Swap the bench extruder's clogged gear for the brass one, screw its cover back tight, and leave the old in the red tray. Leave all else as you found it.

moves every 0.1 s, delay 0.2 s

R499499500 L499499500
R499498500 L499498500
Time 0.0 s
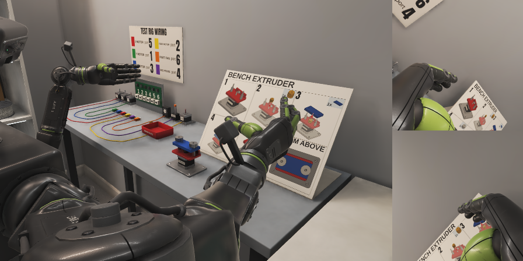C521 R533541389487484598596472508096t515488623i521606624m504606625r487607622l472604602e492534276 L440537498585490449448494415096t515512623i521394624m504394625r487393622l472396602e369609471

R499493500e500494500 L499494501e500494500
R500487501e501488500 L500488501e500488500
R500482501e501482500 L500482500e500483499
R500479500e500479500 L500478500e500479500
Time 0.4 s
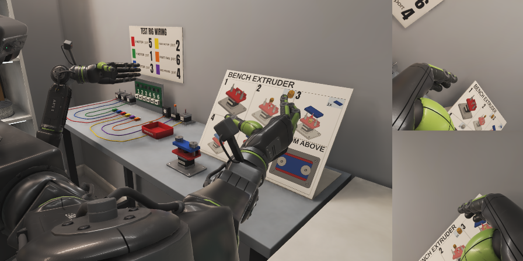C521 R533539389487484598596472508096t515488623i521606624m504606625r487607622l472604602e491533276 L440535498585490449448494415096t515512623i521394624m504394625r487393622l472396602e369608471

R499474500e498477500 L499474500e500475502
R499475500e498478500 L499475500e500477502
R499478500e499480500 L499478500e500479501
R500479500e500480500 L499479500e500480500
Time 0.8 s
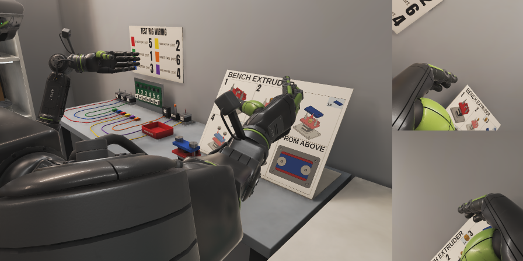C521 R533529389486484598596472509096t515488623i521606624m504606625r487607622l472604602e491524276 L440525498585490449448494415096t515512623i521394624m504394625r487393622l472396602e369599471

R500478500e500480500 L500480500e500480500
R499480500e501481500 L500481500e500481499
R499480500e501480500 L499480500e500481499
R499479500e500479500 L499479500e500480500
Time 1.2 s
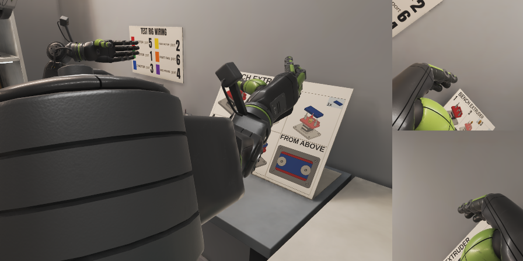C521 R533520389487484598596472508096t515488623i521606624m504606625r487607622l472604602e491515276 L440516498585490449448494415096t515512623i521394624m504394625r487393622l472396602e369590471

R499478500e500479500 L499478500e500479500
R499478500e500479500 L499478500e500479500
R499479500e501479500 L499479500e500480500
R499478500e500479500 L499479500e500480500
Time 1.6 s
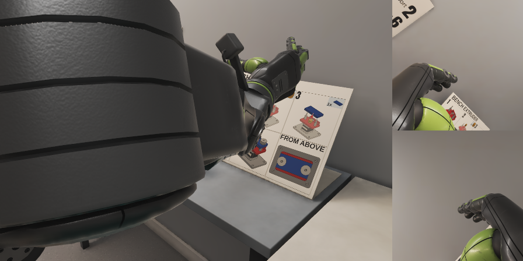C521 R533510389487484598596472508096t515488623i521606624m504606625r487607622l472604602e491504276 L440505498585490449448494415096t515512623i521394624m504394625r487393622l472396602e369578471

R499478500e500479500 L499478500e500479500
R499478500e500479500 L499478500e500479500
R499479500e501480500 L499479500e500479500
R499480500e501480500 L499480500e500481499
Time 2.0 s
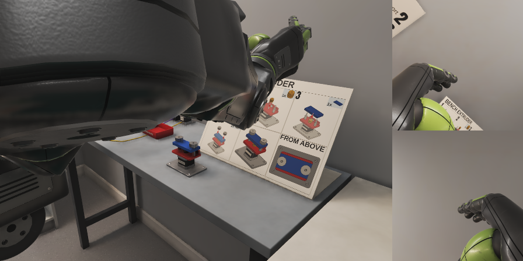C521 R533502389487484598596472508096t515488623i521606624m504606625r487607622l472604602e491497276 L440497498585490449448494415096t515512623i521394624m504394625r487393622l472396602e369572471

R499483500e502481501 L499484500e500484498
R499488499e503485501 L499489499e499488497
L499495499
hold
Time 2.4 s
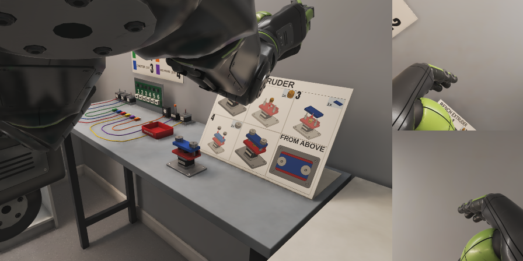C521 R533494390487484598596472509096t515488623i521606624m504606625r487607622l472604602e491488276 L440490498585490449448494415096t515512623i521394624m504394625r487393622l472396602e369563471

hold
hold
L498498500
hold
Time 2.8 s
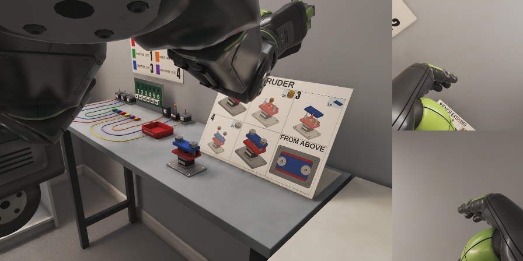C521 R533494389487484598596472508096t515488623i521606624m504606625r487607622l472604602e492487276 L440490498585490449448494415096t515512623i521394624m504394625r487393622l472396602e369562470

B502507495
B505521486
B509536476
B512546469
B514551466
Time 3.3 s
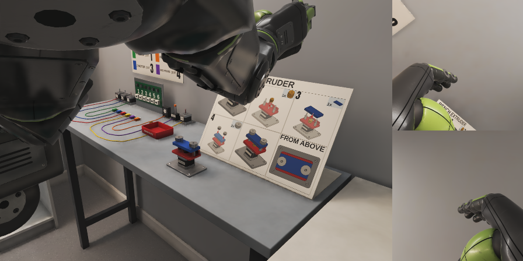C521 R533494388488483598596472507096t515488623i521606624m504606625r487607622l472604602e488486278 L442489498585491447447495416096t515512623i521394624m504394625r487393622l472396602e368562474

B513549467
B511541472
B507528481
B503513490
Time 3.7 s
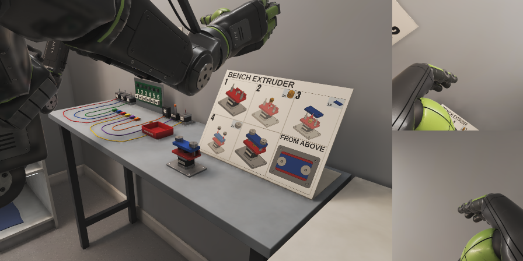C521 R519493396498484599596471498096t515488623i521606624m504606625r487607622l472604602e466486287 L439490515579489440439494421096t515512623i521394624m504394625r487393622l472396602e366562494

R503500493
hold
hold
hold
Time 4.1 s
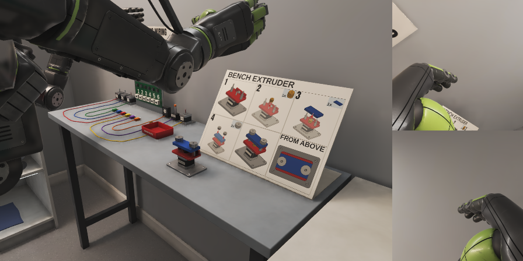C521 R517494396502484599596472494096t515488623i521606624m504606625r487607622l472604602e458487290 L442489517577490436436494424096t515512623i521394624m504394625r487393622l472396602e367562502

hold
hold
hold
hold
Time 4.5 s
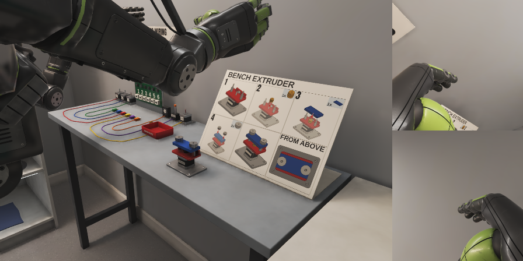C521 R517494397502484599596472494096t515488623i521606624m504606625r487607622l472604602e459486291 L441490518577490437436494423096t515512623i521394624m504394625r487393622l472396602e366562501

hold
R500498499501500501500 L499499499
R502496498506500505500
R507493496513499510500
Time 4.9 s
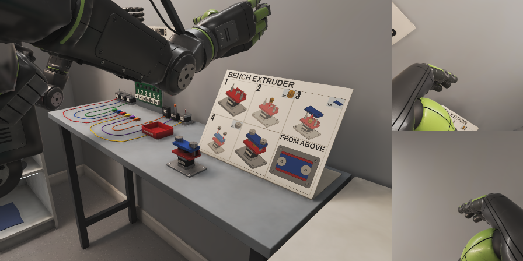C521 R517494396502484599596472494096t515488623i521606624m504606625r487607622l472604602e459487291 L442489518577490437436494423096t515512623i521394624m504394625r487393622l472396602e366562502

R512490492519498515500
R518489488526497521500
R523491485533496526500e516520500
R528494484538495529500e521523504
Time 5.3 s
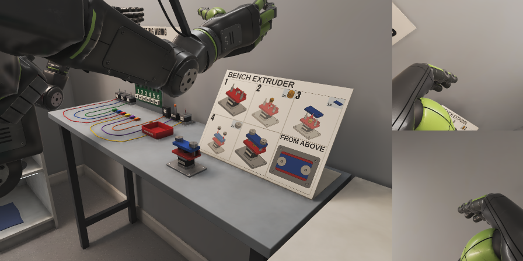C521 R521490394504462593599492492096t515488623i521606624m504606625r487607622l472604602e463493290 L441490518577490437436494423096t515512623i521394624m504394625r487393622l472396602e366562501

R531499483543494532500
R533505484546493534500
R533514487548493535500
R531521491549493535500
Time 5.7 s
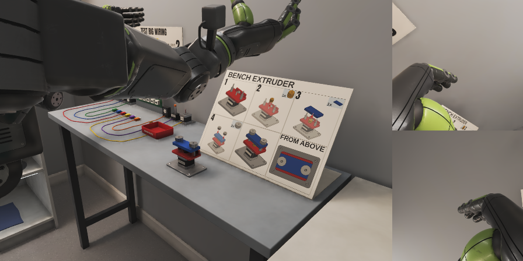C521 R535487385525422557592537510096t515488623i521606624m504606625r487607622l472604602e472504291 L442490518577490437436494423096t515512623i521394624m504394625r487393622l472396602e366562501

R528528497548493534500
R523532503546494532500
R517533508542496530500
R512533512538497527500
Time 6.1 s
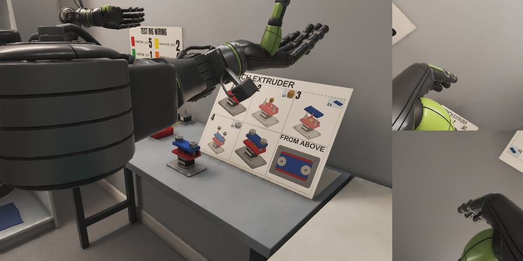C521 R549496380560420508567555550096t515488623i521606624m504606625r487607622l472604602e481514296 L442490518577490437436494423096t515512623i521394624m504394625r487393622l472396602e366562501

R507530515533497523500
R503524515527498519500
R500518514521499516500e512508514
R499513510514500511500e508504510
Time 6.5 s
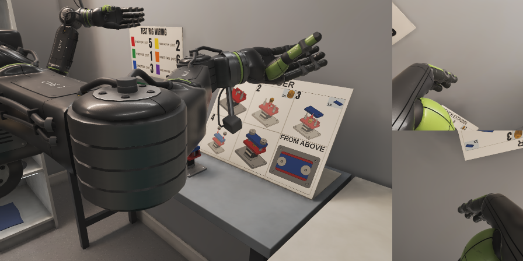C521 R557514384588460473542536583096t515488623i521606624m504606625r487607622l472604602e490524306 L442490518577490437436494423096t515512623i521394624m504394625r487393622l472396602e366562501

R498506505507500505500
R498502502503500502500
hold
hold
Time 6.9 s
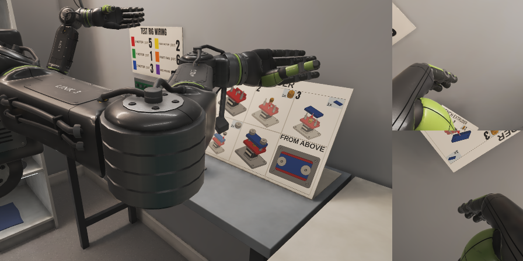C521 R558520388592479468537525589096t515488623i521606624m504606625r487607622l472604602e493525309 L442490518577490437436494423096t515512623i521394624m504394625r487393622l472396602e366562501

hold
hold
hold
R498497499
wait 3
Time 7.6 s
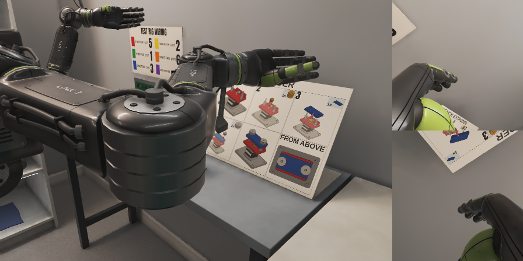C521 R557520388592479468537525589096t515488623i521606624m504606625r487607622l472604602e493525309 L442490518577490437436494423096t515512623i521394624m504394625r487393622l472396602e366562501

R498500500501500501500
R498503503503500503500
R498508508508500507500
R497514513515500512500
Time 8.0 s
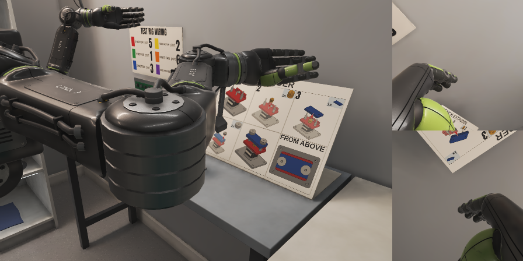C521 R557520388592480467537524590096t515488623i521606624m504606625r487607622l472604602e493525309 L442490518577490437436494423096t515512623i521394624m504394625r487393622l472396602e366562501

R494519519520500516500e510505517
R490524526523501520500e513505522
R486526532526502524500e514507526
R480527537529503527500e514507530
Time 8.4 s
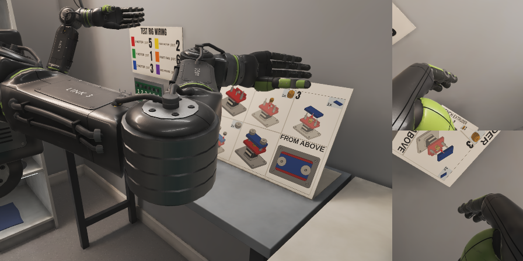C521 R556528395594507466534509594096t515488623i521606624m504606625r487607622l472604602e496527314 L442490518577490437436494423096t515512623i521394624m504394625r487393622l472396602e366562501

R473527542530505529500e514507532
R467525545528507531500e514506537
R461521546526508532500e513500538
R456517545523509532500e511499540
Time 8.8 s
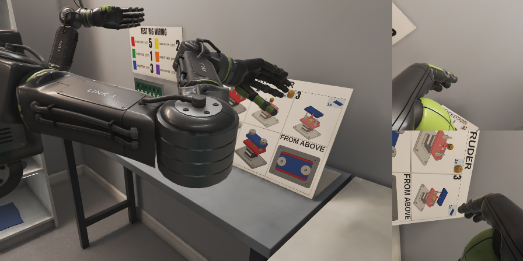C521 R544544415574562476543482588096t515488623i521606624m504606625r487607622l472604602e503531330 L442490518577490437436494423096t515512623i521394624m504394625r487393622l472396602e366562501

R453512541519510530500e509497538
R453508537516511528500e506495539
R454505531513512526500e504494537
R457502526509512523500e503492533
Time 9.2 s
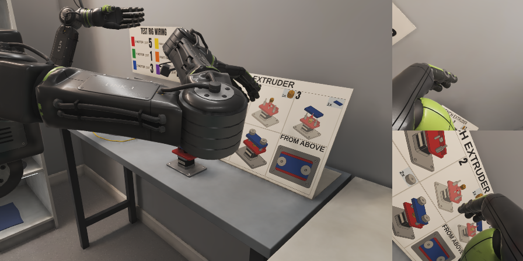C521 R523552434536593492564482574096t515488623i521606624m504606625r487607622l472604602e507529347 L441490518577490437436494423096t515512623i521394624m504394625r487393622l472396602e366562501

R462500520506510519500e501493530
R469498515504508514500e500493523
R477499510502507511500e500495516
R485498506501505507500e500496511
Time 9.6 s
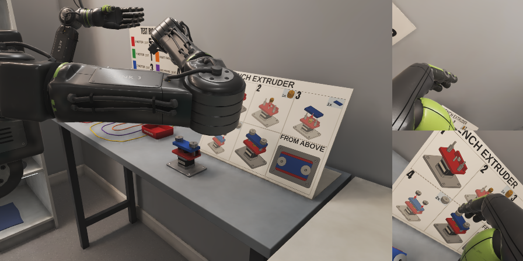C521 R507553444509600499577494563096t515488623i521606624m504606625r487607622l472604602e508527357 L441490518577490437436494423096t515512623i521394624m504394625r487393622l472396602e366562502

R492499502
hold
hold
hold
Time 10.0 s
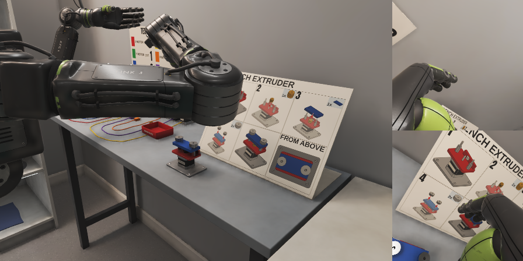C521 R501553446500600499581500558096t515488623i521606624m504606625r487607622l472604602e508525363 L441490518577490437436494423096t515512623i521394624m504394625r487393622l472396602e366562501

hold
hold
hold
R500500498
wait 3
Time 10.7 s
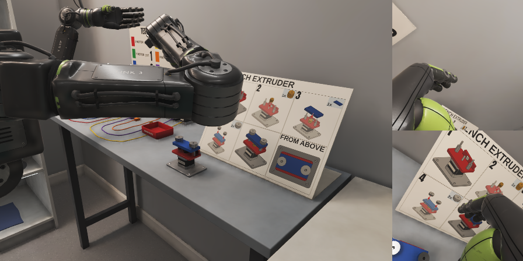C521 R502553446500600499581500559096t515488623i521606624m504606625r487607622l472604602e508525362 L441490518577490437436494423096t515512623i521394624m504394625r487393622l472396602e366562501

hold
Ri501500500r500494501l500499501
Ri502500500m501500500r500467498l502482507
Rm502500500r502438474l505451500
Ri502500500r502444453l507437474
Rr503468451l505455454
Rr502492471l503483458
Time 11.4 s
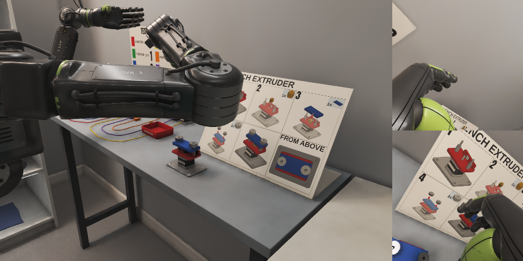C521 R502553446500600499581500559096t515488623i523606624m505606625r487557610l474570608e508525362 L441490518577490437436494423096t515512623i521394624m504394625r487393622l472396602e366562501

Rl500499479
Rr500500498l501500496
R499503498501500501500t500510501i500486501m500489500r500501496l501500498
R497513497t500512501i500485501m500488500
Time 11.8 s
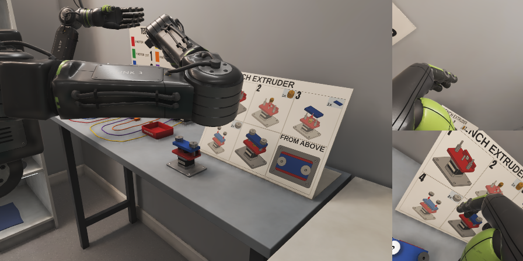C521 R502553446501600499581500559096t515488623i524605624m506606625r490539570l478539562e508525362 L441490518577490437436494423096t515512623i521394624m504394625r487393622l472396602e366562501

R496526496t500513501i500487500m500488500l500501498
R494539495t500512500i500489500m500488500
R494543494t500513500i500488500m500488500
R495539495t500512500i500488500m500488500
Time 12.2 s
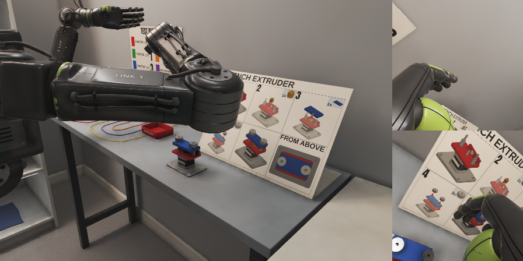C521 R501562445500600500581500559076t515501624i524590625m506594625r490540567l479539560e507531360 L441490518577490437436494423096t515512623i521394624m504394625r487393622l472396602e366562501

R497532497t500512500i500489500m500488500
R498523499t500511500m501488500e499507497
R499515499t500510500i500495500m501489500e499504499
R500508499t500502500i500496500m500495500
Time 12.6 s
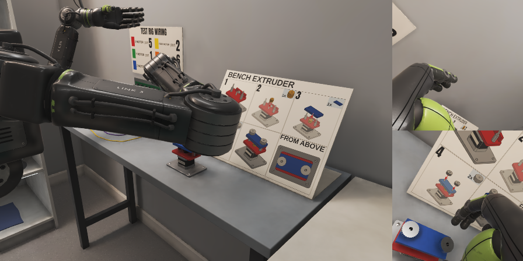C521 R499577444500600500581500559050t515513624i524577625m506580625r490540566l479539560e506537358 L441490518577490437436494423096t515512623i521394624m504394625r487393622l472396602e366562501

R499505499t500503500m500497500
Rm500498499
Rt501514497i499493499m500492498r500500498l500500498
Rt500504499i500497499m500498499r500500499l500500499
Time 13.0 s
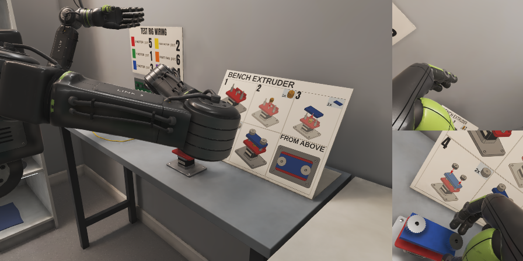C521 R499582444500600500581500558034t515521624i524571626m506571625r490540566l479539560e506539357 L441490518577490437436494423096t515512623i521394624m504394625r487393622l472396602e366562501

Rt500499500i500501500m500502501l500499500
R500499499t499499502i500497501m500502501r500500501l500500501
R501499499500498500500t500501501i500497501
Rt500504500i500495500
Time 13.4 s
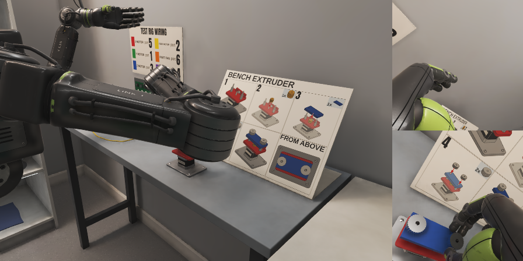C521 R499582444500600500581500559025t515527623i524567625m506568625r490540565l479539559e506539357 L441490518577490437436494423096t515512623i521394624m504394625r487393622l472396602e366562501

R501499498500498500500t500506500i500493500
R500499499501498500500
R500499499501497500500t500502499i500498499m500498499
Rt501511496i499495497m500494498r500500498l500500499
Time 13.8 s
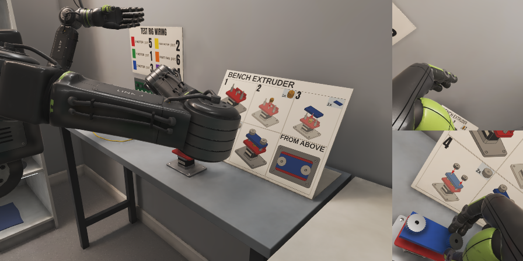C521 R499582444500600500579500561022t515529625i524563626m507569625r490540566l479539560e506539356 L441490518577490437436494423096t515512623i521394624m504394625r487393622l472396602e366562501

R500500499500498500500t502520493i498491496m499490497r500500497l501500497
R500499499500495500500t502523492i498488496m499490497
R500498499500490499500t502525491i498487496m499491497r500500497
R500498499500488499500t502525490i498487495m500491496r500500497l501500498
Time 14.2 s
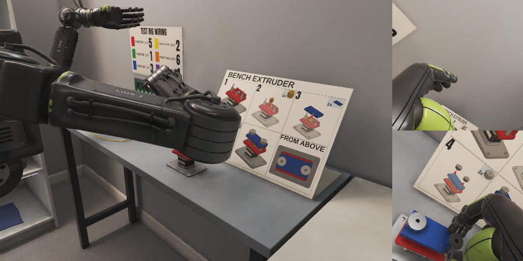C521 R499582444499600501577500564017t516531624i524562625m506564624r490540564l479539558e506538354 L441490518577490437436494423096t515512623i521394624m504394625r487393622l472396602e366562501

R501499499500490500500t502526489i498487495m500490496l501500498
R501499499500486500500t501526490r500500497l500500498
R501498498500471500500r500500497l500500498
R501499498500459500500e501484478
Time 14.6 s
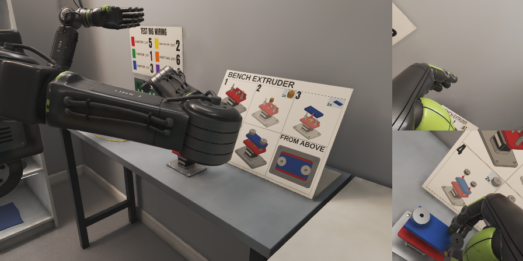C521 R499582444500600500565500576015t517532624i524560625m506564624r490540561l480539555e506538351 L441490518577490437436494423096t515512623i521394624m504394625r487393622l472396602e366562501

R501499498501456500500t500525490m500489496r500501497l500501498
R501499499501457500500
R502499499501459500500
R502498500501459500500r499501499l500501499
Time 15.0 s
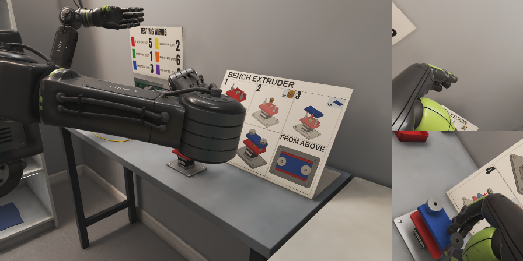C521 R499582443500600499521501598015t517533624i525560625m506564624r491540558l479540553e506533344 L441490518577490437436494423096t515512623i521394624m504394625r487393622l472396602e366562501

R502498500501459500500
R502499500501455500500
R501499501501450500500t499525490r500501499l500501499
R501499501500447500500
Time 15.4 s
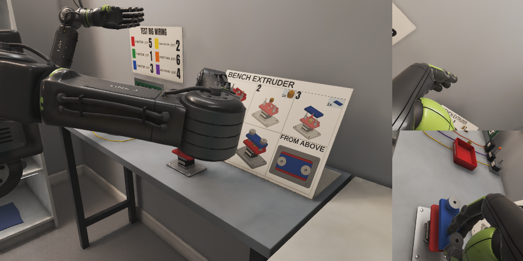C521 R499582443500600500461500592015t517533624i525560625m506564624r490542557l478541552e507534347 L441490518577490437436494423096t515512623i521394624m504394625r487393622l472396602e366562501

R501499501500446500500e496500552
R500498501500444500500e494490557
R500498501500444500500
R500498501500443500500e486488554
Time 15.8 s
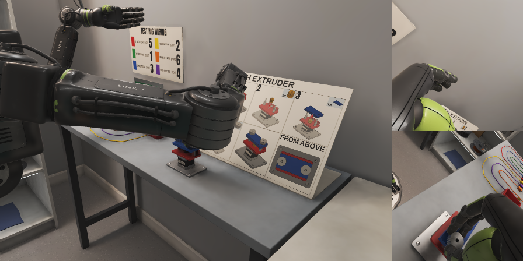C521 R500582443500600500404500529015t517533624i525560625m506564624r490542556l478542551e506534371 L442489518577490437436494423096t515512623i521394624m504394625r487393622l472396602e366562501

R499498501500444500500e485480549
R499498501500456500500e487480535
R499498501500478500500
hold
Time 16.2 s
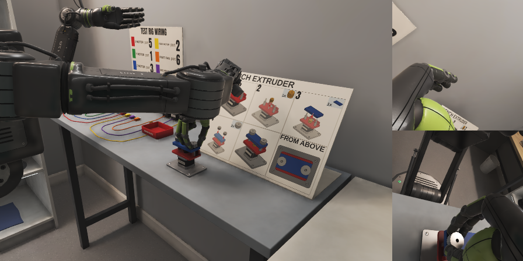C521 R500582443500600500413500450015t516533624i525560625m506564624r490542556l478542551e501527389 L442490518577490437436494423096t515512623i521394624m504394625r487393622l472396602e366562501

hold
hold
R498498500500502499500t499513496i498493498m500494498
R498498501500507499500t501500500i500499500m500499500
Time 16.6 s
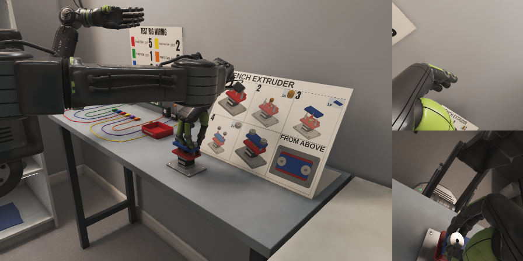C521 R500582443499600500419500441015t516533624i525560625m506565625r490542556l478542551e500527391 L441490518577490437436494423096t515512623i521394624m504394625r487393622l472396602e366562501

R498498501500525500500t500498500i500502500m500502500e506499487
R498498500501544500500t500496500i500504500m500504500
R499498499501554500500t499496500i500504500m500504500
R499498499501556501500
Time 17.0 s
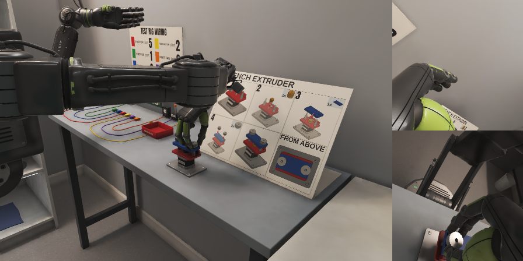C521 R500582444501600500407500464019t517530624i525563625m506566625r490542556l478542551e503527383 L441490518577490437436494423096t515512623i521394624m504394625r487393622l472396602e366562502

R499500498500556501500m500499500e510501446
R499499498500556500500t500498500i499502500r500499502l500499501
R499499498501555500500m500499500r500499504l500498504
R498500498501553500500t499498500i499502500l501497504e501488458
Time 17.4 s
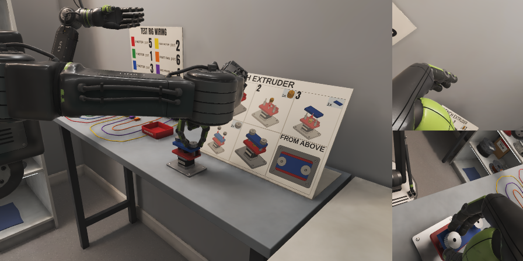C521 R500582444500600500406500535026t516527624i525566625m506569625r490542556l478542551e507528367 L441490518577490437436494423096t515512623i521394624m504394625r487393622l472396602e366562502

R498500499501546500500r500499506l501499505
R499499500501538500500r500499505e499485481
R499499499500535501500r500499505l500500503
R499499499500534501500r500500502 L499499500
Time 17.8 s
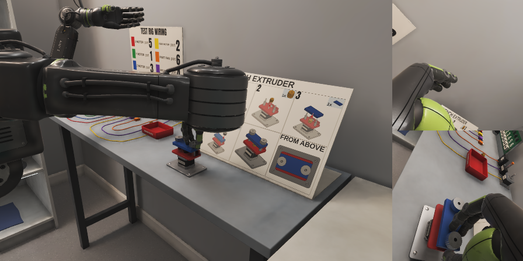C521 R500582443501600500458500591028t515525624i524568625m506568625r490541560l479539555e508524349 L441489518577490437436494423096t515512623i521394624m504394625r487393622l472396602e366562501

R498500499500533500500r500500502l500500502e500491499
R498499500500534500500
R499499500500536500500
R500499500500541500500l501500501e502502516
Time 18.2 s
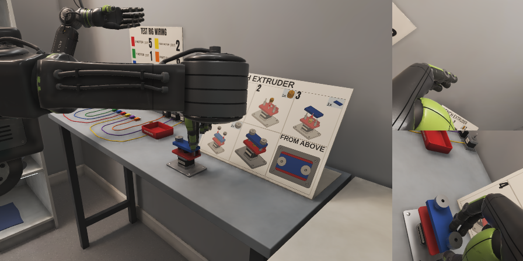C521 R500582443500600500507500600028t515525624i524568625m506568625r490540565l478539558e508519345 L441490518577490437436494423096t515512623i521394624m504394625r487393622l472396602e366562501

R500499501500544500500
R500499501500549500500
R500499500500553500500e499504548
R500499500499555499500
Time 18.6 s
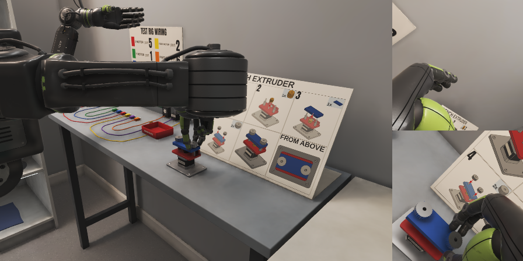C521 R500582444499600500569500573028t515525624i524568625m506568625r490540566l479539560e508520356 L441490518577490437436494423096t515512623i521394624m504394625r487393622l472396602e366562501

R500498500499556499500e492505554
R499499500499556500500e489497552
R499499499499556501500e485482550 Le499500500
R500499499499556500500e482473546
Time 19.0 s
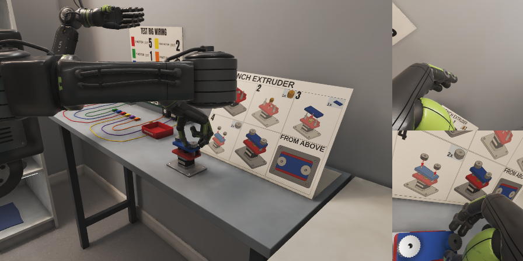C521 R500582444500600501600500500028t515525624i524568625m506568625r490540566l479539560e505521377 L441490518577490437436494423096t515512623i521394624m504394625r487393622l472396602e366562502

R500498499499556500500e480471540
R500498499500555500500e479474535
R501498499500553500500e481482528
R500498499500535500500
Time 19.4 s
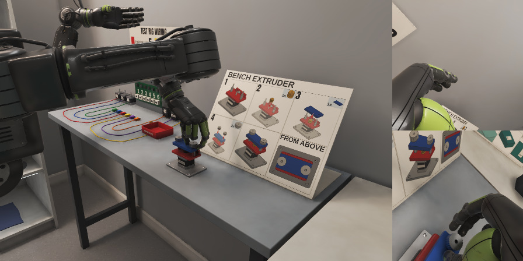C521 R500582444500600500574500433028t515525624i524568625m506568625r490540566l479539560e500512391 L441490518577490437436494423096t515512623i521394624m504394625r487393622l472396602e366562502

hold
hold
R500499498500500500500
hold
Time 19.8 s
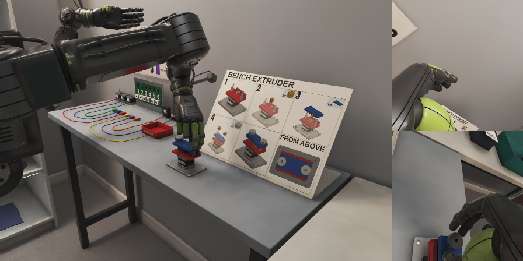C521 R500582444500600500531500405028t515525624i524568625m506568625r490540566l479539560e495508399 L441490518577490437436494423096t515512623i521394624m504394625r487393622l472396602e366562502

Rt500504500i500495500m500496500
R499500499500499500500
R498500498500498500500t500504500i500495500m500496500
R499500498500497500500t500504500i500494500m501500500
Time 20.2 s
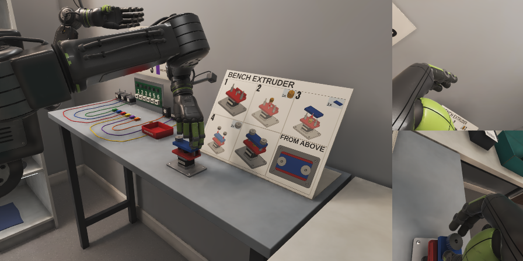C521 R500582444500600500531500405025t515527624i524566626m506567625r490540566l479539560e495508399 L441490518577490437436494423096t515512623i521394624m504394625r487393622l472396602e366562502

R500499499500497500500i500499500
Rt500504499i499497499m500498499
R499499499501498500500t501511497i498494498m499494498r500500497l500500497
R500500498501497500500t501509497i499494498
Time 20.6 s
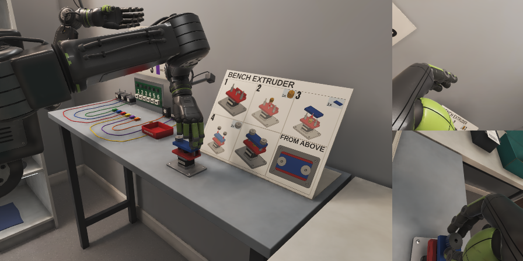C521 R499582444500600500534500406020t515529624i525563626m507566625r490540566l479539560e495508399 L441490518577490437436494423096t515512623i521394624m504394625r487393622l472396602e366562502

R500499498500495500500t501510497i499493498r500500497
R499499498500480500500r500500497l501500498e500491497
R499499499500461500500t500512497i499493498m500495499r500500497l501501498
R499499498500450500500l501501498
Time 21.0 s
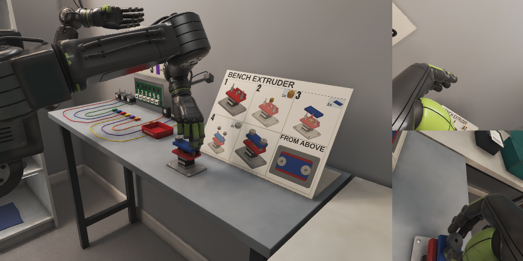C521 R500582444500600500541500409018t516531624i524562625m506564625r490540563l479540557e495506397 L441490518577490437436494423096t515512623i521394624m504394625r487393622l472396602e366562502

R500499498500446500500m501494498r500500497l500500498e508483477
R500499497500445500500t499514496i498492498m500493498l500500498
R500499497500446500500t499516495i498492497m500492497r500501497l500500498
R500500497500446501500t499517494i498491497l500500498
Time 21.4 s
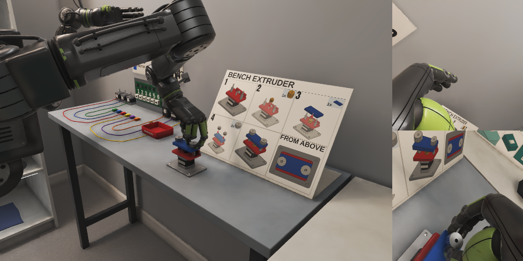C521 R499582444500600500588500453017t517531624i524562625m506564625r490540560l479540554e497500391 L441490518577490437436494423096t515512623i521394624m504394625r487393622l472396602e366562502

R501499497500444501500l500501498e517505447
R501499497500445500500r499501499e517517442
R501499497501446500500
R502499497501451500500
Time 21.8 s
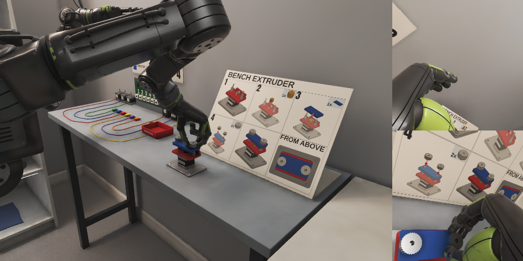C521 R499582444499600500594501533016t517531624i524561625m506563625r491541557l479540552e503499373 L441490518577490437436494423096t515512623i521394624m504394625r487393622l472396602e366562502

R502499497500456500500t498516495r500501499
R502499497500461501500
R503499497501468501500e497490491
R503499497501474500500
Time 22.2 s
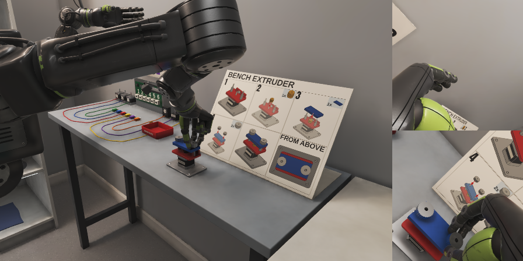C521 R499582444500600499539500592016t517532624i524562625m506564625r490542557l478541551e506502352 L441490518577490437436494423096t515512623i521394624m504394625r487393622l472396602e366562502

R503498498500477500500e501504498
R504498499500477500500e504518495
R504499499500475501500t497515495r500501499l500501500e505525494
R504498499500472501500
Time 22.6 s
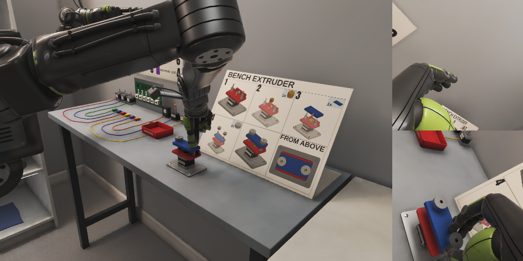C521 R499582443501600500499500600016t516532624i524562625m506564625r490542556l478541551e506503350 L441490518577490437436494423096t515512623i521394624m504394625r487393622l472396602e366562502

R503498499500471501500
R503498499500469501500
R503498499500462500500e503520522
R503498500500455500500
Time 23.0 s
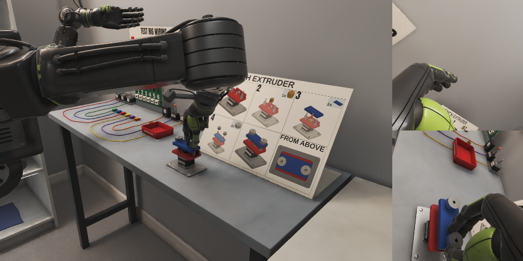C521 R499582443501600500463500593016t516532624i524562625m506564625r490543556l478542551e507511350 L441490518577490437436494423096t515512623i521394624m504394625r487393622l472396602e366562502

R503498500500450501500e498512542
R502498500500447501500
R502498501500445501500e490506556
R501498501499444500500
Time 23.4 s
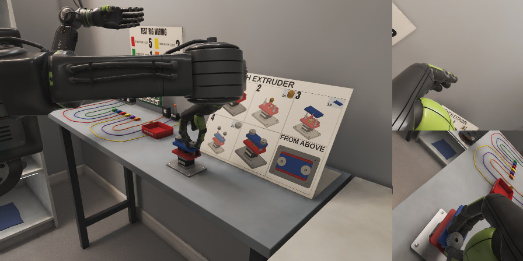C521 R500582443501600501409500542016t515532624i524562625m506565625r490543556l478542551e507519368 L441490518577490437436494423096t515512623i521394624m504394625r487393622l472396602e366562502

R500498501499445500500
R500498501499447500500m500490496e481499546
R499498500499464500500
R499498500499486500500
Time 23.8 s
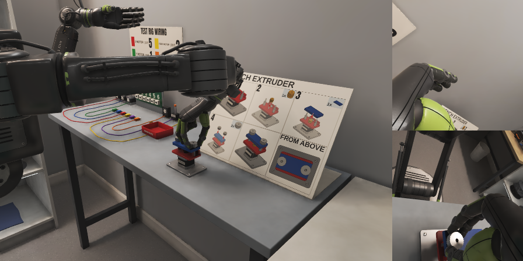C521 R500582443500600501408500461016t515532624i524562625m506565625r490543556l478542551e501520389 L441490518577490437436494423096t515512623i521394624m504394625r487393622l472396602e366562502

hold
hold
R499498500500502500500t499513496i499493498m500491497
R499498500500508500500t500505499i499497499m500496499
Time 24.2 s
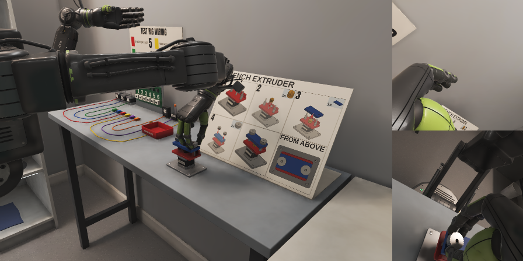C521 R500582443500600500419500441016t514532624i524562625m506565625r490543556l478542551e500519392 L441490518577490437436494423096t515512623i521394624m504394625r487393622l472396602e366562502

R499498499500526500500t500499500i500501500m500501500
R499498499500545500500t500497500i500503500m500503500e514502468
R500498499501555500500t500496500i500504500m500505500
R500499498501556500500m500504500e514497450 Le501501500
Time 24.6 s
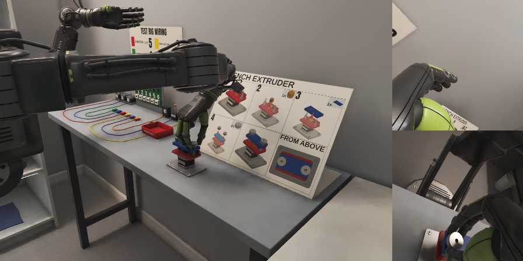C521 R500582443500600500410500456018t514531624i524563625m506566626r490543556l478542551e501520388 L441490518577490437436494423096t515512623i521394624m504394625r487393622l472396602e366562502

R500499498501556501500i499502500m500501500
R499498498500556501500e507492451
R499498498500554501500
R499499499501551500500
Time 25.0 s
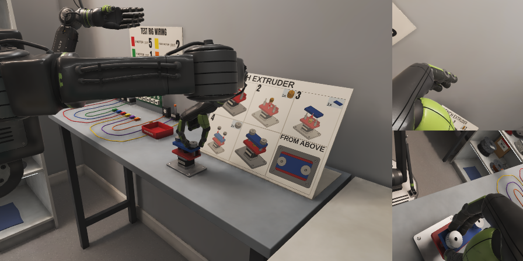C521 R500582443501600500406501535026t514527624i524567626m506570626r490543556l478542551e507519367 L441490518577490437436494423096t515512623i521394624m504394625r487393622l472396602e366562502

R499499499501543500500t500499500i500501500r500499502l500499501e498482474
R499498500501534500500e497476488
R500499500500530500500e496472497
R499499499500529500500r500500502l500500501
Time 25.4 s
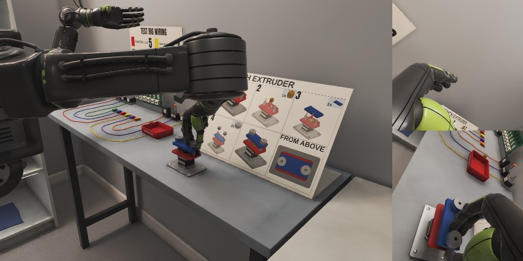C521 R500582443500600500455500589026t514527624i524568626m506569626r490543556l478542551e508513351 L441489518577490437436494423096t515512623i521394624m504394625r487393622l472396602e366562502

R498499499500527500500t501499500r500500503l501499504e496480503
R498499499500525500500r500500502e498492502
R499499499500525500500r500500502l500500503e501506499
R499499500500526500500r500500502l500500502e503516499
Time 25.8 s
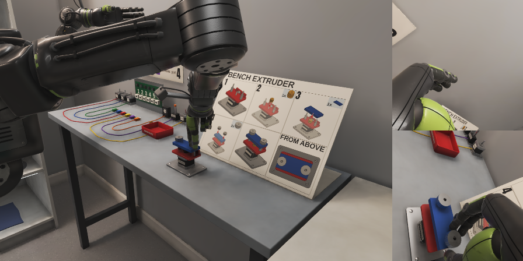C521 R500582443500600500501500600028t514526624i524569626m506569626r490542559l478541554e506501351 L441490518577490437436494423096t515512623i521394624m504394625r487393622l472396602e366562502

R499500500500531500500e505524501
R499500500500540500500r500500502l500500502
R500499501501548500500r500500502
R499499501501552499500l500500501
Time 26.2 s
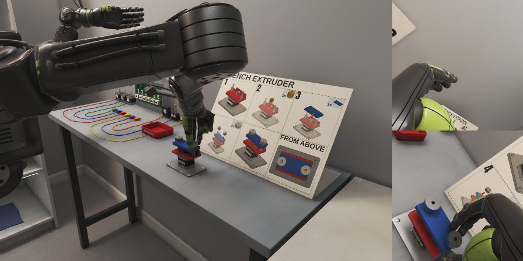C521 R500582443500600499543501590028t515525624i524568626m506569626r490542562l478540557e507509352 L441489518577490437436494423096t515512623i521394624m504394625r487393622l472396602e366562502

R499499501500554499500r500500502
R499499501499555500500l501499501e493503554
R499499500499556500500r500499501
R498499500499556500500r500499501e488508548
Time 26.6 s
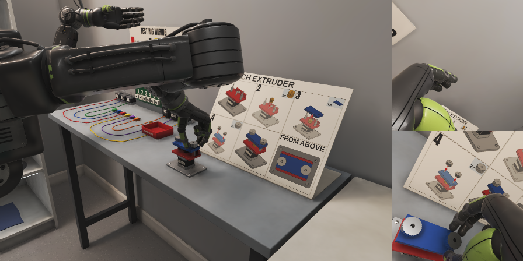C521 R500582444500600501590500544028t515525624i524568626m506569626r490542564l478540558e507511365 L441490518577490437436494423096t515512623i521394624m504394625r487393622l472396602e366562502

R498500499499556500500l500499501e484501547
R499500499499555500500r500499501e480485544
R500499499499555500500e479480537
R500498499500557500500t500499501e480485532
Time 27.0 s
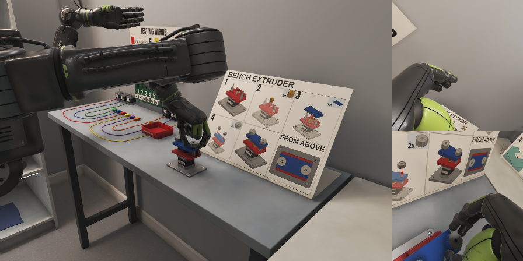C521 R499582444500600501593501462028t515525624i524568626m506569626r490541565l479539559e502513385 L441489518577490437436494423096t515512623i521394624m504394625r487393622l472396602e366562502

R500498499500549499500e483489524
R501498499500527499500
hold
hold
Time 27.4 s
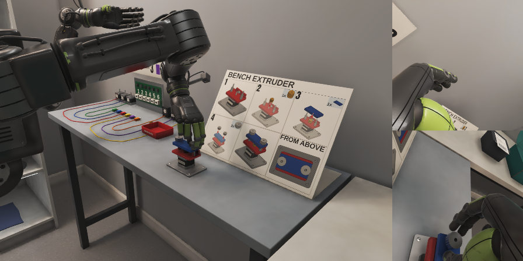C521 R499582444500600500537500407029t515525625i524568626m506569626r490540566l478539560e494506399 L441490518577490437436494423096t515512623i521394624m504394625r487393622l472396602e366562502

hold
Rt500507500i500494500m500494500
R500500499500498501500
Rt500507500i500494500m500494500
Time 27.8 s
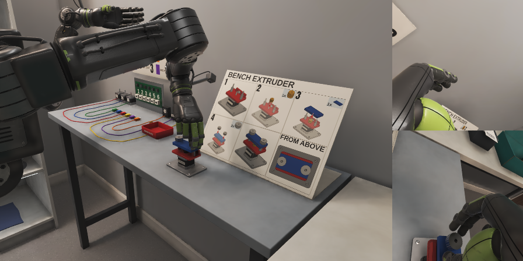C521 R499582444500600500531500405029t515525625i524568626m506569626r490540566l478539560e494506399 L441490518577490437436494423096t515512623i521394624m504394625r487393622l472396602e366562502

R500499498501498500500i500494500m500499500
R500499498501497500500t501506498i500497499m500497498
R500499498500497500500t501513496i499494498m500494497r500500498l501501498
R499500499500497500500t502519494i498493497m500492497r500500497
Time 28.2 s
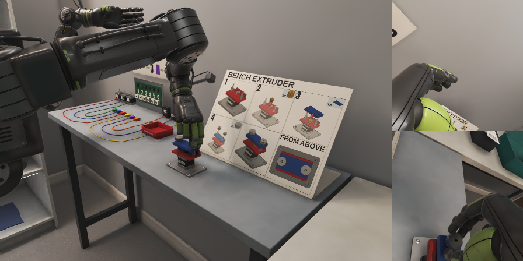C521 R499582444500600500533500406019t515529625i524563626m506564626r490540566l478539560e494506399 L441490518577490437436494423096t515512623i521394624m504394625r487393622l472396602e366562502

R500499499500494500500t501515496i499494498m500494498l501501497
R500499498500478500500r500500497
R500499498500460500500i499493498r500500497l500500498e502484490
R500499498500449500500l500500498
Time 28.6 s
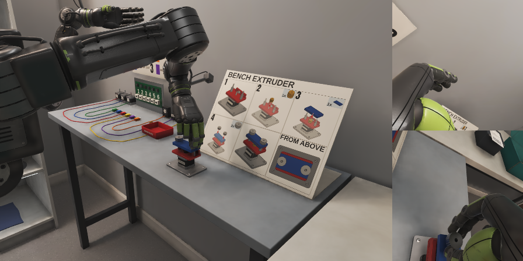C521 R499582444500600500539500408017t515531625i524563626m506564625r490540563l479540557e494505399 L441490518577490437436494423096t515512623i521394624m504394625r487393622l472396602e366562502

R500499498500446500500r500500497l500500498
R500499498500445500500t501517494i498492497m500493497l500501498e511486470
R500499497500445500500t501518494i498491497m500492497r500501497l500501498e515494462
R501499497500445500500t501519493l500501498
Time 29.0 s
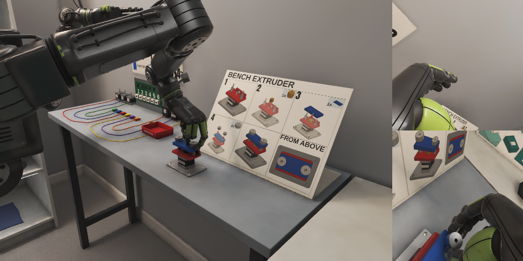C521 R499582444500600500593500464017t515531625i524563626m506563625r491540560l479540555e498497388 L441490518577490437436494423096t515512623i521394624m504394625r487393622l472396602e366562502

R501499498501445501500l500501498e520513444
R501499498501445501500r499501498l500501498
R501499497501445500500
R501498498501450500500
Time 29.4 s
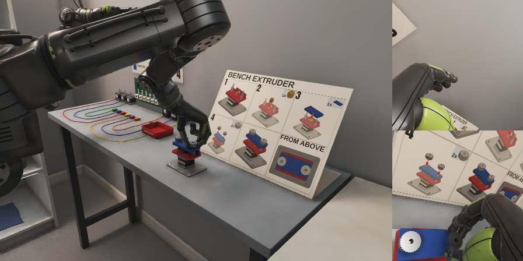C521 R499582444499600500594501535017t516531624i524563625m506563625r491541558l478541552e503499372 L441490518577490437436494423096t515512623i521394624m504394625r487393622l472396602e366562502

R501499498500457500500t499518494i499490497r500502499e499494474
R501499498500463501500
R502498498500470501500
R502498498501476501500m499490496
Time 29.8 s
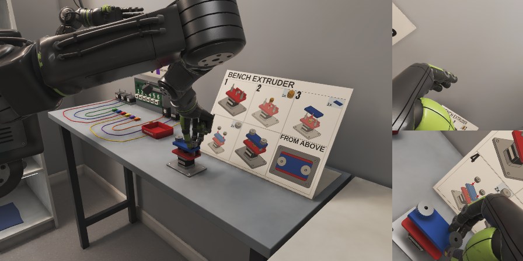C521 R499582443500600500544500590017t516532624i524563626m507564625r490542556l478542551e506500355 L441490518577490437436494423096t515512623i521394624m504394625r487393622l472396602e366562502

R502498499501478500500e501503497
R502498499500478500500e505518493
R502498499500477500500e507530492
R502498499500474501500
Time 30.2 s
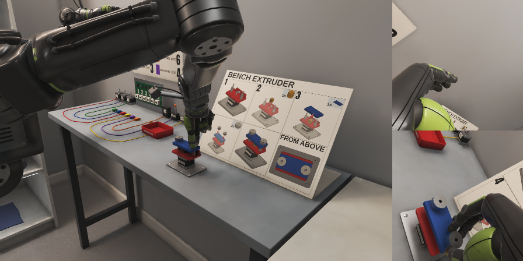C521 R499582443501600500500500600016t515532624i525563626m506564625r490543556l478542551e505500351 L441490518577490437436494423096t515512623i521394624m504394625r487393622l472396602e366562502

R502498499500470501500
R502498499500468501500
R502498499500461501500
R501498500500454501500
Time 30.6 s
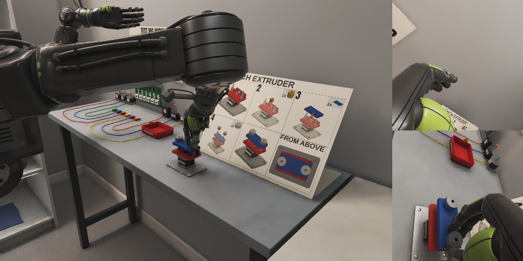C521 R500582443501600500465500594016t515532624i525563626m506564625r490543556l478542551e507510350 L441490518577490437436494423096t515512623i521394624m504394625r487393622l472396602e366562502

R501498500499449501500e499515545
R501498500499447501500
R500498500500446501500t501516495i498489496e491507555
R500498499500445501500
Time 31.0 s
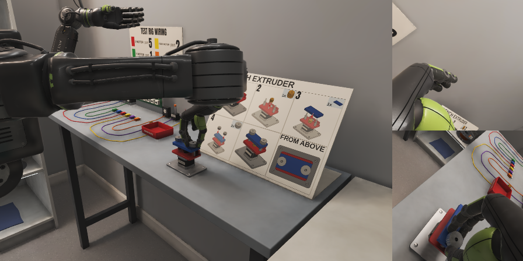C521 R500582443501600500415501552016t515532624i525563626m506564625r490543556l478542551e508518362 L441489518577490437436494423096t515512623i521394624m504394625r487393622l472396602e366562502

R500497499499445500500e484502554
R499498500499445500500
R499498500499461500500
R499497499499483500500e493498515
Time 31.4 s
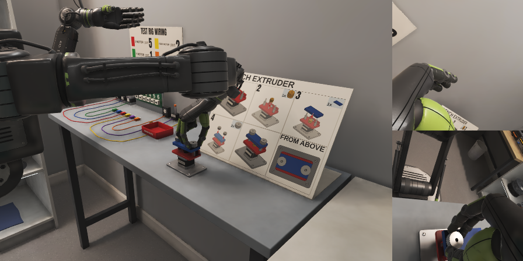C521 R500582444500600501404500473016t514532624i524563625m506564625r490543556l478542551e503520384 L441490518577490437436494423096t515512623i521394624m504394625r487393622l472396602e366562502

hold
hold
R500498498500503500500t501516495i498491498m500492497
R500498499500508500500t500507498i499496499m500496499
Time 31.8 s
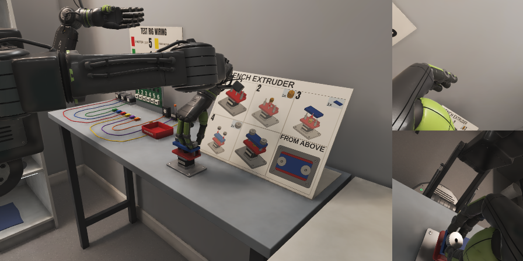C521 R500582444500600500419500441016t515532624i525562625m506563625r490543556l478542551e500520392 L441490518577490437436494423096t515512623i521394624m504394625r487393622l472396602e366562501

R500498498500526500500t500499500i500501500m500501500e507500485 Le501500501
R500498498500544500500t501497500i500503500m500502500
R500498498501553500500t501496500i500505500m500504500e516500457 Le502500500
R500498498501556500500t501494500i500505500m500505500r500499502l500499501
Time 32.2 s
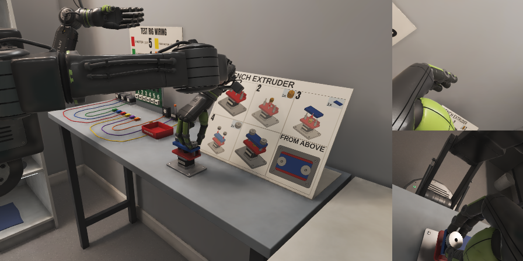C521 R500582444500600500406500465019t514530624i525564625m506565626r490543556l478542551e503520384 L441490518577490437436494423096t515512623i521394624m504394625r487393622l472396602e366562502

R500499498500556500500i499504500r500498506l500500503e511496448 Le500500500
R499499498501555501500t500497500i499501500m500501500r500498504l500499504
R499499499501554501500r500497504l501498506e503488453
R499499499501552500500r500498504
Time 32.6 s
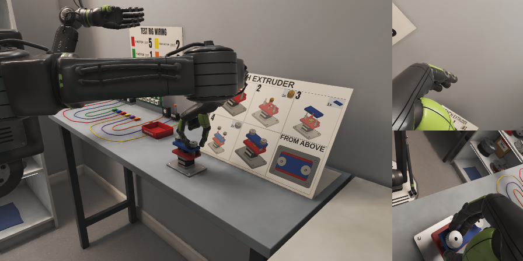C521 R500581443501600499410501544030t515525624i524569625m506570626r490542559l478541553e508518362 L441489518577490437436494423096t515512623i521394624m504394625r487393622l472396602e366562502

R498499499500543500500l500500503
R498499499501534500500l500500502e497479487
R499499500501530500500t500501500r500500502
R499499499500528500500
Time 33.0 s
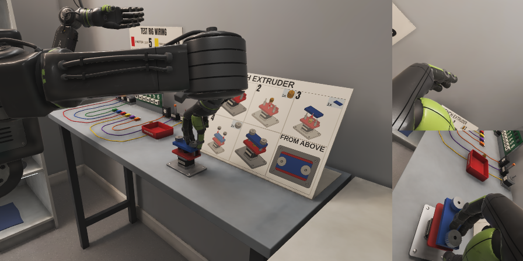C521 R500581443500600500460500592030t515524624i524569625m506569626r490539564l478540558e507510350 L441489518577490437436494423096t515512623i521394624m504394625r487393622l472396602e366562502

R498499499500527500500
R497499499500526501500r500501501e498491502
R498499499500526501500e502509497
R499500499500526500500e504519497
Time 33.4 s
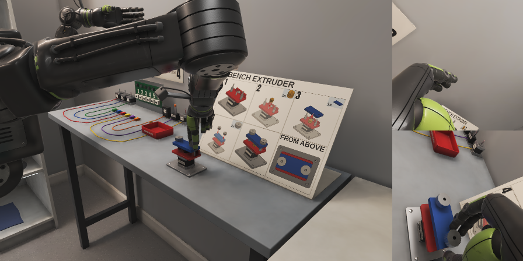C521 R500581443500600500501500600029t515525624i524569625m506569626r490539565l478539559e506502350 L441490518577490437436494423096t515512623i521394624m504394625r487393622l472396602e366562502

R500499500500532499500e504522504
R499500500500541500500
R499499501500548500500
R499498502500552499500m501500500
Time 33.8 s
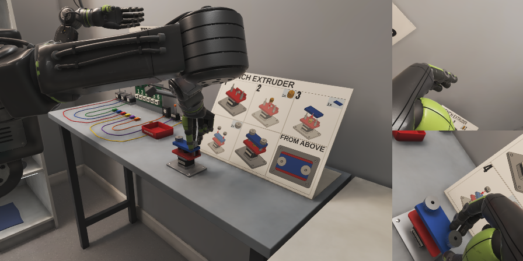C521 R500582443500600500544500590029t515525624i524569625m506569626r490540566l478540559e507510352 L442490518577490437436494423096t515512623i521394624m504394625r487393622l472396602e366562502

R499499501500555499500
R499499501500556500500e493504554
R499500500499556500500
R499500499499556500500e487507549
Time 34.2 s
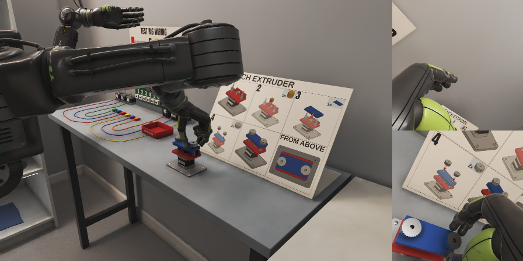C521 R500582444500600501595500532029t515525624i524569625m507569626r490540566l478540559e506512371 L441490518577490437436494423096t515512623i521394624m504394625r487393622l472396602e366562502

R498500499499556500500e484500546
R499499499499555500500e481484541
R500499499499556500500e479480538
R500498499500555500500e481485530
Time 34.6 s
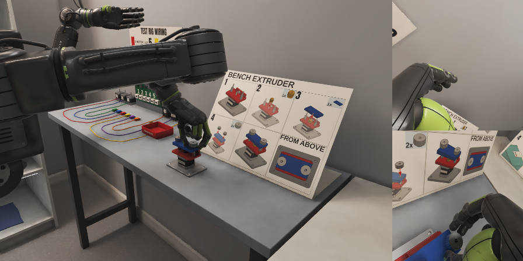C521 R499582444500600501592501461029t514525624i524569625m507569626r490540566l478540559e502513385 L441490518577490437436494423096t515512623i521394624m504394625r487393622l472396602e366562502

R500498499500547500500e484490524
R501498499500526500500
hold
hold
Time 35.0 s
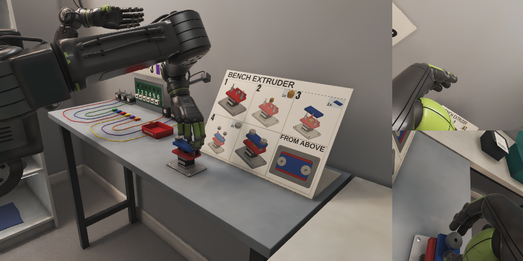C521 R499582444500600500537500407029t514525624i524569625m507569626r490540566l478540559e495506398 L441490518577490437436494423096t515512623i521394624m504394625r487393622l472396602e366562502

hold
hold
R499500499500499500500t501503500i500496500m500496500
R499500499500498500500t501505500i500495500m500494500
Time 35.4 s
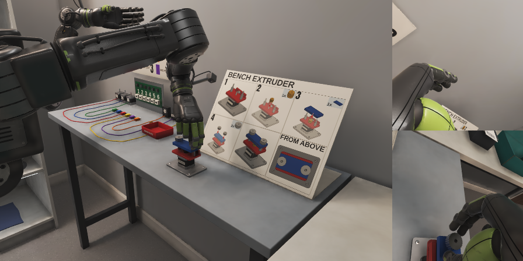C521 R499582444500600500531500405029t514525624i524569625m507569626r490540566l478540559e494506399 L441490518577490437436494423096t515512623i521394624m504394625r487393622l472396602e366562502

R500499499500497500500i500495500
Rt500504500i500495500m500494500
R500499498500498500500t500499500i500499500m500498499
R500499498500497500500t500506498i499497499m499496498r500500499
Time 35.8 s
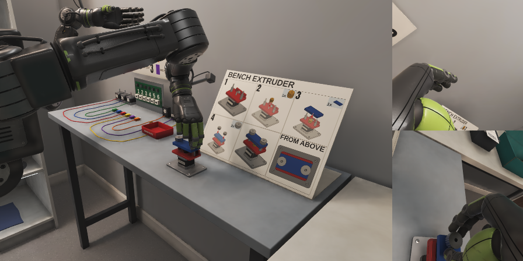C521 R499582444500600500533500406021t515529624i524564626m507565626r490540566l478540559e494506399 L441490518577490437436494423096t515512623i521394624m504394625r487393622l472396602e366562502

R500499499500497500500t501514496i499494498m499493497r500500497l501500498
R500499499500495500500t502519494i499491497m499491496
R500499499501478500500r500500497l501500497
R500499498501459500500i499491497m500491496r500500497e503485489
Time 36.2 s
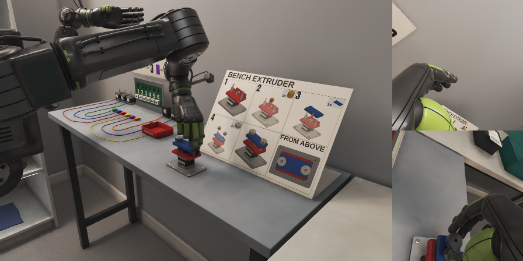C521 R499582444500600500537500407018t515530624i523563625m506563625r490540564l479540558e494506399 L441490518577490437436494423096t515512623i521394624m504394625r487393622l472396602e366562502

R500499498500450500500t501517495l500500498
R500499498500446500500r500500497l500500498
R500499498500445500500m500492497l500500498e511485470
R500499498500445500500r500500497l500501498
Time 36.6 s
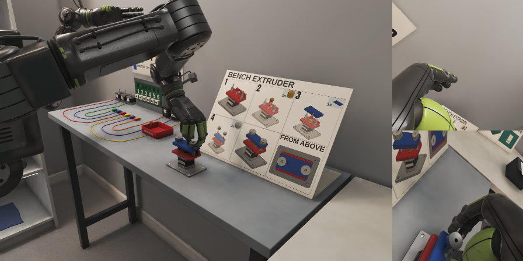C521 R499582444500600500584500446016t516531624i524562625m506562625r490540561l479540555e497499391 L441490518577490437436494423096t515512623i521394624m504394625r487393622l472396602e366562502

R500499498500446500500e517502455
R500499498500445501500t500518494r500501498l500501498e520514445
R501499498500445501500
R501498498501447500500
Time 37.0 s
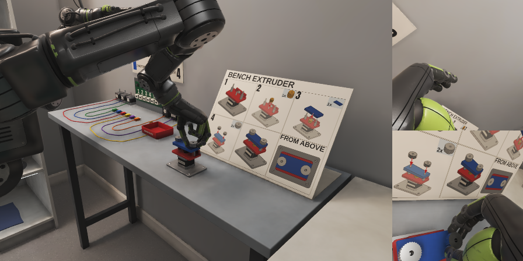C521 R499582444500600500597500526016t516531624i524562625m506562625r490540558l479541553e504499372 L441490518577490437436494423096t515512623i521394624m504394625r487393622l472396602e366562502

R501498498501452500500r499501499l500501499
R501499497500456500500
R501499498500461501500e498492483
R501498498501469501500t499516495i498490497m500491496r500502499
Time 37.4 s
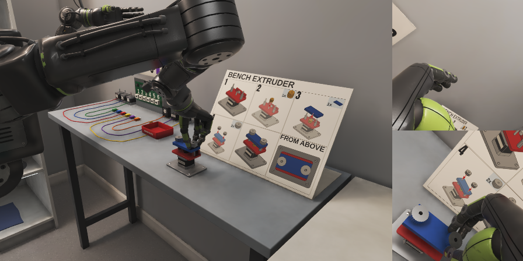C521 R499582444500600499558500581016t516531624i524563625m506563625r490541557l478541552e506501357 L441490518577490437436494423096t515512623i521394624m504394625r487393622l472396602e366562502

R501498498501475501500
R502498499500478500500e501503498
R502498499500478500500e504517496
R501498499500475501500e507532492
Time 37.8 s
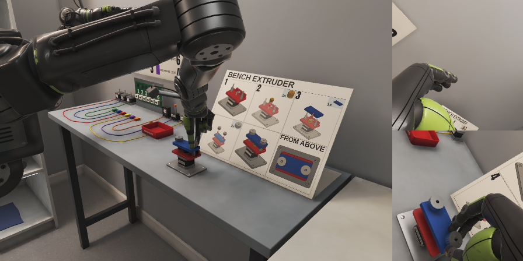C521 R499582443500600500512500599016t516532624i524563625m506564625r490543556l478542551e505498352 L441490518577490437436494423096t515512623i521394624m504394625r487393622l472396602e366562502

R502498499500472501500
R502498499500470501500
R501498499500467501500
R501498499500460501500
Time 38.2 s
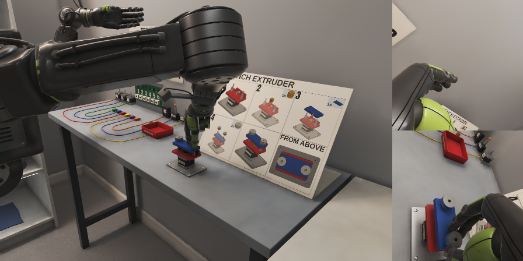C521 R500582443501600500469500595016t516532624i524563625m507563625r490543556l478542551e507511350 L441489518577490437436494423096t515512623i521394624m504394625r487393622l472396602e366562502

R501498499499453501500
R501498499499448501500e498513546
R500498499500446501500
R500498499500444501500e490506556
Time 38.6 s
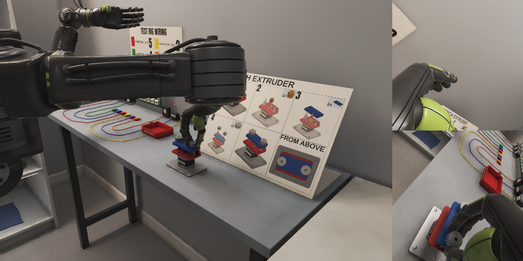C521 R500582443501600500424501565016t515532624i524563625m507564625r490543556l478542551e508518358 L441490518577490437436494423096t515512623i521394624m504394625r487393622l472396602e366562502

R500498499499445501500
R500498499499445500500e483501553
R499498499499447500500
R499498499499466500500
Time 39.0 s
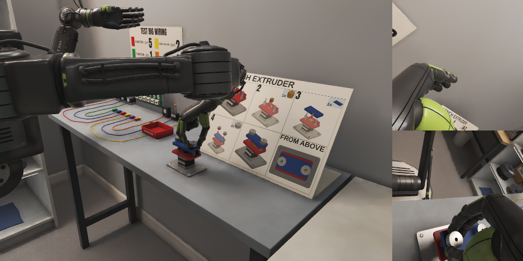C521 R500582444500600501401500489016t515532624i524563625m507564625r490543556l478542551e505520380 L441490518577490437436494423096t515512623i521394624m504394625r487393622l472396602e366562502

R499498499499488500500
R500498498
R500498498500500500500
hold
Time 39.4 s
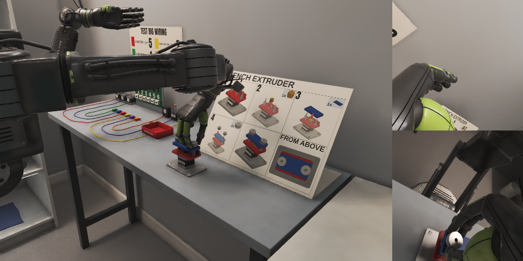C521 R500582444500600500419500442017t514532624i524563625m507564625r490543556l478542551e500520391 L441490518577490437436494423096t515512623i521394624m504394625r487393622l472396602e366562502

Rt502513496i498492498m499492497
R500498498500502500500t501505499i499497499m500497499
R500498498500506500500t500499500i500501500m500501500
R500498498501523500500t500497500i500503500m501503500e506499486 Le500500500
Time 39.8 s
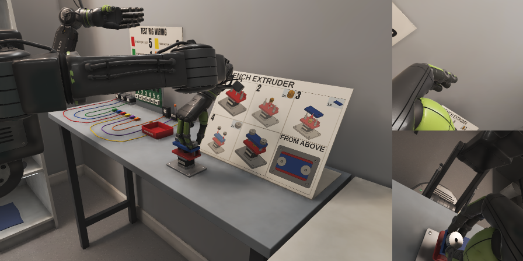C521 R500582444500600500419500442017t514531624i524563625m506564625r490543556l478542551e500521392 L441490518577490437436494423096t515512623i521394624m504394625r487393622l472396602e366562502

R500499498501543500500t500495500i500505500m500505500
R500499498500553500500e516500458
R500499498500555500500
R500498498501555500500r500498504l501498502e511495449 Le501500500
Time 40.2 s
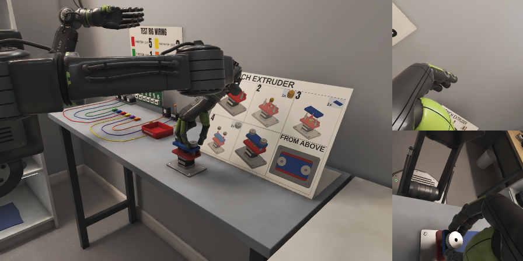C521 R500582444500600500402500483025t514527624i524567626m507568626r490543556l478542551e503520384 L441490518577490437436494423096t515512623i521394624m504394625r487393622l472396602e365562502

R499498498501556500500t501499500r500499504l500499503
R498498499501554500500m500499500r500498507l501498506
R498499499501552500500e500485460
R498500499501544501500
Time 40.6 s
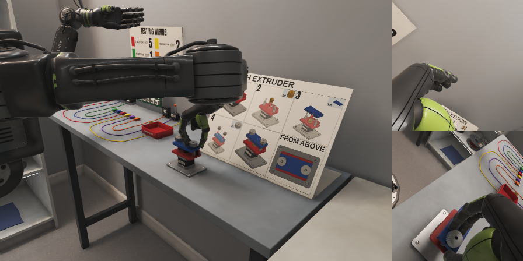C521 R500581443501600499427501568029t514525624i524569626m506569626r490541560l478540554e508517358 L441489518577490437436494423096t515512623i521394624m504394625r487393622l472396602e365562502

R499499500501535500500r500500502l500500502e497477486
R499499500500530500500l500500501
R499498499500529500500
R498499499500528500500
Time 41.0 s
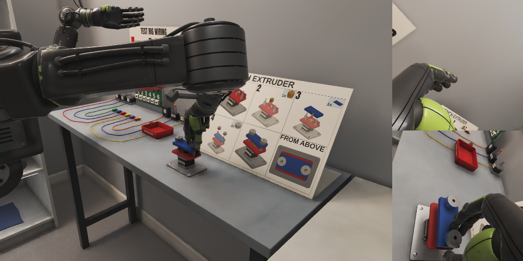C521 R500581443500600500475500597028t515525624i524569626m506569626r490541564l479539558e507508350 L441489518577490437436494423096t515512623i521394624m504394625r487393622l472396602e365562502

R497499499500526500500e498491503
R498499499500526500500e502510497
R499500499500527500500r500500501l500500501e504520497
R500500500500532500500e504522504
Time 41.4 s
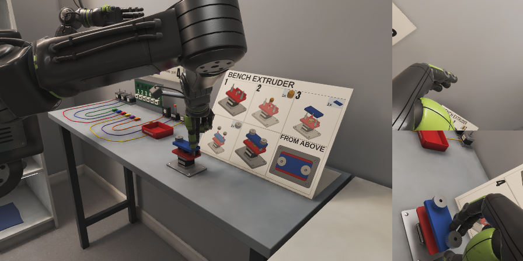C521 R499581443500600499510501600028t515525624i524569626m506569626r490541564l479539558e506502350 L441490518577490437436494423096t515512623i521394624m504394625r487393622l472396602e365562502

R500499501500541500500
R499499501501548500500r500499501
R498498501501552499500
R498499501500554499500
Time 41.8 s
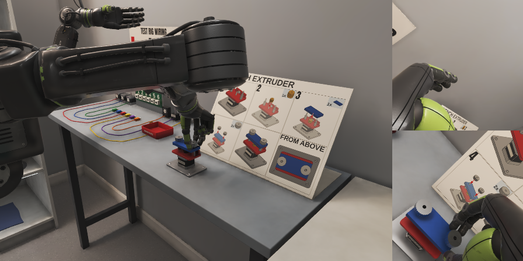C521 R500582443499600500560501580028t515525624i524569626m506569626r490541565l478539559e507510352 L442490518577490437436494423096t515512623i521394624m504394625r487393622l472396602e366562502

R499500501499555500500e493505555
R499500500499556500500
R499499500499556500500e487505549
R498500499499556500500e483491546
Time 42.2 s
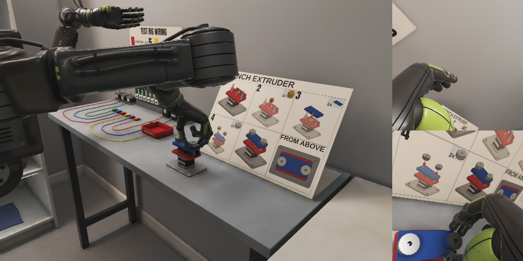C521 R500582444500600501599500512028t515525624i524569626m506569626r490540566l478539559e507513370 L441489518577490437436494423096t515512623i521394624m504394625r487393622l472396602e365562502

R499499499499556500500e480482543
R500498499499555500500e479480537
R500498499500555500500e480485532
R501498499500547499500e486494521
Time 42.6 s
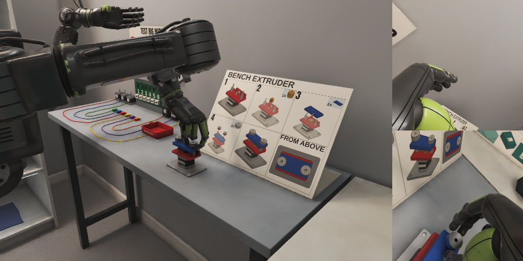C521 R499582444500600500568500427028t515525624i524569626m506569626r490540566l478539559e498508394 L441489518577490437436494423096t515512623i521394624m504394625r487393622l472396602e365562502

R501498499500525500500
R500499498
hold
hold
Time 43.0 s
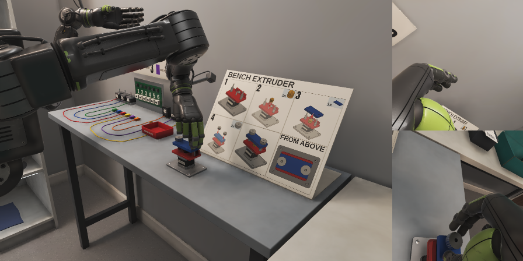C521 R499582444500600500531500405028t515525624i524569626m506569626r490540566l478539559e494507399 L441490518577490437436494423096t515512623i521394624m504394625r487393622l472396602e365562502

Rt500505500i500494500m500494500
R500500499500498500500
R500500499500497500500i500494500m500494500
Rt500501500i500494499m500499499
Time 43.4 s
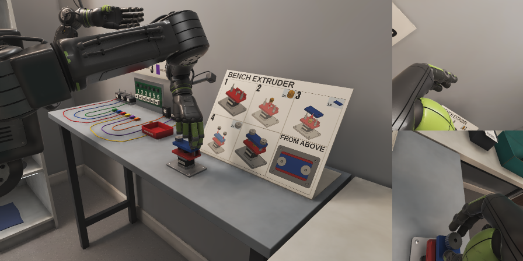C521 R499582444500600500531500405024t515527624i524566626m506566626r490540566l478539559e494507399 L441490518577490437436494423096t515512623i521394624m504394625r487393622l472396602e365562502

R500499498501498500500t500504499i499497499m500497498
R500499499501497500500t501511497i499495498m500494497r500501498l501500498
R500499499500497500500t502516495i498493498m499492497r500500497
R499499499500494500500t501513496i499494498m500493498l501500497
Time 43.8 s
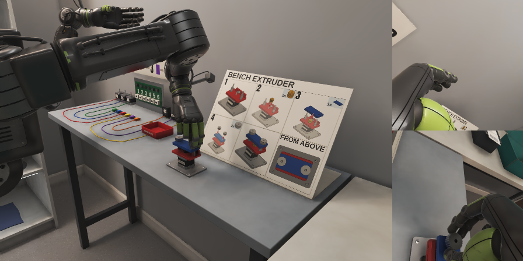C521 R499582444500600500535500406020t515529624i524563626m506564625r490540566l478539559e495507398 L441490518577490437436494423096t515512623i521394624m504394625r487393622l472396602e365562502

R499499498500478500500r500500497
R500499498500460500500t500511497i499493498r500500497l500500498e502485491
R500499498500450500500r500500497l500500498
R500499498500446500500t500513496r500500497l500500498
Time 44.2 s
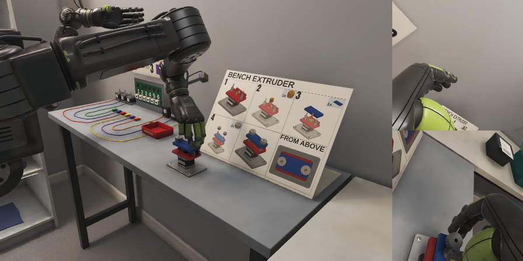C521 R499582444500600500557500418018t516530624i524563625m507563625r490540562l479539556e495505397 L441490518577490437436494423096t515512623i521394624m504394625r487393622l472396602e365562502

R500499498500445500500t500515496i499493498m499492497r500500497l500501498e511486470
R500499498500445500500t500517495i499492498l500501498
R500499498500445501500i499491497m499491496r500501498l500501498e517502454
R500499497500445501500l500501498
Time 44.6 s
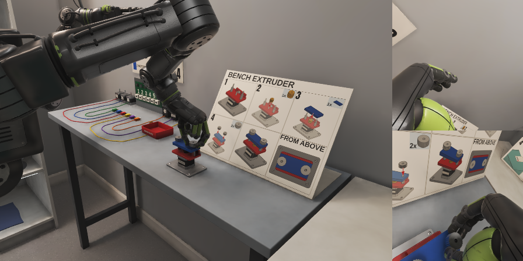C521 R499582444500600500600500495017t516530624i524562625m506562625r491540559l479540553e500497383 L441490518577490437436494423096t515512623i521394624m504394625r487393622l472396602e365562502

R500499497501445501500i498491497e515516444
R501499497501446500500m500492497r499501499l500501499
R501498497501452500500
R501499497500457500500
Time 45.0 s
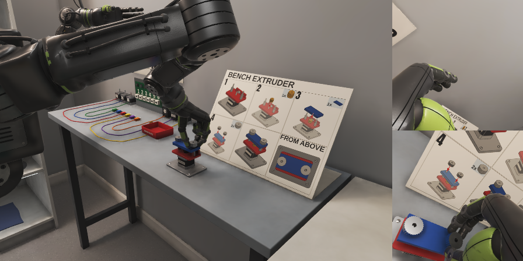C521 R499582444500600500571500570017t516531624i524562625m506562625r490541557l478541551e506502360 L441490518577490437436494423096t515512623i521394624m504394625r487393622l472396602e365562502

R501499498500462501500i498490497r500501499e498492484
R502498498500468501500
R502498498500474501500
R502498498501477500500e501506496
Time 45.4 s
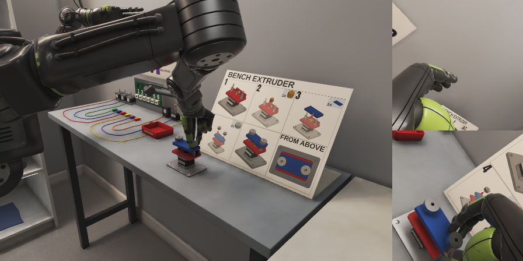C521 R499581443500600499526500597017t515531624i524563626m506563626r490542556l478542551e506500353 L441490518577490437436494423096t515512623i521394624m504394625r487393622l472396602e365562502

R502498498501478500500e504519494
R502498498500476501500
R502499499499473501500
R502498499500471501500
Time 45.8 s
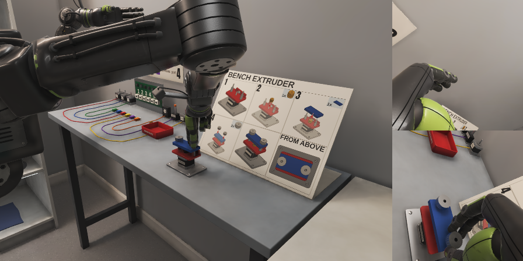C521 R499581443501600500489500599017t515531624i524563626m506563626r490542556l478542551e506502350 L441490518577490437436494423096t515512623i521394624m504394625r487393622l472396602e365562502

R502498498500469501500
R502498499500462501500
R501498499499454501500e501516533
R501498499499448501500
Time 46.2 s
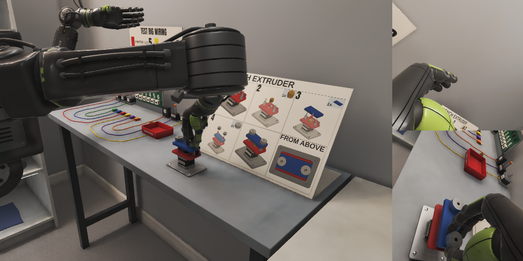C521 R500581443501600500446500584017t516532624i524564626m506564626r490542556l478542551e508512351 L441490518577490437436494423096t515512623i521394624m504394625r487393622l472396602e365562502

R501498499499446501500t499514495i498489496m500490496r500501500
R501498499499445501500e490506555
R500498499499444501500
R500498499499444500500
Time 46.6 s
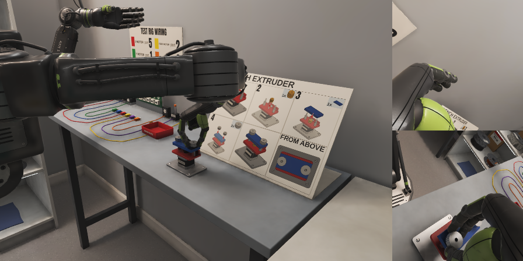C521 R500582443501600501401501512017t514532624i524563625m506564626r490543556l478542551e506519374 L441490518577490437436494423096t515512623i521394624m504394625r487393622l472396602e365562502

R500498499499446500500e482500546
R500498499499464501500 Le504500498
R500498499499486501500
Rt502516495i498491497
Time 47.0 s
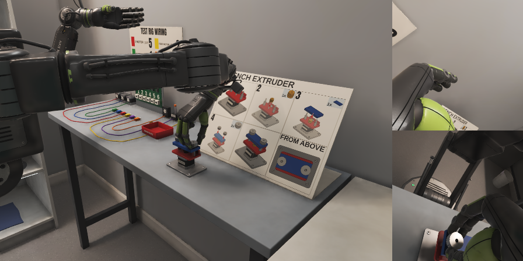C521 R500582444500600501418500443017t513531624i524562625m506564625r490543556l478542551e500519391 L441490518577490437436494423096t515512623i521394624m504394625r487393622l472396602e366562501

hold
R500498499t502514496i498492498m500492497
R500498499500502500500t501506499i499497499m500496499
R500498499500506500500t500499500i500501500m500501500
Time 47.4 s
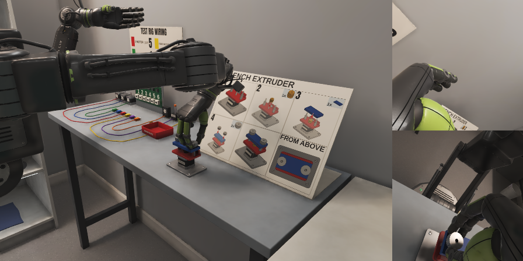C521 R500582444500600500419500441017t513531624i524562625m506563625r490543556l478542551e500520392 L441490518577490437436494423096t515512623i521394624m504394625r487393622l472396602e366562501

R500498498500522500500t500497500i500502500m500503500e506499488 Le502500500
R500498498500542500500t500495500i500504500m500504500
R500498498500553500500
R500499498500556500500t500498500e515498451 Le501500500
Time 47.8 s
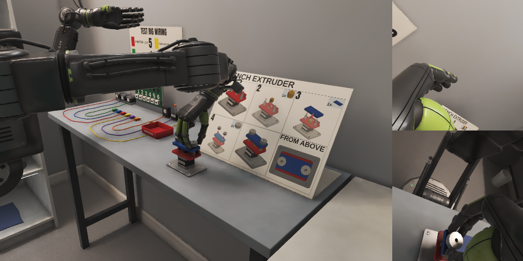C521 R500581444500600500408500461021t513529624i524564625m506566626r490543556l478542551e501519389 L441490518577490437436494423096t515512623i521394624m504394625r487393622l472396602e366562501

R500499498501556500500r500500501l500500501
R499498498501556501500t501500500i500501500r500499502l500499502e508493448
R499498499501554501500m500500499
R499499499501553500500e500484460
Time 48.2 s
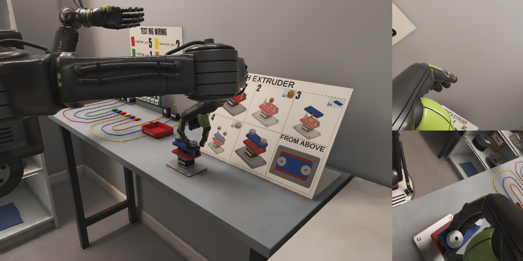C521 R500581443501600500409501541027t513526624i524568625m506569626r490543557l478542551e507519369 L441489518577490437436494423096t515512623i521394624m504394625r487393622l472396602e367562501

R499499499501545500500r500500501
R498499499501536500500e497479485
R499499500500530500500i500499499
R499499500500528500500e495471502
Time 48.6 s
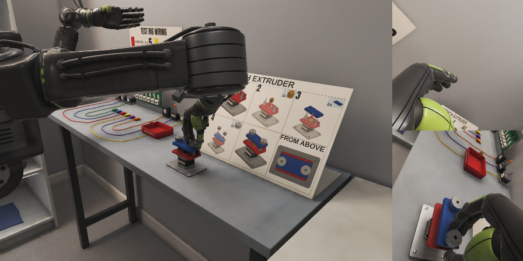C521 R500581443501600500458500591028t514526624i524569625m506569625r490542559l478541553e508512352 L441490518577490437436494423096t515512623i521394624m504394625r487393622l472396602e367562502

R498499499500527501500e495475504
R498499499500526501500e497487502
R498499499500525500500e500501501
R499499500500525500500e503513498
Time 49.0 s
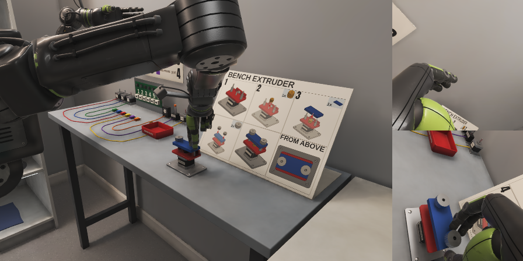C521 R500581443500600500498500600027t514526624i524568625m506569625r490542559l478541553e506501351 L441490518577490437436494423096t515512623i521394624m504394625r487393622l472396602e367562501

R499499500500528500500e505522499
R500500500500537500500r500500502l500500502e505523508
R500499500500545499500t501499500i500501501r500499504l501498503
R499499501500550499500r500499505
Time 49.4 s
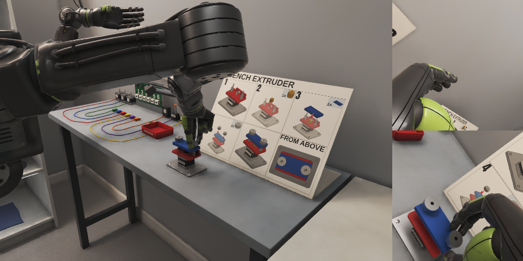C521 R500581443499600499539501592027t514526624i524568624m506569625r490542559l478541553e507505350 L441489518577490437436494423096t515512623i521394624m504394625r487393622l472396602e367562501

R498499501500554499500r500498503l501499504e498502548
R498500501500555499500r500499503
R499499501500556499500e491504553
R499500500499555500500r500500502l500500502
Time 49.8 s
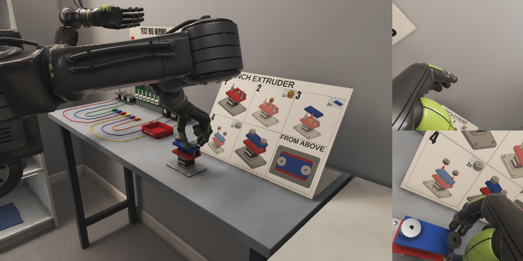C521 R500581444500600501596500530029t515525624i524569625m506569625r490540564l479539558e507510369 L441490518577490437436494423096t515512623i521394624m504394625r487393622l472396602e367562501

R499500499499556500500e486506545
R499500498499556500500e483494541
R499499499500556500500e480485539
R500498499500555500500e479482535
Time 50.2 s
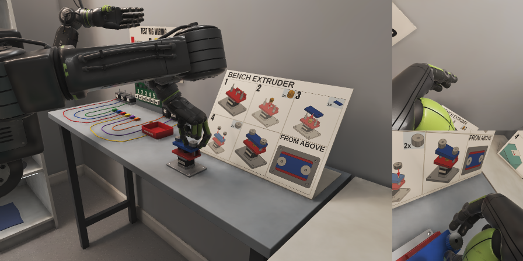C521 R499582444500600500586500449029t515525624i524569625m506569625r490540566l479539560e501511388 L441490518577490437436494423096t515512623i521394624m504394625r487393622l472396602e367562501

R500498499500553500500e483491527
R500497499500534500500
R500499498500512500500
hold
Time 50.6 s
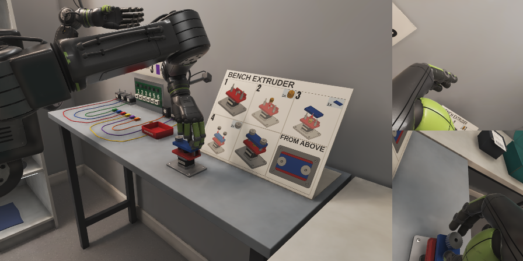C521 R499582444500600500535500406029t515525624i524569625m506569625r490540566l479539560e495506398 L441490518577490437436494423096t515512623i521394624m504394625r487393622l472396602e367562501

hold
R500499499t500503500i500495500m500496500
R500499499500498500500
R500499499500497500500t500503500i500494500m500495500
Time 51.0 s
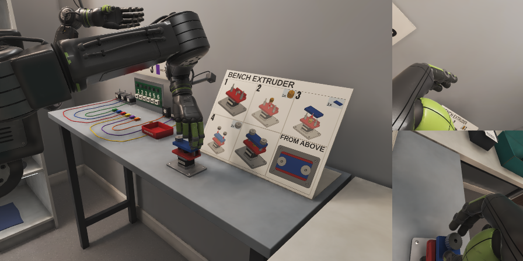C521 R499582444500600500531500405028t515525624i524568626m506568625r490540566l479539560e495507399 L441490518577490437436494423096t515512623i521394624m504394625r487393622l472396602e367562501

Rt500503501i499494500m500495500
R500499499500498500500i499494500m500495500
R500499499501497500500t500499500i499498500m500499500
R499499499501497500500t501506498i499496498m500497498r500500499l500500499
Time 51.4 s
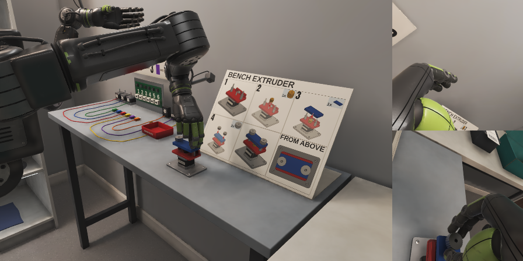C521 R499582444500600500534500406020t515528625i524562626m506563626r490540566l479539560e495507399 L441490518577490437436494423096t515512623i521394624m504394625r487393622l472396602e367562501

R499500499500494500500t501514496i499493497m500494497r500500497l501500497
R500500499500478500500t502519494i499490496m500492496
R500499499500460500500r500500497e503485489
R500499498500450500500t501514496i499491498m500493498r500500497l501500497
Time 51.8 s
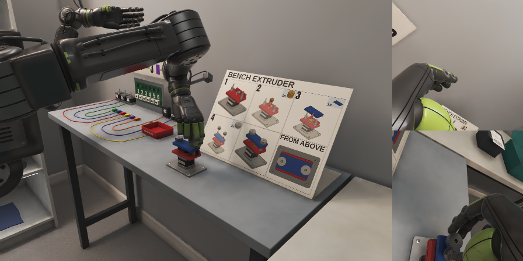C521 R499582444500600500549500413017t515530624i524562625m506562625r490540564l479539557e495506397 L441490518577490437436494423096t515512623i521394624m504394625r487393622l472396602e367562501

R500498498500446500500t500512497i498493498
R500499498500445500500t500514496i498491498r500500497e511487470
R500499498500445500500t500516495i498491497m499492497r500500497l500500498
R500499498500446501500t501518495i498490497l500500498
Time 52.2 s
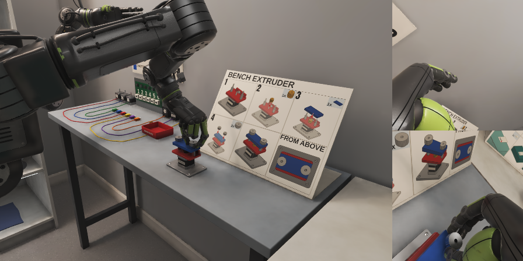C521 R499582444500600500594500465017t516530624i524561626m507562625r491540561l480539555e498500390 L441490518577490437436494423096t515512623i521394624m504394625r487393622l472396602e367562501

R500499498500445501500r499501497e516507449
R500499497500445500500l500501498e516517443
R500499497501446500500
R501499497501451500500t499517494r500501499
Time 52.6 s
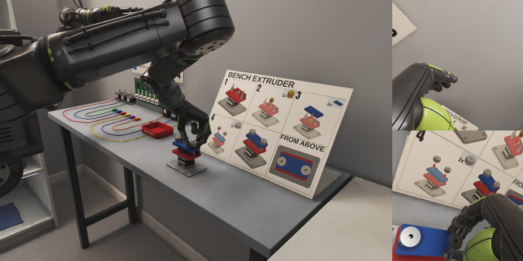C521 R499581444500600500584500554016t516530624i524562626m506562625r490540558l479539552e505500366 L441490518577490437436494423096t515512623i521394624m504394625r487393622l472396602e367562501

R501499497500456501500
R501499497500462501500t498516495i498488496r500502499l500501499
R501499498500469500500
R502499498500474500500
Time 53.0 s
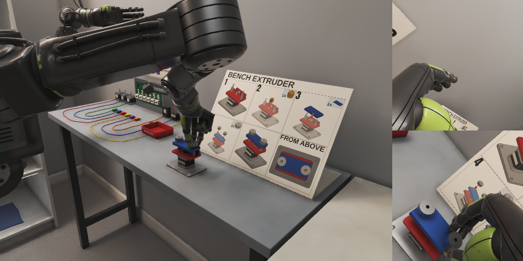C521 R499581444500600500531500595016t516531624i524563626m506563625r490541557l479540551e506501352 L441490518577490437436494423096t515512623i521394624m504394625r487393622l472396602e367562501

R502498498500477501500e501504497
R502498498500477501500e504518495
R502499498500474501500
R502499498500472501500
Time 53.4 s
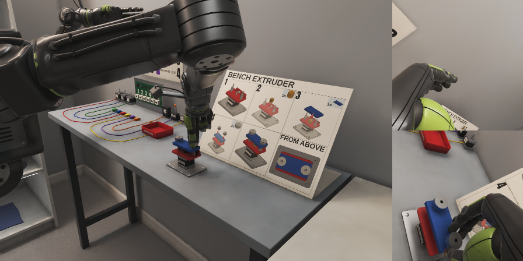C521 R499581444501600500493500600017t515531624i524562626m506563625r490542556l478541551e506503350 L441490518577490437436494423096t515512623i521394624m504394625r487393622l472396602e366562501

R502498498500471500500
R502498498499469501500
R502498498499462501500
R502498499500454501500e501515535
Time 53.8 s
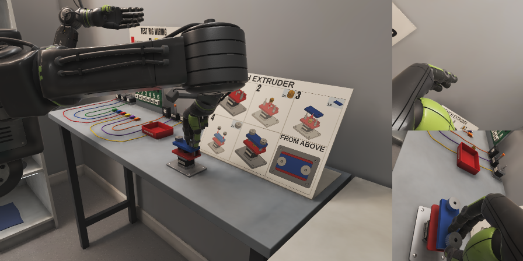C521 R500581443501600500451500587016t515531624i524563626m506563626r490542556l478541551e508513352 L441490518577490437436494423096t515512623i521394624m504394625r487393622l472396602e366562501

R502498499500449501500t498514495m500490496r500501500l500501500
R501498499499445501500
R501498499499445501500e490508556
R501498499499444500500
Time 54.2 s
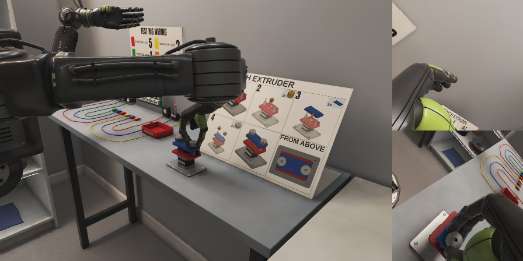C521 R500581443501600501405500530016t515531624i524563626m506563626r490543556l478542551e507519368 L441490518577490437436494423096t515512623i521394624m504394625r487393622l472396602e367562501

R501498499499445500500e482499552
R500498499499447500500
R500498499499466500500
R500498499499487500500
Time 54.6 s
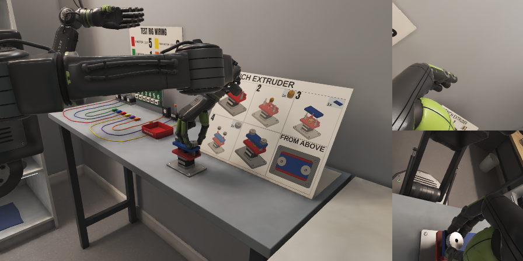C521 R500581444500600501413501451017t513531624i524562626m506563626r490543556l478542551e501520389 L441490518577490437436494423096t515512623i521394624m504394625r487393622l472396602e367562501

hold
hold
R500498499499503500500t501513496i499492497m500492497
R500498499499508500500t500505499i500497499m500497499
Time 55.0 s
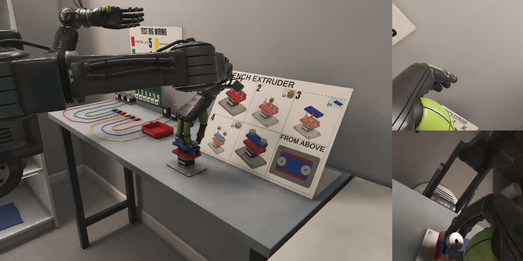C521 R500581443500600501419501441016t513531624i524561626m506563625r490543556l478542551e500520391 L441489518577490437436494423096t515512623i521394624m504394625r487393622l472396602e367562501

R501498499500526500500t500499500i500501500m500501500e507501485
R501498499500545501500t500497500i499503500m500503500
R501498498500555501500t500495500i499505500m500504500e516500456
R500499498500557501500t501494500i499506499m500504499r500500503l500499501
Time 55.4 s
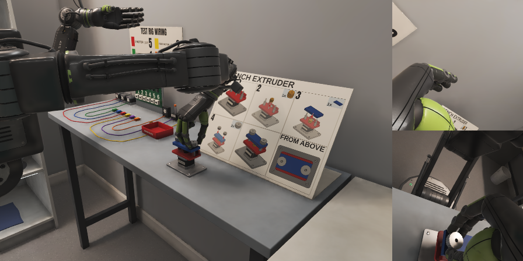C521 R500581444501600500404501473021t513529624i524564626m506566626r490543556l478542551e503520384 L441489518577490437436494423096t515512623i521394624m504394625r487393622l472396602e366562501

R499498499500558501500t502497500i500505499r500500504l501498505e511494447 Le501500501
R499498499501557501500r500498504l500498504
R498497499501555501500i501500500m501500500r500497506l501498506
R498497499500553501500i500499500m500499500e500485463
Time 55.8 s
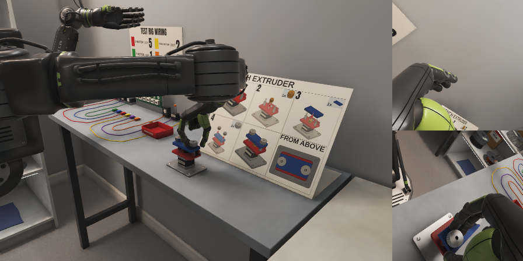C521 R501581443501600500415501553030t514525624i524570625m506570625r490543560l478540554e508518362 L441490518577490437436494423096t515512623i521394624m504394625r487393622l472396602e366562501

R498498499500545501500i500498500m500499500r500499505l501499504
R499499500501536501500r500500502e497477488
R499499500501530501500r500500502
R499499499500529500500e495472501
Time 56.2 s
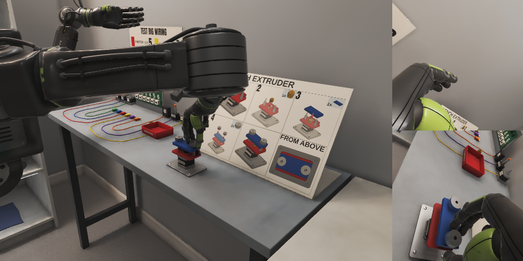C521 R500581443501600499461501592029t515525624i524569625m506569625r490540565l479539559e508513351 L441489518577490437436494423096t515512623i521394624m504394625r487393622l472396602e366562501

R498499499500528500500e495477505
R498499499500526500500e498492502
R498499499500526500500e502508498
R499499500500527500500e504517498
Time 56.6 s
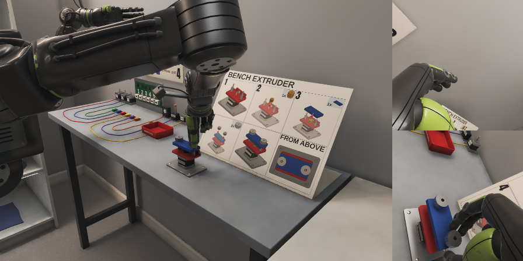C521 R500581443500600500506500600029t515525624i524569625m506569625r490540566l479539559e506502350 L441490518577490437436494423096t515512623i521394624m504394625r487393622l472396602e367562501

R500499500500533500500e505525502
R500500500500542500500
R499499501501549499500
R498499502501552499500e499503545
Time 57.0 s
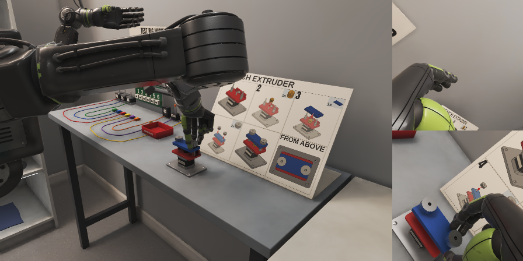C521 R500581443499600499546501589029t515525624i524569625m506569625r490540566l479539559e507508350 L441490518577490437436494423096t515512623i521394624m504394625r487393622l472396602e366562501

R499499501500555500500
R499499500499556500500e492503555
R499499500499556500500
R499499500499556500500e487507548
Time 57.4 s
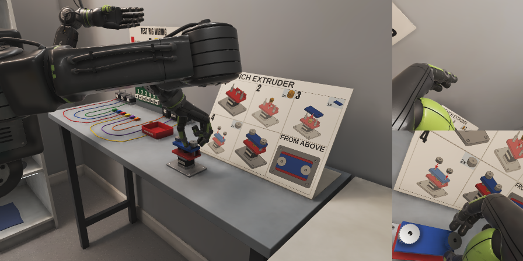C521 R500581444499600501598500520029t515525624i524569625m506569625r490540566l479539559e506512371 L441490518577490437436494423096t515512623i521394624m504394625r487393622l472396602e367562501

R499500499499555500500e484495544
R499500499499555500500e480483542
R500498499499556499500e479482537
R500498499500556499500e480486531
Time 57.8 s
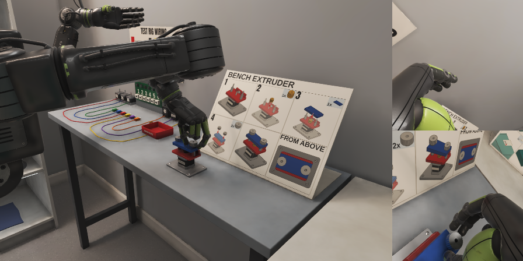C521 R499582444499600500581501441029t515525624i524569625m506569625r490540566l479539559e500510390 L441489518577490437436494423096t515512623i521394624m504394625r487393622l472396602e367562501

R500498499500544500500e485490521
R500498499500523500500
hold
hold
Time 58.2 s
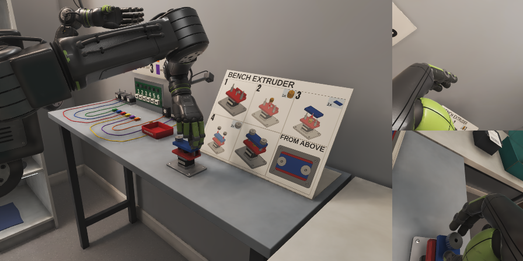C521 R499581444500600500532500405029t515525624i524569625m506569625r490540566l479539559e494505399 L441490518577490437436494423096t515512623i521394624m504394625r487393622l472396602e366562501

hold
hold
R500500499501499500500t500503500i500496500m500496500
R500500499501498500500m500495500
R500499498500498500500i500496500m500495500
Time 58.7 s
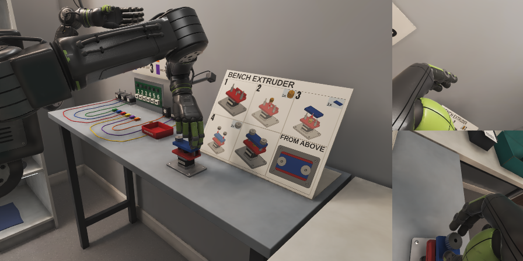C521 R499581444500600500531500405029t515525624i524569625m506569625r490540566l479539559e494505399 L441490518577490437436494423096t515512623i521394624m504394625r487393622l472396602e366562501

R500499498500498500500t500503500i500496500m500495500
R500499498500497500500i500496500m500495500
R500499499500497500500t500503501i500496501m500499500
R500499499500498500500t500503500i500499500m500498499
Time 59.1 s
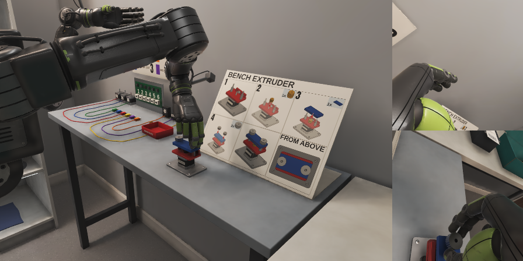C521 R499582444500600500533500406021t515528624i524564625m506564625r490540566l479539559e494505399 L441490518577490437436494423096t515512623i521394624m504394625r487393622l472396602e366562501

R500499499500496500500t501514496i499494498m500493497r500500498l500501498
R500499499500486500500t503524491i498489495m499487494r500500497l501500497
R500499499500473500500t502522492
R500499498501459500500t502523492i498488496m500486495r500500497l501500497e504485487
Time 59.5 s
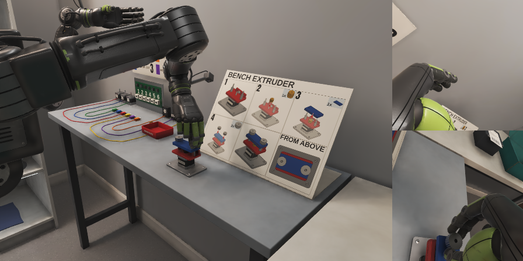C521 R499582444500600500540500409017t515530624i524562625m506563625r490540565l479539558e494504398 L441490518577490437436494423096t515512623i521394624m504394625r487393622l472396602e366562501

R500499498501450500500m500487495r500500497
R500499498500446500500t501520493i498489497m500489496l500500498
R500499498500446500500t501523491i498488496m499488494r500500497l500500498e511486468
R500499498500445501500t501526490i498487495m500487494l500500498e516496459
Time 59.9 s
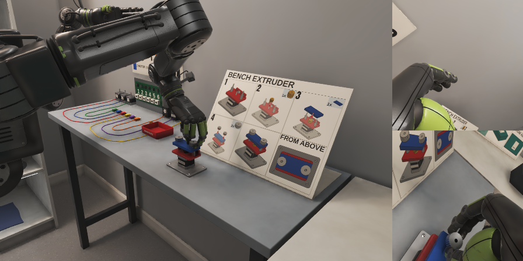C521 R499581444500600501587500451016t516530624i524561625m506561625r490540561l479539555e497498390 L441490518577490437436494423096t515512623i521394624m504394625r487393622l472396602e366562501

R500499498500445500500t501527489i497486495m500486494r500500497l500501498e519508451
R500499498500445500500i497486495r500501498e518515446
R500498498500445500500l500501499
R501499497501448500500
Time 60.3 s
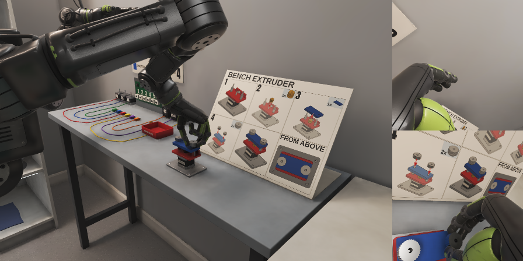C521 R499581444500600500595500532016t516531624i524561625m506561625r491540558l479540553e504499370 L441490518577490437436494423096t515512623i521394624m504394625r487393622l472396602e366562501

R501499497501451501500r499501499l500501499e502501461
R501499497500459501500
R501499498500470500500
R501499497500476500500t500525490r500501499l500501499e497490497
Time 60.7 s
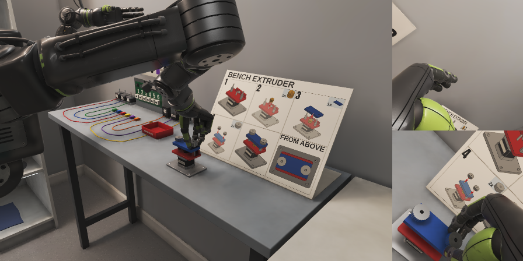C521 R499581444500600500553500585015t516531624i524562626m506562626r490541558l479540552e506501355 L441490518577490437436494423096t515512623i521394624m504394625r487393622l472396602e366562501

R501498497500478501500
R502498498500478501500e500500499
R502498498500477500500e505519493
R502498498500476500500e507531492
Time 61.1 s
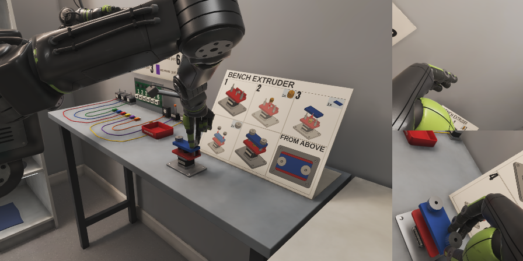C521 R499581444500600500514500599016t516532624i524562626m506562626r490542556l478542551e505497352 L441490518577490437436494423096t515512623i521394624m504394625r487393622l472396602e366562501

R502498498500476501500e507535494
R502498498499477501500e505532498
R502498499499471501500e504534505
R501498498499461501500e504538517
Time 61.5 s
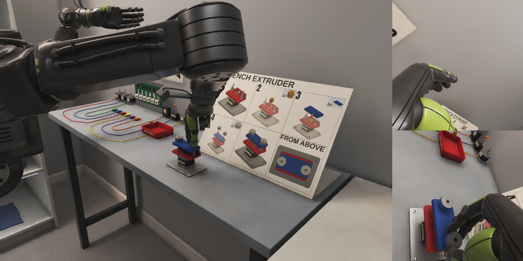C521 R500581443501600501473500596016t516532624i524563626m506562626r490542556l478542551e507510349 L441489518577490437436494423096t515512623i521394624m504394625r487393622l472396602e366562501

R502498498500454501500
R502498498500448501500
R501498499499446501500t499524490i497484494m499484492r500501499e496506553
R501498499499445501500
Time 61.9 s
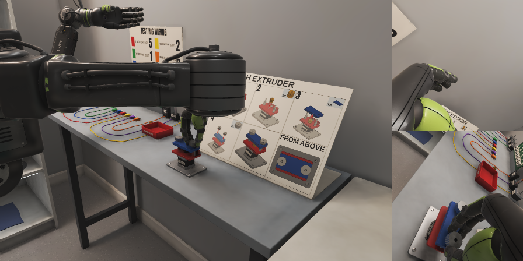C521 R500581443501600501430500571016t516532624i524563626m506562626r490542556l478542551e508521355 L441489518577490437436494423096t515512623i521394624m504394625r487393622l472396602e366562501

R501497499499452501500
R501496499499473501500
R501495498499491500500
hold
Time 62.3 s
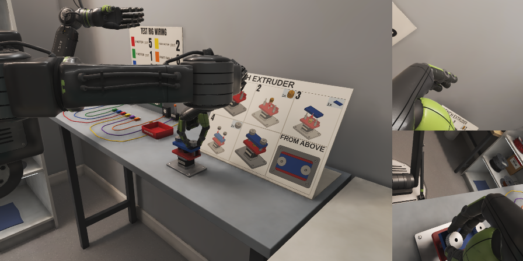C521 R500581443500600501400500501015t515532624i524562626m505562626r490543556l478542551e506524376 L441490518577490437436494423096t515512623i521394624m504394625r487393622l472396602e367562502

hold
Rt503526490i498487495m501485493
hold
hold
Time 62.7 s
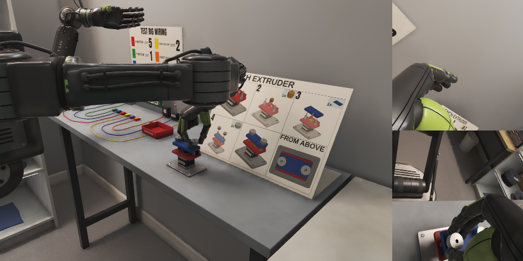C521 R501580443500600501400500493015t513531623i524560625m505561626r490543556l478542551e505523378 L441490518577490437436494423096t515512623i521394624m504394625r487393622l472396602e367562502

hold
R498498499
hold
hold
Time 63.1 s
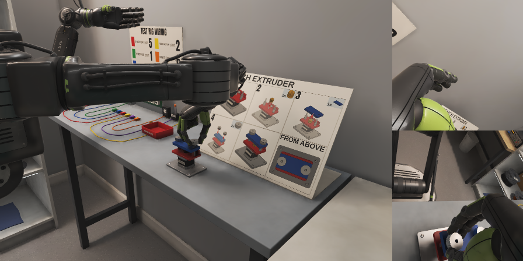C521 R500580443500600500400500493015t513530624i524560625m507562626r490543556l478542551e505523378 L441490518577490437436494423096t515512623i521394624m504394625r487393622l472396602e367562502

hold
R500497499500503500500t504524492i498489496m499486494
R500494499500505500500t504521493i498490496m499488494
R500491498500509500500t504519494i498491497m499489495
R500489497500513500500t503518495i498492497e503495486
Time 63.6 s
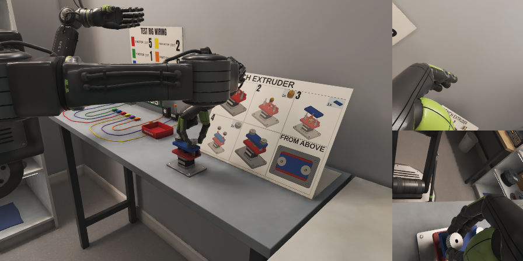C521 R500580443500600500400500495016t513530624i524560625m507562626r490543556l478542551e505523378 L441490518577490437436494423096t515512623i521394624m504394625r487393622l472396602e367562502

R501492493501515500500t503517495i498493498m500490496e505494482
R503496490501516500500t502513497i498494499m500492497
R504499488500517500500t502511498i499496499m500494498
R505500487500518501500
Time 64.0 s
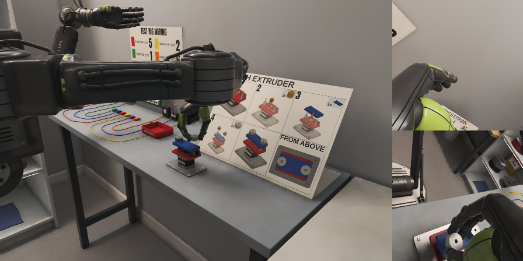C521 R501576442500600500401500515016t514529624i524561625m506561625r490543556l478542551e507521369 L441490518577490437436494423096t515512623i521394624m504394625r487393622l472396602e366562501

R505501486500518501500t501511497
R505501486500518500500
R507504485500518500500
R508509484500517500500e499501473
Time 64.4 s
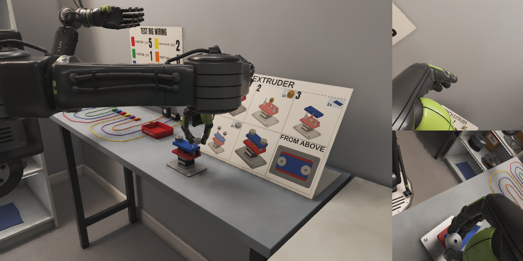C521 R503577436500600500409500541017t515529625i524561625m506561626r490543556l478542551e508521357 L441490518577490437436494423096t515512623i521394624m504394625r487393622l472396602e366562501

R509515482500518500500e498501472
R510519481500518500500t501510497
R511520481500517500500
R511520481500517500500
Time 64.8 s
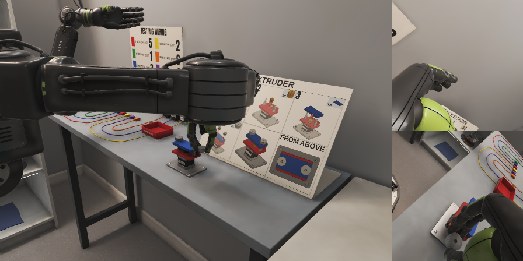C521 R506581430500600500421500562017t515529624i524561625m506561626r490543556l478542551e508522348 L441489518577490437436494423096t515512623i521394624m504394625r487393622l472396602e366562501

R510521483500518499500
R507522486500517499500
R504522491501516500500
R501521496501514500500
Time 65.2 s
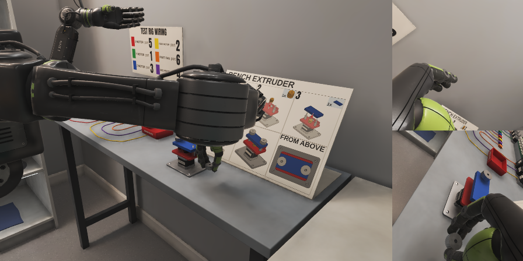C521 R512592422500600500443500582017t515529624i524561625m506561626r490543556l478542551e505525335 L442489518577490437436494423096t515512623i521394624m504394625r487393622l472396602e366562501

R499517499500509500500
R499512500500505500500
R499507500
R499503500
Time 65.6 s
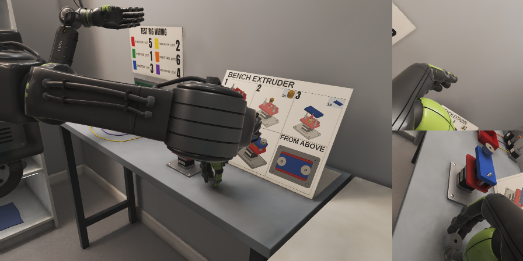C521 R513601420499600501458499591017t515529624i524561625m506561626r490543556l478542551e504528332 L442489518577490437436494423096t515512623i521394624m504394625r487393622l472396602e366562501

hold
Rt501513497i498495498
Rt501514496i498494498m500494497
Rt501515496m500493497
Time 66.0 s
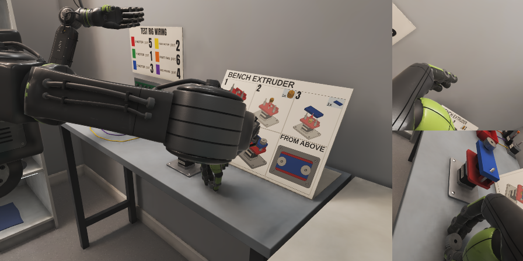C521 R513602420500600501460499592017t515529624i524561625m506561626r490543556l478542551e504528332 L441489518577490437436494423096t515512623i521394624m504394625r487393622l472396602e367562501

Rt501511497i499495498m500495498
Rt500504499i500498499m500498499
Rt500499500i500501500m500501500
Rt500497500i500503500m500503500
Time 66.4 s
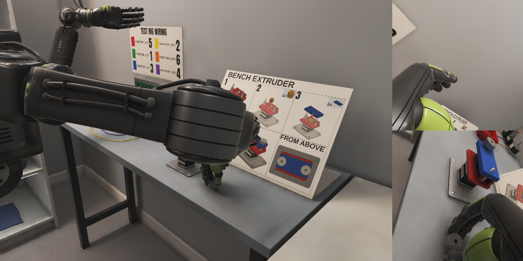C521 R513602420500600501460499592017t515529624i523561625m506561625r490543556l478542551e504528333 L441490518577490437436494423096t515512623i521394624m504394625r487393622l472396602e367562501

Rt500495500i500505500m500505500
Rt500492500i500509500m500511500r500499504l500498504
Rt500491500m500511500r500499503l500499503
Rt499491501m500510500r500498507l501498506
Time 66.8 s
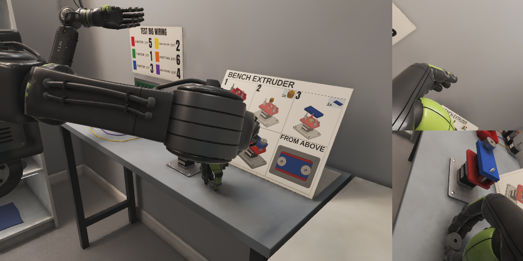C521 R513602421500600501460499592023t515527624i524565625m506564625r490543556l478542551e504528333 L441490518577490437436494423096t515512623i521394624m504394625r487393622l472396602e367562501

Rt499493501r500499504l501499503
Rt500497501i500502500r500499507l501499506
Rt500506500i500498500m500497500r500500503l500500503
R499497498500502500500t501512498i499495499m500493499r500500499l500501500e500495499
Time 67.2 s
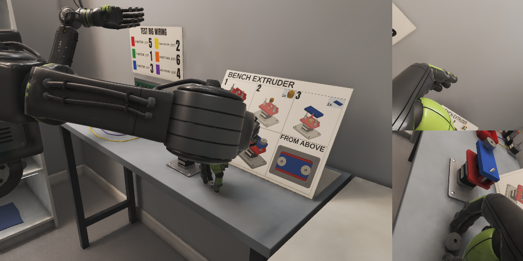C521 R513602421500600501460499592037t515521624i524571625m506575625r490541562l479539556e504528333 L441489518577490437436494423096t515512623i521394624m504394625r487393622l472396602e367562501

R499492498500505500500t501516497i499493499m500491498l501500497
R499485501500509500500t501513497i499494499m500493498l501500497
R497479504500513500500t499492502i501503501m500501501r500500502l500500502
R494475508500515500500i501505501r500500502l500500502
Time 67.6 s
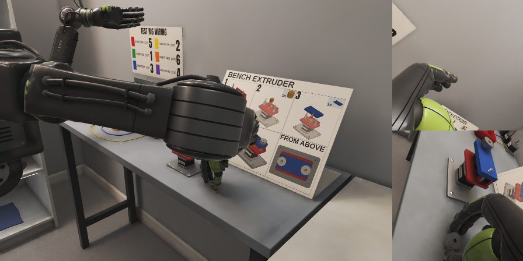C521 R513600420500600500465500594020t516532622i523567624m506568624r490541563l479540557e504525331 L442490518577490437436494423096t515512623i521394624m504394625r487393622l472396602e366562501

R491474511500516500500m500504502
R490473515500518500500r500500502l500500501
R490474516500518500500t500499500
R490474516500518500500
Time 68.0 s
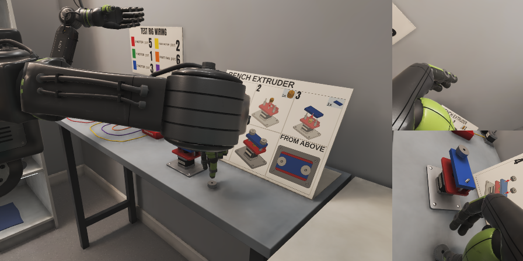C521 R510590424500600501487499599032t515523625i524570625m506570625r490540564l479540558e504520330 L441489518577490437436494423096t515512623i521394624m504394625r487393622l472396602e366562501

R490474516500518500500e503486512
R488477517500518500500
R486481518499518500500
R484487520500518500500
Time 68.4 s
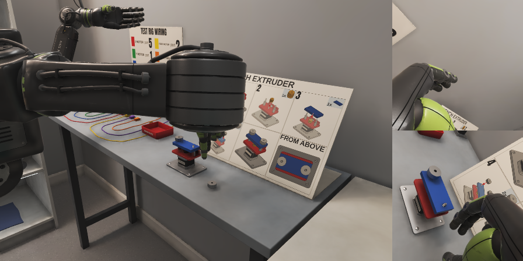C521 R507579432500600501514499599033t515523625i524571625m506571625r490540566l479540559e505515334 L442490518577490437436494423096t515512623i521394624m504394625r487393622l472396602e367562501

R482494522500518500500
R481499523500519501500
R480499523500519501500
R480498522500518500500
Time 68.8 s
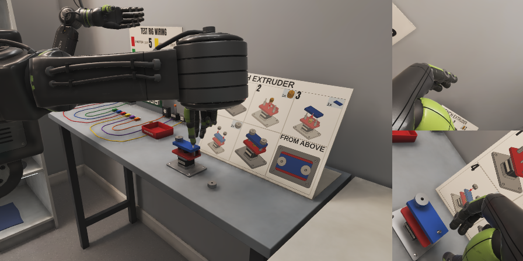C521 R500575441500600500540500592033t515523625i524571625m506571625r490540566l479540559e507513347 L441489518577490437436494423096t515512623i521394624m504394625r487393622l472396602e367562501

R480499522500518500500e499497545
R482501520501518500500e497497542
R485503516501517500500
R492508509500516500500
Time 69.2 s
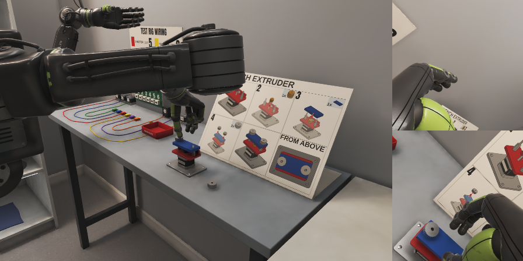C521 R492575450500600500561500579033t515523625i524571625m506571625r490540566l479540559e508512360 L441490518577490437436494423096t515512623i521394624m504394625r487393622l472396602e366562501

R496511503500515500500
R499512500500510500500
R500511499500505500500
R500507498
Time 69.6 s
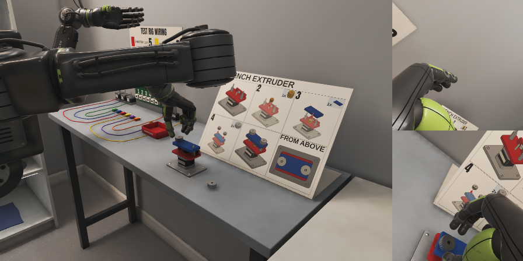C521 R488579455500600501579500561033t515523625i524571625m506571625r490540566l479540559e506515374 L441490518577490437436494423096t515512623i521394624m504394625r487393622l472396602e367562502

R500504498
hold
hold
R499499499
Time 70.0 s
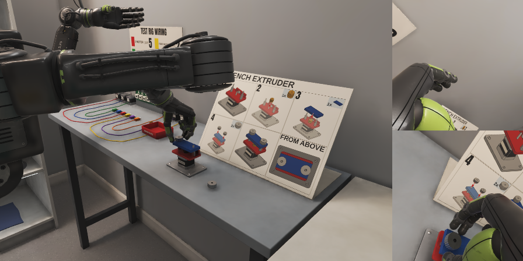C521 R488582455500600501581500559033t515523625i524571625m506571625r490540566l479540559e506516375 L441490518577490437436494423096t515512623i521394624m504394625r487393622l472396602e367562502

hold
Rt500506500i500495500m500495500
R500499499500499500500
R499499500500498500500t500506500i500495500m500495500
R499499499500498500500t500505500i500495500m500495500
R499499499500498500500t500505500i500495500m500495500
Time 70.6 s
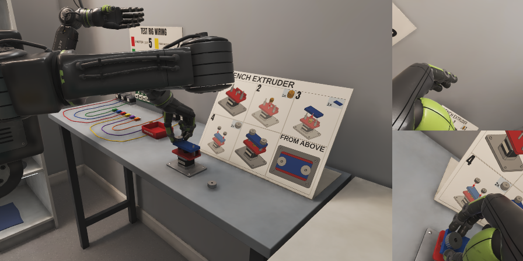C521 R488582455500600500580500560023t515528625i524566625m506566625r490540566l479540559e506516375 L441490518577490437436494423096t515512623i521394624m504394625r487393622l472396602e367562502

R500499499500498500500t500500499i500495500m500499500
R500500499500498500500t501510497i499496499m500495498r500500499
R499500499500497500500t502521493i498492497m500491496r500500497l500500498
R499500498500496500500t503530488i498488495m499487494
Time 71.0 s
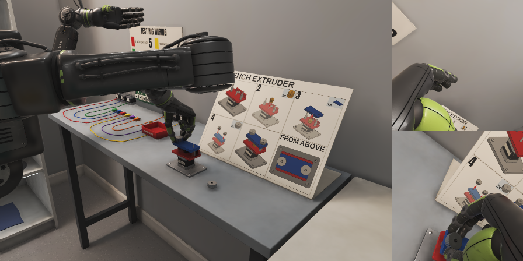C521 R488582455500600500578500562019t515529624i524563626m506564626r490540566l479540559e506516374 L441490518577490437436494423096t515512623i521394624m504394625r487393622l472396602e367562501

R500499498500492500500t503528489r500500497l501500497
R500499499500488500500i498486495m499486494r500500497e502497491
R500499499500489500500l501501498
R500499499500489500500t501526489r499500497l500500498
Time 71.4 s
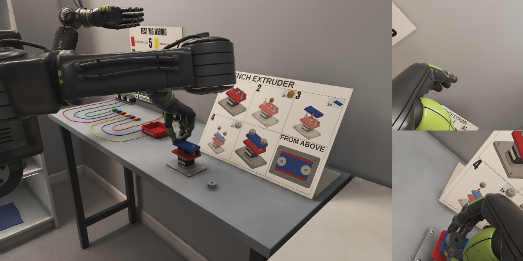C521 R488582455500600500570500571016t516532624i524563625m505563625r491540562l479540556e507516371 L441490518577490437436494423096t515512623i521394624m504394625r487393622l472396602e366562501

R500499499500475500500
R500499498500459500500r500500497l500500498e503492473
R501499498500457501500e501486479
R501498498500464501500
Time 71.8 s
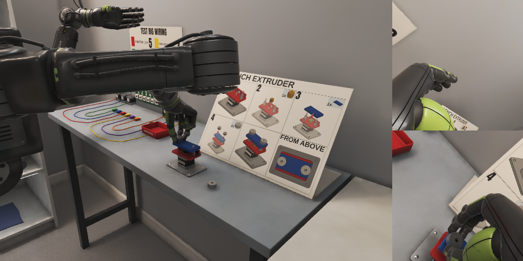C521 R488582455500600499547500588015t516532624i524562625m505563625r490540560l479540554e507515367 L441490518577490437436494423096t515512623i521394624m504394625r487393622l472396602e366562501

R501498499501468500500t500526490r500501498l500501498
R501499499501469500500
R501498499500470500500
R501498499500470500500t499526489r499501499l500501499e500508507
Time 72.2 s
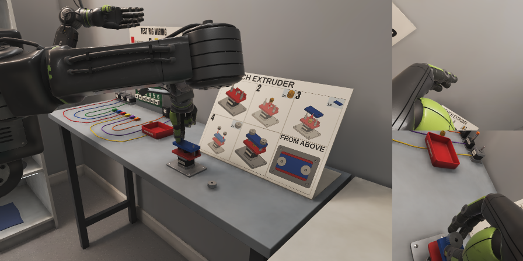C521 R488582455500600500495500600015t516532624i524563625m505563625r490541557l478541552e508511360 L441490518577490437436494423096t515512623i521394624m504394625r487393622l472396602e366562501

R501499500500469500500
R501498500500465500500
R500498500500459500500r500502500
R500498500500454501500e496516532
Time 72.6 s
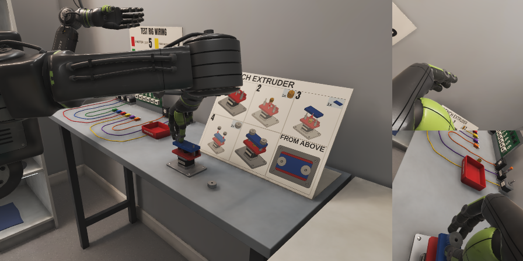C521 R489582455501600500445500583015t516532624i524563625m505563625r490542556l478542551e508518363 L441489518577490437436494423096t515512623i521394624m504394625r487393622l472396602e367562502

R500498500500450501500
R500498500500446500500
R499498500499444500500e480505555
R499498500499444500500t498525490
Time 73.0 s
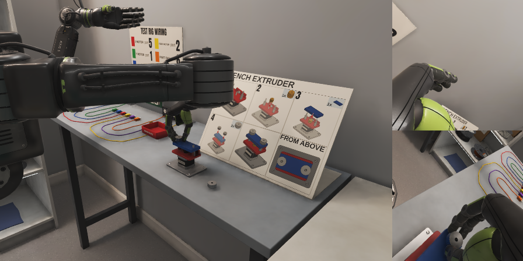C521 R489582455500600501403500525015t516533624i524563625m505563625r490543556l478542551e505524379 L441490518577490437436494423096t515512623i521394624m504394625r487393622l472396602e367562502

R498498500499444500500
R498498500499451500500e475498543
R498498500499472499500
R498498499499490499500
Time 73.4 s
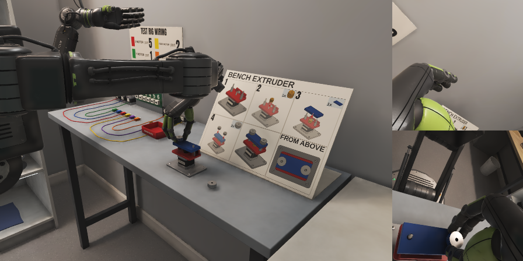C521 R489582455499600501414500449015t515533624i524563625m505563625r490543556l478542551e495524400 L441490518577490437436494423096t515512623i521394624m504394625r487393622l472396602e366562501

R498498499
hold
R498498499500501500500t500517494i498491497m501491496
R498498499500502500500t500504499i500498499m500498499
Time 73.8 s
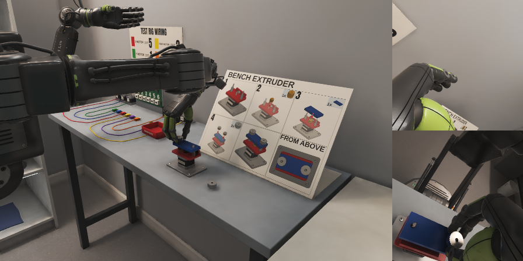C521 R489582455500600500419500441016t514533624i524563625m505563625r490543556l478542551e494523401 L441489518577490437436494423096t515512623i521394624m504394625r487393622l472396602e367562502

R498498498500510500500t500498500i500501500m500501500
R499498498500530500500t500497500i500503500m499503500
R499499498500547500500t500494500i500505500m500505500r500499501l500500501e521501465
R500499497499554500500t501494500i499506500m500505500r500498503l500498504
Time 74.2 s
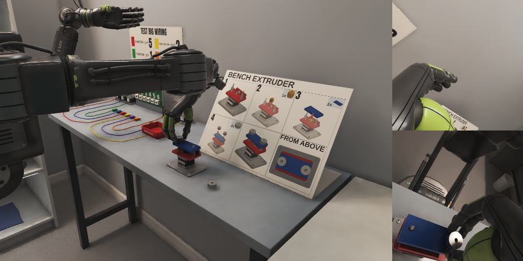C521 R489582455500600501408500460020t514530624i525565625m505565625r490543556l478542551e497524397 L441490518577490437436494423096t515512623i521394624m504394625r487393622l472396602e367562502

R500498497500555500500t501496500i499504500m501502500r500496505l500499503
R499498497500555500500i499501500r500498506l501498505e517495450
R498499498500554501500i500499500l500500503
R498499498501550501500l500500503e508486460
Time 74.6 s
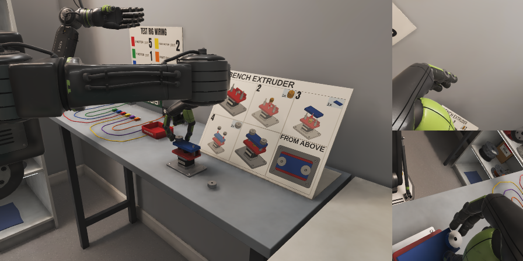C521 R489582455501600500408501540030t514525624i524570625m506569625r490540561l478540555e506523376 L441490518577490437436494423096t515512623i521394624m504394625r487393622l472396602e367562502

R499499498501546500500r500500502l500500502e503476471
R499499499501540499500r500500502
R498501499500533500500r500500502
R499498500500529500500r500500502l501500501
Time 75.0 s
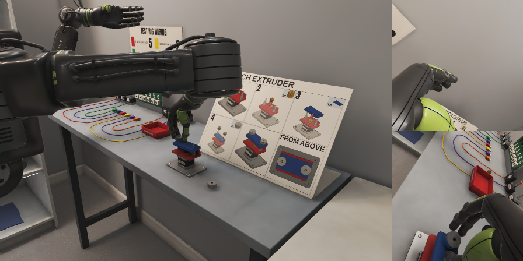C521 R489582455501600500454501589029t514525624i524569625m506569625r490540564l478540558e508514362 L442490518577490437436494424096t515512623i521394624m504394625r487393622l472396602e367563502

R499500499500527501500
R498499499500528501500e500493500
R498499499500529500500l500499501e503510499
R499499500500531500500e504522500
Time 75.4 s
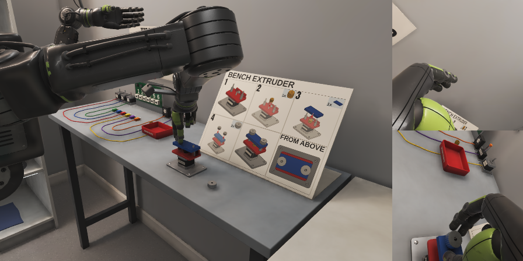C521 R488582455500600499494501600029t514525624i524569625m506569625r490540566l479540559e507506362 L441490518577490437436494423096t515512623i521394624m504394625r487393622l472396602e367562502

R500500500500532500500
R500499500500539499500
R499499500500546499500
R499499501501552499500m501500500
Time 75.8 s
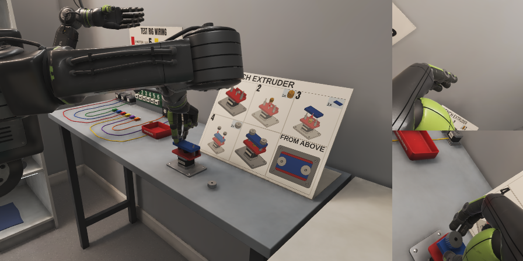C521 R489582455499600499536501593029t515525624i524569625m506569625r490540566l478539560e508512362 L441490518577490437436494423096t515512623i521394624m504394625r487393622l472396602e366562501

R499499501500555499500e488505550
R499499501500556500500
R499499500500556500500e482507548
R498500499499555500500e479499546
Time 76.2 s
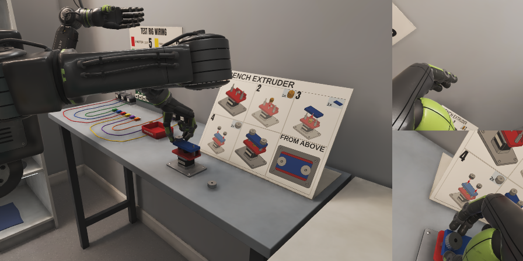C521 R488582455500600501591500541029t515525624i524569625m507569625r490540566l478539560e505516378 L441490518577490437436494423096t515512623i521394624m504394625r487393622l472396602e366562501

R499500498499556500500e475487545
R500499499499556500500e476490538
R500499499499554500500m499500500e478492530
R500499498500542500500e482491523
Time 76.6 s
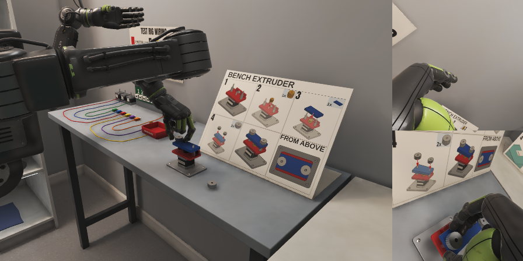C521 R488582455500600501592500460029t515525624i524569625m507569625r490540566l478539560e497515397 L441490518577490437436494423096t515512623i521394624m504394625r487393622l472396602e366562502

R500499498500526500500e488491513
R500499498500516500500
R500499498500513500500e493497508
R500499499501513500500
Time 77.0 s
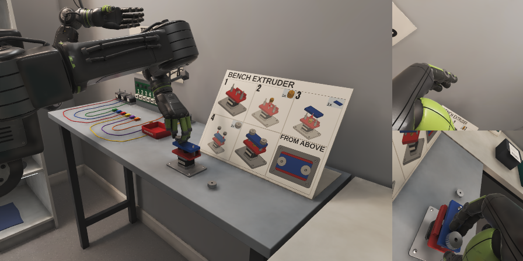C521 R488582455500600500558500419029t515525624i524569625m506569625r490540566l478539560e489511407 L441490518577490437436494423096t515512623i521394624m504394625r487393622l472396602e366562501

R501499499501514500500
R499500499500514501500e492495508
R500499498499513500500e481475513
R501499498500508499500e483477511
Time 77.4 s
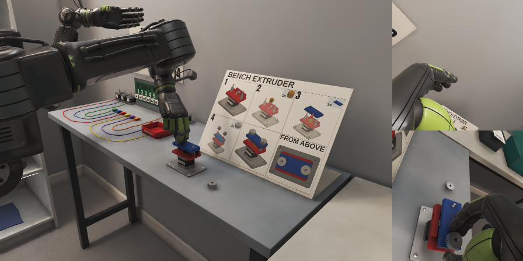C521 R488582455499600500537500407029t515525624i524568625m506569625r490540566l478539560e486509409 L441490518577490437436494423096t515512623i521394624m504394625r487393622l472396602e366562501

R501498499
hold
hold
hold
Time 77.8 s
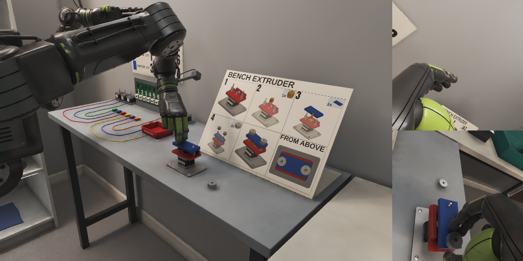C521 R488582456500600500531500405029t515525624i524569625m506569625r490540566l478539560e482503412 L441490518577490437436494423096t515512623i521394624m504394625r487393622l472396602e366562501

hold
hold
R500499498
hold
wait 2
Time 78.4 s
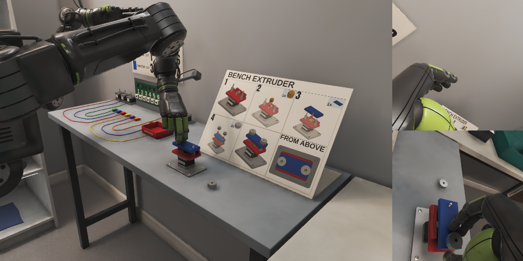C521 R488582455500600500531500405029t515525624i524569625m506569625r490540566l478539560e482503412 L441490518577490437436494423096t515512623i521394624m504394625r487393622l472396602e366562501

R500499498501499500500t500504500i500496500m501495500
R500499498501498500500
R500499498500498500500i500495500m500495500
R500499499500498500500t500503500i500495500m500495500
R500499499500498500500t500499500i500495500m500495500
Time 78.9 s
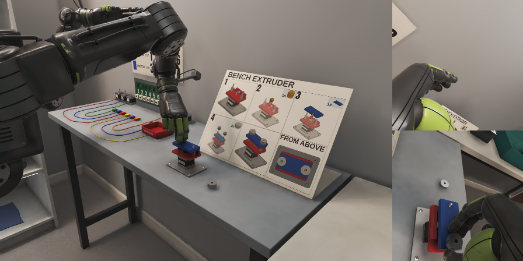C521 R488582455500600500533500406022t515528624i524565625m507564625r490540566l478539560e483503412 L441490518577490437436494423096t515512623i521394624m504394625r487393622l472396602e366562501

R500499499500497500500i500495500m500500499
Rt501503500i499499500m500498499
R499499499500495500500t501511498i499496499m499495498r500500498l501500498
R499499499500478500500t502517496i498493497m499491497r500500497
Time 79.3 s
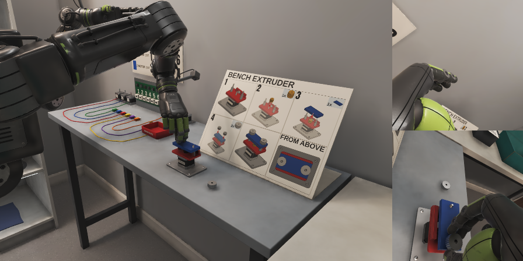C521 R488582455500600500536500407020t515527624i524561626m506563625r490540566l478539560e483502412 L441490518577490437436494423096t515512623i521394624m504394625r487393622l472396602e366562501

R499500498500459501500t501512496i499493497m500493497l501501497e508490488
R499500498500449501500t500512496i499492497m500492497r500500497e518497480
R500499498500446500500t499513496r500500497l501500497e525505473
R500499498500445500500t499515496i499491497m500491497r500500497l500500498e528511468
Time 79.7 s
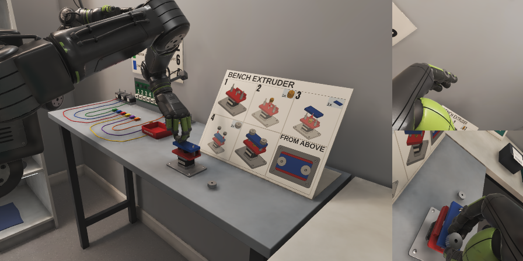C521 R488582455500600500571500429017t516530624i524562625m506562625r490540564l479539557e484500409 L441490518577490437436494423096t515512623i521394624m504394625r487393622l472396602e366562501

R500499498501446500500t499517495i498491497r500500497l500500498
R500499498501445500500t499518494i498490497r500500497l500500498
R500499498500444500500i498491497m499491496l500501498
R500499498500446500500r500501498l500501498e517495456
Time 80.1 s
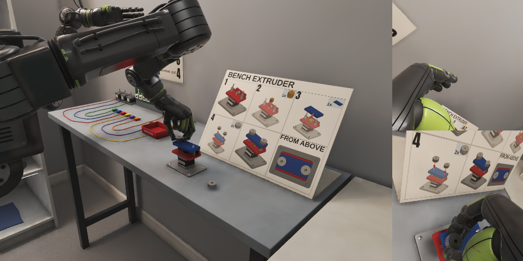C521 R488582455500600500599500516017t516529624i524561625m507561625r490540560l479540554e497501391 L441490518577490437436494423096t515512623i521394624m504394625r487393622l472396602e366562501

R500499497500446501500
R501499497500448501500e511497458
R501499496500450501500t498517495r500501499l500501499
R501499496500460500500
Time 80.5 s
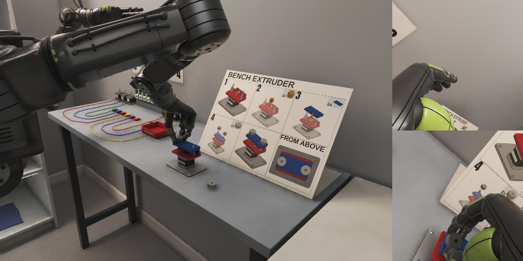C521 R488582455500600500564500577016t516530624i524562625m506562625r490541558l479541552e502499377 L441490518577490437436494423096t515512623i521394624m504394625r487393622l472396602e366562501

R502499497501471500500e498490492
R502499497500477501500t498515495i498489496m500489495r499501499
R502499497500479501500e496490502
R503499498500480500500e502504497
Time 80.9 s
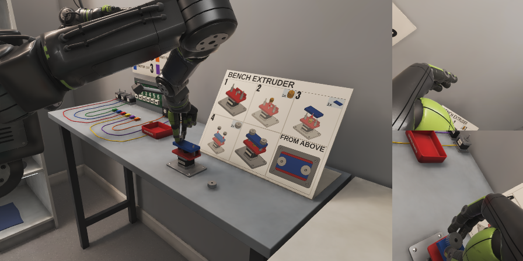C521 R488582455500600500509500600016t515531624i524562625m506563625r490542557l478542551e503494367 L441490518577490437436494423096t515512623i521394624m504394625r487393622l472396602e366562501

R503499498500480500500e508521492
R503499498500478501500e512536487
R503498498500476501500
R503498498500476501500
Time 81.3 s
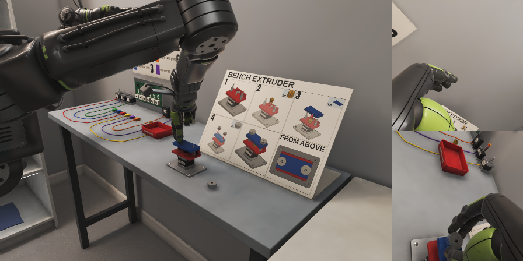C521 R488582455501600500482500598016t515531624i524562625m506562625r490542556l478542551e504497366 L441490518577490437436494423096t515512623i521394624m504394625r487393622l472396602e366562501

R503499498499474500500
R502498498499466500500
R502498498499458501500
R503498498500452502500e495522535
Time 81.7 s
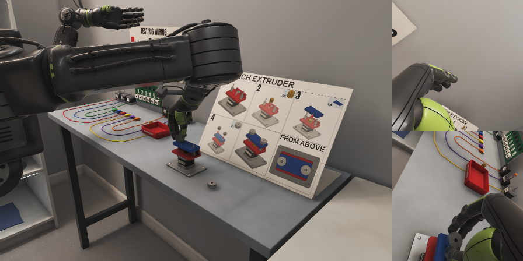C521 R488582455501600500445501583016t515531624i524562625m506562625r490542556l478542551e507511364 L441490518577490437436494423096t515512623i521394624m504394625r487393622l472396602e366562501

R502498498500448501500
R502498499499446500500e484508553
R502498499499445500500
R501498499499445500500e475501554
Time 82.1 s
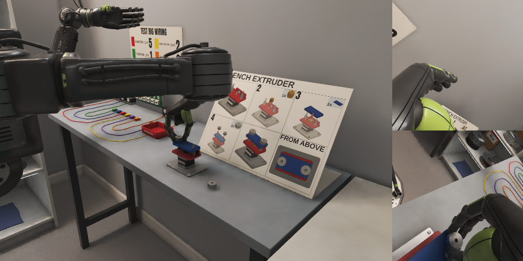C521 R489582455501600501403501524016t514531624i524562625m506563625r490542556l478542551e506521377 L441490518577490437436494423096t515512623i521394624m504394625r487393622l472396602e366562501

R501498499499446500500
R501498499499461500500
R500498499499483500500
hold
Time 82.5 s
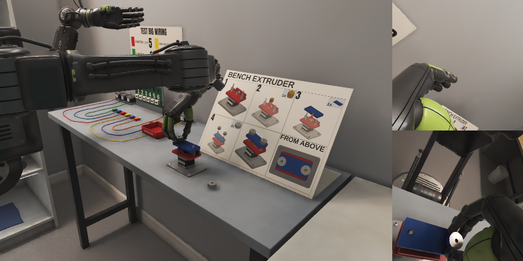C521 R489582455500600501417501444016t514531624i524562625m506563625r490542556l478542551e495522400 L441490518577490437436494423096t515512623i521394624m504394625r487393622l472396602e366562501

R501498498499500500500
Rt499516495i499490497m500488495r500501499
R500498499t500514496i499491498m500489496
R500498499499503500500t500506498i499496499m500495498
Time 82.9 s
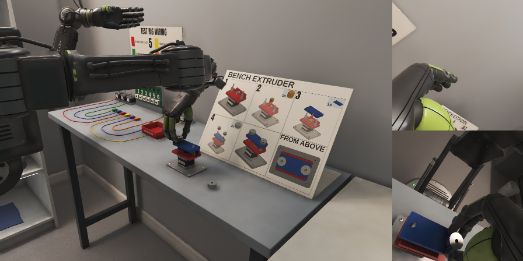C521 R489582455500600501420500441016t513531624i524561625m506563625r490542556l478542551e494522401 L441490518577490437436494423096t515512623i521394624m504394625r487393622l472396602e366562501

R501498499500505500500t501500500i499501500m500501500r500499500
R501498498500520500500t500498500i499503500m500503500
R500498498500541500500t500496500i500504500m500504500e518499471 Le501500501
R500499498500553501500t500496500
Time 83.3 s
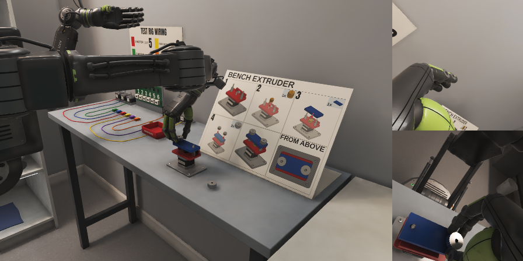C521 R489582455500600501416501446019t513530624i524563625m506565626r490542556l478542551e494522401 L441490518577490437436494423096t515512623i521394624m504394625r487393622l472396602e366562501

R500498498500556501500t500498500i500502499e523497452
R500498498500556501500
R499498498500556501500e514490451
R499497498500554501500
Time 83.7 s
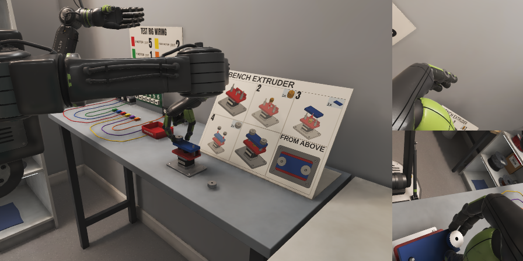C521 R489582455501600500404501528026t513526624i524567625m506568626r490542556l478542551e505521379 L441490518577490437436494423096t515512623i521394624m504394625r487393622l472396602e366562502

R499498499500549501500
R500500499501543501500i500499500e501476479
R499499500501535501500
R499498500501527500500e496472498
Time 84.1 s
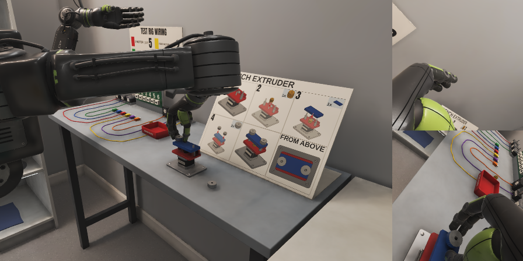C521 R489582455501600499442501581027t513526624i524568625m506568626r490542556l478542551e508516366 L441489518577490437436494423096t515512623i521394624m504394625r487393622l472396602e366562502

R500499499500524500500i499498500
R500499499500523500500
R499499498500523500500e493477508
R498499498500523501500e497493504
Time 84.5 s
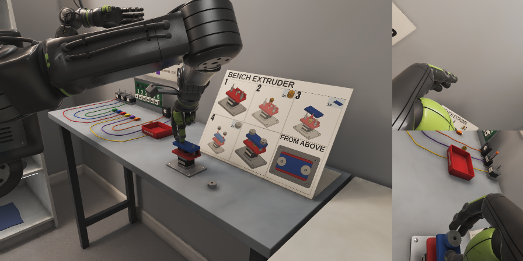C521 R489582455500600500479500598026t513526624i524567625m506568626r490542556l478542551e506503363 L441490518577490437436494423096t515512623i521394624m504394625r487393622l472396602e366562501

R499500499500524501500i500498500e503510499
R500500500500524500500e506520498
R500499500500525499500e506524500
R499500500500534500500e505529507
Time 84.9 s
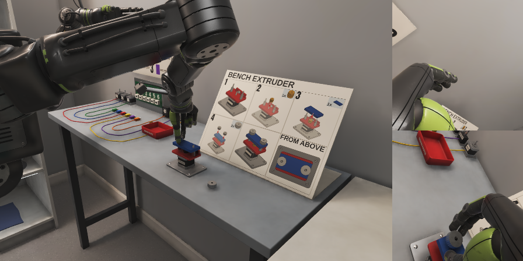C521 R488582455500600500513500599026t513526624i524567625m506568626r490542556l478542551e505499365 L441489518577490437436494423096t515512623i521394624m504394625r487393622l472396602e366562501

R499499500500546500500
R499499500500553499500i500499499
R498499500500556499500
R499500500500556500500i500501500m500501500r500500502l500499501e485504550
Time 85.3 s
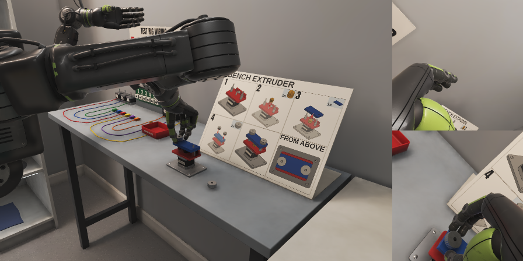C521 R489582455500600500572500569026t513526624i524566625m506568626r490542556l478542551e506510373 L441489518577490437436494423096t515512623i521394624m504394625r487393622l472396602e366562501

R499500500499555500500i500502500e481499549
R499499499499556499500l500500501
R499499499499556500500i500501500e478503541
R500500499499555500500t501499500r500500502l501500502e478502536
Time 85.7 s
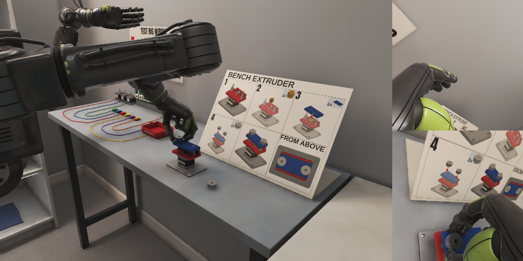C521 R488582455500600501600500503026t513526624i524567625m506569626r490542558l478541552e501511388 L441490518577490437436494423096t515512623i521394624m504394625r487393622l472396602e366562501

R500499498500554500500i500501501l500500502e480502530
R500499498500544500500l501498505e484496520
R500499499500528500500r500500502l501498503e488493513
R500499499500519500500
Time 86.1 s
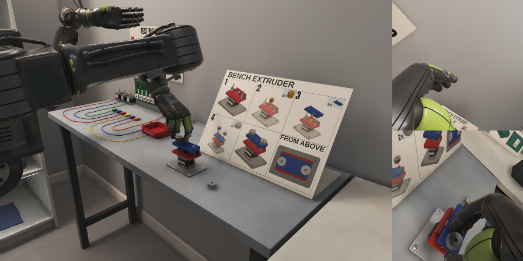C521 R488582455500600500571500429028t514526624i524568625m506569625r490542560l478541554e492513403 L441490518577490437436494423096t515512623i521394624m504394625r487393622l472396602e366562501

R500499498500517500500r500500502l500500502e494500507
R501499498500516500500t501499501r500500502e494497506
R500499498500516500500r500500502e490489509
R500499498500514500500r500500502l501500501e482476514
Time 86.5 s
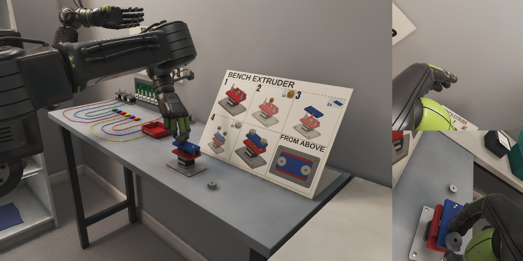C521 R488582455500600500543500410028t514525624i524568626m506569626r490541562l478539558e488511408 L441489518577490437436494423096t515512623i521394624m504394625r487393622l472396602e366562501

R500499499501509500500i500501500
R501498499r500500502e494493504
Rr500499501
Rr500499501l500500501
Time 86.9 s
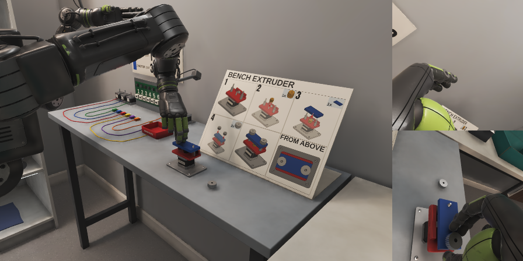C521 R488582455500600500530500405029t515524625i524569626m506569626r490541564l479539559e483504411 L441490518577490437436494423096t515512623i521394624m504394625r487393622l472396602e366562501

R500499498500499500500t500506500i500494500m500494500r500499501
hold
R499499499500498500500t500506500i500494500m500494500
R499499499500497500500t500501500i500494500m500494500
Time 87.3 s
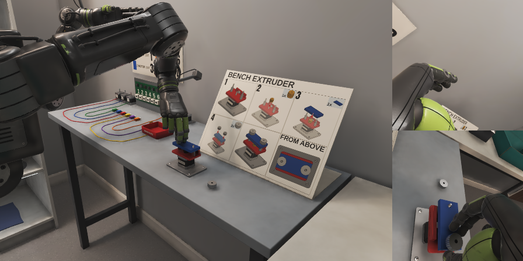C521 R488582455500600500531500405022t515528625i524565626m506565626r490540566l479539560e483503412 L441490518577490437436494423096t515512623i521394624m504394625r487393622l472396602e366562502

R500499498500497500500t500503499i500498499m500498499
R500499498500498500500t500510497i499495498m500495497r500500499l500500499
R500499499500498500500t501518494i499493497m500493496r500500497l500500497
R500499499500498500500t501521493i498491497m500491496l501500497
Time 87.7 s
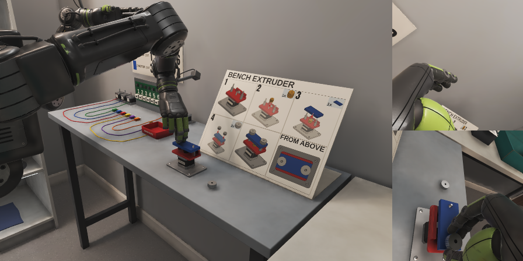C521 R488582455500600500534500406020t515528625i524562626m506563626r490540566l479539560e483503411 L441490518577490437436494423096t515512623i521394624m504394625r487393622l472396602e366562502

R500499498500492500500r500500497
R500499498500474500500t501518494r500500497l501501497
R500499498500456500500t500513496i499494498m499493497e508489488
R499499497500448500500r500500497e518496479
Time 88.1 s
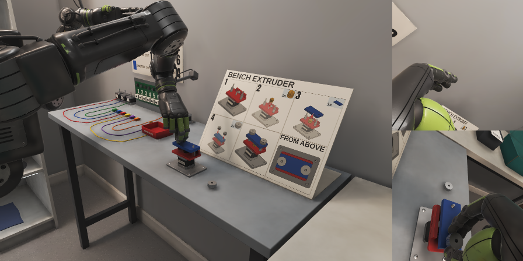C521 R488582456500600500552500414017t516531624i523562625m507563625r490540562l479539556e483501410 L441490518577490437436494423096t515512623i521394624m504394625r487393622l472396602e366562502

R499499498500446500500t499515496r500500497l500500498e525504472
R500499498500446500500t499517495i499492498m500492497l500500498
R500499498500444500500t499519494i499491497r500501498l500500498
R500499497500444500500r500501498l500501498
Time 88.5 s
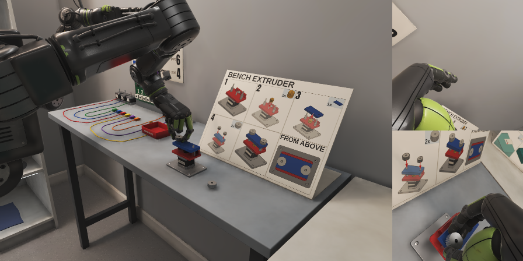C521 R488582456500600500597500477017t517530624i524562625m506563625r490540559l479540553e492500400 L441490518577490437436494423096t515512623i521394624m504394625r487393622l472396602e366562501

R501499497500445501500
R501499497500445501500m500491497r499501499e519496453
R501499497500446501500e518505452
R501499497500449500500
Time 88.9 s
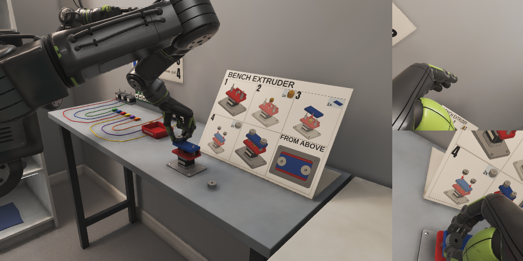C521 R488582455500600500587500549017t517531624i524562625m506563625r490541557l479541552e498497386 L441490518577490437436494423096t515512623i521394624m504394625r487393622l472396602e366562501

R502499496501452500500t498518494r500502499l500501499
R502499497501462501500
R502499497500472501500
R502499497500476501500
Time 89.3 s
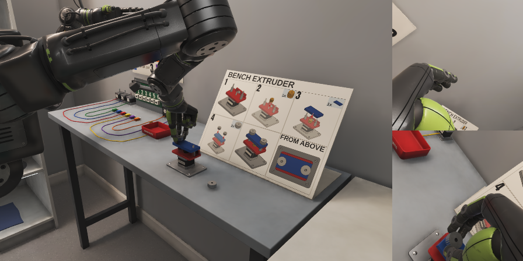C521 R488582455500600500526500597017t516532624i525563625m506564626r490543556l478542551e504498367 L441490518577490437436494423096t515512623i521394624m504394625r487393622l472396602e366562501

R503499498500478500500t498516495m500489495
R503499498500479500500e504509494
R503499498500478500500e510529489
R503499498500476501500e511539488
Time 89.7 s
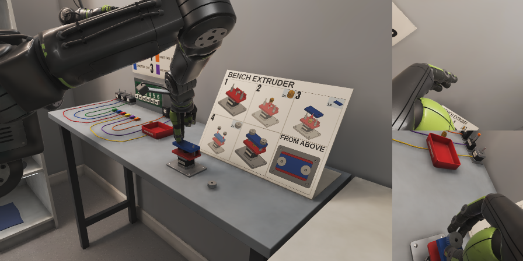C521 R488582455501600500491500600017t516532624i525563625m507564626r490543556l478542551e504497366 L441490518577490437436494423096t515512623i521394624m504394625r487393622l472396602e366562501

R503499498500475501500
R502498498500475501500
R502499498500470501500
R502498498500462501500
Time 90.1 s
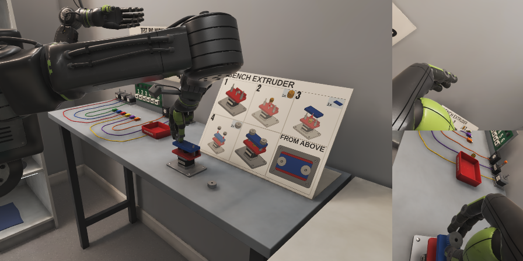C521 R488582455501600500455500589017t515532624i525563625m507564626r490543556l478542551e507511363 L441490518577490437436494423096t515512623i521394624m504394625r487393622l472396602e366562501

R502498499500455501500e497522530
R502498499500450501500
R502498499500446500500e487510550 Le500500500
R501498499499445500500
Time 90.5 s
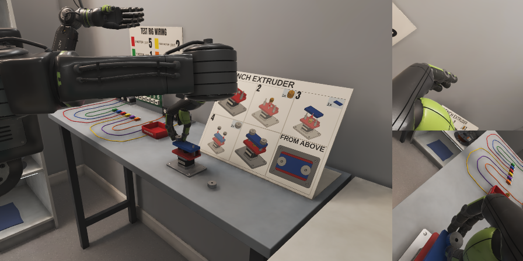C521 R489582455501600500415500553017t515532624i525563625m507565626r490543556l478542551e507519370 L441489518577490437436494423096t515512623i521394624m504394625r487393622l472396602e366562501

R501498499499445500500
R500498499499445500500t501516495m499488495e474501553
R500498499499452500500
R500498499499472500500
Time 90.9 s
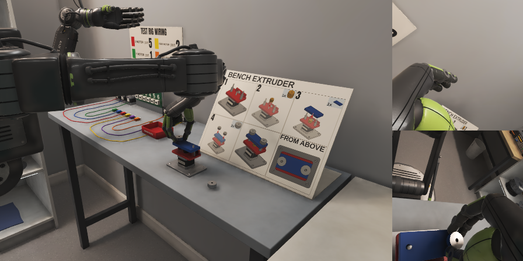C521 R489582455500600501404501473017t514532624i525562625m507565626r490543556l478542551e500523391 L441490518577490437436494423096t515512623i521394624m504394625r487393622l472396602e366562501

R500498499499491500500t501516495i498492498
R500498498t500511497i498494499m500491497
hold
R500498499500501500500t500507498i499496499m500494498
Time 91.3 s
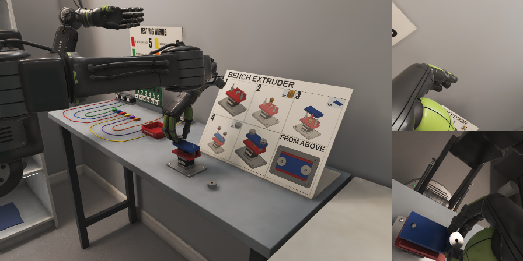C521 R489582455500600500419500441017t515531624i524562625m506564625r490543556l478542551e494522401 L441490518577490437436494423096t515512623i521394624m504394625r487393622l472396602e366562502

R500498499500503500500t500502499i500499499m500499499
R500499498500510500500t500499500i501501500m500501500
R500499498501530500500t500497500i500503500m500503500e514499480
R500499498501547500500t500495500i500505500m500505500r500499501l500500501
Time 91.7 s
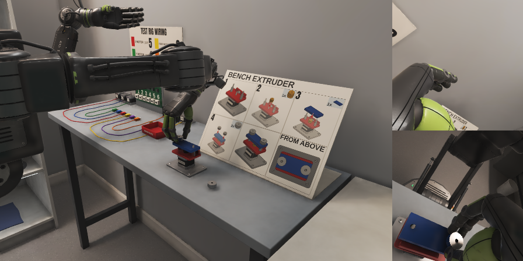C521 R489582455500600500417500444019t515530624i524563625m506565626r490543556l478542551e494522401 L441490518577490437436494423096t515512623i521394624m504394625r487393622l472396602e366562502

R501498497500554500500t501495500i499506500m500505500r500498504l500498504e523498453
R500498497500556500500m500502500l500499503
R499499498501556500500t500499500i500502500m500499500r500498506l500499504e518494448
R499500498501555501500r500500504
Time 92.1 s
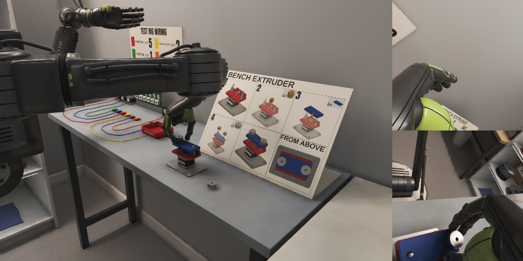C521 R489581455501600499400501509029t515525624i524569626m506570626r490542558l478541553e502522387 L441489518577490437436494423096t515512623i521394624m504394625r487393622l472396602e366562502

R499499499501552501500i500499500r500500503l501498504e507483461
R499499499501548500500r500500502
R498499499501539500500r500500502l501499503e499470485
R498498499501530500500r500500502
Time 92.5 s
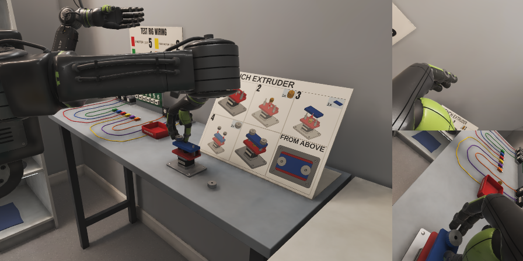C521 R489582455501600499436501577029t515525624i524569626m506569626r490541563l478539557e507517367 L441490518577490437436494423096t515512623i521394624m504394625r487393622l472396602e366562502

R499499499500525500500r500500502
R499500499500523501500l500500501
R499499499500523500500e494479506
R498499498500524500500e497491504
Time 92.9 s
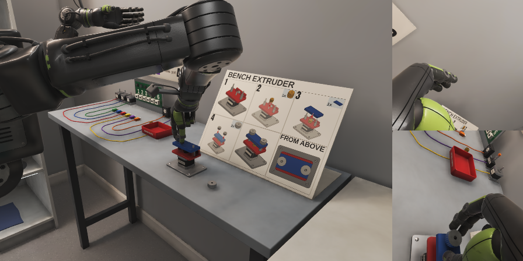C521 R489582455500600500476500597029t515525624i524569626m506569626r490541565l479539559e506504363 L441490518577490437436494423096t515512623i521394624m504394625r487393622l472396602e366562502

R498499499500525500500e502507500
R499499500500525500500e505519499
R500499500500525500500e505523501
R499499500500533500500e505527505
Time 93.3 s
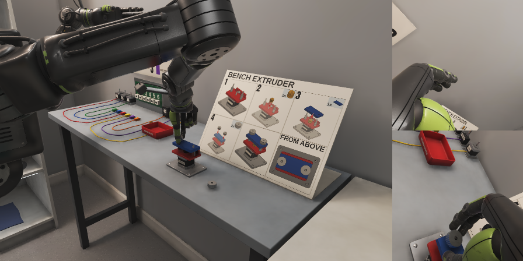C521 R488582455500600499516501599029t515525624i524569626m506569626r490541566l478539560e506502364 L441489518577490437436494423096t515512623i521394624m504394625r487393622l472396602e366562501

R499499500501545500500
R499500501501553499500
R498499501500556499500
R498499501499556500500e485503552
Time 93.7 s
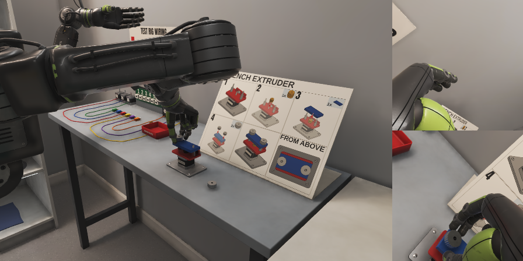C521 R489582455500600500571500571029t515525624i524569626m506569626r490541566l478539560e506511372 L441489518577490437436494423096t515512623i521394624m504394625r487393622l472396602e366562502

R499500500499556500500e481500551
R499499500500556499500
R499500498499555500500e478500541
R499500498499555500500e476490537
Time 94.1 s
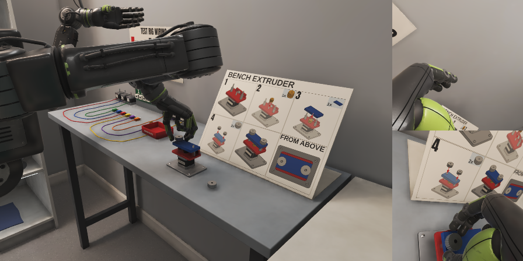C521 R488582455500600501600500495029t515525624i524569626m506569626r490541566l478539560e499514392 L441490518577490437436494423096t515512623i521394624m504394625r487393622l472396602e366562501

R500499499500555500500e478497532
R500498499500546500500e483500523
R500499498500532500500e487496516
R500499498500522500500
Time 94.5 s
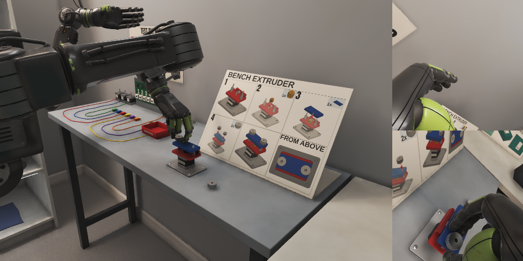C521 R488582455500600500567500426029t515525624i524569626m506569626r490541566l478539560e491512405 L441490518577490437436494423096t515512623i521394624m504394625r487393622l472396602e366562502

R500499498500519500500e493498507
R500499499500518500500e491495509
R500499499500517500500e484480512
R500499499500512500500e484479511
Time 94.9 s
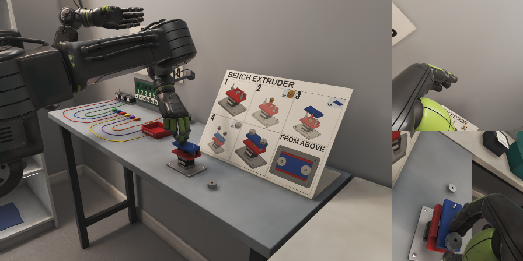C521 R488582455500600500544500410029t515525624i524569626m506569626r490541566l478539560e488510408 L441490518577490437436494423096t515512623i521394624m504394625r487393622l472396602e366562502

R501498499
hold
hold
R500499498
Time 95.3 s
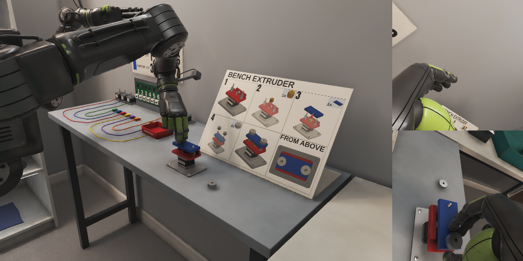C521 R488582455500600500531500405029t515525624i524569626m506569626r490541566l478539560e483504412 L441490518577490437436494423096t515512623i521394624m504394625r487393622l472396602e366562501

hold
Rt500505500i500494500m500494500
R499499499501499500500
R500499498501498500500t500505500i500494500m500494500
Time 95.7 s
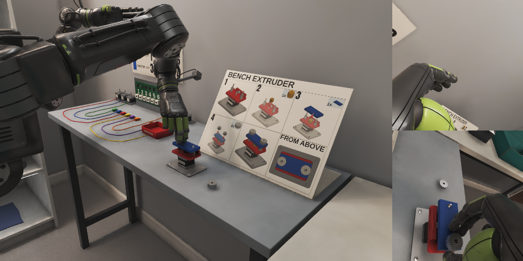C521 R488582455500600500531500405029t515525624i524569626m506569626r490541566l478539560e483504411 L441490518577490437436494423096t515512623i521394624m504394625r487393622l472396602e366562501

R500499498500498500500t500505500i500494500m500494500
R500499499500498500500t501505499i499497499m500497499
R500499499500498500500t501512496i499495498m500494497r500500498l501501498
R500499499500497500500t502519493i498492496m500492495r500500497
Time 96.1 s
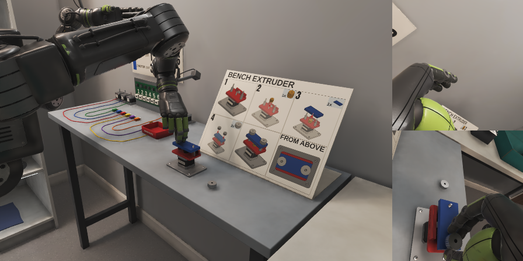C521 R488582455500600500534500406019t515529625i524562626m506563627r490541566l478539560e483504411 L441490518577490437436494423096t515512623i521394624m504394625r487393622l472396602e366562501

Ri499491497m500491496l501500497
R500498498500490500500t502519494i499490497m499490496r500500497l500500498
R500498498500472500500r500500497l500500498
R500499498500456500500l500500498e508490488
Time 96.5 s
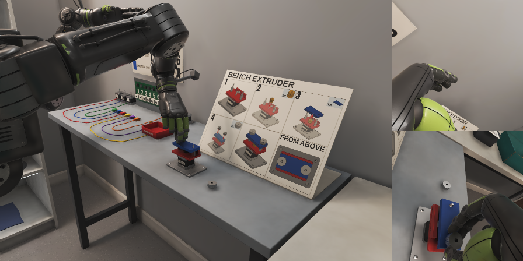C521 R488582455500600500538500407017t515531624i524562625m506562625r490541563l479540557e483503411 L441490518577490437436494423096t515512623i521394624m504394625r487393622l472396602e366562501

R500499498500448500500t501518494m500491496r500500497l501501498e517496479
R500499498500446500500e525504471
R500499498500445500500t500518494r500501497l500501498
R500499498500445500500
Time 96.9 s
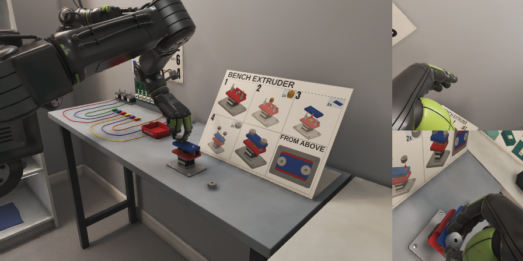C521 R488582455500600500587500451016t516530624i524562625m506561625r490540560l479540554e487500406 L441490518577490437436494423096t515512623i521394624m504394625r487393622l472396602e366562502

R500499498500445500500
R501499498500445501500r499501498l500501498e519493457
R501498498500446501500
R501498497501446501500e515498453
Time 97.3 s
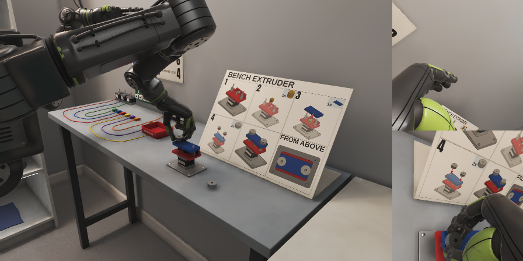C521 R488582455500600500591500541016t516530624i524562625m506561625r490541557l479541552e499498386 L441490518577490437436494423096t515512623i521394624m504394625r487393622l472396602e366562502

R501499497501449501500
R501499497500453500500e504494472
R501498497500464500500
R501498497500474501500t498517495r500501499
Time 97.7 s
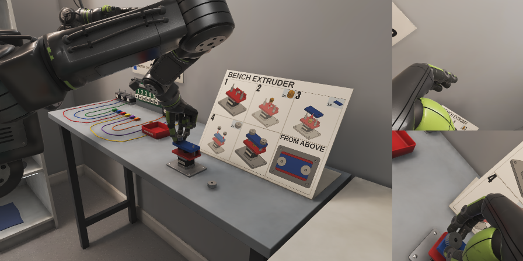C521 R488582455500600500537500593016t516531624i525562626m506562625r490542556l478542551e503496370 L441490518577490437436494423096t515512623i521394624m504394625r487393622l472396602e366562502

R501499497500480501500
R502498497500481501500
R502498498500482500500e500499500
R502499499500481500500
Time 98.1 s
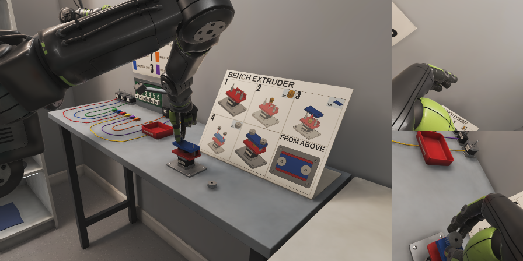C521 R488582455500600500501500600016t515532624i525563626m506564626r490543556l478542551e502492368 L441490518577490437436494423096t515512623i521394624m504394625r487393622l472396602e366562502

R502498499500478501500e515540484
R502498498500476501500e515549484
R502498498500476501500e510545491
R502498498500475500500
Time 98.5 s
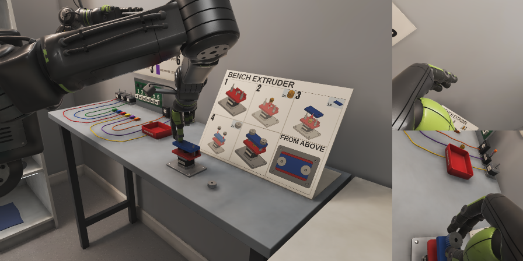C521 R488582455500600500469500595016t514532624i525563626m506563626r490543556l478542551e506505363 L441490518577490437436494423096t515512623i521394624m504394625r487393622l472396602e366562501

R502498498500467500500
R501498499500459501500t501516494i497488496m500489495
R501498499499453501500e494518536
R501498499499448501500
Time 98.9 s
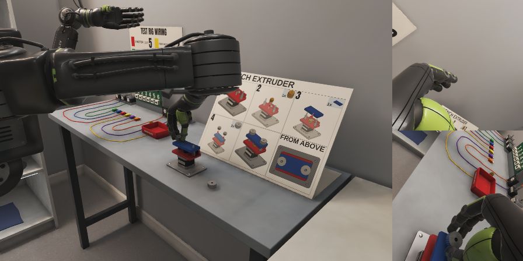C521 R489581455501600500428500569016t515532624i525563626m506563626r490543556l478542551e508518367 L441490518577490437436494423096t515512623i521394624m504394625r487393622l472396602e366562501

R501498499499445501500e485508553
R501498499499444501500
R500498499499444500500
R500498498500445500500e474498550
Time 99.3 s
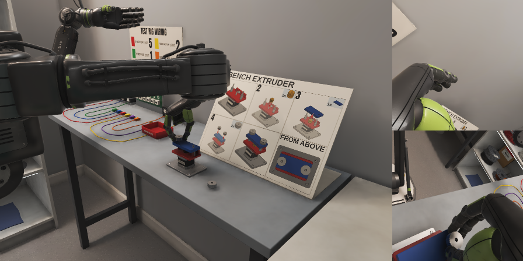C521 R489582455500600501400500496016t514532624i524563626m506563626r490543556l478542551e502522387 L441490518577490437436494423096t515512623i521394624m504394625r487393622l472396602e366562502

R500498498500459500500
R500497498499481500500
hold
hold
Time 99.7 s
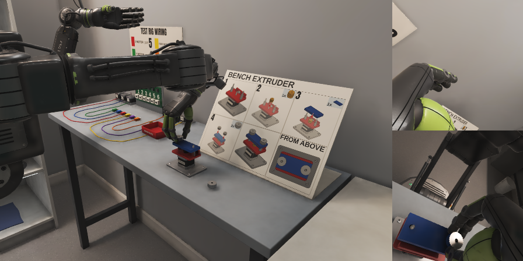C521 R489582455499600500419500441016t514531624i524562625m506563625r490543556l478542551e494522401 L441490518577490437436494423096t515512623i521394624m504394625r487393622l472396602e366562502

Rt502517495i499491497m500490497
R500498498500502499500t501508498i499496499m500495499
R500498498500508499500t501500500i500501500m500500499
R501498498501526500500t500498500i500503500m500502499
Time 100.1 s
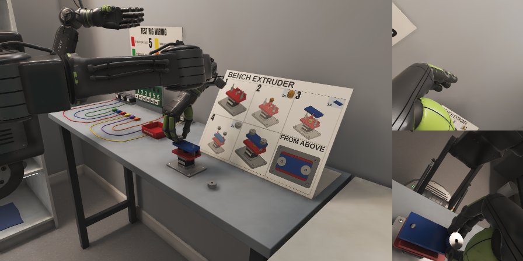C521 R489582455499600500419499441016t514531624i524562625m506563626r490543556l478542551e494522401 L441490518577490437436494423096t515512623i521394624m504394625r487393622l472396602e366562502

R501499498501545500500t500496500i500504500m500504499e520501466
R501499498500554500500t500496500i500504500m500504500
R500498499501556500500e522497450
R499500498501557501500
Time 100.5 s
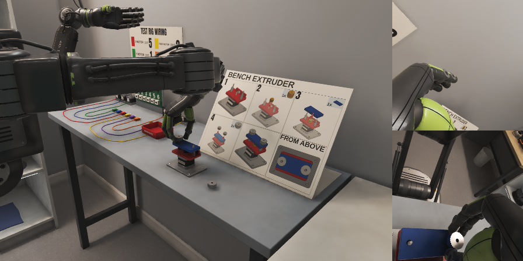C521 R489581455501600500401501483024t513528624i524565626m506568626r490543556l478542551e499522393 L441489518577490437436494423096t515512623i521394624m504394625r487393622l472396602e366562502

R499498498501556501500e514492450
R499497499501553501500
R499498500501548500500m500499499e503475472
R499500500501542501500i499499499
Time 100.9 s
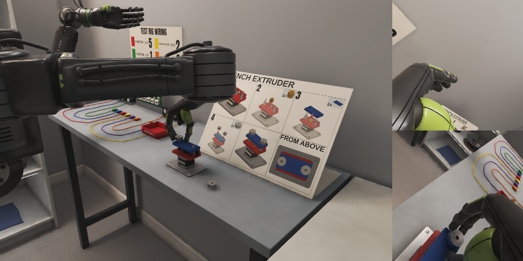C521 R489581454501600499420501561028t513526624i524568626m506570626r490543556l478542551e507520372 L441489518577490437436494423096t515512623i521394624m504394625r487393622l472396602e366562502

R498498499501532501500e498474490
R499497499501526500500
R499499499500524500500i500498500
R498500499500524500500
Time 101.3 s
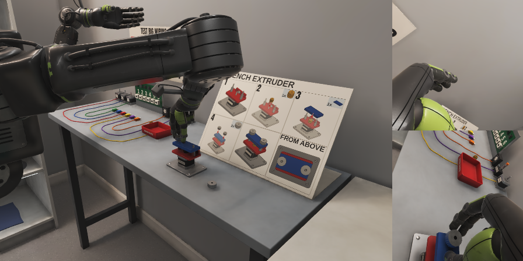C521 R489581455500600500465500594028t513525624i523568625m506568625r490543556l478542551e507509363 L441489518577490437436494423096t515512623i521394624m504394625r487393622l472396602e366562502

R498499499500524500500e496487505
R498499499500525501500e502507499
R499500499500526500500e505519498
R500499499500526500500e505523500
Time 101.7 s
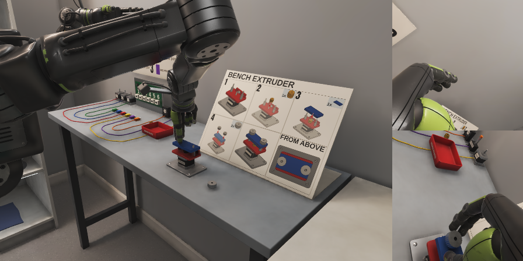C521 R488581455500600500500500600028t513525624i524567625m506568625r490543556l478542551e505499364 L441490518577490437436494423096t515512623i521394624m504394625r487393622l472396602e366562501

R500499500500532500500e505528504
R500499500500544499500
R499500500500553499500
R498499501501556499500
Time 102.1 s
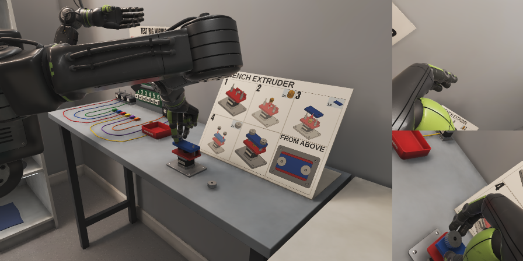C521 R489582455499600499545501589028t513525624i524567625m506568625r490543556l478542551e507509364 L441490518577490437436494423096t515512623i521394624m504394625r487393622l472396602e366562502

R498499501500556499500t501500500i500502500r500498502l500499501e486506551
R498499500500555500500r500498506l500499503e482501550
R499500500499556500500r500499505l500499503
R499500499499556500500t501500500r500500503l501498506e477500544
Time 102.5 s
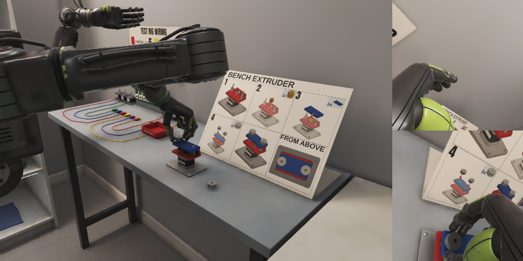C521 R488582455500600501596500528028t514525624i524568625m506569625r490541557l478541552e504513382 L441490518577490437436494423096t515512623i521394624m504394625r487393622l472396602e366562502

R499500498499556500500r500500505e476490538
R500498499500556499500l500500503e476491534
R500498499500546500500r500500504l500500502e482496524
R500498498500531500500r500500502
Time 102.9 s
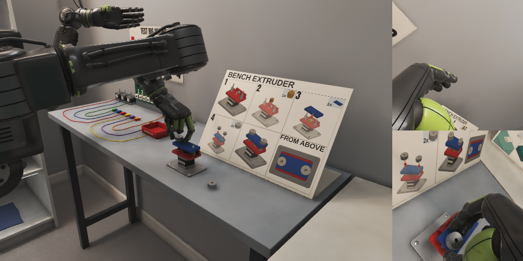C521 R488582455500600500585500447028t515525624i524569625m506569625r490541563l479539558e495512400 L441490518577490437436494423096t515512623i521394624m504394625r487393622l472396602e366562502

R501498498500520500500e492497509
R501499498500516500500l501500501e492494508
R500499499500515500500e493497507
R499499499500516500500e493499508
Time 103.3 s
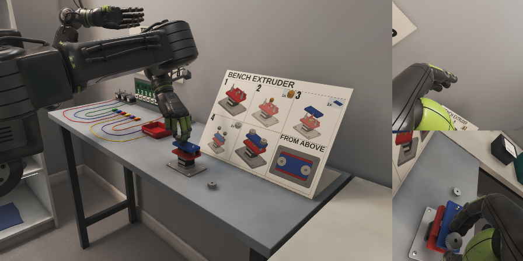C521 R488582455500600500551500414028t515525624i524569625m506569625r490540566l478539559e488510408 L441490518577490437436494423096t515512623i521394624m504394625r487393622l472396602e366562501

R499500498500516500500e485482512
R501499498500511500500e483476511
R502497499501505500500
hold
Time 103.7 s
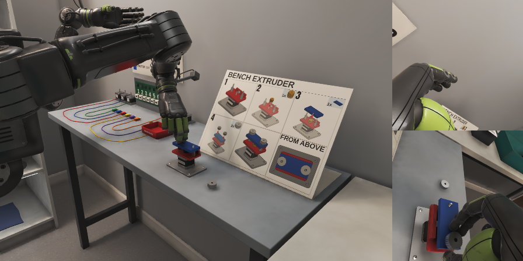C521 R488582455500600500531500405028t515525624i524569625m506569625r490540566l479539560e483504411 L441490518577490437436494423096t515512623i521394624m504394625r487393622l472396602e366562502

hold
hold
hold
R499499499500499500500t500504500i500495500m500496500
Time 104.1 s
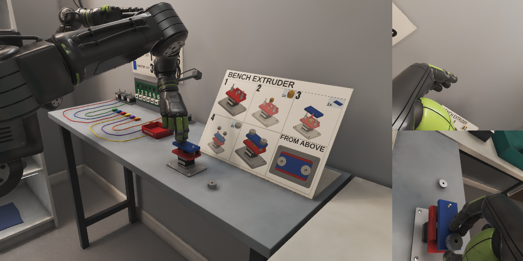C521 R488582455500600500530500405028t515525624i524569625m506569625r490540566l479539560e483503411 L441490518577490437436494423096t515512623i521394624m504394625r487393622l472396602e366562502

R499499499500498500500
R499499498500497500500t500504500i500495500m500496500
R500499498500497500500t500504500i500495500m500496500
R500499498500498500500t500499500i500495500m500496500
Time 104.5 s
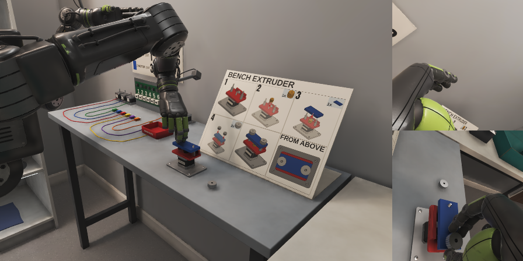C521 R488582455500600500532500405022t515528624i524565625m506565625r490540566l479539560e483503412 L441490518577490437436494423096t515512623i521394624m504394625r487393622l472396602e366562502

R500499498500498500500t500501500i500499500m500501500
R500499499500498500500t501508498i499497499m500498499r500500499l500500499
R500499499500494500500t501516496i499494498m500495498r500500497l500500497
R500499499500478500500t502519494i499492497m500492497
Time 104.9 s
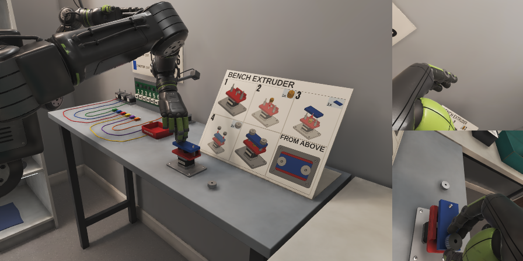C521 R488582455500600500536500407021t515527625i524563626m506564625r490540566l479539560e483503411 L441490518577490437436494423096t515512623i521394624m504394625r487393622l472396602e366562502

R500499498500460500500i499491497r500500497
R499499497500450500500t501518495i498491497m500491497r500500497l501501498e515493481
R499499497500445500500l501501498e525504473
R500499498500444501500t499518494r500500497l501501498e526504468
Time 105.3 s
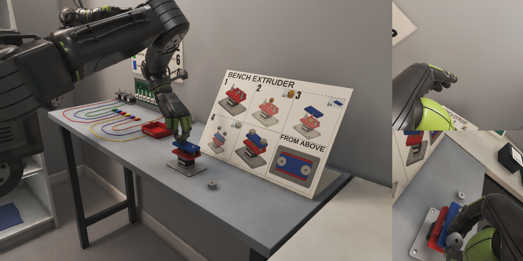C521 R488582456500600500577500437017t517531624i524562625m506563625r490540562l479540556e486499407 L441490518577490437436494423096t515512623i521394624m504394625r487393622l472396602e366562502

R500499498500445501500r500500497l500500498
R500499497500445500500
R501499497501444500500t498518494r500501497l500500498e519491458
R501499498501445501500
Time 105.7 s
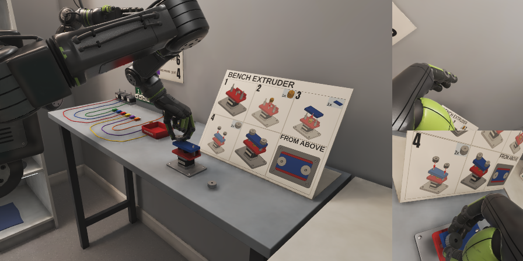C521 R488582455500600500600500504017t517530624i524562625m506562625r490540559l479540554e494499396 L441490518577490437436494423096t515512623i521394624m504394625r487393622l472396602e366562502

R501499498500446501500
R501499497500448500500i499490497r500501499l500501499e516510454
R501499497500450500500
R501499497501459501500
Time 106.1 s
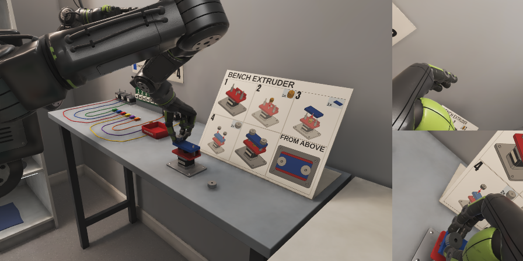C521 R488581455500600499564501576017t516531624i524563625m506563625r490541557l479540552e502497377 L441490518577490437436494423096t515512623i521394624m504394625r487393622l472396602e366562502

R501499497501470501500r499501499l500501499e499492490
R501499497500476501500
R502499498500477500500e498493500
R502499498500478500500e504510495
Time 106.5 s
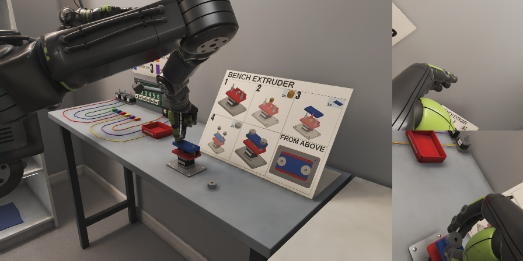C521 R488581455500600500514500599017t516532624i525563626m506564625r490542556l478542551e504497366 L441490518577490437436494423096t515512623i521394624m504394625r487393622l472396602e366562502

R502499498500477501500e509528491
R502499499500476501500e511540488
R502499498500475501500
R502498498500474501500
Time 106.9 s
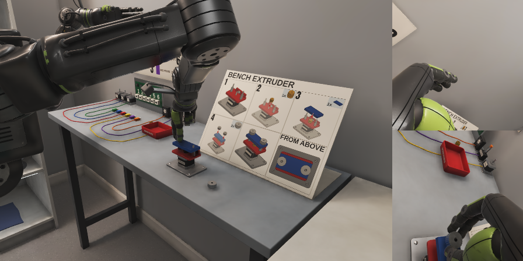C521 R488581455501600500474500597017t515532624i525563626m506563625r490543556l478542551e506505363 L441490518577490437436494423096t515512623i521394624m504394625r487393622l472396602e366562502

R501499498500469501500t499515495m499490496
R501499498500461501500
R501498498500455501500e497520531
R501498499499450501500
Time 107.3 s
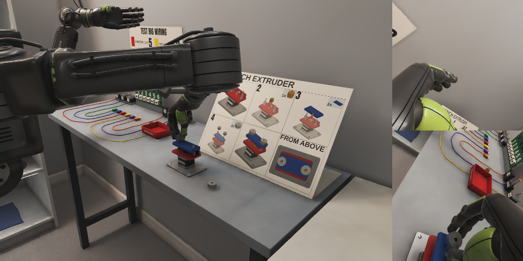C521 R489581455501600500438500579016t515532624i525563626m506564625r490543556l478542551e508514364 L441490518577490437436494423096t515512623i521394624m504394625r487393622l472396602e366562502

R501499499499447500500e487510551
R501499499500445500500
R500498498499445500500e478502554
R500498498499445500500
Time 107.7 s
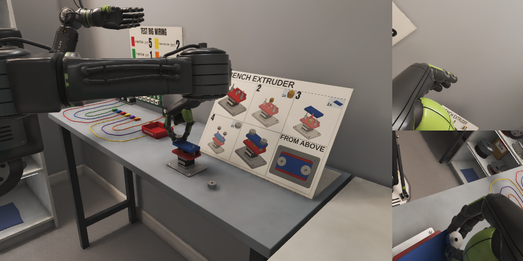C521 R489581455501600501400501503016t515532624i525563626m505564625r490543556l478542551e503522385 L441490518577490437436494423096t515512623i521394624m504394625r487393622l472396602e366562501

R500498499499451500500t500512496i498492497m501492496
R500498499499473500500t501510497i498493498m501493497
R500498498500491500500t501512497i498492498m500492497
R500498498500499500500t501514496i498491497
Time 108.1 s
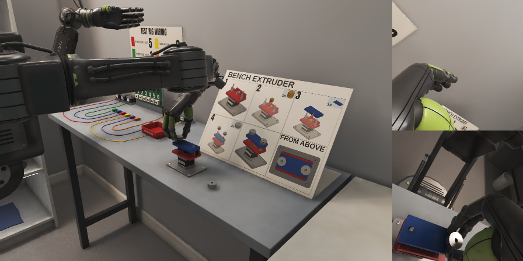C521 R489581455500600500418500442017t514531624i524562625m506563625r490543556l478542551e494522401 L441490518577490437436494423096t515512623i521394624m504394625r487393622l472396602e366562502

Rt501517495i498490497m500491496
hold
Rt501511497i499494498m500494498
R500498498500503500500t500502500i500498500m499499500
R500499498500511500500t500498500i500501500m499502500
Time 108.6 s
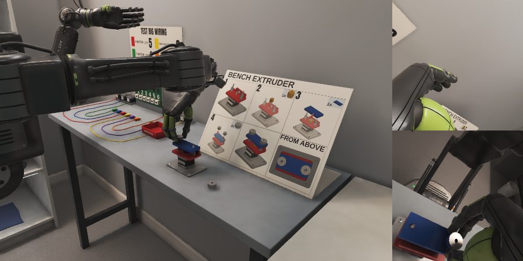C521 R489581455500600500419500441017t514531624i524562626m506563625r490543556l478542551e494522401 L441490518577490437436494423096t515512623i521394624m504394625r487393622l472396602e366562502

R500499498501529500500t500496500i500504500m500504500
R501499498501546500500t500495500i500507500m500505500r500500501l500500501e521500463
R501499497500554500500t501496500i499506499m501505500r500500503l501498503
R500498498500555500500m501502500r500499503l501497504
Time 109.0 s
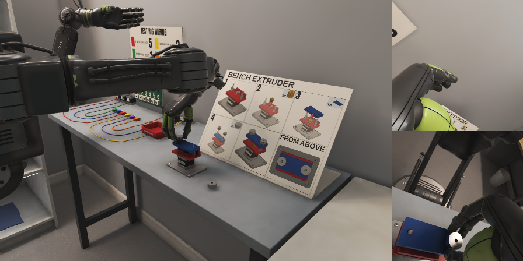C521 R489581455500600500405500469023t514528624i524565626m506566625r490543556l478542551e500523392 L441490518577490437436494423096t515512623i521394624m504394625r487393622l472396602e366562502

R499499498501556500500i500501500r500498507l500499503e518495448
R499498498501554500500i500499500l500499502
R498498499501550500500r500500504l500500502e507484461
R499499500501547500500i500499500r500500502e502473472
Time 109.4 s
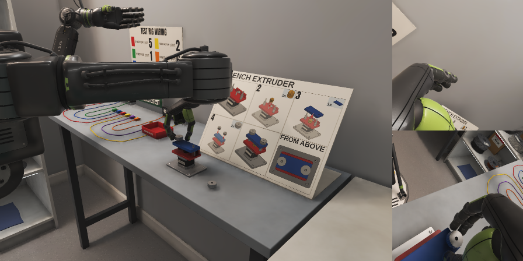C521 R489581455501600499408501539030t515525624i523570625m506570626r490541560l478540554e506521376 L441490518577490437436494423096t515512623i521394624m504394625r487393622l472396602e366562502

R499499499501540500500r500500502l501500502
R499499499501531500500
R499499499500527500500l500500502
R499499499500526501500r500500501l500500502
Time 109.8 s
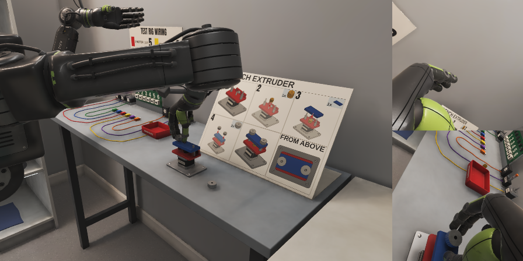C521 R489581455501600500459500591030t515525624i524569625m507569626r490540565l478540557e507509362 L441489518577490437436494423096t515512623i521394624m504394625r487393622l472396602e367562502

R498499499500526501500e496481505
R498500499500526500500e500497502
R499499499500526500500e503511500
R499500499500526500500e504520501
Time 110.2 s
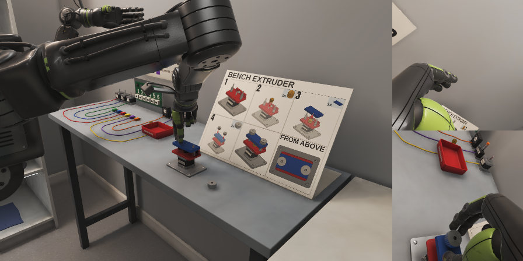C521 R489581455500600500492500600030t515525624i524569625m507569626r490540566l478540559e505502363 L441490518577490437436494423096t515512623i521394624m504394625r487393622l472396602e366562502

R499499500500530500500e504527506
R499499501500541499500e502526518
R500499501500551499500
R499499501501556499500
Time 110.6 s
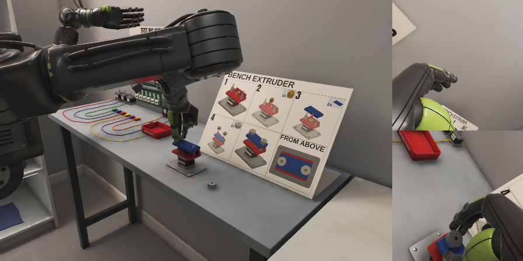C521 R488581454499600499539501592030t515525624i524569625m507569626r490540566l478540559e507512366 L441490518577490437436494423096t515512623i521394624m504394625r487393622l472396602e366562502

R498499501500556499500e487503551
R498500500500555500500e482498552
R499500499500556500500
R500499499499555500500e478498544
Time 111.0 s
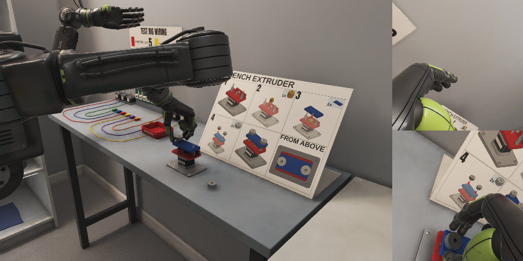C521 R488581455500600500590500543030t515525624i524569625m507569626r490540566l478540559e504514380 L441490518577490437436494423096t515512623i521394624m504394625r487393622l472396602e366562502

R500500498499555500500e475488541
R500498499499556499500e477494534
R499498499499551500500e480498527
R500499499500536500500e485494518
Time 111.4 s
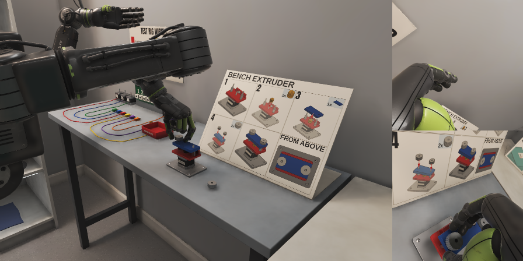C521 R488582455500600501588500453030t515525624i524569625m507569626r490540566l478540559e493512402 L441490518577490437436494423096t515512623i521394624m504394625r487393622l472396602e366562502

R501499498500522500500e490494511
R501498498500517500500e492495508
R500499499501516500500
R500499499501516500500
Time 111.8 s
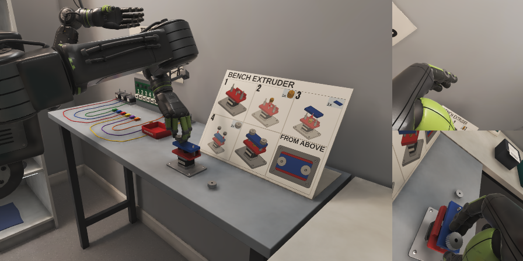C521 R488582455500600500555500416030t515525624i524569625m507569626r490540566l478540559e488510408 L441490518577490437436494423096t515512623i521394624m504394625r487393622l472396602e366562502

R499500498499516500500e486487512
R500499498500512500500e483476512
hold
R500498498500501500500
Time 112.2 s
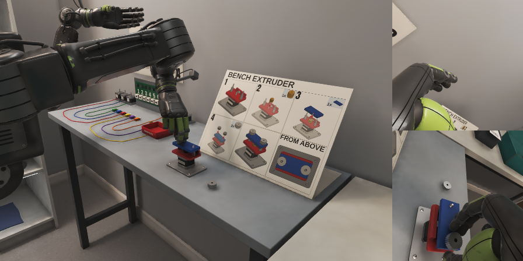C521 R488582455500600499535499406030t515525624i524569625m507569626r490540566l478540559e486508410 L441490518577490437436494423096t515512623i521394624m504394625r487393622l472396602e366562502

hold
Rt500501500i500498500m500498500
Rt500505500i500495500m500494500
R500500499500498500500i500495500
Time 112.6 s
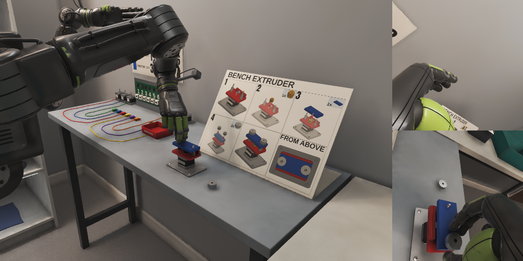C521 R488581455500600500531500405030t515525624i524569625m507569626r490540566l478540559e483504411 L441490518577490437436494423096t515512623i521394624m504394625r487393622l472396602e366562502

Rt500505500i500495500m500494500
R500499498501498500500t500504500i500494500m500497500
R500499498501497500500t500499500i500494500m500499500
R500499499500497500500t501505498i500498499m500497498r500500499
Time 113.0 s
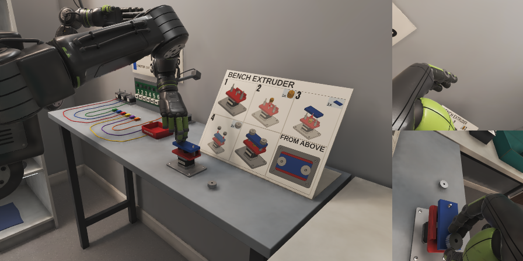C521 R488582455500600500533500405020t515529625i524563626m507564626r490540566l478540559e484504411 L441490518577490437436494423096t515512623i521394624m504394625r487393622l472396602e366562502

R500499499500498500500t501513496i499496498m499494497r500500497l501500498
R500499499500498500500t501515496i499495497m499493497
R500499499500485500500t501513497r500500497l501500497e498492499
R500499498500466500500i499494498r500500497
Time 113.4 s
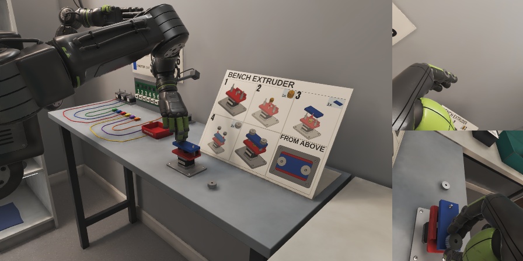C521 R488582455500600500536500407019t515529624i524562626m506563625r490540565l478540559e484504411 L441490518577490437436494423096t515512623i521394624m504394625r487393622l472396602e366562502

R500499497500453500500t500512497l501500498e510488485
R500499498500447501500r500500497l500500498e520499477
R500499498500445501500t499514496i499493498l500500498e527507469
R500499498500445500500t500516495i499492498m500493497r500501497l500500498
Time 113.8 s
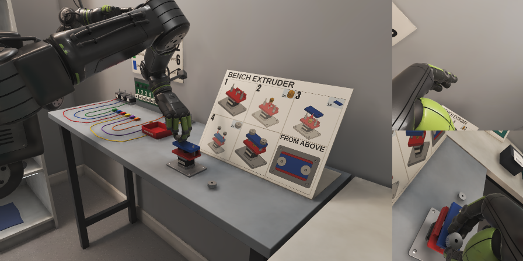C521 R488582455500600500572500431017t516530624i524562625m506562625r490540562l479540556e485499408 L441490518577490437436494423096t515512623i521394624m504394625r487393622l472396602e366562502

R500499498501445500500t500518494i498491497m500492497r500501497l500501498
R500499497500446500500l500501498
R501499497500446500500t499518494r500501498l500501498e519496456
R501499497500445501500
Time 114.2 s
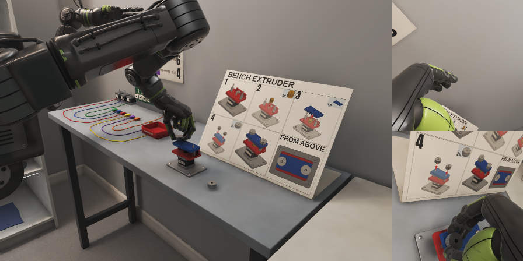C521 R488582455500600500600500507017t516530624i524562625m506562625r490541559l479540553e495499393 L441490518577490437436494423096t515512623i521394624m504394625r487393622l472396602e366562502

R501499497500447501500e514498455
R502499497501451500500t499517495r500501499l500501499
R502499496501456501500
R502498497500466501500e500491485
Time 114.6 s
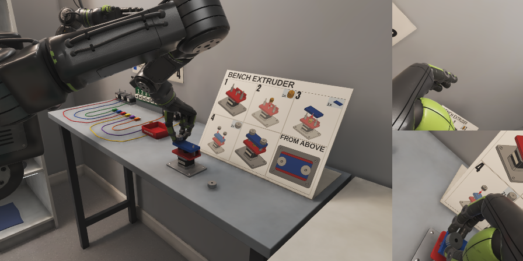C521 R488581455500600499556501583017t516531624i524563625m506563625r490542557l478541551e503498371 L441490518577490437436494423096t515512623i521394624m504394625r487393622l472396602e366562502

R502499497500475500500
R502499497500478500500
R503498498500480501500t499515495i498489497m500490496r499501500e499498499
R503498499500479501500e506516493
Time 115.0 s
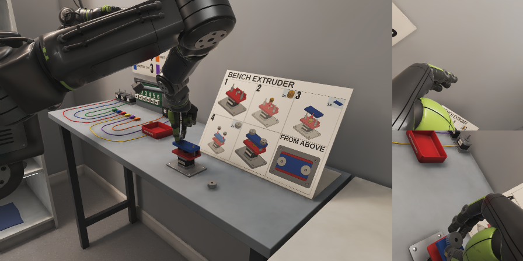C521 R488581455501600500509500600017t515532624i524564625m506564626r490542556l478542551e503494367 L441490518577490437436494423096t515512623i521394624m504394625r487393622l472396602e366562502

R503498499500477500500e512534488
R503498498500476501500e513543487
R503499498500475501500
R503499498500474501500
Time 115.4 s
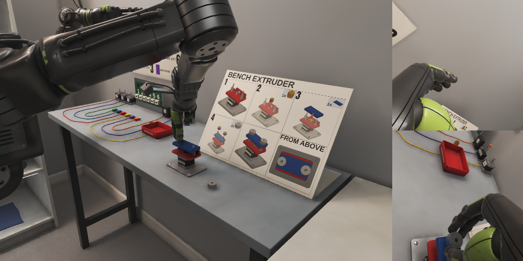C521 R488581455501600500480501598017t515532624i524563626m506564626r490543556l478542551e505501364 L441490518577490437436494423096t515512623i521394624m504394625r487393622l472396602e366562502

R502498498500467501500
R502498499500460501500e499523522
R502498499500453501500
R502498499500449501500
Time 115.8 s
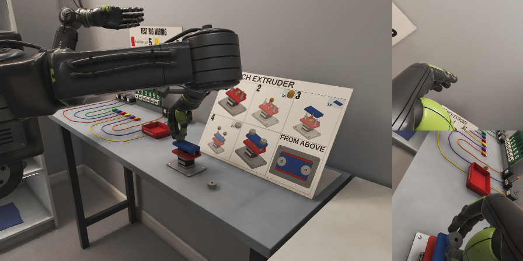C521 R489581455501600500434500575017t515532624i524563626m506564626r489543556l478542551e507517367 L441490518577490437436494423096t515512623i521394624m504394625r487393622l472396602e366562502

R502498499499445501500e485511551
R501498499499444500500
R501498499499445500500e476500554
R500498499499445500500
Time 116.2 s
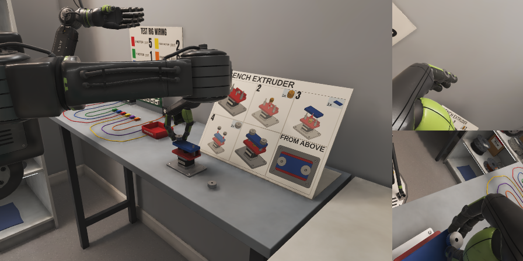C521 R489581455500600501402500518017t514532624i523563626m506564626r489543556l478542551e504522381 L441490518577490437436494423096t515512623i521394624m504394625r487393622l472396602e366562502

R500498499499457500500
R500498499499479500500
hold
R500498498
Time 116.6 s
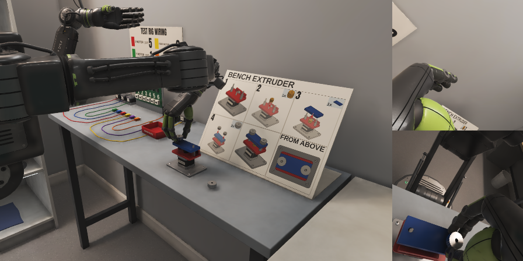C521 R489581455500600501416500445017t514531624i523563626m506564626r489543556l478542551e495522400 L441490518577490437436494423096t515512623i521394624m504394625r487393622l472396602e366562502

hold
R500498499500501500500t500508498i499495498m500495498
R500498499500503500500t501500500i500501500m500499500
R500498498500516500500t500498500i500502500m500502500
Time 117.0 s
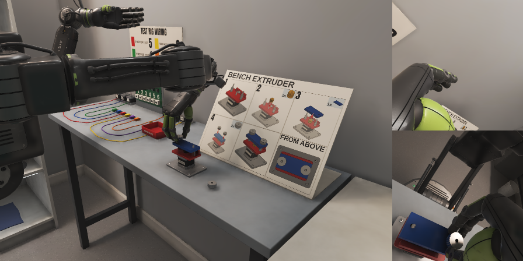C521 R489581455500600500419500441017t513531624i523562626m506564626r489543556l478542551e494522401 L441490518577490437436494423096t515512623i521394624m504394625r487393622l472396602e366562502

R500498498500536500500t500496500i500504500m500504500e516499475
R501499498501550500500t501495500i500506500m500505500r500499502l500499501
R501499497501555500500m500504499r500500504l501498505e524498451
R500498497501555501500m500501499r500499505l500499504
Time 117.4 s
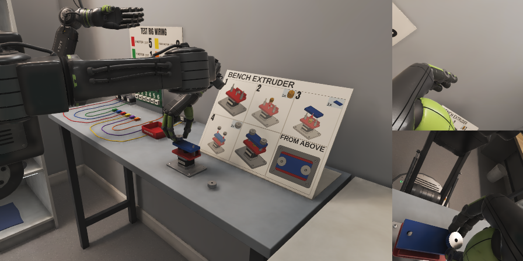C521 R489581455501600500406500465022t513529624i524565626m506566626r489543556l478542551e498522396 L441490518577490437436494423096t515512623i521394624m504394625r487393622l472396602e366562502

R499498498500556501500i500500499r500499503l501498504e515491450 Le501499500
R499499499501554500500i500499500r501497504l501499504
R498499499501549500500r500498504l501499504e505481465
R498499499501544500500e501473476
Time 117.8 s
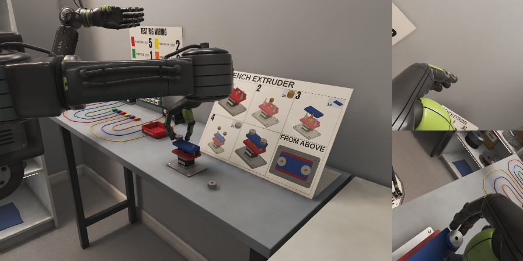C521 R489581455501600499411501545030t514525624i523570625m506569625r490542561l478540555e506520374 L441490518577490437436494423096t515512623i521394624m504394625r487393622l472396602e366562502

R499499499500536500500r500500502l500500502
R499498499501528501500r500500502
R499500499501525501500e494472502
R500499499500524500500
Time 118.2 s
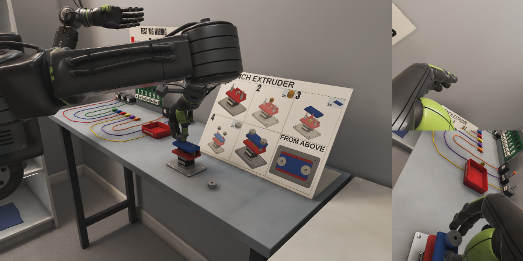C521 R489581455501600500456501590029t514525624i524569626m506569625r490540565l478539559e507509363 L441489518577490437436494423096t515512623i521394624m504394625r487393622l472396602e366562502

R499498499499524500500e493477508
R497499499500524500500e498494503
R498500499500524500500e503509499
R499499499500525500500e505518499
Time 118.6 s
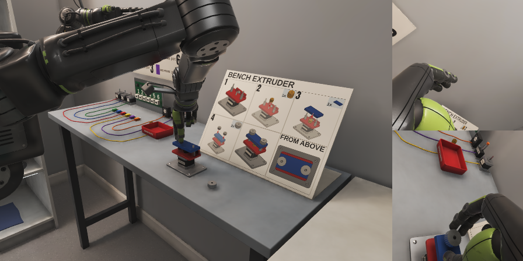C521 R489581455500600499496501600029t514525624i524569626m506569625r490540566l478539560e504498365 L441490518577490437436494423096t515512623i521394624m504394625r487393622l472396602e366562502

R500499500500526500500e506523500
R500499500500535500500e505526508
R499500500500547500500
R498499501500554499500
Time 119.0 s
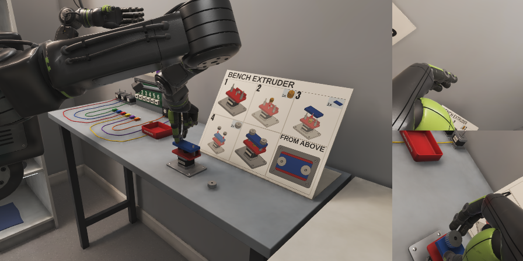C521 R489581455500600499534501594029t514525624i524569626m506569625r490540566l478539560e506507365 L441490518577490437436494423096t515512623i521394624m504394625r487393622l472396602e366562502

R498499501500556499500
R499500501500555499500e484503551
R499500500499555499500e480499550
R499499499499556500500
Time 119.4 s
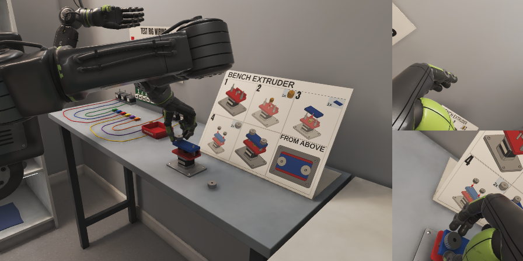C521 R489581455499600501586500550029t514525624i524569626m506569625r490540566l478539560e504510378 L441490518577490437436494423096t515512623i521394624m504394625r487393622l472396602e366562502

R499499498499556500500e478502540
R499500498499556500500e478500535
R500498499500554499500e479499530
R500499499500543500500e484501522
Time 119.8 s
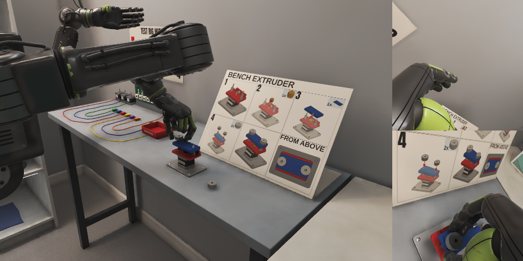C521 R488581455500600500592500460029t514525624i524569626m506569625r490540566l478539560e494511401 L441490518577490437436494423096t515512623i521394624m504394625r487393622l472396602e366562502

R500498499500529500500e489498513
R500499498500521500500e492499509
R500499498500519500500e493500508
R500500498500519500500e491495509
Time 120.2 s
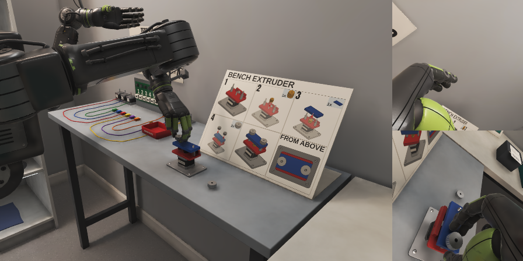C521 R488581455500600500558500419029t514525624i524569626m506569625r490540566l478539560e489511407 L441490518577490437436494423096t515512623i521394624m504394625r487393622l472396602e366562502

R500499499500517500500e484480511
R501498499501509500500e487481509
hold
R500499498500500500500
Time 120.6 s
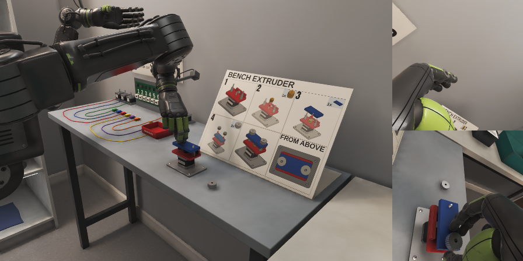C521 R488581455500600500531500405029t514525624i524569626m506569625r490540566l478539560e484504411 L441490518577490437436494423096t515512623i521394624m504394625r487393622l472396602e366562502

hold
hold
R499499499500499500500t501504500i500494500m500496500
R499499499500498500500
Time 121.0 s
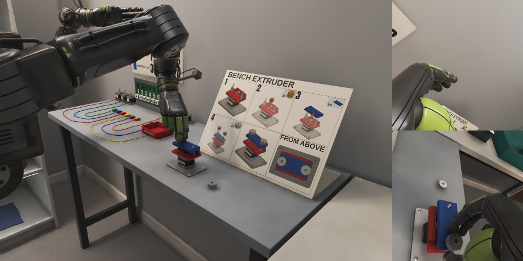C521 R488581455500600500531500405029t514525624i524569626m506569625r490540566l478539560e483504411 L441490518577490437436494423096t515512623i521394624m504394625r487393622l472396602e366562502

R500499498500497500500t501504500i500494499m500496500
Rt500504500i500494499m500496500
R500499498500498500500t500499500i500499499m501496500
R500499499500497500500m501496500
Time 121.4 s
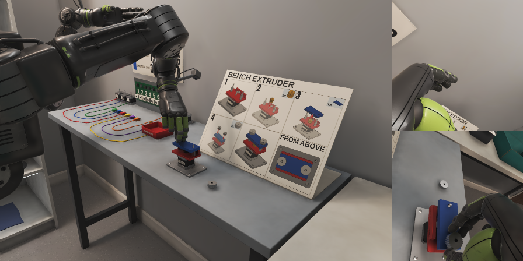C521 R488581455500600500533500406021t515528624i524563625m506565625r490540566l478539560e484504411 L441490518577490437436494423096t515512623i521394624m504394625r487393622l472396602e366562502

Rt500505499i499498500m500499500
R500499499501496500500t501516496i499492498m499494497r500501498l501500498
R500499499500485500500t501517496i499491498m499493497r500500497
R500500498500473500500t502518494i499490497m500491496l501501497
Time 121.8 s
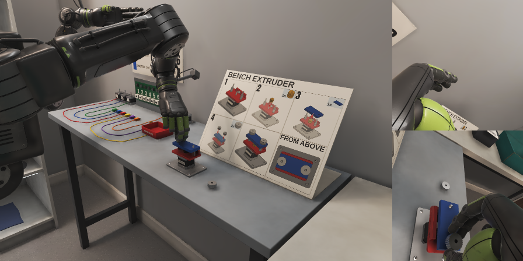C521 R488581455500600500537500407020t515528624i524563625m506563626r490540566l478539560e484504411 L441490518577490437436494423096t515512623i521394624m504394625r487393622l472396602e366562502

R500499498500460500500t501518494r500500497
R500500498500450501500r500500497l501500497e516495480
R500500498500446501500t501520493i498490496r500500497l500500498e526506471
R500499498500445500500t501522492i498488496m499490496r500500497l500500498e527506466
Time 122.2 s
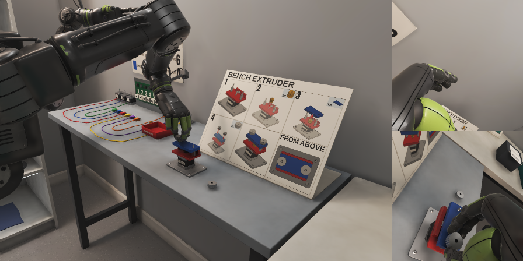C521 R488581455500600500575500434017t516530624i524561625m506562625r490540563l479540556e487500405 L441490518577490437436494423096t515512623i521394624m504394625r487393622l472396602e366562502

R500499498501445500500t501525491i497487495m499489495r500501497l500500498
R500499498501445500500t502526490i497487495m499488495l500501498
R501499497500445500500m500489495r500501497l500501498e519493456
R501499497500445500500t501526490l500501498
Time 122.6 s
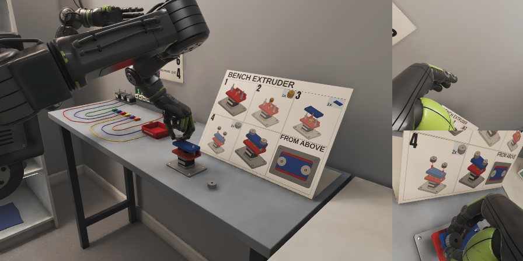C521 R488581455500600500599500512016t516531624i524561625m506562625r490540559l479540554e498500389 L441490518577490437436494423096t515512623i521394624m504394625r487393622l472396602e366562502

R501499497500445501500e514498454
R501499497500447501500i498485495r500501499l500501499
R501499497501456500500e505497471
R502499497501467501500
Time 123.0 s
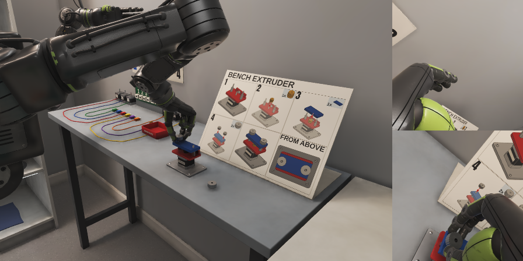C521 R488581455500600499566500575016t517531624i524562625m506562625r490541557l478541552e503499375 L441490518577490437436494423096t515512623i521394624m504394625r487393622l472396602e366562502

R502499497500472501500t499524490r499502499
R502499497500474501500
R502499498500476500500e500500498
R502498499500477500500e507518493
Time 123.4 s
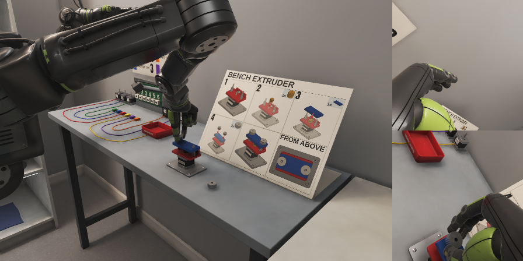C521 R488581455500600500515500599016t516532624i525563626m506563625r490542556l478542551e503496366 L441490518577490437436494423096t515512623i521394624m504394625r487393622l472396602e366562502

R502498499500477501500e511533489
R502499499500478501500e510538491
R502498499500476500500e508542494
R502498499499468500500e505546504
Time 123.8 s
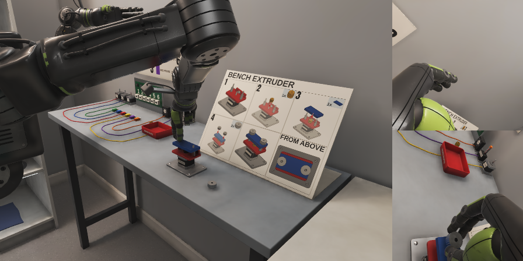C521 R488581455500600500479500598016t515532623i525562625m506563625r490543556l478542551e506502363 L441489518577490437436494423096t515512623i521394624m504394625r487393622l472396602e366562502

R502498499499461501500e502547514
R502498499500455502500
R501498499500450501500t500523491i497484493
R501498499499445501500
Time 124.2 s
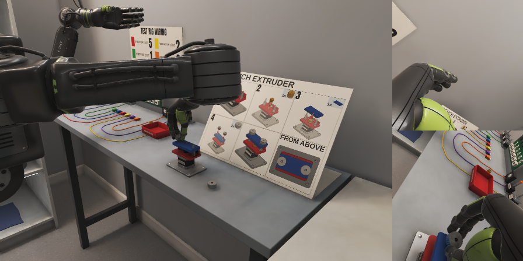C521 R489581455501600500437501577016t515532623i525562626m506563625r490543556l478542551e508521364 L441490518577490437436494423096t515512623i521394624m504394625r487393622l472396602e367563503

R501498499499445501500
R500498499499460501500e484501542
R500496499499481500500t504522492m500485494
hold
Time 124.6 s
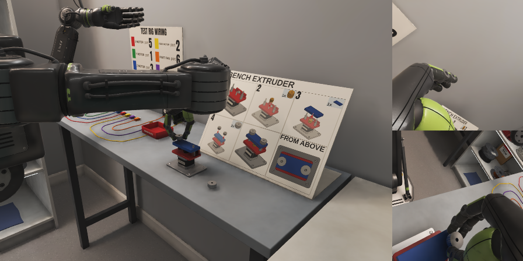C521 R489581455500600501400500510015t512533623i525561625m506564625r490543556l478542551e503528383 L441490518577490437436494423096t515512623i521394624m504394625r487393622l472396602e367562503

Rt504515495i497490497m500490496
R499498498t504516495
Rt504517495
Rm499492497
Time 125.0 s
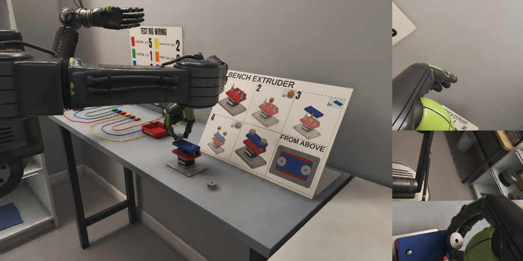C521 R489580455500600500400500493016t513531624i524561625m507563625r490543556l478542551e501527388 L441490518577490437436494423096t515512623i521394624m504394625r487393622l472396602e366562502

hold
R499498499
R499496499500503500500t502514496i498491497m500494498
R500493498500506500500t502512496i498492497m500495498
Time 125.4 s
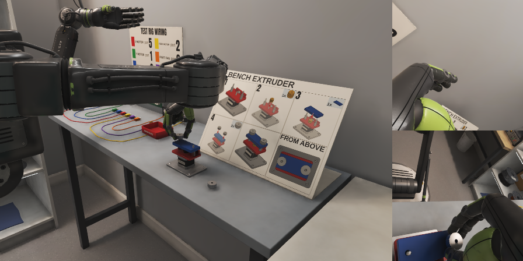C521 R489580455500600500400500493017t514530624i524561625m506563625r490543556l478542551e501527388 L441490518577490437436494423096t515512623i521394624m504394625r487393622l472396602e366562502

R502491496500509500500t502511497
R504490493501513500500t502510498i499493498m500496499
R509492486501515501500
R514496479500517501500i499494498m500497499e510497467
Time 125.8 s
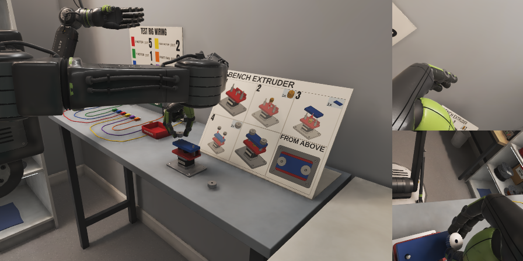C521 R489578454500600500400500503017t514530624i523561625m506563625r490543556l478542551e503526383 L441490518577490437436494423096t515512623i521394624m504394625r487393622l472396602e366562502

R518499474500518500500t502510498e510495464
R520500471500518500500
R520500471500517500500t502509497
R519501473500518500500t501509497
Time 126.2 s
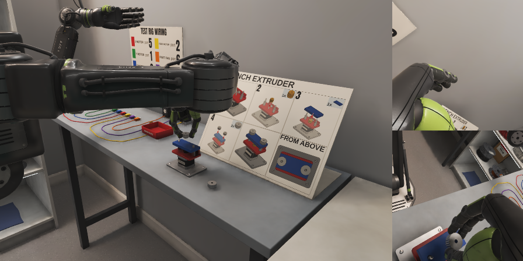C521 R496577445500600500404500529017t515529625i524561625m506563625r490543556l478542551e508524367 L441490518577490437436494423096t515512623i521394624m504394625r487393622l472396602e366562502

R514506477500518500500
R509511482500517500500
R505515487500517500500
R502519491500518500500
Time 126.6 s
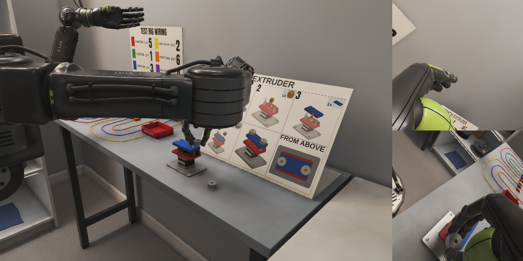C521 R504579434500600500416500554018t515529624i524561625m506563625r490543556l478542551e508526351 L441489518577490437436494423096t515512623i521394624m504394625r487393622l472396602e366562502

R499519493500518500500e497504481
R499520493500518500500e497501482
R500521493500518500500
R499523494500517500500
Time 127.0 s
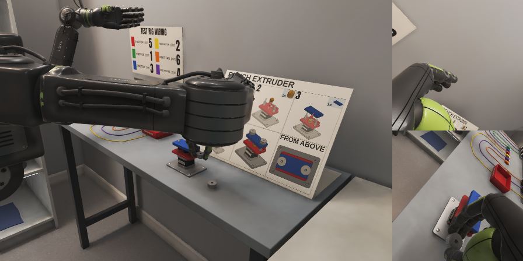C521 R505586431500600500431500572018t515529624i524561625m506563625r490543556l478542551e507528344 L441490518577490437436494423096t515512623i521394624m504394625r487393622l472396602e366562502

R499522497501515500500
R497524499500513500500t501511497
R499517500499509499500t501509498m500498499
R499511500499504499500t501510498
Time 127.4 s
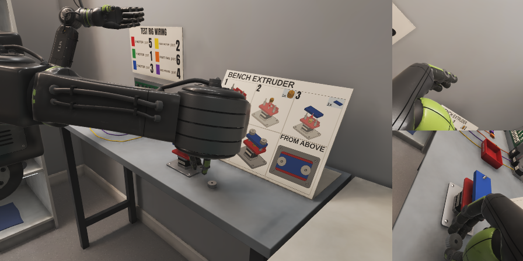C521 R505596429499600501451499587018t515529624i524561625m506562625r490543556l478542551e506529338 L441489517577490437436494423096t515512623i521394624m504394625r487393622l472396602e366562502

R499507499t501509498
R499503499
hold
Rt501511497m500497499
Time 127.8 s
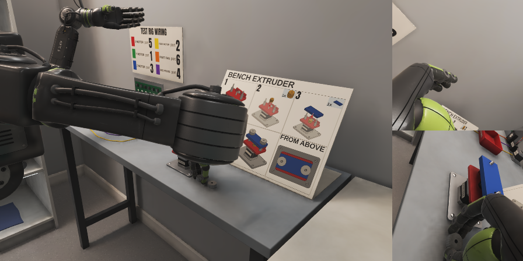C521 R505602429500600500459500591018t515529624i524561625m506563625r490543556l478542551e506531338 L441490518577490437436494423096t515512623i521394624m504394625r487393622l472396602e366562502

Rt501513497i499493498m500496499
Ri498492498
Rt501509498i499494499m500497499
Rt500502499i500498499m500499499
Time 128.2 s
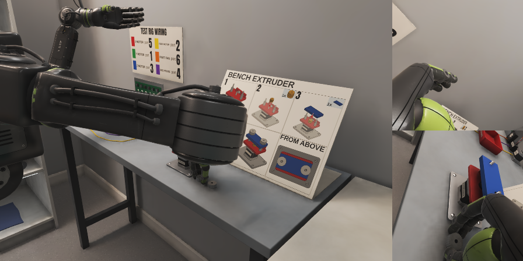C521 R505602429500600500459500591017t515529624i524561625m506563625r490543556l478542551e506531338 L441490518577490437436494423096t515512623i521394624m504394625r487393622l472396602e366562502

Rt500498500i500501500m500501500
Rt500496500i500504500m500504500
Rt500494500i500506500m500507500
Rt500493500i500509500m500509500r500499502l500500503
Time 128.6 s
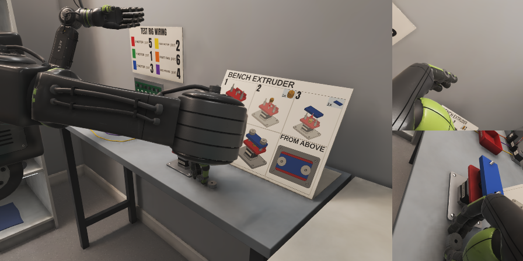C521 R505602429500600500459500591019t515528624i524562625m506563625r490543556l478542551e506531338 L441490518577490437436494423096t515512623i521394624m504394625r487393622l472396602e366562502

Rt500492500i500510500m500510500r500498506l500499504
R499500501501500500500t500492501i500510501m500510501r500498504l501497505
R498500501t500492501i500508501m501509501r500498506l501498505
R498499500500500500500i500507501m501509501r500499505l500500503
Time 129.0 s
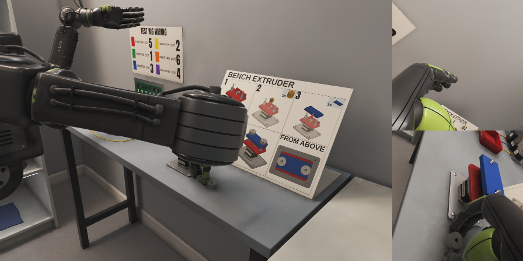C521 R505602428500600500459500591028t515525623i523568624m506567624r490542559l478541554e506531337 L442489517577490437436494423096t515512623i521394624m504394625r487393622l472396602e366562502

Rt499493502i500505501m501509501r500499505l500500502
R497498500500502500500t500496501m501504501l501500502
R497495500500505500500t500505500i500499500m500499500r500500501l501499501
R496490499501508499500t501512498i500494499m500495499r500500497l501500498
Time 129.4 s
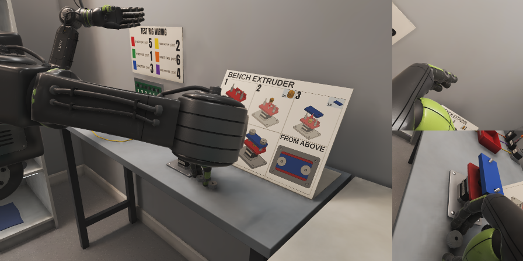C521 R505602428500600500460500592035t515522624i523573625m506570625r490540565l478540558e505531337 L442489518577490437436494423096t515512623i521394624m504394625r487393622l472396602e366562502

R496485497501510499500t501516497i500492499m500493498
R495481494501508499500t500498500i500498500m500502500r500500501l500500501
R494478494501503498500m500504501r500500502l500500502
R493477496502497495500e498489491
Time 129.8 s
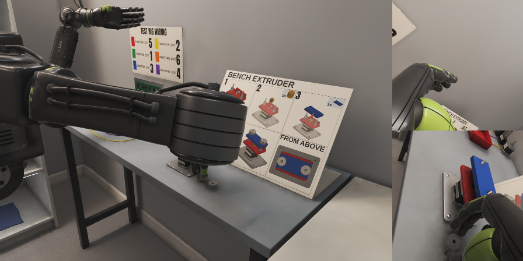C521 R504598427500600500472500596020t516533623i523569625m506566624r490540563l479539557e504528332 L441490518577490437436494423096t515512623i521394624m504394625r487393622l472396602e366562502

R492478498504493492500l500500501
R492480500506491490500
R492481501506489489500
R491481501506488488500
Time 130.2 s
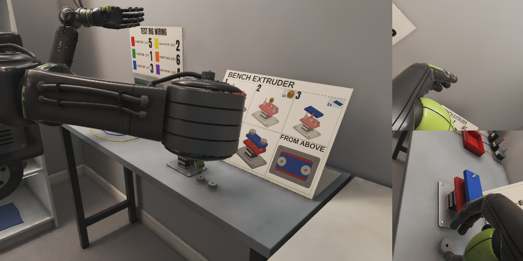C521 R502588426509599506467498594032t515524624i523570625m506571625r490540566l478539559e503524328 L441490518577490437436494423096t515512623i521394624m504394625r487393622l472396602e366562502

R491482501507489488500
R491483503507489488500
R491485505507490489500
R489488510507491488500
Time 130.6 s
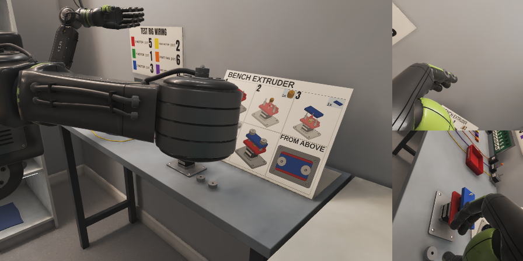C521 R499582427523596516453496588032t515523624i523571625m506571625r490540566l478539559e502523325 L441490518577490437436494423096t515512623i521394624m504394625r487393622l472396602e366562502

R487492515508492487500
R486494519509492487500
R485495521509493487500
R485495520509494488500
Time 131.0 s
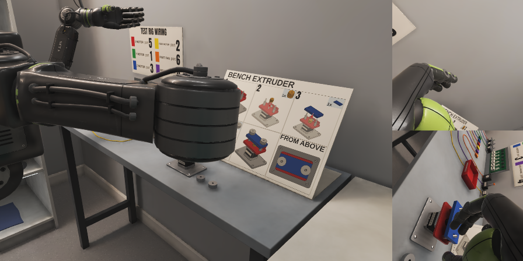C521 R495576433539586532439497579032t515523624i523571625m506571625r490540566l478539559e503524327 L441490518577490437436494423096t515512623i521394624m504394625r487393622l472396602e366562502

R487496518508494489500e505503514
R490497514506495491500
R493497509504497494500
hold
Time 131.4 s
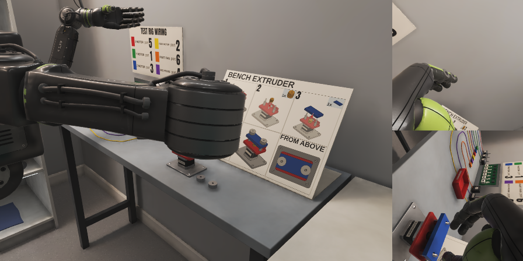C521 R490574442549574546432500573032t515523624i523571625m506571625r490540566l478539559e505525333 L441490518577490437436494423096t515512623i521394624m504394625r487393622l472396602e366562502

hold
R500499499501500500500
Rt500498501i500503501m500499500
Rt500490502i499511502m499490494
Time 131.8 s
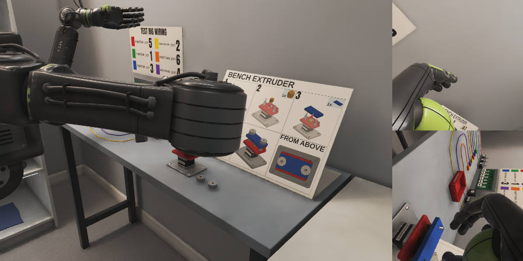C521 R489574444551571549431500572032t515523624i523571625m506571625r490540566l478539559e505526334 L441490518577490437436494423096t515512623i521394624m504394625r487393622l472396602e366562502

Rt500482502i497524502m499479477
Rt500472499i495526499m500475459
Rt500477498i494520497m500484459
Rt500484498i495513497m500494476
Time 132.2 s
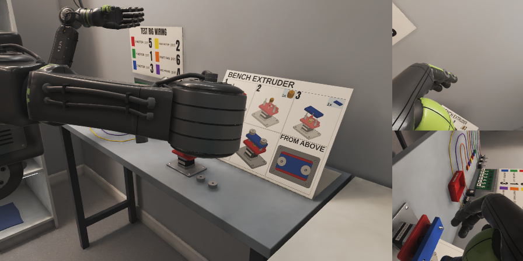C521 R489574444551571549431500572041t515515626i522582628m506560617r490540566l478539559e505526334 L441490518577490437436494423096t515512623i521394624m504394625r487393622l472396602e366562502

Rt500491498i496507498m501499489
Ri498504499m501500495
hold
Rt500501500i500499500
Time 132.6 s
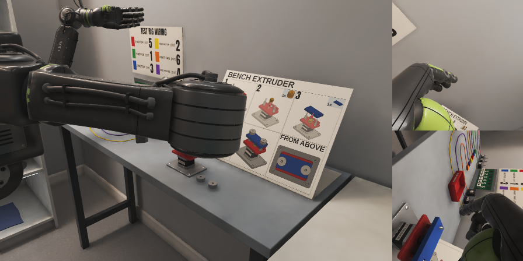C521 R489574444551571549431500572069t515490624i516605624m506544578r490540566l478539559e505526334 L441490518577490437436494423096t515512623i521394624m504394625r487393622l472396602e366562502

R500502500t500505501i500495501
R502508502i500496501
R504516505500501500500i500497501
R506522507
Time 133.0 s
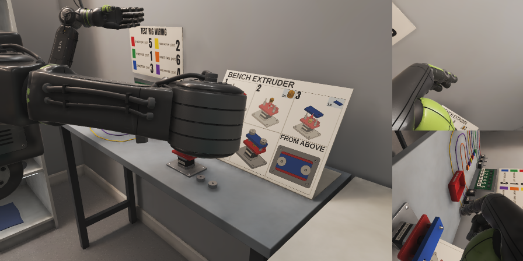C521 R489574444551571549431500572068t515490624i515604624m507544574r490540566l478539559e505527334 L441490518577490437436494423096t515512623i521394624m504394625r487393622l472396602e366562502

R507521507500501500500
R506517506
R504511505
R503506503
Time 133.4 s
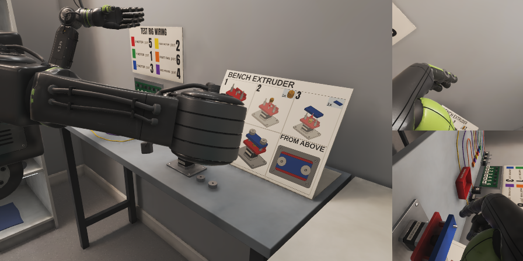C521 R492584447551571548432500573064t515493624i515601625m507544574r490540566l478539559e505532338 L441490518577490437436494423096t515512623i521394624m504394625r487393622l472396602e366562502

R501502501
hold
hold
hold
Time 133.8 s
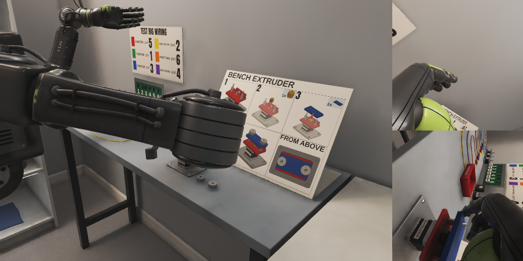C521 R494586449551571548432500573064t515493624i515601625m507544574r490540566l478539559e506533339 L441490518577490437436494423096t515512623i521394624m504394625r487393622l472396602e366562502

hold
hold
R499499500
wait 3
Lm500502500
Li498500500m500519499r500511501l500502501
Li496500500m500544485r500542494l502524507
Li495500500m502556462r502564467l506554496
Lm502543456r503552448l507562468
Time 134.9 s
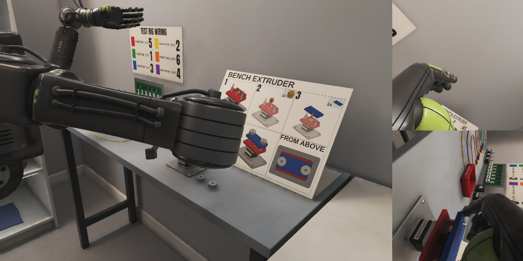C521 R494586449551571548432500573064t515493624i515601625m507544574r490540566l478539559e506533339 L441490518577490437436494423096t515512623i520394624m504405625r487399622l472397603e366562502

Li498500500m502519468r502525453l504539454
Lr501504475l501512464
Lm500501494l500500483
Rt500501500i500499500 Lt500499500i500501500m500500495r500500497l501500495
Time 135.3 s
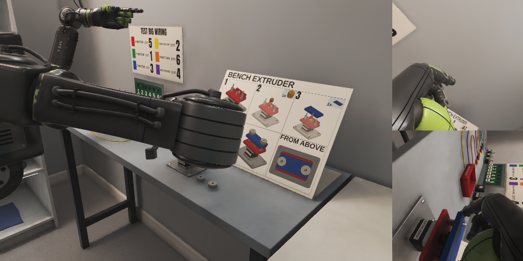C521 R493586449551571548432500573064t515493624i515601625m507544574r490540566l478539559e506533339 L441490518577490437436494423071t515512623i516396624m506456580r490460571l478462570e366562502

Rt500506500i500494500 Lt500488501i499511501l501500497
R500498499 Lt500488501
Rt500505500i500495500 Lt500485501i500515501
Rt500501500i500499500 Lt500487500i500514500l500500499
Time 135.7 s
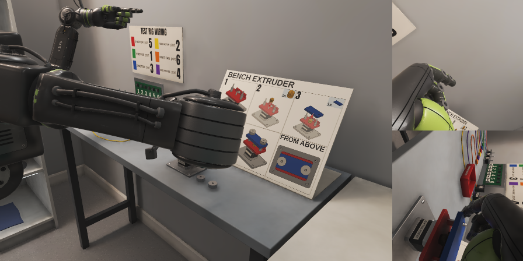C521 R494586449551571548432500573057t515498624i515596625m507544574r490540566l478539559e506533339 L441490518577490437436494423058t515503624i515404625m506456575r490460566l479461560e366562502

Rt500509501i500491501m500500499l501500499 Lt500487500i500513500
Rt500517501i500483501m500500497r500500497l501500497 Lt500487500i500512500
Rt501523501i501478501 Lt500488500i500512500
Rm500500497r500500497 Lt500490500i500512500
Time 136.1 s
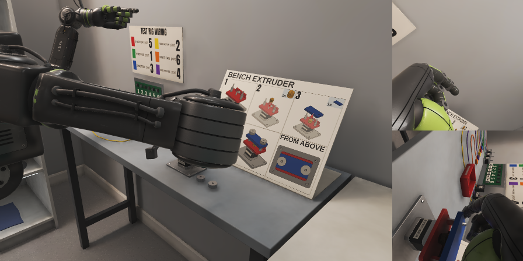C521 R494586449551571548432500573054t515500624i515594625m507544573r490540565l479539558e506533339 L441490518577490437436494423035t515488624i515420625m506456574r490460566l478461560e366562502

Rt501523500i501477500m500500497r500500497l501501498 Lt500491500i500512500
Rm500500497l501501498 Lt500491500i500505500
Rm500500497r500500497l501501498 Lt500496500i500505500
Rm500500497r500501497l500500498 Lt500497500
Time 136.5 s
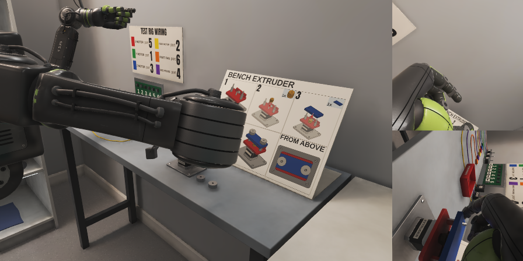C521 R494586449551571548432500573053t515501625i515594625m507544569r490540561l479540555e506533339 L441490518577490437436494423016t515476624i515433625m506456574r490460566l478461560e366562502

hold
Rm500500497r500501497l500500498 Lt500492498i501509498m500500498r500499498l501500499
Lt500496499i500505499m500500499r500500499l501500500
Rt500522499m500500497r500501498l500501498 Lt500489497i501510497m500500498r500499498l500500498
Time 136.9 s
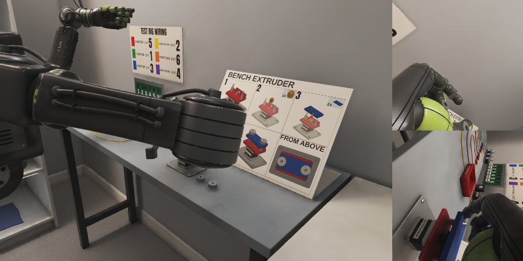C521 R494586449551571548432500573053t516501625i515594625m507544566r490540559l479540553e506533339 L441490518577490437436494423013t515473624i515435625m506456574r490460566l478461560e366562502

Lt500502501i499495501m500500501r500500501l500500501
hold
Rt500522500m500501499r499502499l500501499
hold
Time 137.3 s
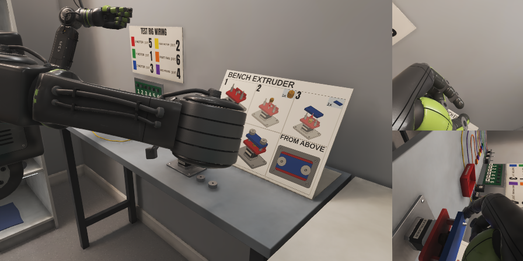C521 R494586449551571548432500573053t515500624i515593625m507544563r490541556l478541551e506533339 L441490518577490437436494423006t515469624i515438625m506456574r490460566l479461559e366562502

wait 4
R499498500
R499497500
R499495499
R499493499
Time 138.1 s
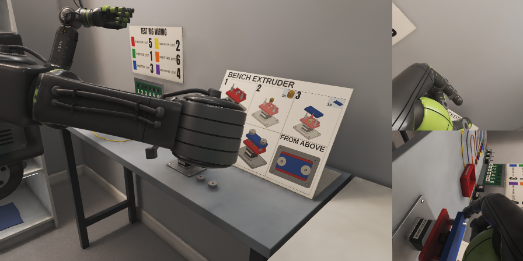C521 R494586449551571548432500573054t515500624i515593625m507545562r490543556l478542551e506533339 L441490518577490437436494423010t515471624i515436625m506456574r490460566l479461560e366562502

R499491499
R499490499
R498485498
R496478496
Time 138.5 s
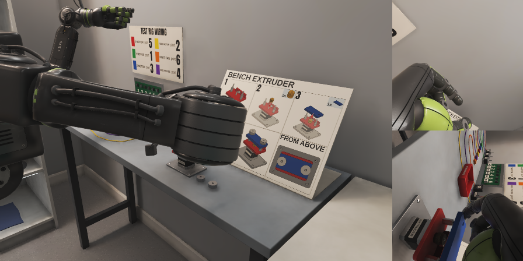C521 R494583449551571548432500573054t515500624i515593625m507545562r490543556l478542551e506531339 L441490518577490437436494423010t515471624i515436625m506456574r490460566l479461560e366562502

R496473492
R497470487
R505477481500498500500
R517489475500497500500
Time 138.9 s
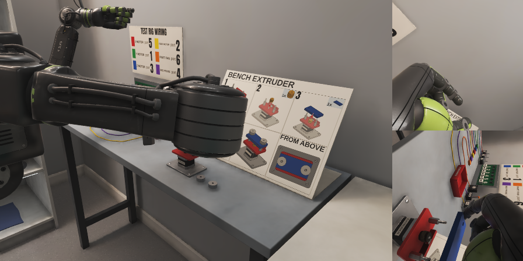C521 R493575447551571548432500573054t515500624i515593625m507545562r490543556l478542551e506527336 L441490518577490437436494423010t515471624i515436625m506456574r490460566l479461560e366562502

R528500471500496500500
R534506469500496500500
R537509469500496500500
R537510469500495500500
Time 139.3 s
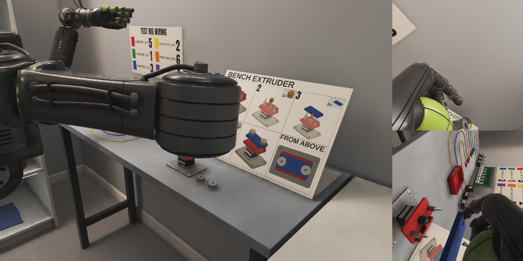C521 R499570437549571550429500570054t515500624i515593625m507545562r490543556l478542551e502522324 L441490518577490437436494423010t515471624i515436625m506456574r490460566l479461560e366562502

R537510469500495499500
R536510469500495499500
R535509470500495500500
R533508471500495500500
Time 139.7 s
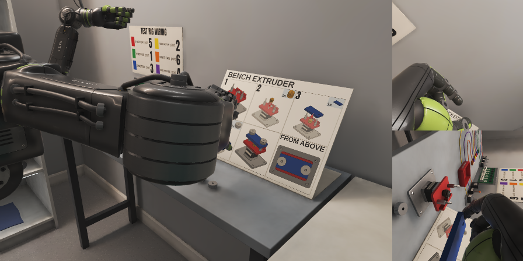C521 R515574424546571553425500566054t515500624i515593625m507545562r490543556l478542551e496523313 L442490518577490437436494423010t515471624i515436625m506456574r490460566l479461560e366562502

R527507476500496499500
R518505484500497499500
R509502492
hold
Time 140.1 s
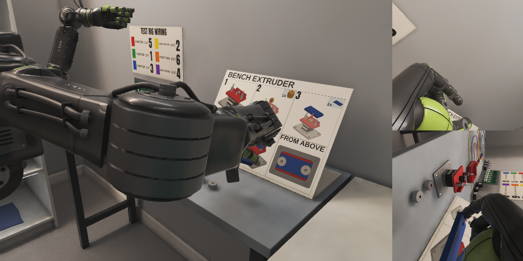C521 R531579411542570557420500560054t515500624i515593625m507545562r490543556l478542551e493525310 L442489518577490437436494423010t515471624i515436625m506456574r490460566l479461560e366562502

R499499500
hold
hold
hold
hold
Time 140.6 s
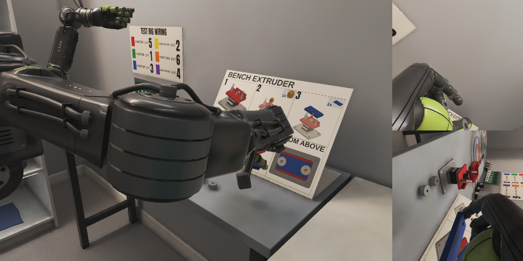C521 R533579409542570557419500559054t515500624i515593625m507545562r490543556l478542551e493525310 L442489518577490437436494423010t515471624i515436625m506456574r490460566l479461560e366562502

L497498500
R498498500
hold
R498499500
hold
R499499500
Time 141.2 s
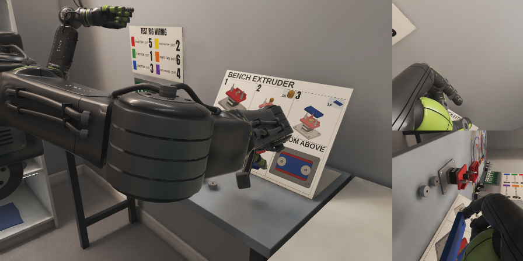C521 R532579410542570557419500559054t515500624i515593625m507545562r490543556l478542551e493525310 L441489518577490437436494423010t515471624i515436625m506456574r490460566l479461560e366562502

L500498498
L502494496498501499500
L506488492496502497500e503495502
L511483488494503496500e503493504
L514479484493503496500e504490505
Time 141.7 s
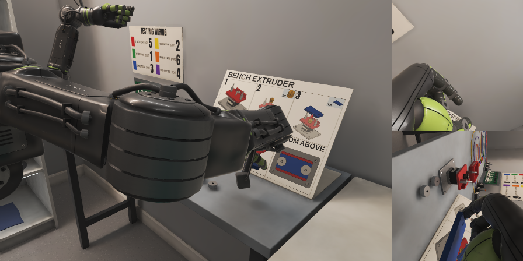C521 R532579410542570557419500559054t515500624i515593625m507545562r490543556l478542551e493525310 L442487517576488436435494424010t515471624i515436625m506456574r490460566l479461560e367562502

L517475479491505495500e506488505
L519471475489506494500e507485506
L521470471486508494500e508484506
L521469467485509494500e508482506
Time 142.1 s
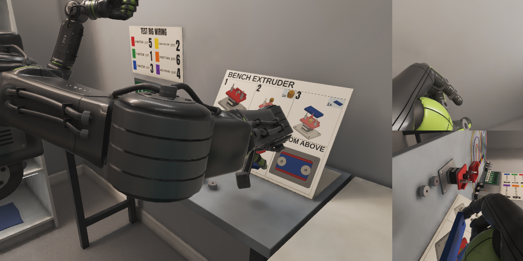C521 R532579410542570557419500559054t515500624i515593625m507545562r490543556l478542551e493525310 L451476507569473433429489431010t515471624i515436625m506456574r490460566l479461560e370556505

L521469463483511494500e509479506
L520471460482513495500e508478506
L519474457481515496500e508476506
L517477457480516497500e507474506
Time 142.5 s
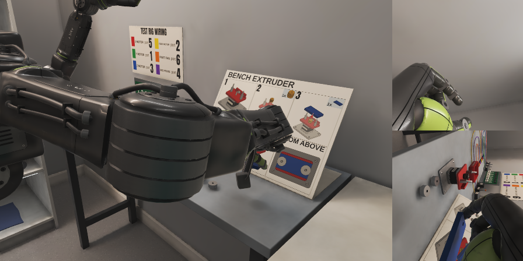C521 R532579410542570557419500559054t515500624i515593625m507545562r490543556l478542551e493525310 L460462491554451432417480448010t515471624i515436625m506456574r490460566l479461560e373546508

L516481457479517499500e507473505
L514486459478518501500e506472504
L513491460478519502500e503472504
L511497464478519503500e502472503
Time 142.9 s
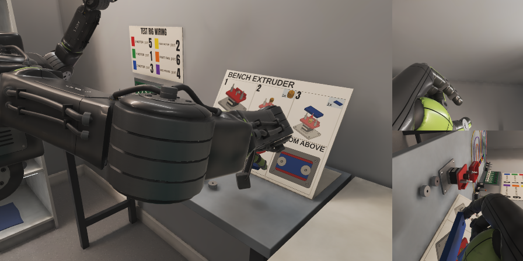C521 R532579409542570557419500559054t515500624i515593625m507545562r490543556l478542551e493525310 L467454474538432438408471475010t515471624i515436625m506456574r490460566l479461560e376538509

L509501469478519505500e502472503
Re501500501 L508505474478520506500e500472501
Re500502501 L506508479479519507500e499472501
L505510483480518507500e498473500
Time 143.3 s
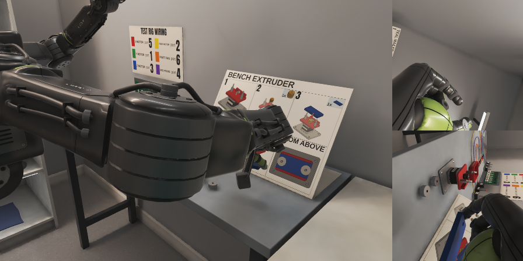C521 R532579409542570557419500559054t515500624i515593625m507545562r490543556l478542551e493524310 L472452460527416453408464513010t515471624i515436625m506456574r490460566l479461560e377526511

Re501498502 L503510487482517507500e499476498
L502511492483516507500e499477498
L500512496484515507500e496476498
L499511499486513507500e496480498
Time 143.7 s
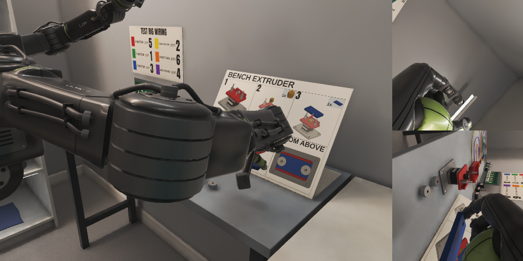C521 R532579409542570557419500559054t515500624i515593625m507545562r490543556l478542551e494524310 L475458454527407475422464551010t515471624i515436625m506456574r490460566l479461560e376512510

L499510502487511506500e497484498
L498508503488510505500e497485498
L497507504490508504500e497487498
L497505504493507504500e498490498
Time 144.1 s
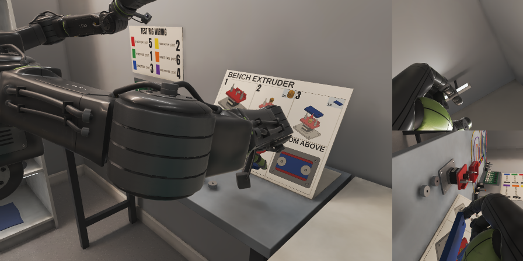C521 R532579410542570557419500559054t515500624i515593625m507545562r490543556l478542551e494524310 L475463455533406488436469571010t515471624i515436625m506456574r490460566l479461560e374504510

L498504504495505503500e499493498
L498502503496503501500e499495499
hold
hold
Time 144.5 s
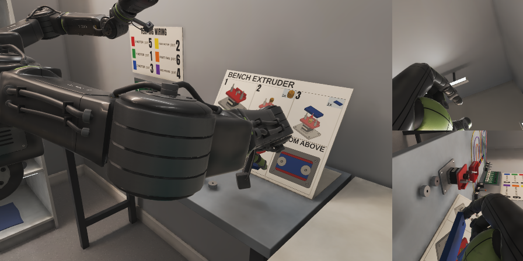C521 R532579410542570557419500559054t515500624i515593625m507545562r490543556l478542551e494524310 L475465457536407493443472578010t515471624i515436625m506456574r490460566l479461560e373501509

L498499500500500500500
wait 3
L500503500498500502500
L504507501496499504500
L508512503493498507500
L512516505490497510500
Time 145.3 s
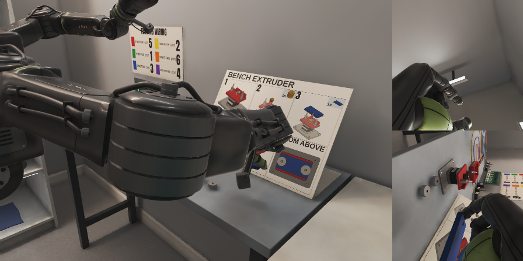C521 R532579409542570557419500559054t515500624i515593625m507545562r490543556l478542551e494524310 L476466457538408496445474579010t515471624i515436625m506456574r490460566l479461560e374502509

L514520505489497512500
L515521504488497512500e509502498
L516521505487497513500e511499496
L515521505488497513500e511497495
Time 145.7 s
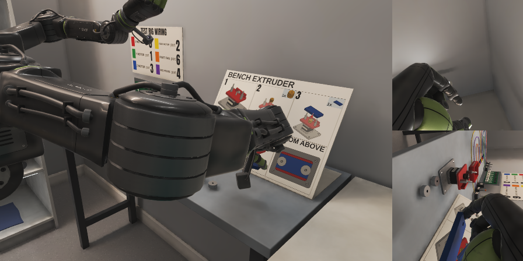C521 R532579409542570557419500559054t515500624i515593625m507545562r490543556l478542551e494524310 L482473459550414509445476580010t515471624i515436625m506456574r490460566l479461560e376504509

L513523504488497513500e509497496
L512524503487497512500e510497496
L510527501487497513500e511498495
L507529500488497513500e510498495
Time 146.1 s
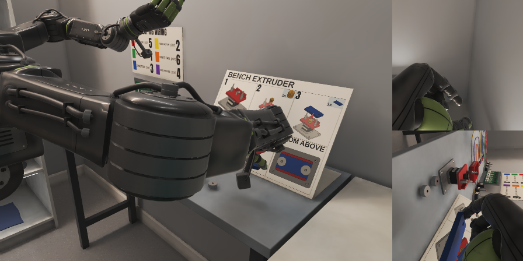C521 R532579409542570557419500559054t515500624i515593625m507545562r490543556l478542551e494524310 L490483462564428526445481581010t515471624i515436625m506456574r490460566l479461560e380503508

L506530499488497513500e510497495
L506529500488496512500e510496495
L506531499487496512500
L506531498487497513500
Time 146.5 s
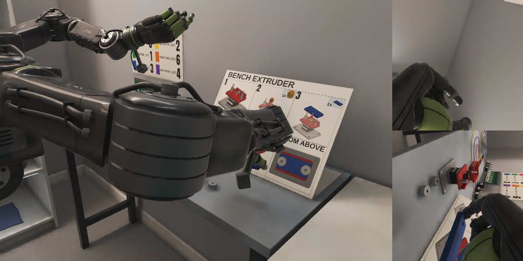C521 R532579410542570557419500559054t515500624i515593625m507545562r490543556l478542551e494524310 L495497463575448541445485582010t515471624i515436625m506456574r490460566l479461560e384502506

L504531497488497513500
L501531496488497513500e511500494
L497533493487497513500e510498494
L495533491488497512500
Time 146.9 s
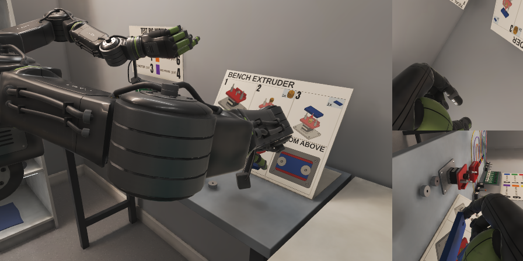C521 R532579409542570557419500559054t515500624i515593625m507545562r490543556l478542551e494524310 L498512462580472552443490582010t515471624i515436625m506456574r490460566l479461560e388503504

L495533490488497512500
L495534489488497513500
L494534490487496513500
L494533490487497512500e511504494
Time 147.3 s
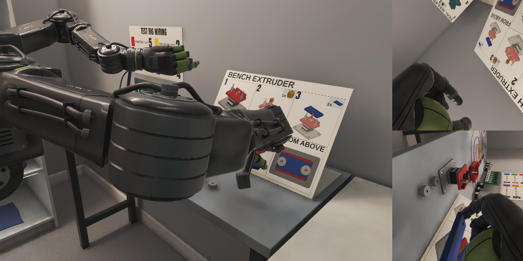C521 R532579409542570557419500559054t515500624i515593625m507545562r490543556l478542551e494524310 L497530459580501559441494580010t515471624i515436625m506456574r490460566l479461560e394505501

L492532488488497512500e511505494
L489531485488497513500e510507495
L486531483487497513500e510507494
L484529482488497512500
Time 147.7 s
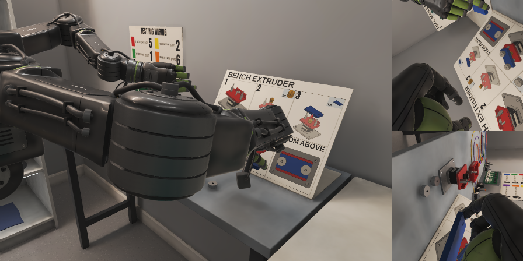C521 R532579410542570557419500559054t515500624i515593625m507545562r490543556l478542551e494524310 L495546454575527561438497578010t515471624i515436625m506456574r490460566l479461560e398507499

L483530481488497513500
L484530481488497513500
L485530481488497512500
L486529484488497511500e508512495
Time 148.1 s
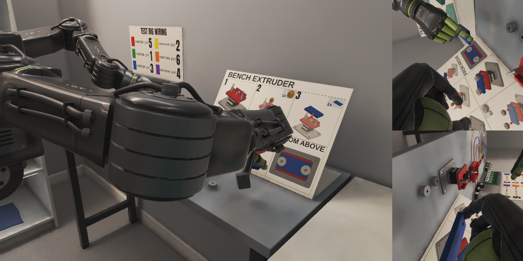C521 R532579409542570557419500559054t515500624i515593625m507545562r490543556l478542551e494524310 L488561446564552556434499575010t515471624i515436625m506456574r490460566l479461560e401511497

L492526491491497509500e507511495
L498524498494498506500
L504521505497499503500
L508516510499500501500
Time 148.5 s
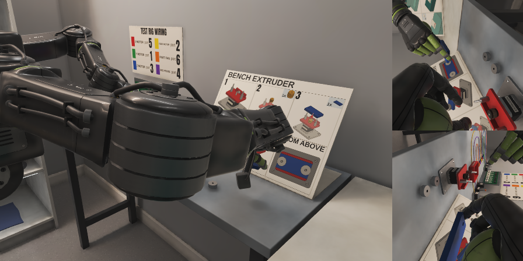C521 R532579409542570557419500559054t515500624i515593625m507545562r490543556l478542551e494525310 L484574440553569550431500573010t515471624i515436625m506456574r490460566l479461560e404518496

L507512509
L505507506
L502502503
hold
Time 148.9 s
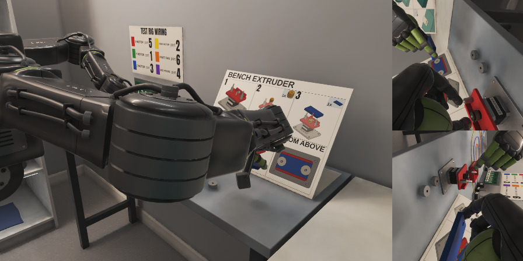C521 R532579410542570557419500559054t515500624i515593625m507545562r490543556l478542551e494524310 L487581443551571549431500572010t515471624i515436625m506456574r490460566l479461560e404521496

hold
L498499500
hold
L500500501
L502502502500499500500
L504505503
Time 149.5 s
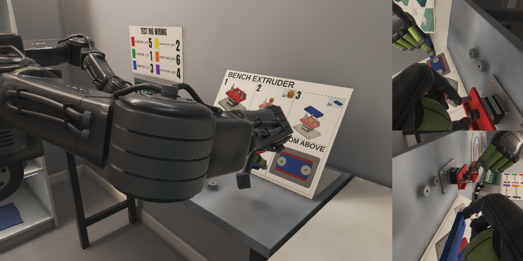C521 R532579409542570557419500559054t515500624i515593625m507545562r490543556l478542551e493524310 L488582443551571549431500572010t515471624i515436625m506456574r490460566l479461560e404522496

L506507505
L506508506
L505508506
L504506505
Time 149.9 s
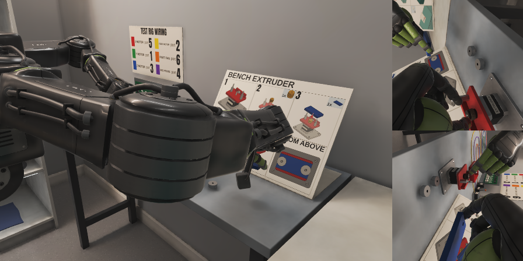C521 R532579409542570557419500559054t515500624i515593625m507545562r490543556l478542551e494524310 L490584445551571549430500572010t515471624i515436625m506456574r490460566l479461560e404523496

L503505504
L502505503
L501503503
L500501502
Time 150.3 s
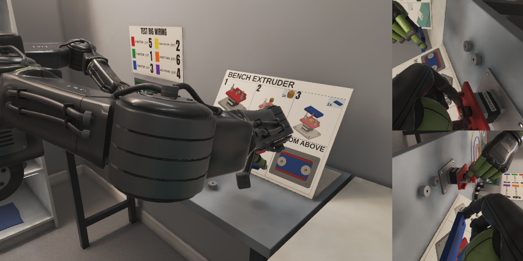C521 R532579410542570557419500559054t515500624i515593625m507545562r490543556l478542551e494524310 L493588447551571549430500572010t515471624i515436625m506456574r490460566l479461560e404526495

hold
hold
hold
hold
Li500498500
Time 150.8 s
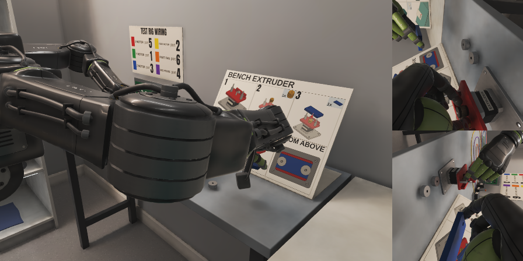C521 R532579409542570557419500559054t515500624i515593625m507545562r490543556l478542551e494524310 L493589448551571549431500572009t515470624i516436625m506456574r490460566l479461560e404527495

L500499501t499501500
hold
Lt499502500i499498501
Li499497501
hold
Lt500497501i500503501
Li500504500
L499499501500499500500t500496500i501505500
Lt500499499i501506499
Lt500493498i501508498r500500499l500500499
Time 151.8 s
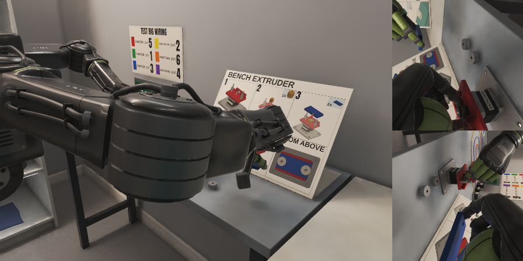C521 R532579410542570557419500559054t515500624i515593625m507545562r490543556l478542551e494524310 L493588448551571549430500572007t515469625i515438626m506456574r490460566l479461560e404527495

Lt501488497i502512496m500500497r500500497l500500497
Lt501483495i502515494l501500497
Lt501489497i502511497m500500497r500500497
Lt501493498i501507498m500500497r500500497l501499497
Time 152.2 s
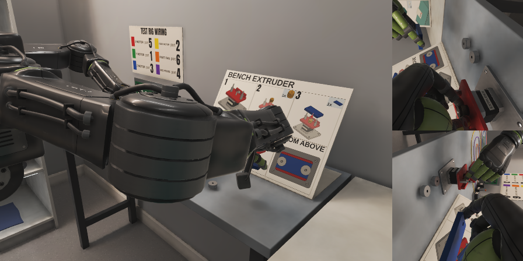C521 R532579409542570557419500559054t515500624i515593625m507545562r490543556l478542551e494524310 L493588448550571549430500571005t515468625i516440626m506456573r490460564l478461558e404527495

L499498501m500500497
L499497501t501491497i501508497m500500497r500500497
L499495500t501493498i501507498m500500497r500499497l500500498e502493499
Re501500502 L498494500m500500497
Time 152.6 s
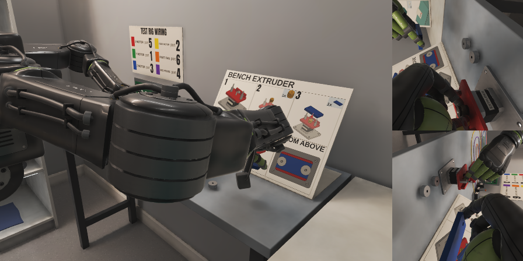C521 R532579410542570557419500559054t515500624i515593625m507545562r490543556l478542551e494524310 L493588448550571549430500571005t515468624i516440626m506456569r490460561l479460555e404526495

L498495500l500499498
L499494500r500499499
L499495500
L499494500
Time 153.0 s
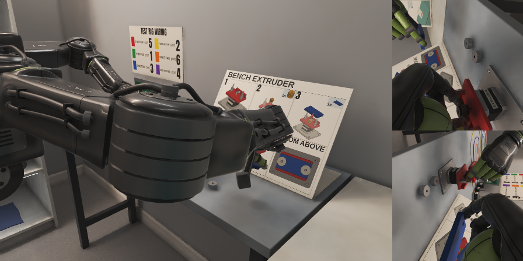C521 R532579409542570557419500559054t515500624i515593625m507545562r490543556l478542551e494524310 L493587448550571550430500571005t515468624i516439626m506456566r490459559l479460553e405524495

L498495500
L498495500
L499494500
L499493500
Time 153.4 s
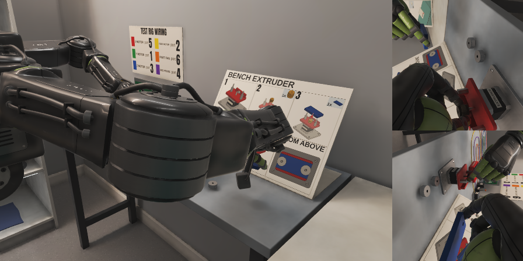C521 R532579410542570557419500559054t515500624i515593625m507545562r490543556l478542551e494524310 L493585448550571550430500571005t515468624i516439626m506456566r490458558l479459552e405523495

L498493500
L498493500
hold
hold
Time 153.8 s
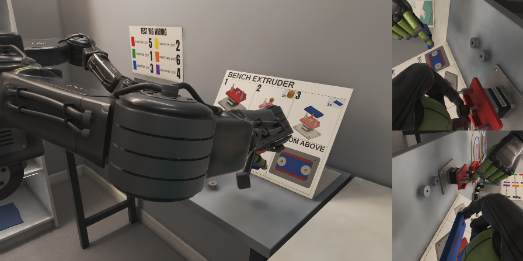C521 R532579410542570557419500559054t515500624i515593625m507545562r490543556l478542551e494524310 L493583448550571549430500571005t515468624i516440626m506456566r490458558l479459552e404521496

L499499500
hold
L498498499
L496494498
L494489496
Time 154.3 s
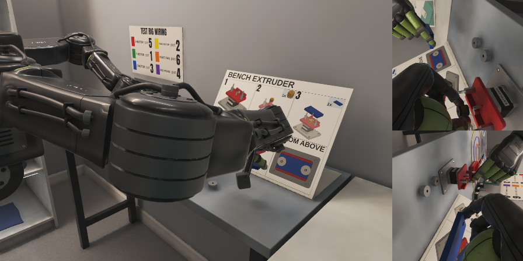C521 R532579409542570557419500559054t515500624i515593625m507545562r490543556l478542551e494524310 L493582448550571550430500571005t515468624i516440626m506456566r490458558l479459552e404520496

L490483498
L486481502499499500500
L484486516499498501500
L483494530498497501500
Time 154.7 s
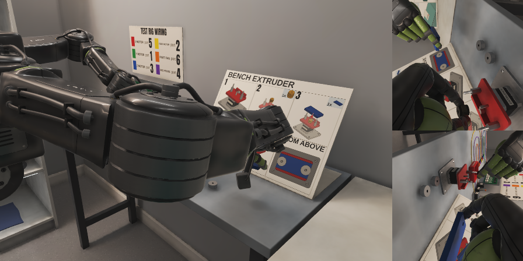C521 R532579409542570557419500559054t515500624i515593625m507545562r490543556l478542551e494524310 L490576448550571549430500571005t515468624i516440626m506456566r490458558l479459552e402516497

L482500542498496501500e470495519
L482504548497495502500e468494518
L483504549497495502500e469494515
L483504549498495502500
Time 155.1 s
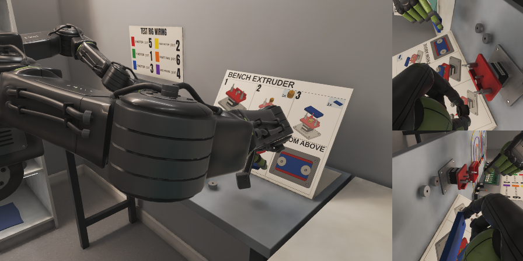C521 R532579410542570557419500559054t515500624i515593625m507545562r490543556l478542551e494524310 L483575462547573550426501568005t515468624i516440626m506456566r490458558l479459552e393515503

L482504548498496502500
L482504549497496502500
L482505549497495502500
L483505549498495502500
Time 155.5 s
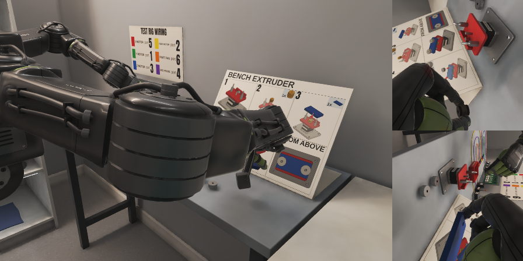C521 R532579409542570557419500559054t515500624i515593625m507545562r490543556l478542551e493524310 L475578486540577550422501562005t515468624i516440626m506456566r490458558l479459552e375512511

L483504550498495502500e481485502
L483504549498495502500
L483505547498496502500
L484508542498496502500e492494500
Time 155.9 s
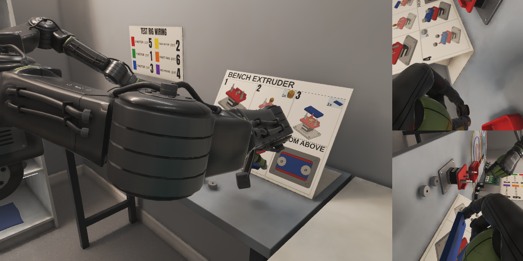C521 R532579410542570557419500559054t515500624i515593625m507545562r490543556l478542551e493524310 L469580505535580550418501557005t515468624i516440626m506456566r490458558l479459552e368509512

L488512532499497501500e495506502
L491518520499498501500e498514503
L496516509e499516503
L498512502e500514502
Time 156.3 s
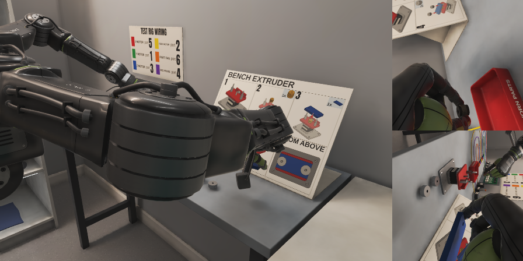C521 R532579410542570557419500559054t515500624i515593625m507545562r490543556l478542551e493524310 L463586522530582549415500552005t515468624i516440626m506456566r490458558l479459552e364508512

L499505500e500508501
hold
hold
hold
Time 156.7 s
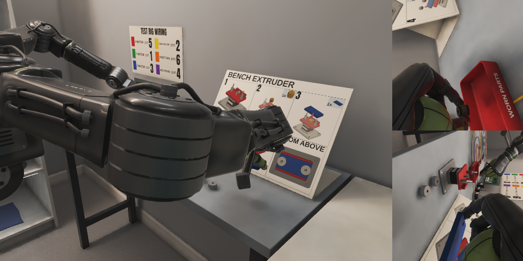C521 R532579410542570557419500559054t515500624i515593625m507545562r490543556l478542551e493524310 L463590523530582549415500552005t515468624i516440626m506456566r490458558l479459552e363512513

hold
hold
L499499499
L499499498
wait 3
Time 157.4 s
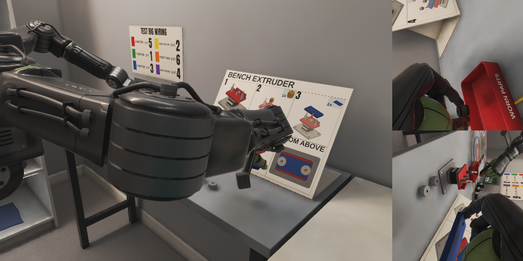C521 R532579410542570557419500559054t515500624i515593625m507545562r490543556l478542551e493524310 L463590522530582549415500552005t515468624i516440626m506456566r490458558l479459552e363512513

L498505500
L498510499
L499516499
L500518499
L499517499
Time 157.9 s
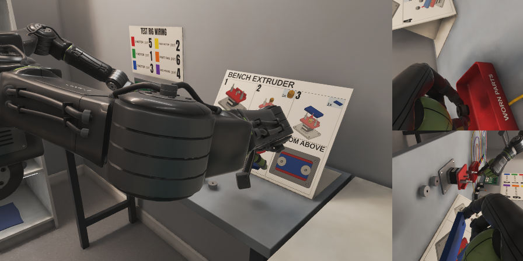C521 R532579409542570557419500559054t515500624i515593625m507545562r490543556l478542551e493524310 L463593522530582549415500552005t515468624i516440626m506456566r490458558l479459552e363514513

L499511500
L499506500
L499503499
L499501499
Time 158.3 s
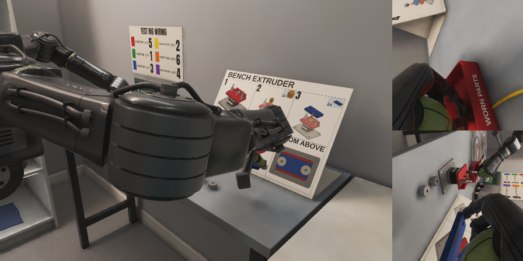C521 R532579410542570557419500559054t515500624i515593625m507545562r490543556l478542551e493524310 L463600522530582549415500552005t515468624i516440626m506456566r490458558l479459552e364520514

hold
hold
Lt501497499i501504499
L498500500t500499500i501500500
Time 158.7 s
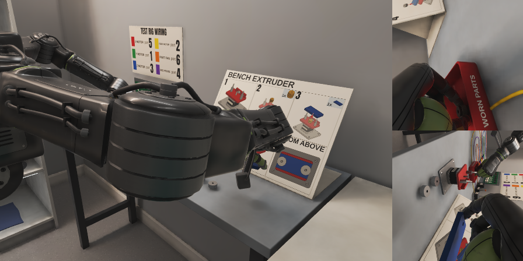C521 R532579409542570557419500559054t515500624i515593625m507545562r490543556l478542551e493524310 L464600522530582549415500552005t515468624i516440626m506456566r490458558l479459552e364522514

Lt500502500i500498500
Lt500504500i499496500
Lt500507500i499491500m500500502r500500502l500501502
Lt500507500i499490500m500499503r500500503l500500503
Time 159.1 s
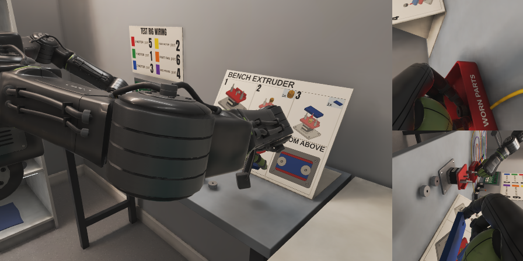C521 R532579409542570557419500559054t515500624i515593625m507545562r490543556l478542551e493524310 L463600522530582549415500552008t515470624i516439626m506456566r490458558l479459552e364522514

Lt500503500m500500504r500500504l500501503
Li500494499m500499504r500500504l500500503
Li500497499m500500502r499500503
Lm500500502l500500502
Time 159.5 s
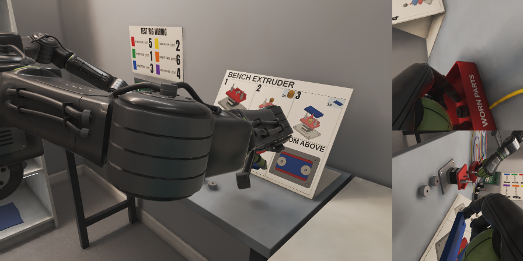C521 R532579410542570557419500559054t515500624i515593625m507545562r490543556l478542551e494524310 L463600522530582549415500552018t515476624i515429625m506456570r490459562l478460556e364522514

L499498500t500496499i500501500m500501504r500501503l501501503
L498494499t501491498i501507499m500501502r500501501l501501501
L498489498t501487497i501512498m500500498r500500498l501500498
L497483497t501487497i501513498m500500497r500500497
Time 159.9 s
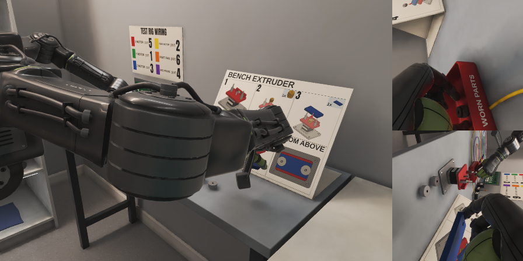C521 R532579410542570557419500559054t515500624i515593625m507545562r490543556l478542551e493524310 L463600522530582549415500552015t515472624i515429625m506456573r490459565l479460559e364521514

L496480497500501499500t500504501i500497501m500500502r500500502l500501501
L494479499500502499500t499511502i499494502m500500502r500501503
L492484501500505499500t499512503m500500502r500500502e498477498
L491490504501507499500m500500501r500500501l500500501e501476497
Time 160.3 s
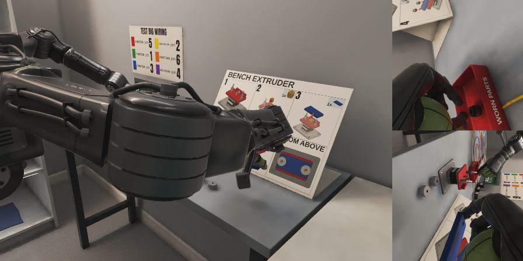C521 R532579409542570557419500559054t515500624i515593625m507545562r490543556l478542551e493524310 L462593521531582549415500553004t516466622i516436624m507457572r490460564l479461558e362517514

L492493509502506499500e496491499
L492494510502506498500e481516503
Re502498501 L488496509501509498500
L484494512502513497500
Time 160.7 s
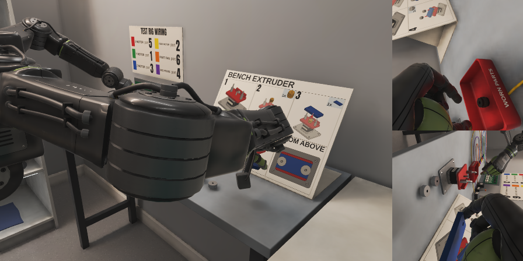C521 R532579409542570557419500559054t515500624i515593625m507545562r490543556l478542551e493524310 L460589524536580548420500560016t515475625i515432625m507457574r490460566l478461559e360509513

L482493516503515496500
L481494518503516496500
L483494519503516496500
L485497519504516496500
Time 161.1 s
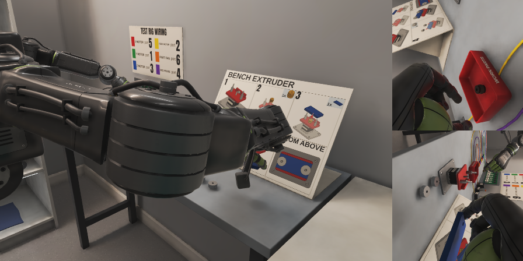C521 R532579410542570557419500559054t515500624i515593625m507545562r490543556l478542551e494524310 L453587529548577542433501574016t515475625i515432625m507457574r490460566l478461559e347525514

L488502518503514496500
L491508518503512497500
L494510515502509498500
L496508510502506498500
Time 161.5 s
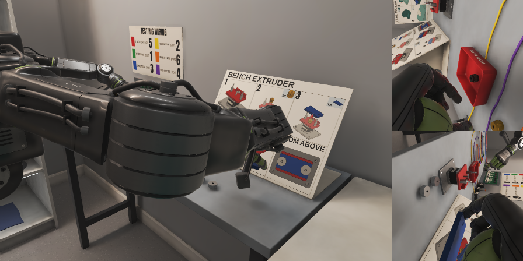C521 R532579410542570557419500559054t515500624i515593625m507545562r490543556l478542551e494524310 L448587537560573533451501587016t515475625i515432625m507457574r490460566l478461559e343534513

L498505506501504499500
hold
hold
hold
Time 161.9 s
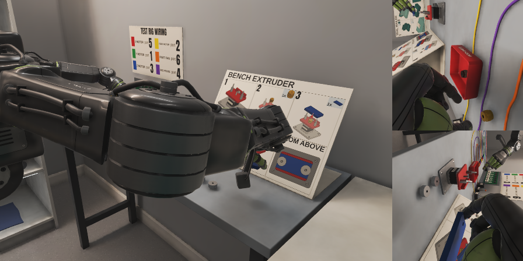C521 R532579410542570557419500559054t515500624i515593625m507545562r490543556l478542551e494524310 L447590541564571529458501591016t515475625i515432625m507457574r490460566l478461559e347538513

L499504501t500499500i500501500
L501509503
L503514504
L504517505
L504515505
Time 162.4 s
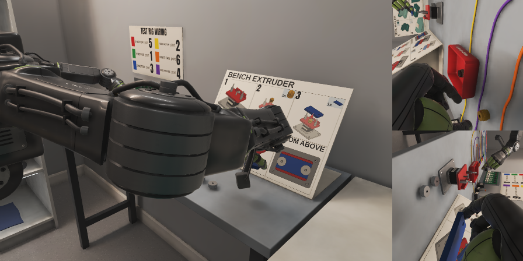C521 R532579410542570557419500559054t515500624i515593625m507545562r490543556l478542551e494524310 L447592542564571529458500591015t515475625i515432625m507457574r490460566l478461559e348539512

L503513504
L503509503
L503507502
L503504501
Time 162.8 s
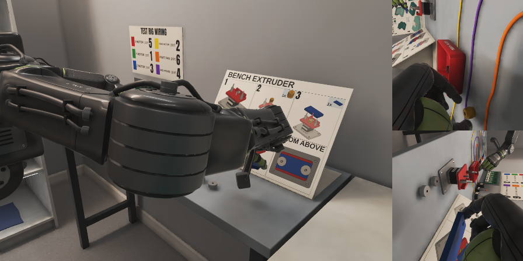C521 R532579410542570557419500559054t515500624i515593625m507545562r490543556l478542551e494524310 L450599544564571529458501591015t515474625i515433625m507457574r490460566l478461559e353543511

L502502501
L501500501
hold
hold
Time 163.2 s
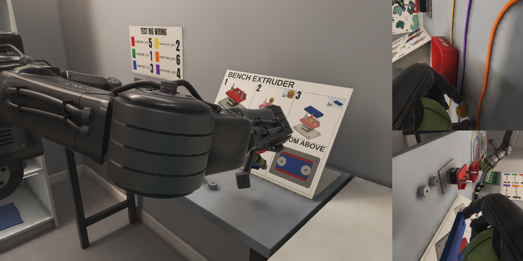C521 R532579410542570557419500559054t515500624i515593625m507545562r490543556l478542551e494524310 L451602545564571529458501591015t514474625i515433625m507457574r490460566l478461559e356545511

Lt501494500i500504500
hold
Lt501494500i500504500
Lt501494500i500504500
Lt501494499i500504500
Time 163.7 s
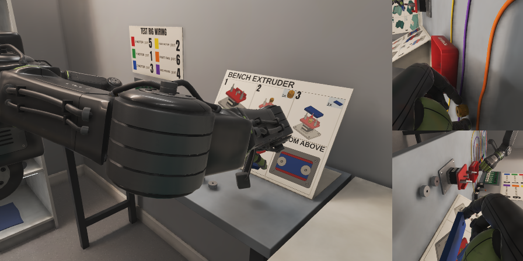C521 R532579410542570557419500559054t515500624i515593625m507545562r490543556l478542551e494524310 L451602545564571529458500591010t514471625i515435625m507457574r490460566l478461559e356545511

Lt501494499i501505500
Rt500523500i502478500 Li501504499
Lt501491497i501509497m500500498r500500498l501499498
Lt501486495i502514495m500500497r500500497
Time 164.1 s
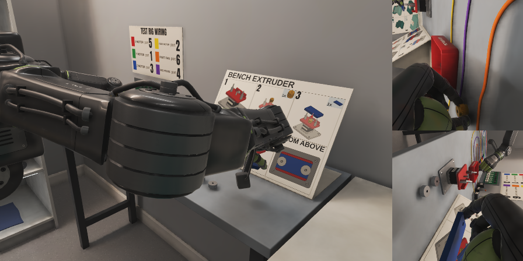C521 R532579410542570557419500559054t515500624i515593625m507545562r490543556l478542551e494524310 L451602545564571529458500591005t515467625i515438626m507457574r490460566l478461559e356545511

Lt501490497i501510497l501500497
Lt501494498i501506498m500500497r500500497l500500497
Lm500500497r500500497
Lm500500497l500500498
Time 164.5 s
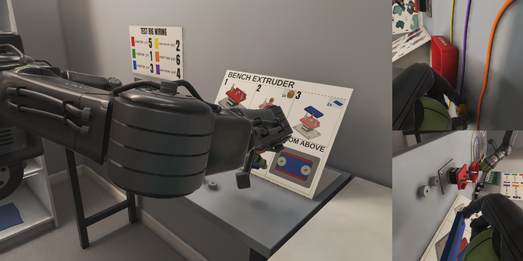C521 R532579410542570557419500559054t514500624i516593625m507545562r490543556l478542551e494524310 L451602545564571529458501591003t514466624i515438625m507456571r490460564l479460557e356545511

L499496500m500500497r500500497l500499498
L499493499
Rt502523500 L499485499m500500497r500499498
L497477499
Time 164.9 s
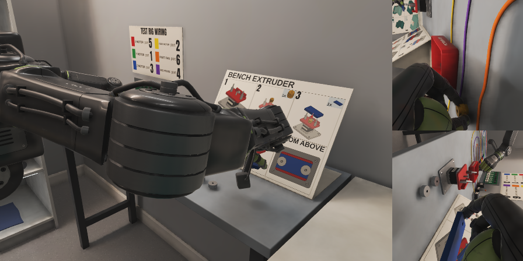C521 R532579410542570557419500559054t514500624i516593625m507545562r490543556l478542551e494524310 L451602545564571529458501591004t515466624i515438625m507456568r490460560l479460554e356545511

L495466497
L494459494
L497462485500499500500
L503470475500498500500
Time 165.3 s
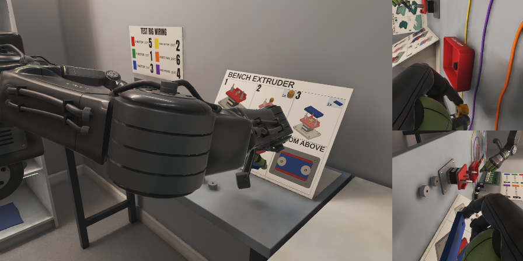C521 R532579410542570557419500559054t514500624i516593625m507545562r490543556l478542551e494524310 L451592545564571529458500591004t515466624i515438625m507456565r490459559l478460553e352540512

L511481463500497500500e488486501
L516490454500496500500e493488501
Rt503523500i500479500 L518495450500495500500e498490501
L519495449500495500500e506488502
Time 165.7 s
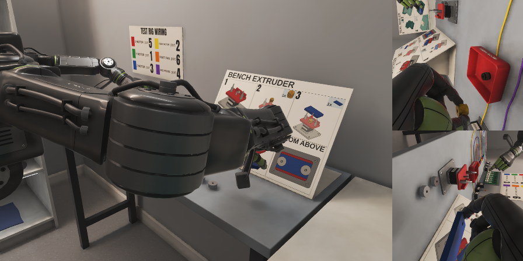C521 R532579410542570557419500559054t514500624i516593625m507545562r490543556l478542551e494524310 L453579532563571532455500589004t515466624i515438625m507456565r490459559l478460553e345532513

L519495449499495500500e514482503
L519496450499495500500e518477503
L517496453500495500500e524477502
L515496457500496500500
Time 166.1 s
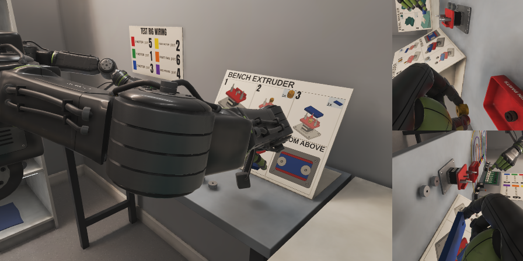C521 R532579410542570557419500559054t516500624i515593625m507545562r490543556l478542551e494524310 L461578510560571537448500585004t515466624i515438625m507456565r490459559l478460553e350525514

Rt500523500e500500501 L515497455499496500500e525501499
L517497452499496500500e527521497
L519496451500495500500
L519495451500494499500
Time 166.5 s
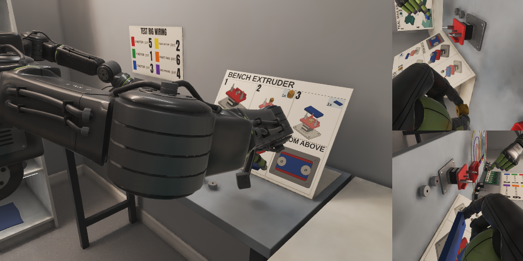C521 R532579409542570557419500559054t516500624i515593625m507545562r490543556l478542551e494524310 L468576492558571540444500583004t515466624i515438625m507456565r490459559l478460553e358521514

L519495451500494499500
L519495450500495500500
L518495450501495500500
L518496451501495499500r500499499l500499499
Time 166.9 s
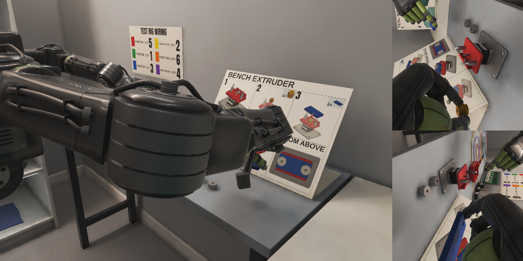C521 R532579410542570557419500559054t516500624i515593625m507545562r490543556l478542551e494524310 L477575471555571544437500578004t515466624i515438625m507456565r490459559l478460553e373532511

Rt499523500 L518498455500496499500t500494499
L516502465500497500500
L514508481500497500500e523506483
L511514496
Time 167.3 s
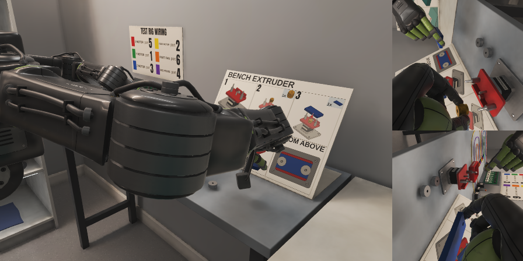C521 R532579409542570557419500559054t516500624i515593625m507545562r490543556l478542551e494524310 L485574450552571548432500573004t515467624i515438625m507456565r490458558l478459553e393538501

L509516505
L507515508
L506510507
L503506505
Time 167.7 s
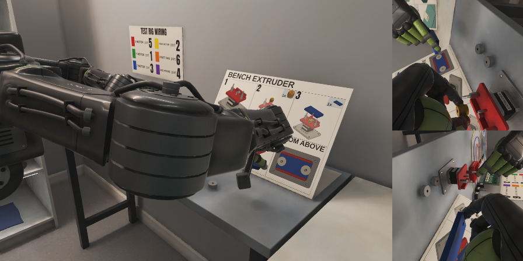C521 R532579410542570557419500559054t514500624i515593625m507545562r490543556l478542551e494524310 L492580446550571549430500571004t514467625i515438625m507456565r490458558l478459552e399542496

L501503502
hold
hold
hold
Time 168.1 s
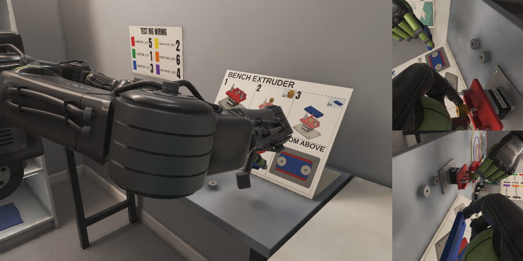C521 R532579409542570557419500559054t514500624i515593625m507545562r490543556l478542551e494524310 L493583448551571549430500571004t514467625i515438625m507456565r490458558l478459552e399543496

hold
hold
L498498501
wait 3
L498500500
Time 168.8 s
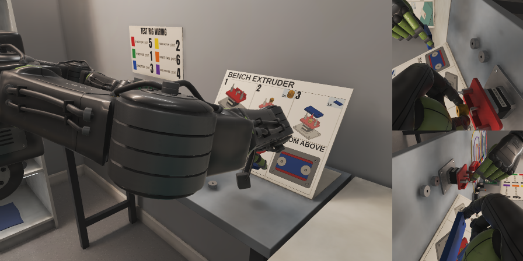C521 R532579410542570557419500559054t514500624i515593625m507545562r490543556l478542551e494524310 L493583448551571549430500572004t514467625i515438625m507456565r490458558l478459552e399543496

L498502500
L498503500
L499503501
L499504501
L498504500
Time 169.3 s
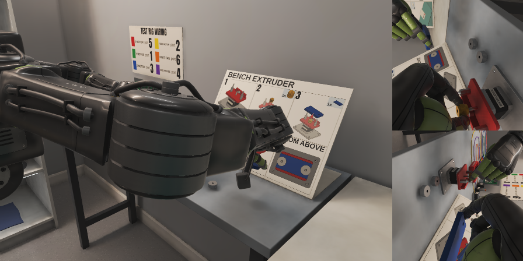C521 R532579410542570557419500559054t514500624i515593625m507545562r490543556l478542551e494524310 L493584449551571549430500572004t514467625i515438625m507456565r490458558l478459552e398544496

L498505500
L499506500
L499506500
L499504499
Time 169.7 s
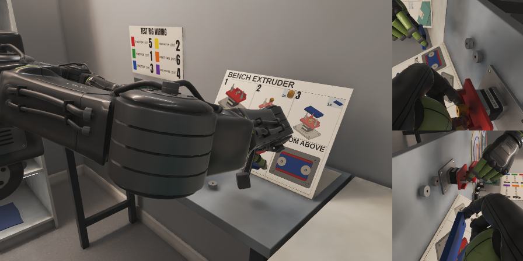C521 R532579410542570557419500559054t514500624i515593625m507545562r490543556l478542551e494524310 L493587449551571549430500572004t514467625i515438625m507456565r490458558l478459552e398546496

hold
L498500500
hold
hold
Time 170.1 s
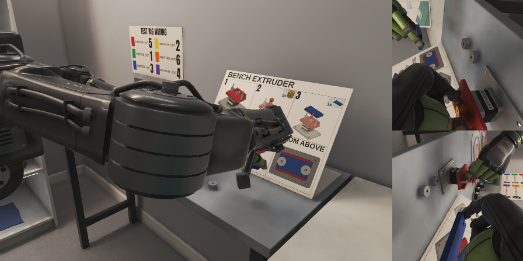C521 R532579410542570557419500559054t514500624i515593625m507545562r490543556l478542551e494524310 L493588449551571549430500572005t514467625i515439625m507456565r490458558l478459552e398547495

Lt500497499i500503499
Lt501500500i500501500
Lt500502500i500498500
L499499500t500503500i500497500
Li500497500
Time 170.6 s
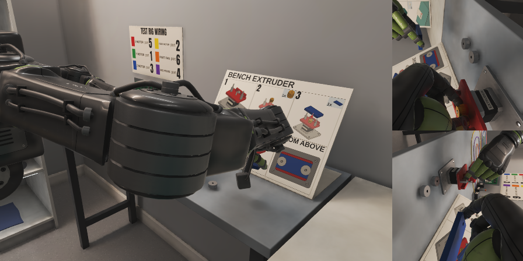C521 R532579409542570557419500559054t514500624i515593625m507545562r490543556l478542551e494524310 L493588449551571549430500572006t514468625i515438625m507456565r490458558l478459552e398547495

hold
Lt500502500
Li500497500
Lt500503500
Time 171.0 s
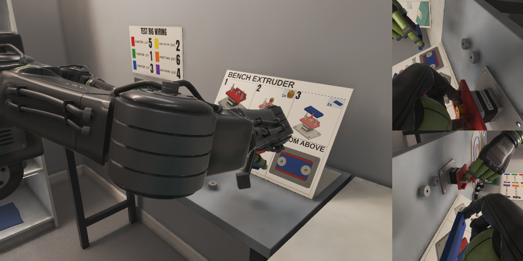C521 R532579409542570557419500559054t514500624i515593625m507545562r490543556l478542551e494524310 L493588448551571549430500572008t514469625i515437625m507456565r490458558l478459552e398547495

hold
L498498500i500496501
L497497499i499496501
L495494497t501499500i500498501m499500509r500502508l501502507
L493490494t501493499i500505499m499500507r500501507l501502506
L489485491t501488497i501512497m500500502r500500502l501501502
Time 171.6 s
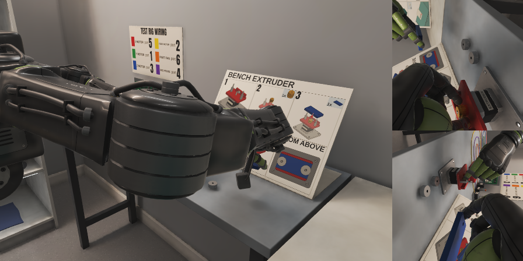C521 R532579409542570557419500559054t514500624i515593625m507545562r490543556l478542551e494524310 L493588448551571549430500572010t515470624i516434625m507456565r490458558l478459552e398547495

L486481489t500503500i500501500m500500502r500500502l500500502
R495498503 L481480494500501500500i499497501m500500502
R489496508500501500500 L476480503500502500500m500500502l500500502e488485514
R480493516500502500500t502523500 L470482517500503501500m500500502r500500502l500500501
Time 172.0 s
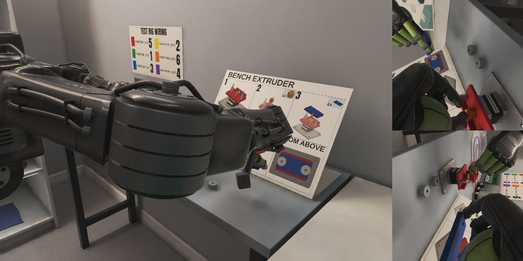C521 R532579410542570557419500559054t514500624i515593625m507545562r490543556l478542551e494524310 L488582444551571549430500572002t515465623i516439624m506457571r490460564l479460558e397544497

R470491525500503500500 L466485530499505501500
R464490531500505500500 L465487538499506501500
R460490534500505500500 L465488541499506501500
R460489534500505500500 L466488539499506501500
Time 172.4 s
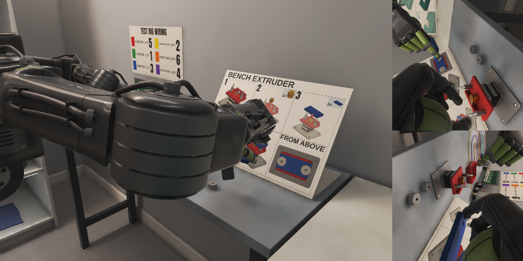C521 R523577418544571555422500562054t515500624i515593625m507545562r490543556l478542551e495524312 L475575453553571546435500576010t515471624i515435625m506457574r490460566l479461559e380536508

R462489532500505500500 L467488537499506501500
R462490532500505500500 L467489537499506501500e446473508
R460490533500505501500 L466489539499506501500e446470503
R463491532500505501500 L465488541499506501500e445475498
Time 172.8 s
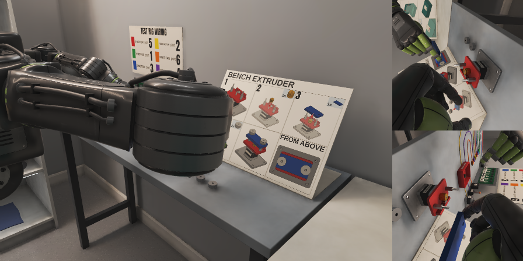C521 R507573433548571552427500568054t515500624i515593625m507545562r490543556l478542551e500522321 L461570470556572540442500582010t515472624i515435625m506457574r490460566l479461559e356526514

R471497528500505500500 L464488541499506501500
R481506521 L465488540499506501500
R493514514501502500500 L467488537500506501500
R502518507 L472490531500506501500
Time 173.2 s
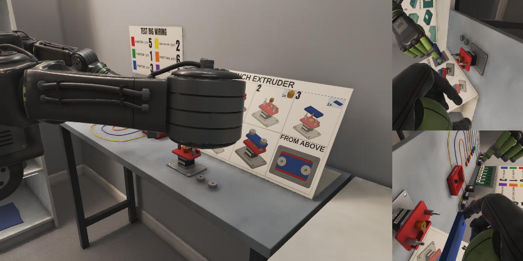C521 R493571446551571548431500573054t515500624i515593625m507545562r490543556l478542551e506524336 L446565488559573534450500586010t515472624i515435625m506457574r490460566l479461559e333519512

R503517503 L480493522499505501500
R503513501t500523500 L488496512
R501508500 L494497505500501500500
R500503499
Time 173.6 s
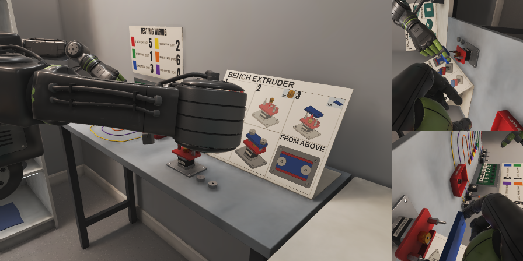C521 R493578449552571548432500574054t515500624i515593625m507545562r490543556l478542551e506528339 L435562500560574529456501590010t515472624i515435625m506457574r490460566l479461559e323521509

hold
hold
hold
R500499499
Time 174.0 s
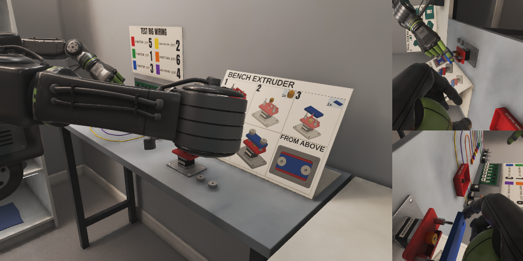C521 R493580449552571548432500573054t515500624i515593625m507545562r490543556l478542551e506529339 L434562501560574529456500590010t515472624i515435625m506457574r490460566l479461559e322521508

R501499498 L501500498
hold
hold
hold
R500500499500499500500
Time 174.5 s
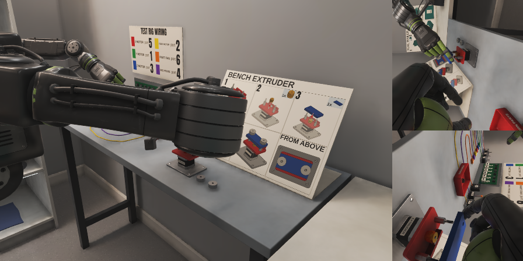C521 R494580449552571548432500573054t515500624i515593625m507545562r490543556l478542551e506529339 L435562500560574529456501590010t515472624i515435625m506457574r490460566l479461559e323521509

R500502499500498500500
R500503499
R500504498500499501500
R499503498
R499502499
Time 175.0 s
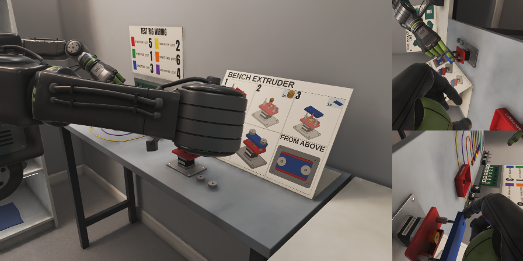C521 R494581449551571549431500572054t515500624i515593625m507545562r490543556l478542551e506529338 L435562500560574529456500590010t515472624i515435625m506457574r490460566l479461559e323521509

R499503500
R500504500
R500505499
R499506499
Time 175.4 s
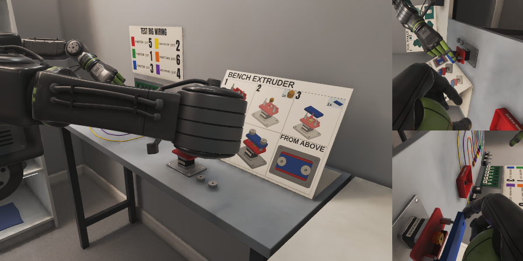C521 R494583449550571549430499572054t515500624i515593625m507545562r490543556l478542551e506529339 L435562500560574529456500590010t515472624i515435625m506457574r490460566l479461559e323521509

R499506499
R499504499
R499502499
hold
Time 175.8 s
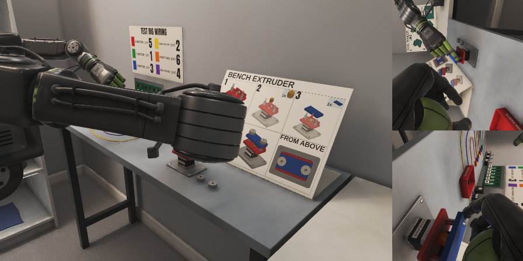C521 R494586449550571549431499572054t515500624i515593625m507545562r490543556l478542551e506531339 L435562501560574529456500590010t515472624i515435625m506457574r490460566l479461559e323521509

hold
Rt500512501i501489501
Rt501500500i501500500
Rt500498500i500502500
R500499499t500496500i500504500
Rt501491499i500509499m500499503r500499502l500499501
Rm500499507r501497503l501497503
Rt501495500m500499509r500498506l500499504
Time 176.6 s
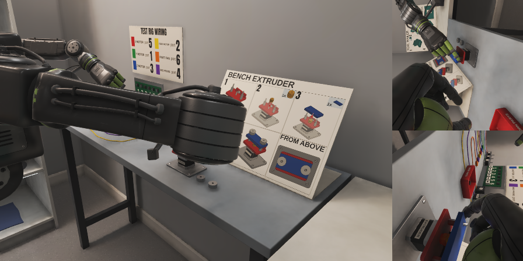C521 R494587449550571549430499572058t514497624i515596625m507545562r490543556l478542551e506531339 L435562501560574529456500590010t515472624i515435625m506457574r490460566l479461559e323521509

Rt500499500i500501500r500499504l501499503
Rm500500505r500500503l501499506
Rr500500502
Rr500500502
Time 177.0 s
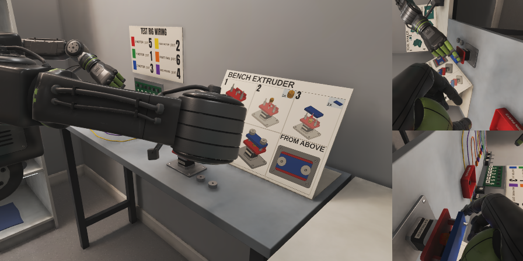C521 R494587449550571549430499572070t515489623i515604624m507544571r490541561l478540554e506531339 L435562500560574529456500590010t515472624i515435625m506457574r490460566l479461559e323521509

Rr500500502
R499498499r500500502
R497495497r500500502
R496491495r500500502
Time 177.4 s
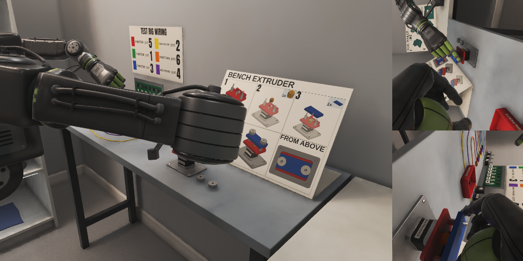C521 R494586449550571549430499572068t515490623i515604624m507544574r490540564l479539559e506531339 L435562501560574529456500590010t515472624i515435625m506457574r490460566l479461559e323521509

R494486493
R493482491
R493478489
R495479489
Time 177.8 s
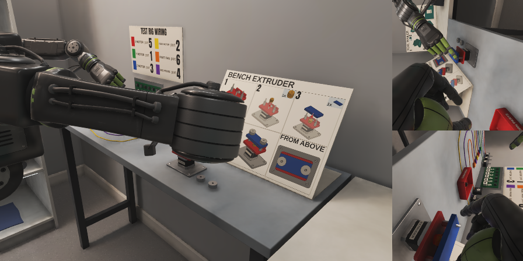C521 R491581446550571549430499572068t515490623i515604624m507544574r490540566l479539559e505529336 L435562501560574529456500590010t515472624i515435625m506457574r490460566l479461559e323521509

R496483492
R497490495
hold
hold
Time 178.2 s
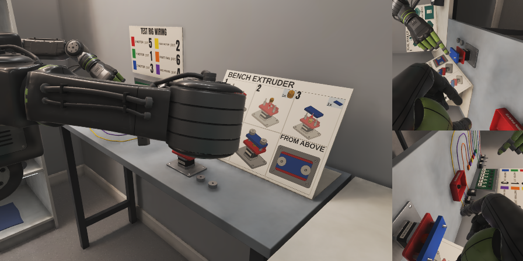C521 R490574443550571549430499572068t515490623i515604624m507544574r490540566l479539559e505526332 L435562500560574529456500590010t515472624i515435625m506457574r490460566l479461559e323521509

hold
Ri501500500m499500501
Ri503500500m499501512
Rt500499500i506502500m498513534
Rt500498500i507502500m499544548
Ri506502500m501558539
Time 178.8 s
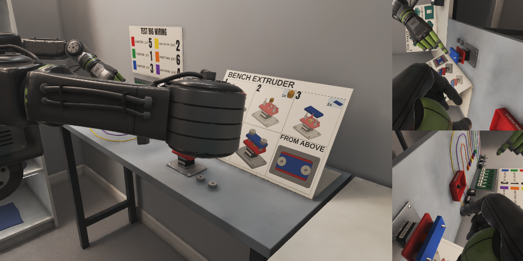C521 R490574443550571549430499572068t515490623i517603624m506543581r490540566l479539559e505526332 L435562500560574529456500590010t515472624i515435625m506457574r490460566l479461559e323521509

Rm502549518
Rm502527502
hold
hold
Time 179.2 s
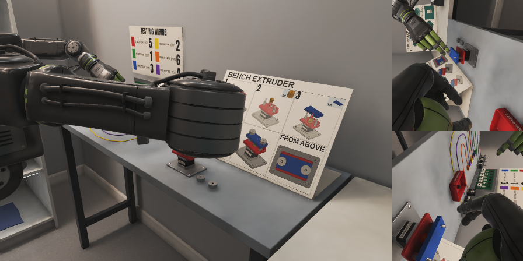C521 R490574443550571549430499572096t515489623i523606624m506597627r490540566l479539559e505526332 L435562500560574529456500590010t515472624i515435625m506457574r490460566l479461559e323521509

R501498498500502501500t500516501i500488501m500489500
R502498496500505503500
R504498494499509506500t500514501i500487501m500489500
R505498492498512509500t500511500i500490500m500489500
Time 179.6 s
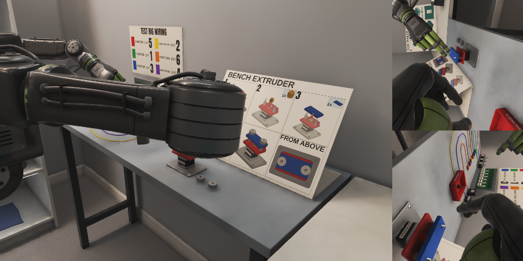C521 R490574443550572548432498573088t515496625i523599626m507600626r490540566l479539559e504526331 L435562501560574529456500590010t515472624i515435625m506457574r490460566l479461559e323521509

R506497491498514510500t500513500i500489500m500488500
R507497491498515510500t500513500i500491500m500488500
R508497491498516510500t500510500i500490500m500488500
R507498491498515511500t500502500i500490500m500489500
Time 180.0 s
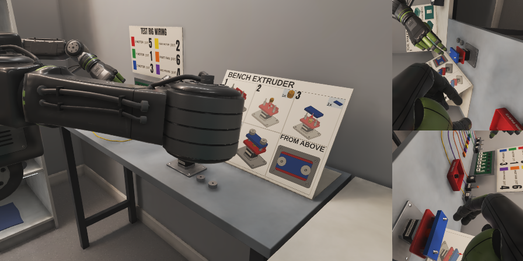C521 R493574439548580537447492585058t515512625i523585626m506586626r490540566l479539559e504526329 L435562500560574529456500590010t515472624i515435625m506457574r490460566l479461559e323521509

R507498491499515511500t500502500i500495500m500494500
R508498490498516511500t500499500m500499500
R507497491498515510500t501506499i500497499m500498499
R507497491498515510500t500502500i500498500m500499500
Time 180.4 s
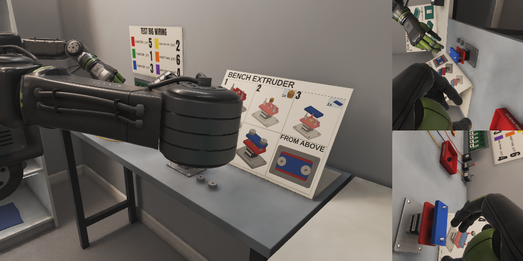C521 R496573435541588525470487595042t515518625i523575626m506575626r490540566l479539559e503526327 L435562501560574529456500590010t515472624i515435625m506457574r490460566l479461559e323521509

R507499492498515510500t500507499i500495499m500495499r500500499
R508501493498515511500t500499500i501500500m500499500r500500501
R508504494498515511500
R507507496498516510500i500502500m500502500r500500501
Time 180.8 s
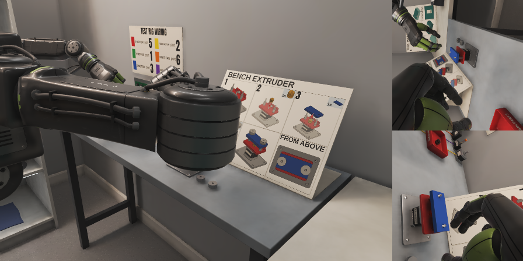C521 R499573431531594514495488599034t515523624i523572625m506572625r490540565l479539559e502526326 L435562500560574529456500590010t515472624i515435625m506457574r490460566l479461559e323521509

R507509498498515510500
R507510499498515511500
R507510499498515511500
R507511498498515510500e502501505
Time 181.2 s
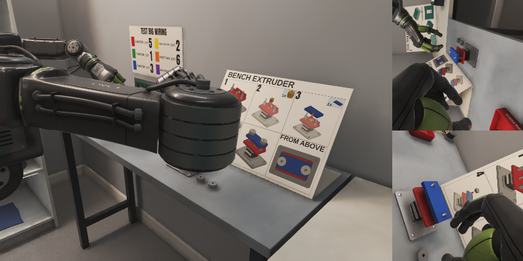C521 R501576429519598506517491598038t515520624i524573625m506573625r490540566l479539559e503527328 L435562500560574529456500590010t515472624i515435625m506457574r490460566l479461559e323521509

R506513498498513508500e502501505
R504516499499510506500
R502519499499506504500
R501521499500503502500
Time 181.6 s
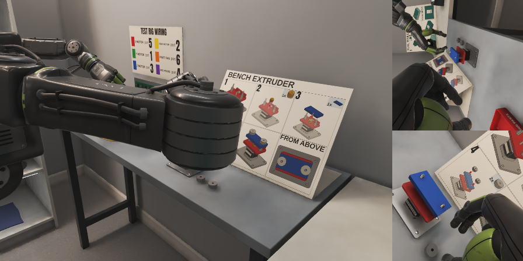C521 R504583429503600500540498592038t515520624i524574625m506574625r490540566l479539559e504529331 L435562500560574529456500590010t515472624i515435625m506457574r490460566l479461559e323521509

R500517499
R499511499500500500500
R499504499
hold
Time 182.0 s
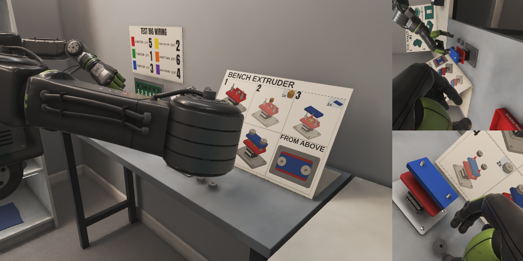C521 R505591429500600500544500590038t515520624i524574625m506574625r490540566l479539559e504531331 L435562500560574529456500590010t515472624i515435625m506457574r490460566l479461559e323521509

R500499500
hold
R499500499t500504500i500496500m500496500
R499504499t500505500i500498500m500498500r500500499
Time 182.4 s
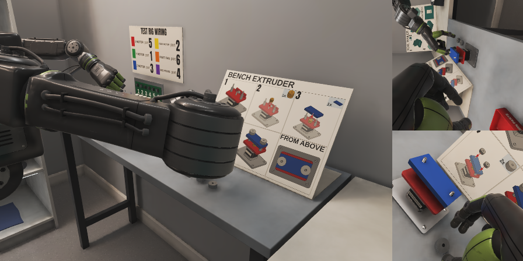C521 R505592429500600500544500590038t515520624i524574625m506574625r490540566l479539559e504532331 L435562500560574529456500590010t515472624i515435625m506457574r490460566l479461559e323521509

R500508499t500503500i500497500m500497500
R500513499t500506499i500498500m500498500
R499516499t500499500i500501500m500501500
R499514500t500507499i500497500m500497500r500500499
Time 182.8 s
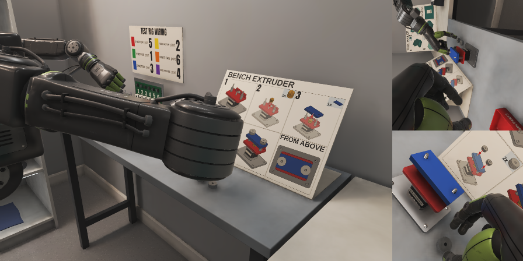C521 R505596428500600500544500590031t515525624i524570625m506570625r490540566l479539559e504533332 L435562500560574529456500590010t515472624i515435625m506457574r490460566l479461559e323521509

R499511499t500497500i500500501m500500501r500500501
R500507499i500499500m500499500
R500504499t500496501m500501500r500500501
hold
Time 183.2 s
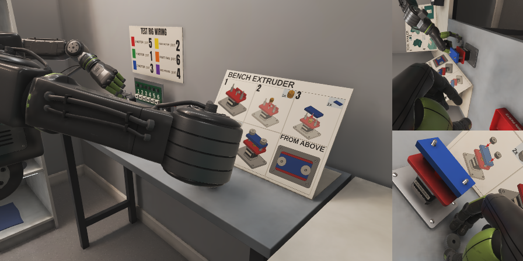C521 R505601429500600500544500590027t515527624i524569626m506569625r490540566l479539559e503535332 L435562501560574529456500590010t515472624i515435625m506457574r490460566l479461559e323521509

R499500500
hold
R499499499
Rt500506500i500496500m500495500
hold
Rt500506500i500496500m500495500
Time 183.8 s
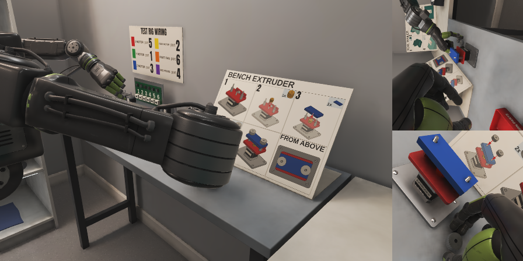C521 R505602429500600500544500590031t515524625i524569625m506570625r490540566l479539559e503536333 L435562500560574529456500590010t515472624i515435625m506457574r490460566l479461559e323521509

Rt500505500i500496500m500495500
Rt500505500i500496500m500495500
Rt500500499i500496501m500500499
Rt500500499i500498500m500501499
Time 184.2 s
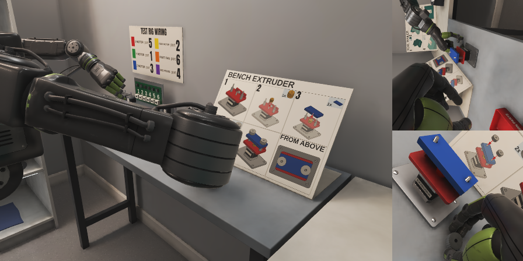C521 R505602429500600500544500590021t515529625i524565625m506565626r490540566l479539559e503536332 L435562500560574529456500590010t515472624i515435625m506457574r490460566l479461559e323521509

Rt501513496i499496498m500494497r500500499
Rt502524493i498492497m499489497r500500497l500500498
Rt502520494i499493497m499491497l501500497
Rt502520494i499492497m499490497r500500497
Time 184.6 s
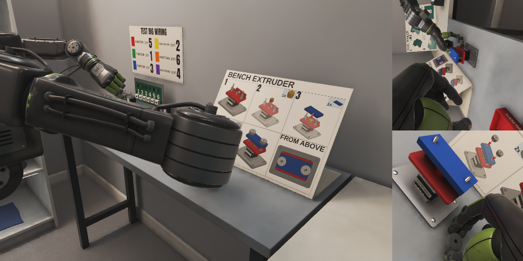C521 R505602429500600500544500590019t515529624i524562626m507564625r490540566l479539559e503536333 L435562501560574529456500590010t515472624i515435625m506457574r490460566l479461559e323521509

Rt502520494i499490497m500489496r500500497l501501497
R500498500r500500497
R500495500r500500497l500500498
R499492500r500500497l500500498
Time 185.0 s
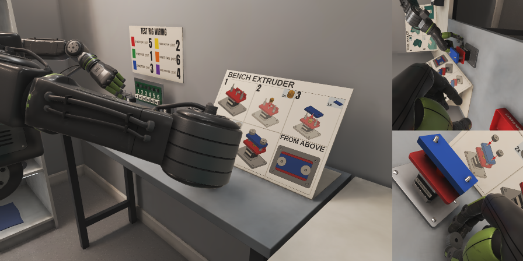C521 R505602429500600500544500590016t515532624i524563625m506563625r490540562l479539556e503536332 L435562500560574529456500590010t515472624i515435625m506457574r490460566l479461559e323521509

R499487499500498500500
R499483500500496500500r500501497l500501498
R500480501500491500500
R500479502500486500500e501487497
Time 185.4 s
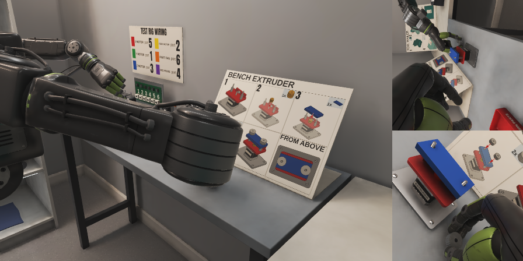C521 R505598429500600500542500591016t515531625i524562625m506563625r490540559l479539553e504534332 L435562500560574529456500590010t515472624i515435625m506457574r490460566l479461559e323521509

R500479503500483500500e502485501
R499479504500482500500r499501499l500501499e502488502
R499479503500482500500
R499478503501481500500
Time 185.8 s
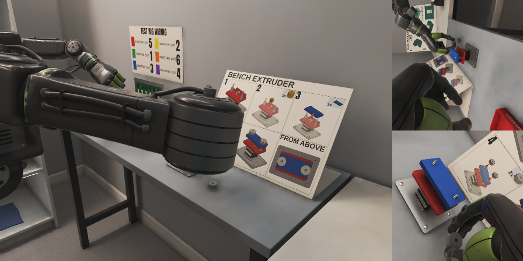C521 R505589430500600499522500598016t515531625i524562625m506563625r491541557l479540552e504529332 L435562500560574529456500590010t515472624i515435625m506457574r490460566l479461559e323521509

R500479503501481500500
R499480504500481500500m499489495r500502499l500501500
R496482508500481500500
R492485512500482500500
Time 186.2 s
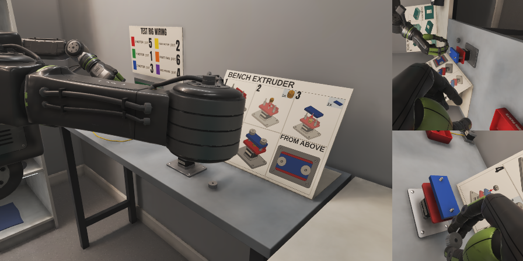C521 R505580432500600500494500600016t515531625i524562625m506563625r490542556l478541551e505526333 L435562500560574529456500590010t515472624i515435625m506457574r490460566l479461559e323521509

R485490519500482500500
R480495525500482500500 L499499499
R477498530500481500500
R478499530500482500500e503502539
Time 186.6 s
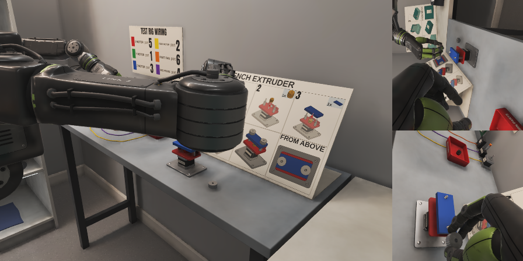C521 R502575437500600500470500595016t515531625i524562625m506563625r490543556l478542551e507526340 L435562500560574529456500590010t515472624i515435625m506457574r490460566l479461559e323521509

R478500527500483500500e501502537
R481501524500485500500t502523492i498489496m500488495e499503534
R487505515500491500500t502525490i498488495m500487494e499503523
R493506507501496500500
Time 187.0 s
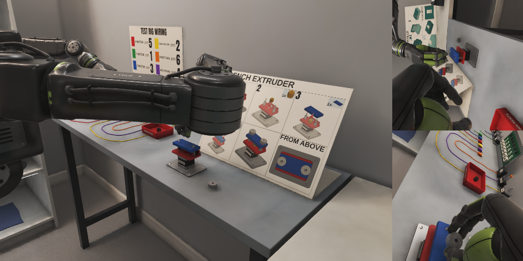C521 R491576451500600500443500582016t515531625i524562625m506563625r490543556l478542551e508528360 L435562501560574529456500590010t515472624i515435625m506457574r490460566l479461559e323521509

R498506501501498500500t502527490m500486494
R500502499i497488496
R500502499
hold
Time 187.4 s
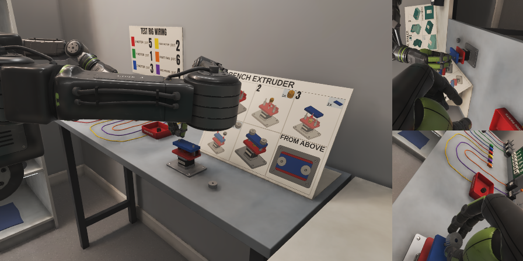C521 R489578455500600500437500578016t515532624i524562625m506563625r490543556l478542551e508529363 L435562500560574529456501590010t515472624i515435625m506457574r490460566l479461559e323521508

hold
hold
R500501498t503528489i498487496m499485493
R500503498
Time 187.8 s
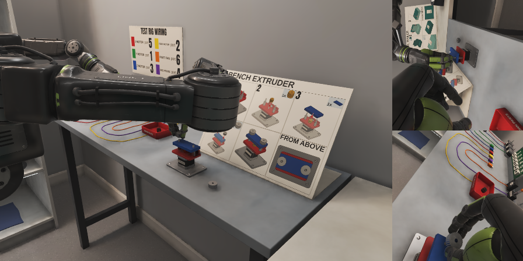C521 R489579455500600501437500578016t515531625i523562625m507563625r490543556l478542551e508529363 L435562501560574529456501590010t515472624i515435625m506457574r490460566l479461559e323521508

R500503498
R500502499
R500502499
R500502499500501500500
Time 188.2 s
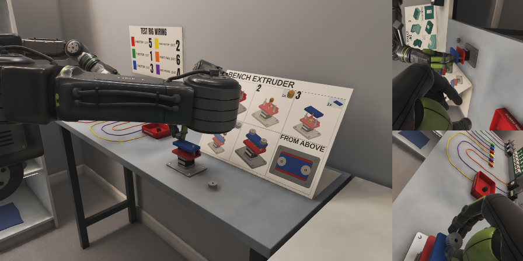C521 R489580455500600501437500578016t515531625i523562625m507563625r490543556l478542551e508530363 L435562500560574529456500590010t515472624i515435625m506457574r490460566l479461559e323521508

R500501499500505500500
R500499499500509500500
R500499499500511500500
R500499499500514500500
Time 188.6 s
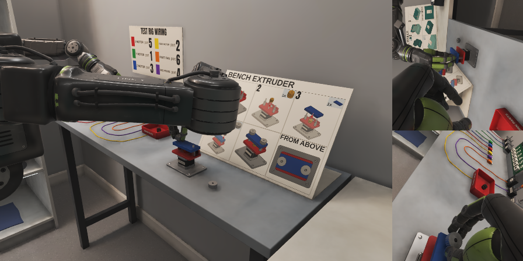C521 R489581455500600500443500582016t515532625i524562625m507562625r490543556l478542551e508530362 L435562500560574529456501590010t515472624i515435625m506457574r490460566l479461559e323521508

R500499499500523499500
R500500498500532499500
R499500498500536500500
R499500498499537501500
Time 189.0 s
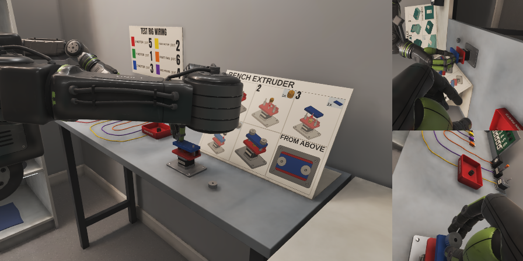C521 R489581455501600500466500594016t515532625i524563625m507562625r490543556l478542551e508528359 L435562500560574529456501590010t515472624i515435625m506457574r490460566l479461559e323521509

R499500499499538500500
R499500499500539500500
R499500499500545500500
R499500499500549500500
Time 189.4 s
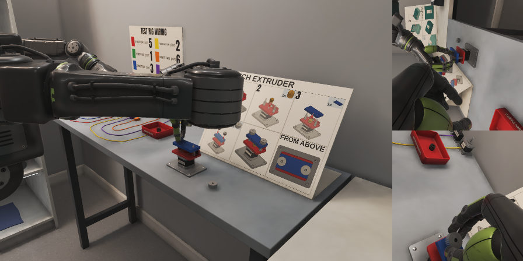C521 R488581455500600500529500596016t515532625i524562625m507563625r490543556l478542551e508527360 L435562501560574529456501590010t515472624i515435625m506457574r490460566l479461559e323521509

R499500499500553500500
R499501499500555500500
R499501500499556500500e484507553
R498501500499556500500e481493554
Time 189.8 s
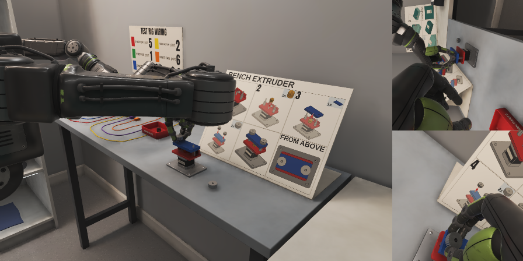C521 R488581455499600501582500558016t515532625i524562625m507562625r490543556l478542551e507529370 L435562500560574529456500590010t515472624i515435625m506457574r490460566l479461559e323521509

R498501499499556500500e480479550
R498501499499555500500e479471545
R499501499499556500500e477470540 Le501503500
R499500499499555500500e476474534 Le501497501
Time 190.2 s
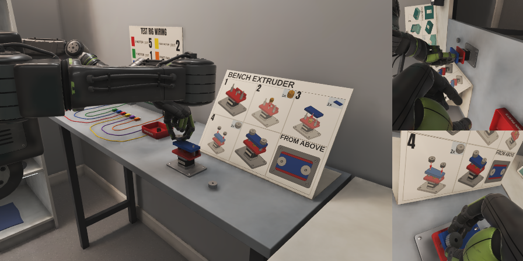C521 R488581455500600501598500479016t514532624i524562625m506563625r490543556l478542551e500527391 L435562501560574529456500590010t515472624i515435625m506457574r490460566l479461559e323521509

R499500499500542501500e482480523
R499500499500526501500e489489512
R499500498500518501500e492494509
R499500499500516501500e493495507
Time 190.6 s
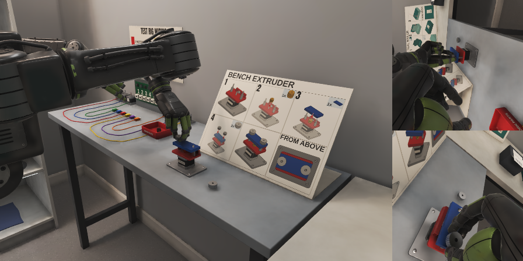C521 R488581456501600500562500421016t515532624i524562625m506563625r490543556l478542551e491516405 L435562501560574529456501590010t515472624i515435625m506457574r490460566l479461559e323521509

R499500499500516500500e492494508
R498501498500515500500e488484510
R499500498500514501500e480469513
R500500499501509501500e484476510
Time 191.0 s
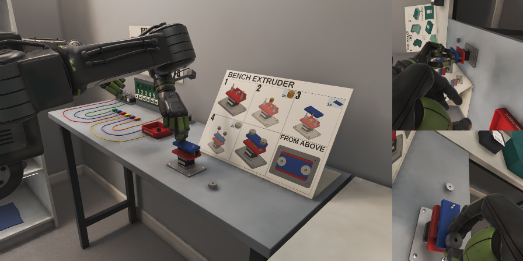C521 R488581455501600499541499409016t515532625i524562625m506562625r490543556l478542551e488512408 L435562501560574529456501590010t515472624i515435625m506457574r490460566l479461559e323521509

hold
hold
Rt503526490m499486494
R500499499500498500500t501513496i499494498m500493497
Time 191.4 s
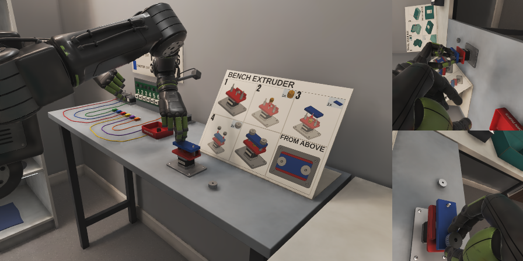C521 R488581456500600500531500405016t515532625i524562625m507562625r490543556l478542551e483503412 L435562501561574529456501590010t515472624i515435625m506457574r490460566l479461559e323520509

R500499499500495500500t500499500i500501500m501500500
R500499499500489500500t500498500i500503500m500502500
R500499499500481500500t500496500i500504500m500504500
R500499498500466500500t500493500i500506500m500506500r500498502l500499502
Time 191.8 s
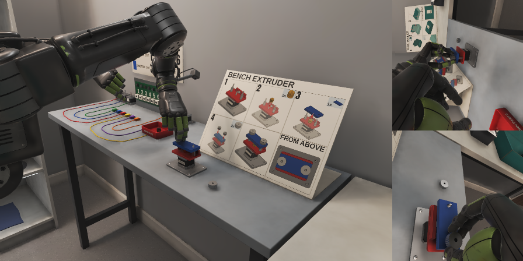C521 R488581456500600500538500408019t515530625i524564626m507564625r490543556l478542551e483503411 L435562501561574529456501590010t515472624i515435625m506457574r490460566l479461559e323521509

R500500498500453501500m500507500r500499503l500499503e512491484
R499499498500446501500t500497500i500502500m500503500r500498506l501498505e522500475
R500499498500445500500m500500501l500499503e526505470
R500499498501445500500t500501500l501498504
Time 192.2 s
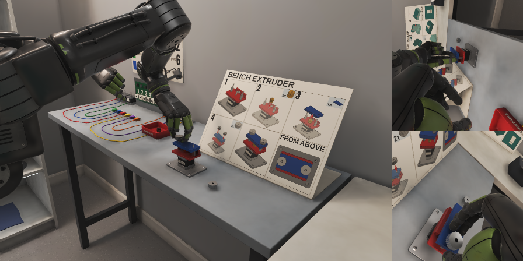C521 R488582456500600500580500440031t515524625i524570626m507570625r490542558l478541553e485499407 L435562501561574529456501590010t515472624i515435625m506457574r490460566l479461559e323521509

R500498499501445500500r500500502
R500498499500445500500m500499500r500500502l501499503
R500499498500445500500r500500502e518494456
R501499498500445500500r500500502
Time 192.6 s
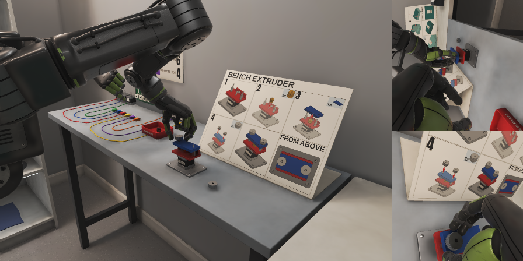C521 R488581456500600500598500519030t515524625i524569625m507569626r490541563l479539558e495499393 L435562500561574529457501590010t515472624i515435625m506457574r490460566l479461559e323520509

R501499497500446500500r500500502l500500501e513498456
R501499497500452501500
R501498498500458501500r500499501
R502499499500462501500e498489488
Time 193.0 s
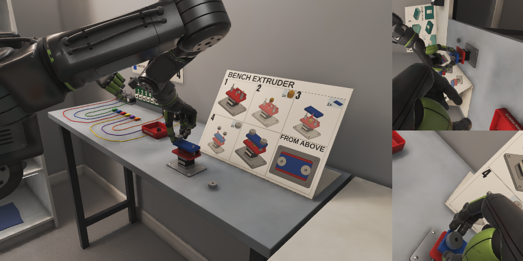C521 R488581455500600499546501589030t515524625i524569625m507569626r490541565l478539559e503497371 L435562500561574529456500590010t515472624i515435625m506457574r490460566l479461559e323521509

R502498499501470500500
R501498500501476500500
R501498500501479500500e504509496
R501499500501479500500e511527488
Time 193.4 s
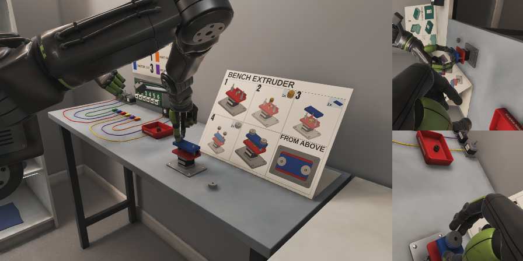C521 R488581455500600499505501600030t515524625i524569625m507569626r490540566l478539559e502493367 L435562501560574529456501590010t515472624i515435625m506457574r490460566l479461559e323521508

R500500498500478500500e514540485
R499499498500473500500e512546490
R500499499500468500500e508548498
R500499499500464500500e505547506
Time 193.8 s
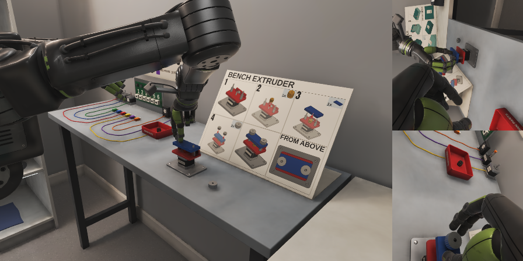C521 R489581455500600500467500594030t515524625i524569625m507569626r490540566l478539559e507507363 L435562500561574529456500590010t515472624i515435625m506457574r490460566l479461559e323521509

R500499499500458500500 Le502497500
R500499500501452500500
R498501499500447500500
R499496500501446500500e486505550
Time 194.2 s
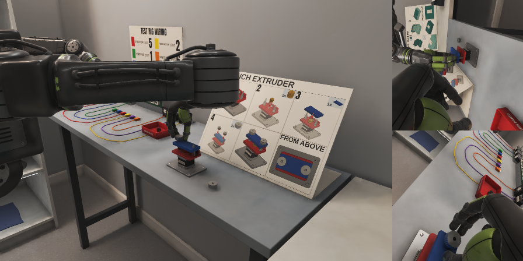C521 R489582455500600499418500557030t515524625i524569625m507569626r490540566l478539559e507524370 L435563500560574529456500590010t515472624i515435625m506457574r490460566l479461559e323520509

R499498500500444500500e480500556
R499499500500444499500e477494556 Le501503502
R499500499500460499500
R500497499500482499500
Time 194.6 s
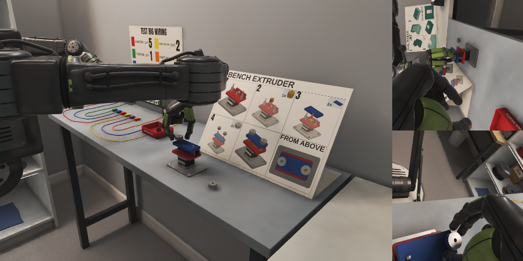C521 R488581455499600501402499480030t515524625i524569625m507569626r490540566l478539559e500524392 L435562501560574529456500590010t515472624i515435625m506457574r490460566l479461559e323520509

hold
hold
hold
hold
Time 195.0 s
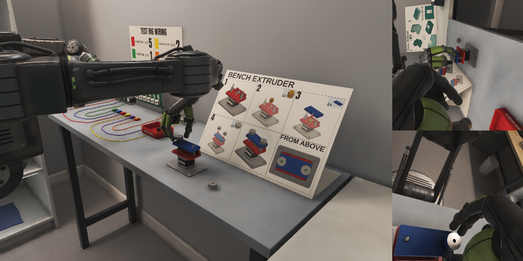C521 R488581455500600500406500465030t515524625i524569625m507569626r490540566l478539559e498524396 L435562500560574529456501590010t515472624i515435625m506457574r490460566l479461559e323521508

R500500499499501499500t500506500i500495500m500494500
R500500498500502499500
R500500498500503500500t500506500i500495500m500494500
R500499498500503500500t500505500i500494500m500494500
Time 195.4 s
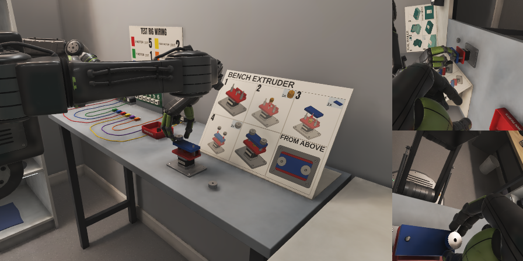C521 R489581455500600500406500466022t515528625i524566626m507565626r490540566l478539559e498524396 L435562501561574529456501590010t515472624i515435625m506457574r490460566l479461559e323521508

R500499498500502500500t500500499i500494500m500499499
R500499498500502500500t500504498i500498499m499497498
R501500499500503500500t501512497i499496498m499494497r500500498l501501499
R501499499501505500500t502519494i498494497m499490496r500500497l501500497
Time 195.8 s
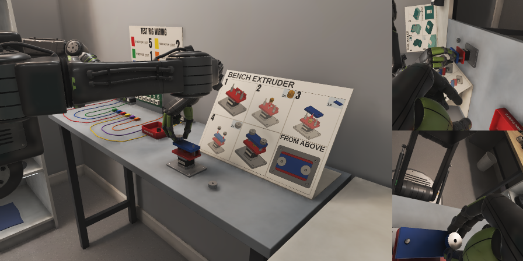C521 R488581455500600500405500469019t515529625i524563626m507564626r490540566l478539559e498524395 L435562501560574529456501590010t515472624i515435625m506457574r490460566l479461559e323521508

R500499498501515500500t502514496m500492497
R500499498500528500500r500500497l501500497e512498477
R500499498500542500500r500500497l501500497
R500499498500551500500t501514496m500492497
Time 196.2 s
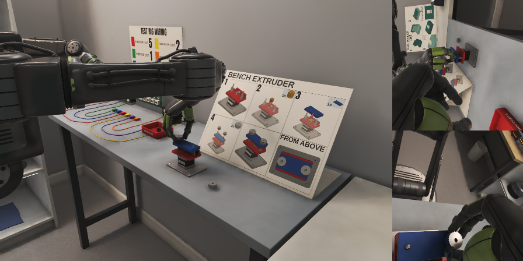C521 R489581455500600500401500486017t515531624i524563625m506563625r490540563l479539557e500524392 L435562501561574529456501590010t515472624i515435625m506457574r490460566l479461559e323521509

R501498498501555500500t501516496i499492498m500491497r500500497l500500498e515492450
R500499498501554500500t502518494m499490496l500500498
R500499498501548500500t502518494i499491497r500501497e505478467
R500499498501541499500l500501498
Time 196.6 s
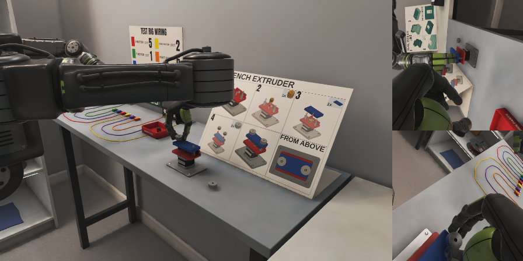C521 R489581455500600499424501566017t515532624i524563625m506563626r490540559l479539554e507521368 L435562500561574529456501590010t515472624i515435625m506457574r490460566l479461559e323521508

R500499499500537499500t501515495i498492497m500491496
R500499499500533500500t502516495i498491497m500490496r499501499
R500499499500530500500t501515496i498492498l500501499
R500499498500528500500t501512496i499493498m500492497r500501499e497482501
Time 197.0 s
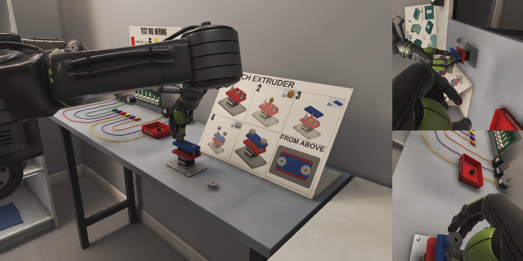C521 R488581455501600499466501594016t515532624i524563625m506563625r490541557l479540552e507512362 L435562500560574529456501590010t515472624i515435625m506457574r490460566l479461559e323521508

R499499498500528500500r500501499l500501499e500499500
R499500499500532500500e503517501
R500500499500537500500t502514496i498492498m500491497r500502499e503521506
R500499499500541500500t502517495m500490496
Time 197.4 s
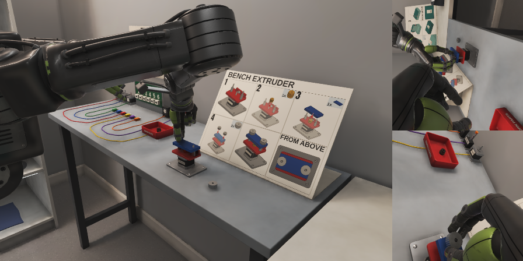C521 R488581455500600499514501599017t514531624i524563625m506563626r490542556l478541551e507508362 L435562501560574529456501590010t515472624i515435625m506457574r490460566l479461559e323521509

R499500499500547499500t502518494i498491497
R499500500500553499500t501516495
R500500500500555500500t502518494e488503549
R500500500500556500500
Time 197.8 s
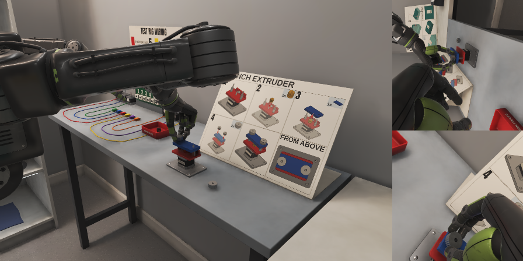C521 R488581455500600500574500567017t515531624i524563625m506563626r490543556l478541551e506513373 L435562500560574529456500590010t515472624i515435625m506457574r490460566l479461559e323521508

R500500500500556499500
R499500499500556500500e479502545
R500500499500556500500e475488543
R500500499499556500500e476493537
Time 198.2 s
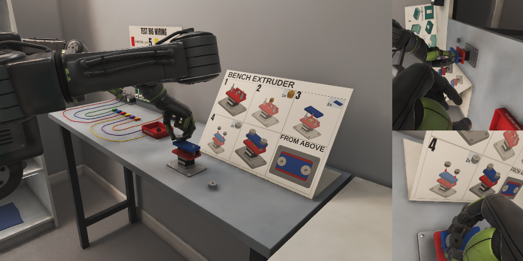C521 R488581455500600501600500490016t514531624i524562625m506563625r490543556l478541551e499515393 L435562501560574529456501590010t515472624i515435625m506457574r490460566l479461559e323521509

R500500499499556500500e477495531
R500500499500550500500e479492525
R500499499501530500500e487492514
hold
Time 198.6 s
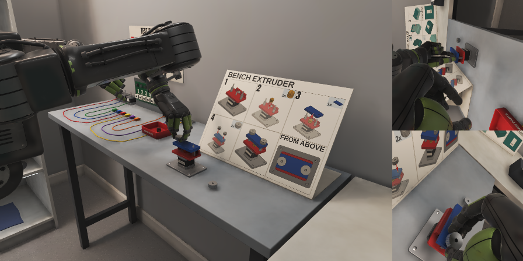C521 R488582455500600499568499427016t514531624i524562625m506563625r490543556l478541551e491512404 L435562501560574529456501590010t515472624i515435625m506457574r490460566l479461559e323521509

hold
R499499499500500500500t503513497i499494499m500493498
hold
Rt502509498i499496499m500495498
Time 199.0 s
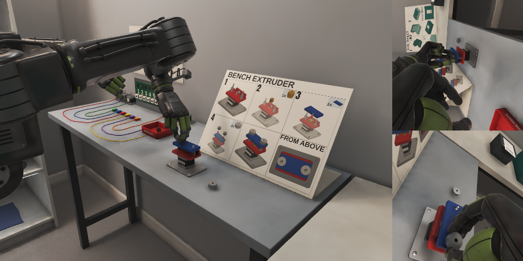C521 R488581456501600500555500416017t515531624i524563625m506563626r490543556l478541551e488510408 L435562500561574529456500590010t515472624i515435625m506457574r490460566l479461559e323521509

R500500499500498500500t500503499i500498499m500498499
R500500499500493501500t499499499i500501499m500501499
R500499499500480501500t499496500i500503500m500503500
R500499499501466500500t499495500i500504500m500504500
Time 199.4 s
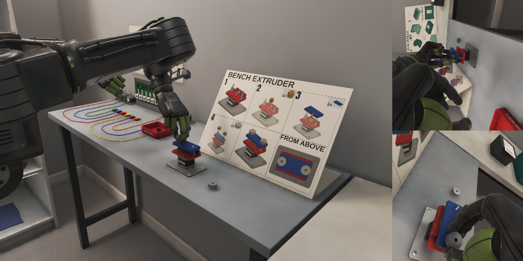C521 R488581456500600499559500419019t515530624i524564625m507564626r490543556l478541551e488509407 L435562501561574529456501590010t515472624i515435625m506457574r490460566l479461559e323521509

R501499498501455500500e510485483
R501499498500448500500i500501500
R500499497500445500500t500499500m500502500r500499502l500499502e515484471
R500499497500445500500t501499500i500501500m500501500r500498506l500498505
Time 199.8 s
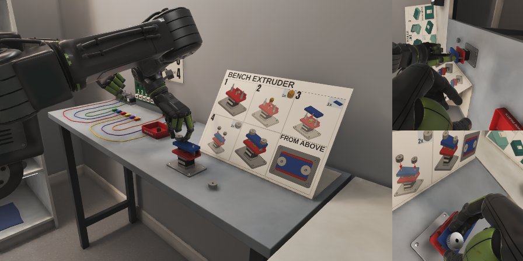C521 R488582456500600500592500460027t514526624i524568625m507568626r490543556l478541551e491505403 L435562501561574529456501590010t515472624i515435625m506457574r490460566l479461559e323521509

R500498498500445500500r500498504e517490461
R500499498500445501500r500497504
R500499498500445501500r500498504l501499503e516498453
R501499497500446500500
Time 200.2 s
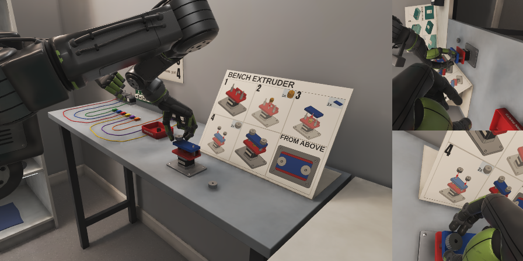C521 R488581455500600500586500550029t515525624i524569625m507569626r490541561l478539555e500499383 L435562500561574529456501590010t515472624i515435625m506457574r490460566l479461559e323521509

R501498497500450500500l501499502e507498466
R501499498500455501500r500500502l500500502e501490479
R501499499500462501500e496483492
R502498500501471501500r500501501
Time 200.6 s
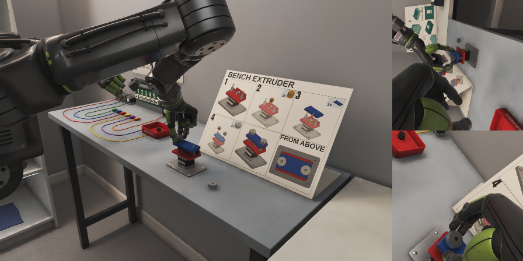C521 R488581455501600499535501593029t515525624i524569625m507569626r490539564l479538558e504498369 L435562500561574529456500590010t515472624i515435625m506457574r490460566l479461559e323521509

R502497501501477500500r500501501e500500498
R501499500501478500500e508520491
R500500499500478500500e512533488
R500499499500475500500e512542489
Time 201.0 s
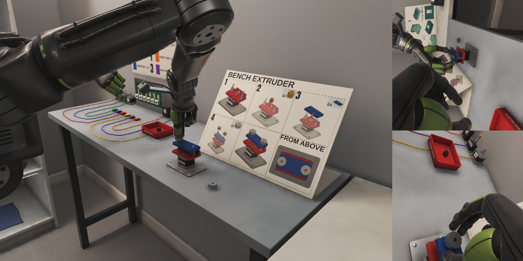C521 R488581455500600500489500599029t515525624i524569625m507569626r490540566l478539559e504497366 L435562501560574529456501590010t515472624i515435625m506457574r490460566l479461559e323521509

R500499499500469500500e510549494
R500499498500466500500e506548502
R500499499501461500500e502543513
R500499500501453500500
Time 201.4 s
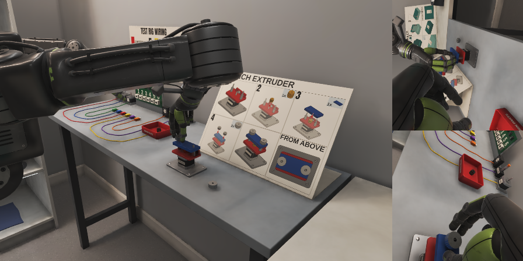C521 R489581455500600499454501589029t515525624i524569625m507569626r490540566l478539559e507511363 L435562500560574529456500590010t515472624i515435625m506457574r490460566l479461559e323521509

R499499500500447500500
R499499500500444500500
R499499500500443500500e482503556
R499499499500444500500e478494556 Le502498501
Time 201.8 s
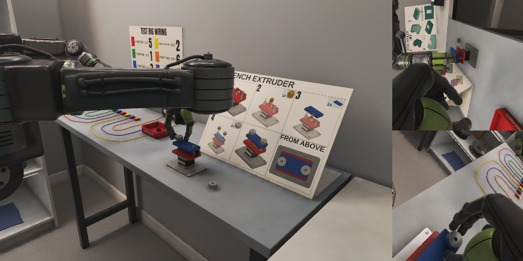C521 R489581455500600500404500527029t515525624i524569625m507569626r490540566l478539559e505526379 L435562500560574529456500590010t515472624i515435625m506457574r490460566l479461559e323521508

R499498499500455499500
R500497499500476499500
hold
hold
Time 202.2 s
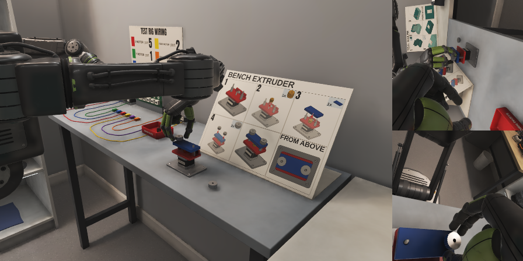C521 R488581455499600501406499467029t515525624i524569625m507569626r490540566l478539559e499525394 L435562501561574529456501590010t515472624i515435625m506457574r490460566l479461559e323520508

hold
hold
R500499499500501499500t500504500i500496500m500494499
R500499499500502499500i500495500
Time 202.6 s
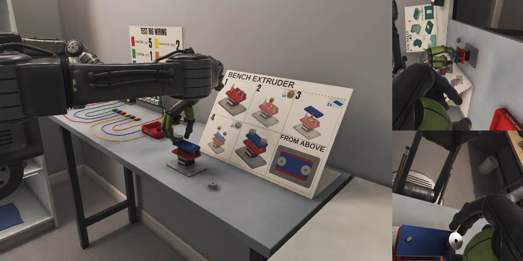C521 R489581455499600500406499465029t515525624i524569625m507569626r490540566l478539559e498525396 L435562500561574529456500590010t515472624i515435625m506457574r490460566l479461559e323521508

R500499498500502499500t500504500m500494499
R500499498500502500500t500504500i500495500m499500500
R500499499500503500500t500504500i500495500
R500499499500503500500t500502499i499499499m500498499
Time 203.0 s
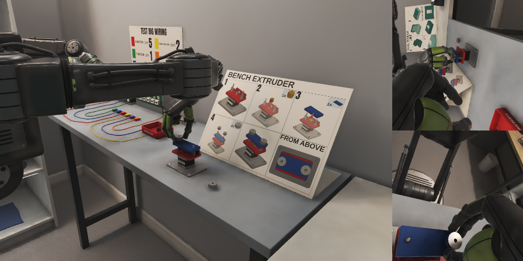C521 R489581455501600500405500467021t515528624i524565625m507565625r490540566l478539559e498525395 L435562501560574529456501590010t515472624i515435625m506457574r490460566l479461559e323521508

R500499498500502500500t501508497i499496498m500494498r500500498l501501499
R500500498500504500500t501509497i498495498r500500497l501501497
R500499499501516500500t501510497i499494498m500494498
R500499498501529500500t501511497r500500497e513497474
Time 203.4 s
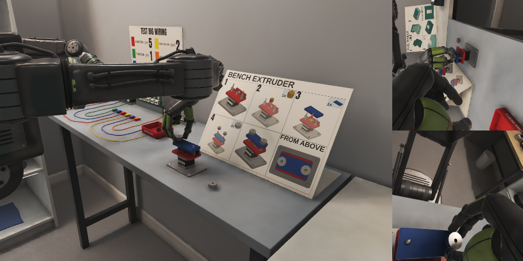C521 R489581455500600499404500471019t515530624i524564625m506564625r490540565l479539559e498525394 L435562501560574529456501590010t515472624i515435625m506457574r490460566l479461559e323521508

R500499498501541500500i499494498r500500497l500500498
R501499498500551500500t502511497l500500498
R500499498500555500500t502513496i499493498m499493497r500500497l500500498e514494451 Le502500500
R500499498501555500500t503515496i498492498m499492497l500501498
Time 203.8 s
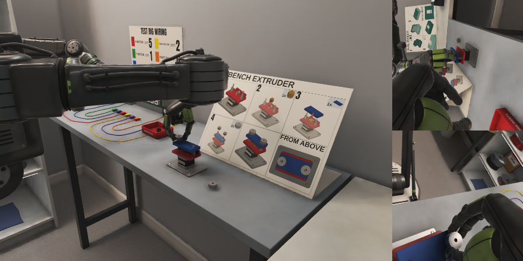C521 R489581455501600499405501530018t514531623i524563625m507564625r491540561l479540555e505524378 L435562500561574529456501590010t515472624i515435625m506457574r490460566l479461559e323521508

R500499498501547500500r499500497l500501498e505480465
R500499499501540500500l500501498 Le502501501
R501499499500538499500i499491497r500501498l500501498e500475485
R501499499500534499500
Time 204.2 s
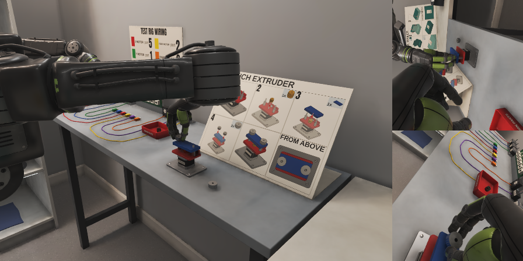C521 R489581455500600499442501582017t515532624i524563625m506563625r490540558l479541553e508519365 L435562500560574529456500590010t515472624i515435625m506457574r490460566l479461559e323521508

R500499499501531500500t502512497i499492498m500494498
R499499498500529500500t501510497i498493498m500495498r499501499l500501499e498490501
R499500499500530500500i498494498e501508500
R499500499500535500500r499501499e503523501
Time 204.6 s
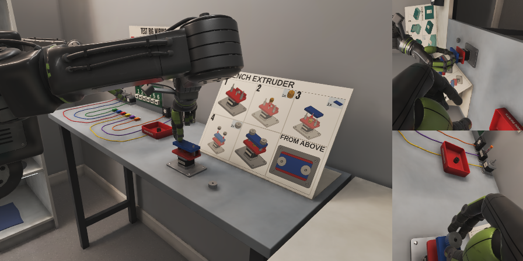C521 R488581455501600499493501600017t515531624i524563625m506563625r490541557l478542551e507508361 L435562501560574529456501590010t515472624i515435625m506457574r490460566l479461559e323521509

R500499499500539500500t502512496i499493498m500494498r500502499
R500500499500543500500t503514495i499491497m500493497
R499500500500549499500t502512496i499492498m500494498
R499499500500554499500t501509497i499493498m500495498
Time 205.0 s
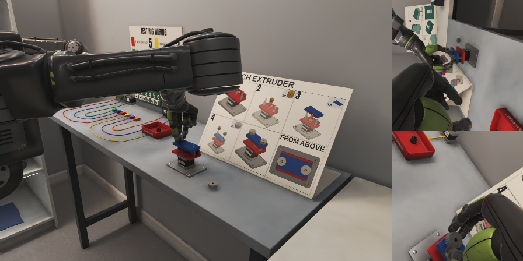C521 R488581455500600499540501592017t515531624i524563625m506563625r490543556l478542551e508514362 L435562500560574529456500590010t515472624i515435625m506457574r490460566l479461559e323521509

R500499500501555499500t502511497e487504550
R500500500500555499500t503514496i498493498m500494498
R500500500500556500500t503516496i498492498m500493498e481503548
R500500499500556500500t503516495i498493498e477490546
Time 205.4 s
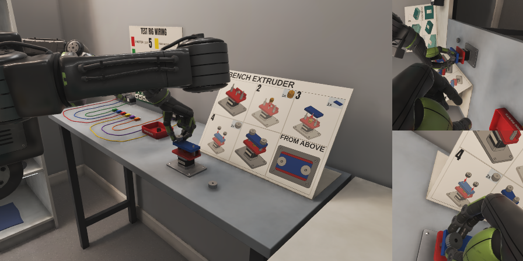C521 R488581455500600500593499536017t514530623i524562625m506563625r490543555l478542551e505517379 L435562501560574529456500590010t515472624i515435625m506457574r490460566l479461559e323521509

R500500499499556500500m500493497e474478542
R500500499499556500500t504516495e474484537
R500500499500555500500e477492530
R500499499501546500500e482493521
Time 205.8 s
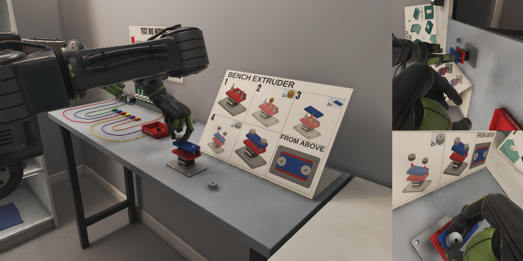C521 R488582456501600500589499455017t514531624i524563625m506563625r490543555l478542551e495514399 L435562501560574529456501590010t515472624i515435625m506457574r490460566l479461559e323521509

R500499499501523500500
R500499499500506500500t503512497m500494498
Rt503514496m500493498
Rt502509497i499494498m500495498
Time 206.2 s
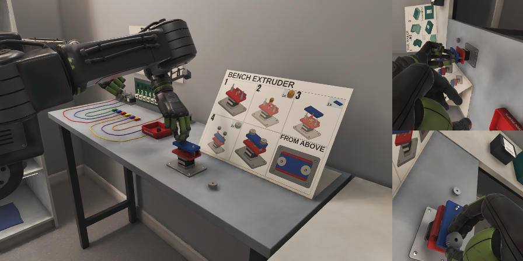C521 R488582456501600500555500416017t515531623i524563625m506563625r490543555l478542551e488510407 L435562501560574529456501590010t515472624i515435625m506457574r490460566l479461559e323521509

R500499499500499500500t501505499i500497499m500497499
R500499498500497500500t500501500i500499500m500499500
R500499498500489500500t500498500i500502500m500502500
R500500499500476501500t500496500i499504500m500504500e504491493
R500500499500462501500
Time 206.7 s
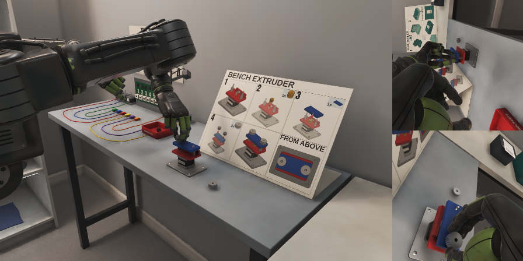C521 R488582456501600499556499417018t514530624i524563625m506564625r490543555l478542551e488511407 L435562501561574529456501590010t515472624i515435625m506457574r490460566l479461559e323521509

R500499498500452500500t500498500i500502500
R500498497500447500500t500499500i500501500m500501500r500498502l500498502e514482474
R500498498500445500500t500499500i500501500m500501500r500499504l500499503
R500499498500445501500i500501500r500498507l501497505e517488464
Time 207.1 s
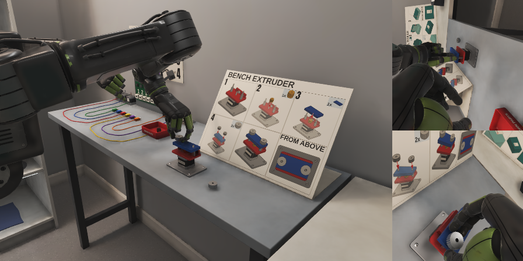C521 R488582456500600499594499466026t514527624i523567625m506567625r490543556l478542551e493503399 L435562501561574529456501590010t515472624i515435625m506457574r490460566l479461559e323521509

R500499498500446501500t501498500r500499506l501499505
R501499498500446501500m501501500r500499503l500500503e518496454
R501499498500445501500r500500502l500500503e515497453
R500498498501447500500r500500502
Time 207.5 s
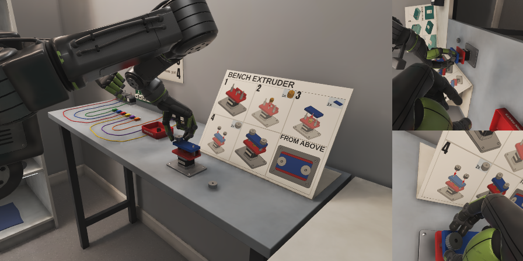C521 R488582455500600499588500547028t515525624i523568625m506568625r490541562l479539556e501500381 L435562501561574529456501590010t515472624i515435625m506457574r490460566l479461559e323521509

R500499497500451501500e506497468
R501499498500456501500t500500501r500500502l501500501e499486483
R502498499501465501500l501500501
R502498500501473500500
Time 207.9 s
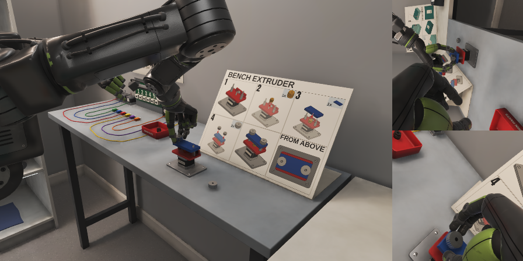C521 R488582455500600498531501595029t515525624i523568625m507569625r490541565l478539558e503497368 L435562500560574529456500590010t515472624i515435625m506457574r490460566l479461559e323521508

R501498500501477500500e501503498
R500498500501478500500e508522491
R500500499500477500500e512536488
R500500499500473500500e512546490
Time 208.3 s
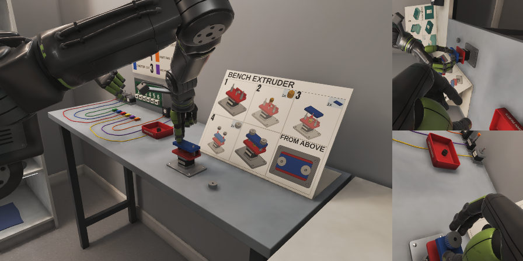C521 R488581455500600500495500600029t515525625i523568625m507569625r490541566l479539559e503495367 L435562501560574529456501590010t515472624i515435625m506457574r490460566l479461559e323521509

R500499499500468500500e509549497
R500499498500465500500e505548503
R500499499500459500500e500542517 Le501500501
R500499499500451500500
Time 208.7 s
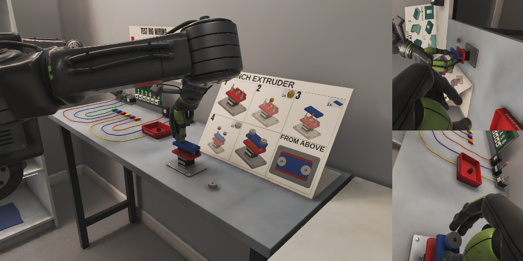C521 R489581455500600499456501590029t515525625i523568625m507569625r490541566l479539559e507512363 L435562500560574529456500590010t515472624i515435625m506457574r490460566l479461559e323521509

R499499500500445500500
R499499500500444500500e485507552
R498499500500444500500e481498556
R499498500500445500500 Le501500500
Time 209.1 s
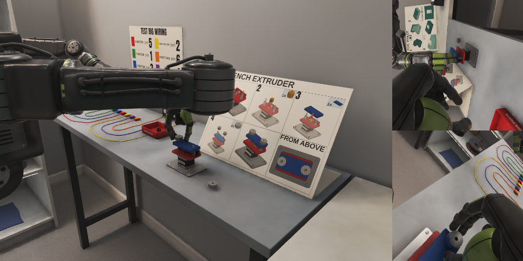C521 R489582455500600500405500530029t515525625i523568625m507569625r490541566l479539559e504527381 L435562500560574529456500590010t515472624i515435625m506457574r490460566l479461559e323520509

R500498499500461499500
R500496499500484498500
R501500497499496498500
hold
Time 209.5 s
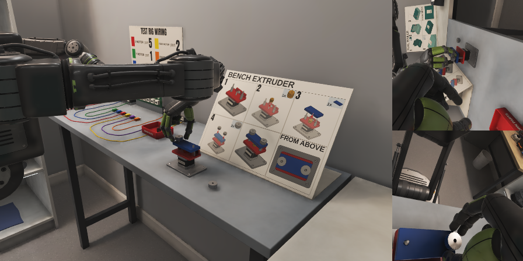C521 R488581455499600501405499468029t515525625i523568625m507569625r490541566l479539559e498525395 L435562501561574529456501590010t515472624i515435625m506457574r490460566l479461559e323520508

Rt500504500i500498500m500498500
R500499499500501500500t500506500i500496500m500495500
R500499499500502500500t500506500i500496500
R500499499500502500500t500506500i500496500m500495500
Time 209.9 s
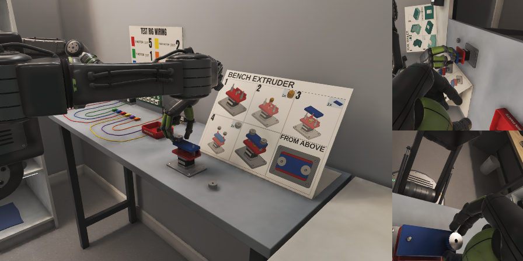C521 R489581455500600500406500465028t515525625i523568625m507569625r490541566l479539559e498525396 L435562500560574529456500590010t515472624i515435625m506457574r490460566l479461559e323520508

R500499498501502500500t500500499i500495500m500498500
R500499498501503500500t500506498i500498499m500498499
R500499498500503500500t501513496i499496498m499495497r500500498l500500498
Rt502520494i499494497m499492496r500500497
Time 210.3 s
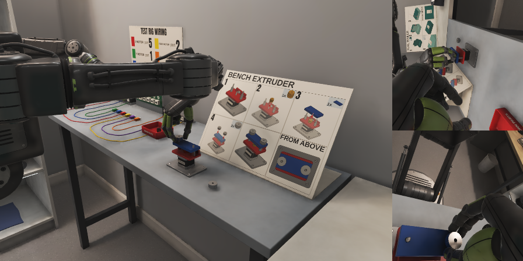C521 R489581455500600500405500468020t515529625i524564626m507565626r490541566l479539559e498525395 L435562501560574529456501590010t515472624i515435625m506457574r490460566l479461559e323520508

R500499499500502500500t502520494i499493498m499491497l501500497
R500499499500512500500r500500497
R499498498500525500500t502518494i499492498m500491497r500500497l501500498e511499479
R500499498501538499500l500500498 Le503501501
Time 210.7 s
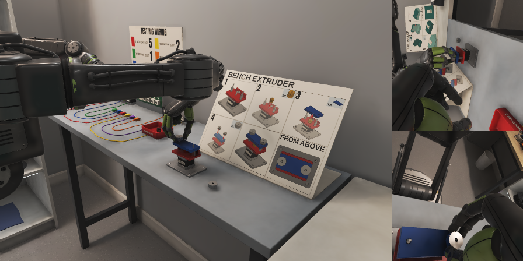C521 R489582455500600500404500471017t515532624i524564625m506564625r490541563l479539557e498525394 L435562501560574529456501590010t515472624i515435625m506457574r490460566l479461559e323520508

R500499497501549499500r500500497l500500498
R500499498501554500500
R500499498501556500500r500501497l500501498
R500498498501550500500e507485462 Le501500500
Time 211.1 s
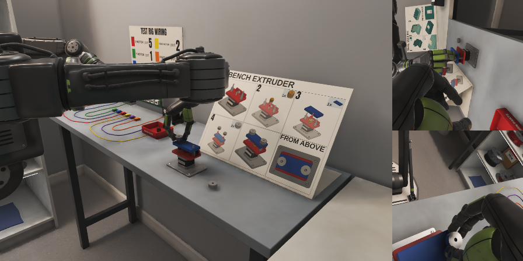C521 R489581455501600499406501534017t515532624i524564625m506564625r490540560l479540554e506523374 L435562501561574529456501590010t515472624i515435625m506457574r490460566l479461559e323521508

R500499499501543500500
R500499499500538500500t502517494r499501498l500501498e500475485
R500499499500534500500
R500499499500531500500
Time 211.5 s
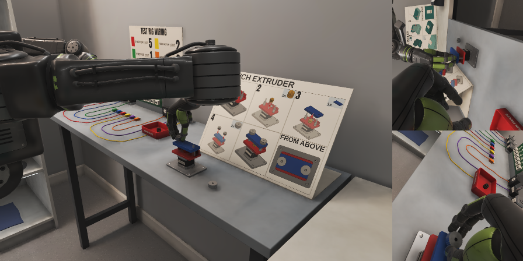C521 R489581455501600499445501583017t515532624i524564625m506564625r490541558l479540553e508518363 L435562500560574529456501590010t515472624i515435625m506457574r490460566l479461559e323520508

R500499499500530500500e498485500
R499499499500530500500e500500500
R499500499500533500500e502513501
R500499499500538499500
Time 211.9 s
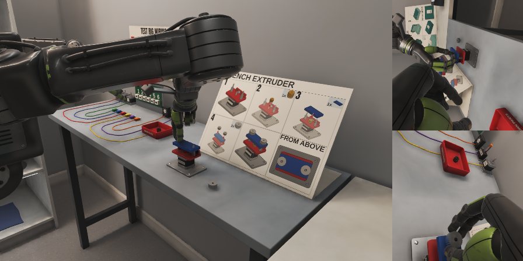C521 R488581455500600499490501599017t516532624i524564625m506564625r490542556l478541551e507508361 L435562501561574529456501590010t515472624i515435625m506457574r490460566l479461559e323521509

R500499500500542499500
R500500500501547499500
R500499501501553499500e493504542
R500499501500556500500e488501550
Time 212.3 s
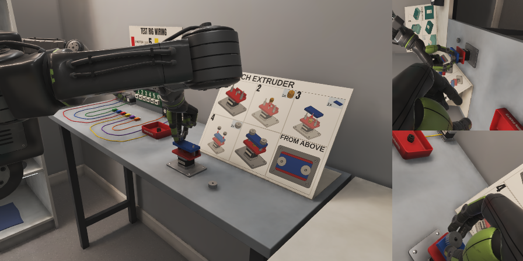C521 R488581455500600499543501590017t516532624i524564625m506564625r490542556l478541551e507513365 L435562500560574529456500590010t515472624i515435625m506457574r490460566l479461559e323521509

R501500501500556500500
R501499500500556499500e482509548
R500499499500556499500e478500547
R500500499500556500500e475486543
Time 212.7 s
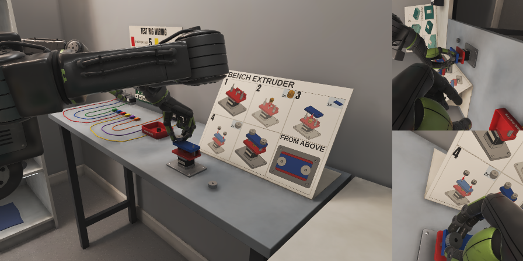C521 R488582455500600500595500532017t515531624i524563625m506563625r490542556l478541551e503515383 L435562500560574529456500590010t515472624i515435625m506457574r490460566l479461559e323521509

R501499499500556500500e475489538
R501499499500556500500e477496532
R501499499500551500500e479494526
R501499499500531501500
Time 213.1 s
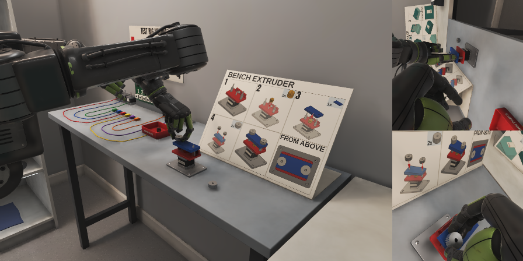C521 R488582456501600500587499451017t515531624i524563625m506563625r490542556l478541551e494513401 L435562501560574529456501590010t515472624i515435625m506457574r490460566l479461559e323521509

hold
R500499498
hold
Rt502513497i499495499m500494498r500501500
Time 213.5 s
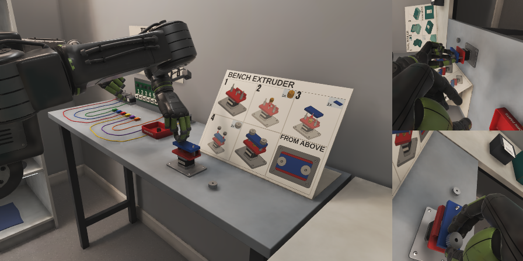C521 R488582456500600499555499416017t515531624i524563625m506564625r490542556l478541551e489511407 L435562501560574529456501590010t515472624i515435625m506457574r490460566l479461559e323521509

R500499498500498500500t500504499i500498499m500498499
R500499498500493500500t500499500i500501500m500501500r500499500
R500499499500480500500t500497500i500503500m500504500r500499500e501491497
R500499499500466500500t499496500i500504500m500505500
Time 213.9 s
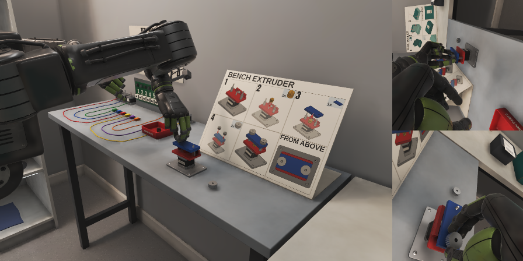C521 R488582455500600500557499418018t515530624i524563625m506564625r490543556l478541551e489511407 L435562501561574529456501590010t515472624i515435625m506457574r490460566l479461559e323521509

R500499498500454500500
R500499498500448501500t500497500r500500502l500499501e514483475
R500499498500446501500i500501500r500499504l500499503
R500499498500445500500i499501500r500499503l501497504e517487465
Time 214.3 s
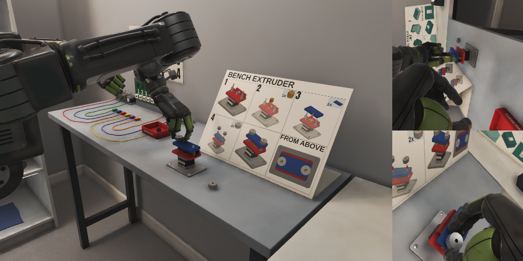C521 R488582456500600500592499461026t514526624i524567625m506569625r490541556l478541551e493504400 L435562501561574529456501590010t515472624i515435625m506457574r490460566l479461559e323521509

R500499498500444500500r500499506l501499505
R500499498500446501500e518493455
R500499497500445501500r500500504l500500503
R500499497500446501500r500500502e513500455
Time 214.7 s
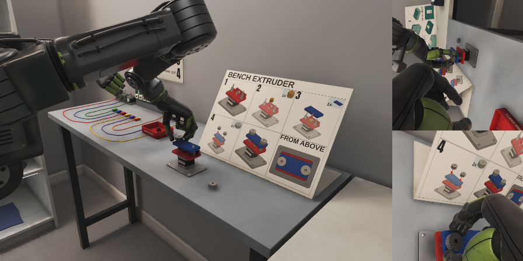C521 R488582455501600500595500532028t515525624i524568625m506569625r490540560l479539555e499501387 L435562500561574529456501590010t515472624i515435625m506457574r490460566l479461559e323521509

R501499498500450501500r500500502l500500502
R501498499500454501500r500500502e501489478
R501498499501462501500e495481492
R502498500501472500500
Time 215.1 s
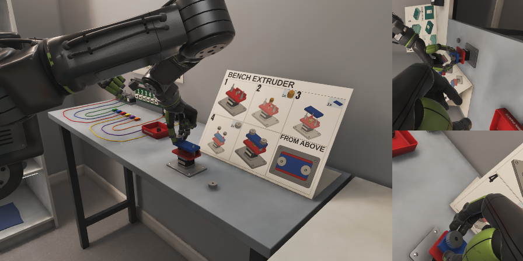C521 R488582455500600499535501594028t515525624i523568625m506569625r490540565l478539558e504498368 L435562500560574529456500590010t515472624i515435625m506457574r490460566l479461559e323521509

R502498500501477500500e500499498
R501498500501478500500e508519490
R501499499501478500500e512534487
R500500499500474500500e512543489
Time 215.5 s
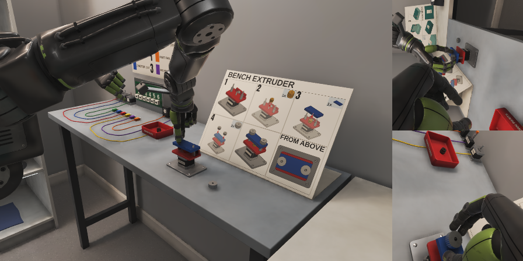C521 R488581455500600499497501600028t515525624i523568625m506569625r490540566l478539559e503494367 L435562501560574529456501590010t515472624i515435625m506457574r490460566l479461559e323521509

R500500499500469500500e509547496
R500499499500466500500e506548501
R499499499500461500500e502544513
R500499499500454500500
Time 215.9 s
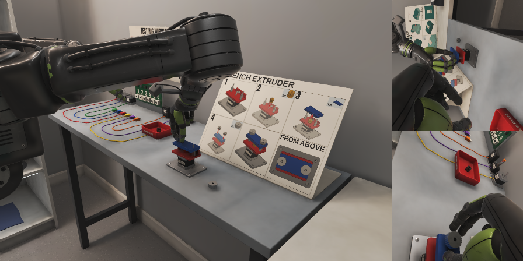C521 R489581455501600500460501592028t515525624i523568625m506569625r490540566l478539559e507511363 L435562500560574529456500590010t515472624i515435625m506457574r490460566l479461559e323521509

R499500499500446500500
R499497500501444500500
R499499500500444500500e482503554
R499499500499444500500e477494558
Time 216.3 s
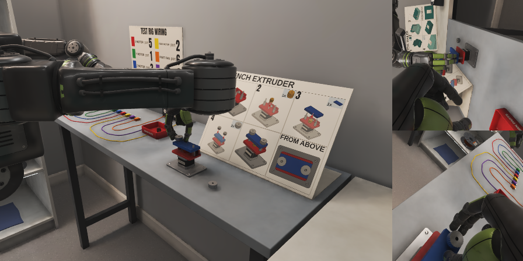C521 R489581455500600500411501546028t515525624i523568625m506569625r490540566l478539559e506525373 L435562500560574529456500590010t515472624i515435625m506457574r490460566l479461559e323521508

R500498500499455499500
R500498499500476499500
hold
hold
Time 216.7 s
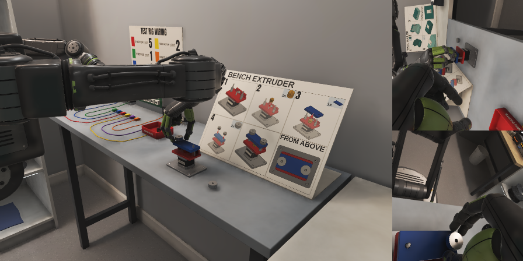C521 R488582455499600500406499467028t515525624i523568625m506569625r490540566l478539559e498525395 L435562501560574529456501590010t515472624i515435625m506457574r490460566l479461559e323521508

hold
R500499500
Rt500505500i500497500m500496500
R499499499500501499500m500495500
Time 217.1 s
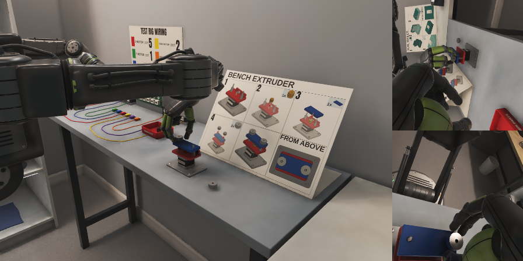C521 R489582455500600500406500465028t515525624i523568625m506569625r490540566l478539559e498525395 L435562500560574529456500590010t515472624i515435625m506457574r490460566l479461559e323521508

R500499498500502499500t500505500
R501499498500502500500t500504500i500497500m500495500
R500499498500502500500t500499500i500497501m500499500
R500499498500503500500i500499501
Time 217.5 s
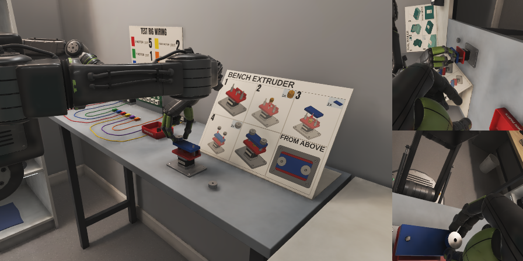C521 R489581455501600500406501467021t515529624i523566625m506565625r490540566l478539559e498525395 L435562501560574529456501590010t515472624i515435625m506457574r490460566l479461559e323521508

Rt501507498i500499499m500497498r500500499
R500500498500502500500t501515496i499496498m500493497r500500497l501500498
R500500499500504500500t502520494i499493497m500490496
R500499498501514500500i499493498r500500497l501501497
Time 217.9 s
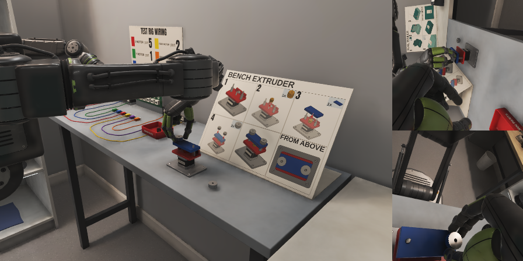C521 R489581455500600500405500470019t515530624i524564625m506565625r490540566l478539559e498525395 L435562501560574529456501590010t515472624i515435625m506457574r490460566l479461559e323521508

R500499498501527500500t501511497i499495499m499493498r500500497e512499476
R500499498501541500500i499496499l501500498
R500499498500551500500t501513496i499495498m499492497r500500497l500500498e517497452
R500499498501555500500t501512496i499495498m500493497l500500498
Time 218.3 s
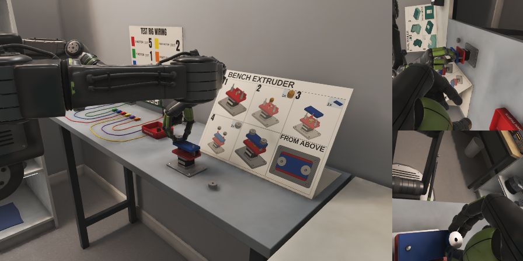C521 R489582455501600500400501499017t515532624i524564625m506564625r490540562l479540556e503525384 L435562501561574529456501590010t515472624i515435625m506457574r490460566l479461559e323521508

R500499498501555500500t502514496i499494499m500492497r500501497l500500498e511488453
R500499499501548500500t502515495i499493498m500491496r500501497l500501498e506480466 Le501501501
R500499499500541500500t502516495m500490496l500501498
R500499499500537500500r500501498e500475485
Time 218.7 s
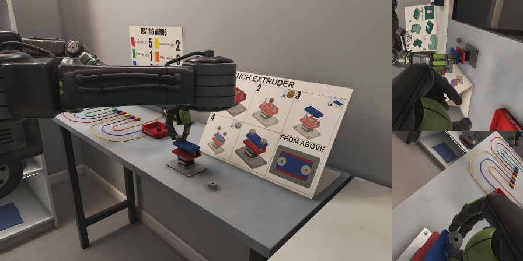C521 R489582455501600500430501571017t515532624i523565625m506564625r490540559l479540553e508520365 L435562500560574529456501590010t515472624i515435625m506457574r490460566l479461559e323521508

R500499499501534500500t501513496i499494498m500492497l500501499
R500499499501532500500t501511497i499496499m500493498r499501499l500501499
R500499499500531500500r499501499e498489501
R499500499499531500500t500511497r499502499e501507500
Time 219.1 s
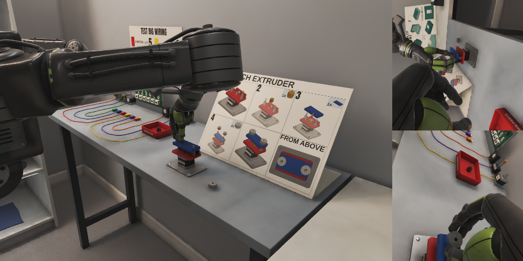C521 R489582455501600500470501595017t515532624i524564625m506564625r490541557l478541552e508512361 L435562501560574529456501590010t515472624i515435625m506457574r490460566l479461559e323521509

R499500499500535500500
R500500500500539500500t501512496i499495499m499492497
R500500500500543499500t502514495i499493498m499491496
R500500500500550499500t502517494m499490496
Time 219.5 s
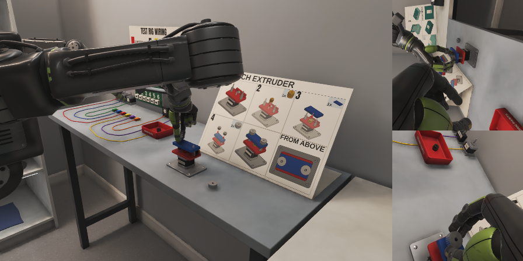C521 R488582455500600499525501597017t515532624i523565625m507564625r489543556l478542551e507512363 L435562501560574529456501590010t515472624i515435625m506457574r490460566l479461559e323521509

R500500500501554499500e491504545
R500499500501555499500m500491497
R501499500500556500500e484505549
R501500500500557500500
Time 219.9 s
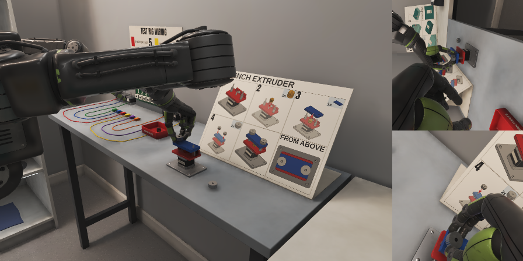C521 R488582455500600500584500554017t515532624i523564625m506563625r489543556l478542551e504514380 L435562500560574529456500590010t515472624i515435625m506457574r490460566l479461559e323521509

R500500500499556500500e477497546
R501500499499556500500e474484542 Le501496501
R501499499500557499500e476490535
R501499498500556500500e477492530
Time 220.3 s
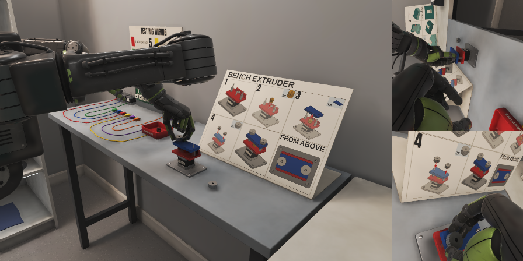C521 R488582455500600500599500485017t514532624i523563624m506563625r489543556l478542551e498515394 L435562501560574529456501590010t515472624i515435625m506457574r490460566l479461559e323522509

R501500498500545500500e482493521
R500499499500523500500
R500499498
R500499498501501501500t502512497i500497499m500493497
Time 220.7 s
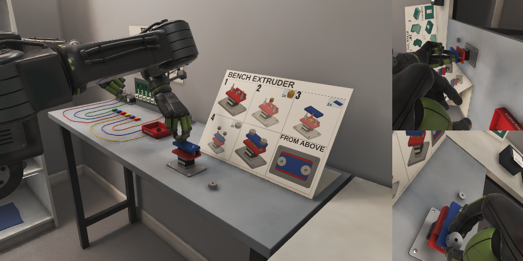C521 R488582456501600499557499418017t514532624i523563625m506564625r489543556l478542551e488511408 L435562501561574529456501590010t515472624i515435625m506457574r490460566l479461559e323520509

hold
Rt502515496i499496499m500492497
R500499499500499500500t501508498i499498500m500496499
R500499499500497500500t500501500i500499500m500499500
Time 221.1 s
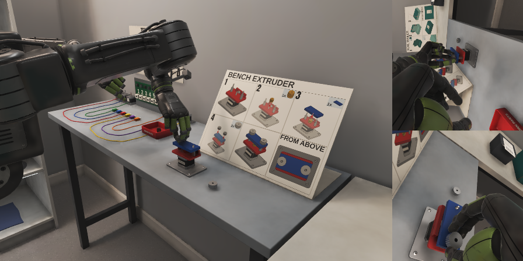C521 R488582456500600500555500416017t515531624i524564625m506563625r489543556l478542551e489511407 L435562500561574529456501590010t515472624i515435625m506457574r490460566l479461559e323520509

R500500498500490500500t500498500i500502500m500502500
R500500498500476500500t500496500i500504500m500504500
R500500499500462500500
R500499498500452501500i500501500m500502500e510483482
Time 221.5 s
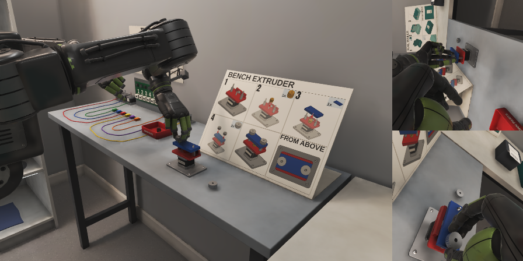C521 R488582456501600500569499428022t515529624i524566625m506566626r489543556l478542551e490510406 L435562501561574529456501590010t515472624i515435625m506457574r490460566l479461559e323520509

R500499498500447501500t500498500m500501500r500498502l500499502
R500498498500446500500r500498504l501498503
R500498498500445500500t500498500i500501500m500501500r500499503l500499502e517487464
R500499498500445500500r500499506l501498503
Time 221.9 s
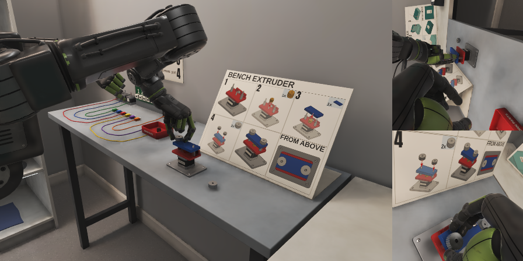C521 R488582456500600500600500496026t514526624i524567625m506568626r490541558l478541553e496503395 L435562500561574529456501590010t515472624i515435625m506457574r490460566l479461559e323520509

R500499498500445501500l501498503e517495455
R500499497500444501500r500499505l501498503
R501498497500447501500l501499502e511499457
R501499498500452501500r500500502l501500502
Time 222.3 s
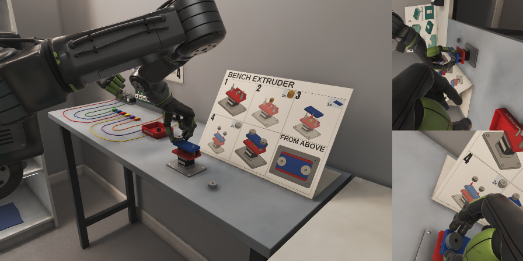C521 R488582455500600499569500572028t514525624i524568625m506569626r490540563l479538556e503500376 L435562501561574529456501590010t515472624i515435625m506457574r490460566l479461559e323520509

R501499499500456501500r500500502e499487483
R502499499501465500500e494481497
R502498500501474500500l500501501e496487500
R501498500501478500500e502504497
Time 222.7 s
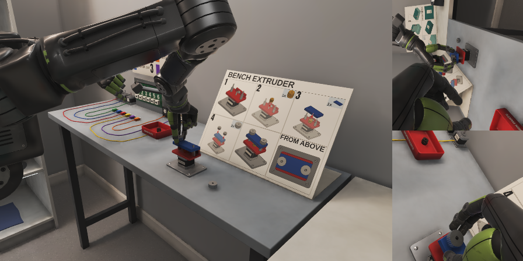C521 R488582455501600499512501599028t514525624i524568625m506569626r490540566l479538558e503495367 L435562500560574529456500590010t515472624i515435625m506457574r490460566l479461559e323520509

R501498500500478500500e509523490
R500499499500477500500l500500501
R500500498500473500500e511544491
R500499499500468500500e509550495
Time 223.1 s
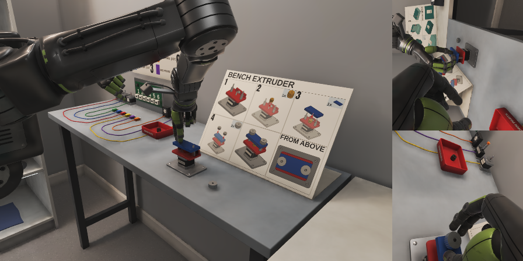C521 R489582455501600499478501598028t514525624i524568625m506569626r490540566l479539559e505502364 L435562501560574529456501590010t515472624i515435625m506457574r490460566l479461559e323520509

R500499499500465501500e505550503
R499499499500458500500e500542517 Le501500501
R500499499500451500500
R499499500500446500500
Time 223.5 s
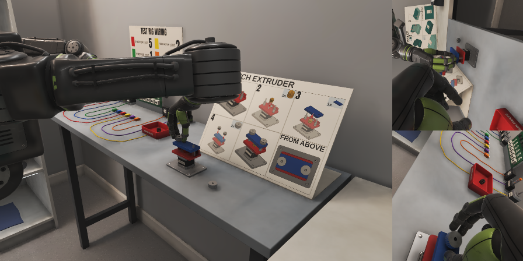C521 R489582455500600499439501579028t514525624i524568625m506569626r490540566l479539560e508518364 L435562500560574529456500590010t515472624i515435625m506457574r490460566l479461559e323520509

R499499500500444500500e485507552
R499499500500443500500e481498556 Le501500502
R499498500500445500500
R499498499500461499500e482495538
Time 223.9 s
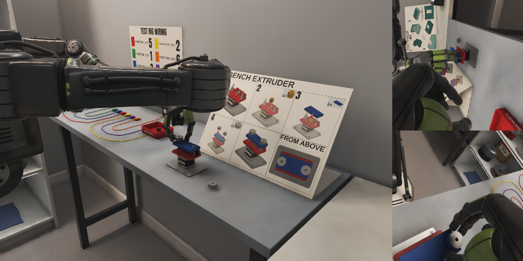C521 R489582455500600500401500510028t514525624i524568625m506569626r490540566l479539560e504527381 L435562501560574529456500590010t515472624i515435625m506457574r490460566l479461559e323520509

R500497499500483499500
hold
hold
hold
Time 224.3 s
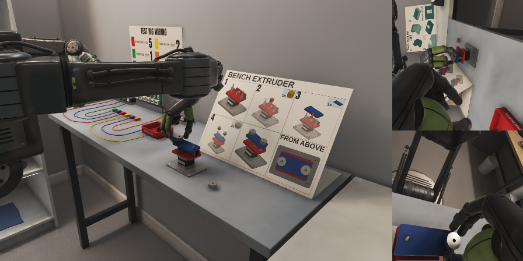C521 R488582455499600500406500465028t514525624i524568625m506569626r490540566l479539560e498525395 L434562501561574529456501590010t515472624i515435625m506457574r490460566l479461559e323520508

hold
R499499499500501499500t501504500i500496500m500494499
R500499498500502499500
R501499498500503500500t501504500m500495500
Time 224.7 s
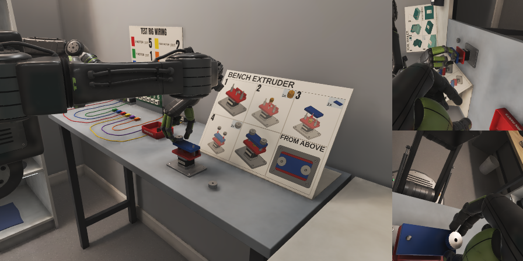C521 R489582455500600500406500465028t514525624i524568625m506569626r490540566l479539560e498525396 L435562501560574529456501590010t515472624i515435625m506457574r490460566l479461559e323520508

R500499498t500504500i500496500m500501500
R500499498500502500500i500496500
R500499499500503500500t500505499i499498500m500496499r500500499l500500499
Rt501510497i499497499m500493498r500500497l501500497
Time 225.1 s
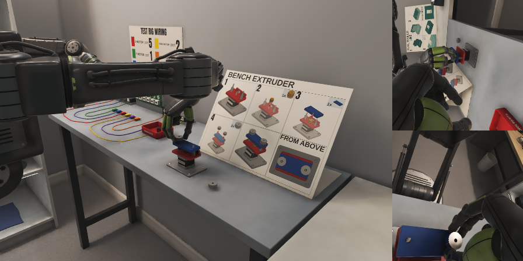C521 R489582455500600500405500469020t515529624i524564625m506566625r490540566l479539560e498525395 L435562501560574529456501590010t515472624i515435625m506457574r490460566l479461559e323520508

R500499498500504500500t501506498i499498499m500494498
R500499498500516500500t501508498i499496499r500500497l501501497
R500499498501529499500t501509497i499496498m499494497r500500497l501501497
R500499498501541499500t502511497e517498462
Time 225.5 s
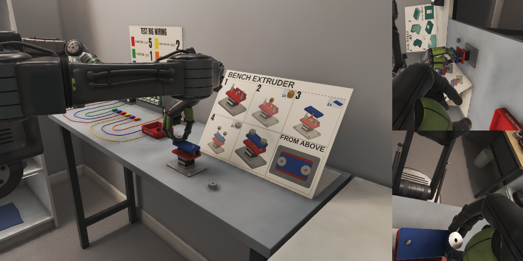C521 R489582455500600499403500476019t515530624i524564625m507564625r490540564l479539557e498525394 L435562501561574529456501590010t515472624i515435625m506457574r490460566l479461559e323520508

R500499498501551500500t502512497i499495499m500493498r500500497l500500498
R500498498501555500500t502513496i499494498m500493498r500500497l500500498
R501498498501554500500t502514495i499493498m500492497l500500498e510487455
R500499499501548500500t502515495m500490496r500501497l500501498e505478467
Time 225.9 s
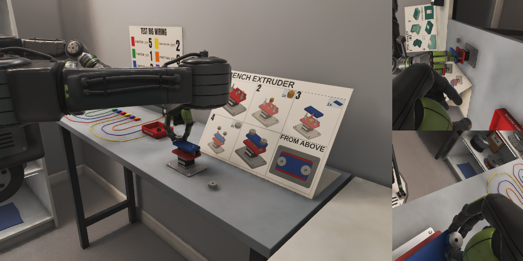C521 R489582455501600499408501540018t515531624i523564625m506564625r490540560l479540554e505525378 L435562500560574529456501590010t515472624i515435625m506457574r490460566l479461559e323521508

R500499499501541500500i499492498
R500499499501537500500m500491497l500501499e500476485
R500499498500534500500t501513496i499493498m499492497r500501499l500501499
R500499498500531500500
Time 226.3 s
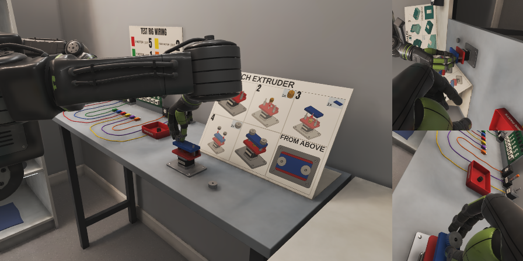C521 R489582455501600499460501592017t515531623i524564625m507564625r490541557l478541552e508514362 L435562500560574529456501590010t515472624i515435625m506457574r490460566l479461559e323520509

R499499499500529500500r500501499e498490501
R499499499500531500500t501511497i499494498m500493498r500501499e501508499
R500499499500535500500t501509498i499495499m500494498
R500499499500538500500t502510497r499501499
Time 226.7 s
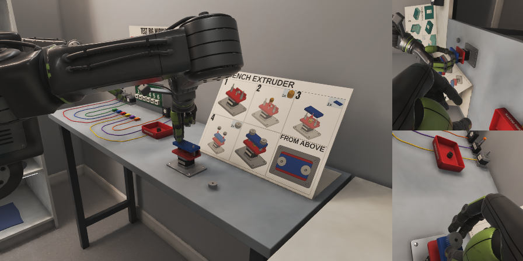C521 R488582455500600499505501600017t514531623i524564625m506564625r490542556l478542551e507510361 L435562501560574529456501590010t515472624i515435625m506457574r490460566l479461559e323520509

R500499499501543499500t502512496i499494498m500493497
R500500500501549499500t502513496i498493498m500492497
R500499500500554499500t502511497i499494498m500493497r500501500
R500499500500557500500t502513496i499494498e487504551
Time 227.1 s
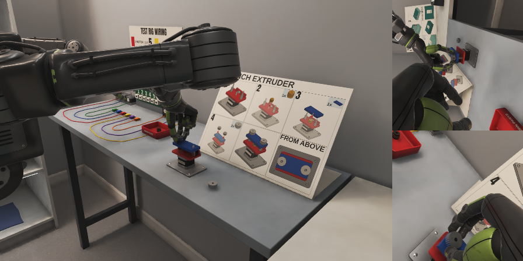C521 R488582455500600500555500583017t515531623i524564625m506564625r490543556l478542551e507513366 L435562500560574529456500590010t515472624i515435625m506457574r490460566l479461559e323520509

R500500500500557500500t502515495i499493498m500492497
R500499500500556499500e481507548
R500500499500555499500t503516495i498493498m500491497e478495544
R500500499500556500500e475485541
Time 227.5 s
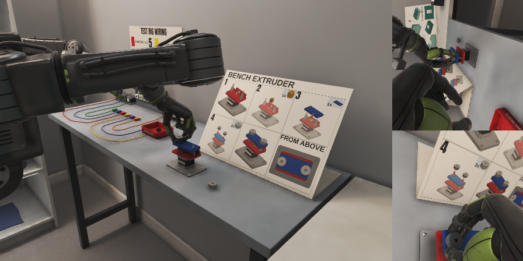C521 R488582455500600500600500505017t514531623i524563624m506563625r490543556l478542551e500517390 L435562501560574529456501590010t515472624i515435625m506457574r490460566l479461559e323520509

R501499499500556500500e476490535
R501499499500556500500e477493530
R500499498500545500500e482493521
R500499499500524500500
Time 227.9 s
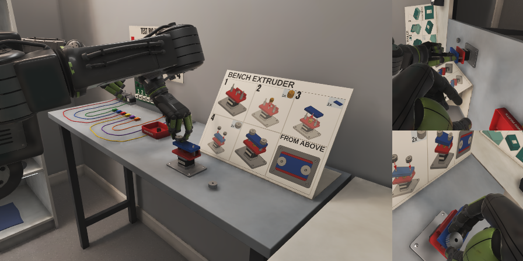C521 R488582455501600500578499437017t514531623i523563625m506563625r490543556l478542551e493513402 L435562501560574529456501590010t515472624i515435625m506457574r490460566l479461559e323520509

hold
R500499498
hold
R500499499500499500500t502509498i499496499m500495498
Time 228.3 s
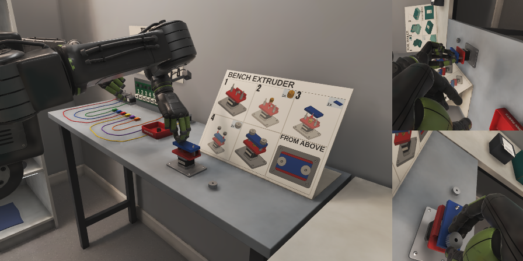C521 R488582455501600500555499416017t515531624i523563625m506563625r490543556l478542551e488511408 L435562500560574529456500590010t515472624i515435625m506457574r490460566l479461559e323520509

R500499499500497500500t500501500i500499500m500499500
R500499498500489500500t500498500i500502500m500502500
R500499498500476500500t500496500i500504500m500504500
R500499499500462501500
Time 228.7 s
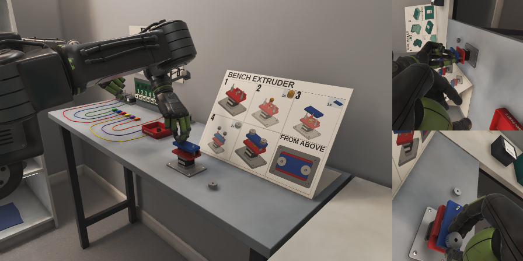C521 R488582455501600499561499421020t515529624i524564625m506564625r490543556l478542551e489510407 L435562501561574529456501590010t515472624i515435625m506457574r490460566l479461559e323520509

R500499498500452501500e511483481
R500499498500447500500t500499500m500502500r500500503l500499501
R500499498500446500500t500499500r500498506l501498505
R500499498500445501500i500501500r500499504l500499504e518487462
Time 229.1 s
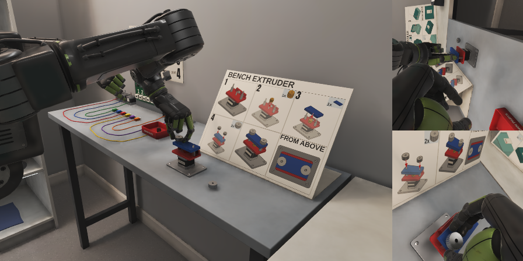C521 R488582456501600500597499476026t515527624i524568625m506568625r490543556l478541551e494504399 L435562501561574529456501590010t515472624i515435625m506457574r490460566l479461559e323520509

R500499498500446501500t500498500r500498505l500499503
R500499498500445500500r500499504l501498503e517495455
R500499498500445500500r500498503
R501498497500447501500t501500501r500499503l501499503e511498457
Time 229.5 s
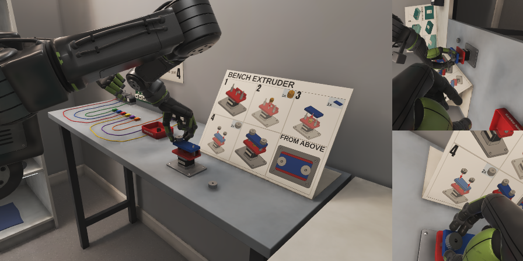C521 R488582455500600500588500547028t514525624i524568625m506569625r490541562l478540555e499501386 L435562500561574529456501590010t515472624i515435625m506457574r490460566l479461559e323520509

R501499497500452501500r500500502
R501499498500456501500e499487482
R502499499500464501500l500501501
R502497501501473500500
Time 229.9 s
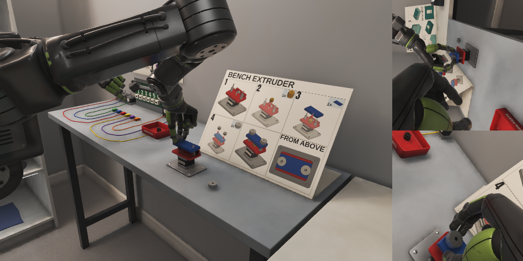C521 R488582454501600499531501595029t515525625i524569625m506569625r490540566l479538559e504499369 L435562500561574529456500590010t515472624i515435625m506457574r490460566l479461559e323520509

R501498501501477500500e502503497
R501499500501478500500e509522490
R500500499500477500500e512536488
R500499498500472500500e511546491
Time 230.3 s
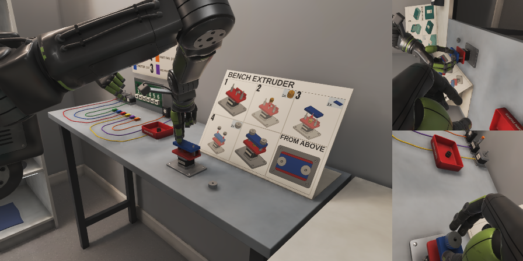C521 R488582455501600500490500600029t516525625i524569625m506569625r490540566l479539559e503495367 L435562501561574529456501590010t515472624i515435625m506457574r490460566l479461559e323520509

R500499499500467500500e508549496
R500499499500465500500e504547505 Le501502501
R499499499500458500500
R499499499500450500500
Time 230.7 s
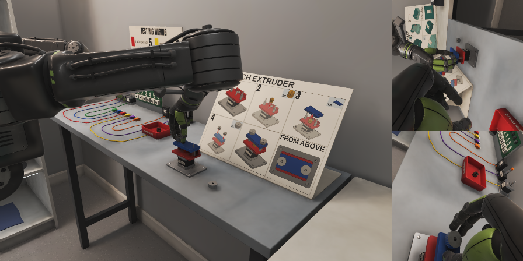C521 R489582455501600499449501586029t516525625i524569625m506569625r490540566l479539559e508513363 L435562500560574529456500590010t515472624i515435625m506457574r490460566l479461559e323521509

R499499500500444500500
R499499500500444500500
R499499500500445500500e481500556
R499499499499445500500 Le502500501
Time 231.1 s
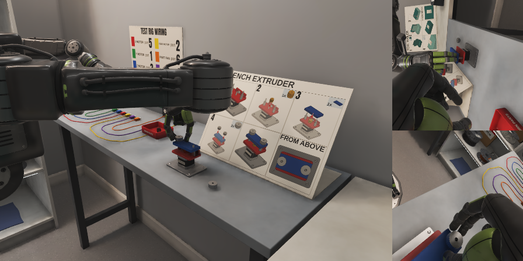C521 R489582455500600500402500519029t516525625i524569625m506569625r490540566l479539559e504526381 L435562501560574529456500590010t515472624i515435625m506457574r490460566l479461559e323521508

R500497499499463499500
R500498499500485499500
hold
hold
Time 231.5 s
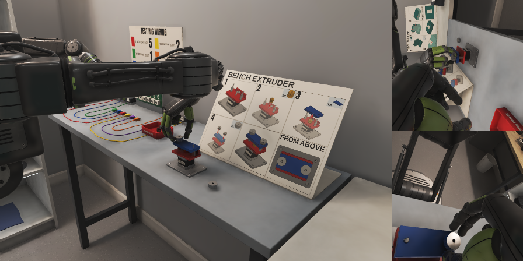C521 R488581455499600500406499466029t516525625i524569625m506569625r490540566l479539559e498524395 L435562501561574529456501590010t515472624i515435625m506457574r490460566l479461559e323521508

hold
hold
R500499499500501499500t499506499i500496500m500495500
R501499499500502499500
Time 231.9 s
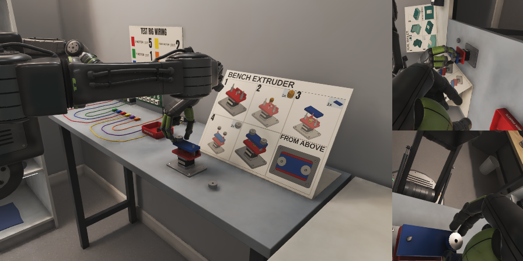C521 R489582455500600500406500465029t516525625i524569625m506569625r490540566l479539559e498525396 L435562500561574529456500590010t515472624i515435625m506457574r490460566l479461559e323521509

R501499498500503500500t500506500m500495500
R500499498500503500500i500496500
R500499498500502500500t500498500m500500499
R500499499500502500500i500498501
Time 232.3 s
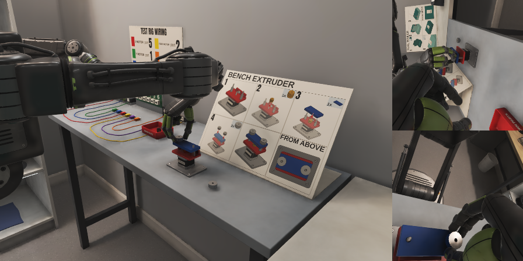C521 R489582455500600500405500468020t515530624i524565625m506565626r490540566l479539559e498524395 L435562501560574529456501590010t515472624i515435625m506457574r490460566l479461559e323521508

R500499499500502500500t501508498i500499500m500496499r500500499
R500499499500505500500t502514496i499496498m500493498r500500497l501500497
R500499498501516500500t501513497
R500499498501529500500t501513497i499494498m500493498r500500497
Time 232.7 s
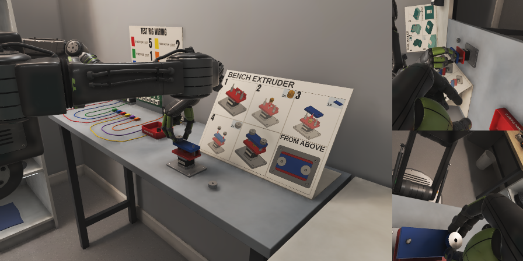C521 R489582455500600499404500471019t515530624i524564626m506565625r490540566l479539559e498525395 L435562501561574529456501590010t515472624i515435625m506457574r490460566l479461559e323521508

R500499498500541500500t501512497r500500497l501500497e516499463
R500499498500551500500 Le502498500
R500499498501555499500t501513496m499492497r500500497
R500499498501554499500t501515495i499493498m499491496r500500497l500500498
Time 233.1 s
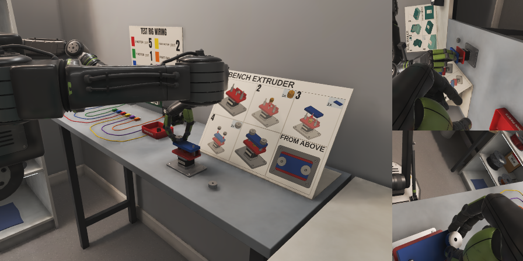C521 R489582455501600499405501530018t515532624i524564625m506564625r490540561l479539555e505524379 L435562500560574529457501590010t515472624i515435625m506457574r490460566l479461559e323521508

R500500498501547500500t501517495i498492498m499490496l500500498e505485465 Le501500501
R500500499501542500500t501517494i498492497m500490496r500501497l500501498
R500499499501538500500e500475485
R500499499501534500500l500501499 Le501502501
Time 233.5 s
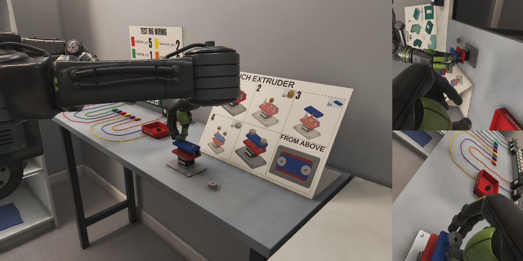C521 R489582455501600499448501585017t515532624i524564625m506564625r490540558l479539553e508517363 L435562500561574529456500590010t515472624i515435625m506457574r490460566l479461559e323520508

R500500499500531500500
R500500499500529500500r499501499l500501499e498490502
R499500499500530500500e501508500
R500500499500535500500
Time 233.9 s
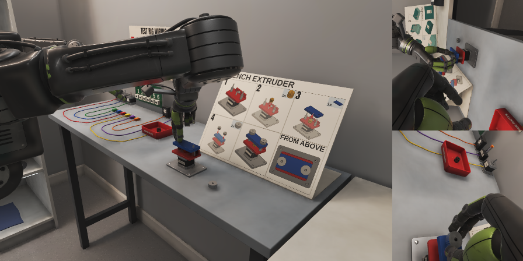C521 R488582455501600499488501599017t515532624i523564625m506564625r490541557l479540552e507509361 L435562500560574529456501590010t515472624i515435625m506457574r490460566l479461559e323521509

R500500499500539500500i499492498r500502499l500501500
R500500500500543499500
R500500500500549499500
R500500500501554500500
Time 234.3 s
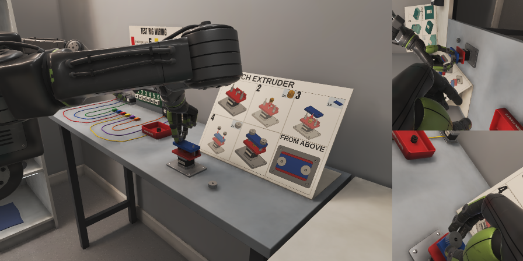C521 R488582455500600499540501592017t515532624i524564625m506564625r490543556l478542551e507512363 L435562500560574529456501590010t515472624i515435625m506457574r490460566l479461559e323521509

R500500500501556500500e488505548
R501500500500555499500
R501500500500556499500e481508548
R500500499500556500500i499494498e477497546
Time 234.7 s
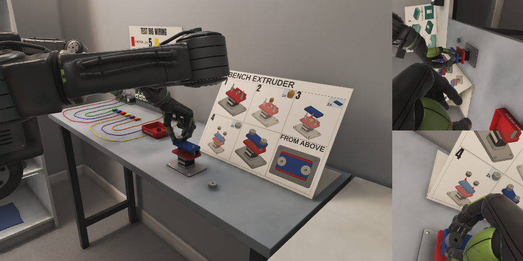C521 R488582455500600500597500526017t515531624i524563625m506563625r490543556l478542551e503516385 L435562501560574529456500590010t515472624i515435625m506457574r490460566l479461559e323521509

R501500499500555500500e475485541
R501500499500556500500e476490535
R501500498500557500500e476492532
R500499498500545500500e482494522
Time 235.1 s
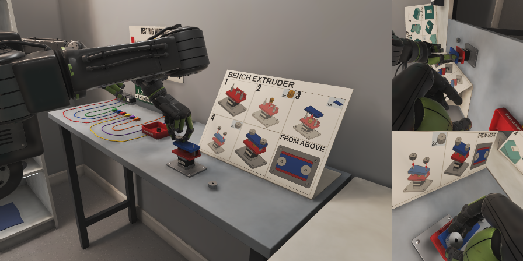C521 R488582456501600500584499445017t514531624i524563625m506563625r490543556l478542551e493513402 L435562501560574529456501590010t515472624i515435625m506457574r490460566l479461559e323521509

R500499499500524500500
hold
hold
hold
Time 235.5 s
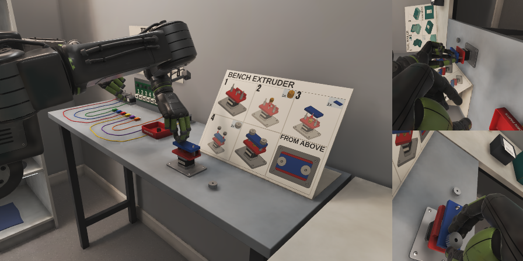C521 R488582456501600499555499416017t514531624i524563625m506563625r490543556l478542551e488511408 L435562501560574529456501590010t515472624i515435625m506457574r490460566l479461559e323520509

R500499498500498500500t501510497i499497499m500495498
R500499498500495500500t500501500i500499500m500499500
R500500498500489501500t500498500i500502500m500502500
R500500498500482501500t499496500i500504500m500504500
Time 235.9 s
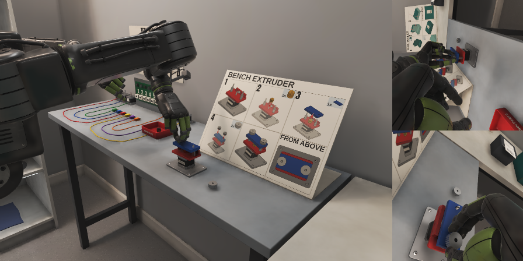C521 R488582456501600500557499418017t514531624i524564625m506563625r490543556l478542551e489511407 L435562501561574529456501590010t515472624i515435625m506457574r490460566l479461559e323520509

R500499499500467500500e506488489
R500499499500452500500i500501500
R500499498500446500500t500498500m500502500r500499501l500500501e514481474
R500499498500445500500i500500501r500498503l501498502
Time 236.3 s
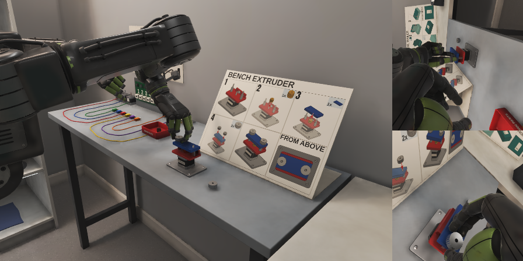C521 R488582456501600500589499454025t514527624i524567625m506567625r490543556l478542551e492507402 L435562501560574529456501590010t515472624i515435625m506457574r490460566l479461559e323521509

R500499498500446501500i500501500r500498503l501498503
R500499498499446501500t501499500r500497504l500499502e518491459
R500499498500445500500i500501500r500498503l500499502
R500498498500446500500r500499503e515498455
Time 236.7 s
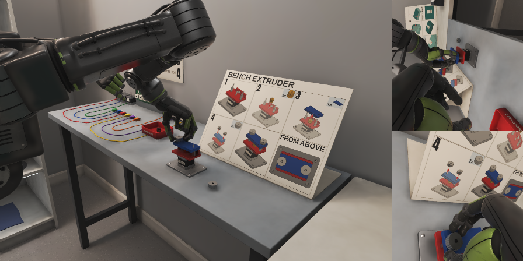C521 R488582455500600499594500535027t514526624i524567625m506568625r490541559l478540554e499501387 L435562500561574529456501590010t515472624i515435625m506457574r490460566l479461559e323521509

R501498497500448501500l500500502e511498458
R501499497500450501500i500501500r500500502l500500502
R501499498500459501500r500500502e502493479
R501499499500471501500r500500502l501500502e496485495
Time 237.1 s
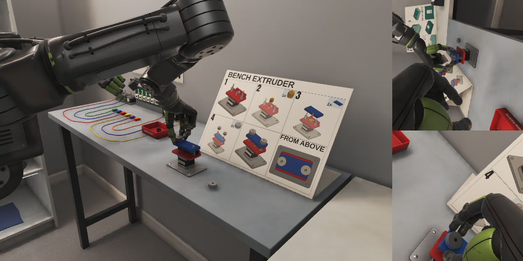C521 R488582455501600499549501587028t515525624i524568625m506568625r490540562l478540555e504500372 L435562500561574529456501590010t515472624i515435625m506457574r490460566l479461559e323521509

R501498500500477501500r500500502
R501498500501478500500l501500502
R501498500501478500500r500500502l500500502e503507496
R501499499500477500500r500501501e510526490
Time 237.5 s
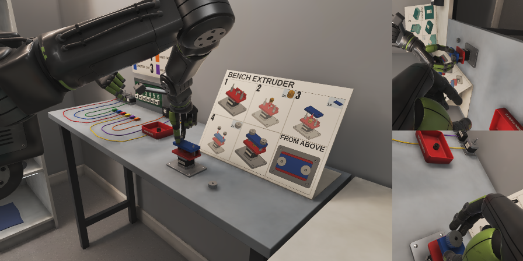C521 R488582455500600499506501600028t515525624i524569625m506568625r490540565l479540558e503495367 L435562501560574529456501590010t515472624i515435625m506457574r490460566l479461559e323521509

R501500499500476500500e512538488
R500500498500474500500e510541491
R499500498500474500500
R500499499500470500500
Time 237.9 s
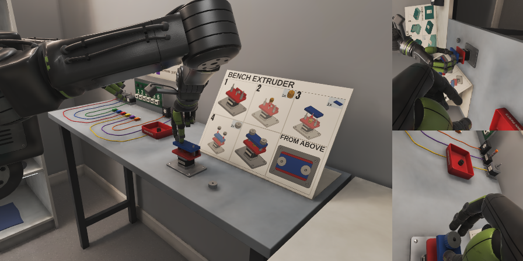C521 R489582455501600499467501594028t515525624i524569625m506568625r490540566l478540559e507508363 L435562500560574529456500590010t515472624i515435625m506457574r490460566l479461559e323521509

R499498499500462500500
R499499500500455500500
R500499500500450500500e493516539
R500500499500446500500
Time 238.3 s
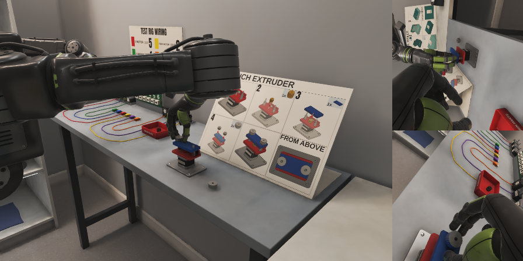C521 R489582455501600499429501570028t515525624i524569625m506568625r490540566l478540559e508517366 L435562500560574529456500590010t515472624i515435625m506457574r490460566l479461559e323521508

R499499499500445500500e484506552
R499499499499445500500
R499499499499444499500
R499499499499448499500e474498545
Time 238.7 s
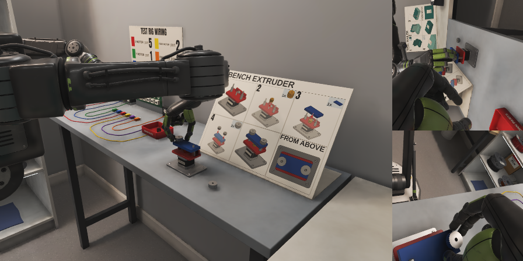C521 R489582455500600500400500498028t515525624i524569625m506568625r490540566l478540559e503522384 L435562501560574529456500590010t515472624i515435625m506457574r490460566l479461559e323521509

R500499499499467499500
R501498498500488499500
R502500497500498499500
hold
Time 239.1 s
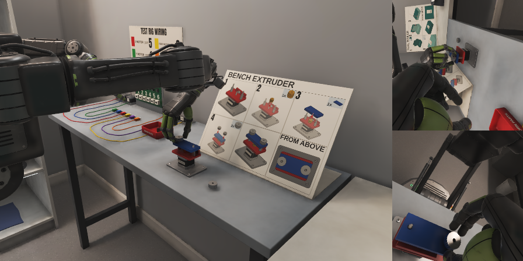C521 R488582456500600500418500442028t515525624i524569625m506568625r490540566l478540559e494523401 L434562501560574529456501590010t515472624i515435625m506457574r490460566l479461559e323521508

hold
Rt500504500i500496500m500496500
R499499499500502500500
R500499498500503500500i500495500m500496500
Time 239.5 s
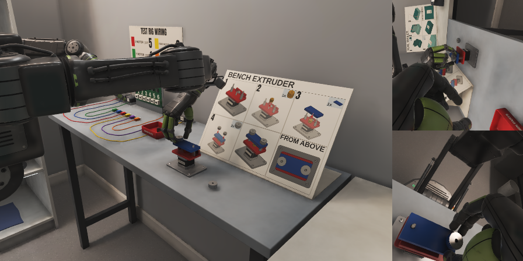C521 R489582455500600500419500442028t515525624i524569625m506568625r490540566l478540559e494523402 L435562500560574529456500590010t515472624i515435625m506457574r490460566l479461559e323521508

Rt500503500i500495500m500496500
R500499498500502500500t500503500i500495500m500498500
R500499499500503500500t500499500i500499500m501500500
R500499499500503500500t501506499i499498499m500497499r500500499
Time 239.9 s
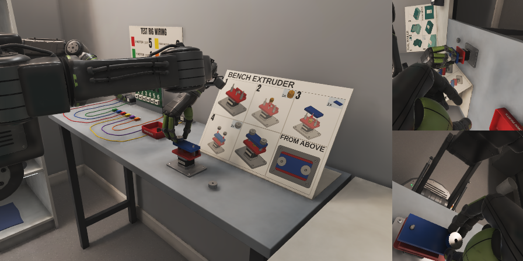C521 R489582455500600500417500444020t515529624i524564626m506564625r490540566l478540559e494523401 L435562501560574529456501590010t515472624i515435625m506457574r490460566l479461559e323521508

R500499498501503500500t502513497i499495498m500494498r500500497l500500497
R500499498501507500500t501509498i499495499m499495498l501500497
R500499498500514500500t501510497i499495499m500495498r500500497
R500499498500530499500t501510497i499494498m500494498r500500497l501501498e513501478
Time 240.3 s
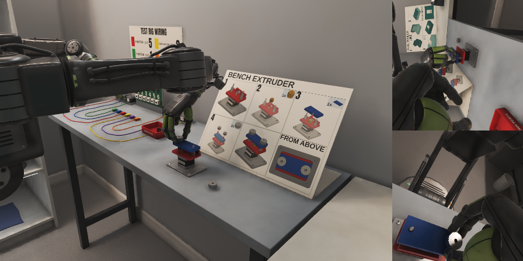C521 R489582455500600500414500449018t515530624i524563625m506564625r490540564l478540558e495523400 L435562501560574529456501590010t515472624i515435625m506457574r490460566l479461559e323521508

R500499498501546499500t502513497i499493498m500492498l501500498e521499461
R501499498501554500500r500500497l500500498
R501499498501555500500t502515496i499492498m499492497r500500497l500500498e520495449
R501499498501555500500t502516495i498491497m499490496l500500498
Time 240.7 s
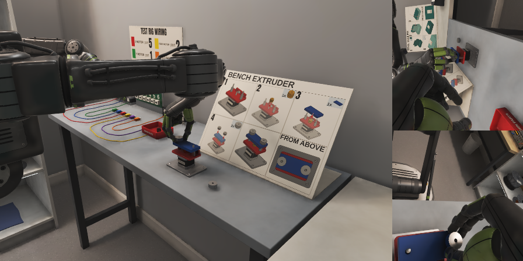C521 R489582455501600500400501498017t515531624i524563625m507564625r490540561l479540555e501523390 L435562501561574529456501590010t515472624i515435625m506457574r490460566l479461559e323520509

R500499498501554500500t502517495i498490497r500501497l500501498e510486454
R500499498501548500500t502517494l500501498e505479466
R501499498501541500500e501473478
R501499498501538499500r499501499l500501499
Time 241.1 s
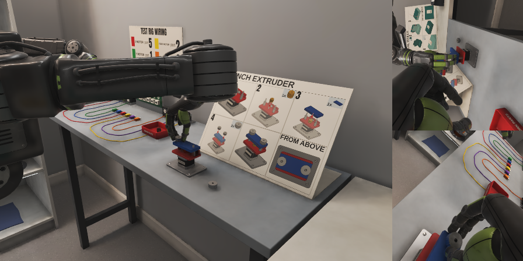C521 R489582455501600499430501571017t515531624i524563625m506563626r490541558l479541552e507519369 L435562500561574529456501590010t515472624i515435625m506457574r490460566l479461559e323521508

R501499499501532499500e495467498
R501499499500527499500
R501499498500525500500r500502499e493475507
R500500498500524500500e498492501
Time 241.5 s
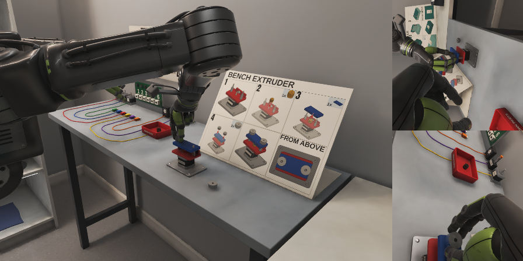C521 R488582455501600500475500597017t515531624i524563626m506563625r490542556l478542551e507506363 L435562500561574529456501590010t515472624i515435625m506457574r490460566l479461559e323520509

R500500498500527500500e503511498
R500500498500532500500e505523500
R500500499500535499500e506529503
R500500499500540499500e503527514
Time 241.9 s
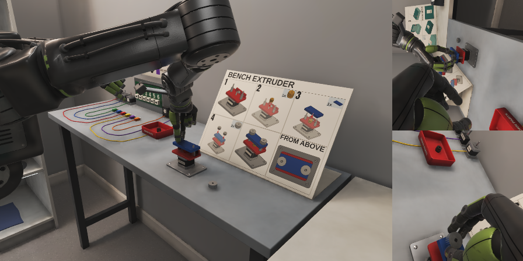C521 R488582455500600499520500598017t514532624i524563626m506563625r490543556l478542551e506505364 L435562501560574529456501590010t515472624i515435625m506457574r490460566l479461559e323521509

R500500499500549500500
R500500499500554500500
R501500499500556499500e487505550
R500500499500556499500e483500551
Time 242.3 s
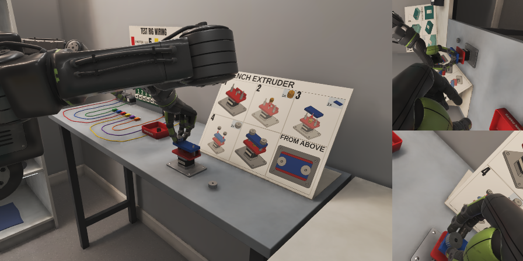C521 R488582455500600500571500571017t512531624i524562625m506563625r490543556l478542551e506512370 L435562500560574529456500590010t515472624i515435625m506457574r490460566l479461559e323521509

R500500499500555499500t508517495m500490496e481502547
R500500499500556499500t511517495e480505542
R500500499500556500500t514517495e475495542
R499499500500545500500e479491531
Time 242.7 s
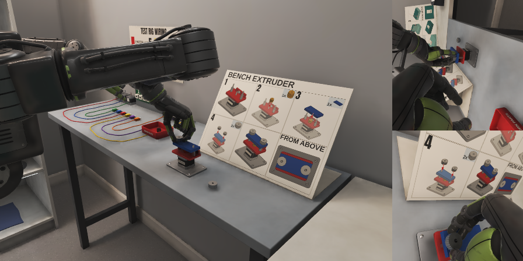C521 R488582455501600500599499485014t506532623i524561625m506562625r490543556l478542551e498514394 L435562500560574529456500590010t515472624i515435625m506457574r490460566l479461559e323520509

R499499501500524500500t516517495i497491497m500494497
hold
hold
R501499500501508500500
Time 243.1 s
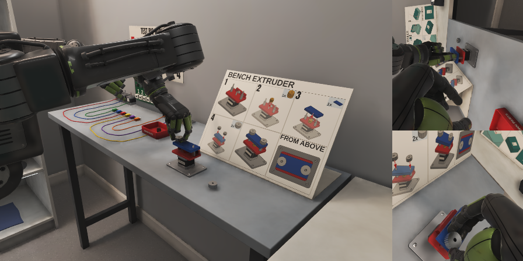C521 R488582455501600499585499447015t509532623i524562625m506562625r490543556l478542551e493512402 L435562501561574529456501590010t515472624i515435625m506457574r490460566l479461559e323521509

R501499500501515500500t515517494i498489496
R500499501501511500500
hold
hold
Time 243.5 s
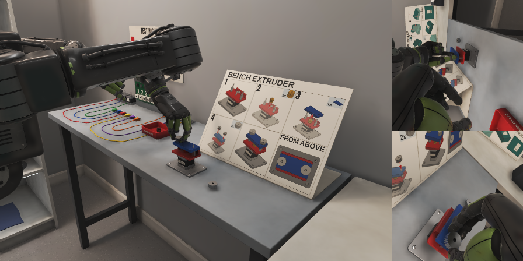C521 R488582455501600499577499436015t510532623i524563626m506562625r490543556l478542551e492513404 L435562500561574529456501590010t515472624i515435625m506457574r490460566l479461559e323521509

R502499500501523501500e490493512
R502499500501542500500e484490517
R502499501501533500500
hold
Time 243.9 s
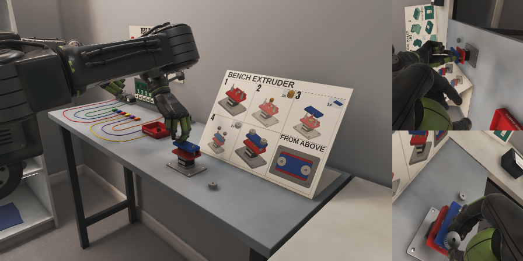C521 R487582455501600499553499415015t514531624i524563625m506560624r490543556l478542551e488511408 L435562500561574529456500590010t515472624i515435625m506457574r490460566l479461559e323521509

hold
hold
R501499499501507500500t502517494i498488496e496495503
R501500499501514500500e484477512
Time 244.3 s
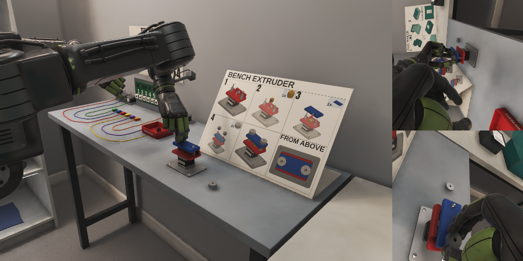C521 R488582455500600499544499410016t521531624i524563625m506561624r490543556l478542551e488512409 L435562500560574529456501590010t515472624i515435625m506457574r490460566l479461559e323521509

R501499499501512500500e482474512
R501499499
R501499499500501500500
Rt503518495i497490497
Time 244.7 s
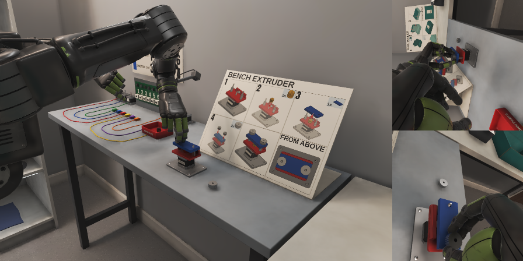C521 R488582455500600500531500405016t518531624i524562625m506562624r490543556l478542551e483504412 L435562501561574529456501590010t515472624i515435625m506457574r490460566l479461559e323521509

hold
Rt503515496i498491498m499493498
Rt502507498i500496499m500497499
Rt501499500i501500500m500501500
Rt501497500i500503500m501503500
Rt501495500i500505500m500505500
Rt500491500i500511500m500510500r500498504l501498502
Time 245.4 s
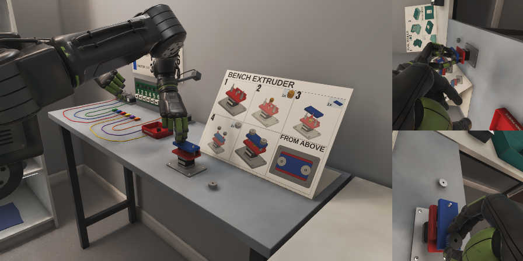C521 R488582455501600499531499405019t517529624i524563626m506563625r490543556l478542551e482504412 L435562501561574529456501590010t515472624i515435625m506457574r490460566l479461559e323521509

Rt499493500r500499503l501498503
Rt498495500i500509499m500505500r500498507l501498506
Ri499506499r500500504
Ri499501500r500500504l500499503
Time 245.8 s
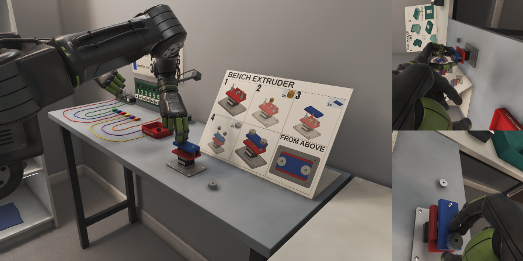C521 R488582456501600499531499405035t517522624i524572626m506572625r490542558l479540553e482504412 L435562501560574529456501590010t515472624i515435625m506457574r490460566l479461559e323521509

Ri500498500r500500502l500500502
Rr500500502l500500502
Ri500498500
R500497498r500499501
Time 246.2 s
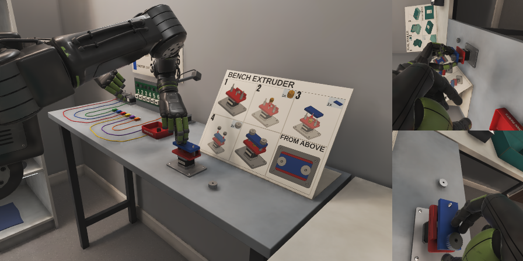C521 R488582456500600499531499405039t516520624i524574625m506573625r490541564l479539558e482504412 L435562501560574529456501590010t515472624i515435625m506457574r490460566l479461559e323521509

R500494498r500499501
R500490498
R500488498500499500500r500499501
R501488496500496500500
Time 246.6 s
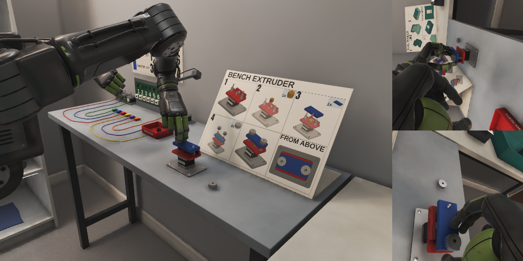C521 R488581455501600499531499405038t516520624i523573625m506573625r490541565l479539559e483504412 L435562501560574529456501590010t515472624i515435625m506457574r490460566l479461559e323521509

R503490494500493500500r500500501
R506493492500489500500
R508496489500485500500
R509498487500482500500
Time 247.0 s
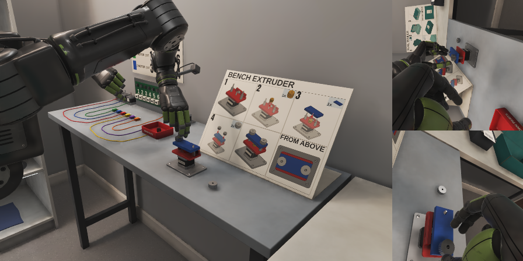C521 R489576454501600500538499407038t516520624i523573625m506573625r490540566l479539559e483500410 L435562501561574529456501590010t515472624i515435625m506457574r490460566l479461559e323521509

R508498487500482500500
R508498487500482500500
R509498487500482500500
R509498487500482501500e513498481
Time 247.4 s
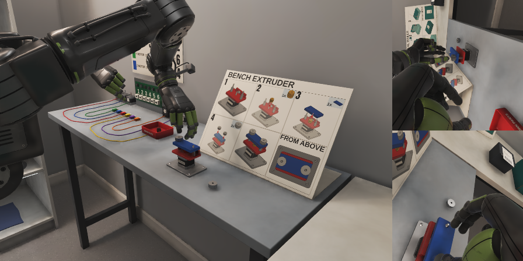C521 R493576449501600500563499423038t516520624i523573625m506573625r490540566l479539559e488495402 L435562500561574529456501590010t515472624i515435625m506457574r490460566l479461559e323521509

R509498487500482500500e513499480
R509499487500482500500
R508498487500482500500
R508498487500482500500
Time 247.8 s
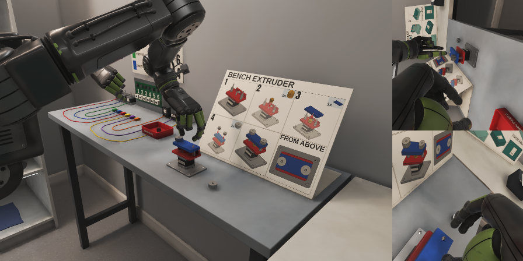C521 R497575444501600500582499443038t515520624i523573625m506573625r490540566l479539559e493493393 L435562501560574529456501590010t515472624i515435625m506457574r490460566l479461559e323521509

R509498487500482500500
R509499487500482500500e514505474
R509499487500482500500e514507472
R509499487500482500500
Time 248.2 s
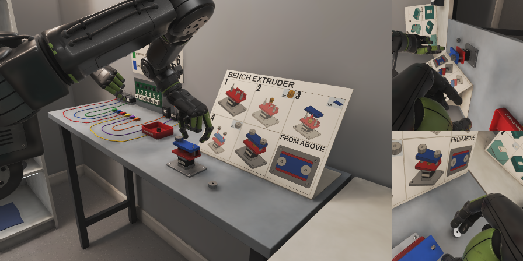C521 R501575439501600500593499464038t515520624i523573625m506573625r490540566l479539559e496491386 L435562501561574529456501590010t515472624i515435625m506457574r490460566l479461559e323521508

R508500488500482500500e509504472
R506501489500482500500e511510471
R505503489500482500500e510512472
R504505491500482500500e508512473
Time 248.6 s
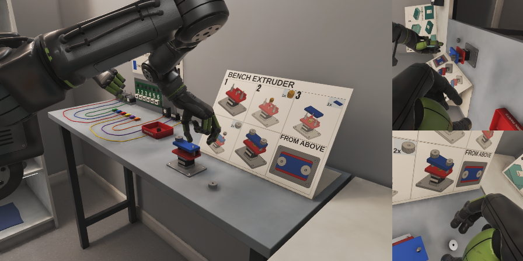C521 R504575434501600500600499491038t515520624i523573625m506573625r490540566l479539559e501493373 L435562500560574529456501590010t515472624i515435625m506457574r490460566l479461559e323521509

R504507491500482500500e508516471
R504506491500482500500e506515472
R504505492500482500500e505514471
R504507492500482501500e504518470
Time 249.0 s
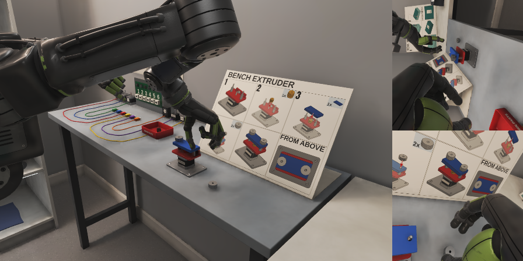C521 R507578430501600500598499522038t515520624i523573625m506573625r490540566l479539559e505501358 L435562500560574529456501590010t515472624i515435625m506457574r490460566l479461559e323521509

R504506492500482501500
R504506491500482500500
R504506492501482500500
R503506492501482500500e498516472
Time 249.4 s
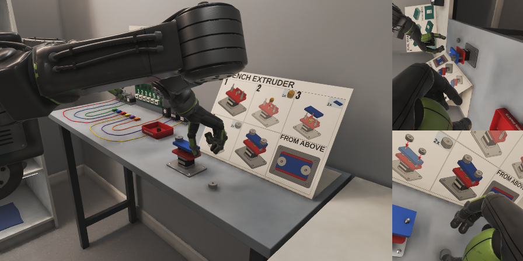C521 R508581427500600499589500545038t515520624i523573625m506573625r490540566l479539559e506506348 L435562500560574529456500590010t515472624i515435625m506457574r490460566l479461559e323521509

R503506491500482500500
R504506492500482500500
R504506492500482500500
R504506492500482500500e495511480
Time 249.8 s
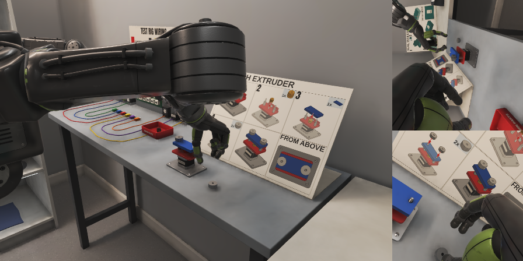C521 R510584424501600500573500568038t515520624i523573625m506573625r490540566l479539559e505511337 L435562500560574529456500590010t515472624i515435625m506457574r490460566l479461559e323520509

R504506492500482500500e495510483
R503509493500485500500e496508488
R502510495501488500500e497505492
R501510496500492500500e499503497
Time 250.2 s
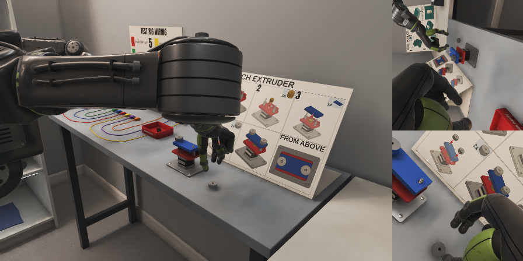C521 R512588421501600500551500586038t515520624i523573625m506573625r490540566l479539559e503515327 L435562500560574529456500590010t515472624i515435625m506457574r490460566l479461559e323520509

R500507498500496500500e500502500
R499505499e501500503
Re501499502
hold
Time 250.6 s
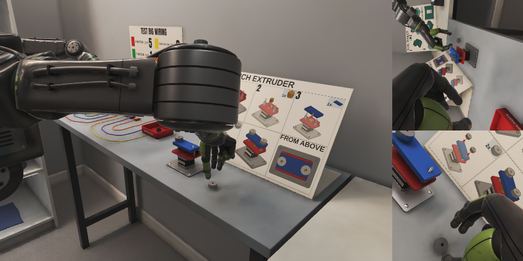C521 R513592420501600500544500590038t515520624i523573625m506573625r490540566l479539559e502516326 L435562500560574529456500590010t515472624i515435625m506457574r490460566l479461559e323521509

hold
R500504499t500503500i500497500m500497500
R499509499i500499500m500499500
R499514500t500509499i500496500m500496500r500500498l500500499
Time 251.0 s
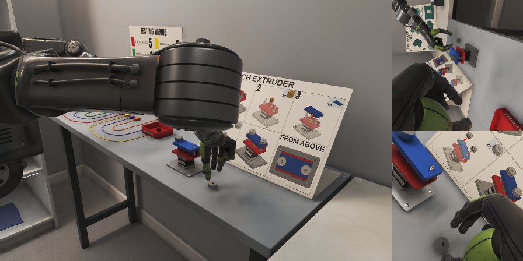C521 R513592420501600500544500590038t515520624i523573625m506573625r490540566l479539559e503516327 L435562500560574529456500590010t515472624i515435625m506457574r490460566l479461559e323520509

R499517501t500503500i500499500m500499500r500500499l500500501
R500515500t500509498i500496499m500495499r500500498l500500499
R500510499t500501500i500499500m500499500r500500501l500500501
R499506499t499497501i500500501m500500501
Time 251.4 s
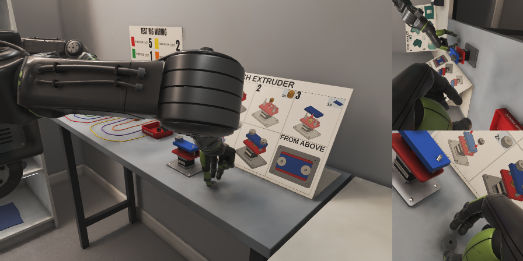C521 R513600420501600500544500590028t516527624i523570625m506570625r490540565l478539559e504519329 L435562500560574529456500590010t515472624i515435625m506457574r490460566l479461559e323520509

R499504499i500501501m500502501
R499502500
hold
hold
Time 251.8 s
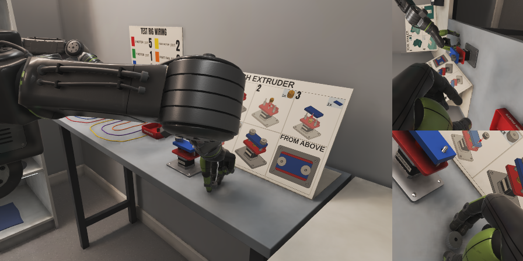C521 R513602420501600500544500590030t515524625i523569626m506570625r490540566l478539560e504520330 L435562500560574529456500590010t515472624i515435625m506457574r490460566l479461559e323520509

Rt501499500
Rt501506500i500495500m500495500
hold
Ri500494500m500495500
Rt500506500i500494500m500495500
Rt500506500i500494500m500495500
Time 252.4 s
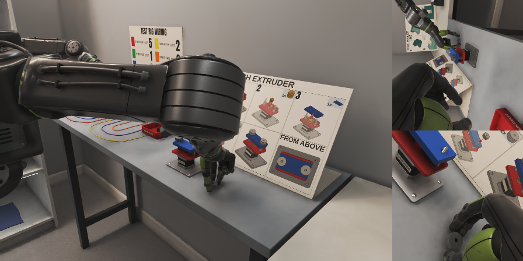C521 R513602420501600500544500590024t515527625i523566626m506566626r490540566l478539560e504520330 L435562500560574529456500590010t515472624i515435625m506457574r490460566l479461559e323520509

Rt500501500i500499500m500497500
Rt501513496i499495498m500496498r500500499l501500499
Rt502523491i498490496m500491495r500500497l501500497
R500500499t504531487i498486494m499487493
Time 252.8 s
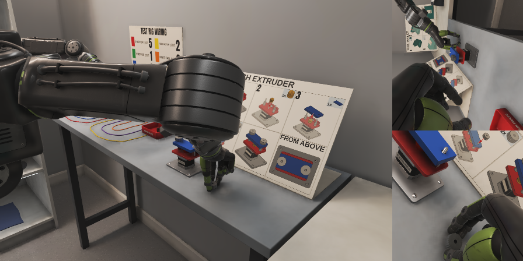C521 R513602420501600500544500590019t515528626i524562626m506563626r490540566l478539560e504520330 L435562500560574529456500590010t515472624i515435625m506457574r490460566l479461559e323520509

Ri498486495r500500497
R500498500t504528489i498485495m499486494r500500497l501500497
R500496500
R500492500r500500497
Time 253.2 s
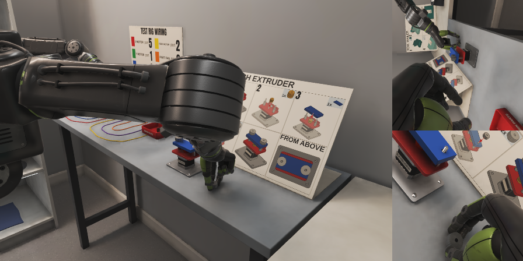C521 R513602420501600500544500590016t515532624i524562625m505563625r490540563l479539557e504520330 L435562500560574529456500590010t515472624i515435625m506457574r490460566l479461559e323520509

R498486501500498500500r500500497l500500498e498502494
R497482502500496500500e498499495
R495481505500491500500
R494478509500486500500r500501498l500501498
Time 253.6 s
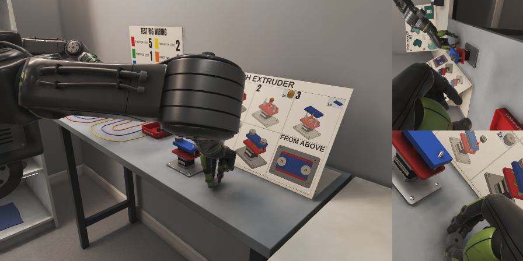C521 R513599421501600500543500590015t515532624i525561625m505563625r490540560l479539554e503520329 L435562500560574529456500590010t515472624i515435625m506457574r490460566l479461559e323521509

R492480510500483500500
R492479511500481500500
R492479511500481500500r499501499l500501499
R492478511500482500500
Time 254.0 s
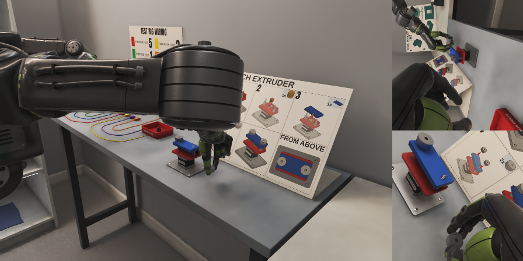C521 R510589424501600500522500598015t515532624i525561625m505563625r491541557l479540552e504515330 L435562500560574529456500590010t515472624i515435625m506457574r490460566l479461559e323520509

R491478511500482500500
R491480511500481500500i496485494r500502499l500501500
R492482511500481500500
R492485512500481501500e504497518
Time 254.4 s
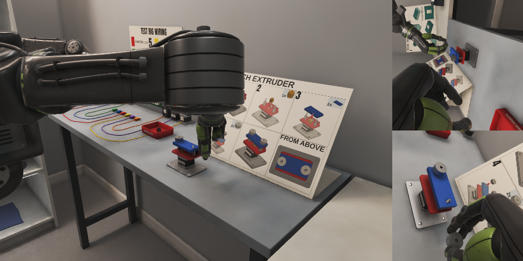C521 R507580430501600500494500600015t515532624i525561625m505563625r490541556l478541551e505512334 L435562500560574529456500590010t515472624i515435625m506457574r490460566l479461559e323520509

R492491513500482501500e504497519
R492495514500482500500
R492498514500481500500
R492499514500482500500
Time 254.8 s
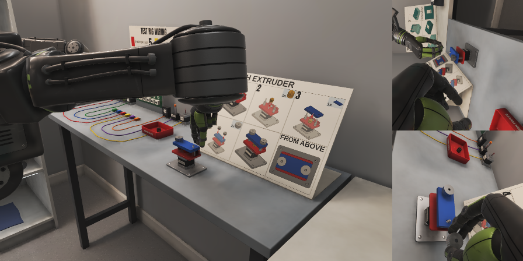C521 R504576435500600500470500595016t515531624i523562625m505563625r490543556l478542551e506511340 L435562500560574529456500590010t515472624i515435625m506457574r490460566l479461559e323521509

R493500513501483500500
R494501511501485500500
R496504507500490500500
R497506503500495500500
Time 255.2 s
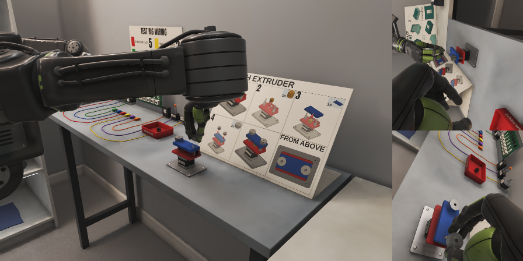C521 R501575441500600500446500584016t515531624i523562625m505563625r490543556l478542551e508514350 L435562500560574529456500590010t515472624i515435625m506457574r490460566l479461559e323521509

R499506500
R500505499
hold
hold
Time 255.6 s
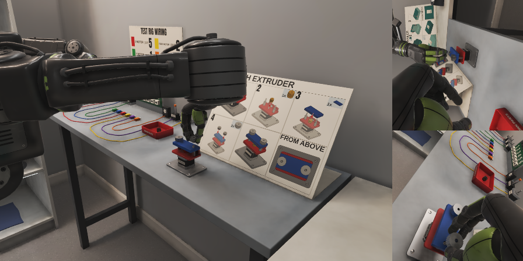C521 R500578443500600500438500578016t515531624i523562625m505563625r490543556l478542551e508516354 L435562500560574529456500590010t515472624i515435625m506457574r490460566l479461559e323521508

hold
R498500499
R498502499
R499503498
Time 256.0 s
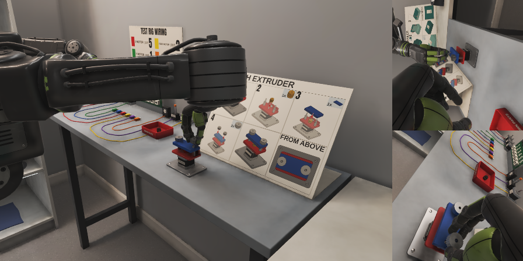C521 R500579443500600500438500578016t515531624i523562625m505563625r490543556l478542551e508517354 L435562500560574529456500590010t515472624i515435625m506457574r490460566l479461559e323521508

R499503498t503527489i498484494
R499503499
R499502499
R500501499500504500500e500497500
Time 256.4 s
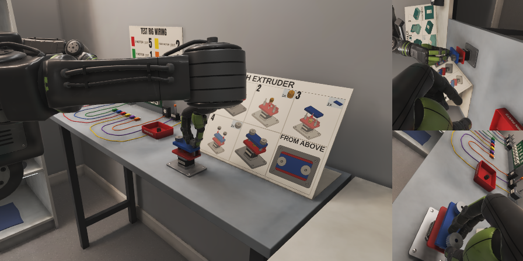C521 R500581443500600500438500578016t515532624i524562625m505563625r490543556l478542551e508517354 L435562500560574529456500590010t515472624i515435625m506457574r490460566l479461559e323521509

R500500499500509500500e499492495
R500499499500512499500
R500499499500514499500
R501500499500519500500e499488494
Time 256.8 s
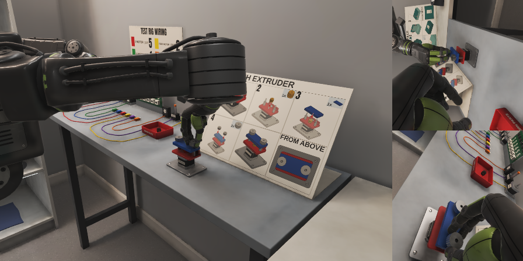C521 R499581443500600500447500585015t514532624i524561625m505563625r490543556l478542551e508515352 L435562500560574529456500590010t515472624i515435625m506457574r490460566l479461559e323521509

R501500499500525500500
R500500499500529499500
R500500498500529500500
R500500498500528500500e497486500
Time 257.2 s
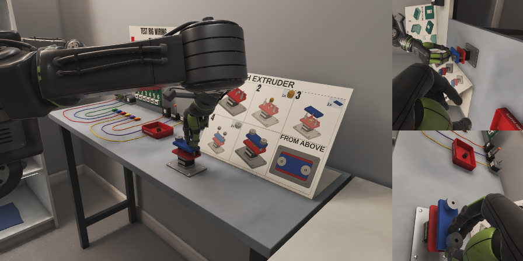C521 R499581443501600500479500598015t515532624i524561625m505563625r490543556l478542551e507508349 L435562500561574529456500590010t515472624i515435625m506457574r490460566l479461559e323520509

R499500498499527500500e499497501
R499500499499527500500e502511500
R500500499500529500500e503517503
R500500499500535500500
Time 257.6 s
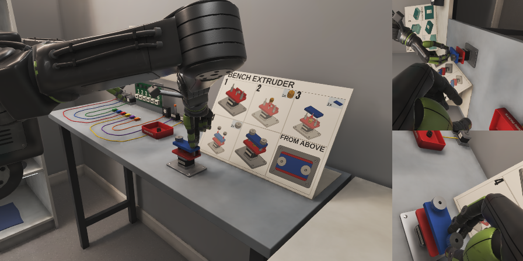C521 R499581444500600499519501598015t514532624i524561625m505563625r490543556l478542551e507507349 L435562501560574529456501590010t515472624i515435625m506457574r490460566l479461559e323521509

R500500499500541499500
R499500499500545499500
R500501499500551500500e498502545 L500499499
R500501499500554500500
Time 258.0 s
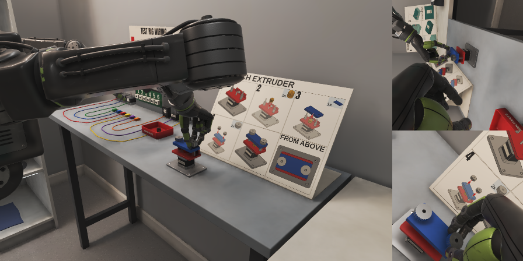C521 R499581444500600500564500577015t514532624i524561625m505563625r490543556l478542551e507510353 L435562500560574529456500590010t515472624i515435625m506457574r490460566l479461559e323521509

R500500499500556500500e492502552
R500500499500556500500
R500501499499555500500e487508546
R499501499499555500500e483497544
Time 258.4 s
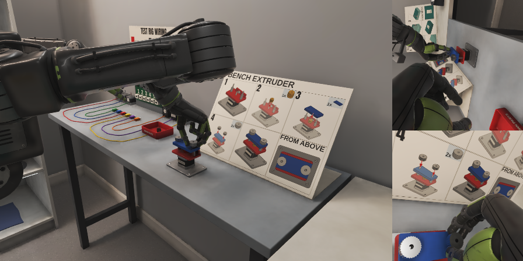C521 R499581444500600501600500497015t514531624i524561625m505563625r490543556l478542551e505512378 L435562501560574529456501590010t515472624i515435625m506457574r490460566l479461559e323521509

R499500498500556500500e480486541
R500500498500556500500e479482535
R500500498500556501500e481489530
R500500498500544500500e487497519
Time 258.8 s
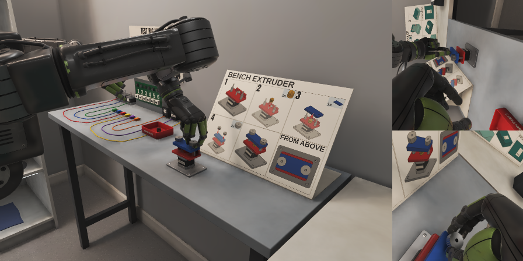C521 R499581444501600500573499431015t514532624i524561625m505563625r490543556l478542551e499510391 L435562501560574529456501590010t515472624i515435625m506457574r490460566l479461559e323521509

R499500498501521500500
hold
Rt505527490i497484494
hold
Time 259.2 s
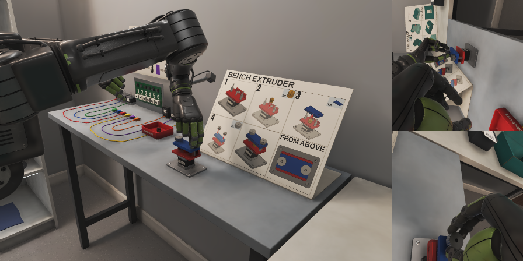C521 R499581444501600500530499405015t514531624i524561625m505562625r490543556l478542551e494506399 L435562501560574529456501590010t515472624i515435625m506457574r490460566l479461559e323521509

R499500499500498501500t502514496i498492497m500493497
R499499499500497501500t499500500i499500500m500501500
R499499499500492501500t499498500i500502500m500503500
R499499499501485501500t499496500i500504500m500504500
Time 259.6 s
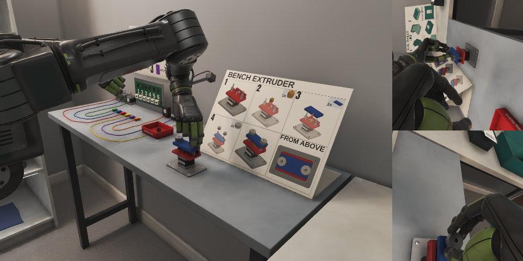C521 R499581444501600499532499405017t515530624i524562625m505563625r490543556l478542551e494506399 L435562500560574529456501590010t515472624i515435625m506457574r490460566l479461559e323521508

R499499498501473500500t499494500i500506500m500506500r500499502l500499501
R500499498500458500500t500495500i500506500m501506500r500497503l500500503e504486488
R500499499500448500500t501498500i500504500m501502500r500498506l500499504
R500499499500446500500i500501500r500499504l501497504e508483476
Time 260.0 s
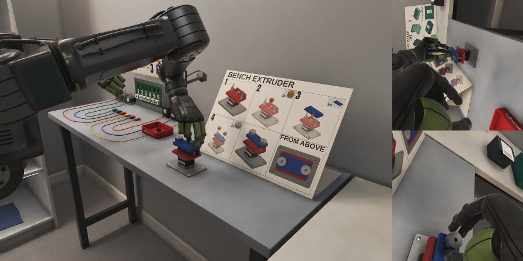C521 R499581444500600500559500419027t514526625i524567626m505568625r490542557l478541552e494505397 L435562501560574529456501590010t515472624i515435625m506457574r490460566l479461559e323521508

R500499498500445501500r500500503l501498505
R500499498500445501500i500499500r500500502
R500499498500445501500r500500502e517502453
R500499498500445501500r500500502l500500502e518511447
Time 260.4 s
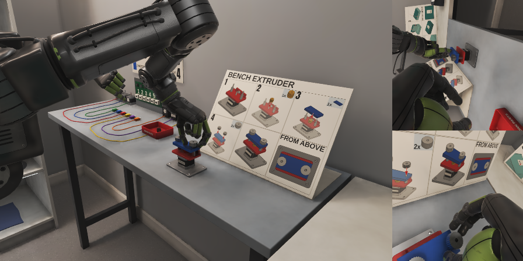C521 R499581444500600500600500499029t515525624i524569626m506569625r490540562l479539558e500497382 L435562501561574529456501590010t515472624i515435625m506457574r490460566l479461559e323521509

R500499498501446500500r500500502e516517443
R501498498501446500500r500500502
R501499498500450500500r500500502
R501498498501460501500e499497475
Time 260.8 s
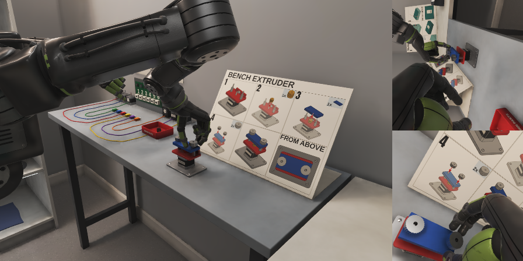C521 R499581444500600499568501573029t515525624i524569626m506569625r490540565l478539560e506502359 L435562500561574529456500590010t515472624i515435625m506457574r490460566l479461559e323521509

R501499499501466501500
R501498500500469500500
R501498499500472500500
R501498499501474500500e503512493
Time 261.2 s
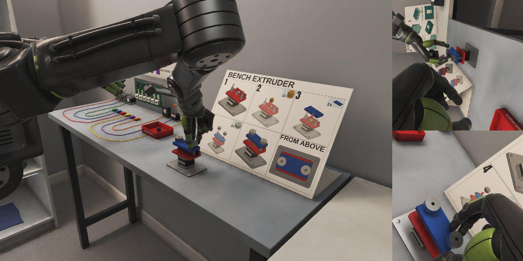C521 R499581443500600499525501597029t515525624i524569626m506569625r490540566l478539560e505501352 L435562500560574529456500590010t515472624i515435625m506457574r490460566l479461559e323521509

R501499500501475500500e506527492
R500500499500474500500e506531494
R499500499500470500500e506537499
R499499499500465500500e505540506
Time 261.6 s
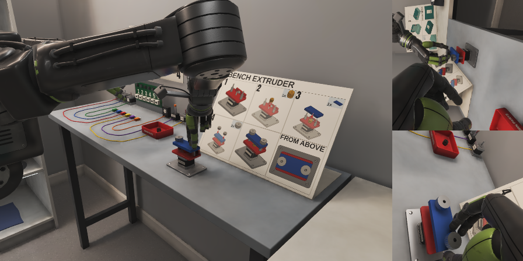C521 R500581444500600500487500599029t515525624i524569626m506569625r490540566l478539560e506505350 L435562500560574529456500590010t515472624i515435625m506457574r490460566l479461559e323521509

R500499499500461500500e503534514
R499499499500454500500
R499498500500449500500
R499499500500446500500
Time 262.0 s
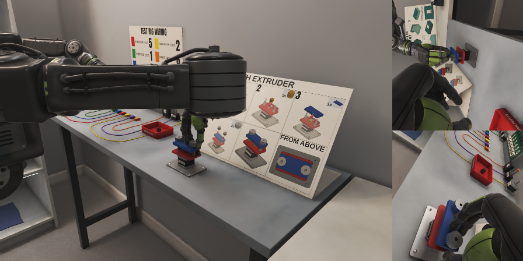C521 R500581443500600499430501572029t515525624i524569626m506569625r490540566l478539560e508522356 L435562500560574529456500590010t515472624i515435625m506457574r490460566l479461559e323521509

R499499500500444500500e492503555
R499499500500444500500e488496557
R500499500500445499500
R500499499499463499500e487496534
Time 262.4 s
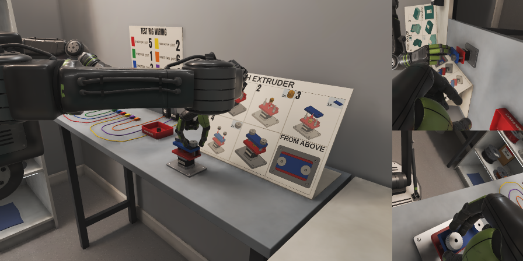C521 R500581444499600501400499498029t515525624i524569626m506569625r490540566l478539560e505524377 L435562501560574529456500590010t515472624i515435625m506457574r490460566l479461559e323521509

R500498498499485499500
hold
hold
hold
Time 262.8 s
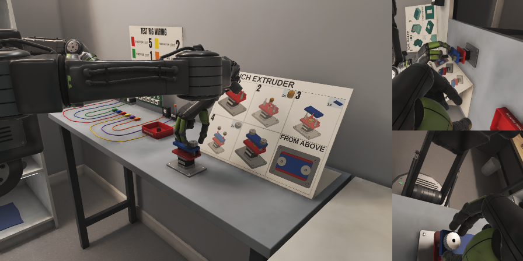C521 R499581444499600500406499465029t515525624i524569626m506569625r490540566l478539560e502523386 L435562501561574529456501590010t515472624i515435625m506457574r490460566l479461559e323520508

hold
R500499499500501499500t500505500i500494500m500495500
R500499499501502499500
R500499499501503500500t500505500i500494500m500495500
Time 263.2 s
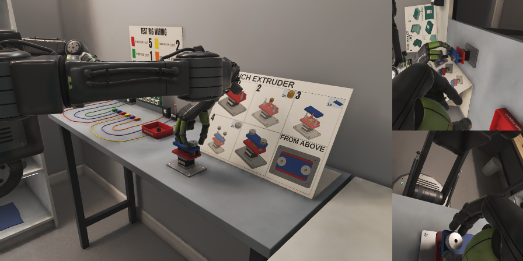C521 R500581444500600500406500465029t515525624i524569626m506569625r490540566l478539560e502523386 L435562500561574529456501590010t515472624i515435625m506457574r490460566l479461559e323520509

R500498498500503500500t500505500i500494500m500495500
R500499498500502500500t500500499i500499500m500495500
R500499499500502500500t501506498i499496498m500497498l501500499
R500499499500503500500t501514496i498493497m500495497r500500497l501500497
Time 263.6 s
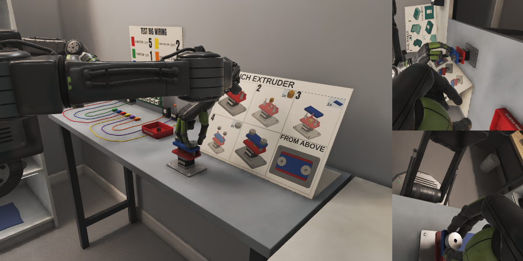C521 R500581444500600500405500469019t515529625i525563626m506563626r490540566l478539560e503523385 L435562500560574529456501590010t515472624i515435625m506457574r490460566l479461559e323520509

R501499498500505500500t502517495i498492497m500494496
R500499498501515500500r500500497
R500499498501528500500i499491497m499492497r500500497l500500497
R500498498500542500500r500500497e511497463
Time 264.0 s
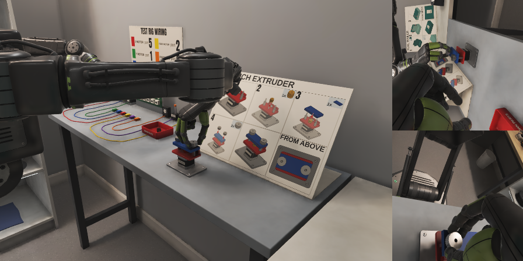C521 R500581444501600500402501480017t515531624i524562625m507563625r490540563l479539557e504524382 L435562501560574529456501590010t515472624i515435625m506457574r490460566l479461559e323520509

R500498498500551500500t502515495
R500498498501555500500t503517495i498490497m500491497r500500497l501501498
R500498498501555500500l501501498e504492451
R500499499501550500500r500501497l500501498
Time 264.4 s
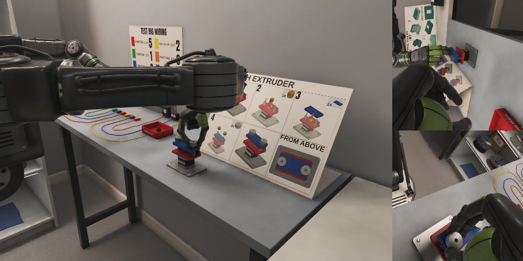C521 R500581443501600499408501540016t514531624i525562625m506563625r490540560l479539555e507523369 L435562500560574529456501590010t515472624i515435625m506457574r490460566l479461559e323521508

R500499499501546499500l500501498e499481471
R500499499501541499500
R500499498501535500500r499501499l500501499e497478488
R500499498500531500500
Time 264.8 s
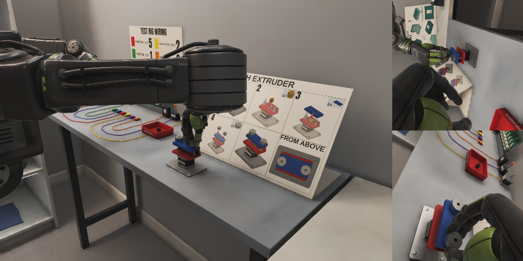C521 R500581443501600499458501591016t515531624i525562625m506563625r490541557l479541552e508518351 L435562500561574529456500590010t515472624i515435625m506457574r490460566l479461559e323520509

R499499498500530500500e498487498
R499500499500531500500r500501499e500501500
R499500499500533500500e502515500
R499499499500534500500e503522503
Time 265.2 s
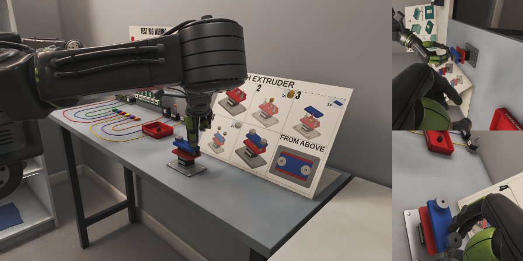C521 R499581443500600500509500600016t515531624i525562625m506563625r490542557l478542551e507511347 L435562501561574529456501590010t515472624i515435625m506457574r490460566l479461559e323521509

R499500499500537500500
R499500500500544500500
R499500500500550500500
R499500500500553500500e498502549
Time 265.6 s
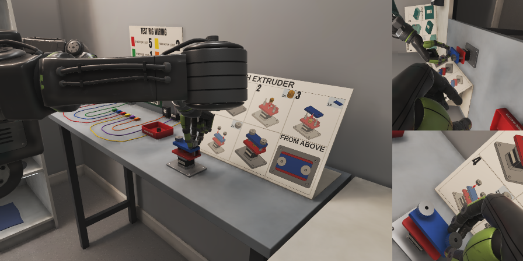C521 R499581443500600500554500584016t515531624i525562625m506563625r490542556l478542551e508516349 L435562500560574529456500590010t515472624i515435625m506457574r490460566l479461559e323520509

R499500500499555500500
R499500500499556499500
R499500500499557500500e487499553
R499500499499555500500e483480550
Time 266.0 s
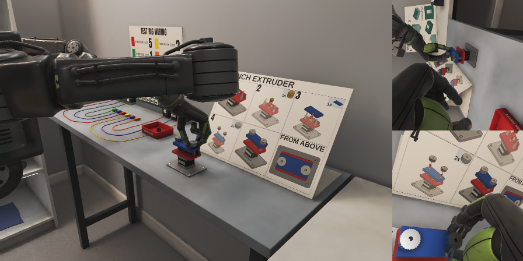C521 R499581444500600501600500509016t515531624i524562625m506563625r490542556l478542551e506520373 L435562500560574529456500590010t515472624i515435625m506457574r490460566l479461559e323520509

R499500499499555500500e480473546
R500500499499557500500e477472542
R500500499500549500500e479476532
R500499499501528500500
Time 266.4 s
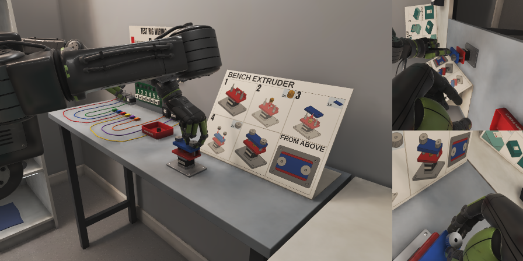C521 R499581444500600500574500432016t515531624i524562625m506563625r490542556l478542551e498510392 L435562501560574529456501590010t515472624i515435625m506457574r490460566l479461559e323521509

hold
R499500498500501500500
Rt504517495m500491496r500501499
hold
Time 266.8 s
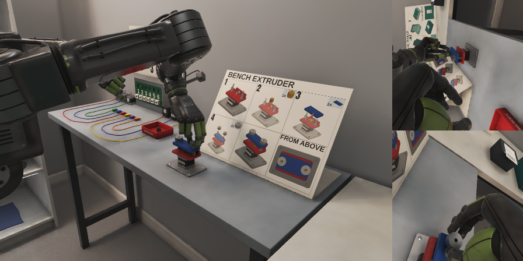C521 R499581444500600500555500416016t514531624i524562625m506563625r490542556l478542551e496507396 L435562500560574529456501590010t515472624i515435625m506457574r490460566l479461559e323521509

R500499499500499500500t503511497i498494498m500494498
R500499499500497500500t500503500i500498500m500499500r500499500
R500499499500492500500t499499500i500501500m500502500
R500499499500479501500t499497500i500503500m500504500
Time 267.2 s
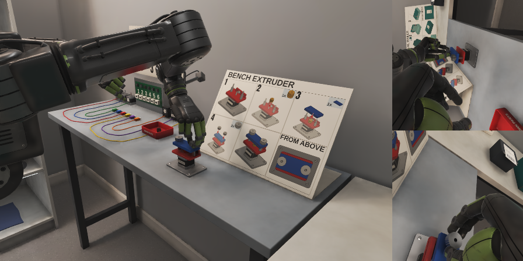C521 R499581444501600500555499417017t516531624i524562625m507563625r490543556l478542551e496507396 L435562500561574529456501590010t515472624i515435625m506457574r490460566l479461559e323521509

R500500499500464501500t499495500i500506500m500505500r500500501l500500501e505488486
R500499498500453500500t500494500i499506500m500505500r500498503l500500503
R500499498500448500500t500497500i499504500m500503500r500499506l500499503
R500499498500445500500i499501500m500501500l501498505e512488464
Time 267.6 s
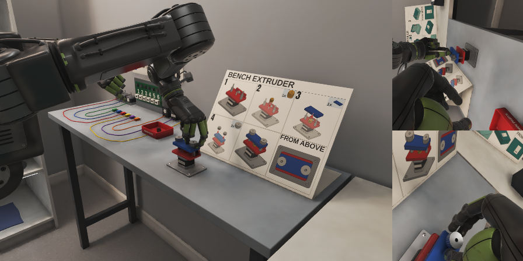C521 R499582444500600500588500453027t515526625i524568626m507568625r490542557l478541552e498502391 L435562501561574529456501590010t515472624i515435625m506457574r490460566l479461559e323521509

R500499498500446500500r500500503l500499503
R500498498500445501500i500499500m500499500r500500502l500500503
R500499498500445501500r500500502l500500502e514508445
R500499497500445501500
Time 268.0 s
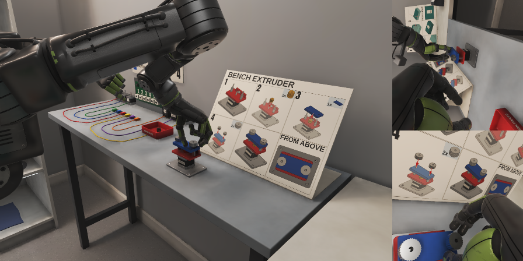C521 R499581444500600499597500523030t515525624i524569626m507570625r490541562l478540556e502499378 L435562500561574529456501590010t515472624i515435625m506457574r490460566l479461559e323521509

R500499498501448501500r500500502l500500501
R501498498501456500500r500500502l500500501e500498470
R502499498500465500500
R501499499500469501500
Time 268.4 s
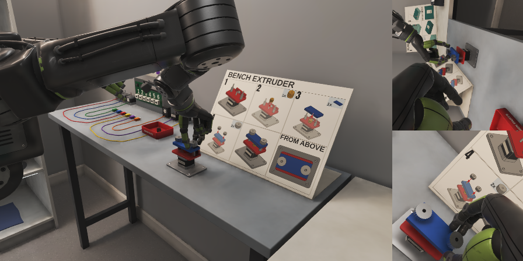C521 R499581443501600499545500589029t515525624i524569626m507569625r490541565l478540558e506501354 L435562500560574529456500590010t515472624i515435625m506457574r490460566l479461559e323521509

R501498500501472501500l501499501
R502498500501474500500e501505496
R501499500500475499500e505520494
R500499499500475500500e507532492
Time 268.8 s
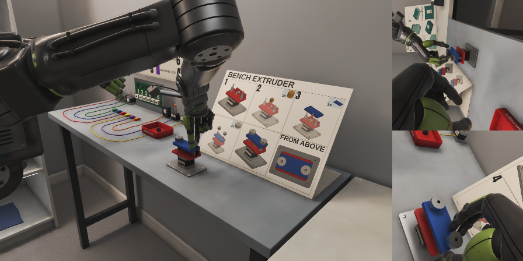C521 R499581443500600500509500600029t515525624i524569626m507569625r490541565l479539559e505499352 L435562501560574529456501590010t515472624i515435625m506457574r490460566l479461559e323521509

R500499499500473500500e506534495
R500500499500468500500e505537501
R499499499500462500500e504540510 Le501501501
R499499499500457500500
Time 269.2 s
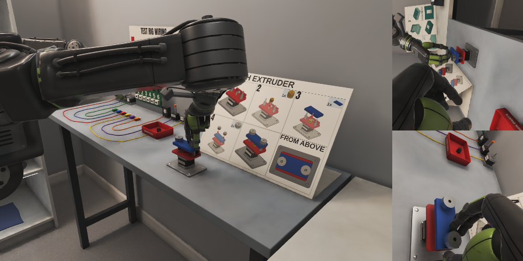C521 R500581443501600499469501595029t515525624i524569626m507569625r490541566l479539560e507510349 L435562500560574529456500590010t515472624i515435625m506457574r490460566l479461559e323521509

R499499500500451500500
R499498500501446500500
R499499500500445500500e494505554
R499499500500444500500
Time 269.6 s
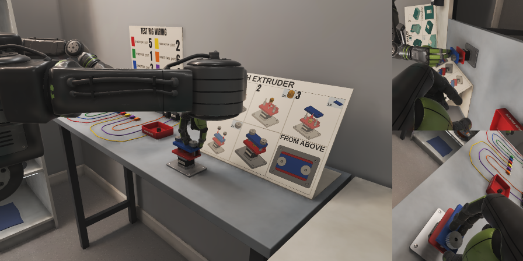C521 R500581443500600500411500546029t515525624i524569626m507569625r490541566l479539560e508524363 L435562500560574529456500590010t515472624i515435625m506457574r490460566l479461559e323521509

R499499500500444499500e486496556
R499499499499455499500
R500498499499477499500
R501499498499493499500
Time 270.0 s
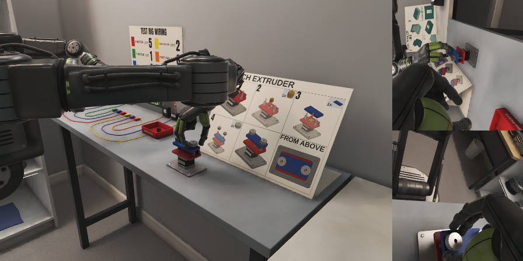C521 R499581444499600501403500477029t515525624i524569626m507569625r490541566l479539560e504524380 L435562501560574529456501590010t515472624i515435625m506457574r490460566l479461559e323521509

hold
hold
hold
R500499499500501500500t500505500i500494500m500495500
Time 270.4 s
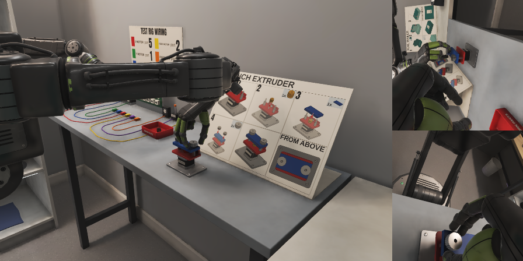C521 R500581443500600500406500465029t515525624i524569626m507569625r490541566l479539560e502524386 L435562500560574529456500590010t515472624i515435625m506457574r490460566l479461559e323521508

R500499499501502500500
R499500498501503500500t500505500i500494500m500495500
R499500498500503499500t500505500i500498500m500499500
Rt500504499i500497499m500498499
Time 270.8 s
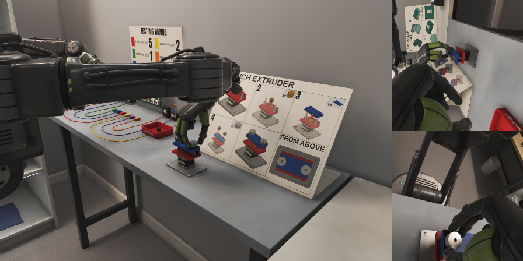C521 R500581444500600500405500467021t515528625i524564626m507565626r490541566l479539560e503524385 L435562501560574529456501590010t515472624i515435625m506457574r490460566l479461559e323521508

R501499499500502500500t501511497i499494498m499495498r500500498l500500498
R500499499500503500500t502517494i499491497m499491496r500500497
R500499498500505500500t502518494i498490497l501500497
R500499498501515500500t502518494i498489497m500490496r500500497e505498489
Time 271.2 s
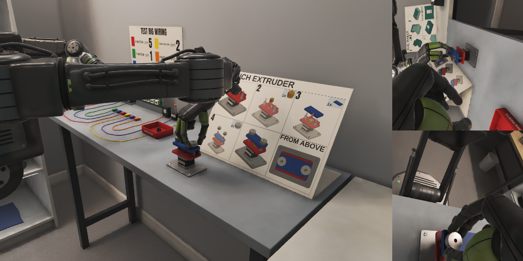C521 R500581444500600500405500470019t515530624i524563626m506564625r490541565l479539559e503524385 L435562501560574529456501590010t515472624i515435625m506457574r490460566l479461559e323521509

R500499498501528500500r500500497l501501497
R500499498500542500500m500491497
R500499498500551500500r500500497l500500498e510497453 Le501500500
R500499498501555500500t504517495l500500498
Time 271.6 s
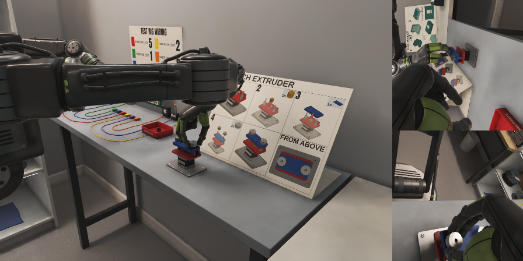C521 R500581443501600499400501510017t513531624i524562626m506564625r490541561l479540555e506524374 L435562500561574529456501590010t515472624i515435625m506457574r490460566l479461559e323521508

R500499499501555500500r499501497l500500498
R500499499501550500500e501488460 Le501501501
R500499499501545499500l500501498e499480471
R501499499501540499500
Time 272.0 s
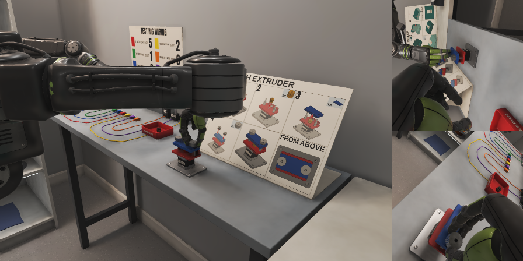C521 R500581443500600499431501572017t514531624i524562626m506563625r490541558l479540553e508522358 L435562500560574529456501590010t515472624i515435625m506457574r490460566l479461559e323521508

R500499498501535500500t504518494r500501499l500501499e497480488
R500499498500531500500
R500500498500530500500e498489498
R499500499500531500500i498489496r500501499l500501499e500503499
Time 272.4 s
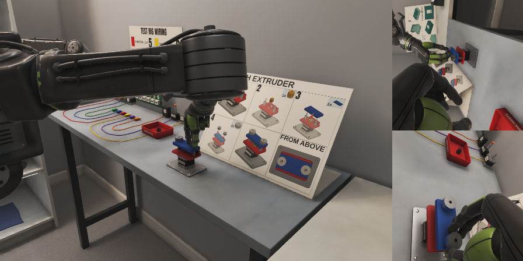C521 R499581443500600500486500599017t514531624i524563626m506563625r490542557l478541551e507511348 L435562500560574529456501590010t515472624i515435625m506457574r490460566l479461559e323522509

R499500499500533500500e502512500 Le501495499
R499500499500535500500
R499500499500539500500
R499500499500544500500
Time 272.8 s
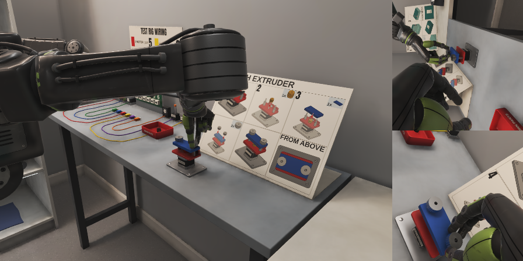C521 R499581443500600500534500594017t514531624i524562625m506563625r490543556l478542551e508514348 L435562500561574529456500590010t515472624i515435625m506457574r490460566l479461559e323520509

R499500500500550499500e501501539
R499500500499553499500
R500500500499554500500e495502552
R500500500500556500500
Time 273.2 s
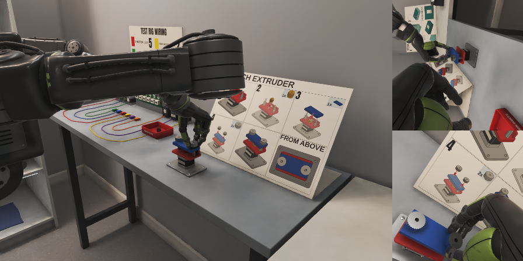C521 R499581444501600500587499549017t514531624i524562625m506563625r490543556l478542551e508515363 L435562500560574529456500590010t515472624i515435625m506457574r490460566l479461559e323520509

R499500500500556500500e488506550
R499500499499556500500e484492548
R499500499499556500500e480480546
R500500499500556500500e478474540
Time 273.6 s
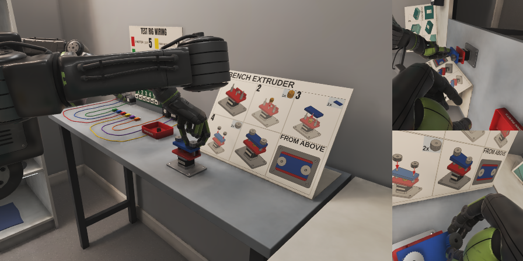C521 R499582444500600501598500478017t514531624i524562625m506563625r490543556l478542551e505517379 L435562500560574529456500590010t515472624i515435625m506457574r490460566l479461559e323520509

R500499499500549500500t505518494e480479531
R499499499500527500500
Re496497505
hold
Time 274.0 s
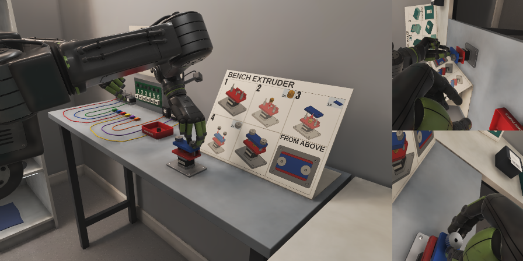C521 R499581444501600500557499418017t514531624i524562625m506563625r490543556l478542551e496507395 L435562501560574529456501590010t515472624i515435625m506457574r490460566l479461559e323520509

R500499499500500500500
hold
hold
R500499499501498500500t502512497i498493498m500494498
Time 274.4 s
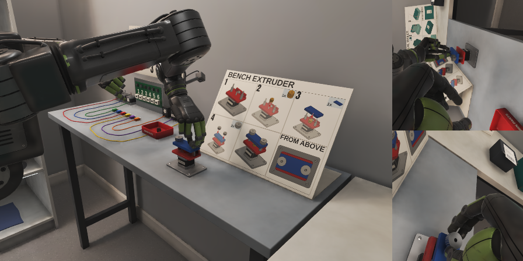C521 R499581444501600499555499416017t515531624i524562625m506563625r490543556l478542551e495506397 L435562500561574529456500590010t515472624i515435625m506457574r490460566l479461559e323520509

R500499499501494500500t501503500i500498500m500499500
R500499499500481501500t500498500i500501500m500501500
R500500499500467500500t500497500i500503500m500504500
R500500498500456500500t500496499i500504499m500505499e507486481
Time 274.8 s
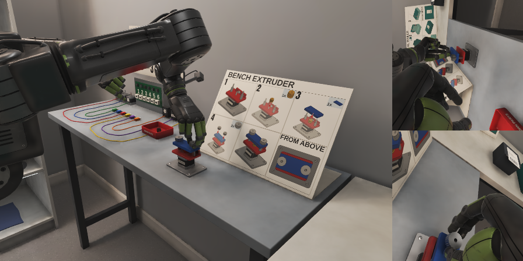C521 R499581444500600500566500424019t516530625i524564626m506564626r490543556l478542551e496505395 L435562501561574529456501590010t515472624i515435625m506457574r490460566l479461559e323520509

R500499498500448500500
R500498498500446500500t500498500i500503500m500502500r500499502l500499501e511487466
R500499497500445500500t500498500r500497503l501497503
R500499497500445501500r500498506l500499504
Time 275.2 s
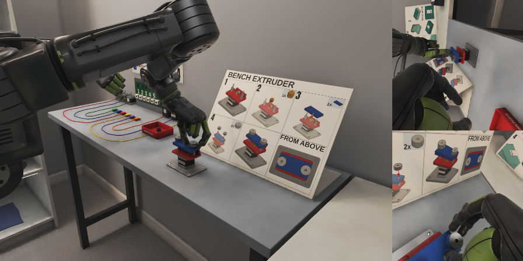C521 R499582444501600500599499488027t516526624i524568625m506569625r490542556l478542551e500500384 L435562501560574529456501590010t515472624i515435625m506457574r490460566l479461559e323520509

R500499498500445501500r500499504l500499503e514508447
R500499498500445500500r500500503l501499506
R501499498500447500500t500500501r500500502
R501499498500455500500r500500502e501500468
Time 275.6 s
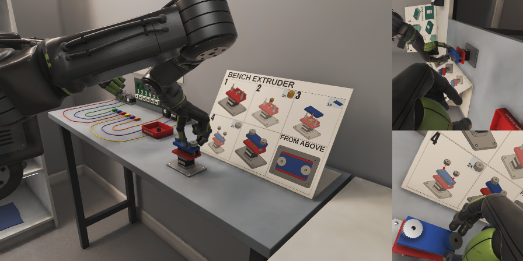C521 R499581444500600499575500566029t515525624i524569625m506569625r490540561l478540555e505501362 L435562500561574529456501590010t515472624i515435625m506457574r490460566l479461559e323520509

R501499498501465501500r500500502
R501499499500468501500r500500502
R501499499500470500500r500500502
R501498500501473500500r500500502
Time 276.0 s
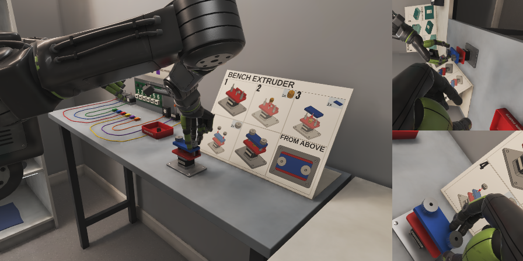C521 R499582443500600499526501597029t515525625i524569625m506569625r490540564l479539559e505500352 L435562500560574529456500590010t515472624i515435625m506457574r490460566l479461559e323520509

R501498500501476500500e504516493
R500499500500476500500
R500500498500475500500e506532494
R500499499500470500500e506540498
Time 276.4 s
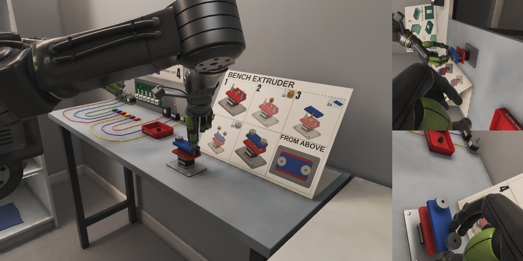C521 R500581444500600500488500599029t515525625i524569625m506569625r490540566l479539559e506504350 L435562500560574529456500590010t515472624i515435625m506457574r490460566l479461559e323520509

R499499499500464500500e505542506
R499499499500459500500
R500499499500453500500
R499499500500447500500
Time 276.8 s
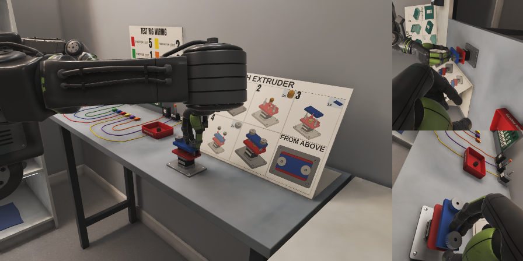C521 R500581443500600499441501581029t515525625i524569625m506569625r490540566l479539559e508520353 L435562500560574529456500590010t515472624i515435625m506457574r490460566l479461559e323520509

R499499500500444500500
R499499500500443500500e491504557
R499499500500443500500e486495556
R499498499500450499500
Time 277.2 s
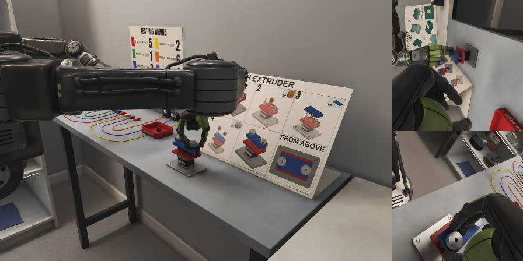C521 R500581443500600500403500523029t515525625i524569625m506569625r490540566l479539559e507524367 L435562500560574529456500590010t515472624i515435625m506457574r490460566l479461559e323520509

R500497499500470499500
hold
hold
hold
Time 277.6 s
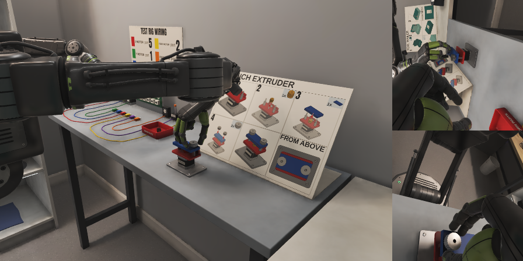C521 R499581444499600501406499465029t515525625i524569625m506569625r490540566l479539559e503523385 L435562501560574529456501590010t515472624i515435625m506457574r490460566l479461559e323520508

hold
Rt500502500i500498500m500499500
R500499499500501499500t500506500i500495500m500495500
R500499499500502499500i500495500
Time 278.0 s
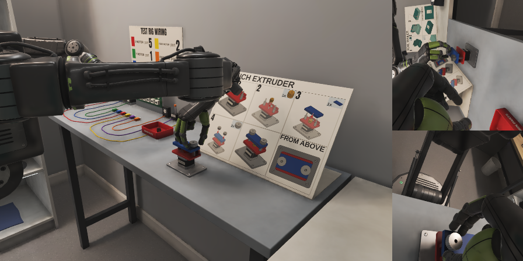C521 R500581443500600500406500465029t515525625i524569625m506569625r490540566l479539559e503523386 L435562500560574529456500590010t515472624i515435625m506457574r490460566l479461559e323520508

R500499499500502500500t500506500i500494500m500495500
R500499499500502500500t500500499i500494500m500495500
R500500498500502500500t500505498i499497499m500498499
R500500498500503500500t501512496i498495498m500495497r500500498l500501498
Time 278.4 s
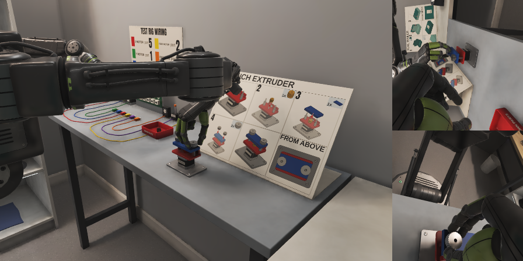C521 R500581444500600500405500468020t515529625i524564626m506565626r490540566l479539559e503523385 L435562500560574529456501590010t515472624i515435625m506457574r490460566l479461559e323520509

R500500499500503500500t502520494i498493497m500493496r500500497l500500497
R500499499500504500500t502520494i499492497m500492497l501500497
R500499499501515500500r500500497l501500497
R499499498501529500500r500500497e509498475
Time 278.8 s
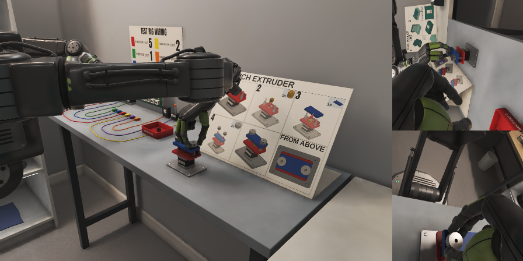C521 R500581444500600500404500473017t515531624i524563625m506564625r490540563l479539557e503523384 L435562501560574529456501590010t515472624i515435625m506457574r490460566l479461559e323520509

R499499498500542500500t502517494m499491496l500500498
R500499498500551500500r500500497l500500498
R500499499501555500500t501515495i498494498m499492497l500500498e508495448
R500499499501554500500t501513497m500493498r500501497l500501498
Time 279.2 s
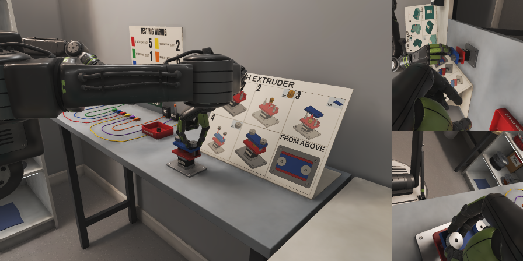C521 R500581443501600499402501520017t515531624i524562625m506564625r490540561l479539554e506523374 L435562500560574529456501590010t515472624i515435625m506457574r490460566l479461559e323520509

R500499499501549500500t501514496i498493498m500492497
R500499499501545499500t501516495i499491498m500491497l500501499e499482472
R500499500500540499500t502517494i499491497r499501499l500501499 Le500502500
R500499500500535500500m500491496e497477489
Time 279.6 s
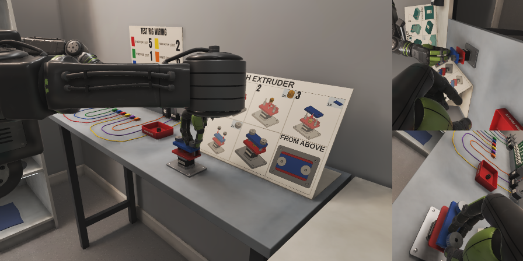C521 R500581443500600500444501583017t515532624i524563625m506565625r490541558l479540552e508520354 L435562500560574529456500590010t515472624i515435625m506457574r490460566l479461559e323520509

R500499499501531500500l500501499
R500499499500530500500r500501499e498488498
R499500499500531500500e501506496
R500499499500533500500t500514496i498493498m500492497r500501499
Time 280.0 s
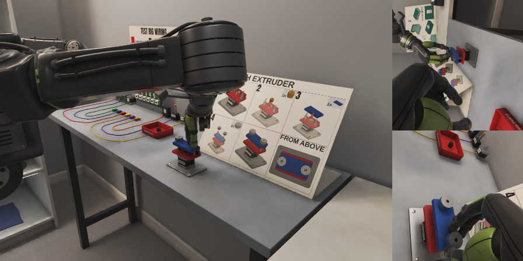C521 R499581443501600500497500600017t516532624i524563625m506564625r490542557l478541551e507510348 L435562500561574529456501590010t515472624i515435625m506457574r490460566l479461559e323520509

R500499499500534500500t500512497i498494499m500493498r500501499
R500499500500537500500
R500500500501544499500t501511497
R500500500501549499500
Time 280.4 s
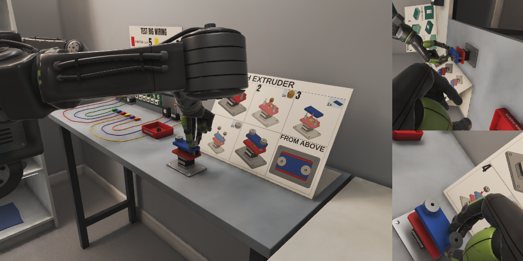C521 R499581443500600499546501589018t515531624i524563625m507565625r490543556l478541551e508513350 L435562500560574529456500590010t515472624i515435625m506457574r490460566l479461559e323520509

R500500500500553500500t501513496e498500547
R501500500500555500500t501515496i499493498m499492497
R500500499500555499500t502517494i499492497m499491496
R500500499500556500500t502518494e489506548
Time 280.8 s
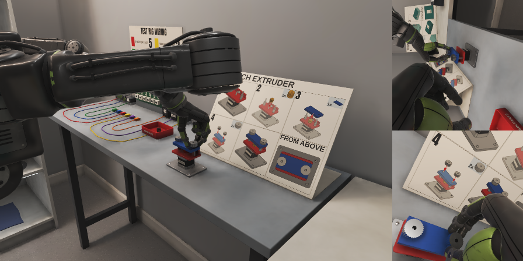C521 R499581444500600501595500531017t515531624i524562625m506564625r490543556l478541551e507515368 L435562500560574529456500590010t515472624i515435625m506457574r490460566l479461559e323520509

R500500498499555500500e485493546
R500500498499555500500e481480544
R500500498500556500500e478475541
R500499498500551499500t501515495i498493498m500492497e479479533
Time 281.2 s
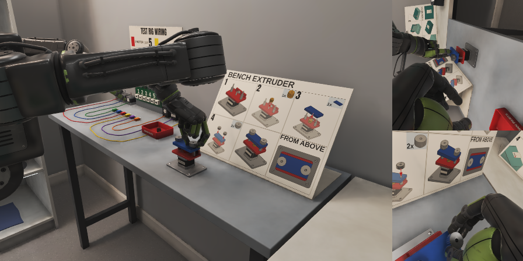C521 R499582444500600500592500461017t516532624i524562625m506564625r490543556l478541551e503515383 L435562501560574529456501590010t515472624i515435625m506457574r490460566l479461559e323520509

R500499498500531500500t501517495i498492498m500491497e487489519
hold
Rt501514496i499493498m500492497
Rt500512496i499494498m500493497
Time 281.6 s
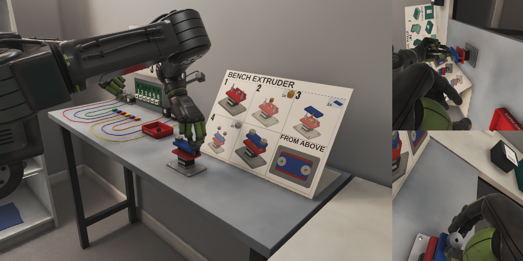C521 R499582444500600500554500416017t516532624i524562625m506564625r490543556l478541551e495506397 L435562501560574529456501590010t515472624i515435625m506457574r490460566l479461559e323520509

R499499498t500510497i499496498m500495498
R499499498500498500500t500503500i500499500m500498500
R499499498500493500500t500499500i500501500m500501500
R499499498500479500500t500497500i500503500m500503500
R500500498500465500500t500496500i499505500m500505500
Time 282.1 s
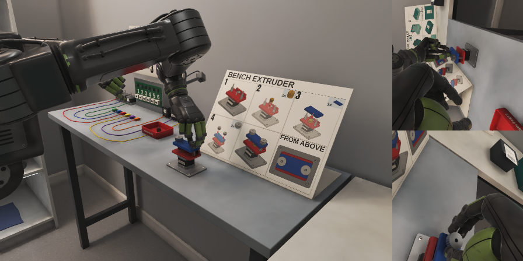C521 R499582444500600500556499417019t516530625i524563625m506565625r490543556l478541551e495506396 L435562501560574529456501590010t515472624i515435625m506457574r490460566l479461559e323520508

R500499498500454500500e507486480
R500499498500448501500t500497500i500503500m500501500r500499502l500499501
R500499499500446501500r500497503l500498505e511487466
R500499498500445500500t499499500m500499500r500498506l501498505
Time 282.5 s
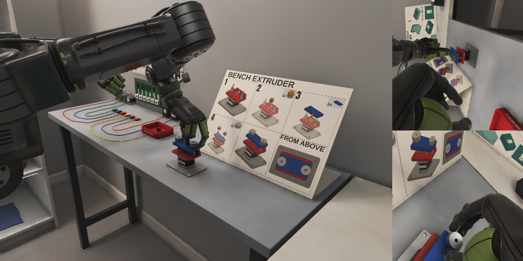C521 R499582444500600500592499461027t516526625i523568625m506569625r490543556l478541551e499501387 L435562501561574529456501590010t515472624i515435625m506457574r490460566l479461559e323520509

R499499498500446500500r500499504l501498504
R500499498500446501500r500500503l501500504e515509446
R500499498500444501500r500500502l500500504
R501499497501447500500r500500502
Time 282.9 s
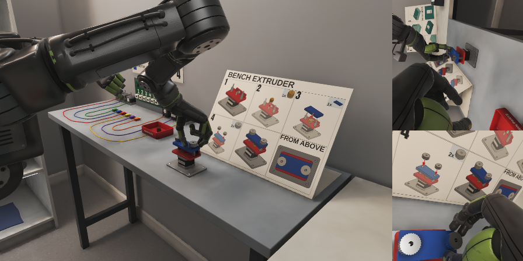C521 R499582444500600499591500541028t515525625i524569625m506568625r490540561l479539556e504500368 L435562500561574529456501590010t515472624i515435625m506457574r490460566l479461559e323520509

R501499498501456500500r500500502e500498470
R501499499500465501500m500501500r500500502
R501498499500468501500r500500502
R501498499501471500500r500500502
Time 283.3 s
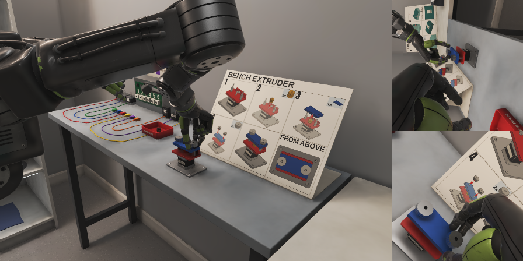C521 R499582443501600499547500588028t515525625i524569625m506568625r490540563l478539559e506501355 L435562500560574529456500590010t515472624i515435625m506457574r490460566l479461559e323520509

R501498500501474500500e501503497
R501499500500475500500e505518494
R500499499500476500500e507531491
R500500498500475500500
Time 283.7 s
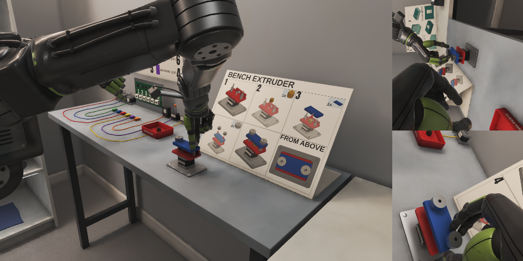C521 R499581443500600500505500600029t515525625i524569625m506569625r490540566l478539560e505499352 L435562501560574529456501590010t515472624i515435625m506457574r490460566l479461559e323520509

R500499499500469500500e506539500
R499498500500463500500e505542508
R500500499500459500500
R499500499500452500500
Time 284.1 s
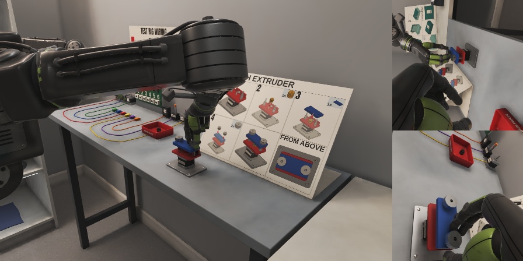C521 R500581443500600499459501591029t515525625i524569625m506569625r490540566l478539560e508517351 L435562500560574529456500590010t515472624i515435625m506457574r490460566l479461559e323520509

R499498500500446500500
R499499500500444500500
R499499500500444500500e490503554
R499499500500444500500e486494555
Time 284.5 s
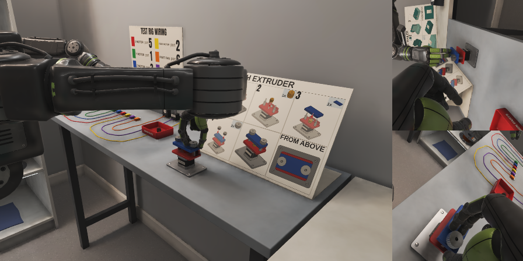C521 R500582443500600500413501550029t515525625i524569625m506569625r490540566l478539560e508523363 L435562500560574529456500590010t515472624i515435625m506457574r490460566l479461559e323520509

R499498500500451499500
R500498499499472499500
R501498498499491499500
hold
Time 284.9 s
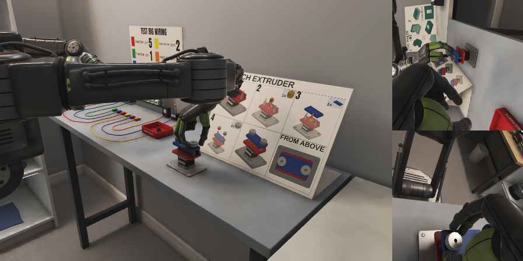C521 R499582444499600501405500468029t515525625i524569625m506569625r490540566l478539560e503523385 L435562501560574529456501590010t515472624i515435625m506457574r490460566l479461559e323520508

hold
hold
R499500500500501499500t500503500i500498500m500498500
R499500499500502499500t500506500i500496500m500495500
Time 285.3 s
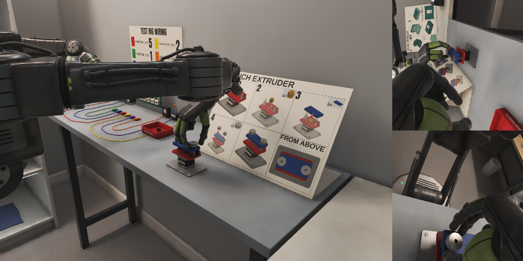C521 R500581443500600500406500465029t515525625i524569625m506569625r490540566l478539560e502523386 L435562500560574529456500590010t515472624i515435625m506457574r490460566l479461559e323520508

R500499498500502500500i500496500m500495500
R500499498500503500500t500505500i500495500m500495500
R500499499t500500499i500495500m500495500
R500499499501502500500i500495500m500499500
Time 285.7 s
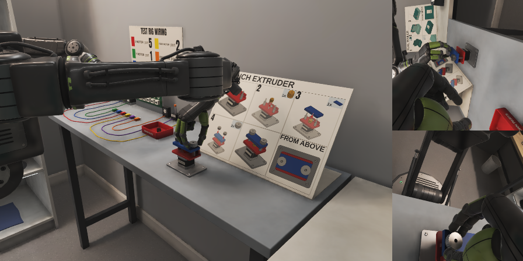C521 R500582444500600500405500468021t515529625i524565625m506565625r490540566l478539560e503523385 L435562501560574529456501590010t515472624i515435625m506457574r490460566l479461559e323520508

R500499499501503500500t501506499i500499500m500498499
R500499498500505500500t501514497i499496498m500495497r500500498l501500498
R500499498500515500500t502519495i498494497m500492496r500500497
R500499498500529500500t502514496m500493497l501500497e508498476 Le501500500
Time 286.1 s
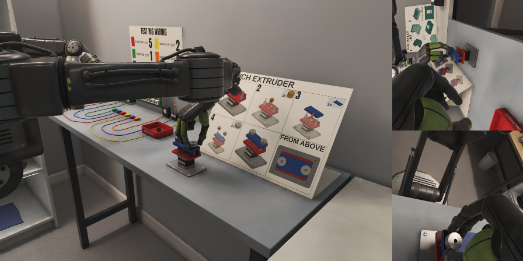C521 R500581444500600500404500472019t515530624i524563626m506564626r490540566l478539560e503523384 L435562500561574529456501590010t515472624i515435625m506457574r490460566l479461559e323520508

R500499498501542500500i499494498r500500497l501500497
R500499498501551499500r500500497e511497452
R500499498501554500500t502515495i499493498m499492497l501500498
R500499498501554500500t502517495i498492498m499491497r500500497l500500498e504492452 Le501502501
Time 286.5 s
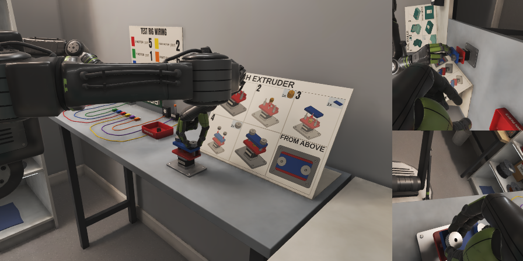C521 R500582444501600500402501521017t515531624i524563625m507564625r490540562l479539556e507522368 L435562501560574529456501590010t515472624i515435625m506457574r490460566l479461559e323520508

R500499499501550500500t502518494i498491497m499490496l500500498
R500499499501544500500r500501497l500500498e499482472
R500499499501540500500l500501498
R500499499500536500500e497477489
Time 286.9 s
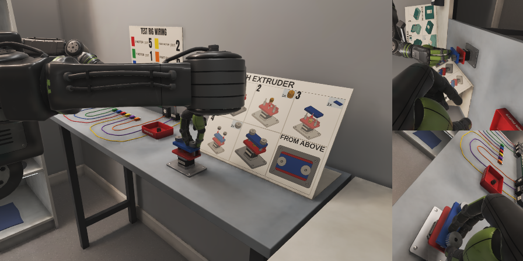C521 R500582443501600499437501578017t515532624i524564625m506564625r490540559l479539554e508520354 L435562500560574529456501590010t515472624i515435625m506457574r490460566l479461559e323521509

R500499499500532500500r499501498
R499499499500530500500e498489497
R499500499500531500500r499501499l500501499e500503498
R499500499500532500500e502512500
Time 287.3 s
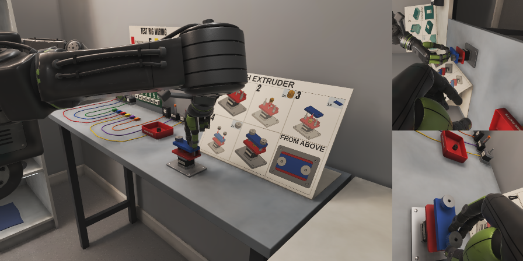C521 R499582443500600499492501600016t515532624i524563625m506564625r490541557l479540552e507510348 L435562500560574529456501590010t515472624i515435625m506457574r490460566l479461559e323521509

R500499499500534500500
R500500500500537499500r500502499l500501499
R500500500500543499500
R500499500501549499500e500501538
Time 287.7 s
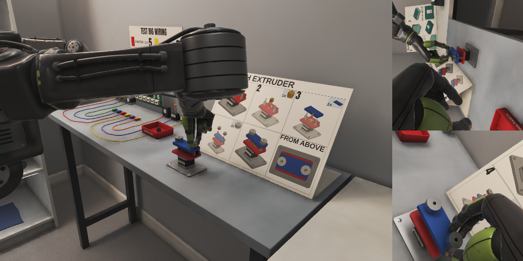C521 R499582443500600499540501592016t515532624i524563625m506563625r490542556l478541551e508513350 L435562500560574529456500590010t515472624i515435625m506457574r490460566l479461559e323520509

R500500500501553499500
R500499500500555500500e495503551
R500499500500556500500
R500500500500556500500e488504550
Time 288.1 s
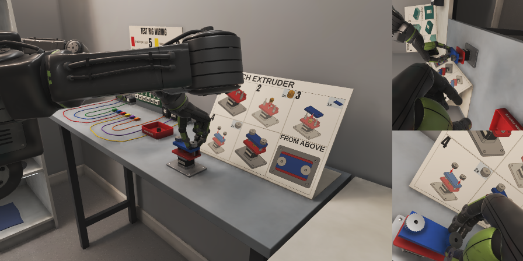C521 R499582444500600500591499541016t515532624i524563625m506563625r490543556l478542550e507515368 L435562500560574529456500590010t515472624i515435625m506457574r490460566l479461559e323521509

R500500499500556500500e484495549
R500500499499556500500e480481546
R500500499499556500500e477474542
R500499498500551500500e481482530
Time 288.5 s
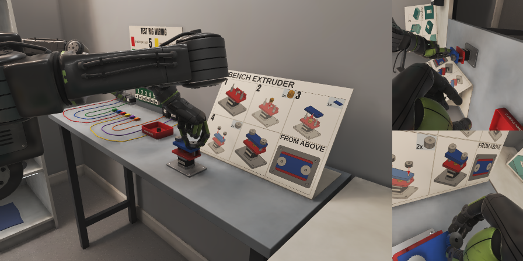C521 R499582444500600501596500470016t514532624i524563625m506563625r490543556l478542550e503515383 L435562501560574529456501590010t515472624i515435625m506457574r490460566l479461559e323521509

R500499498501530500500
R500499498500510500500
hold
hold
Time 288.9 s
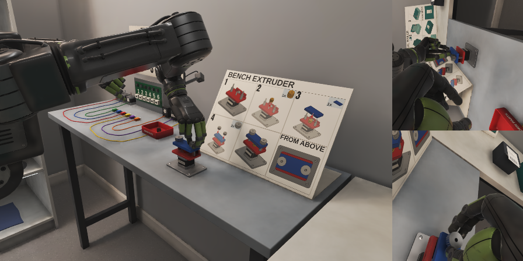C521 R499582444500600500555500416016t514532624i524563625m506563625r490543556l478542550e496508396 L435562501560574529456501590010t515472624i515435625m506457574r490460566l479461559e323521509

R500499499500498500500t502513497i499494499m500494498
R500499499500493500500t500504499i500498499m500498499
R500499498501481500500t500499500i500501500m500501500e502492494
R500500498501467500500t500496500i500503500m500503500
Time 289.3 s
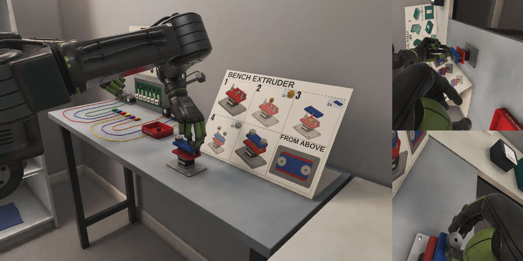C521 R499582444500600499555499417017t515532624i524563625m506563625r490543556l478542550e496508396 L435562501561574529456501590010t515472624i515435625m506457574r490460566l479461559e323521509

R500500498500455500500t500496500i500504500m500504500
R500499498499449500500e509486474
R500499498500446500500t500497500i500501500r500499501l500500501
R500499498500445501500r500498502l500499502e512490460
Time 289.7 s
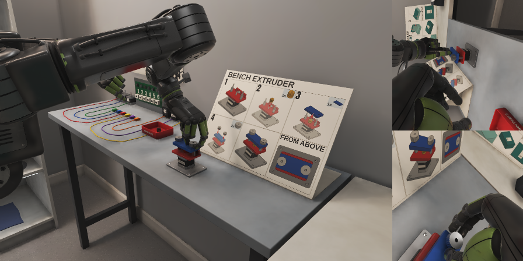C521 R499582444500600500591500459024t515528624i524567625m506567625r490543556l478542550e499502388 L435562501561574529456501590010t515472624i515435625m506457574r490460566l479461559e323521509

R500499498500445501500i500501500m500501500r500499504l500499503
R499499498500445500500i500501500r500499503e514507447
R500499498500445500500r500499506l501498503
R501498498500447501500l501499503
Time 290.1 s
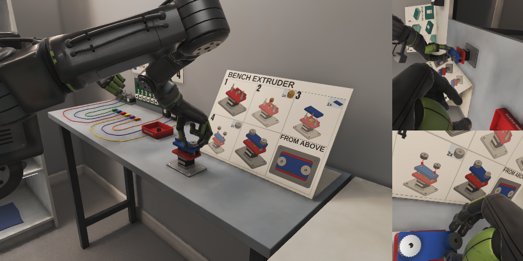C521 R499582444500600500596500529027t515525624i524567625m506568625r490542558l478541552e503499374 L435562500561574529456501590010t515472624i515435625m506457574r490460566l479461559e323521509

R501498498501454501500r500499505
R501499499501464500500r500499503l500500502e499496481
R501499499500468500500r500500502l500500502
R501498499500471501500
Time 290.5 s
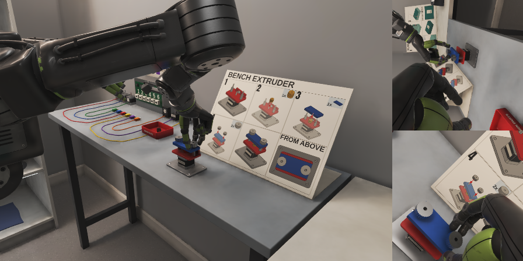C521 R499582443500600499548500588028t515525624i524568625m506569625r490541564l478540556e506502354 L435562500560574529456500590010t515472624i515435625m506457574r490460566l479461559e323521509

R501498500501474500500r500500501l500500502e500502497
R501498500501475500500e504517494
R500499499500475500500l501500501e506528492
R500499499500474500500e506533495
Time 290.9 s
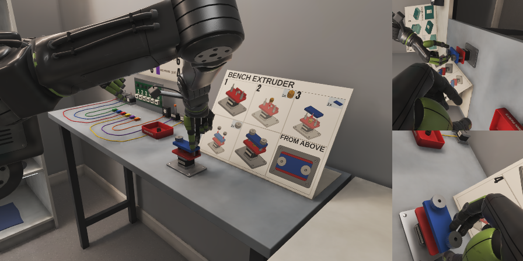C521 R499582443500600500506500600028t515525624i524568625m506569625r490540566l478540558e505500352 L435562501560574529456501590010t515472624i515435625m506457574r490460566l479461559e323521509

R500500499500468500500l501499501e506540501
R499499499500463500500e505541509
R500500499500458500500
R500500500500452500500
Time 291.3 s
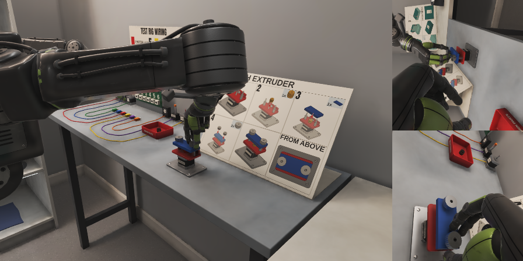C521 R500581443500600499459501591028t515525624i524568625m506569625r490540566l479539559e508518351 L435562500561574529456500590010t515472624i515435625m506457574r490460566l479461559e323520509

R499499500500447500500
R498498500500445500500
R499498500500444500500e490502554
R499499499500444499500e487493554
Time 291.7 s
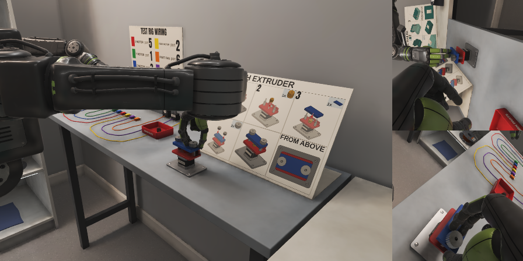C521 R500582443500600499413501550028t515525624i524568625m506569625r490540566l479539560e508524363 L435562500560574529456500590010t515472624i515435625m506457574r490460566l479461559e323520509

R499498499500451499500
R500497499499471499500
hold
R502499498
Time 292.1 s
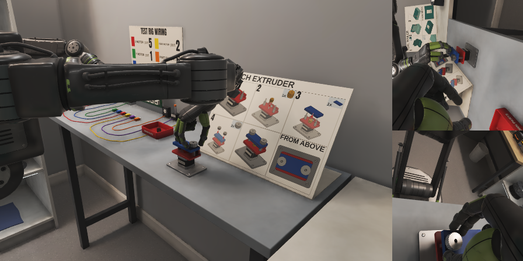C521 R499582444500600501404500473028t515525624i524568625m506569625r490540566l479539560e503524383 L435562501560574529456501590010t515472624i515435625m506457574r490460566l479461559e323521508

hold
hold
R499499499500501500500t500505500i500496500m500495500
R499499499501502500500
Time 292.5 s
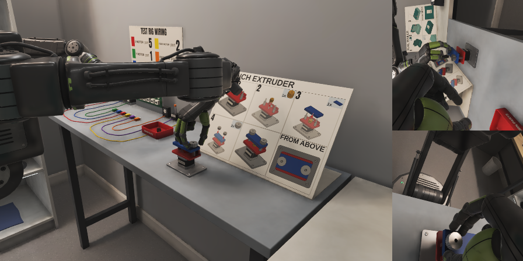C521 R500582444500600500406500465028t515525624i524568625m506569625r490540566l479539560e502523386 L435562500560574529456500590010t515472624i515435625m506457574r490460566l479461559e323521508

R500499498501502500500t500505500i500496500
R500499498500502500500t500505500i500496500m500495500
R500499498500503500500t500499500i500496500m501500500
Rt500501500i499500500m501499500
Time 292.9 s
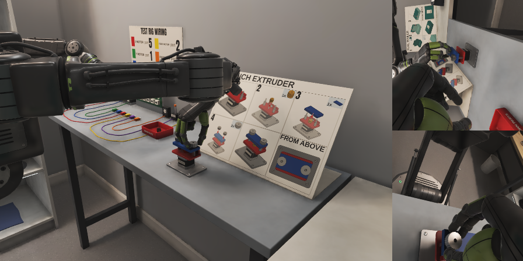C521 R500582444500600500406500467021t515529625i524565625m506565625r490540566l479539560e503523385 L435562501560574529456501590010t515472624i515435625m506457574r490460566l479461559e323521508

R500500499500502500500t501509497i499498499m500497498r500500499l500500499
R501500499500505500500t502516495i499495498m499493497r500500497l500500497
R500499498500516500500t502520493i499492497m499491496l501500497
R500499498500529499500t502518494i499491497m500491496r500500497e508497474
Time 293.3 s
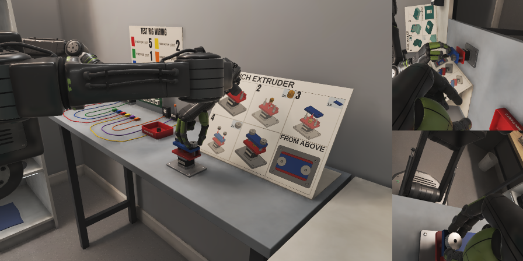C521 R500582444500600500404500471019t515530624i523564625m506564625r490540566l479539559e503524384 L435562501560574529456501590010t515472624i515435625m506457574r490460566l479461559e323521508

R500499498501542500500r500500497l501501497
R500499498501550500500t503517495
R500499498501554500500r500500497e508496448
R500499498501554500500r500500497l500500498
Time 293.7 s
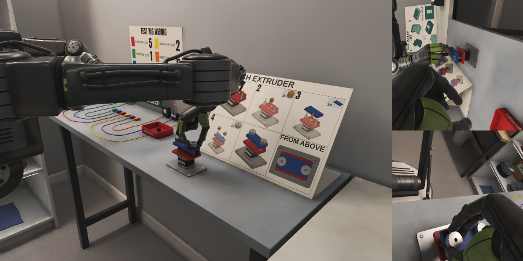C521 R500582444501600500402501521017t514532624i524563625m506564625r490540562l479539555e507523369 L435562501561574529456501590010t515472624i515435625m506457574r490460566l479461559e323520508

R500499498501550500500e501488460
R500499499501544500500r500501497l500500498e499481472
R500499499500540499500
R500499499500535499500
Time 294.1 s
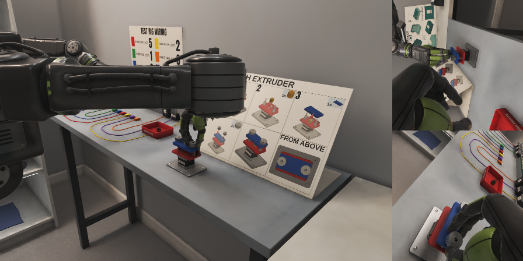C521 R500582443500600500444501583017t514532624i524563625m507564625r490540559l479540553e508518351 L435562500561574529456501590010t515472624i515435625m506457574r490460566l479461559e323520509

R500499499501532500500r500501499l500501499
R499499499501530500500
R499499499500531500500e500503497
R499500499500533500500r499501499l500501499
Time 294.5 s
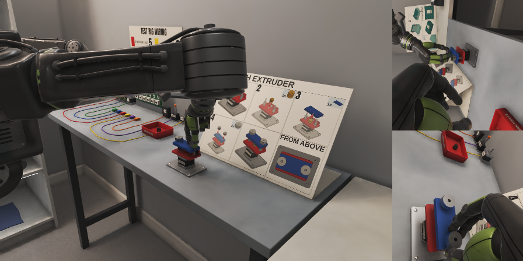C521 R500582443501600500486500599017t515532624i524563625m507564625r490541557l479540552e507512348 L435562500560574529456501590010t515472624i515435625m506457574r490460566l479461559e323520509

R499499499500535500500
R499499500500538500500
R499500500500545500500
R499499500501550499500
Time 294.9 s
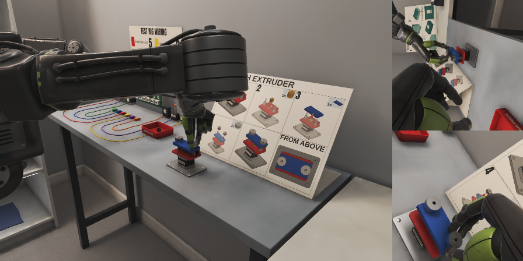C521 R499582443500600500534500594017t514532624i524563625m507564625r490542556l478541551e508513348 L435562500560574529456500590010t515472624i515435625m506457574r490460566l479461559e323521509

R500500500500553499500e498502548
R500500501500555500500
R500499501500556500500e491504553
R500500500500556500500t504518494m499491497r500501500
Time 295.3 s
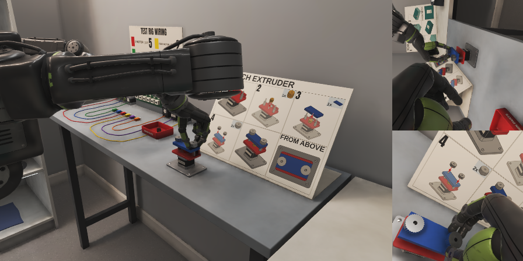C521 R499582444500600500592500539017t514532624i524563625m507563625r490542556l478542551e507516368 L435562500560574529456500590010t515472624i515435625m506457574r490460566l479461559e323521509

R500500500499556500500e484495549
R500500499499556500500e480478546
R500500499499555500500e478472540
R500499499500550500500e479477533
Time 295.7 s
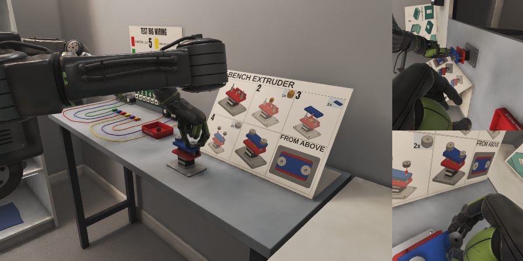C521 R499582444500600501595500468016t514532624i524563625m506563625r490542556l478542551e503516384 L435562500560574529456500590010t515472624i515435625m506457574r490460566l479461559e323521509

R500499499500529500500
hold
hold
hold
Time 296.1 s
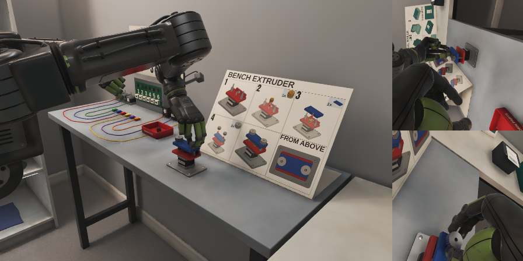C521 R499582444501600500555499417016t515532624i524563625m506563625r490543556l478542551e496507396 L435562501560574529456501590010t515472624i515435625m506457574r490460566l479461559e323521509

R500499498500498500500t502511497i499495499m500494498
R500499498500494500500t500503500i500499500m500499500
R500499498501481500500t500498500i500501500m500502500e502492494
R500500499500467500500t500497500i500503500m500504500
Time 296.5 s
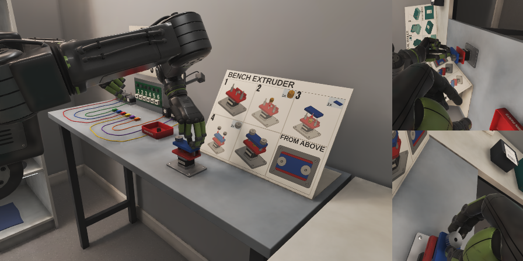C521 R499582444500600500556499417017t515532624i524563625m506563625r490543556l478542551e496507396 L435562500561574529456501590010t515472624i515435625m506457574r490460566l479461559e323521509

R500500499500456500500t500496500i500504500m500505500
R500499498500449501500m500503500e510486472
R500499497500446501500t499497500i500501500
R500499498500445500500r500499501l500499501e512490460
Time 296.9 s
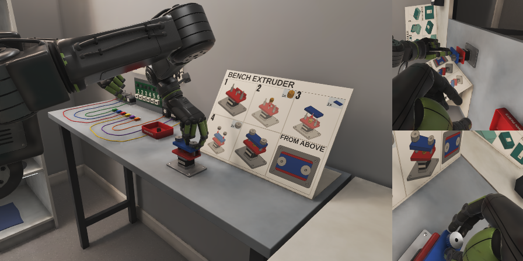C521 R499582444500600500591500458024t515528624i524567625m506568625r490543556l478542551e499502388 L435562501561574529456501590010t515472624i515435625m506457574r490460566l479461559e323521509

R500499498500445500500t500498500r500499504
R500499498500445500500r500499504e514508447
R500499498500445500500i499501500l501499505
R501499498500446501500r500498504l501499504
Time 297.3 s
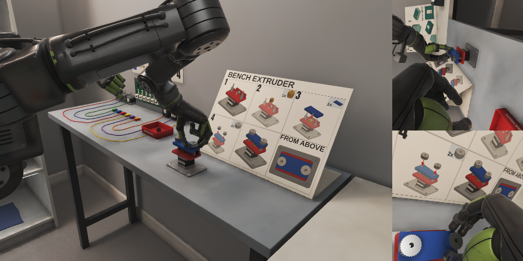C521 R499582444500600500592500539028t515525624i524568625m506568625r490541558l478541552e504500368 L435562500561574529456501590010t515472624i515435625m506457574r490460566l479461559e323521509

R501498498501455501500e501499467
R501499498501464501500r500498503l500500502
R501499499500468500500r500500502
R501499500500471500500r500500502l500500502
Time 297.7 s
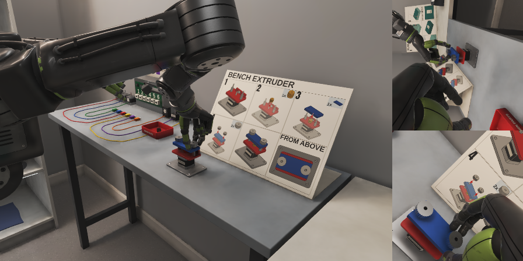C521 R499582443500600499548500588029t515525625i523569625m506568625r490540562l479540556e506501355 L435562500560574529456500590010t515472624i515435625m506457574r490460566l479461559e323521509

R501498500500473500500e500500498
R501498500501475500500r500501502l500500502e504516493
R500499499501476500500e506528492
R500500498500475500500m501501500e506533494
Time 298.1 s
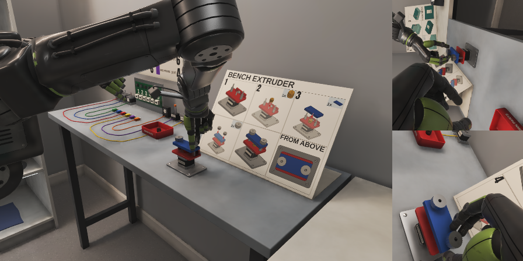C521 R500582443500600499505501600029t515525625i523569625m506568625r490539565l478539558e505499352 L435562501560574529456501590010t515472624i515435625m506457574r490460566l479461559e323521509

R500499499500470500500e506539501
R499499499500464500500l501499501e505541509
R500500499500460500500
R500500499500453500500
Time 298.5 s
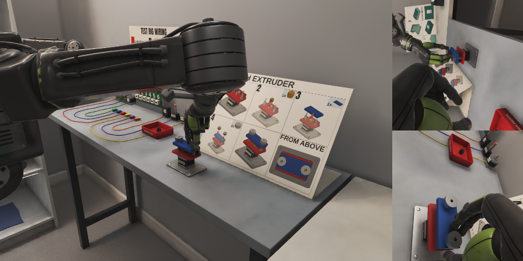C521 R500581443500600500460501592029t515525625i523569625m507569625r490540566l478540559e508517351 L435562500561574529456500590010t515472624i515435625m506457574r490460566l479461559e323520509

R499498500500447500500
R498498500500444500500
R499499500500443500500e490504554
R499499500500444499500e487496555
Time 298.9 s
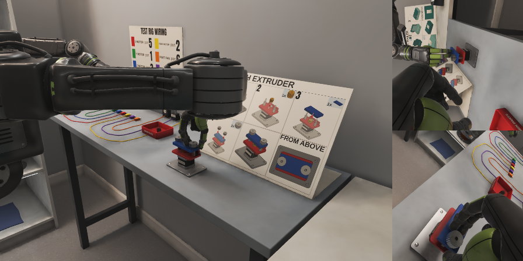C521 R500582443500600500415500552029t515525625i523569625m507569625r490540566l479539560e508523362 L435562500560574529456500590010t515472624i515435625m506457574r490460566l479461559e323520509

R500498500500449499500
R500498499499470499500
hold
hold
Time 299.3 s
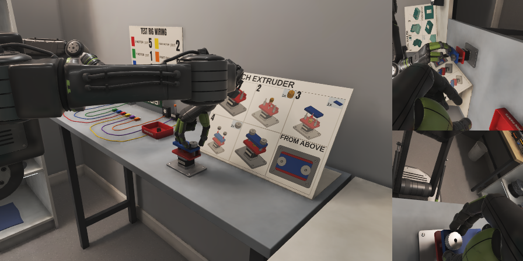C521 R500582444500600501403500474029t515525625i523569625m507569625r490540566l479539560e503524383 L435562501560574529456501590010t515472624i515435625m506457574r490460566l479461559e323521508

R501499498500500499500
Rt500506500i500496500m500495500
hold
R500499499500502500500i500496500m500495500
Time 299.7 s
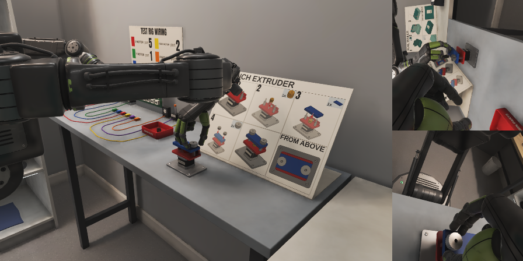C521 R500582443500600500406500466029t515525625i523569625m507569625r490540566l479539560e502524386 L435562500560574529456500590010t515472624i515435625m506457574r490460566l479461559e323521508

R500499498500503500500t500505500i500496500
Rt500501500i501500500m500499500
R500499498500502500500t501508497i500497499m499496498r500500499l500501499
R500499499500503500500t502515495i499494498m499493497r500500497l500500497e500497500
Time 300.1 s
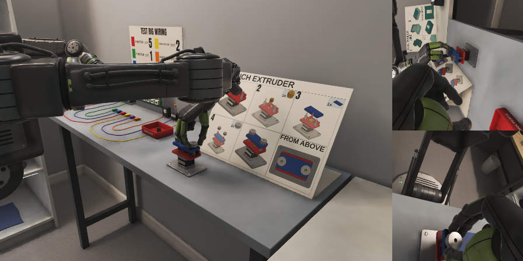C521 R500582444500600500405500468020t515529625i524564625m507565626r490540566l479539560e503524385 L435562501560574529456501590010t515472624i515435625m506457574r490460566l479461559e323521508

R500500499500503500500t502519493i498492497m499490496l501500497
R500499498501505500500t502518494r500500497l501500497
R500499498501517500500r500500497l501501497
R499499498500530500500r500500497
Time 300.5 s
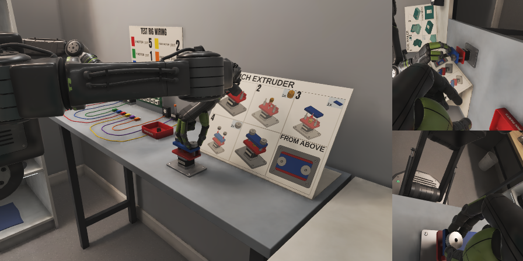C521 R500582444500600500404500471018t515532624i524564625m506564625r490540564l479539557e503523385 L435562501560574529456501590010t515472624i515435625m506457574r490460566l479461559e323521508

R500499498500543500500r500500497l500500498e511498462
R500499498501551499500r500500497l500500498 Le501498500
R500499498501555499500
R500499498501554500500i499492498r500501497l500501498
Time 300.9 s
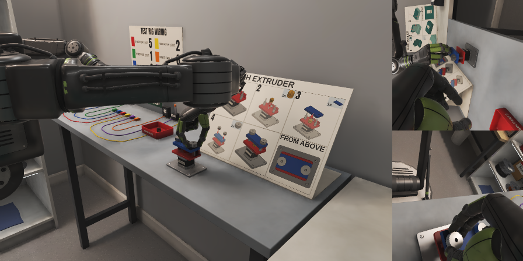C521 R500582443501600499403501522017t515532624i523564625m506564625r490540560l479540554e507522368 L435562500560574529456501590010t515472624i515435625m506457574r490460566l479461559e323521508

R500499499501549500500
R500499499501544500500e499483473
R500499499501539500500
R500499499500535500500t502516495r499501499l500501499e497477490
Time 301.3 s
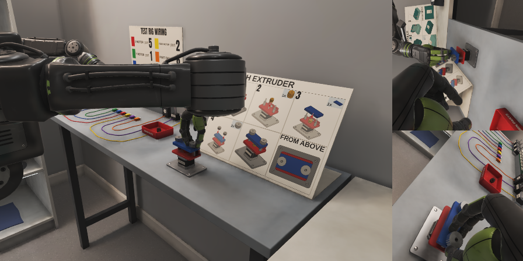C521 R500582443501600500445501584017t515532624i524564625m506564625r490541557l479541552e508518351 L435562500560574529456500590010t515472624i515435625m506457574r490460566l479461559e323520509

R500499499500531500500
R500499499500529500500e498490498
R499499499500531500500t501516495r500502499e501507497
R500499499500533500500
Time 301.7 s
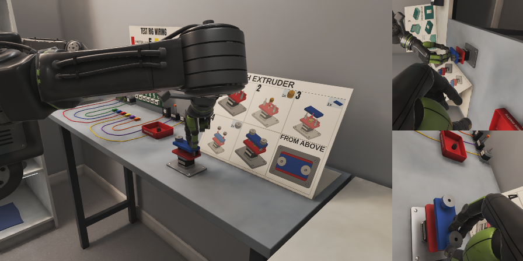C521 R500582443500600500488500599017t515532624i524564625m506564625r490542557l478541551e507511348 L435562500560574529456501590010t515472624i515435625m506457574r490460566l479461559e323521509

R500500500500534500500
R500499500500537499500
R500499500500544499500
R500500500500550499500e501503537
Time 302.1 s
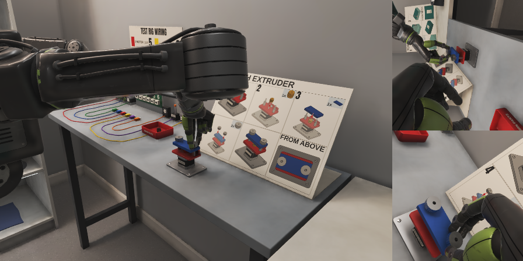C521 R499582443500600500534500594017t515532624i524564625m506564625r490543556l478542551e508513348 L435562500560574529456500590010t515472624i515435625m506457574r490460566l479461559e323520509

R500500500501554500500
R501499500500555500500e494504553
R501499500500556500500
R500500499500556499500e488505550
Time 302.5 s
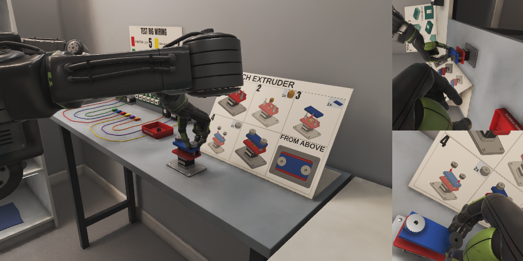C521 R499582444500600501587500549017t514532624i524563625m506564625r490543556l478542551e508515363 L435562500560574529456500590010t515472624i515435625m506457574r490460566l479461559e323521509

R500500499499556500500e484493548
R500500498499556500500e480480546
R500500498500556500500e478474540
R501499498500549500500t504517495e479476532
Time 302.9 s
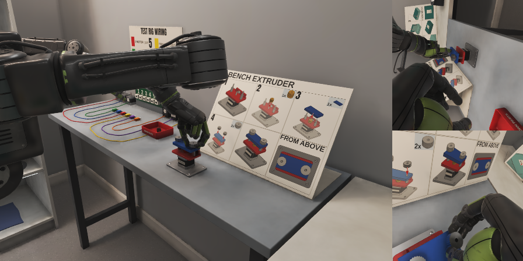C521 R499582444500600500595500468017t514531624i524563625m506564625r490543556l478542551e503515384 L435562501560574529456500590010t515472624i515435625m506457574r490460566l479461559e323520509

R500499498500528500500
hold
hold
hold
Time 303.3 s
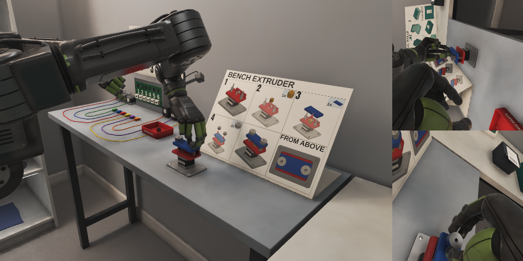C521 R499582444501600500554499416017t514532624i524563625m506564625r490543556l478542551e495507397 L435562501560574529456501590010t515472624i515435625m506457574r490460566l479461559e323520509

R500499498500498500500t502512497i499495499m500495498
R500499498500495500500t500503500i500499500m500499500
R500499498500489500500t500499500i500501500m500502500
R500500498500481500500t500497500i500504500m500504500
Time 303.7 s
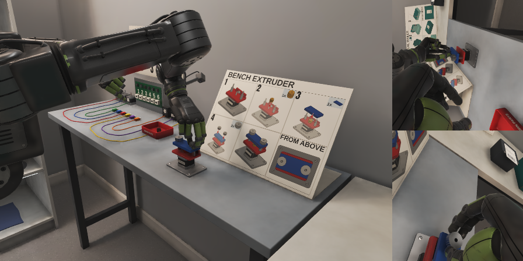C521 R499582444501600500555499417017t515531624i524563625m506563625r490543556l478542551e496507397 L435562501561574529456501590010t515472624i515435625m506457574r490460566l479461559e323520509

R500500498500466500500t499496500i500504500m500504500e504488488
R500500498500452500500t499497500m500503500
R500500498500446500500i500500499
R500500498500445501500i500499500e511488465
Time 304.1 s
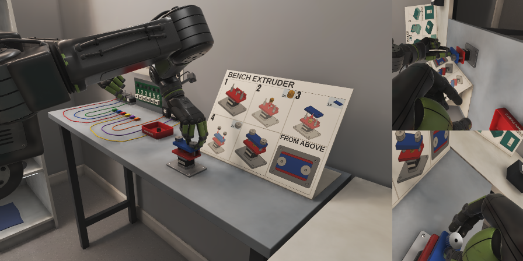C521 R499582444501600500584499446025t516528625i524567625m506567625r490543556l478542551e498502390 L435562501561574529456501590010t515472624i515435625m506457574r490460566l479461559e323520509

R500500498499445501500t498498500i500499500
R499499498500445500500t498498499e515505450
R500499498500445500500
R501499498500446500500t499498500i500501500r500499502l500499501
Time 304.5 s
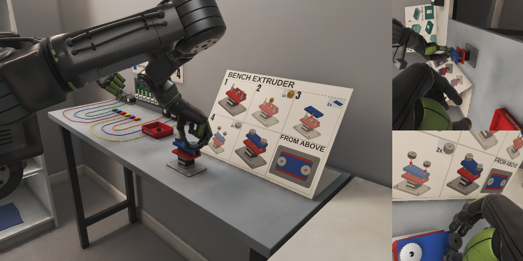C521 R499582444500600500599500515026t516527624i524567625m506568625r490543556l478542551e502498378 L435562500561574529456501590010t515472624i515435625m506457574r490460566l479461559e323520509

R501498498501450500500t500499500l500498502
R500499498501455501500l501498502e500497470
R501499499500461501500t501500500r500500502l501499502
R501499499500469501500r500500502
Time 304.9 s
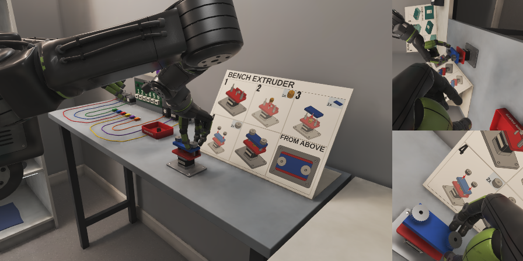C521 R499582443501600499558500581028t514525624i524568625m506568625r490542557l478541552e506502357 L435562500561574529456500590010t515472624i515435625m506457574r490460566l479461559e323521509

R501499499501475500500l500500501
R501499499501477500500r500499501l500500501e501503496
R501498500500476500500r500499501l500500501e504516495
R500499500500474500500r500499501l500500501e507531492
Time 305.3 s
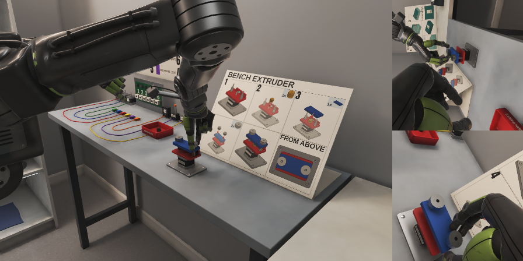C521 R500582443500600500509500600028t515524624i524568625m506568625r490542559l479540554e505499352 L435562501560574529456501590010t515472624i515435625m506457574r490460566l479461559e323520509

R500499499500471500500i500501500r500499503l500500502
R500499498500468500500r500499504l501499502
R499499499500466500500r500499504l501499503
R499499499500460500500r500500502l500500502
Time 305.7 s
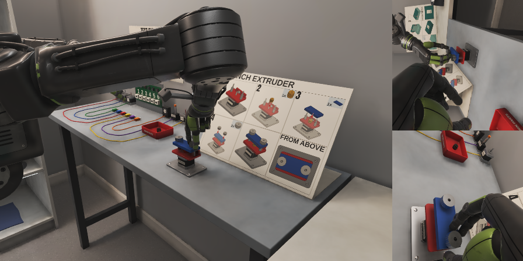C521 R500582443500600499469501595029t515524624i524568625m506568625r490541562l478539556e507511351 L435562500560574529456500590010t515472624i515435625m506457574r490460566l479461559e323520509

R499499500501452500500r500500502l500500502
R499499500501447500500m501501500e499513545
R499499500500446500500l500500501
R499499500500444500500
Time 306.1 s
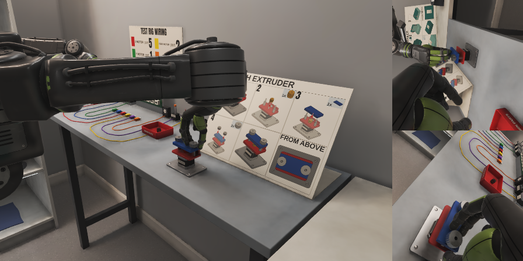C521 R500582443500600500425500566029t515524624i524569625m506568625r490540565l478539558e508518358 L435562500560574529456500590010t515472624i515435625m506457574r490460566l479461559e323520509

R499501499499444499500e486504554
R499499499499444499500
R500498499499447499500l501500501e482496545 Le501501499
R500499498499465499500
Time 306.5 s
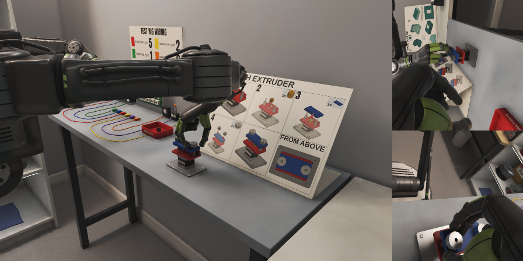C521 R500582444500600501402500479029t515524624i524569625m507569625r490540566l478539559e503521385 L435562501560574529456500590010t515472624i515435625m506457574r490460566l479461559e323520509

R501498498499486498500
R501499498500497499500
R501500498
Rt500504500i500497500m500496500
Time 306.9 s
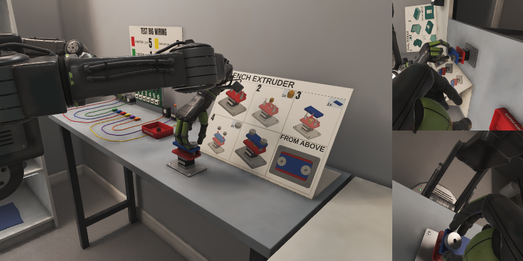C521 R499582444500600500419500441029t515524624i524569625m507569625r490540566l479539560e500520392 L435562501561574529456501590010t515472624i515435625m506457574r490460566l479461559e323520508

R500499498500501499500m500495500
R500500498500502499500i500496500
R500500498500503500500t500503500i500496500m500495500
Rt500503500m499500500
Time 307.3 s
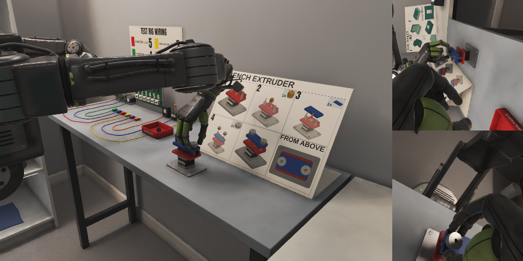C521 R500582444500600500419500441024t515527624i524567625m507566625r490540566l479539560e500520392 L435562500560574529456501590010t515472624i515435625m506457574r490460566l479461559e323520508

R500499499500502500500i500496501
R500499499500503500500t500498500i500498500
R500499498500503500500t501505499i499498499m500495499l500500499
R500499498500503500500t501511497i499495498m500492498r500500497l500500497
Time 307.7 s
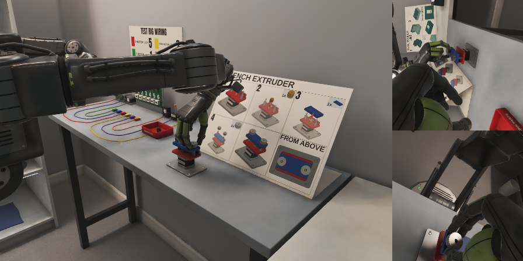C521 R500582444500600500417500444020t515529624i524564625m506566626r490540566l479539560e500520391 L435562500560574529456501590010t515472624i515435625m506457574r490460566l479461559e323520508

R500499499501506500500t501508498i499497498m500494498l501500497
R500499499501512500500t501508498i499496499r500500497
R500499498500528500500t501509498i499495499m500494498r500500497l501501497
R500499498500545500500t501511497i499495499m500493498e514500464
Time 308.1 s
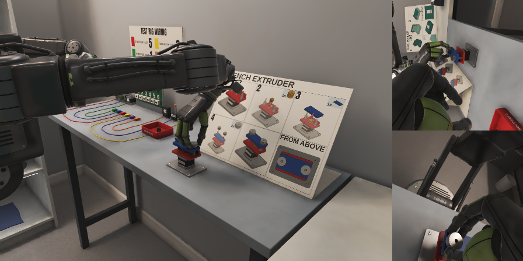C521 R500582444501600500412501452018t515531624i524563625m506564625r490540563l479539557e501521389 L435562501560574529456501590010t515472624i515435625m506457574r490460566l479461559e323520508

R501499498501554500500i499494498m500493497r500500497 Le501502501
R501499498501556500500t501514496i499494498m500492497r500500497l500500498e512494448
R501499498501557500500t502515495i499492497m500491496l500500498
R501499498501555499500r500501497l500500498
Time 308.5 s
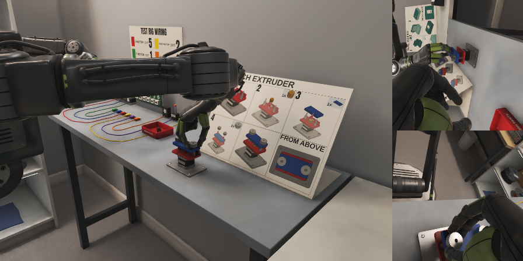C521 R500582443501600500400501505017t515531624i524563625m506564625r490540561l479540555e506521376 L435562501561574529457501590010t515472624i515435625m506457574r490460566l479461559e323520509

R501499499501551499500m500490496l500501498e501487459
R501499499501548500500
R501499498501542500500e497474481
R501499498501534499500m499490496r499501499l500501499
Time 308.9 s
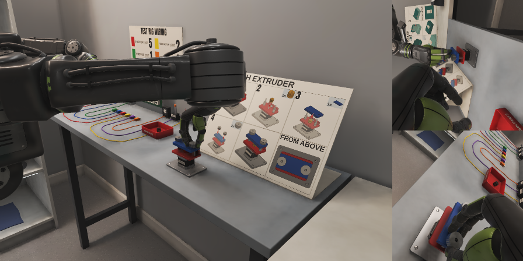C521 R500582443501600499435501576017t515532623i524563625m506564625r491541557l479540552e508517355 L435562500561574529456501590010t515472624i515435625m506457574r490460566l479461559e323521509

R501499499500528499500
R501499498500526499500
R500499498500525499500r500502499e497487501
R500499498500527500500e500503499
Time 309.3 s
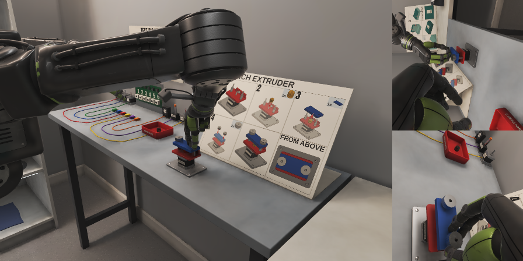C521 R499582443500600500488501599017t516532623i524563625m506564625r490542556l478541551e506504350 L435562501560574529456501590010t515472624i515435625m506457574r490460566l479461559e323520509

R500499498500529500500e503516497
R500500499500529499500e504521501
R500500499500533499500e504520508
R500499499500542500500
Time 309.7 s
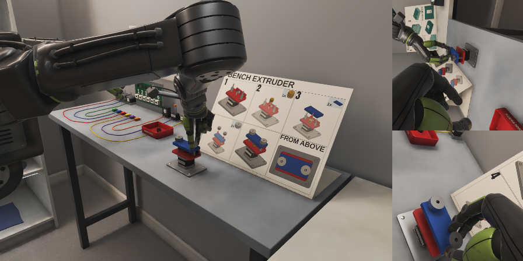C521 R499582443500600500523500597017t515532623i524563625m506564625r490543556l478541551e507506349 L435562501560574529456501590010t515472624i515435625m506457574r490460566l479461559e323520509

R500500499500549500500
R501500500500553499500e498501547
R501499499500555499500
R501499499500556499500t505516495i498494498e491503552
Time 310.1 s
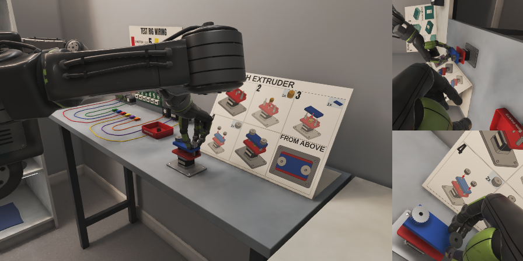C521 R499582444500600500580500560016t513531623i524562624m506564625r490543556l478541551e507512363 L435562500560574529456500590010t515472624i515435625m506457574r490460566l479461559e323520509

R501500498500556500500
R500500498500556500500e486502545
R500499498500551500500t509516495e483490542
R500499498499530499500
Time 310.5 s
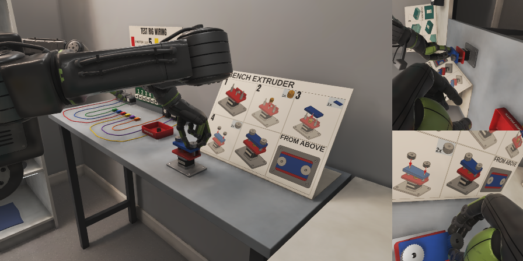C521 R499582444500600501598500481016t510531623i524562624m506563625r490543556l478541551e503514383 L435562501560574529456501590010t515472624i515435625m506457574r490460566l479461559e323521509

R499499498500511499500t511516495e495494509
hold
hold
R501499500500508500500e497497505
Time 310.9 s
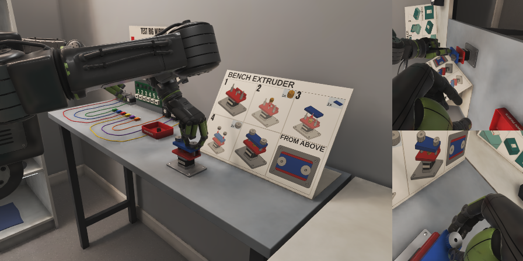C521 R499582444501600500585499447016t510532623i524563625m506562625r490543556l478541551e500511389 L435562501560574529456501590010t515472624i515435625m506457574r490460566l479461559e323520509

R501499500500514500500e494494510
R501499500500511500500t511516495i498491497m500493497
hold
hold
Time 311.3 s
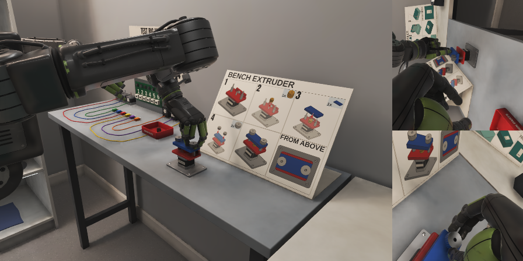C521 R499582444501600500577499437016t511531623i524563625m506562624r490543556l478541551e498509392 L435562500561574529456501590010t515472624i515435625m506457574r490460566l479461559e323520509

Rt510512497i499494498m499494498 Lt500506500i500493500
Rt503504499i500498499m500498499 Lt500518500i500481500
Rt500499500i500501500m500501500 Lt500523500i500476500
Rt500497500i500503500m500503500 Li500482500
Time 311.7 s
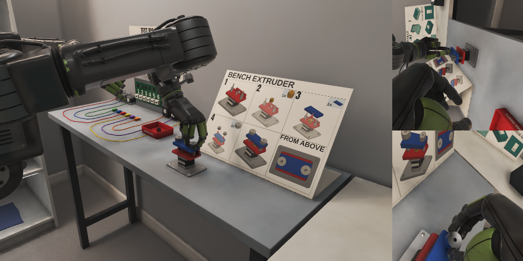C521 R499582444501600500576499436016t511531623i524563625m506562625r490543556l478541551e498509392 L435562500560574529456501590015t515474624i515432625m506457574r490460566l479461559e323520509

Rt500495500i500505500m500505500
Rt503482501i500518501m500519500r500498504l500500503
Rt504472501i500526501m500528500l500499503
Rt504473500m500523500r500498507l501498506
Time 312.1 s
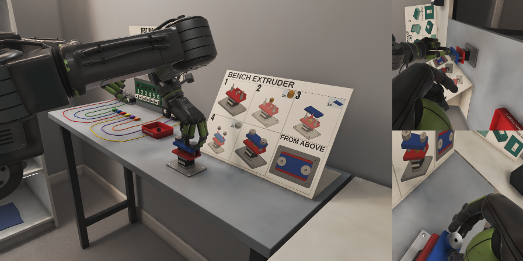C521 R499582444501600500576499435022t510528623i524566625m506565625r490543556l478541551e498509392 L435562501560574529456501590045t515494624i515411625m506457574r490460566l479461559e323520509

Rt504479499m500512500r500500504l500499504
Rt502493499r500500503l500500503
Rt502494500i499501500r500500502l500500502
Rr500500502
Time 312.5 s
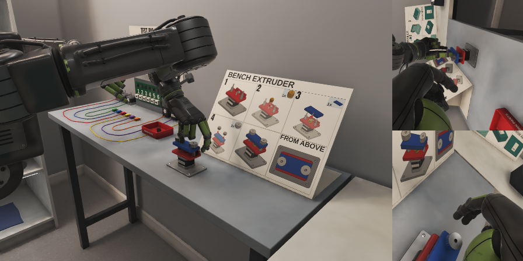C521 R500582444501600500576499435074t514502624i524591626m506592625r490541562l478540556e499509392 L435562500560574529456500590047t515496624i515411625m506457574r490460566l479461559e323520509

Rr500500502l500500502
R499497500r500500502l500500501
R499494500t502495499
R499489500r500499501l501499501
R499485500
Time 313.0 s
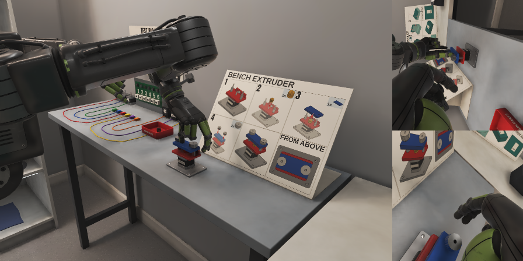C521 R500582443501600500576499435075t514502625i523592626m506592625r490541565l478540559e499509392 L435562500560574529456500590047t515496624i515411625m506457574r490460566l479461559e323520509

R499479499501498498500e497482498
R500475497502496495500t501498500e494471497
R504473493503494491500t499502501e496472491
R508473488504493489500t499504501e500478485
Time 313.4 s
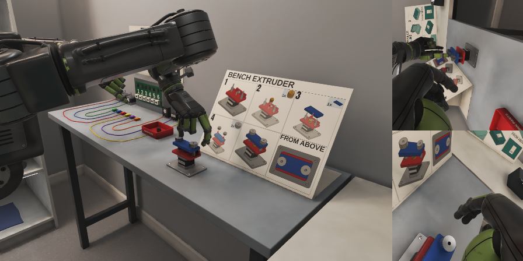C521 R499575444503600501578498437079t516498624i523592626m506592625r490540566l479539560e497501391 L435562501560574529456501590047t515496624i515411625m506457574r490460566l479461559e323520508

R512478483504491487500
R515483480504490486500
R516486479504491486500
R516486479504491487500
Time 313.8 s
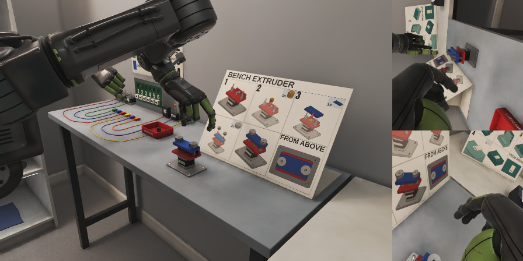C521 R504565439520598508583487447076t515501625i523592626m506592625r490540566l479539560e498493382 L435562500561574529456501590047t515496624i515411625m506457574r490460566l479461559e323520509

R516486478504490486500
R516486478504491486500
R516487479504491487500
R515488482504492488500
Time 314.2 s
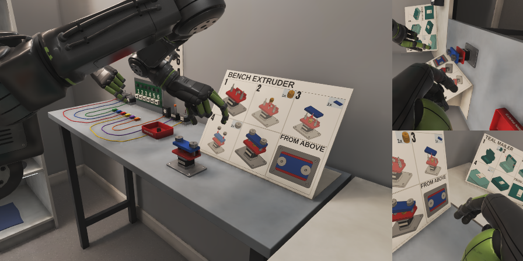C521 R511559431536592516586474456076t515502625i523592626m506592625r490540566l479539560e500490373 L435562501561574529456501590047t515496624i515411625m506457574r490460566l479461559e323520509

R511491486503494491500e504505477
R506494490502496494500e504508483
R503497495501498497500e503506491
Re501502499
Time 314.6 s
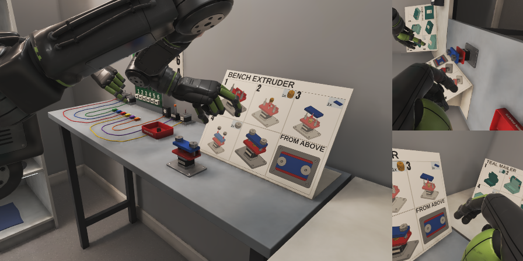C521 R518554424549583526585461465076t515502625i523592626m506592625r490540566l479539560e502490361 L435562500560574529456501590047t515496624i515411625m506457574r490460566l479461559e323520509

hold
hold
hold
hold
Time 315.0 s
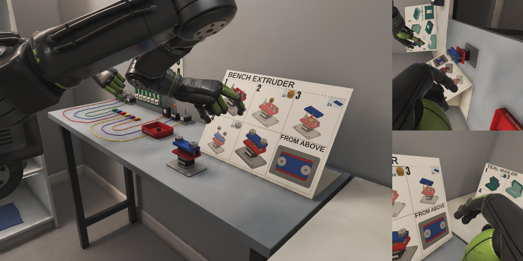C521 R518554423550582528585459466076t515502625i523592626m506592625r490540566l479539560e502492359 L435562500560574529456500590047t515496624i515411625m506457574r490460566l479461559e323520509

hold
hold
hold
hold
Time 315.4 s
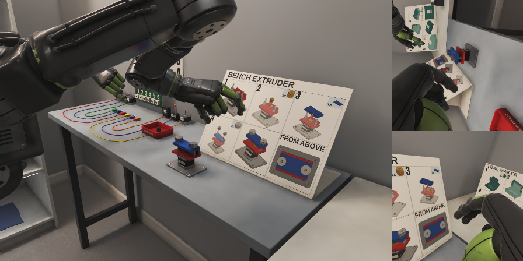C521 R518554423550582528585459466076t515502625i523592626m506592625r490540566l479539560e502492359 L435562500560574529456500590047t515496624i515411625m506457574r490460566l479461559e323520509

hold
hold
hold
hold
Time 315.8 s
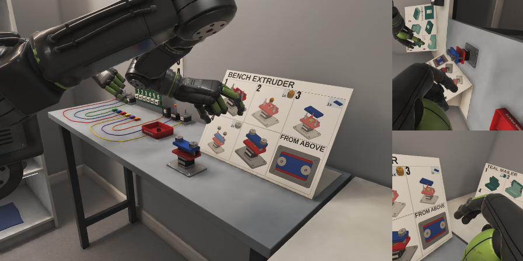C521 R518554423550582528585459466076t515502625i523592626m506592625r490540566l479539560e502492359 L435562500560574529456500590047t515496624i515411625m506457574r490460566l479461559e323520509

done
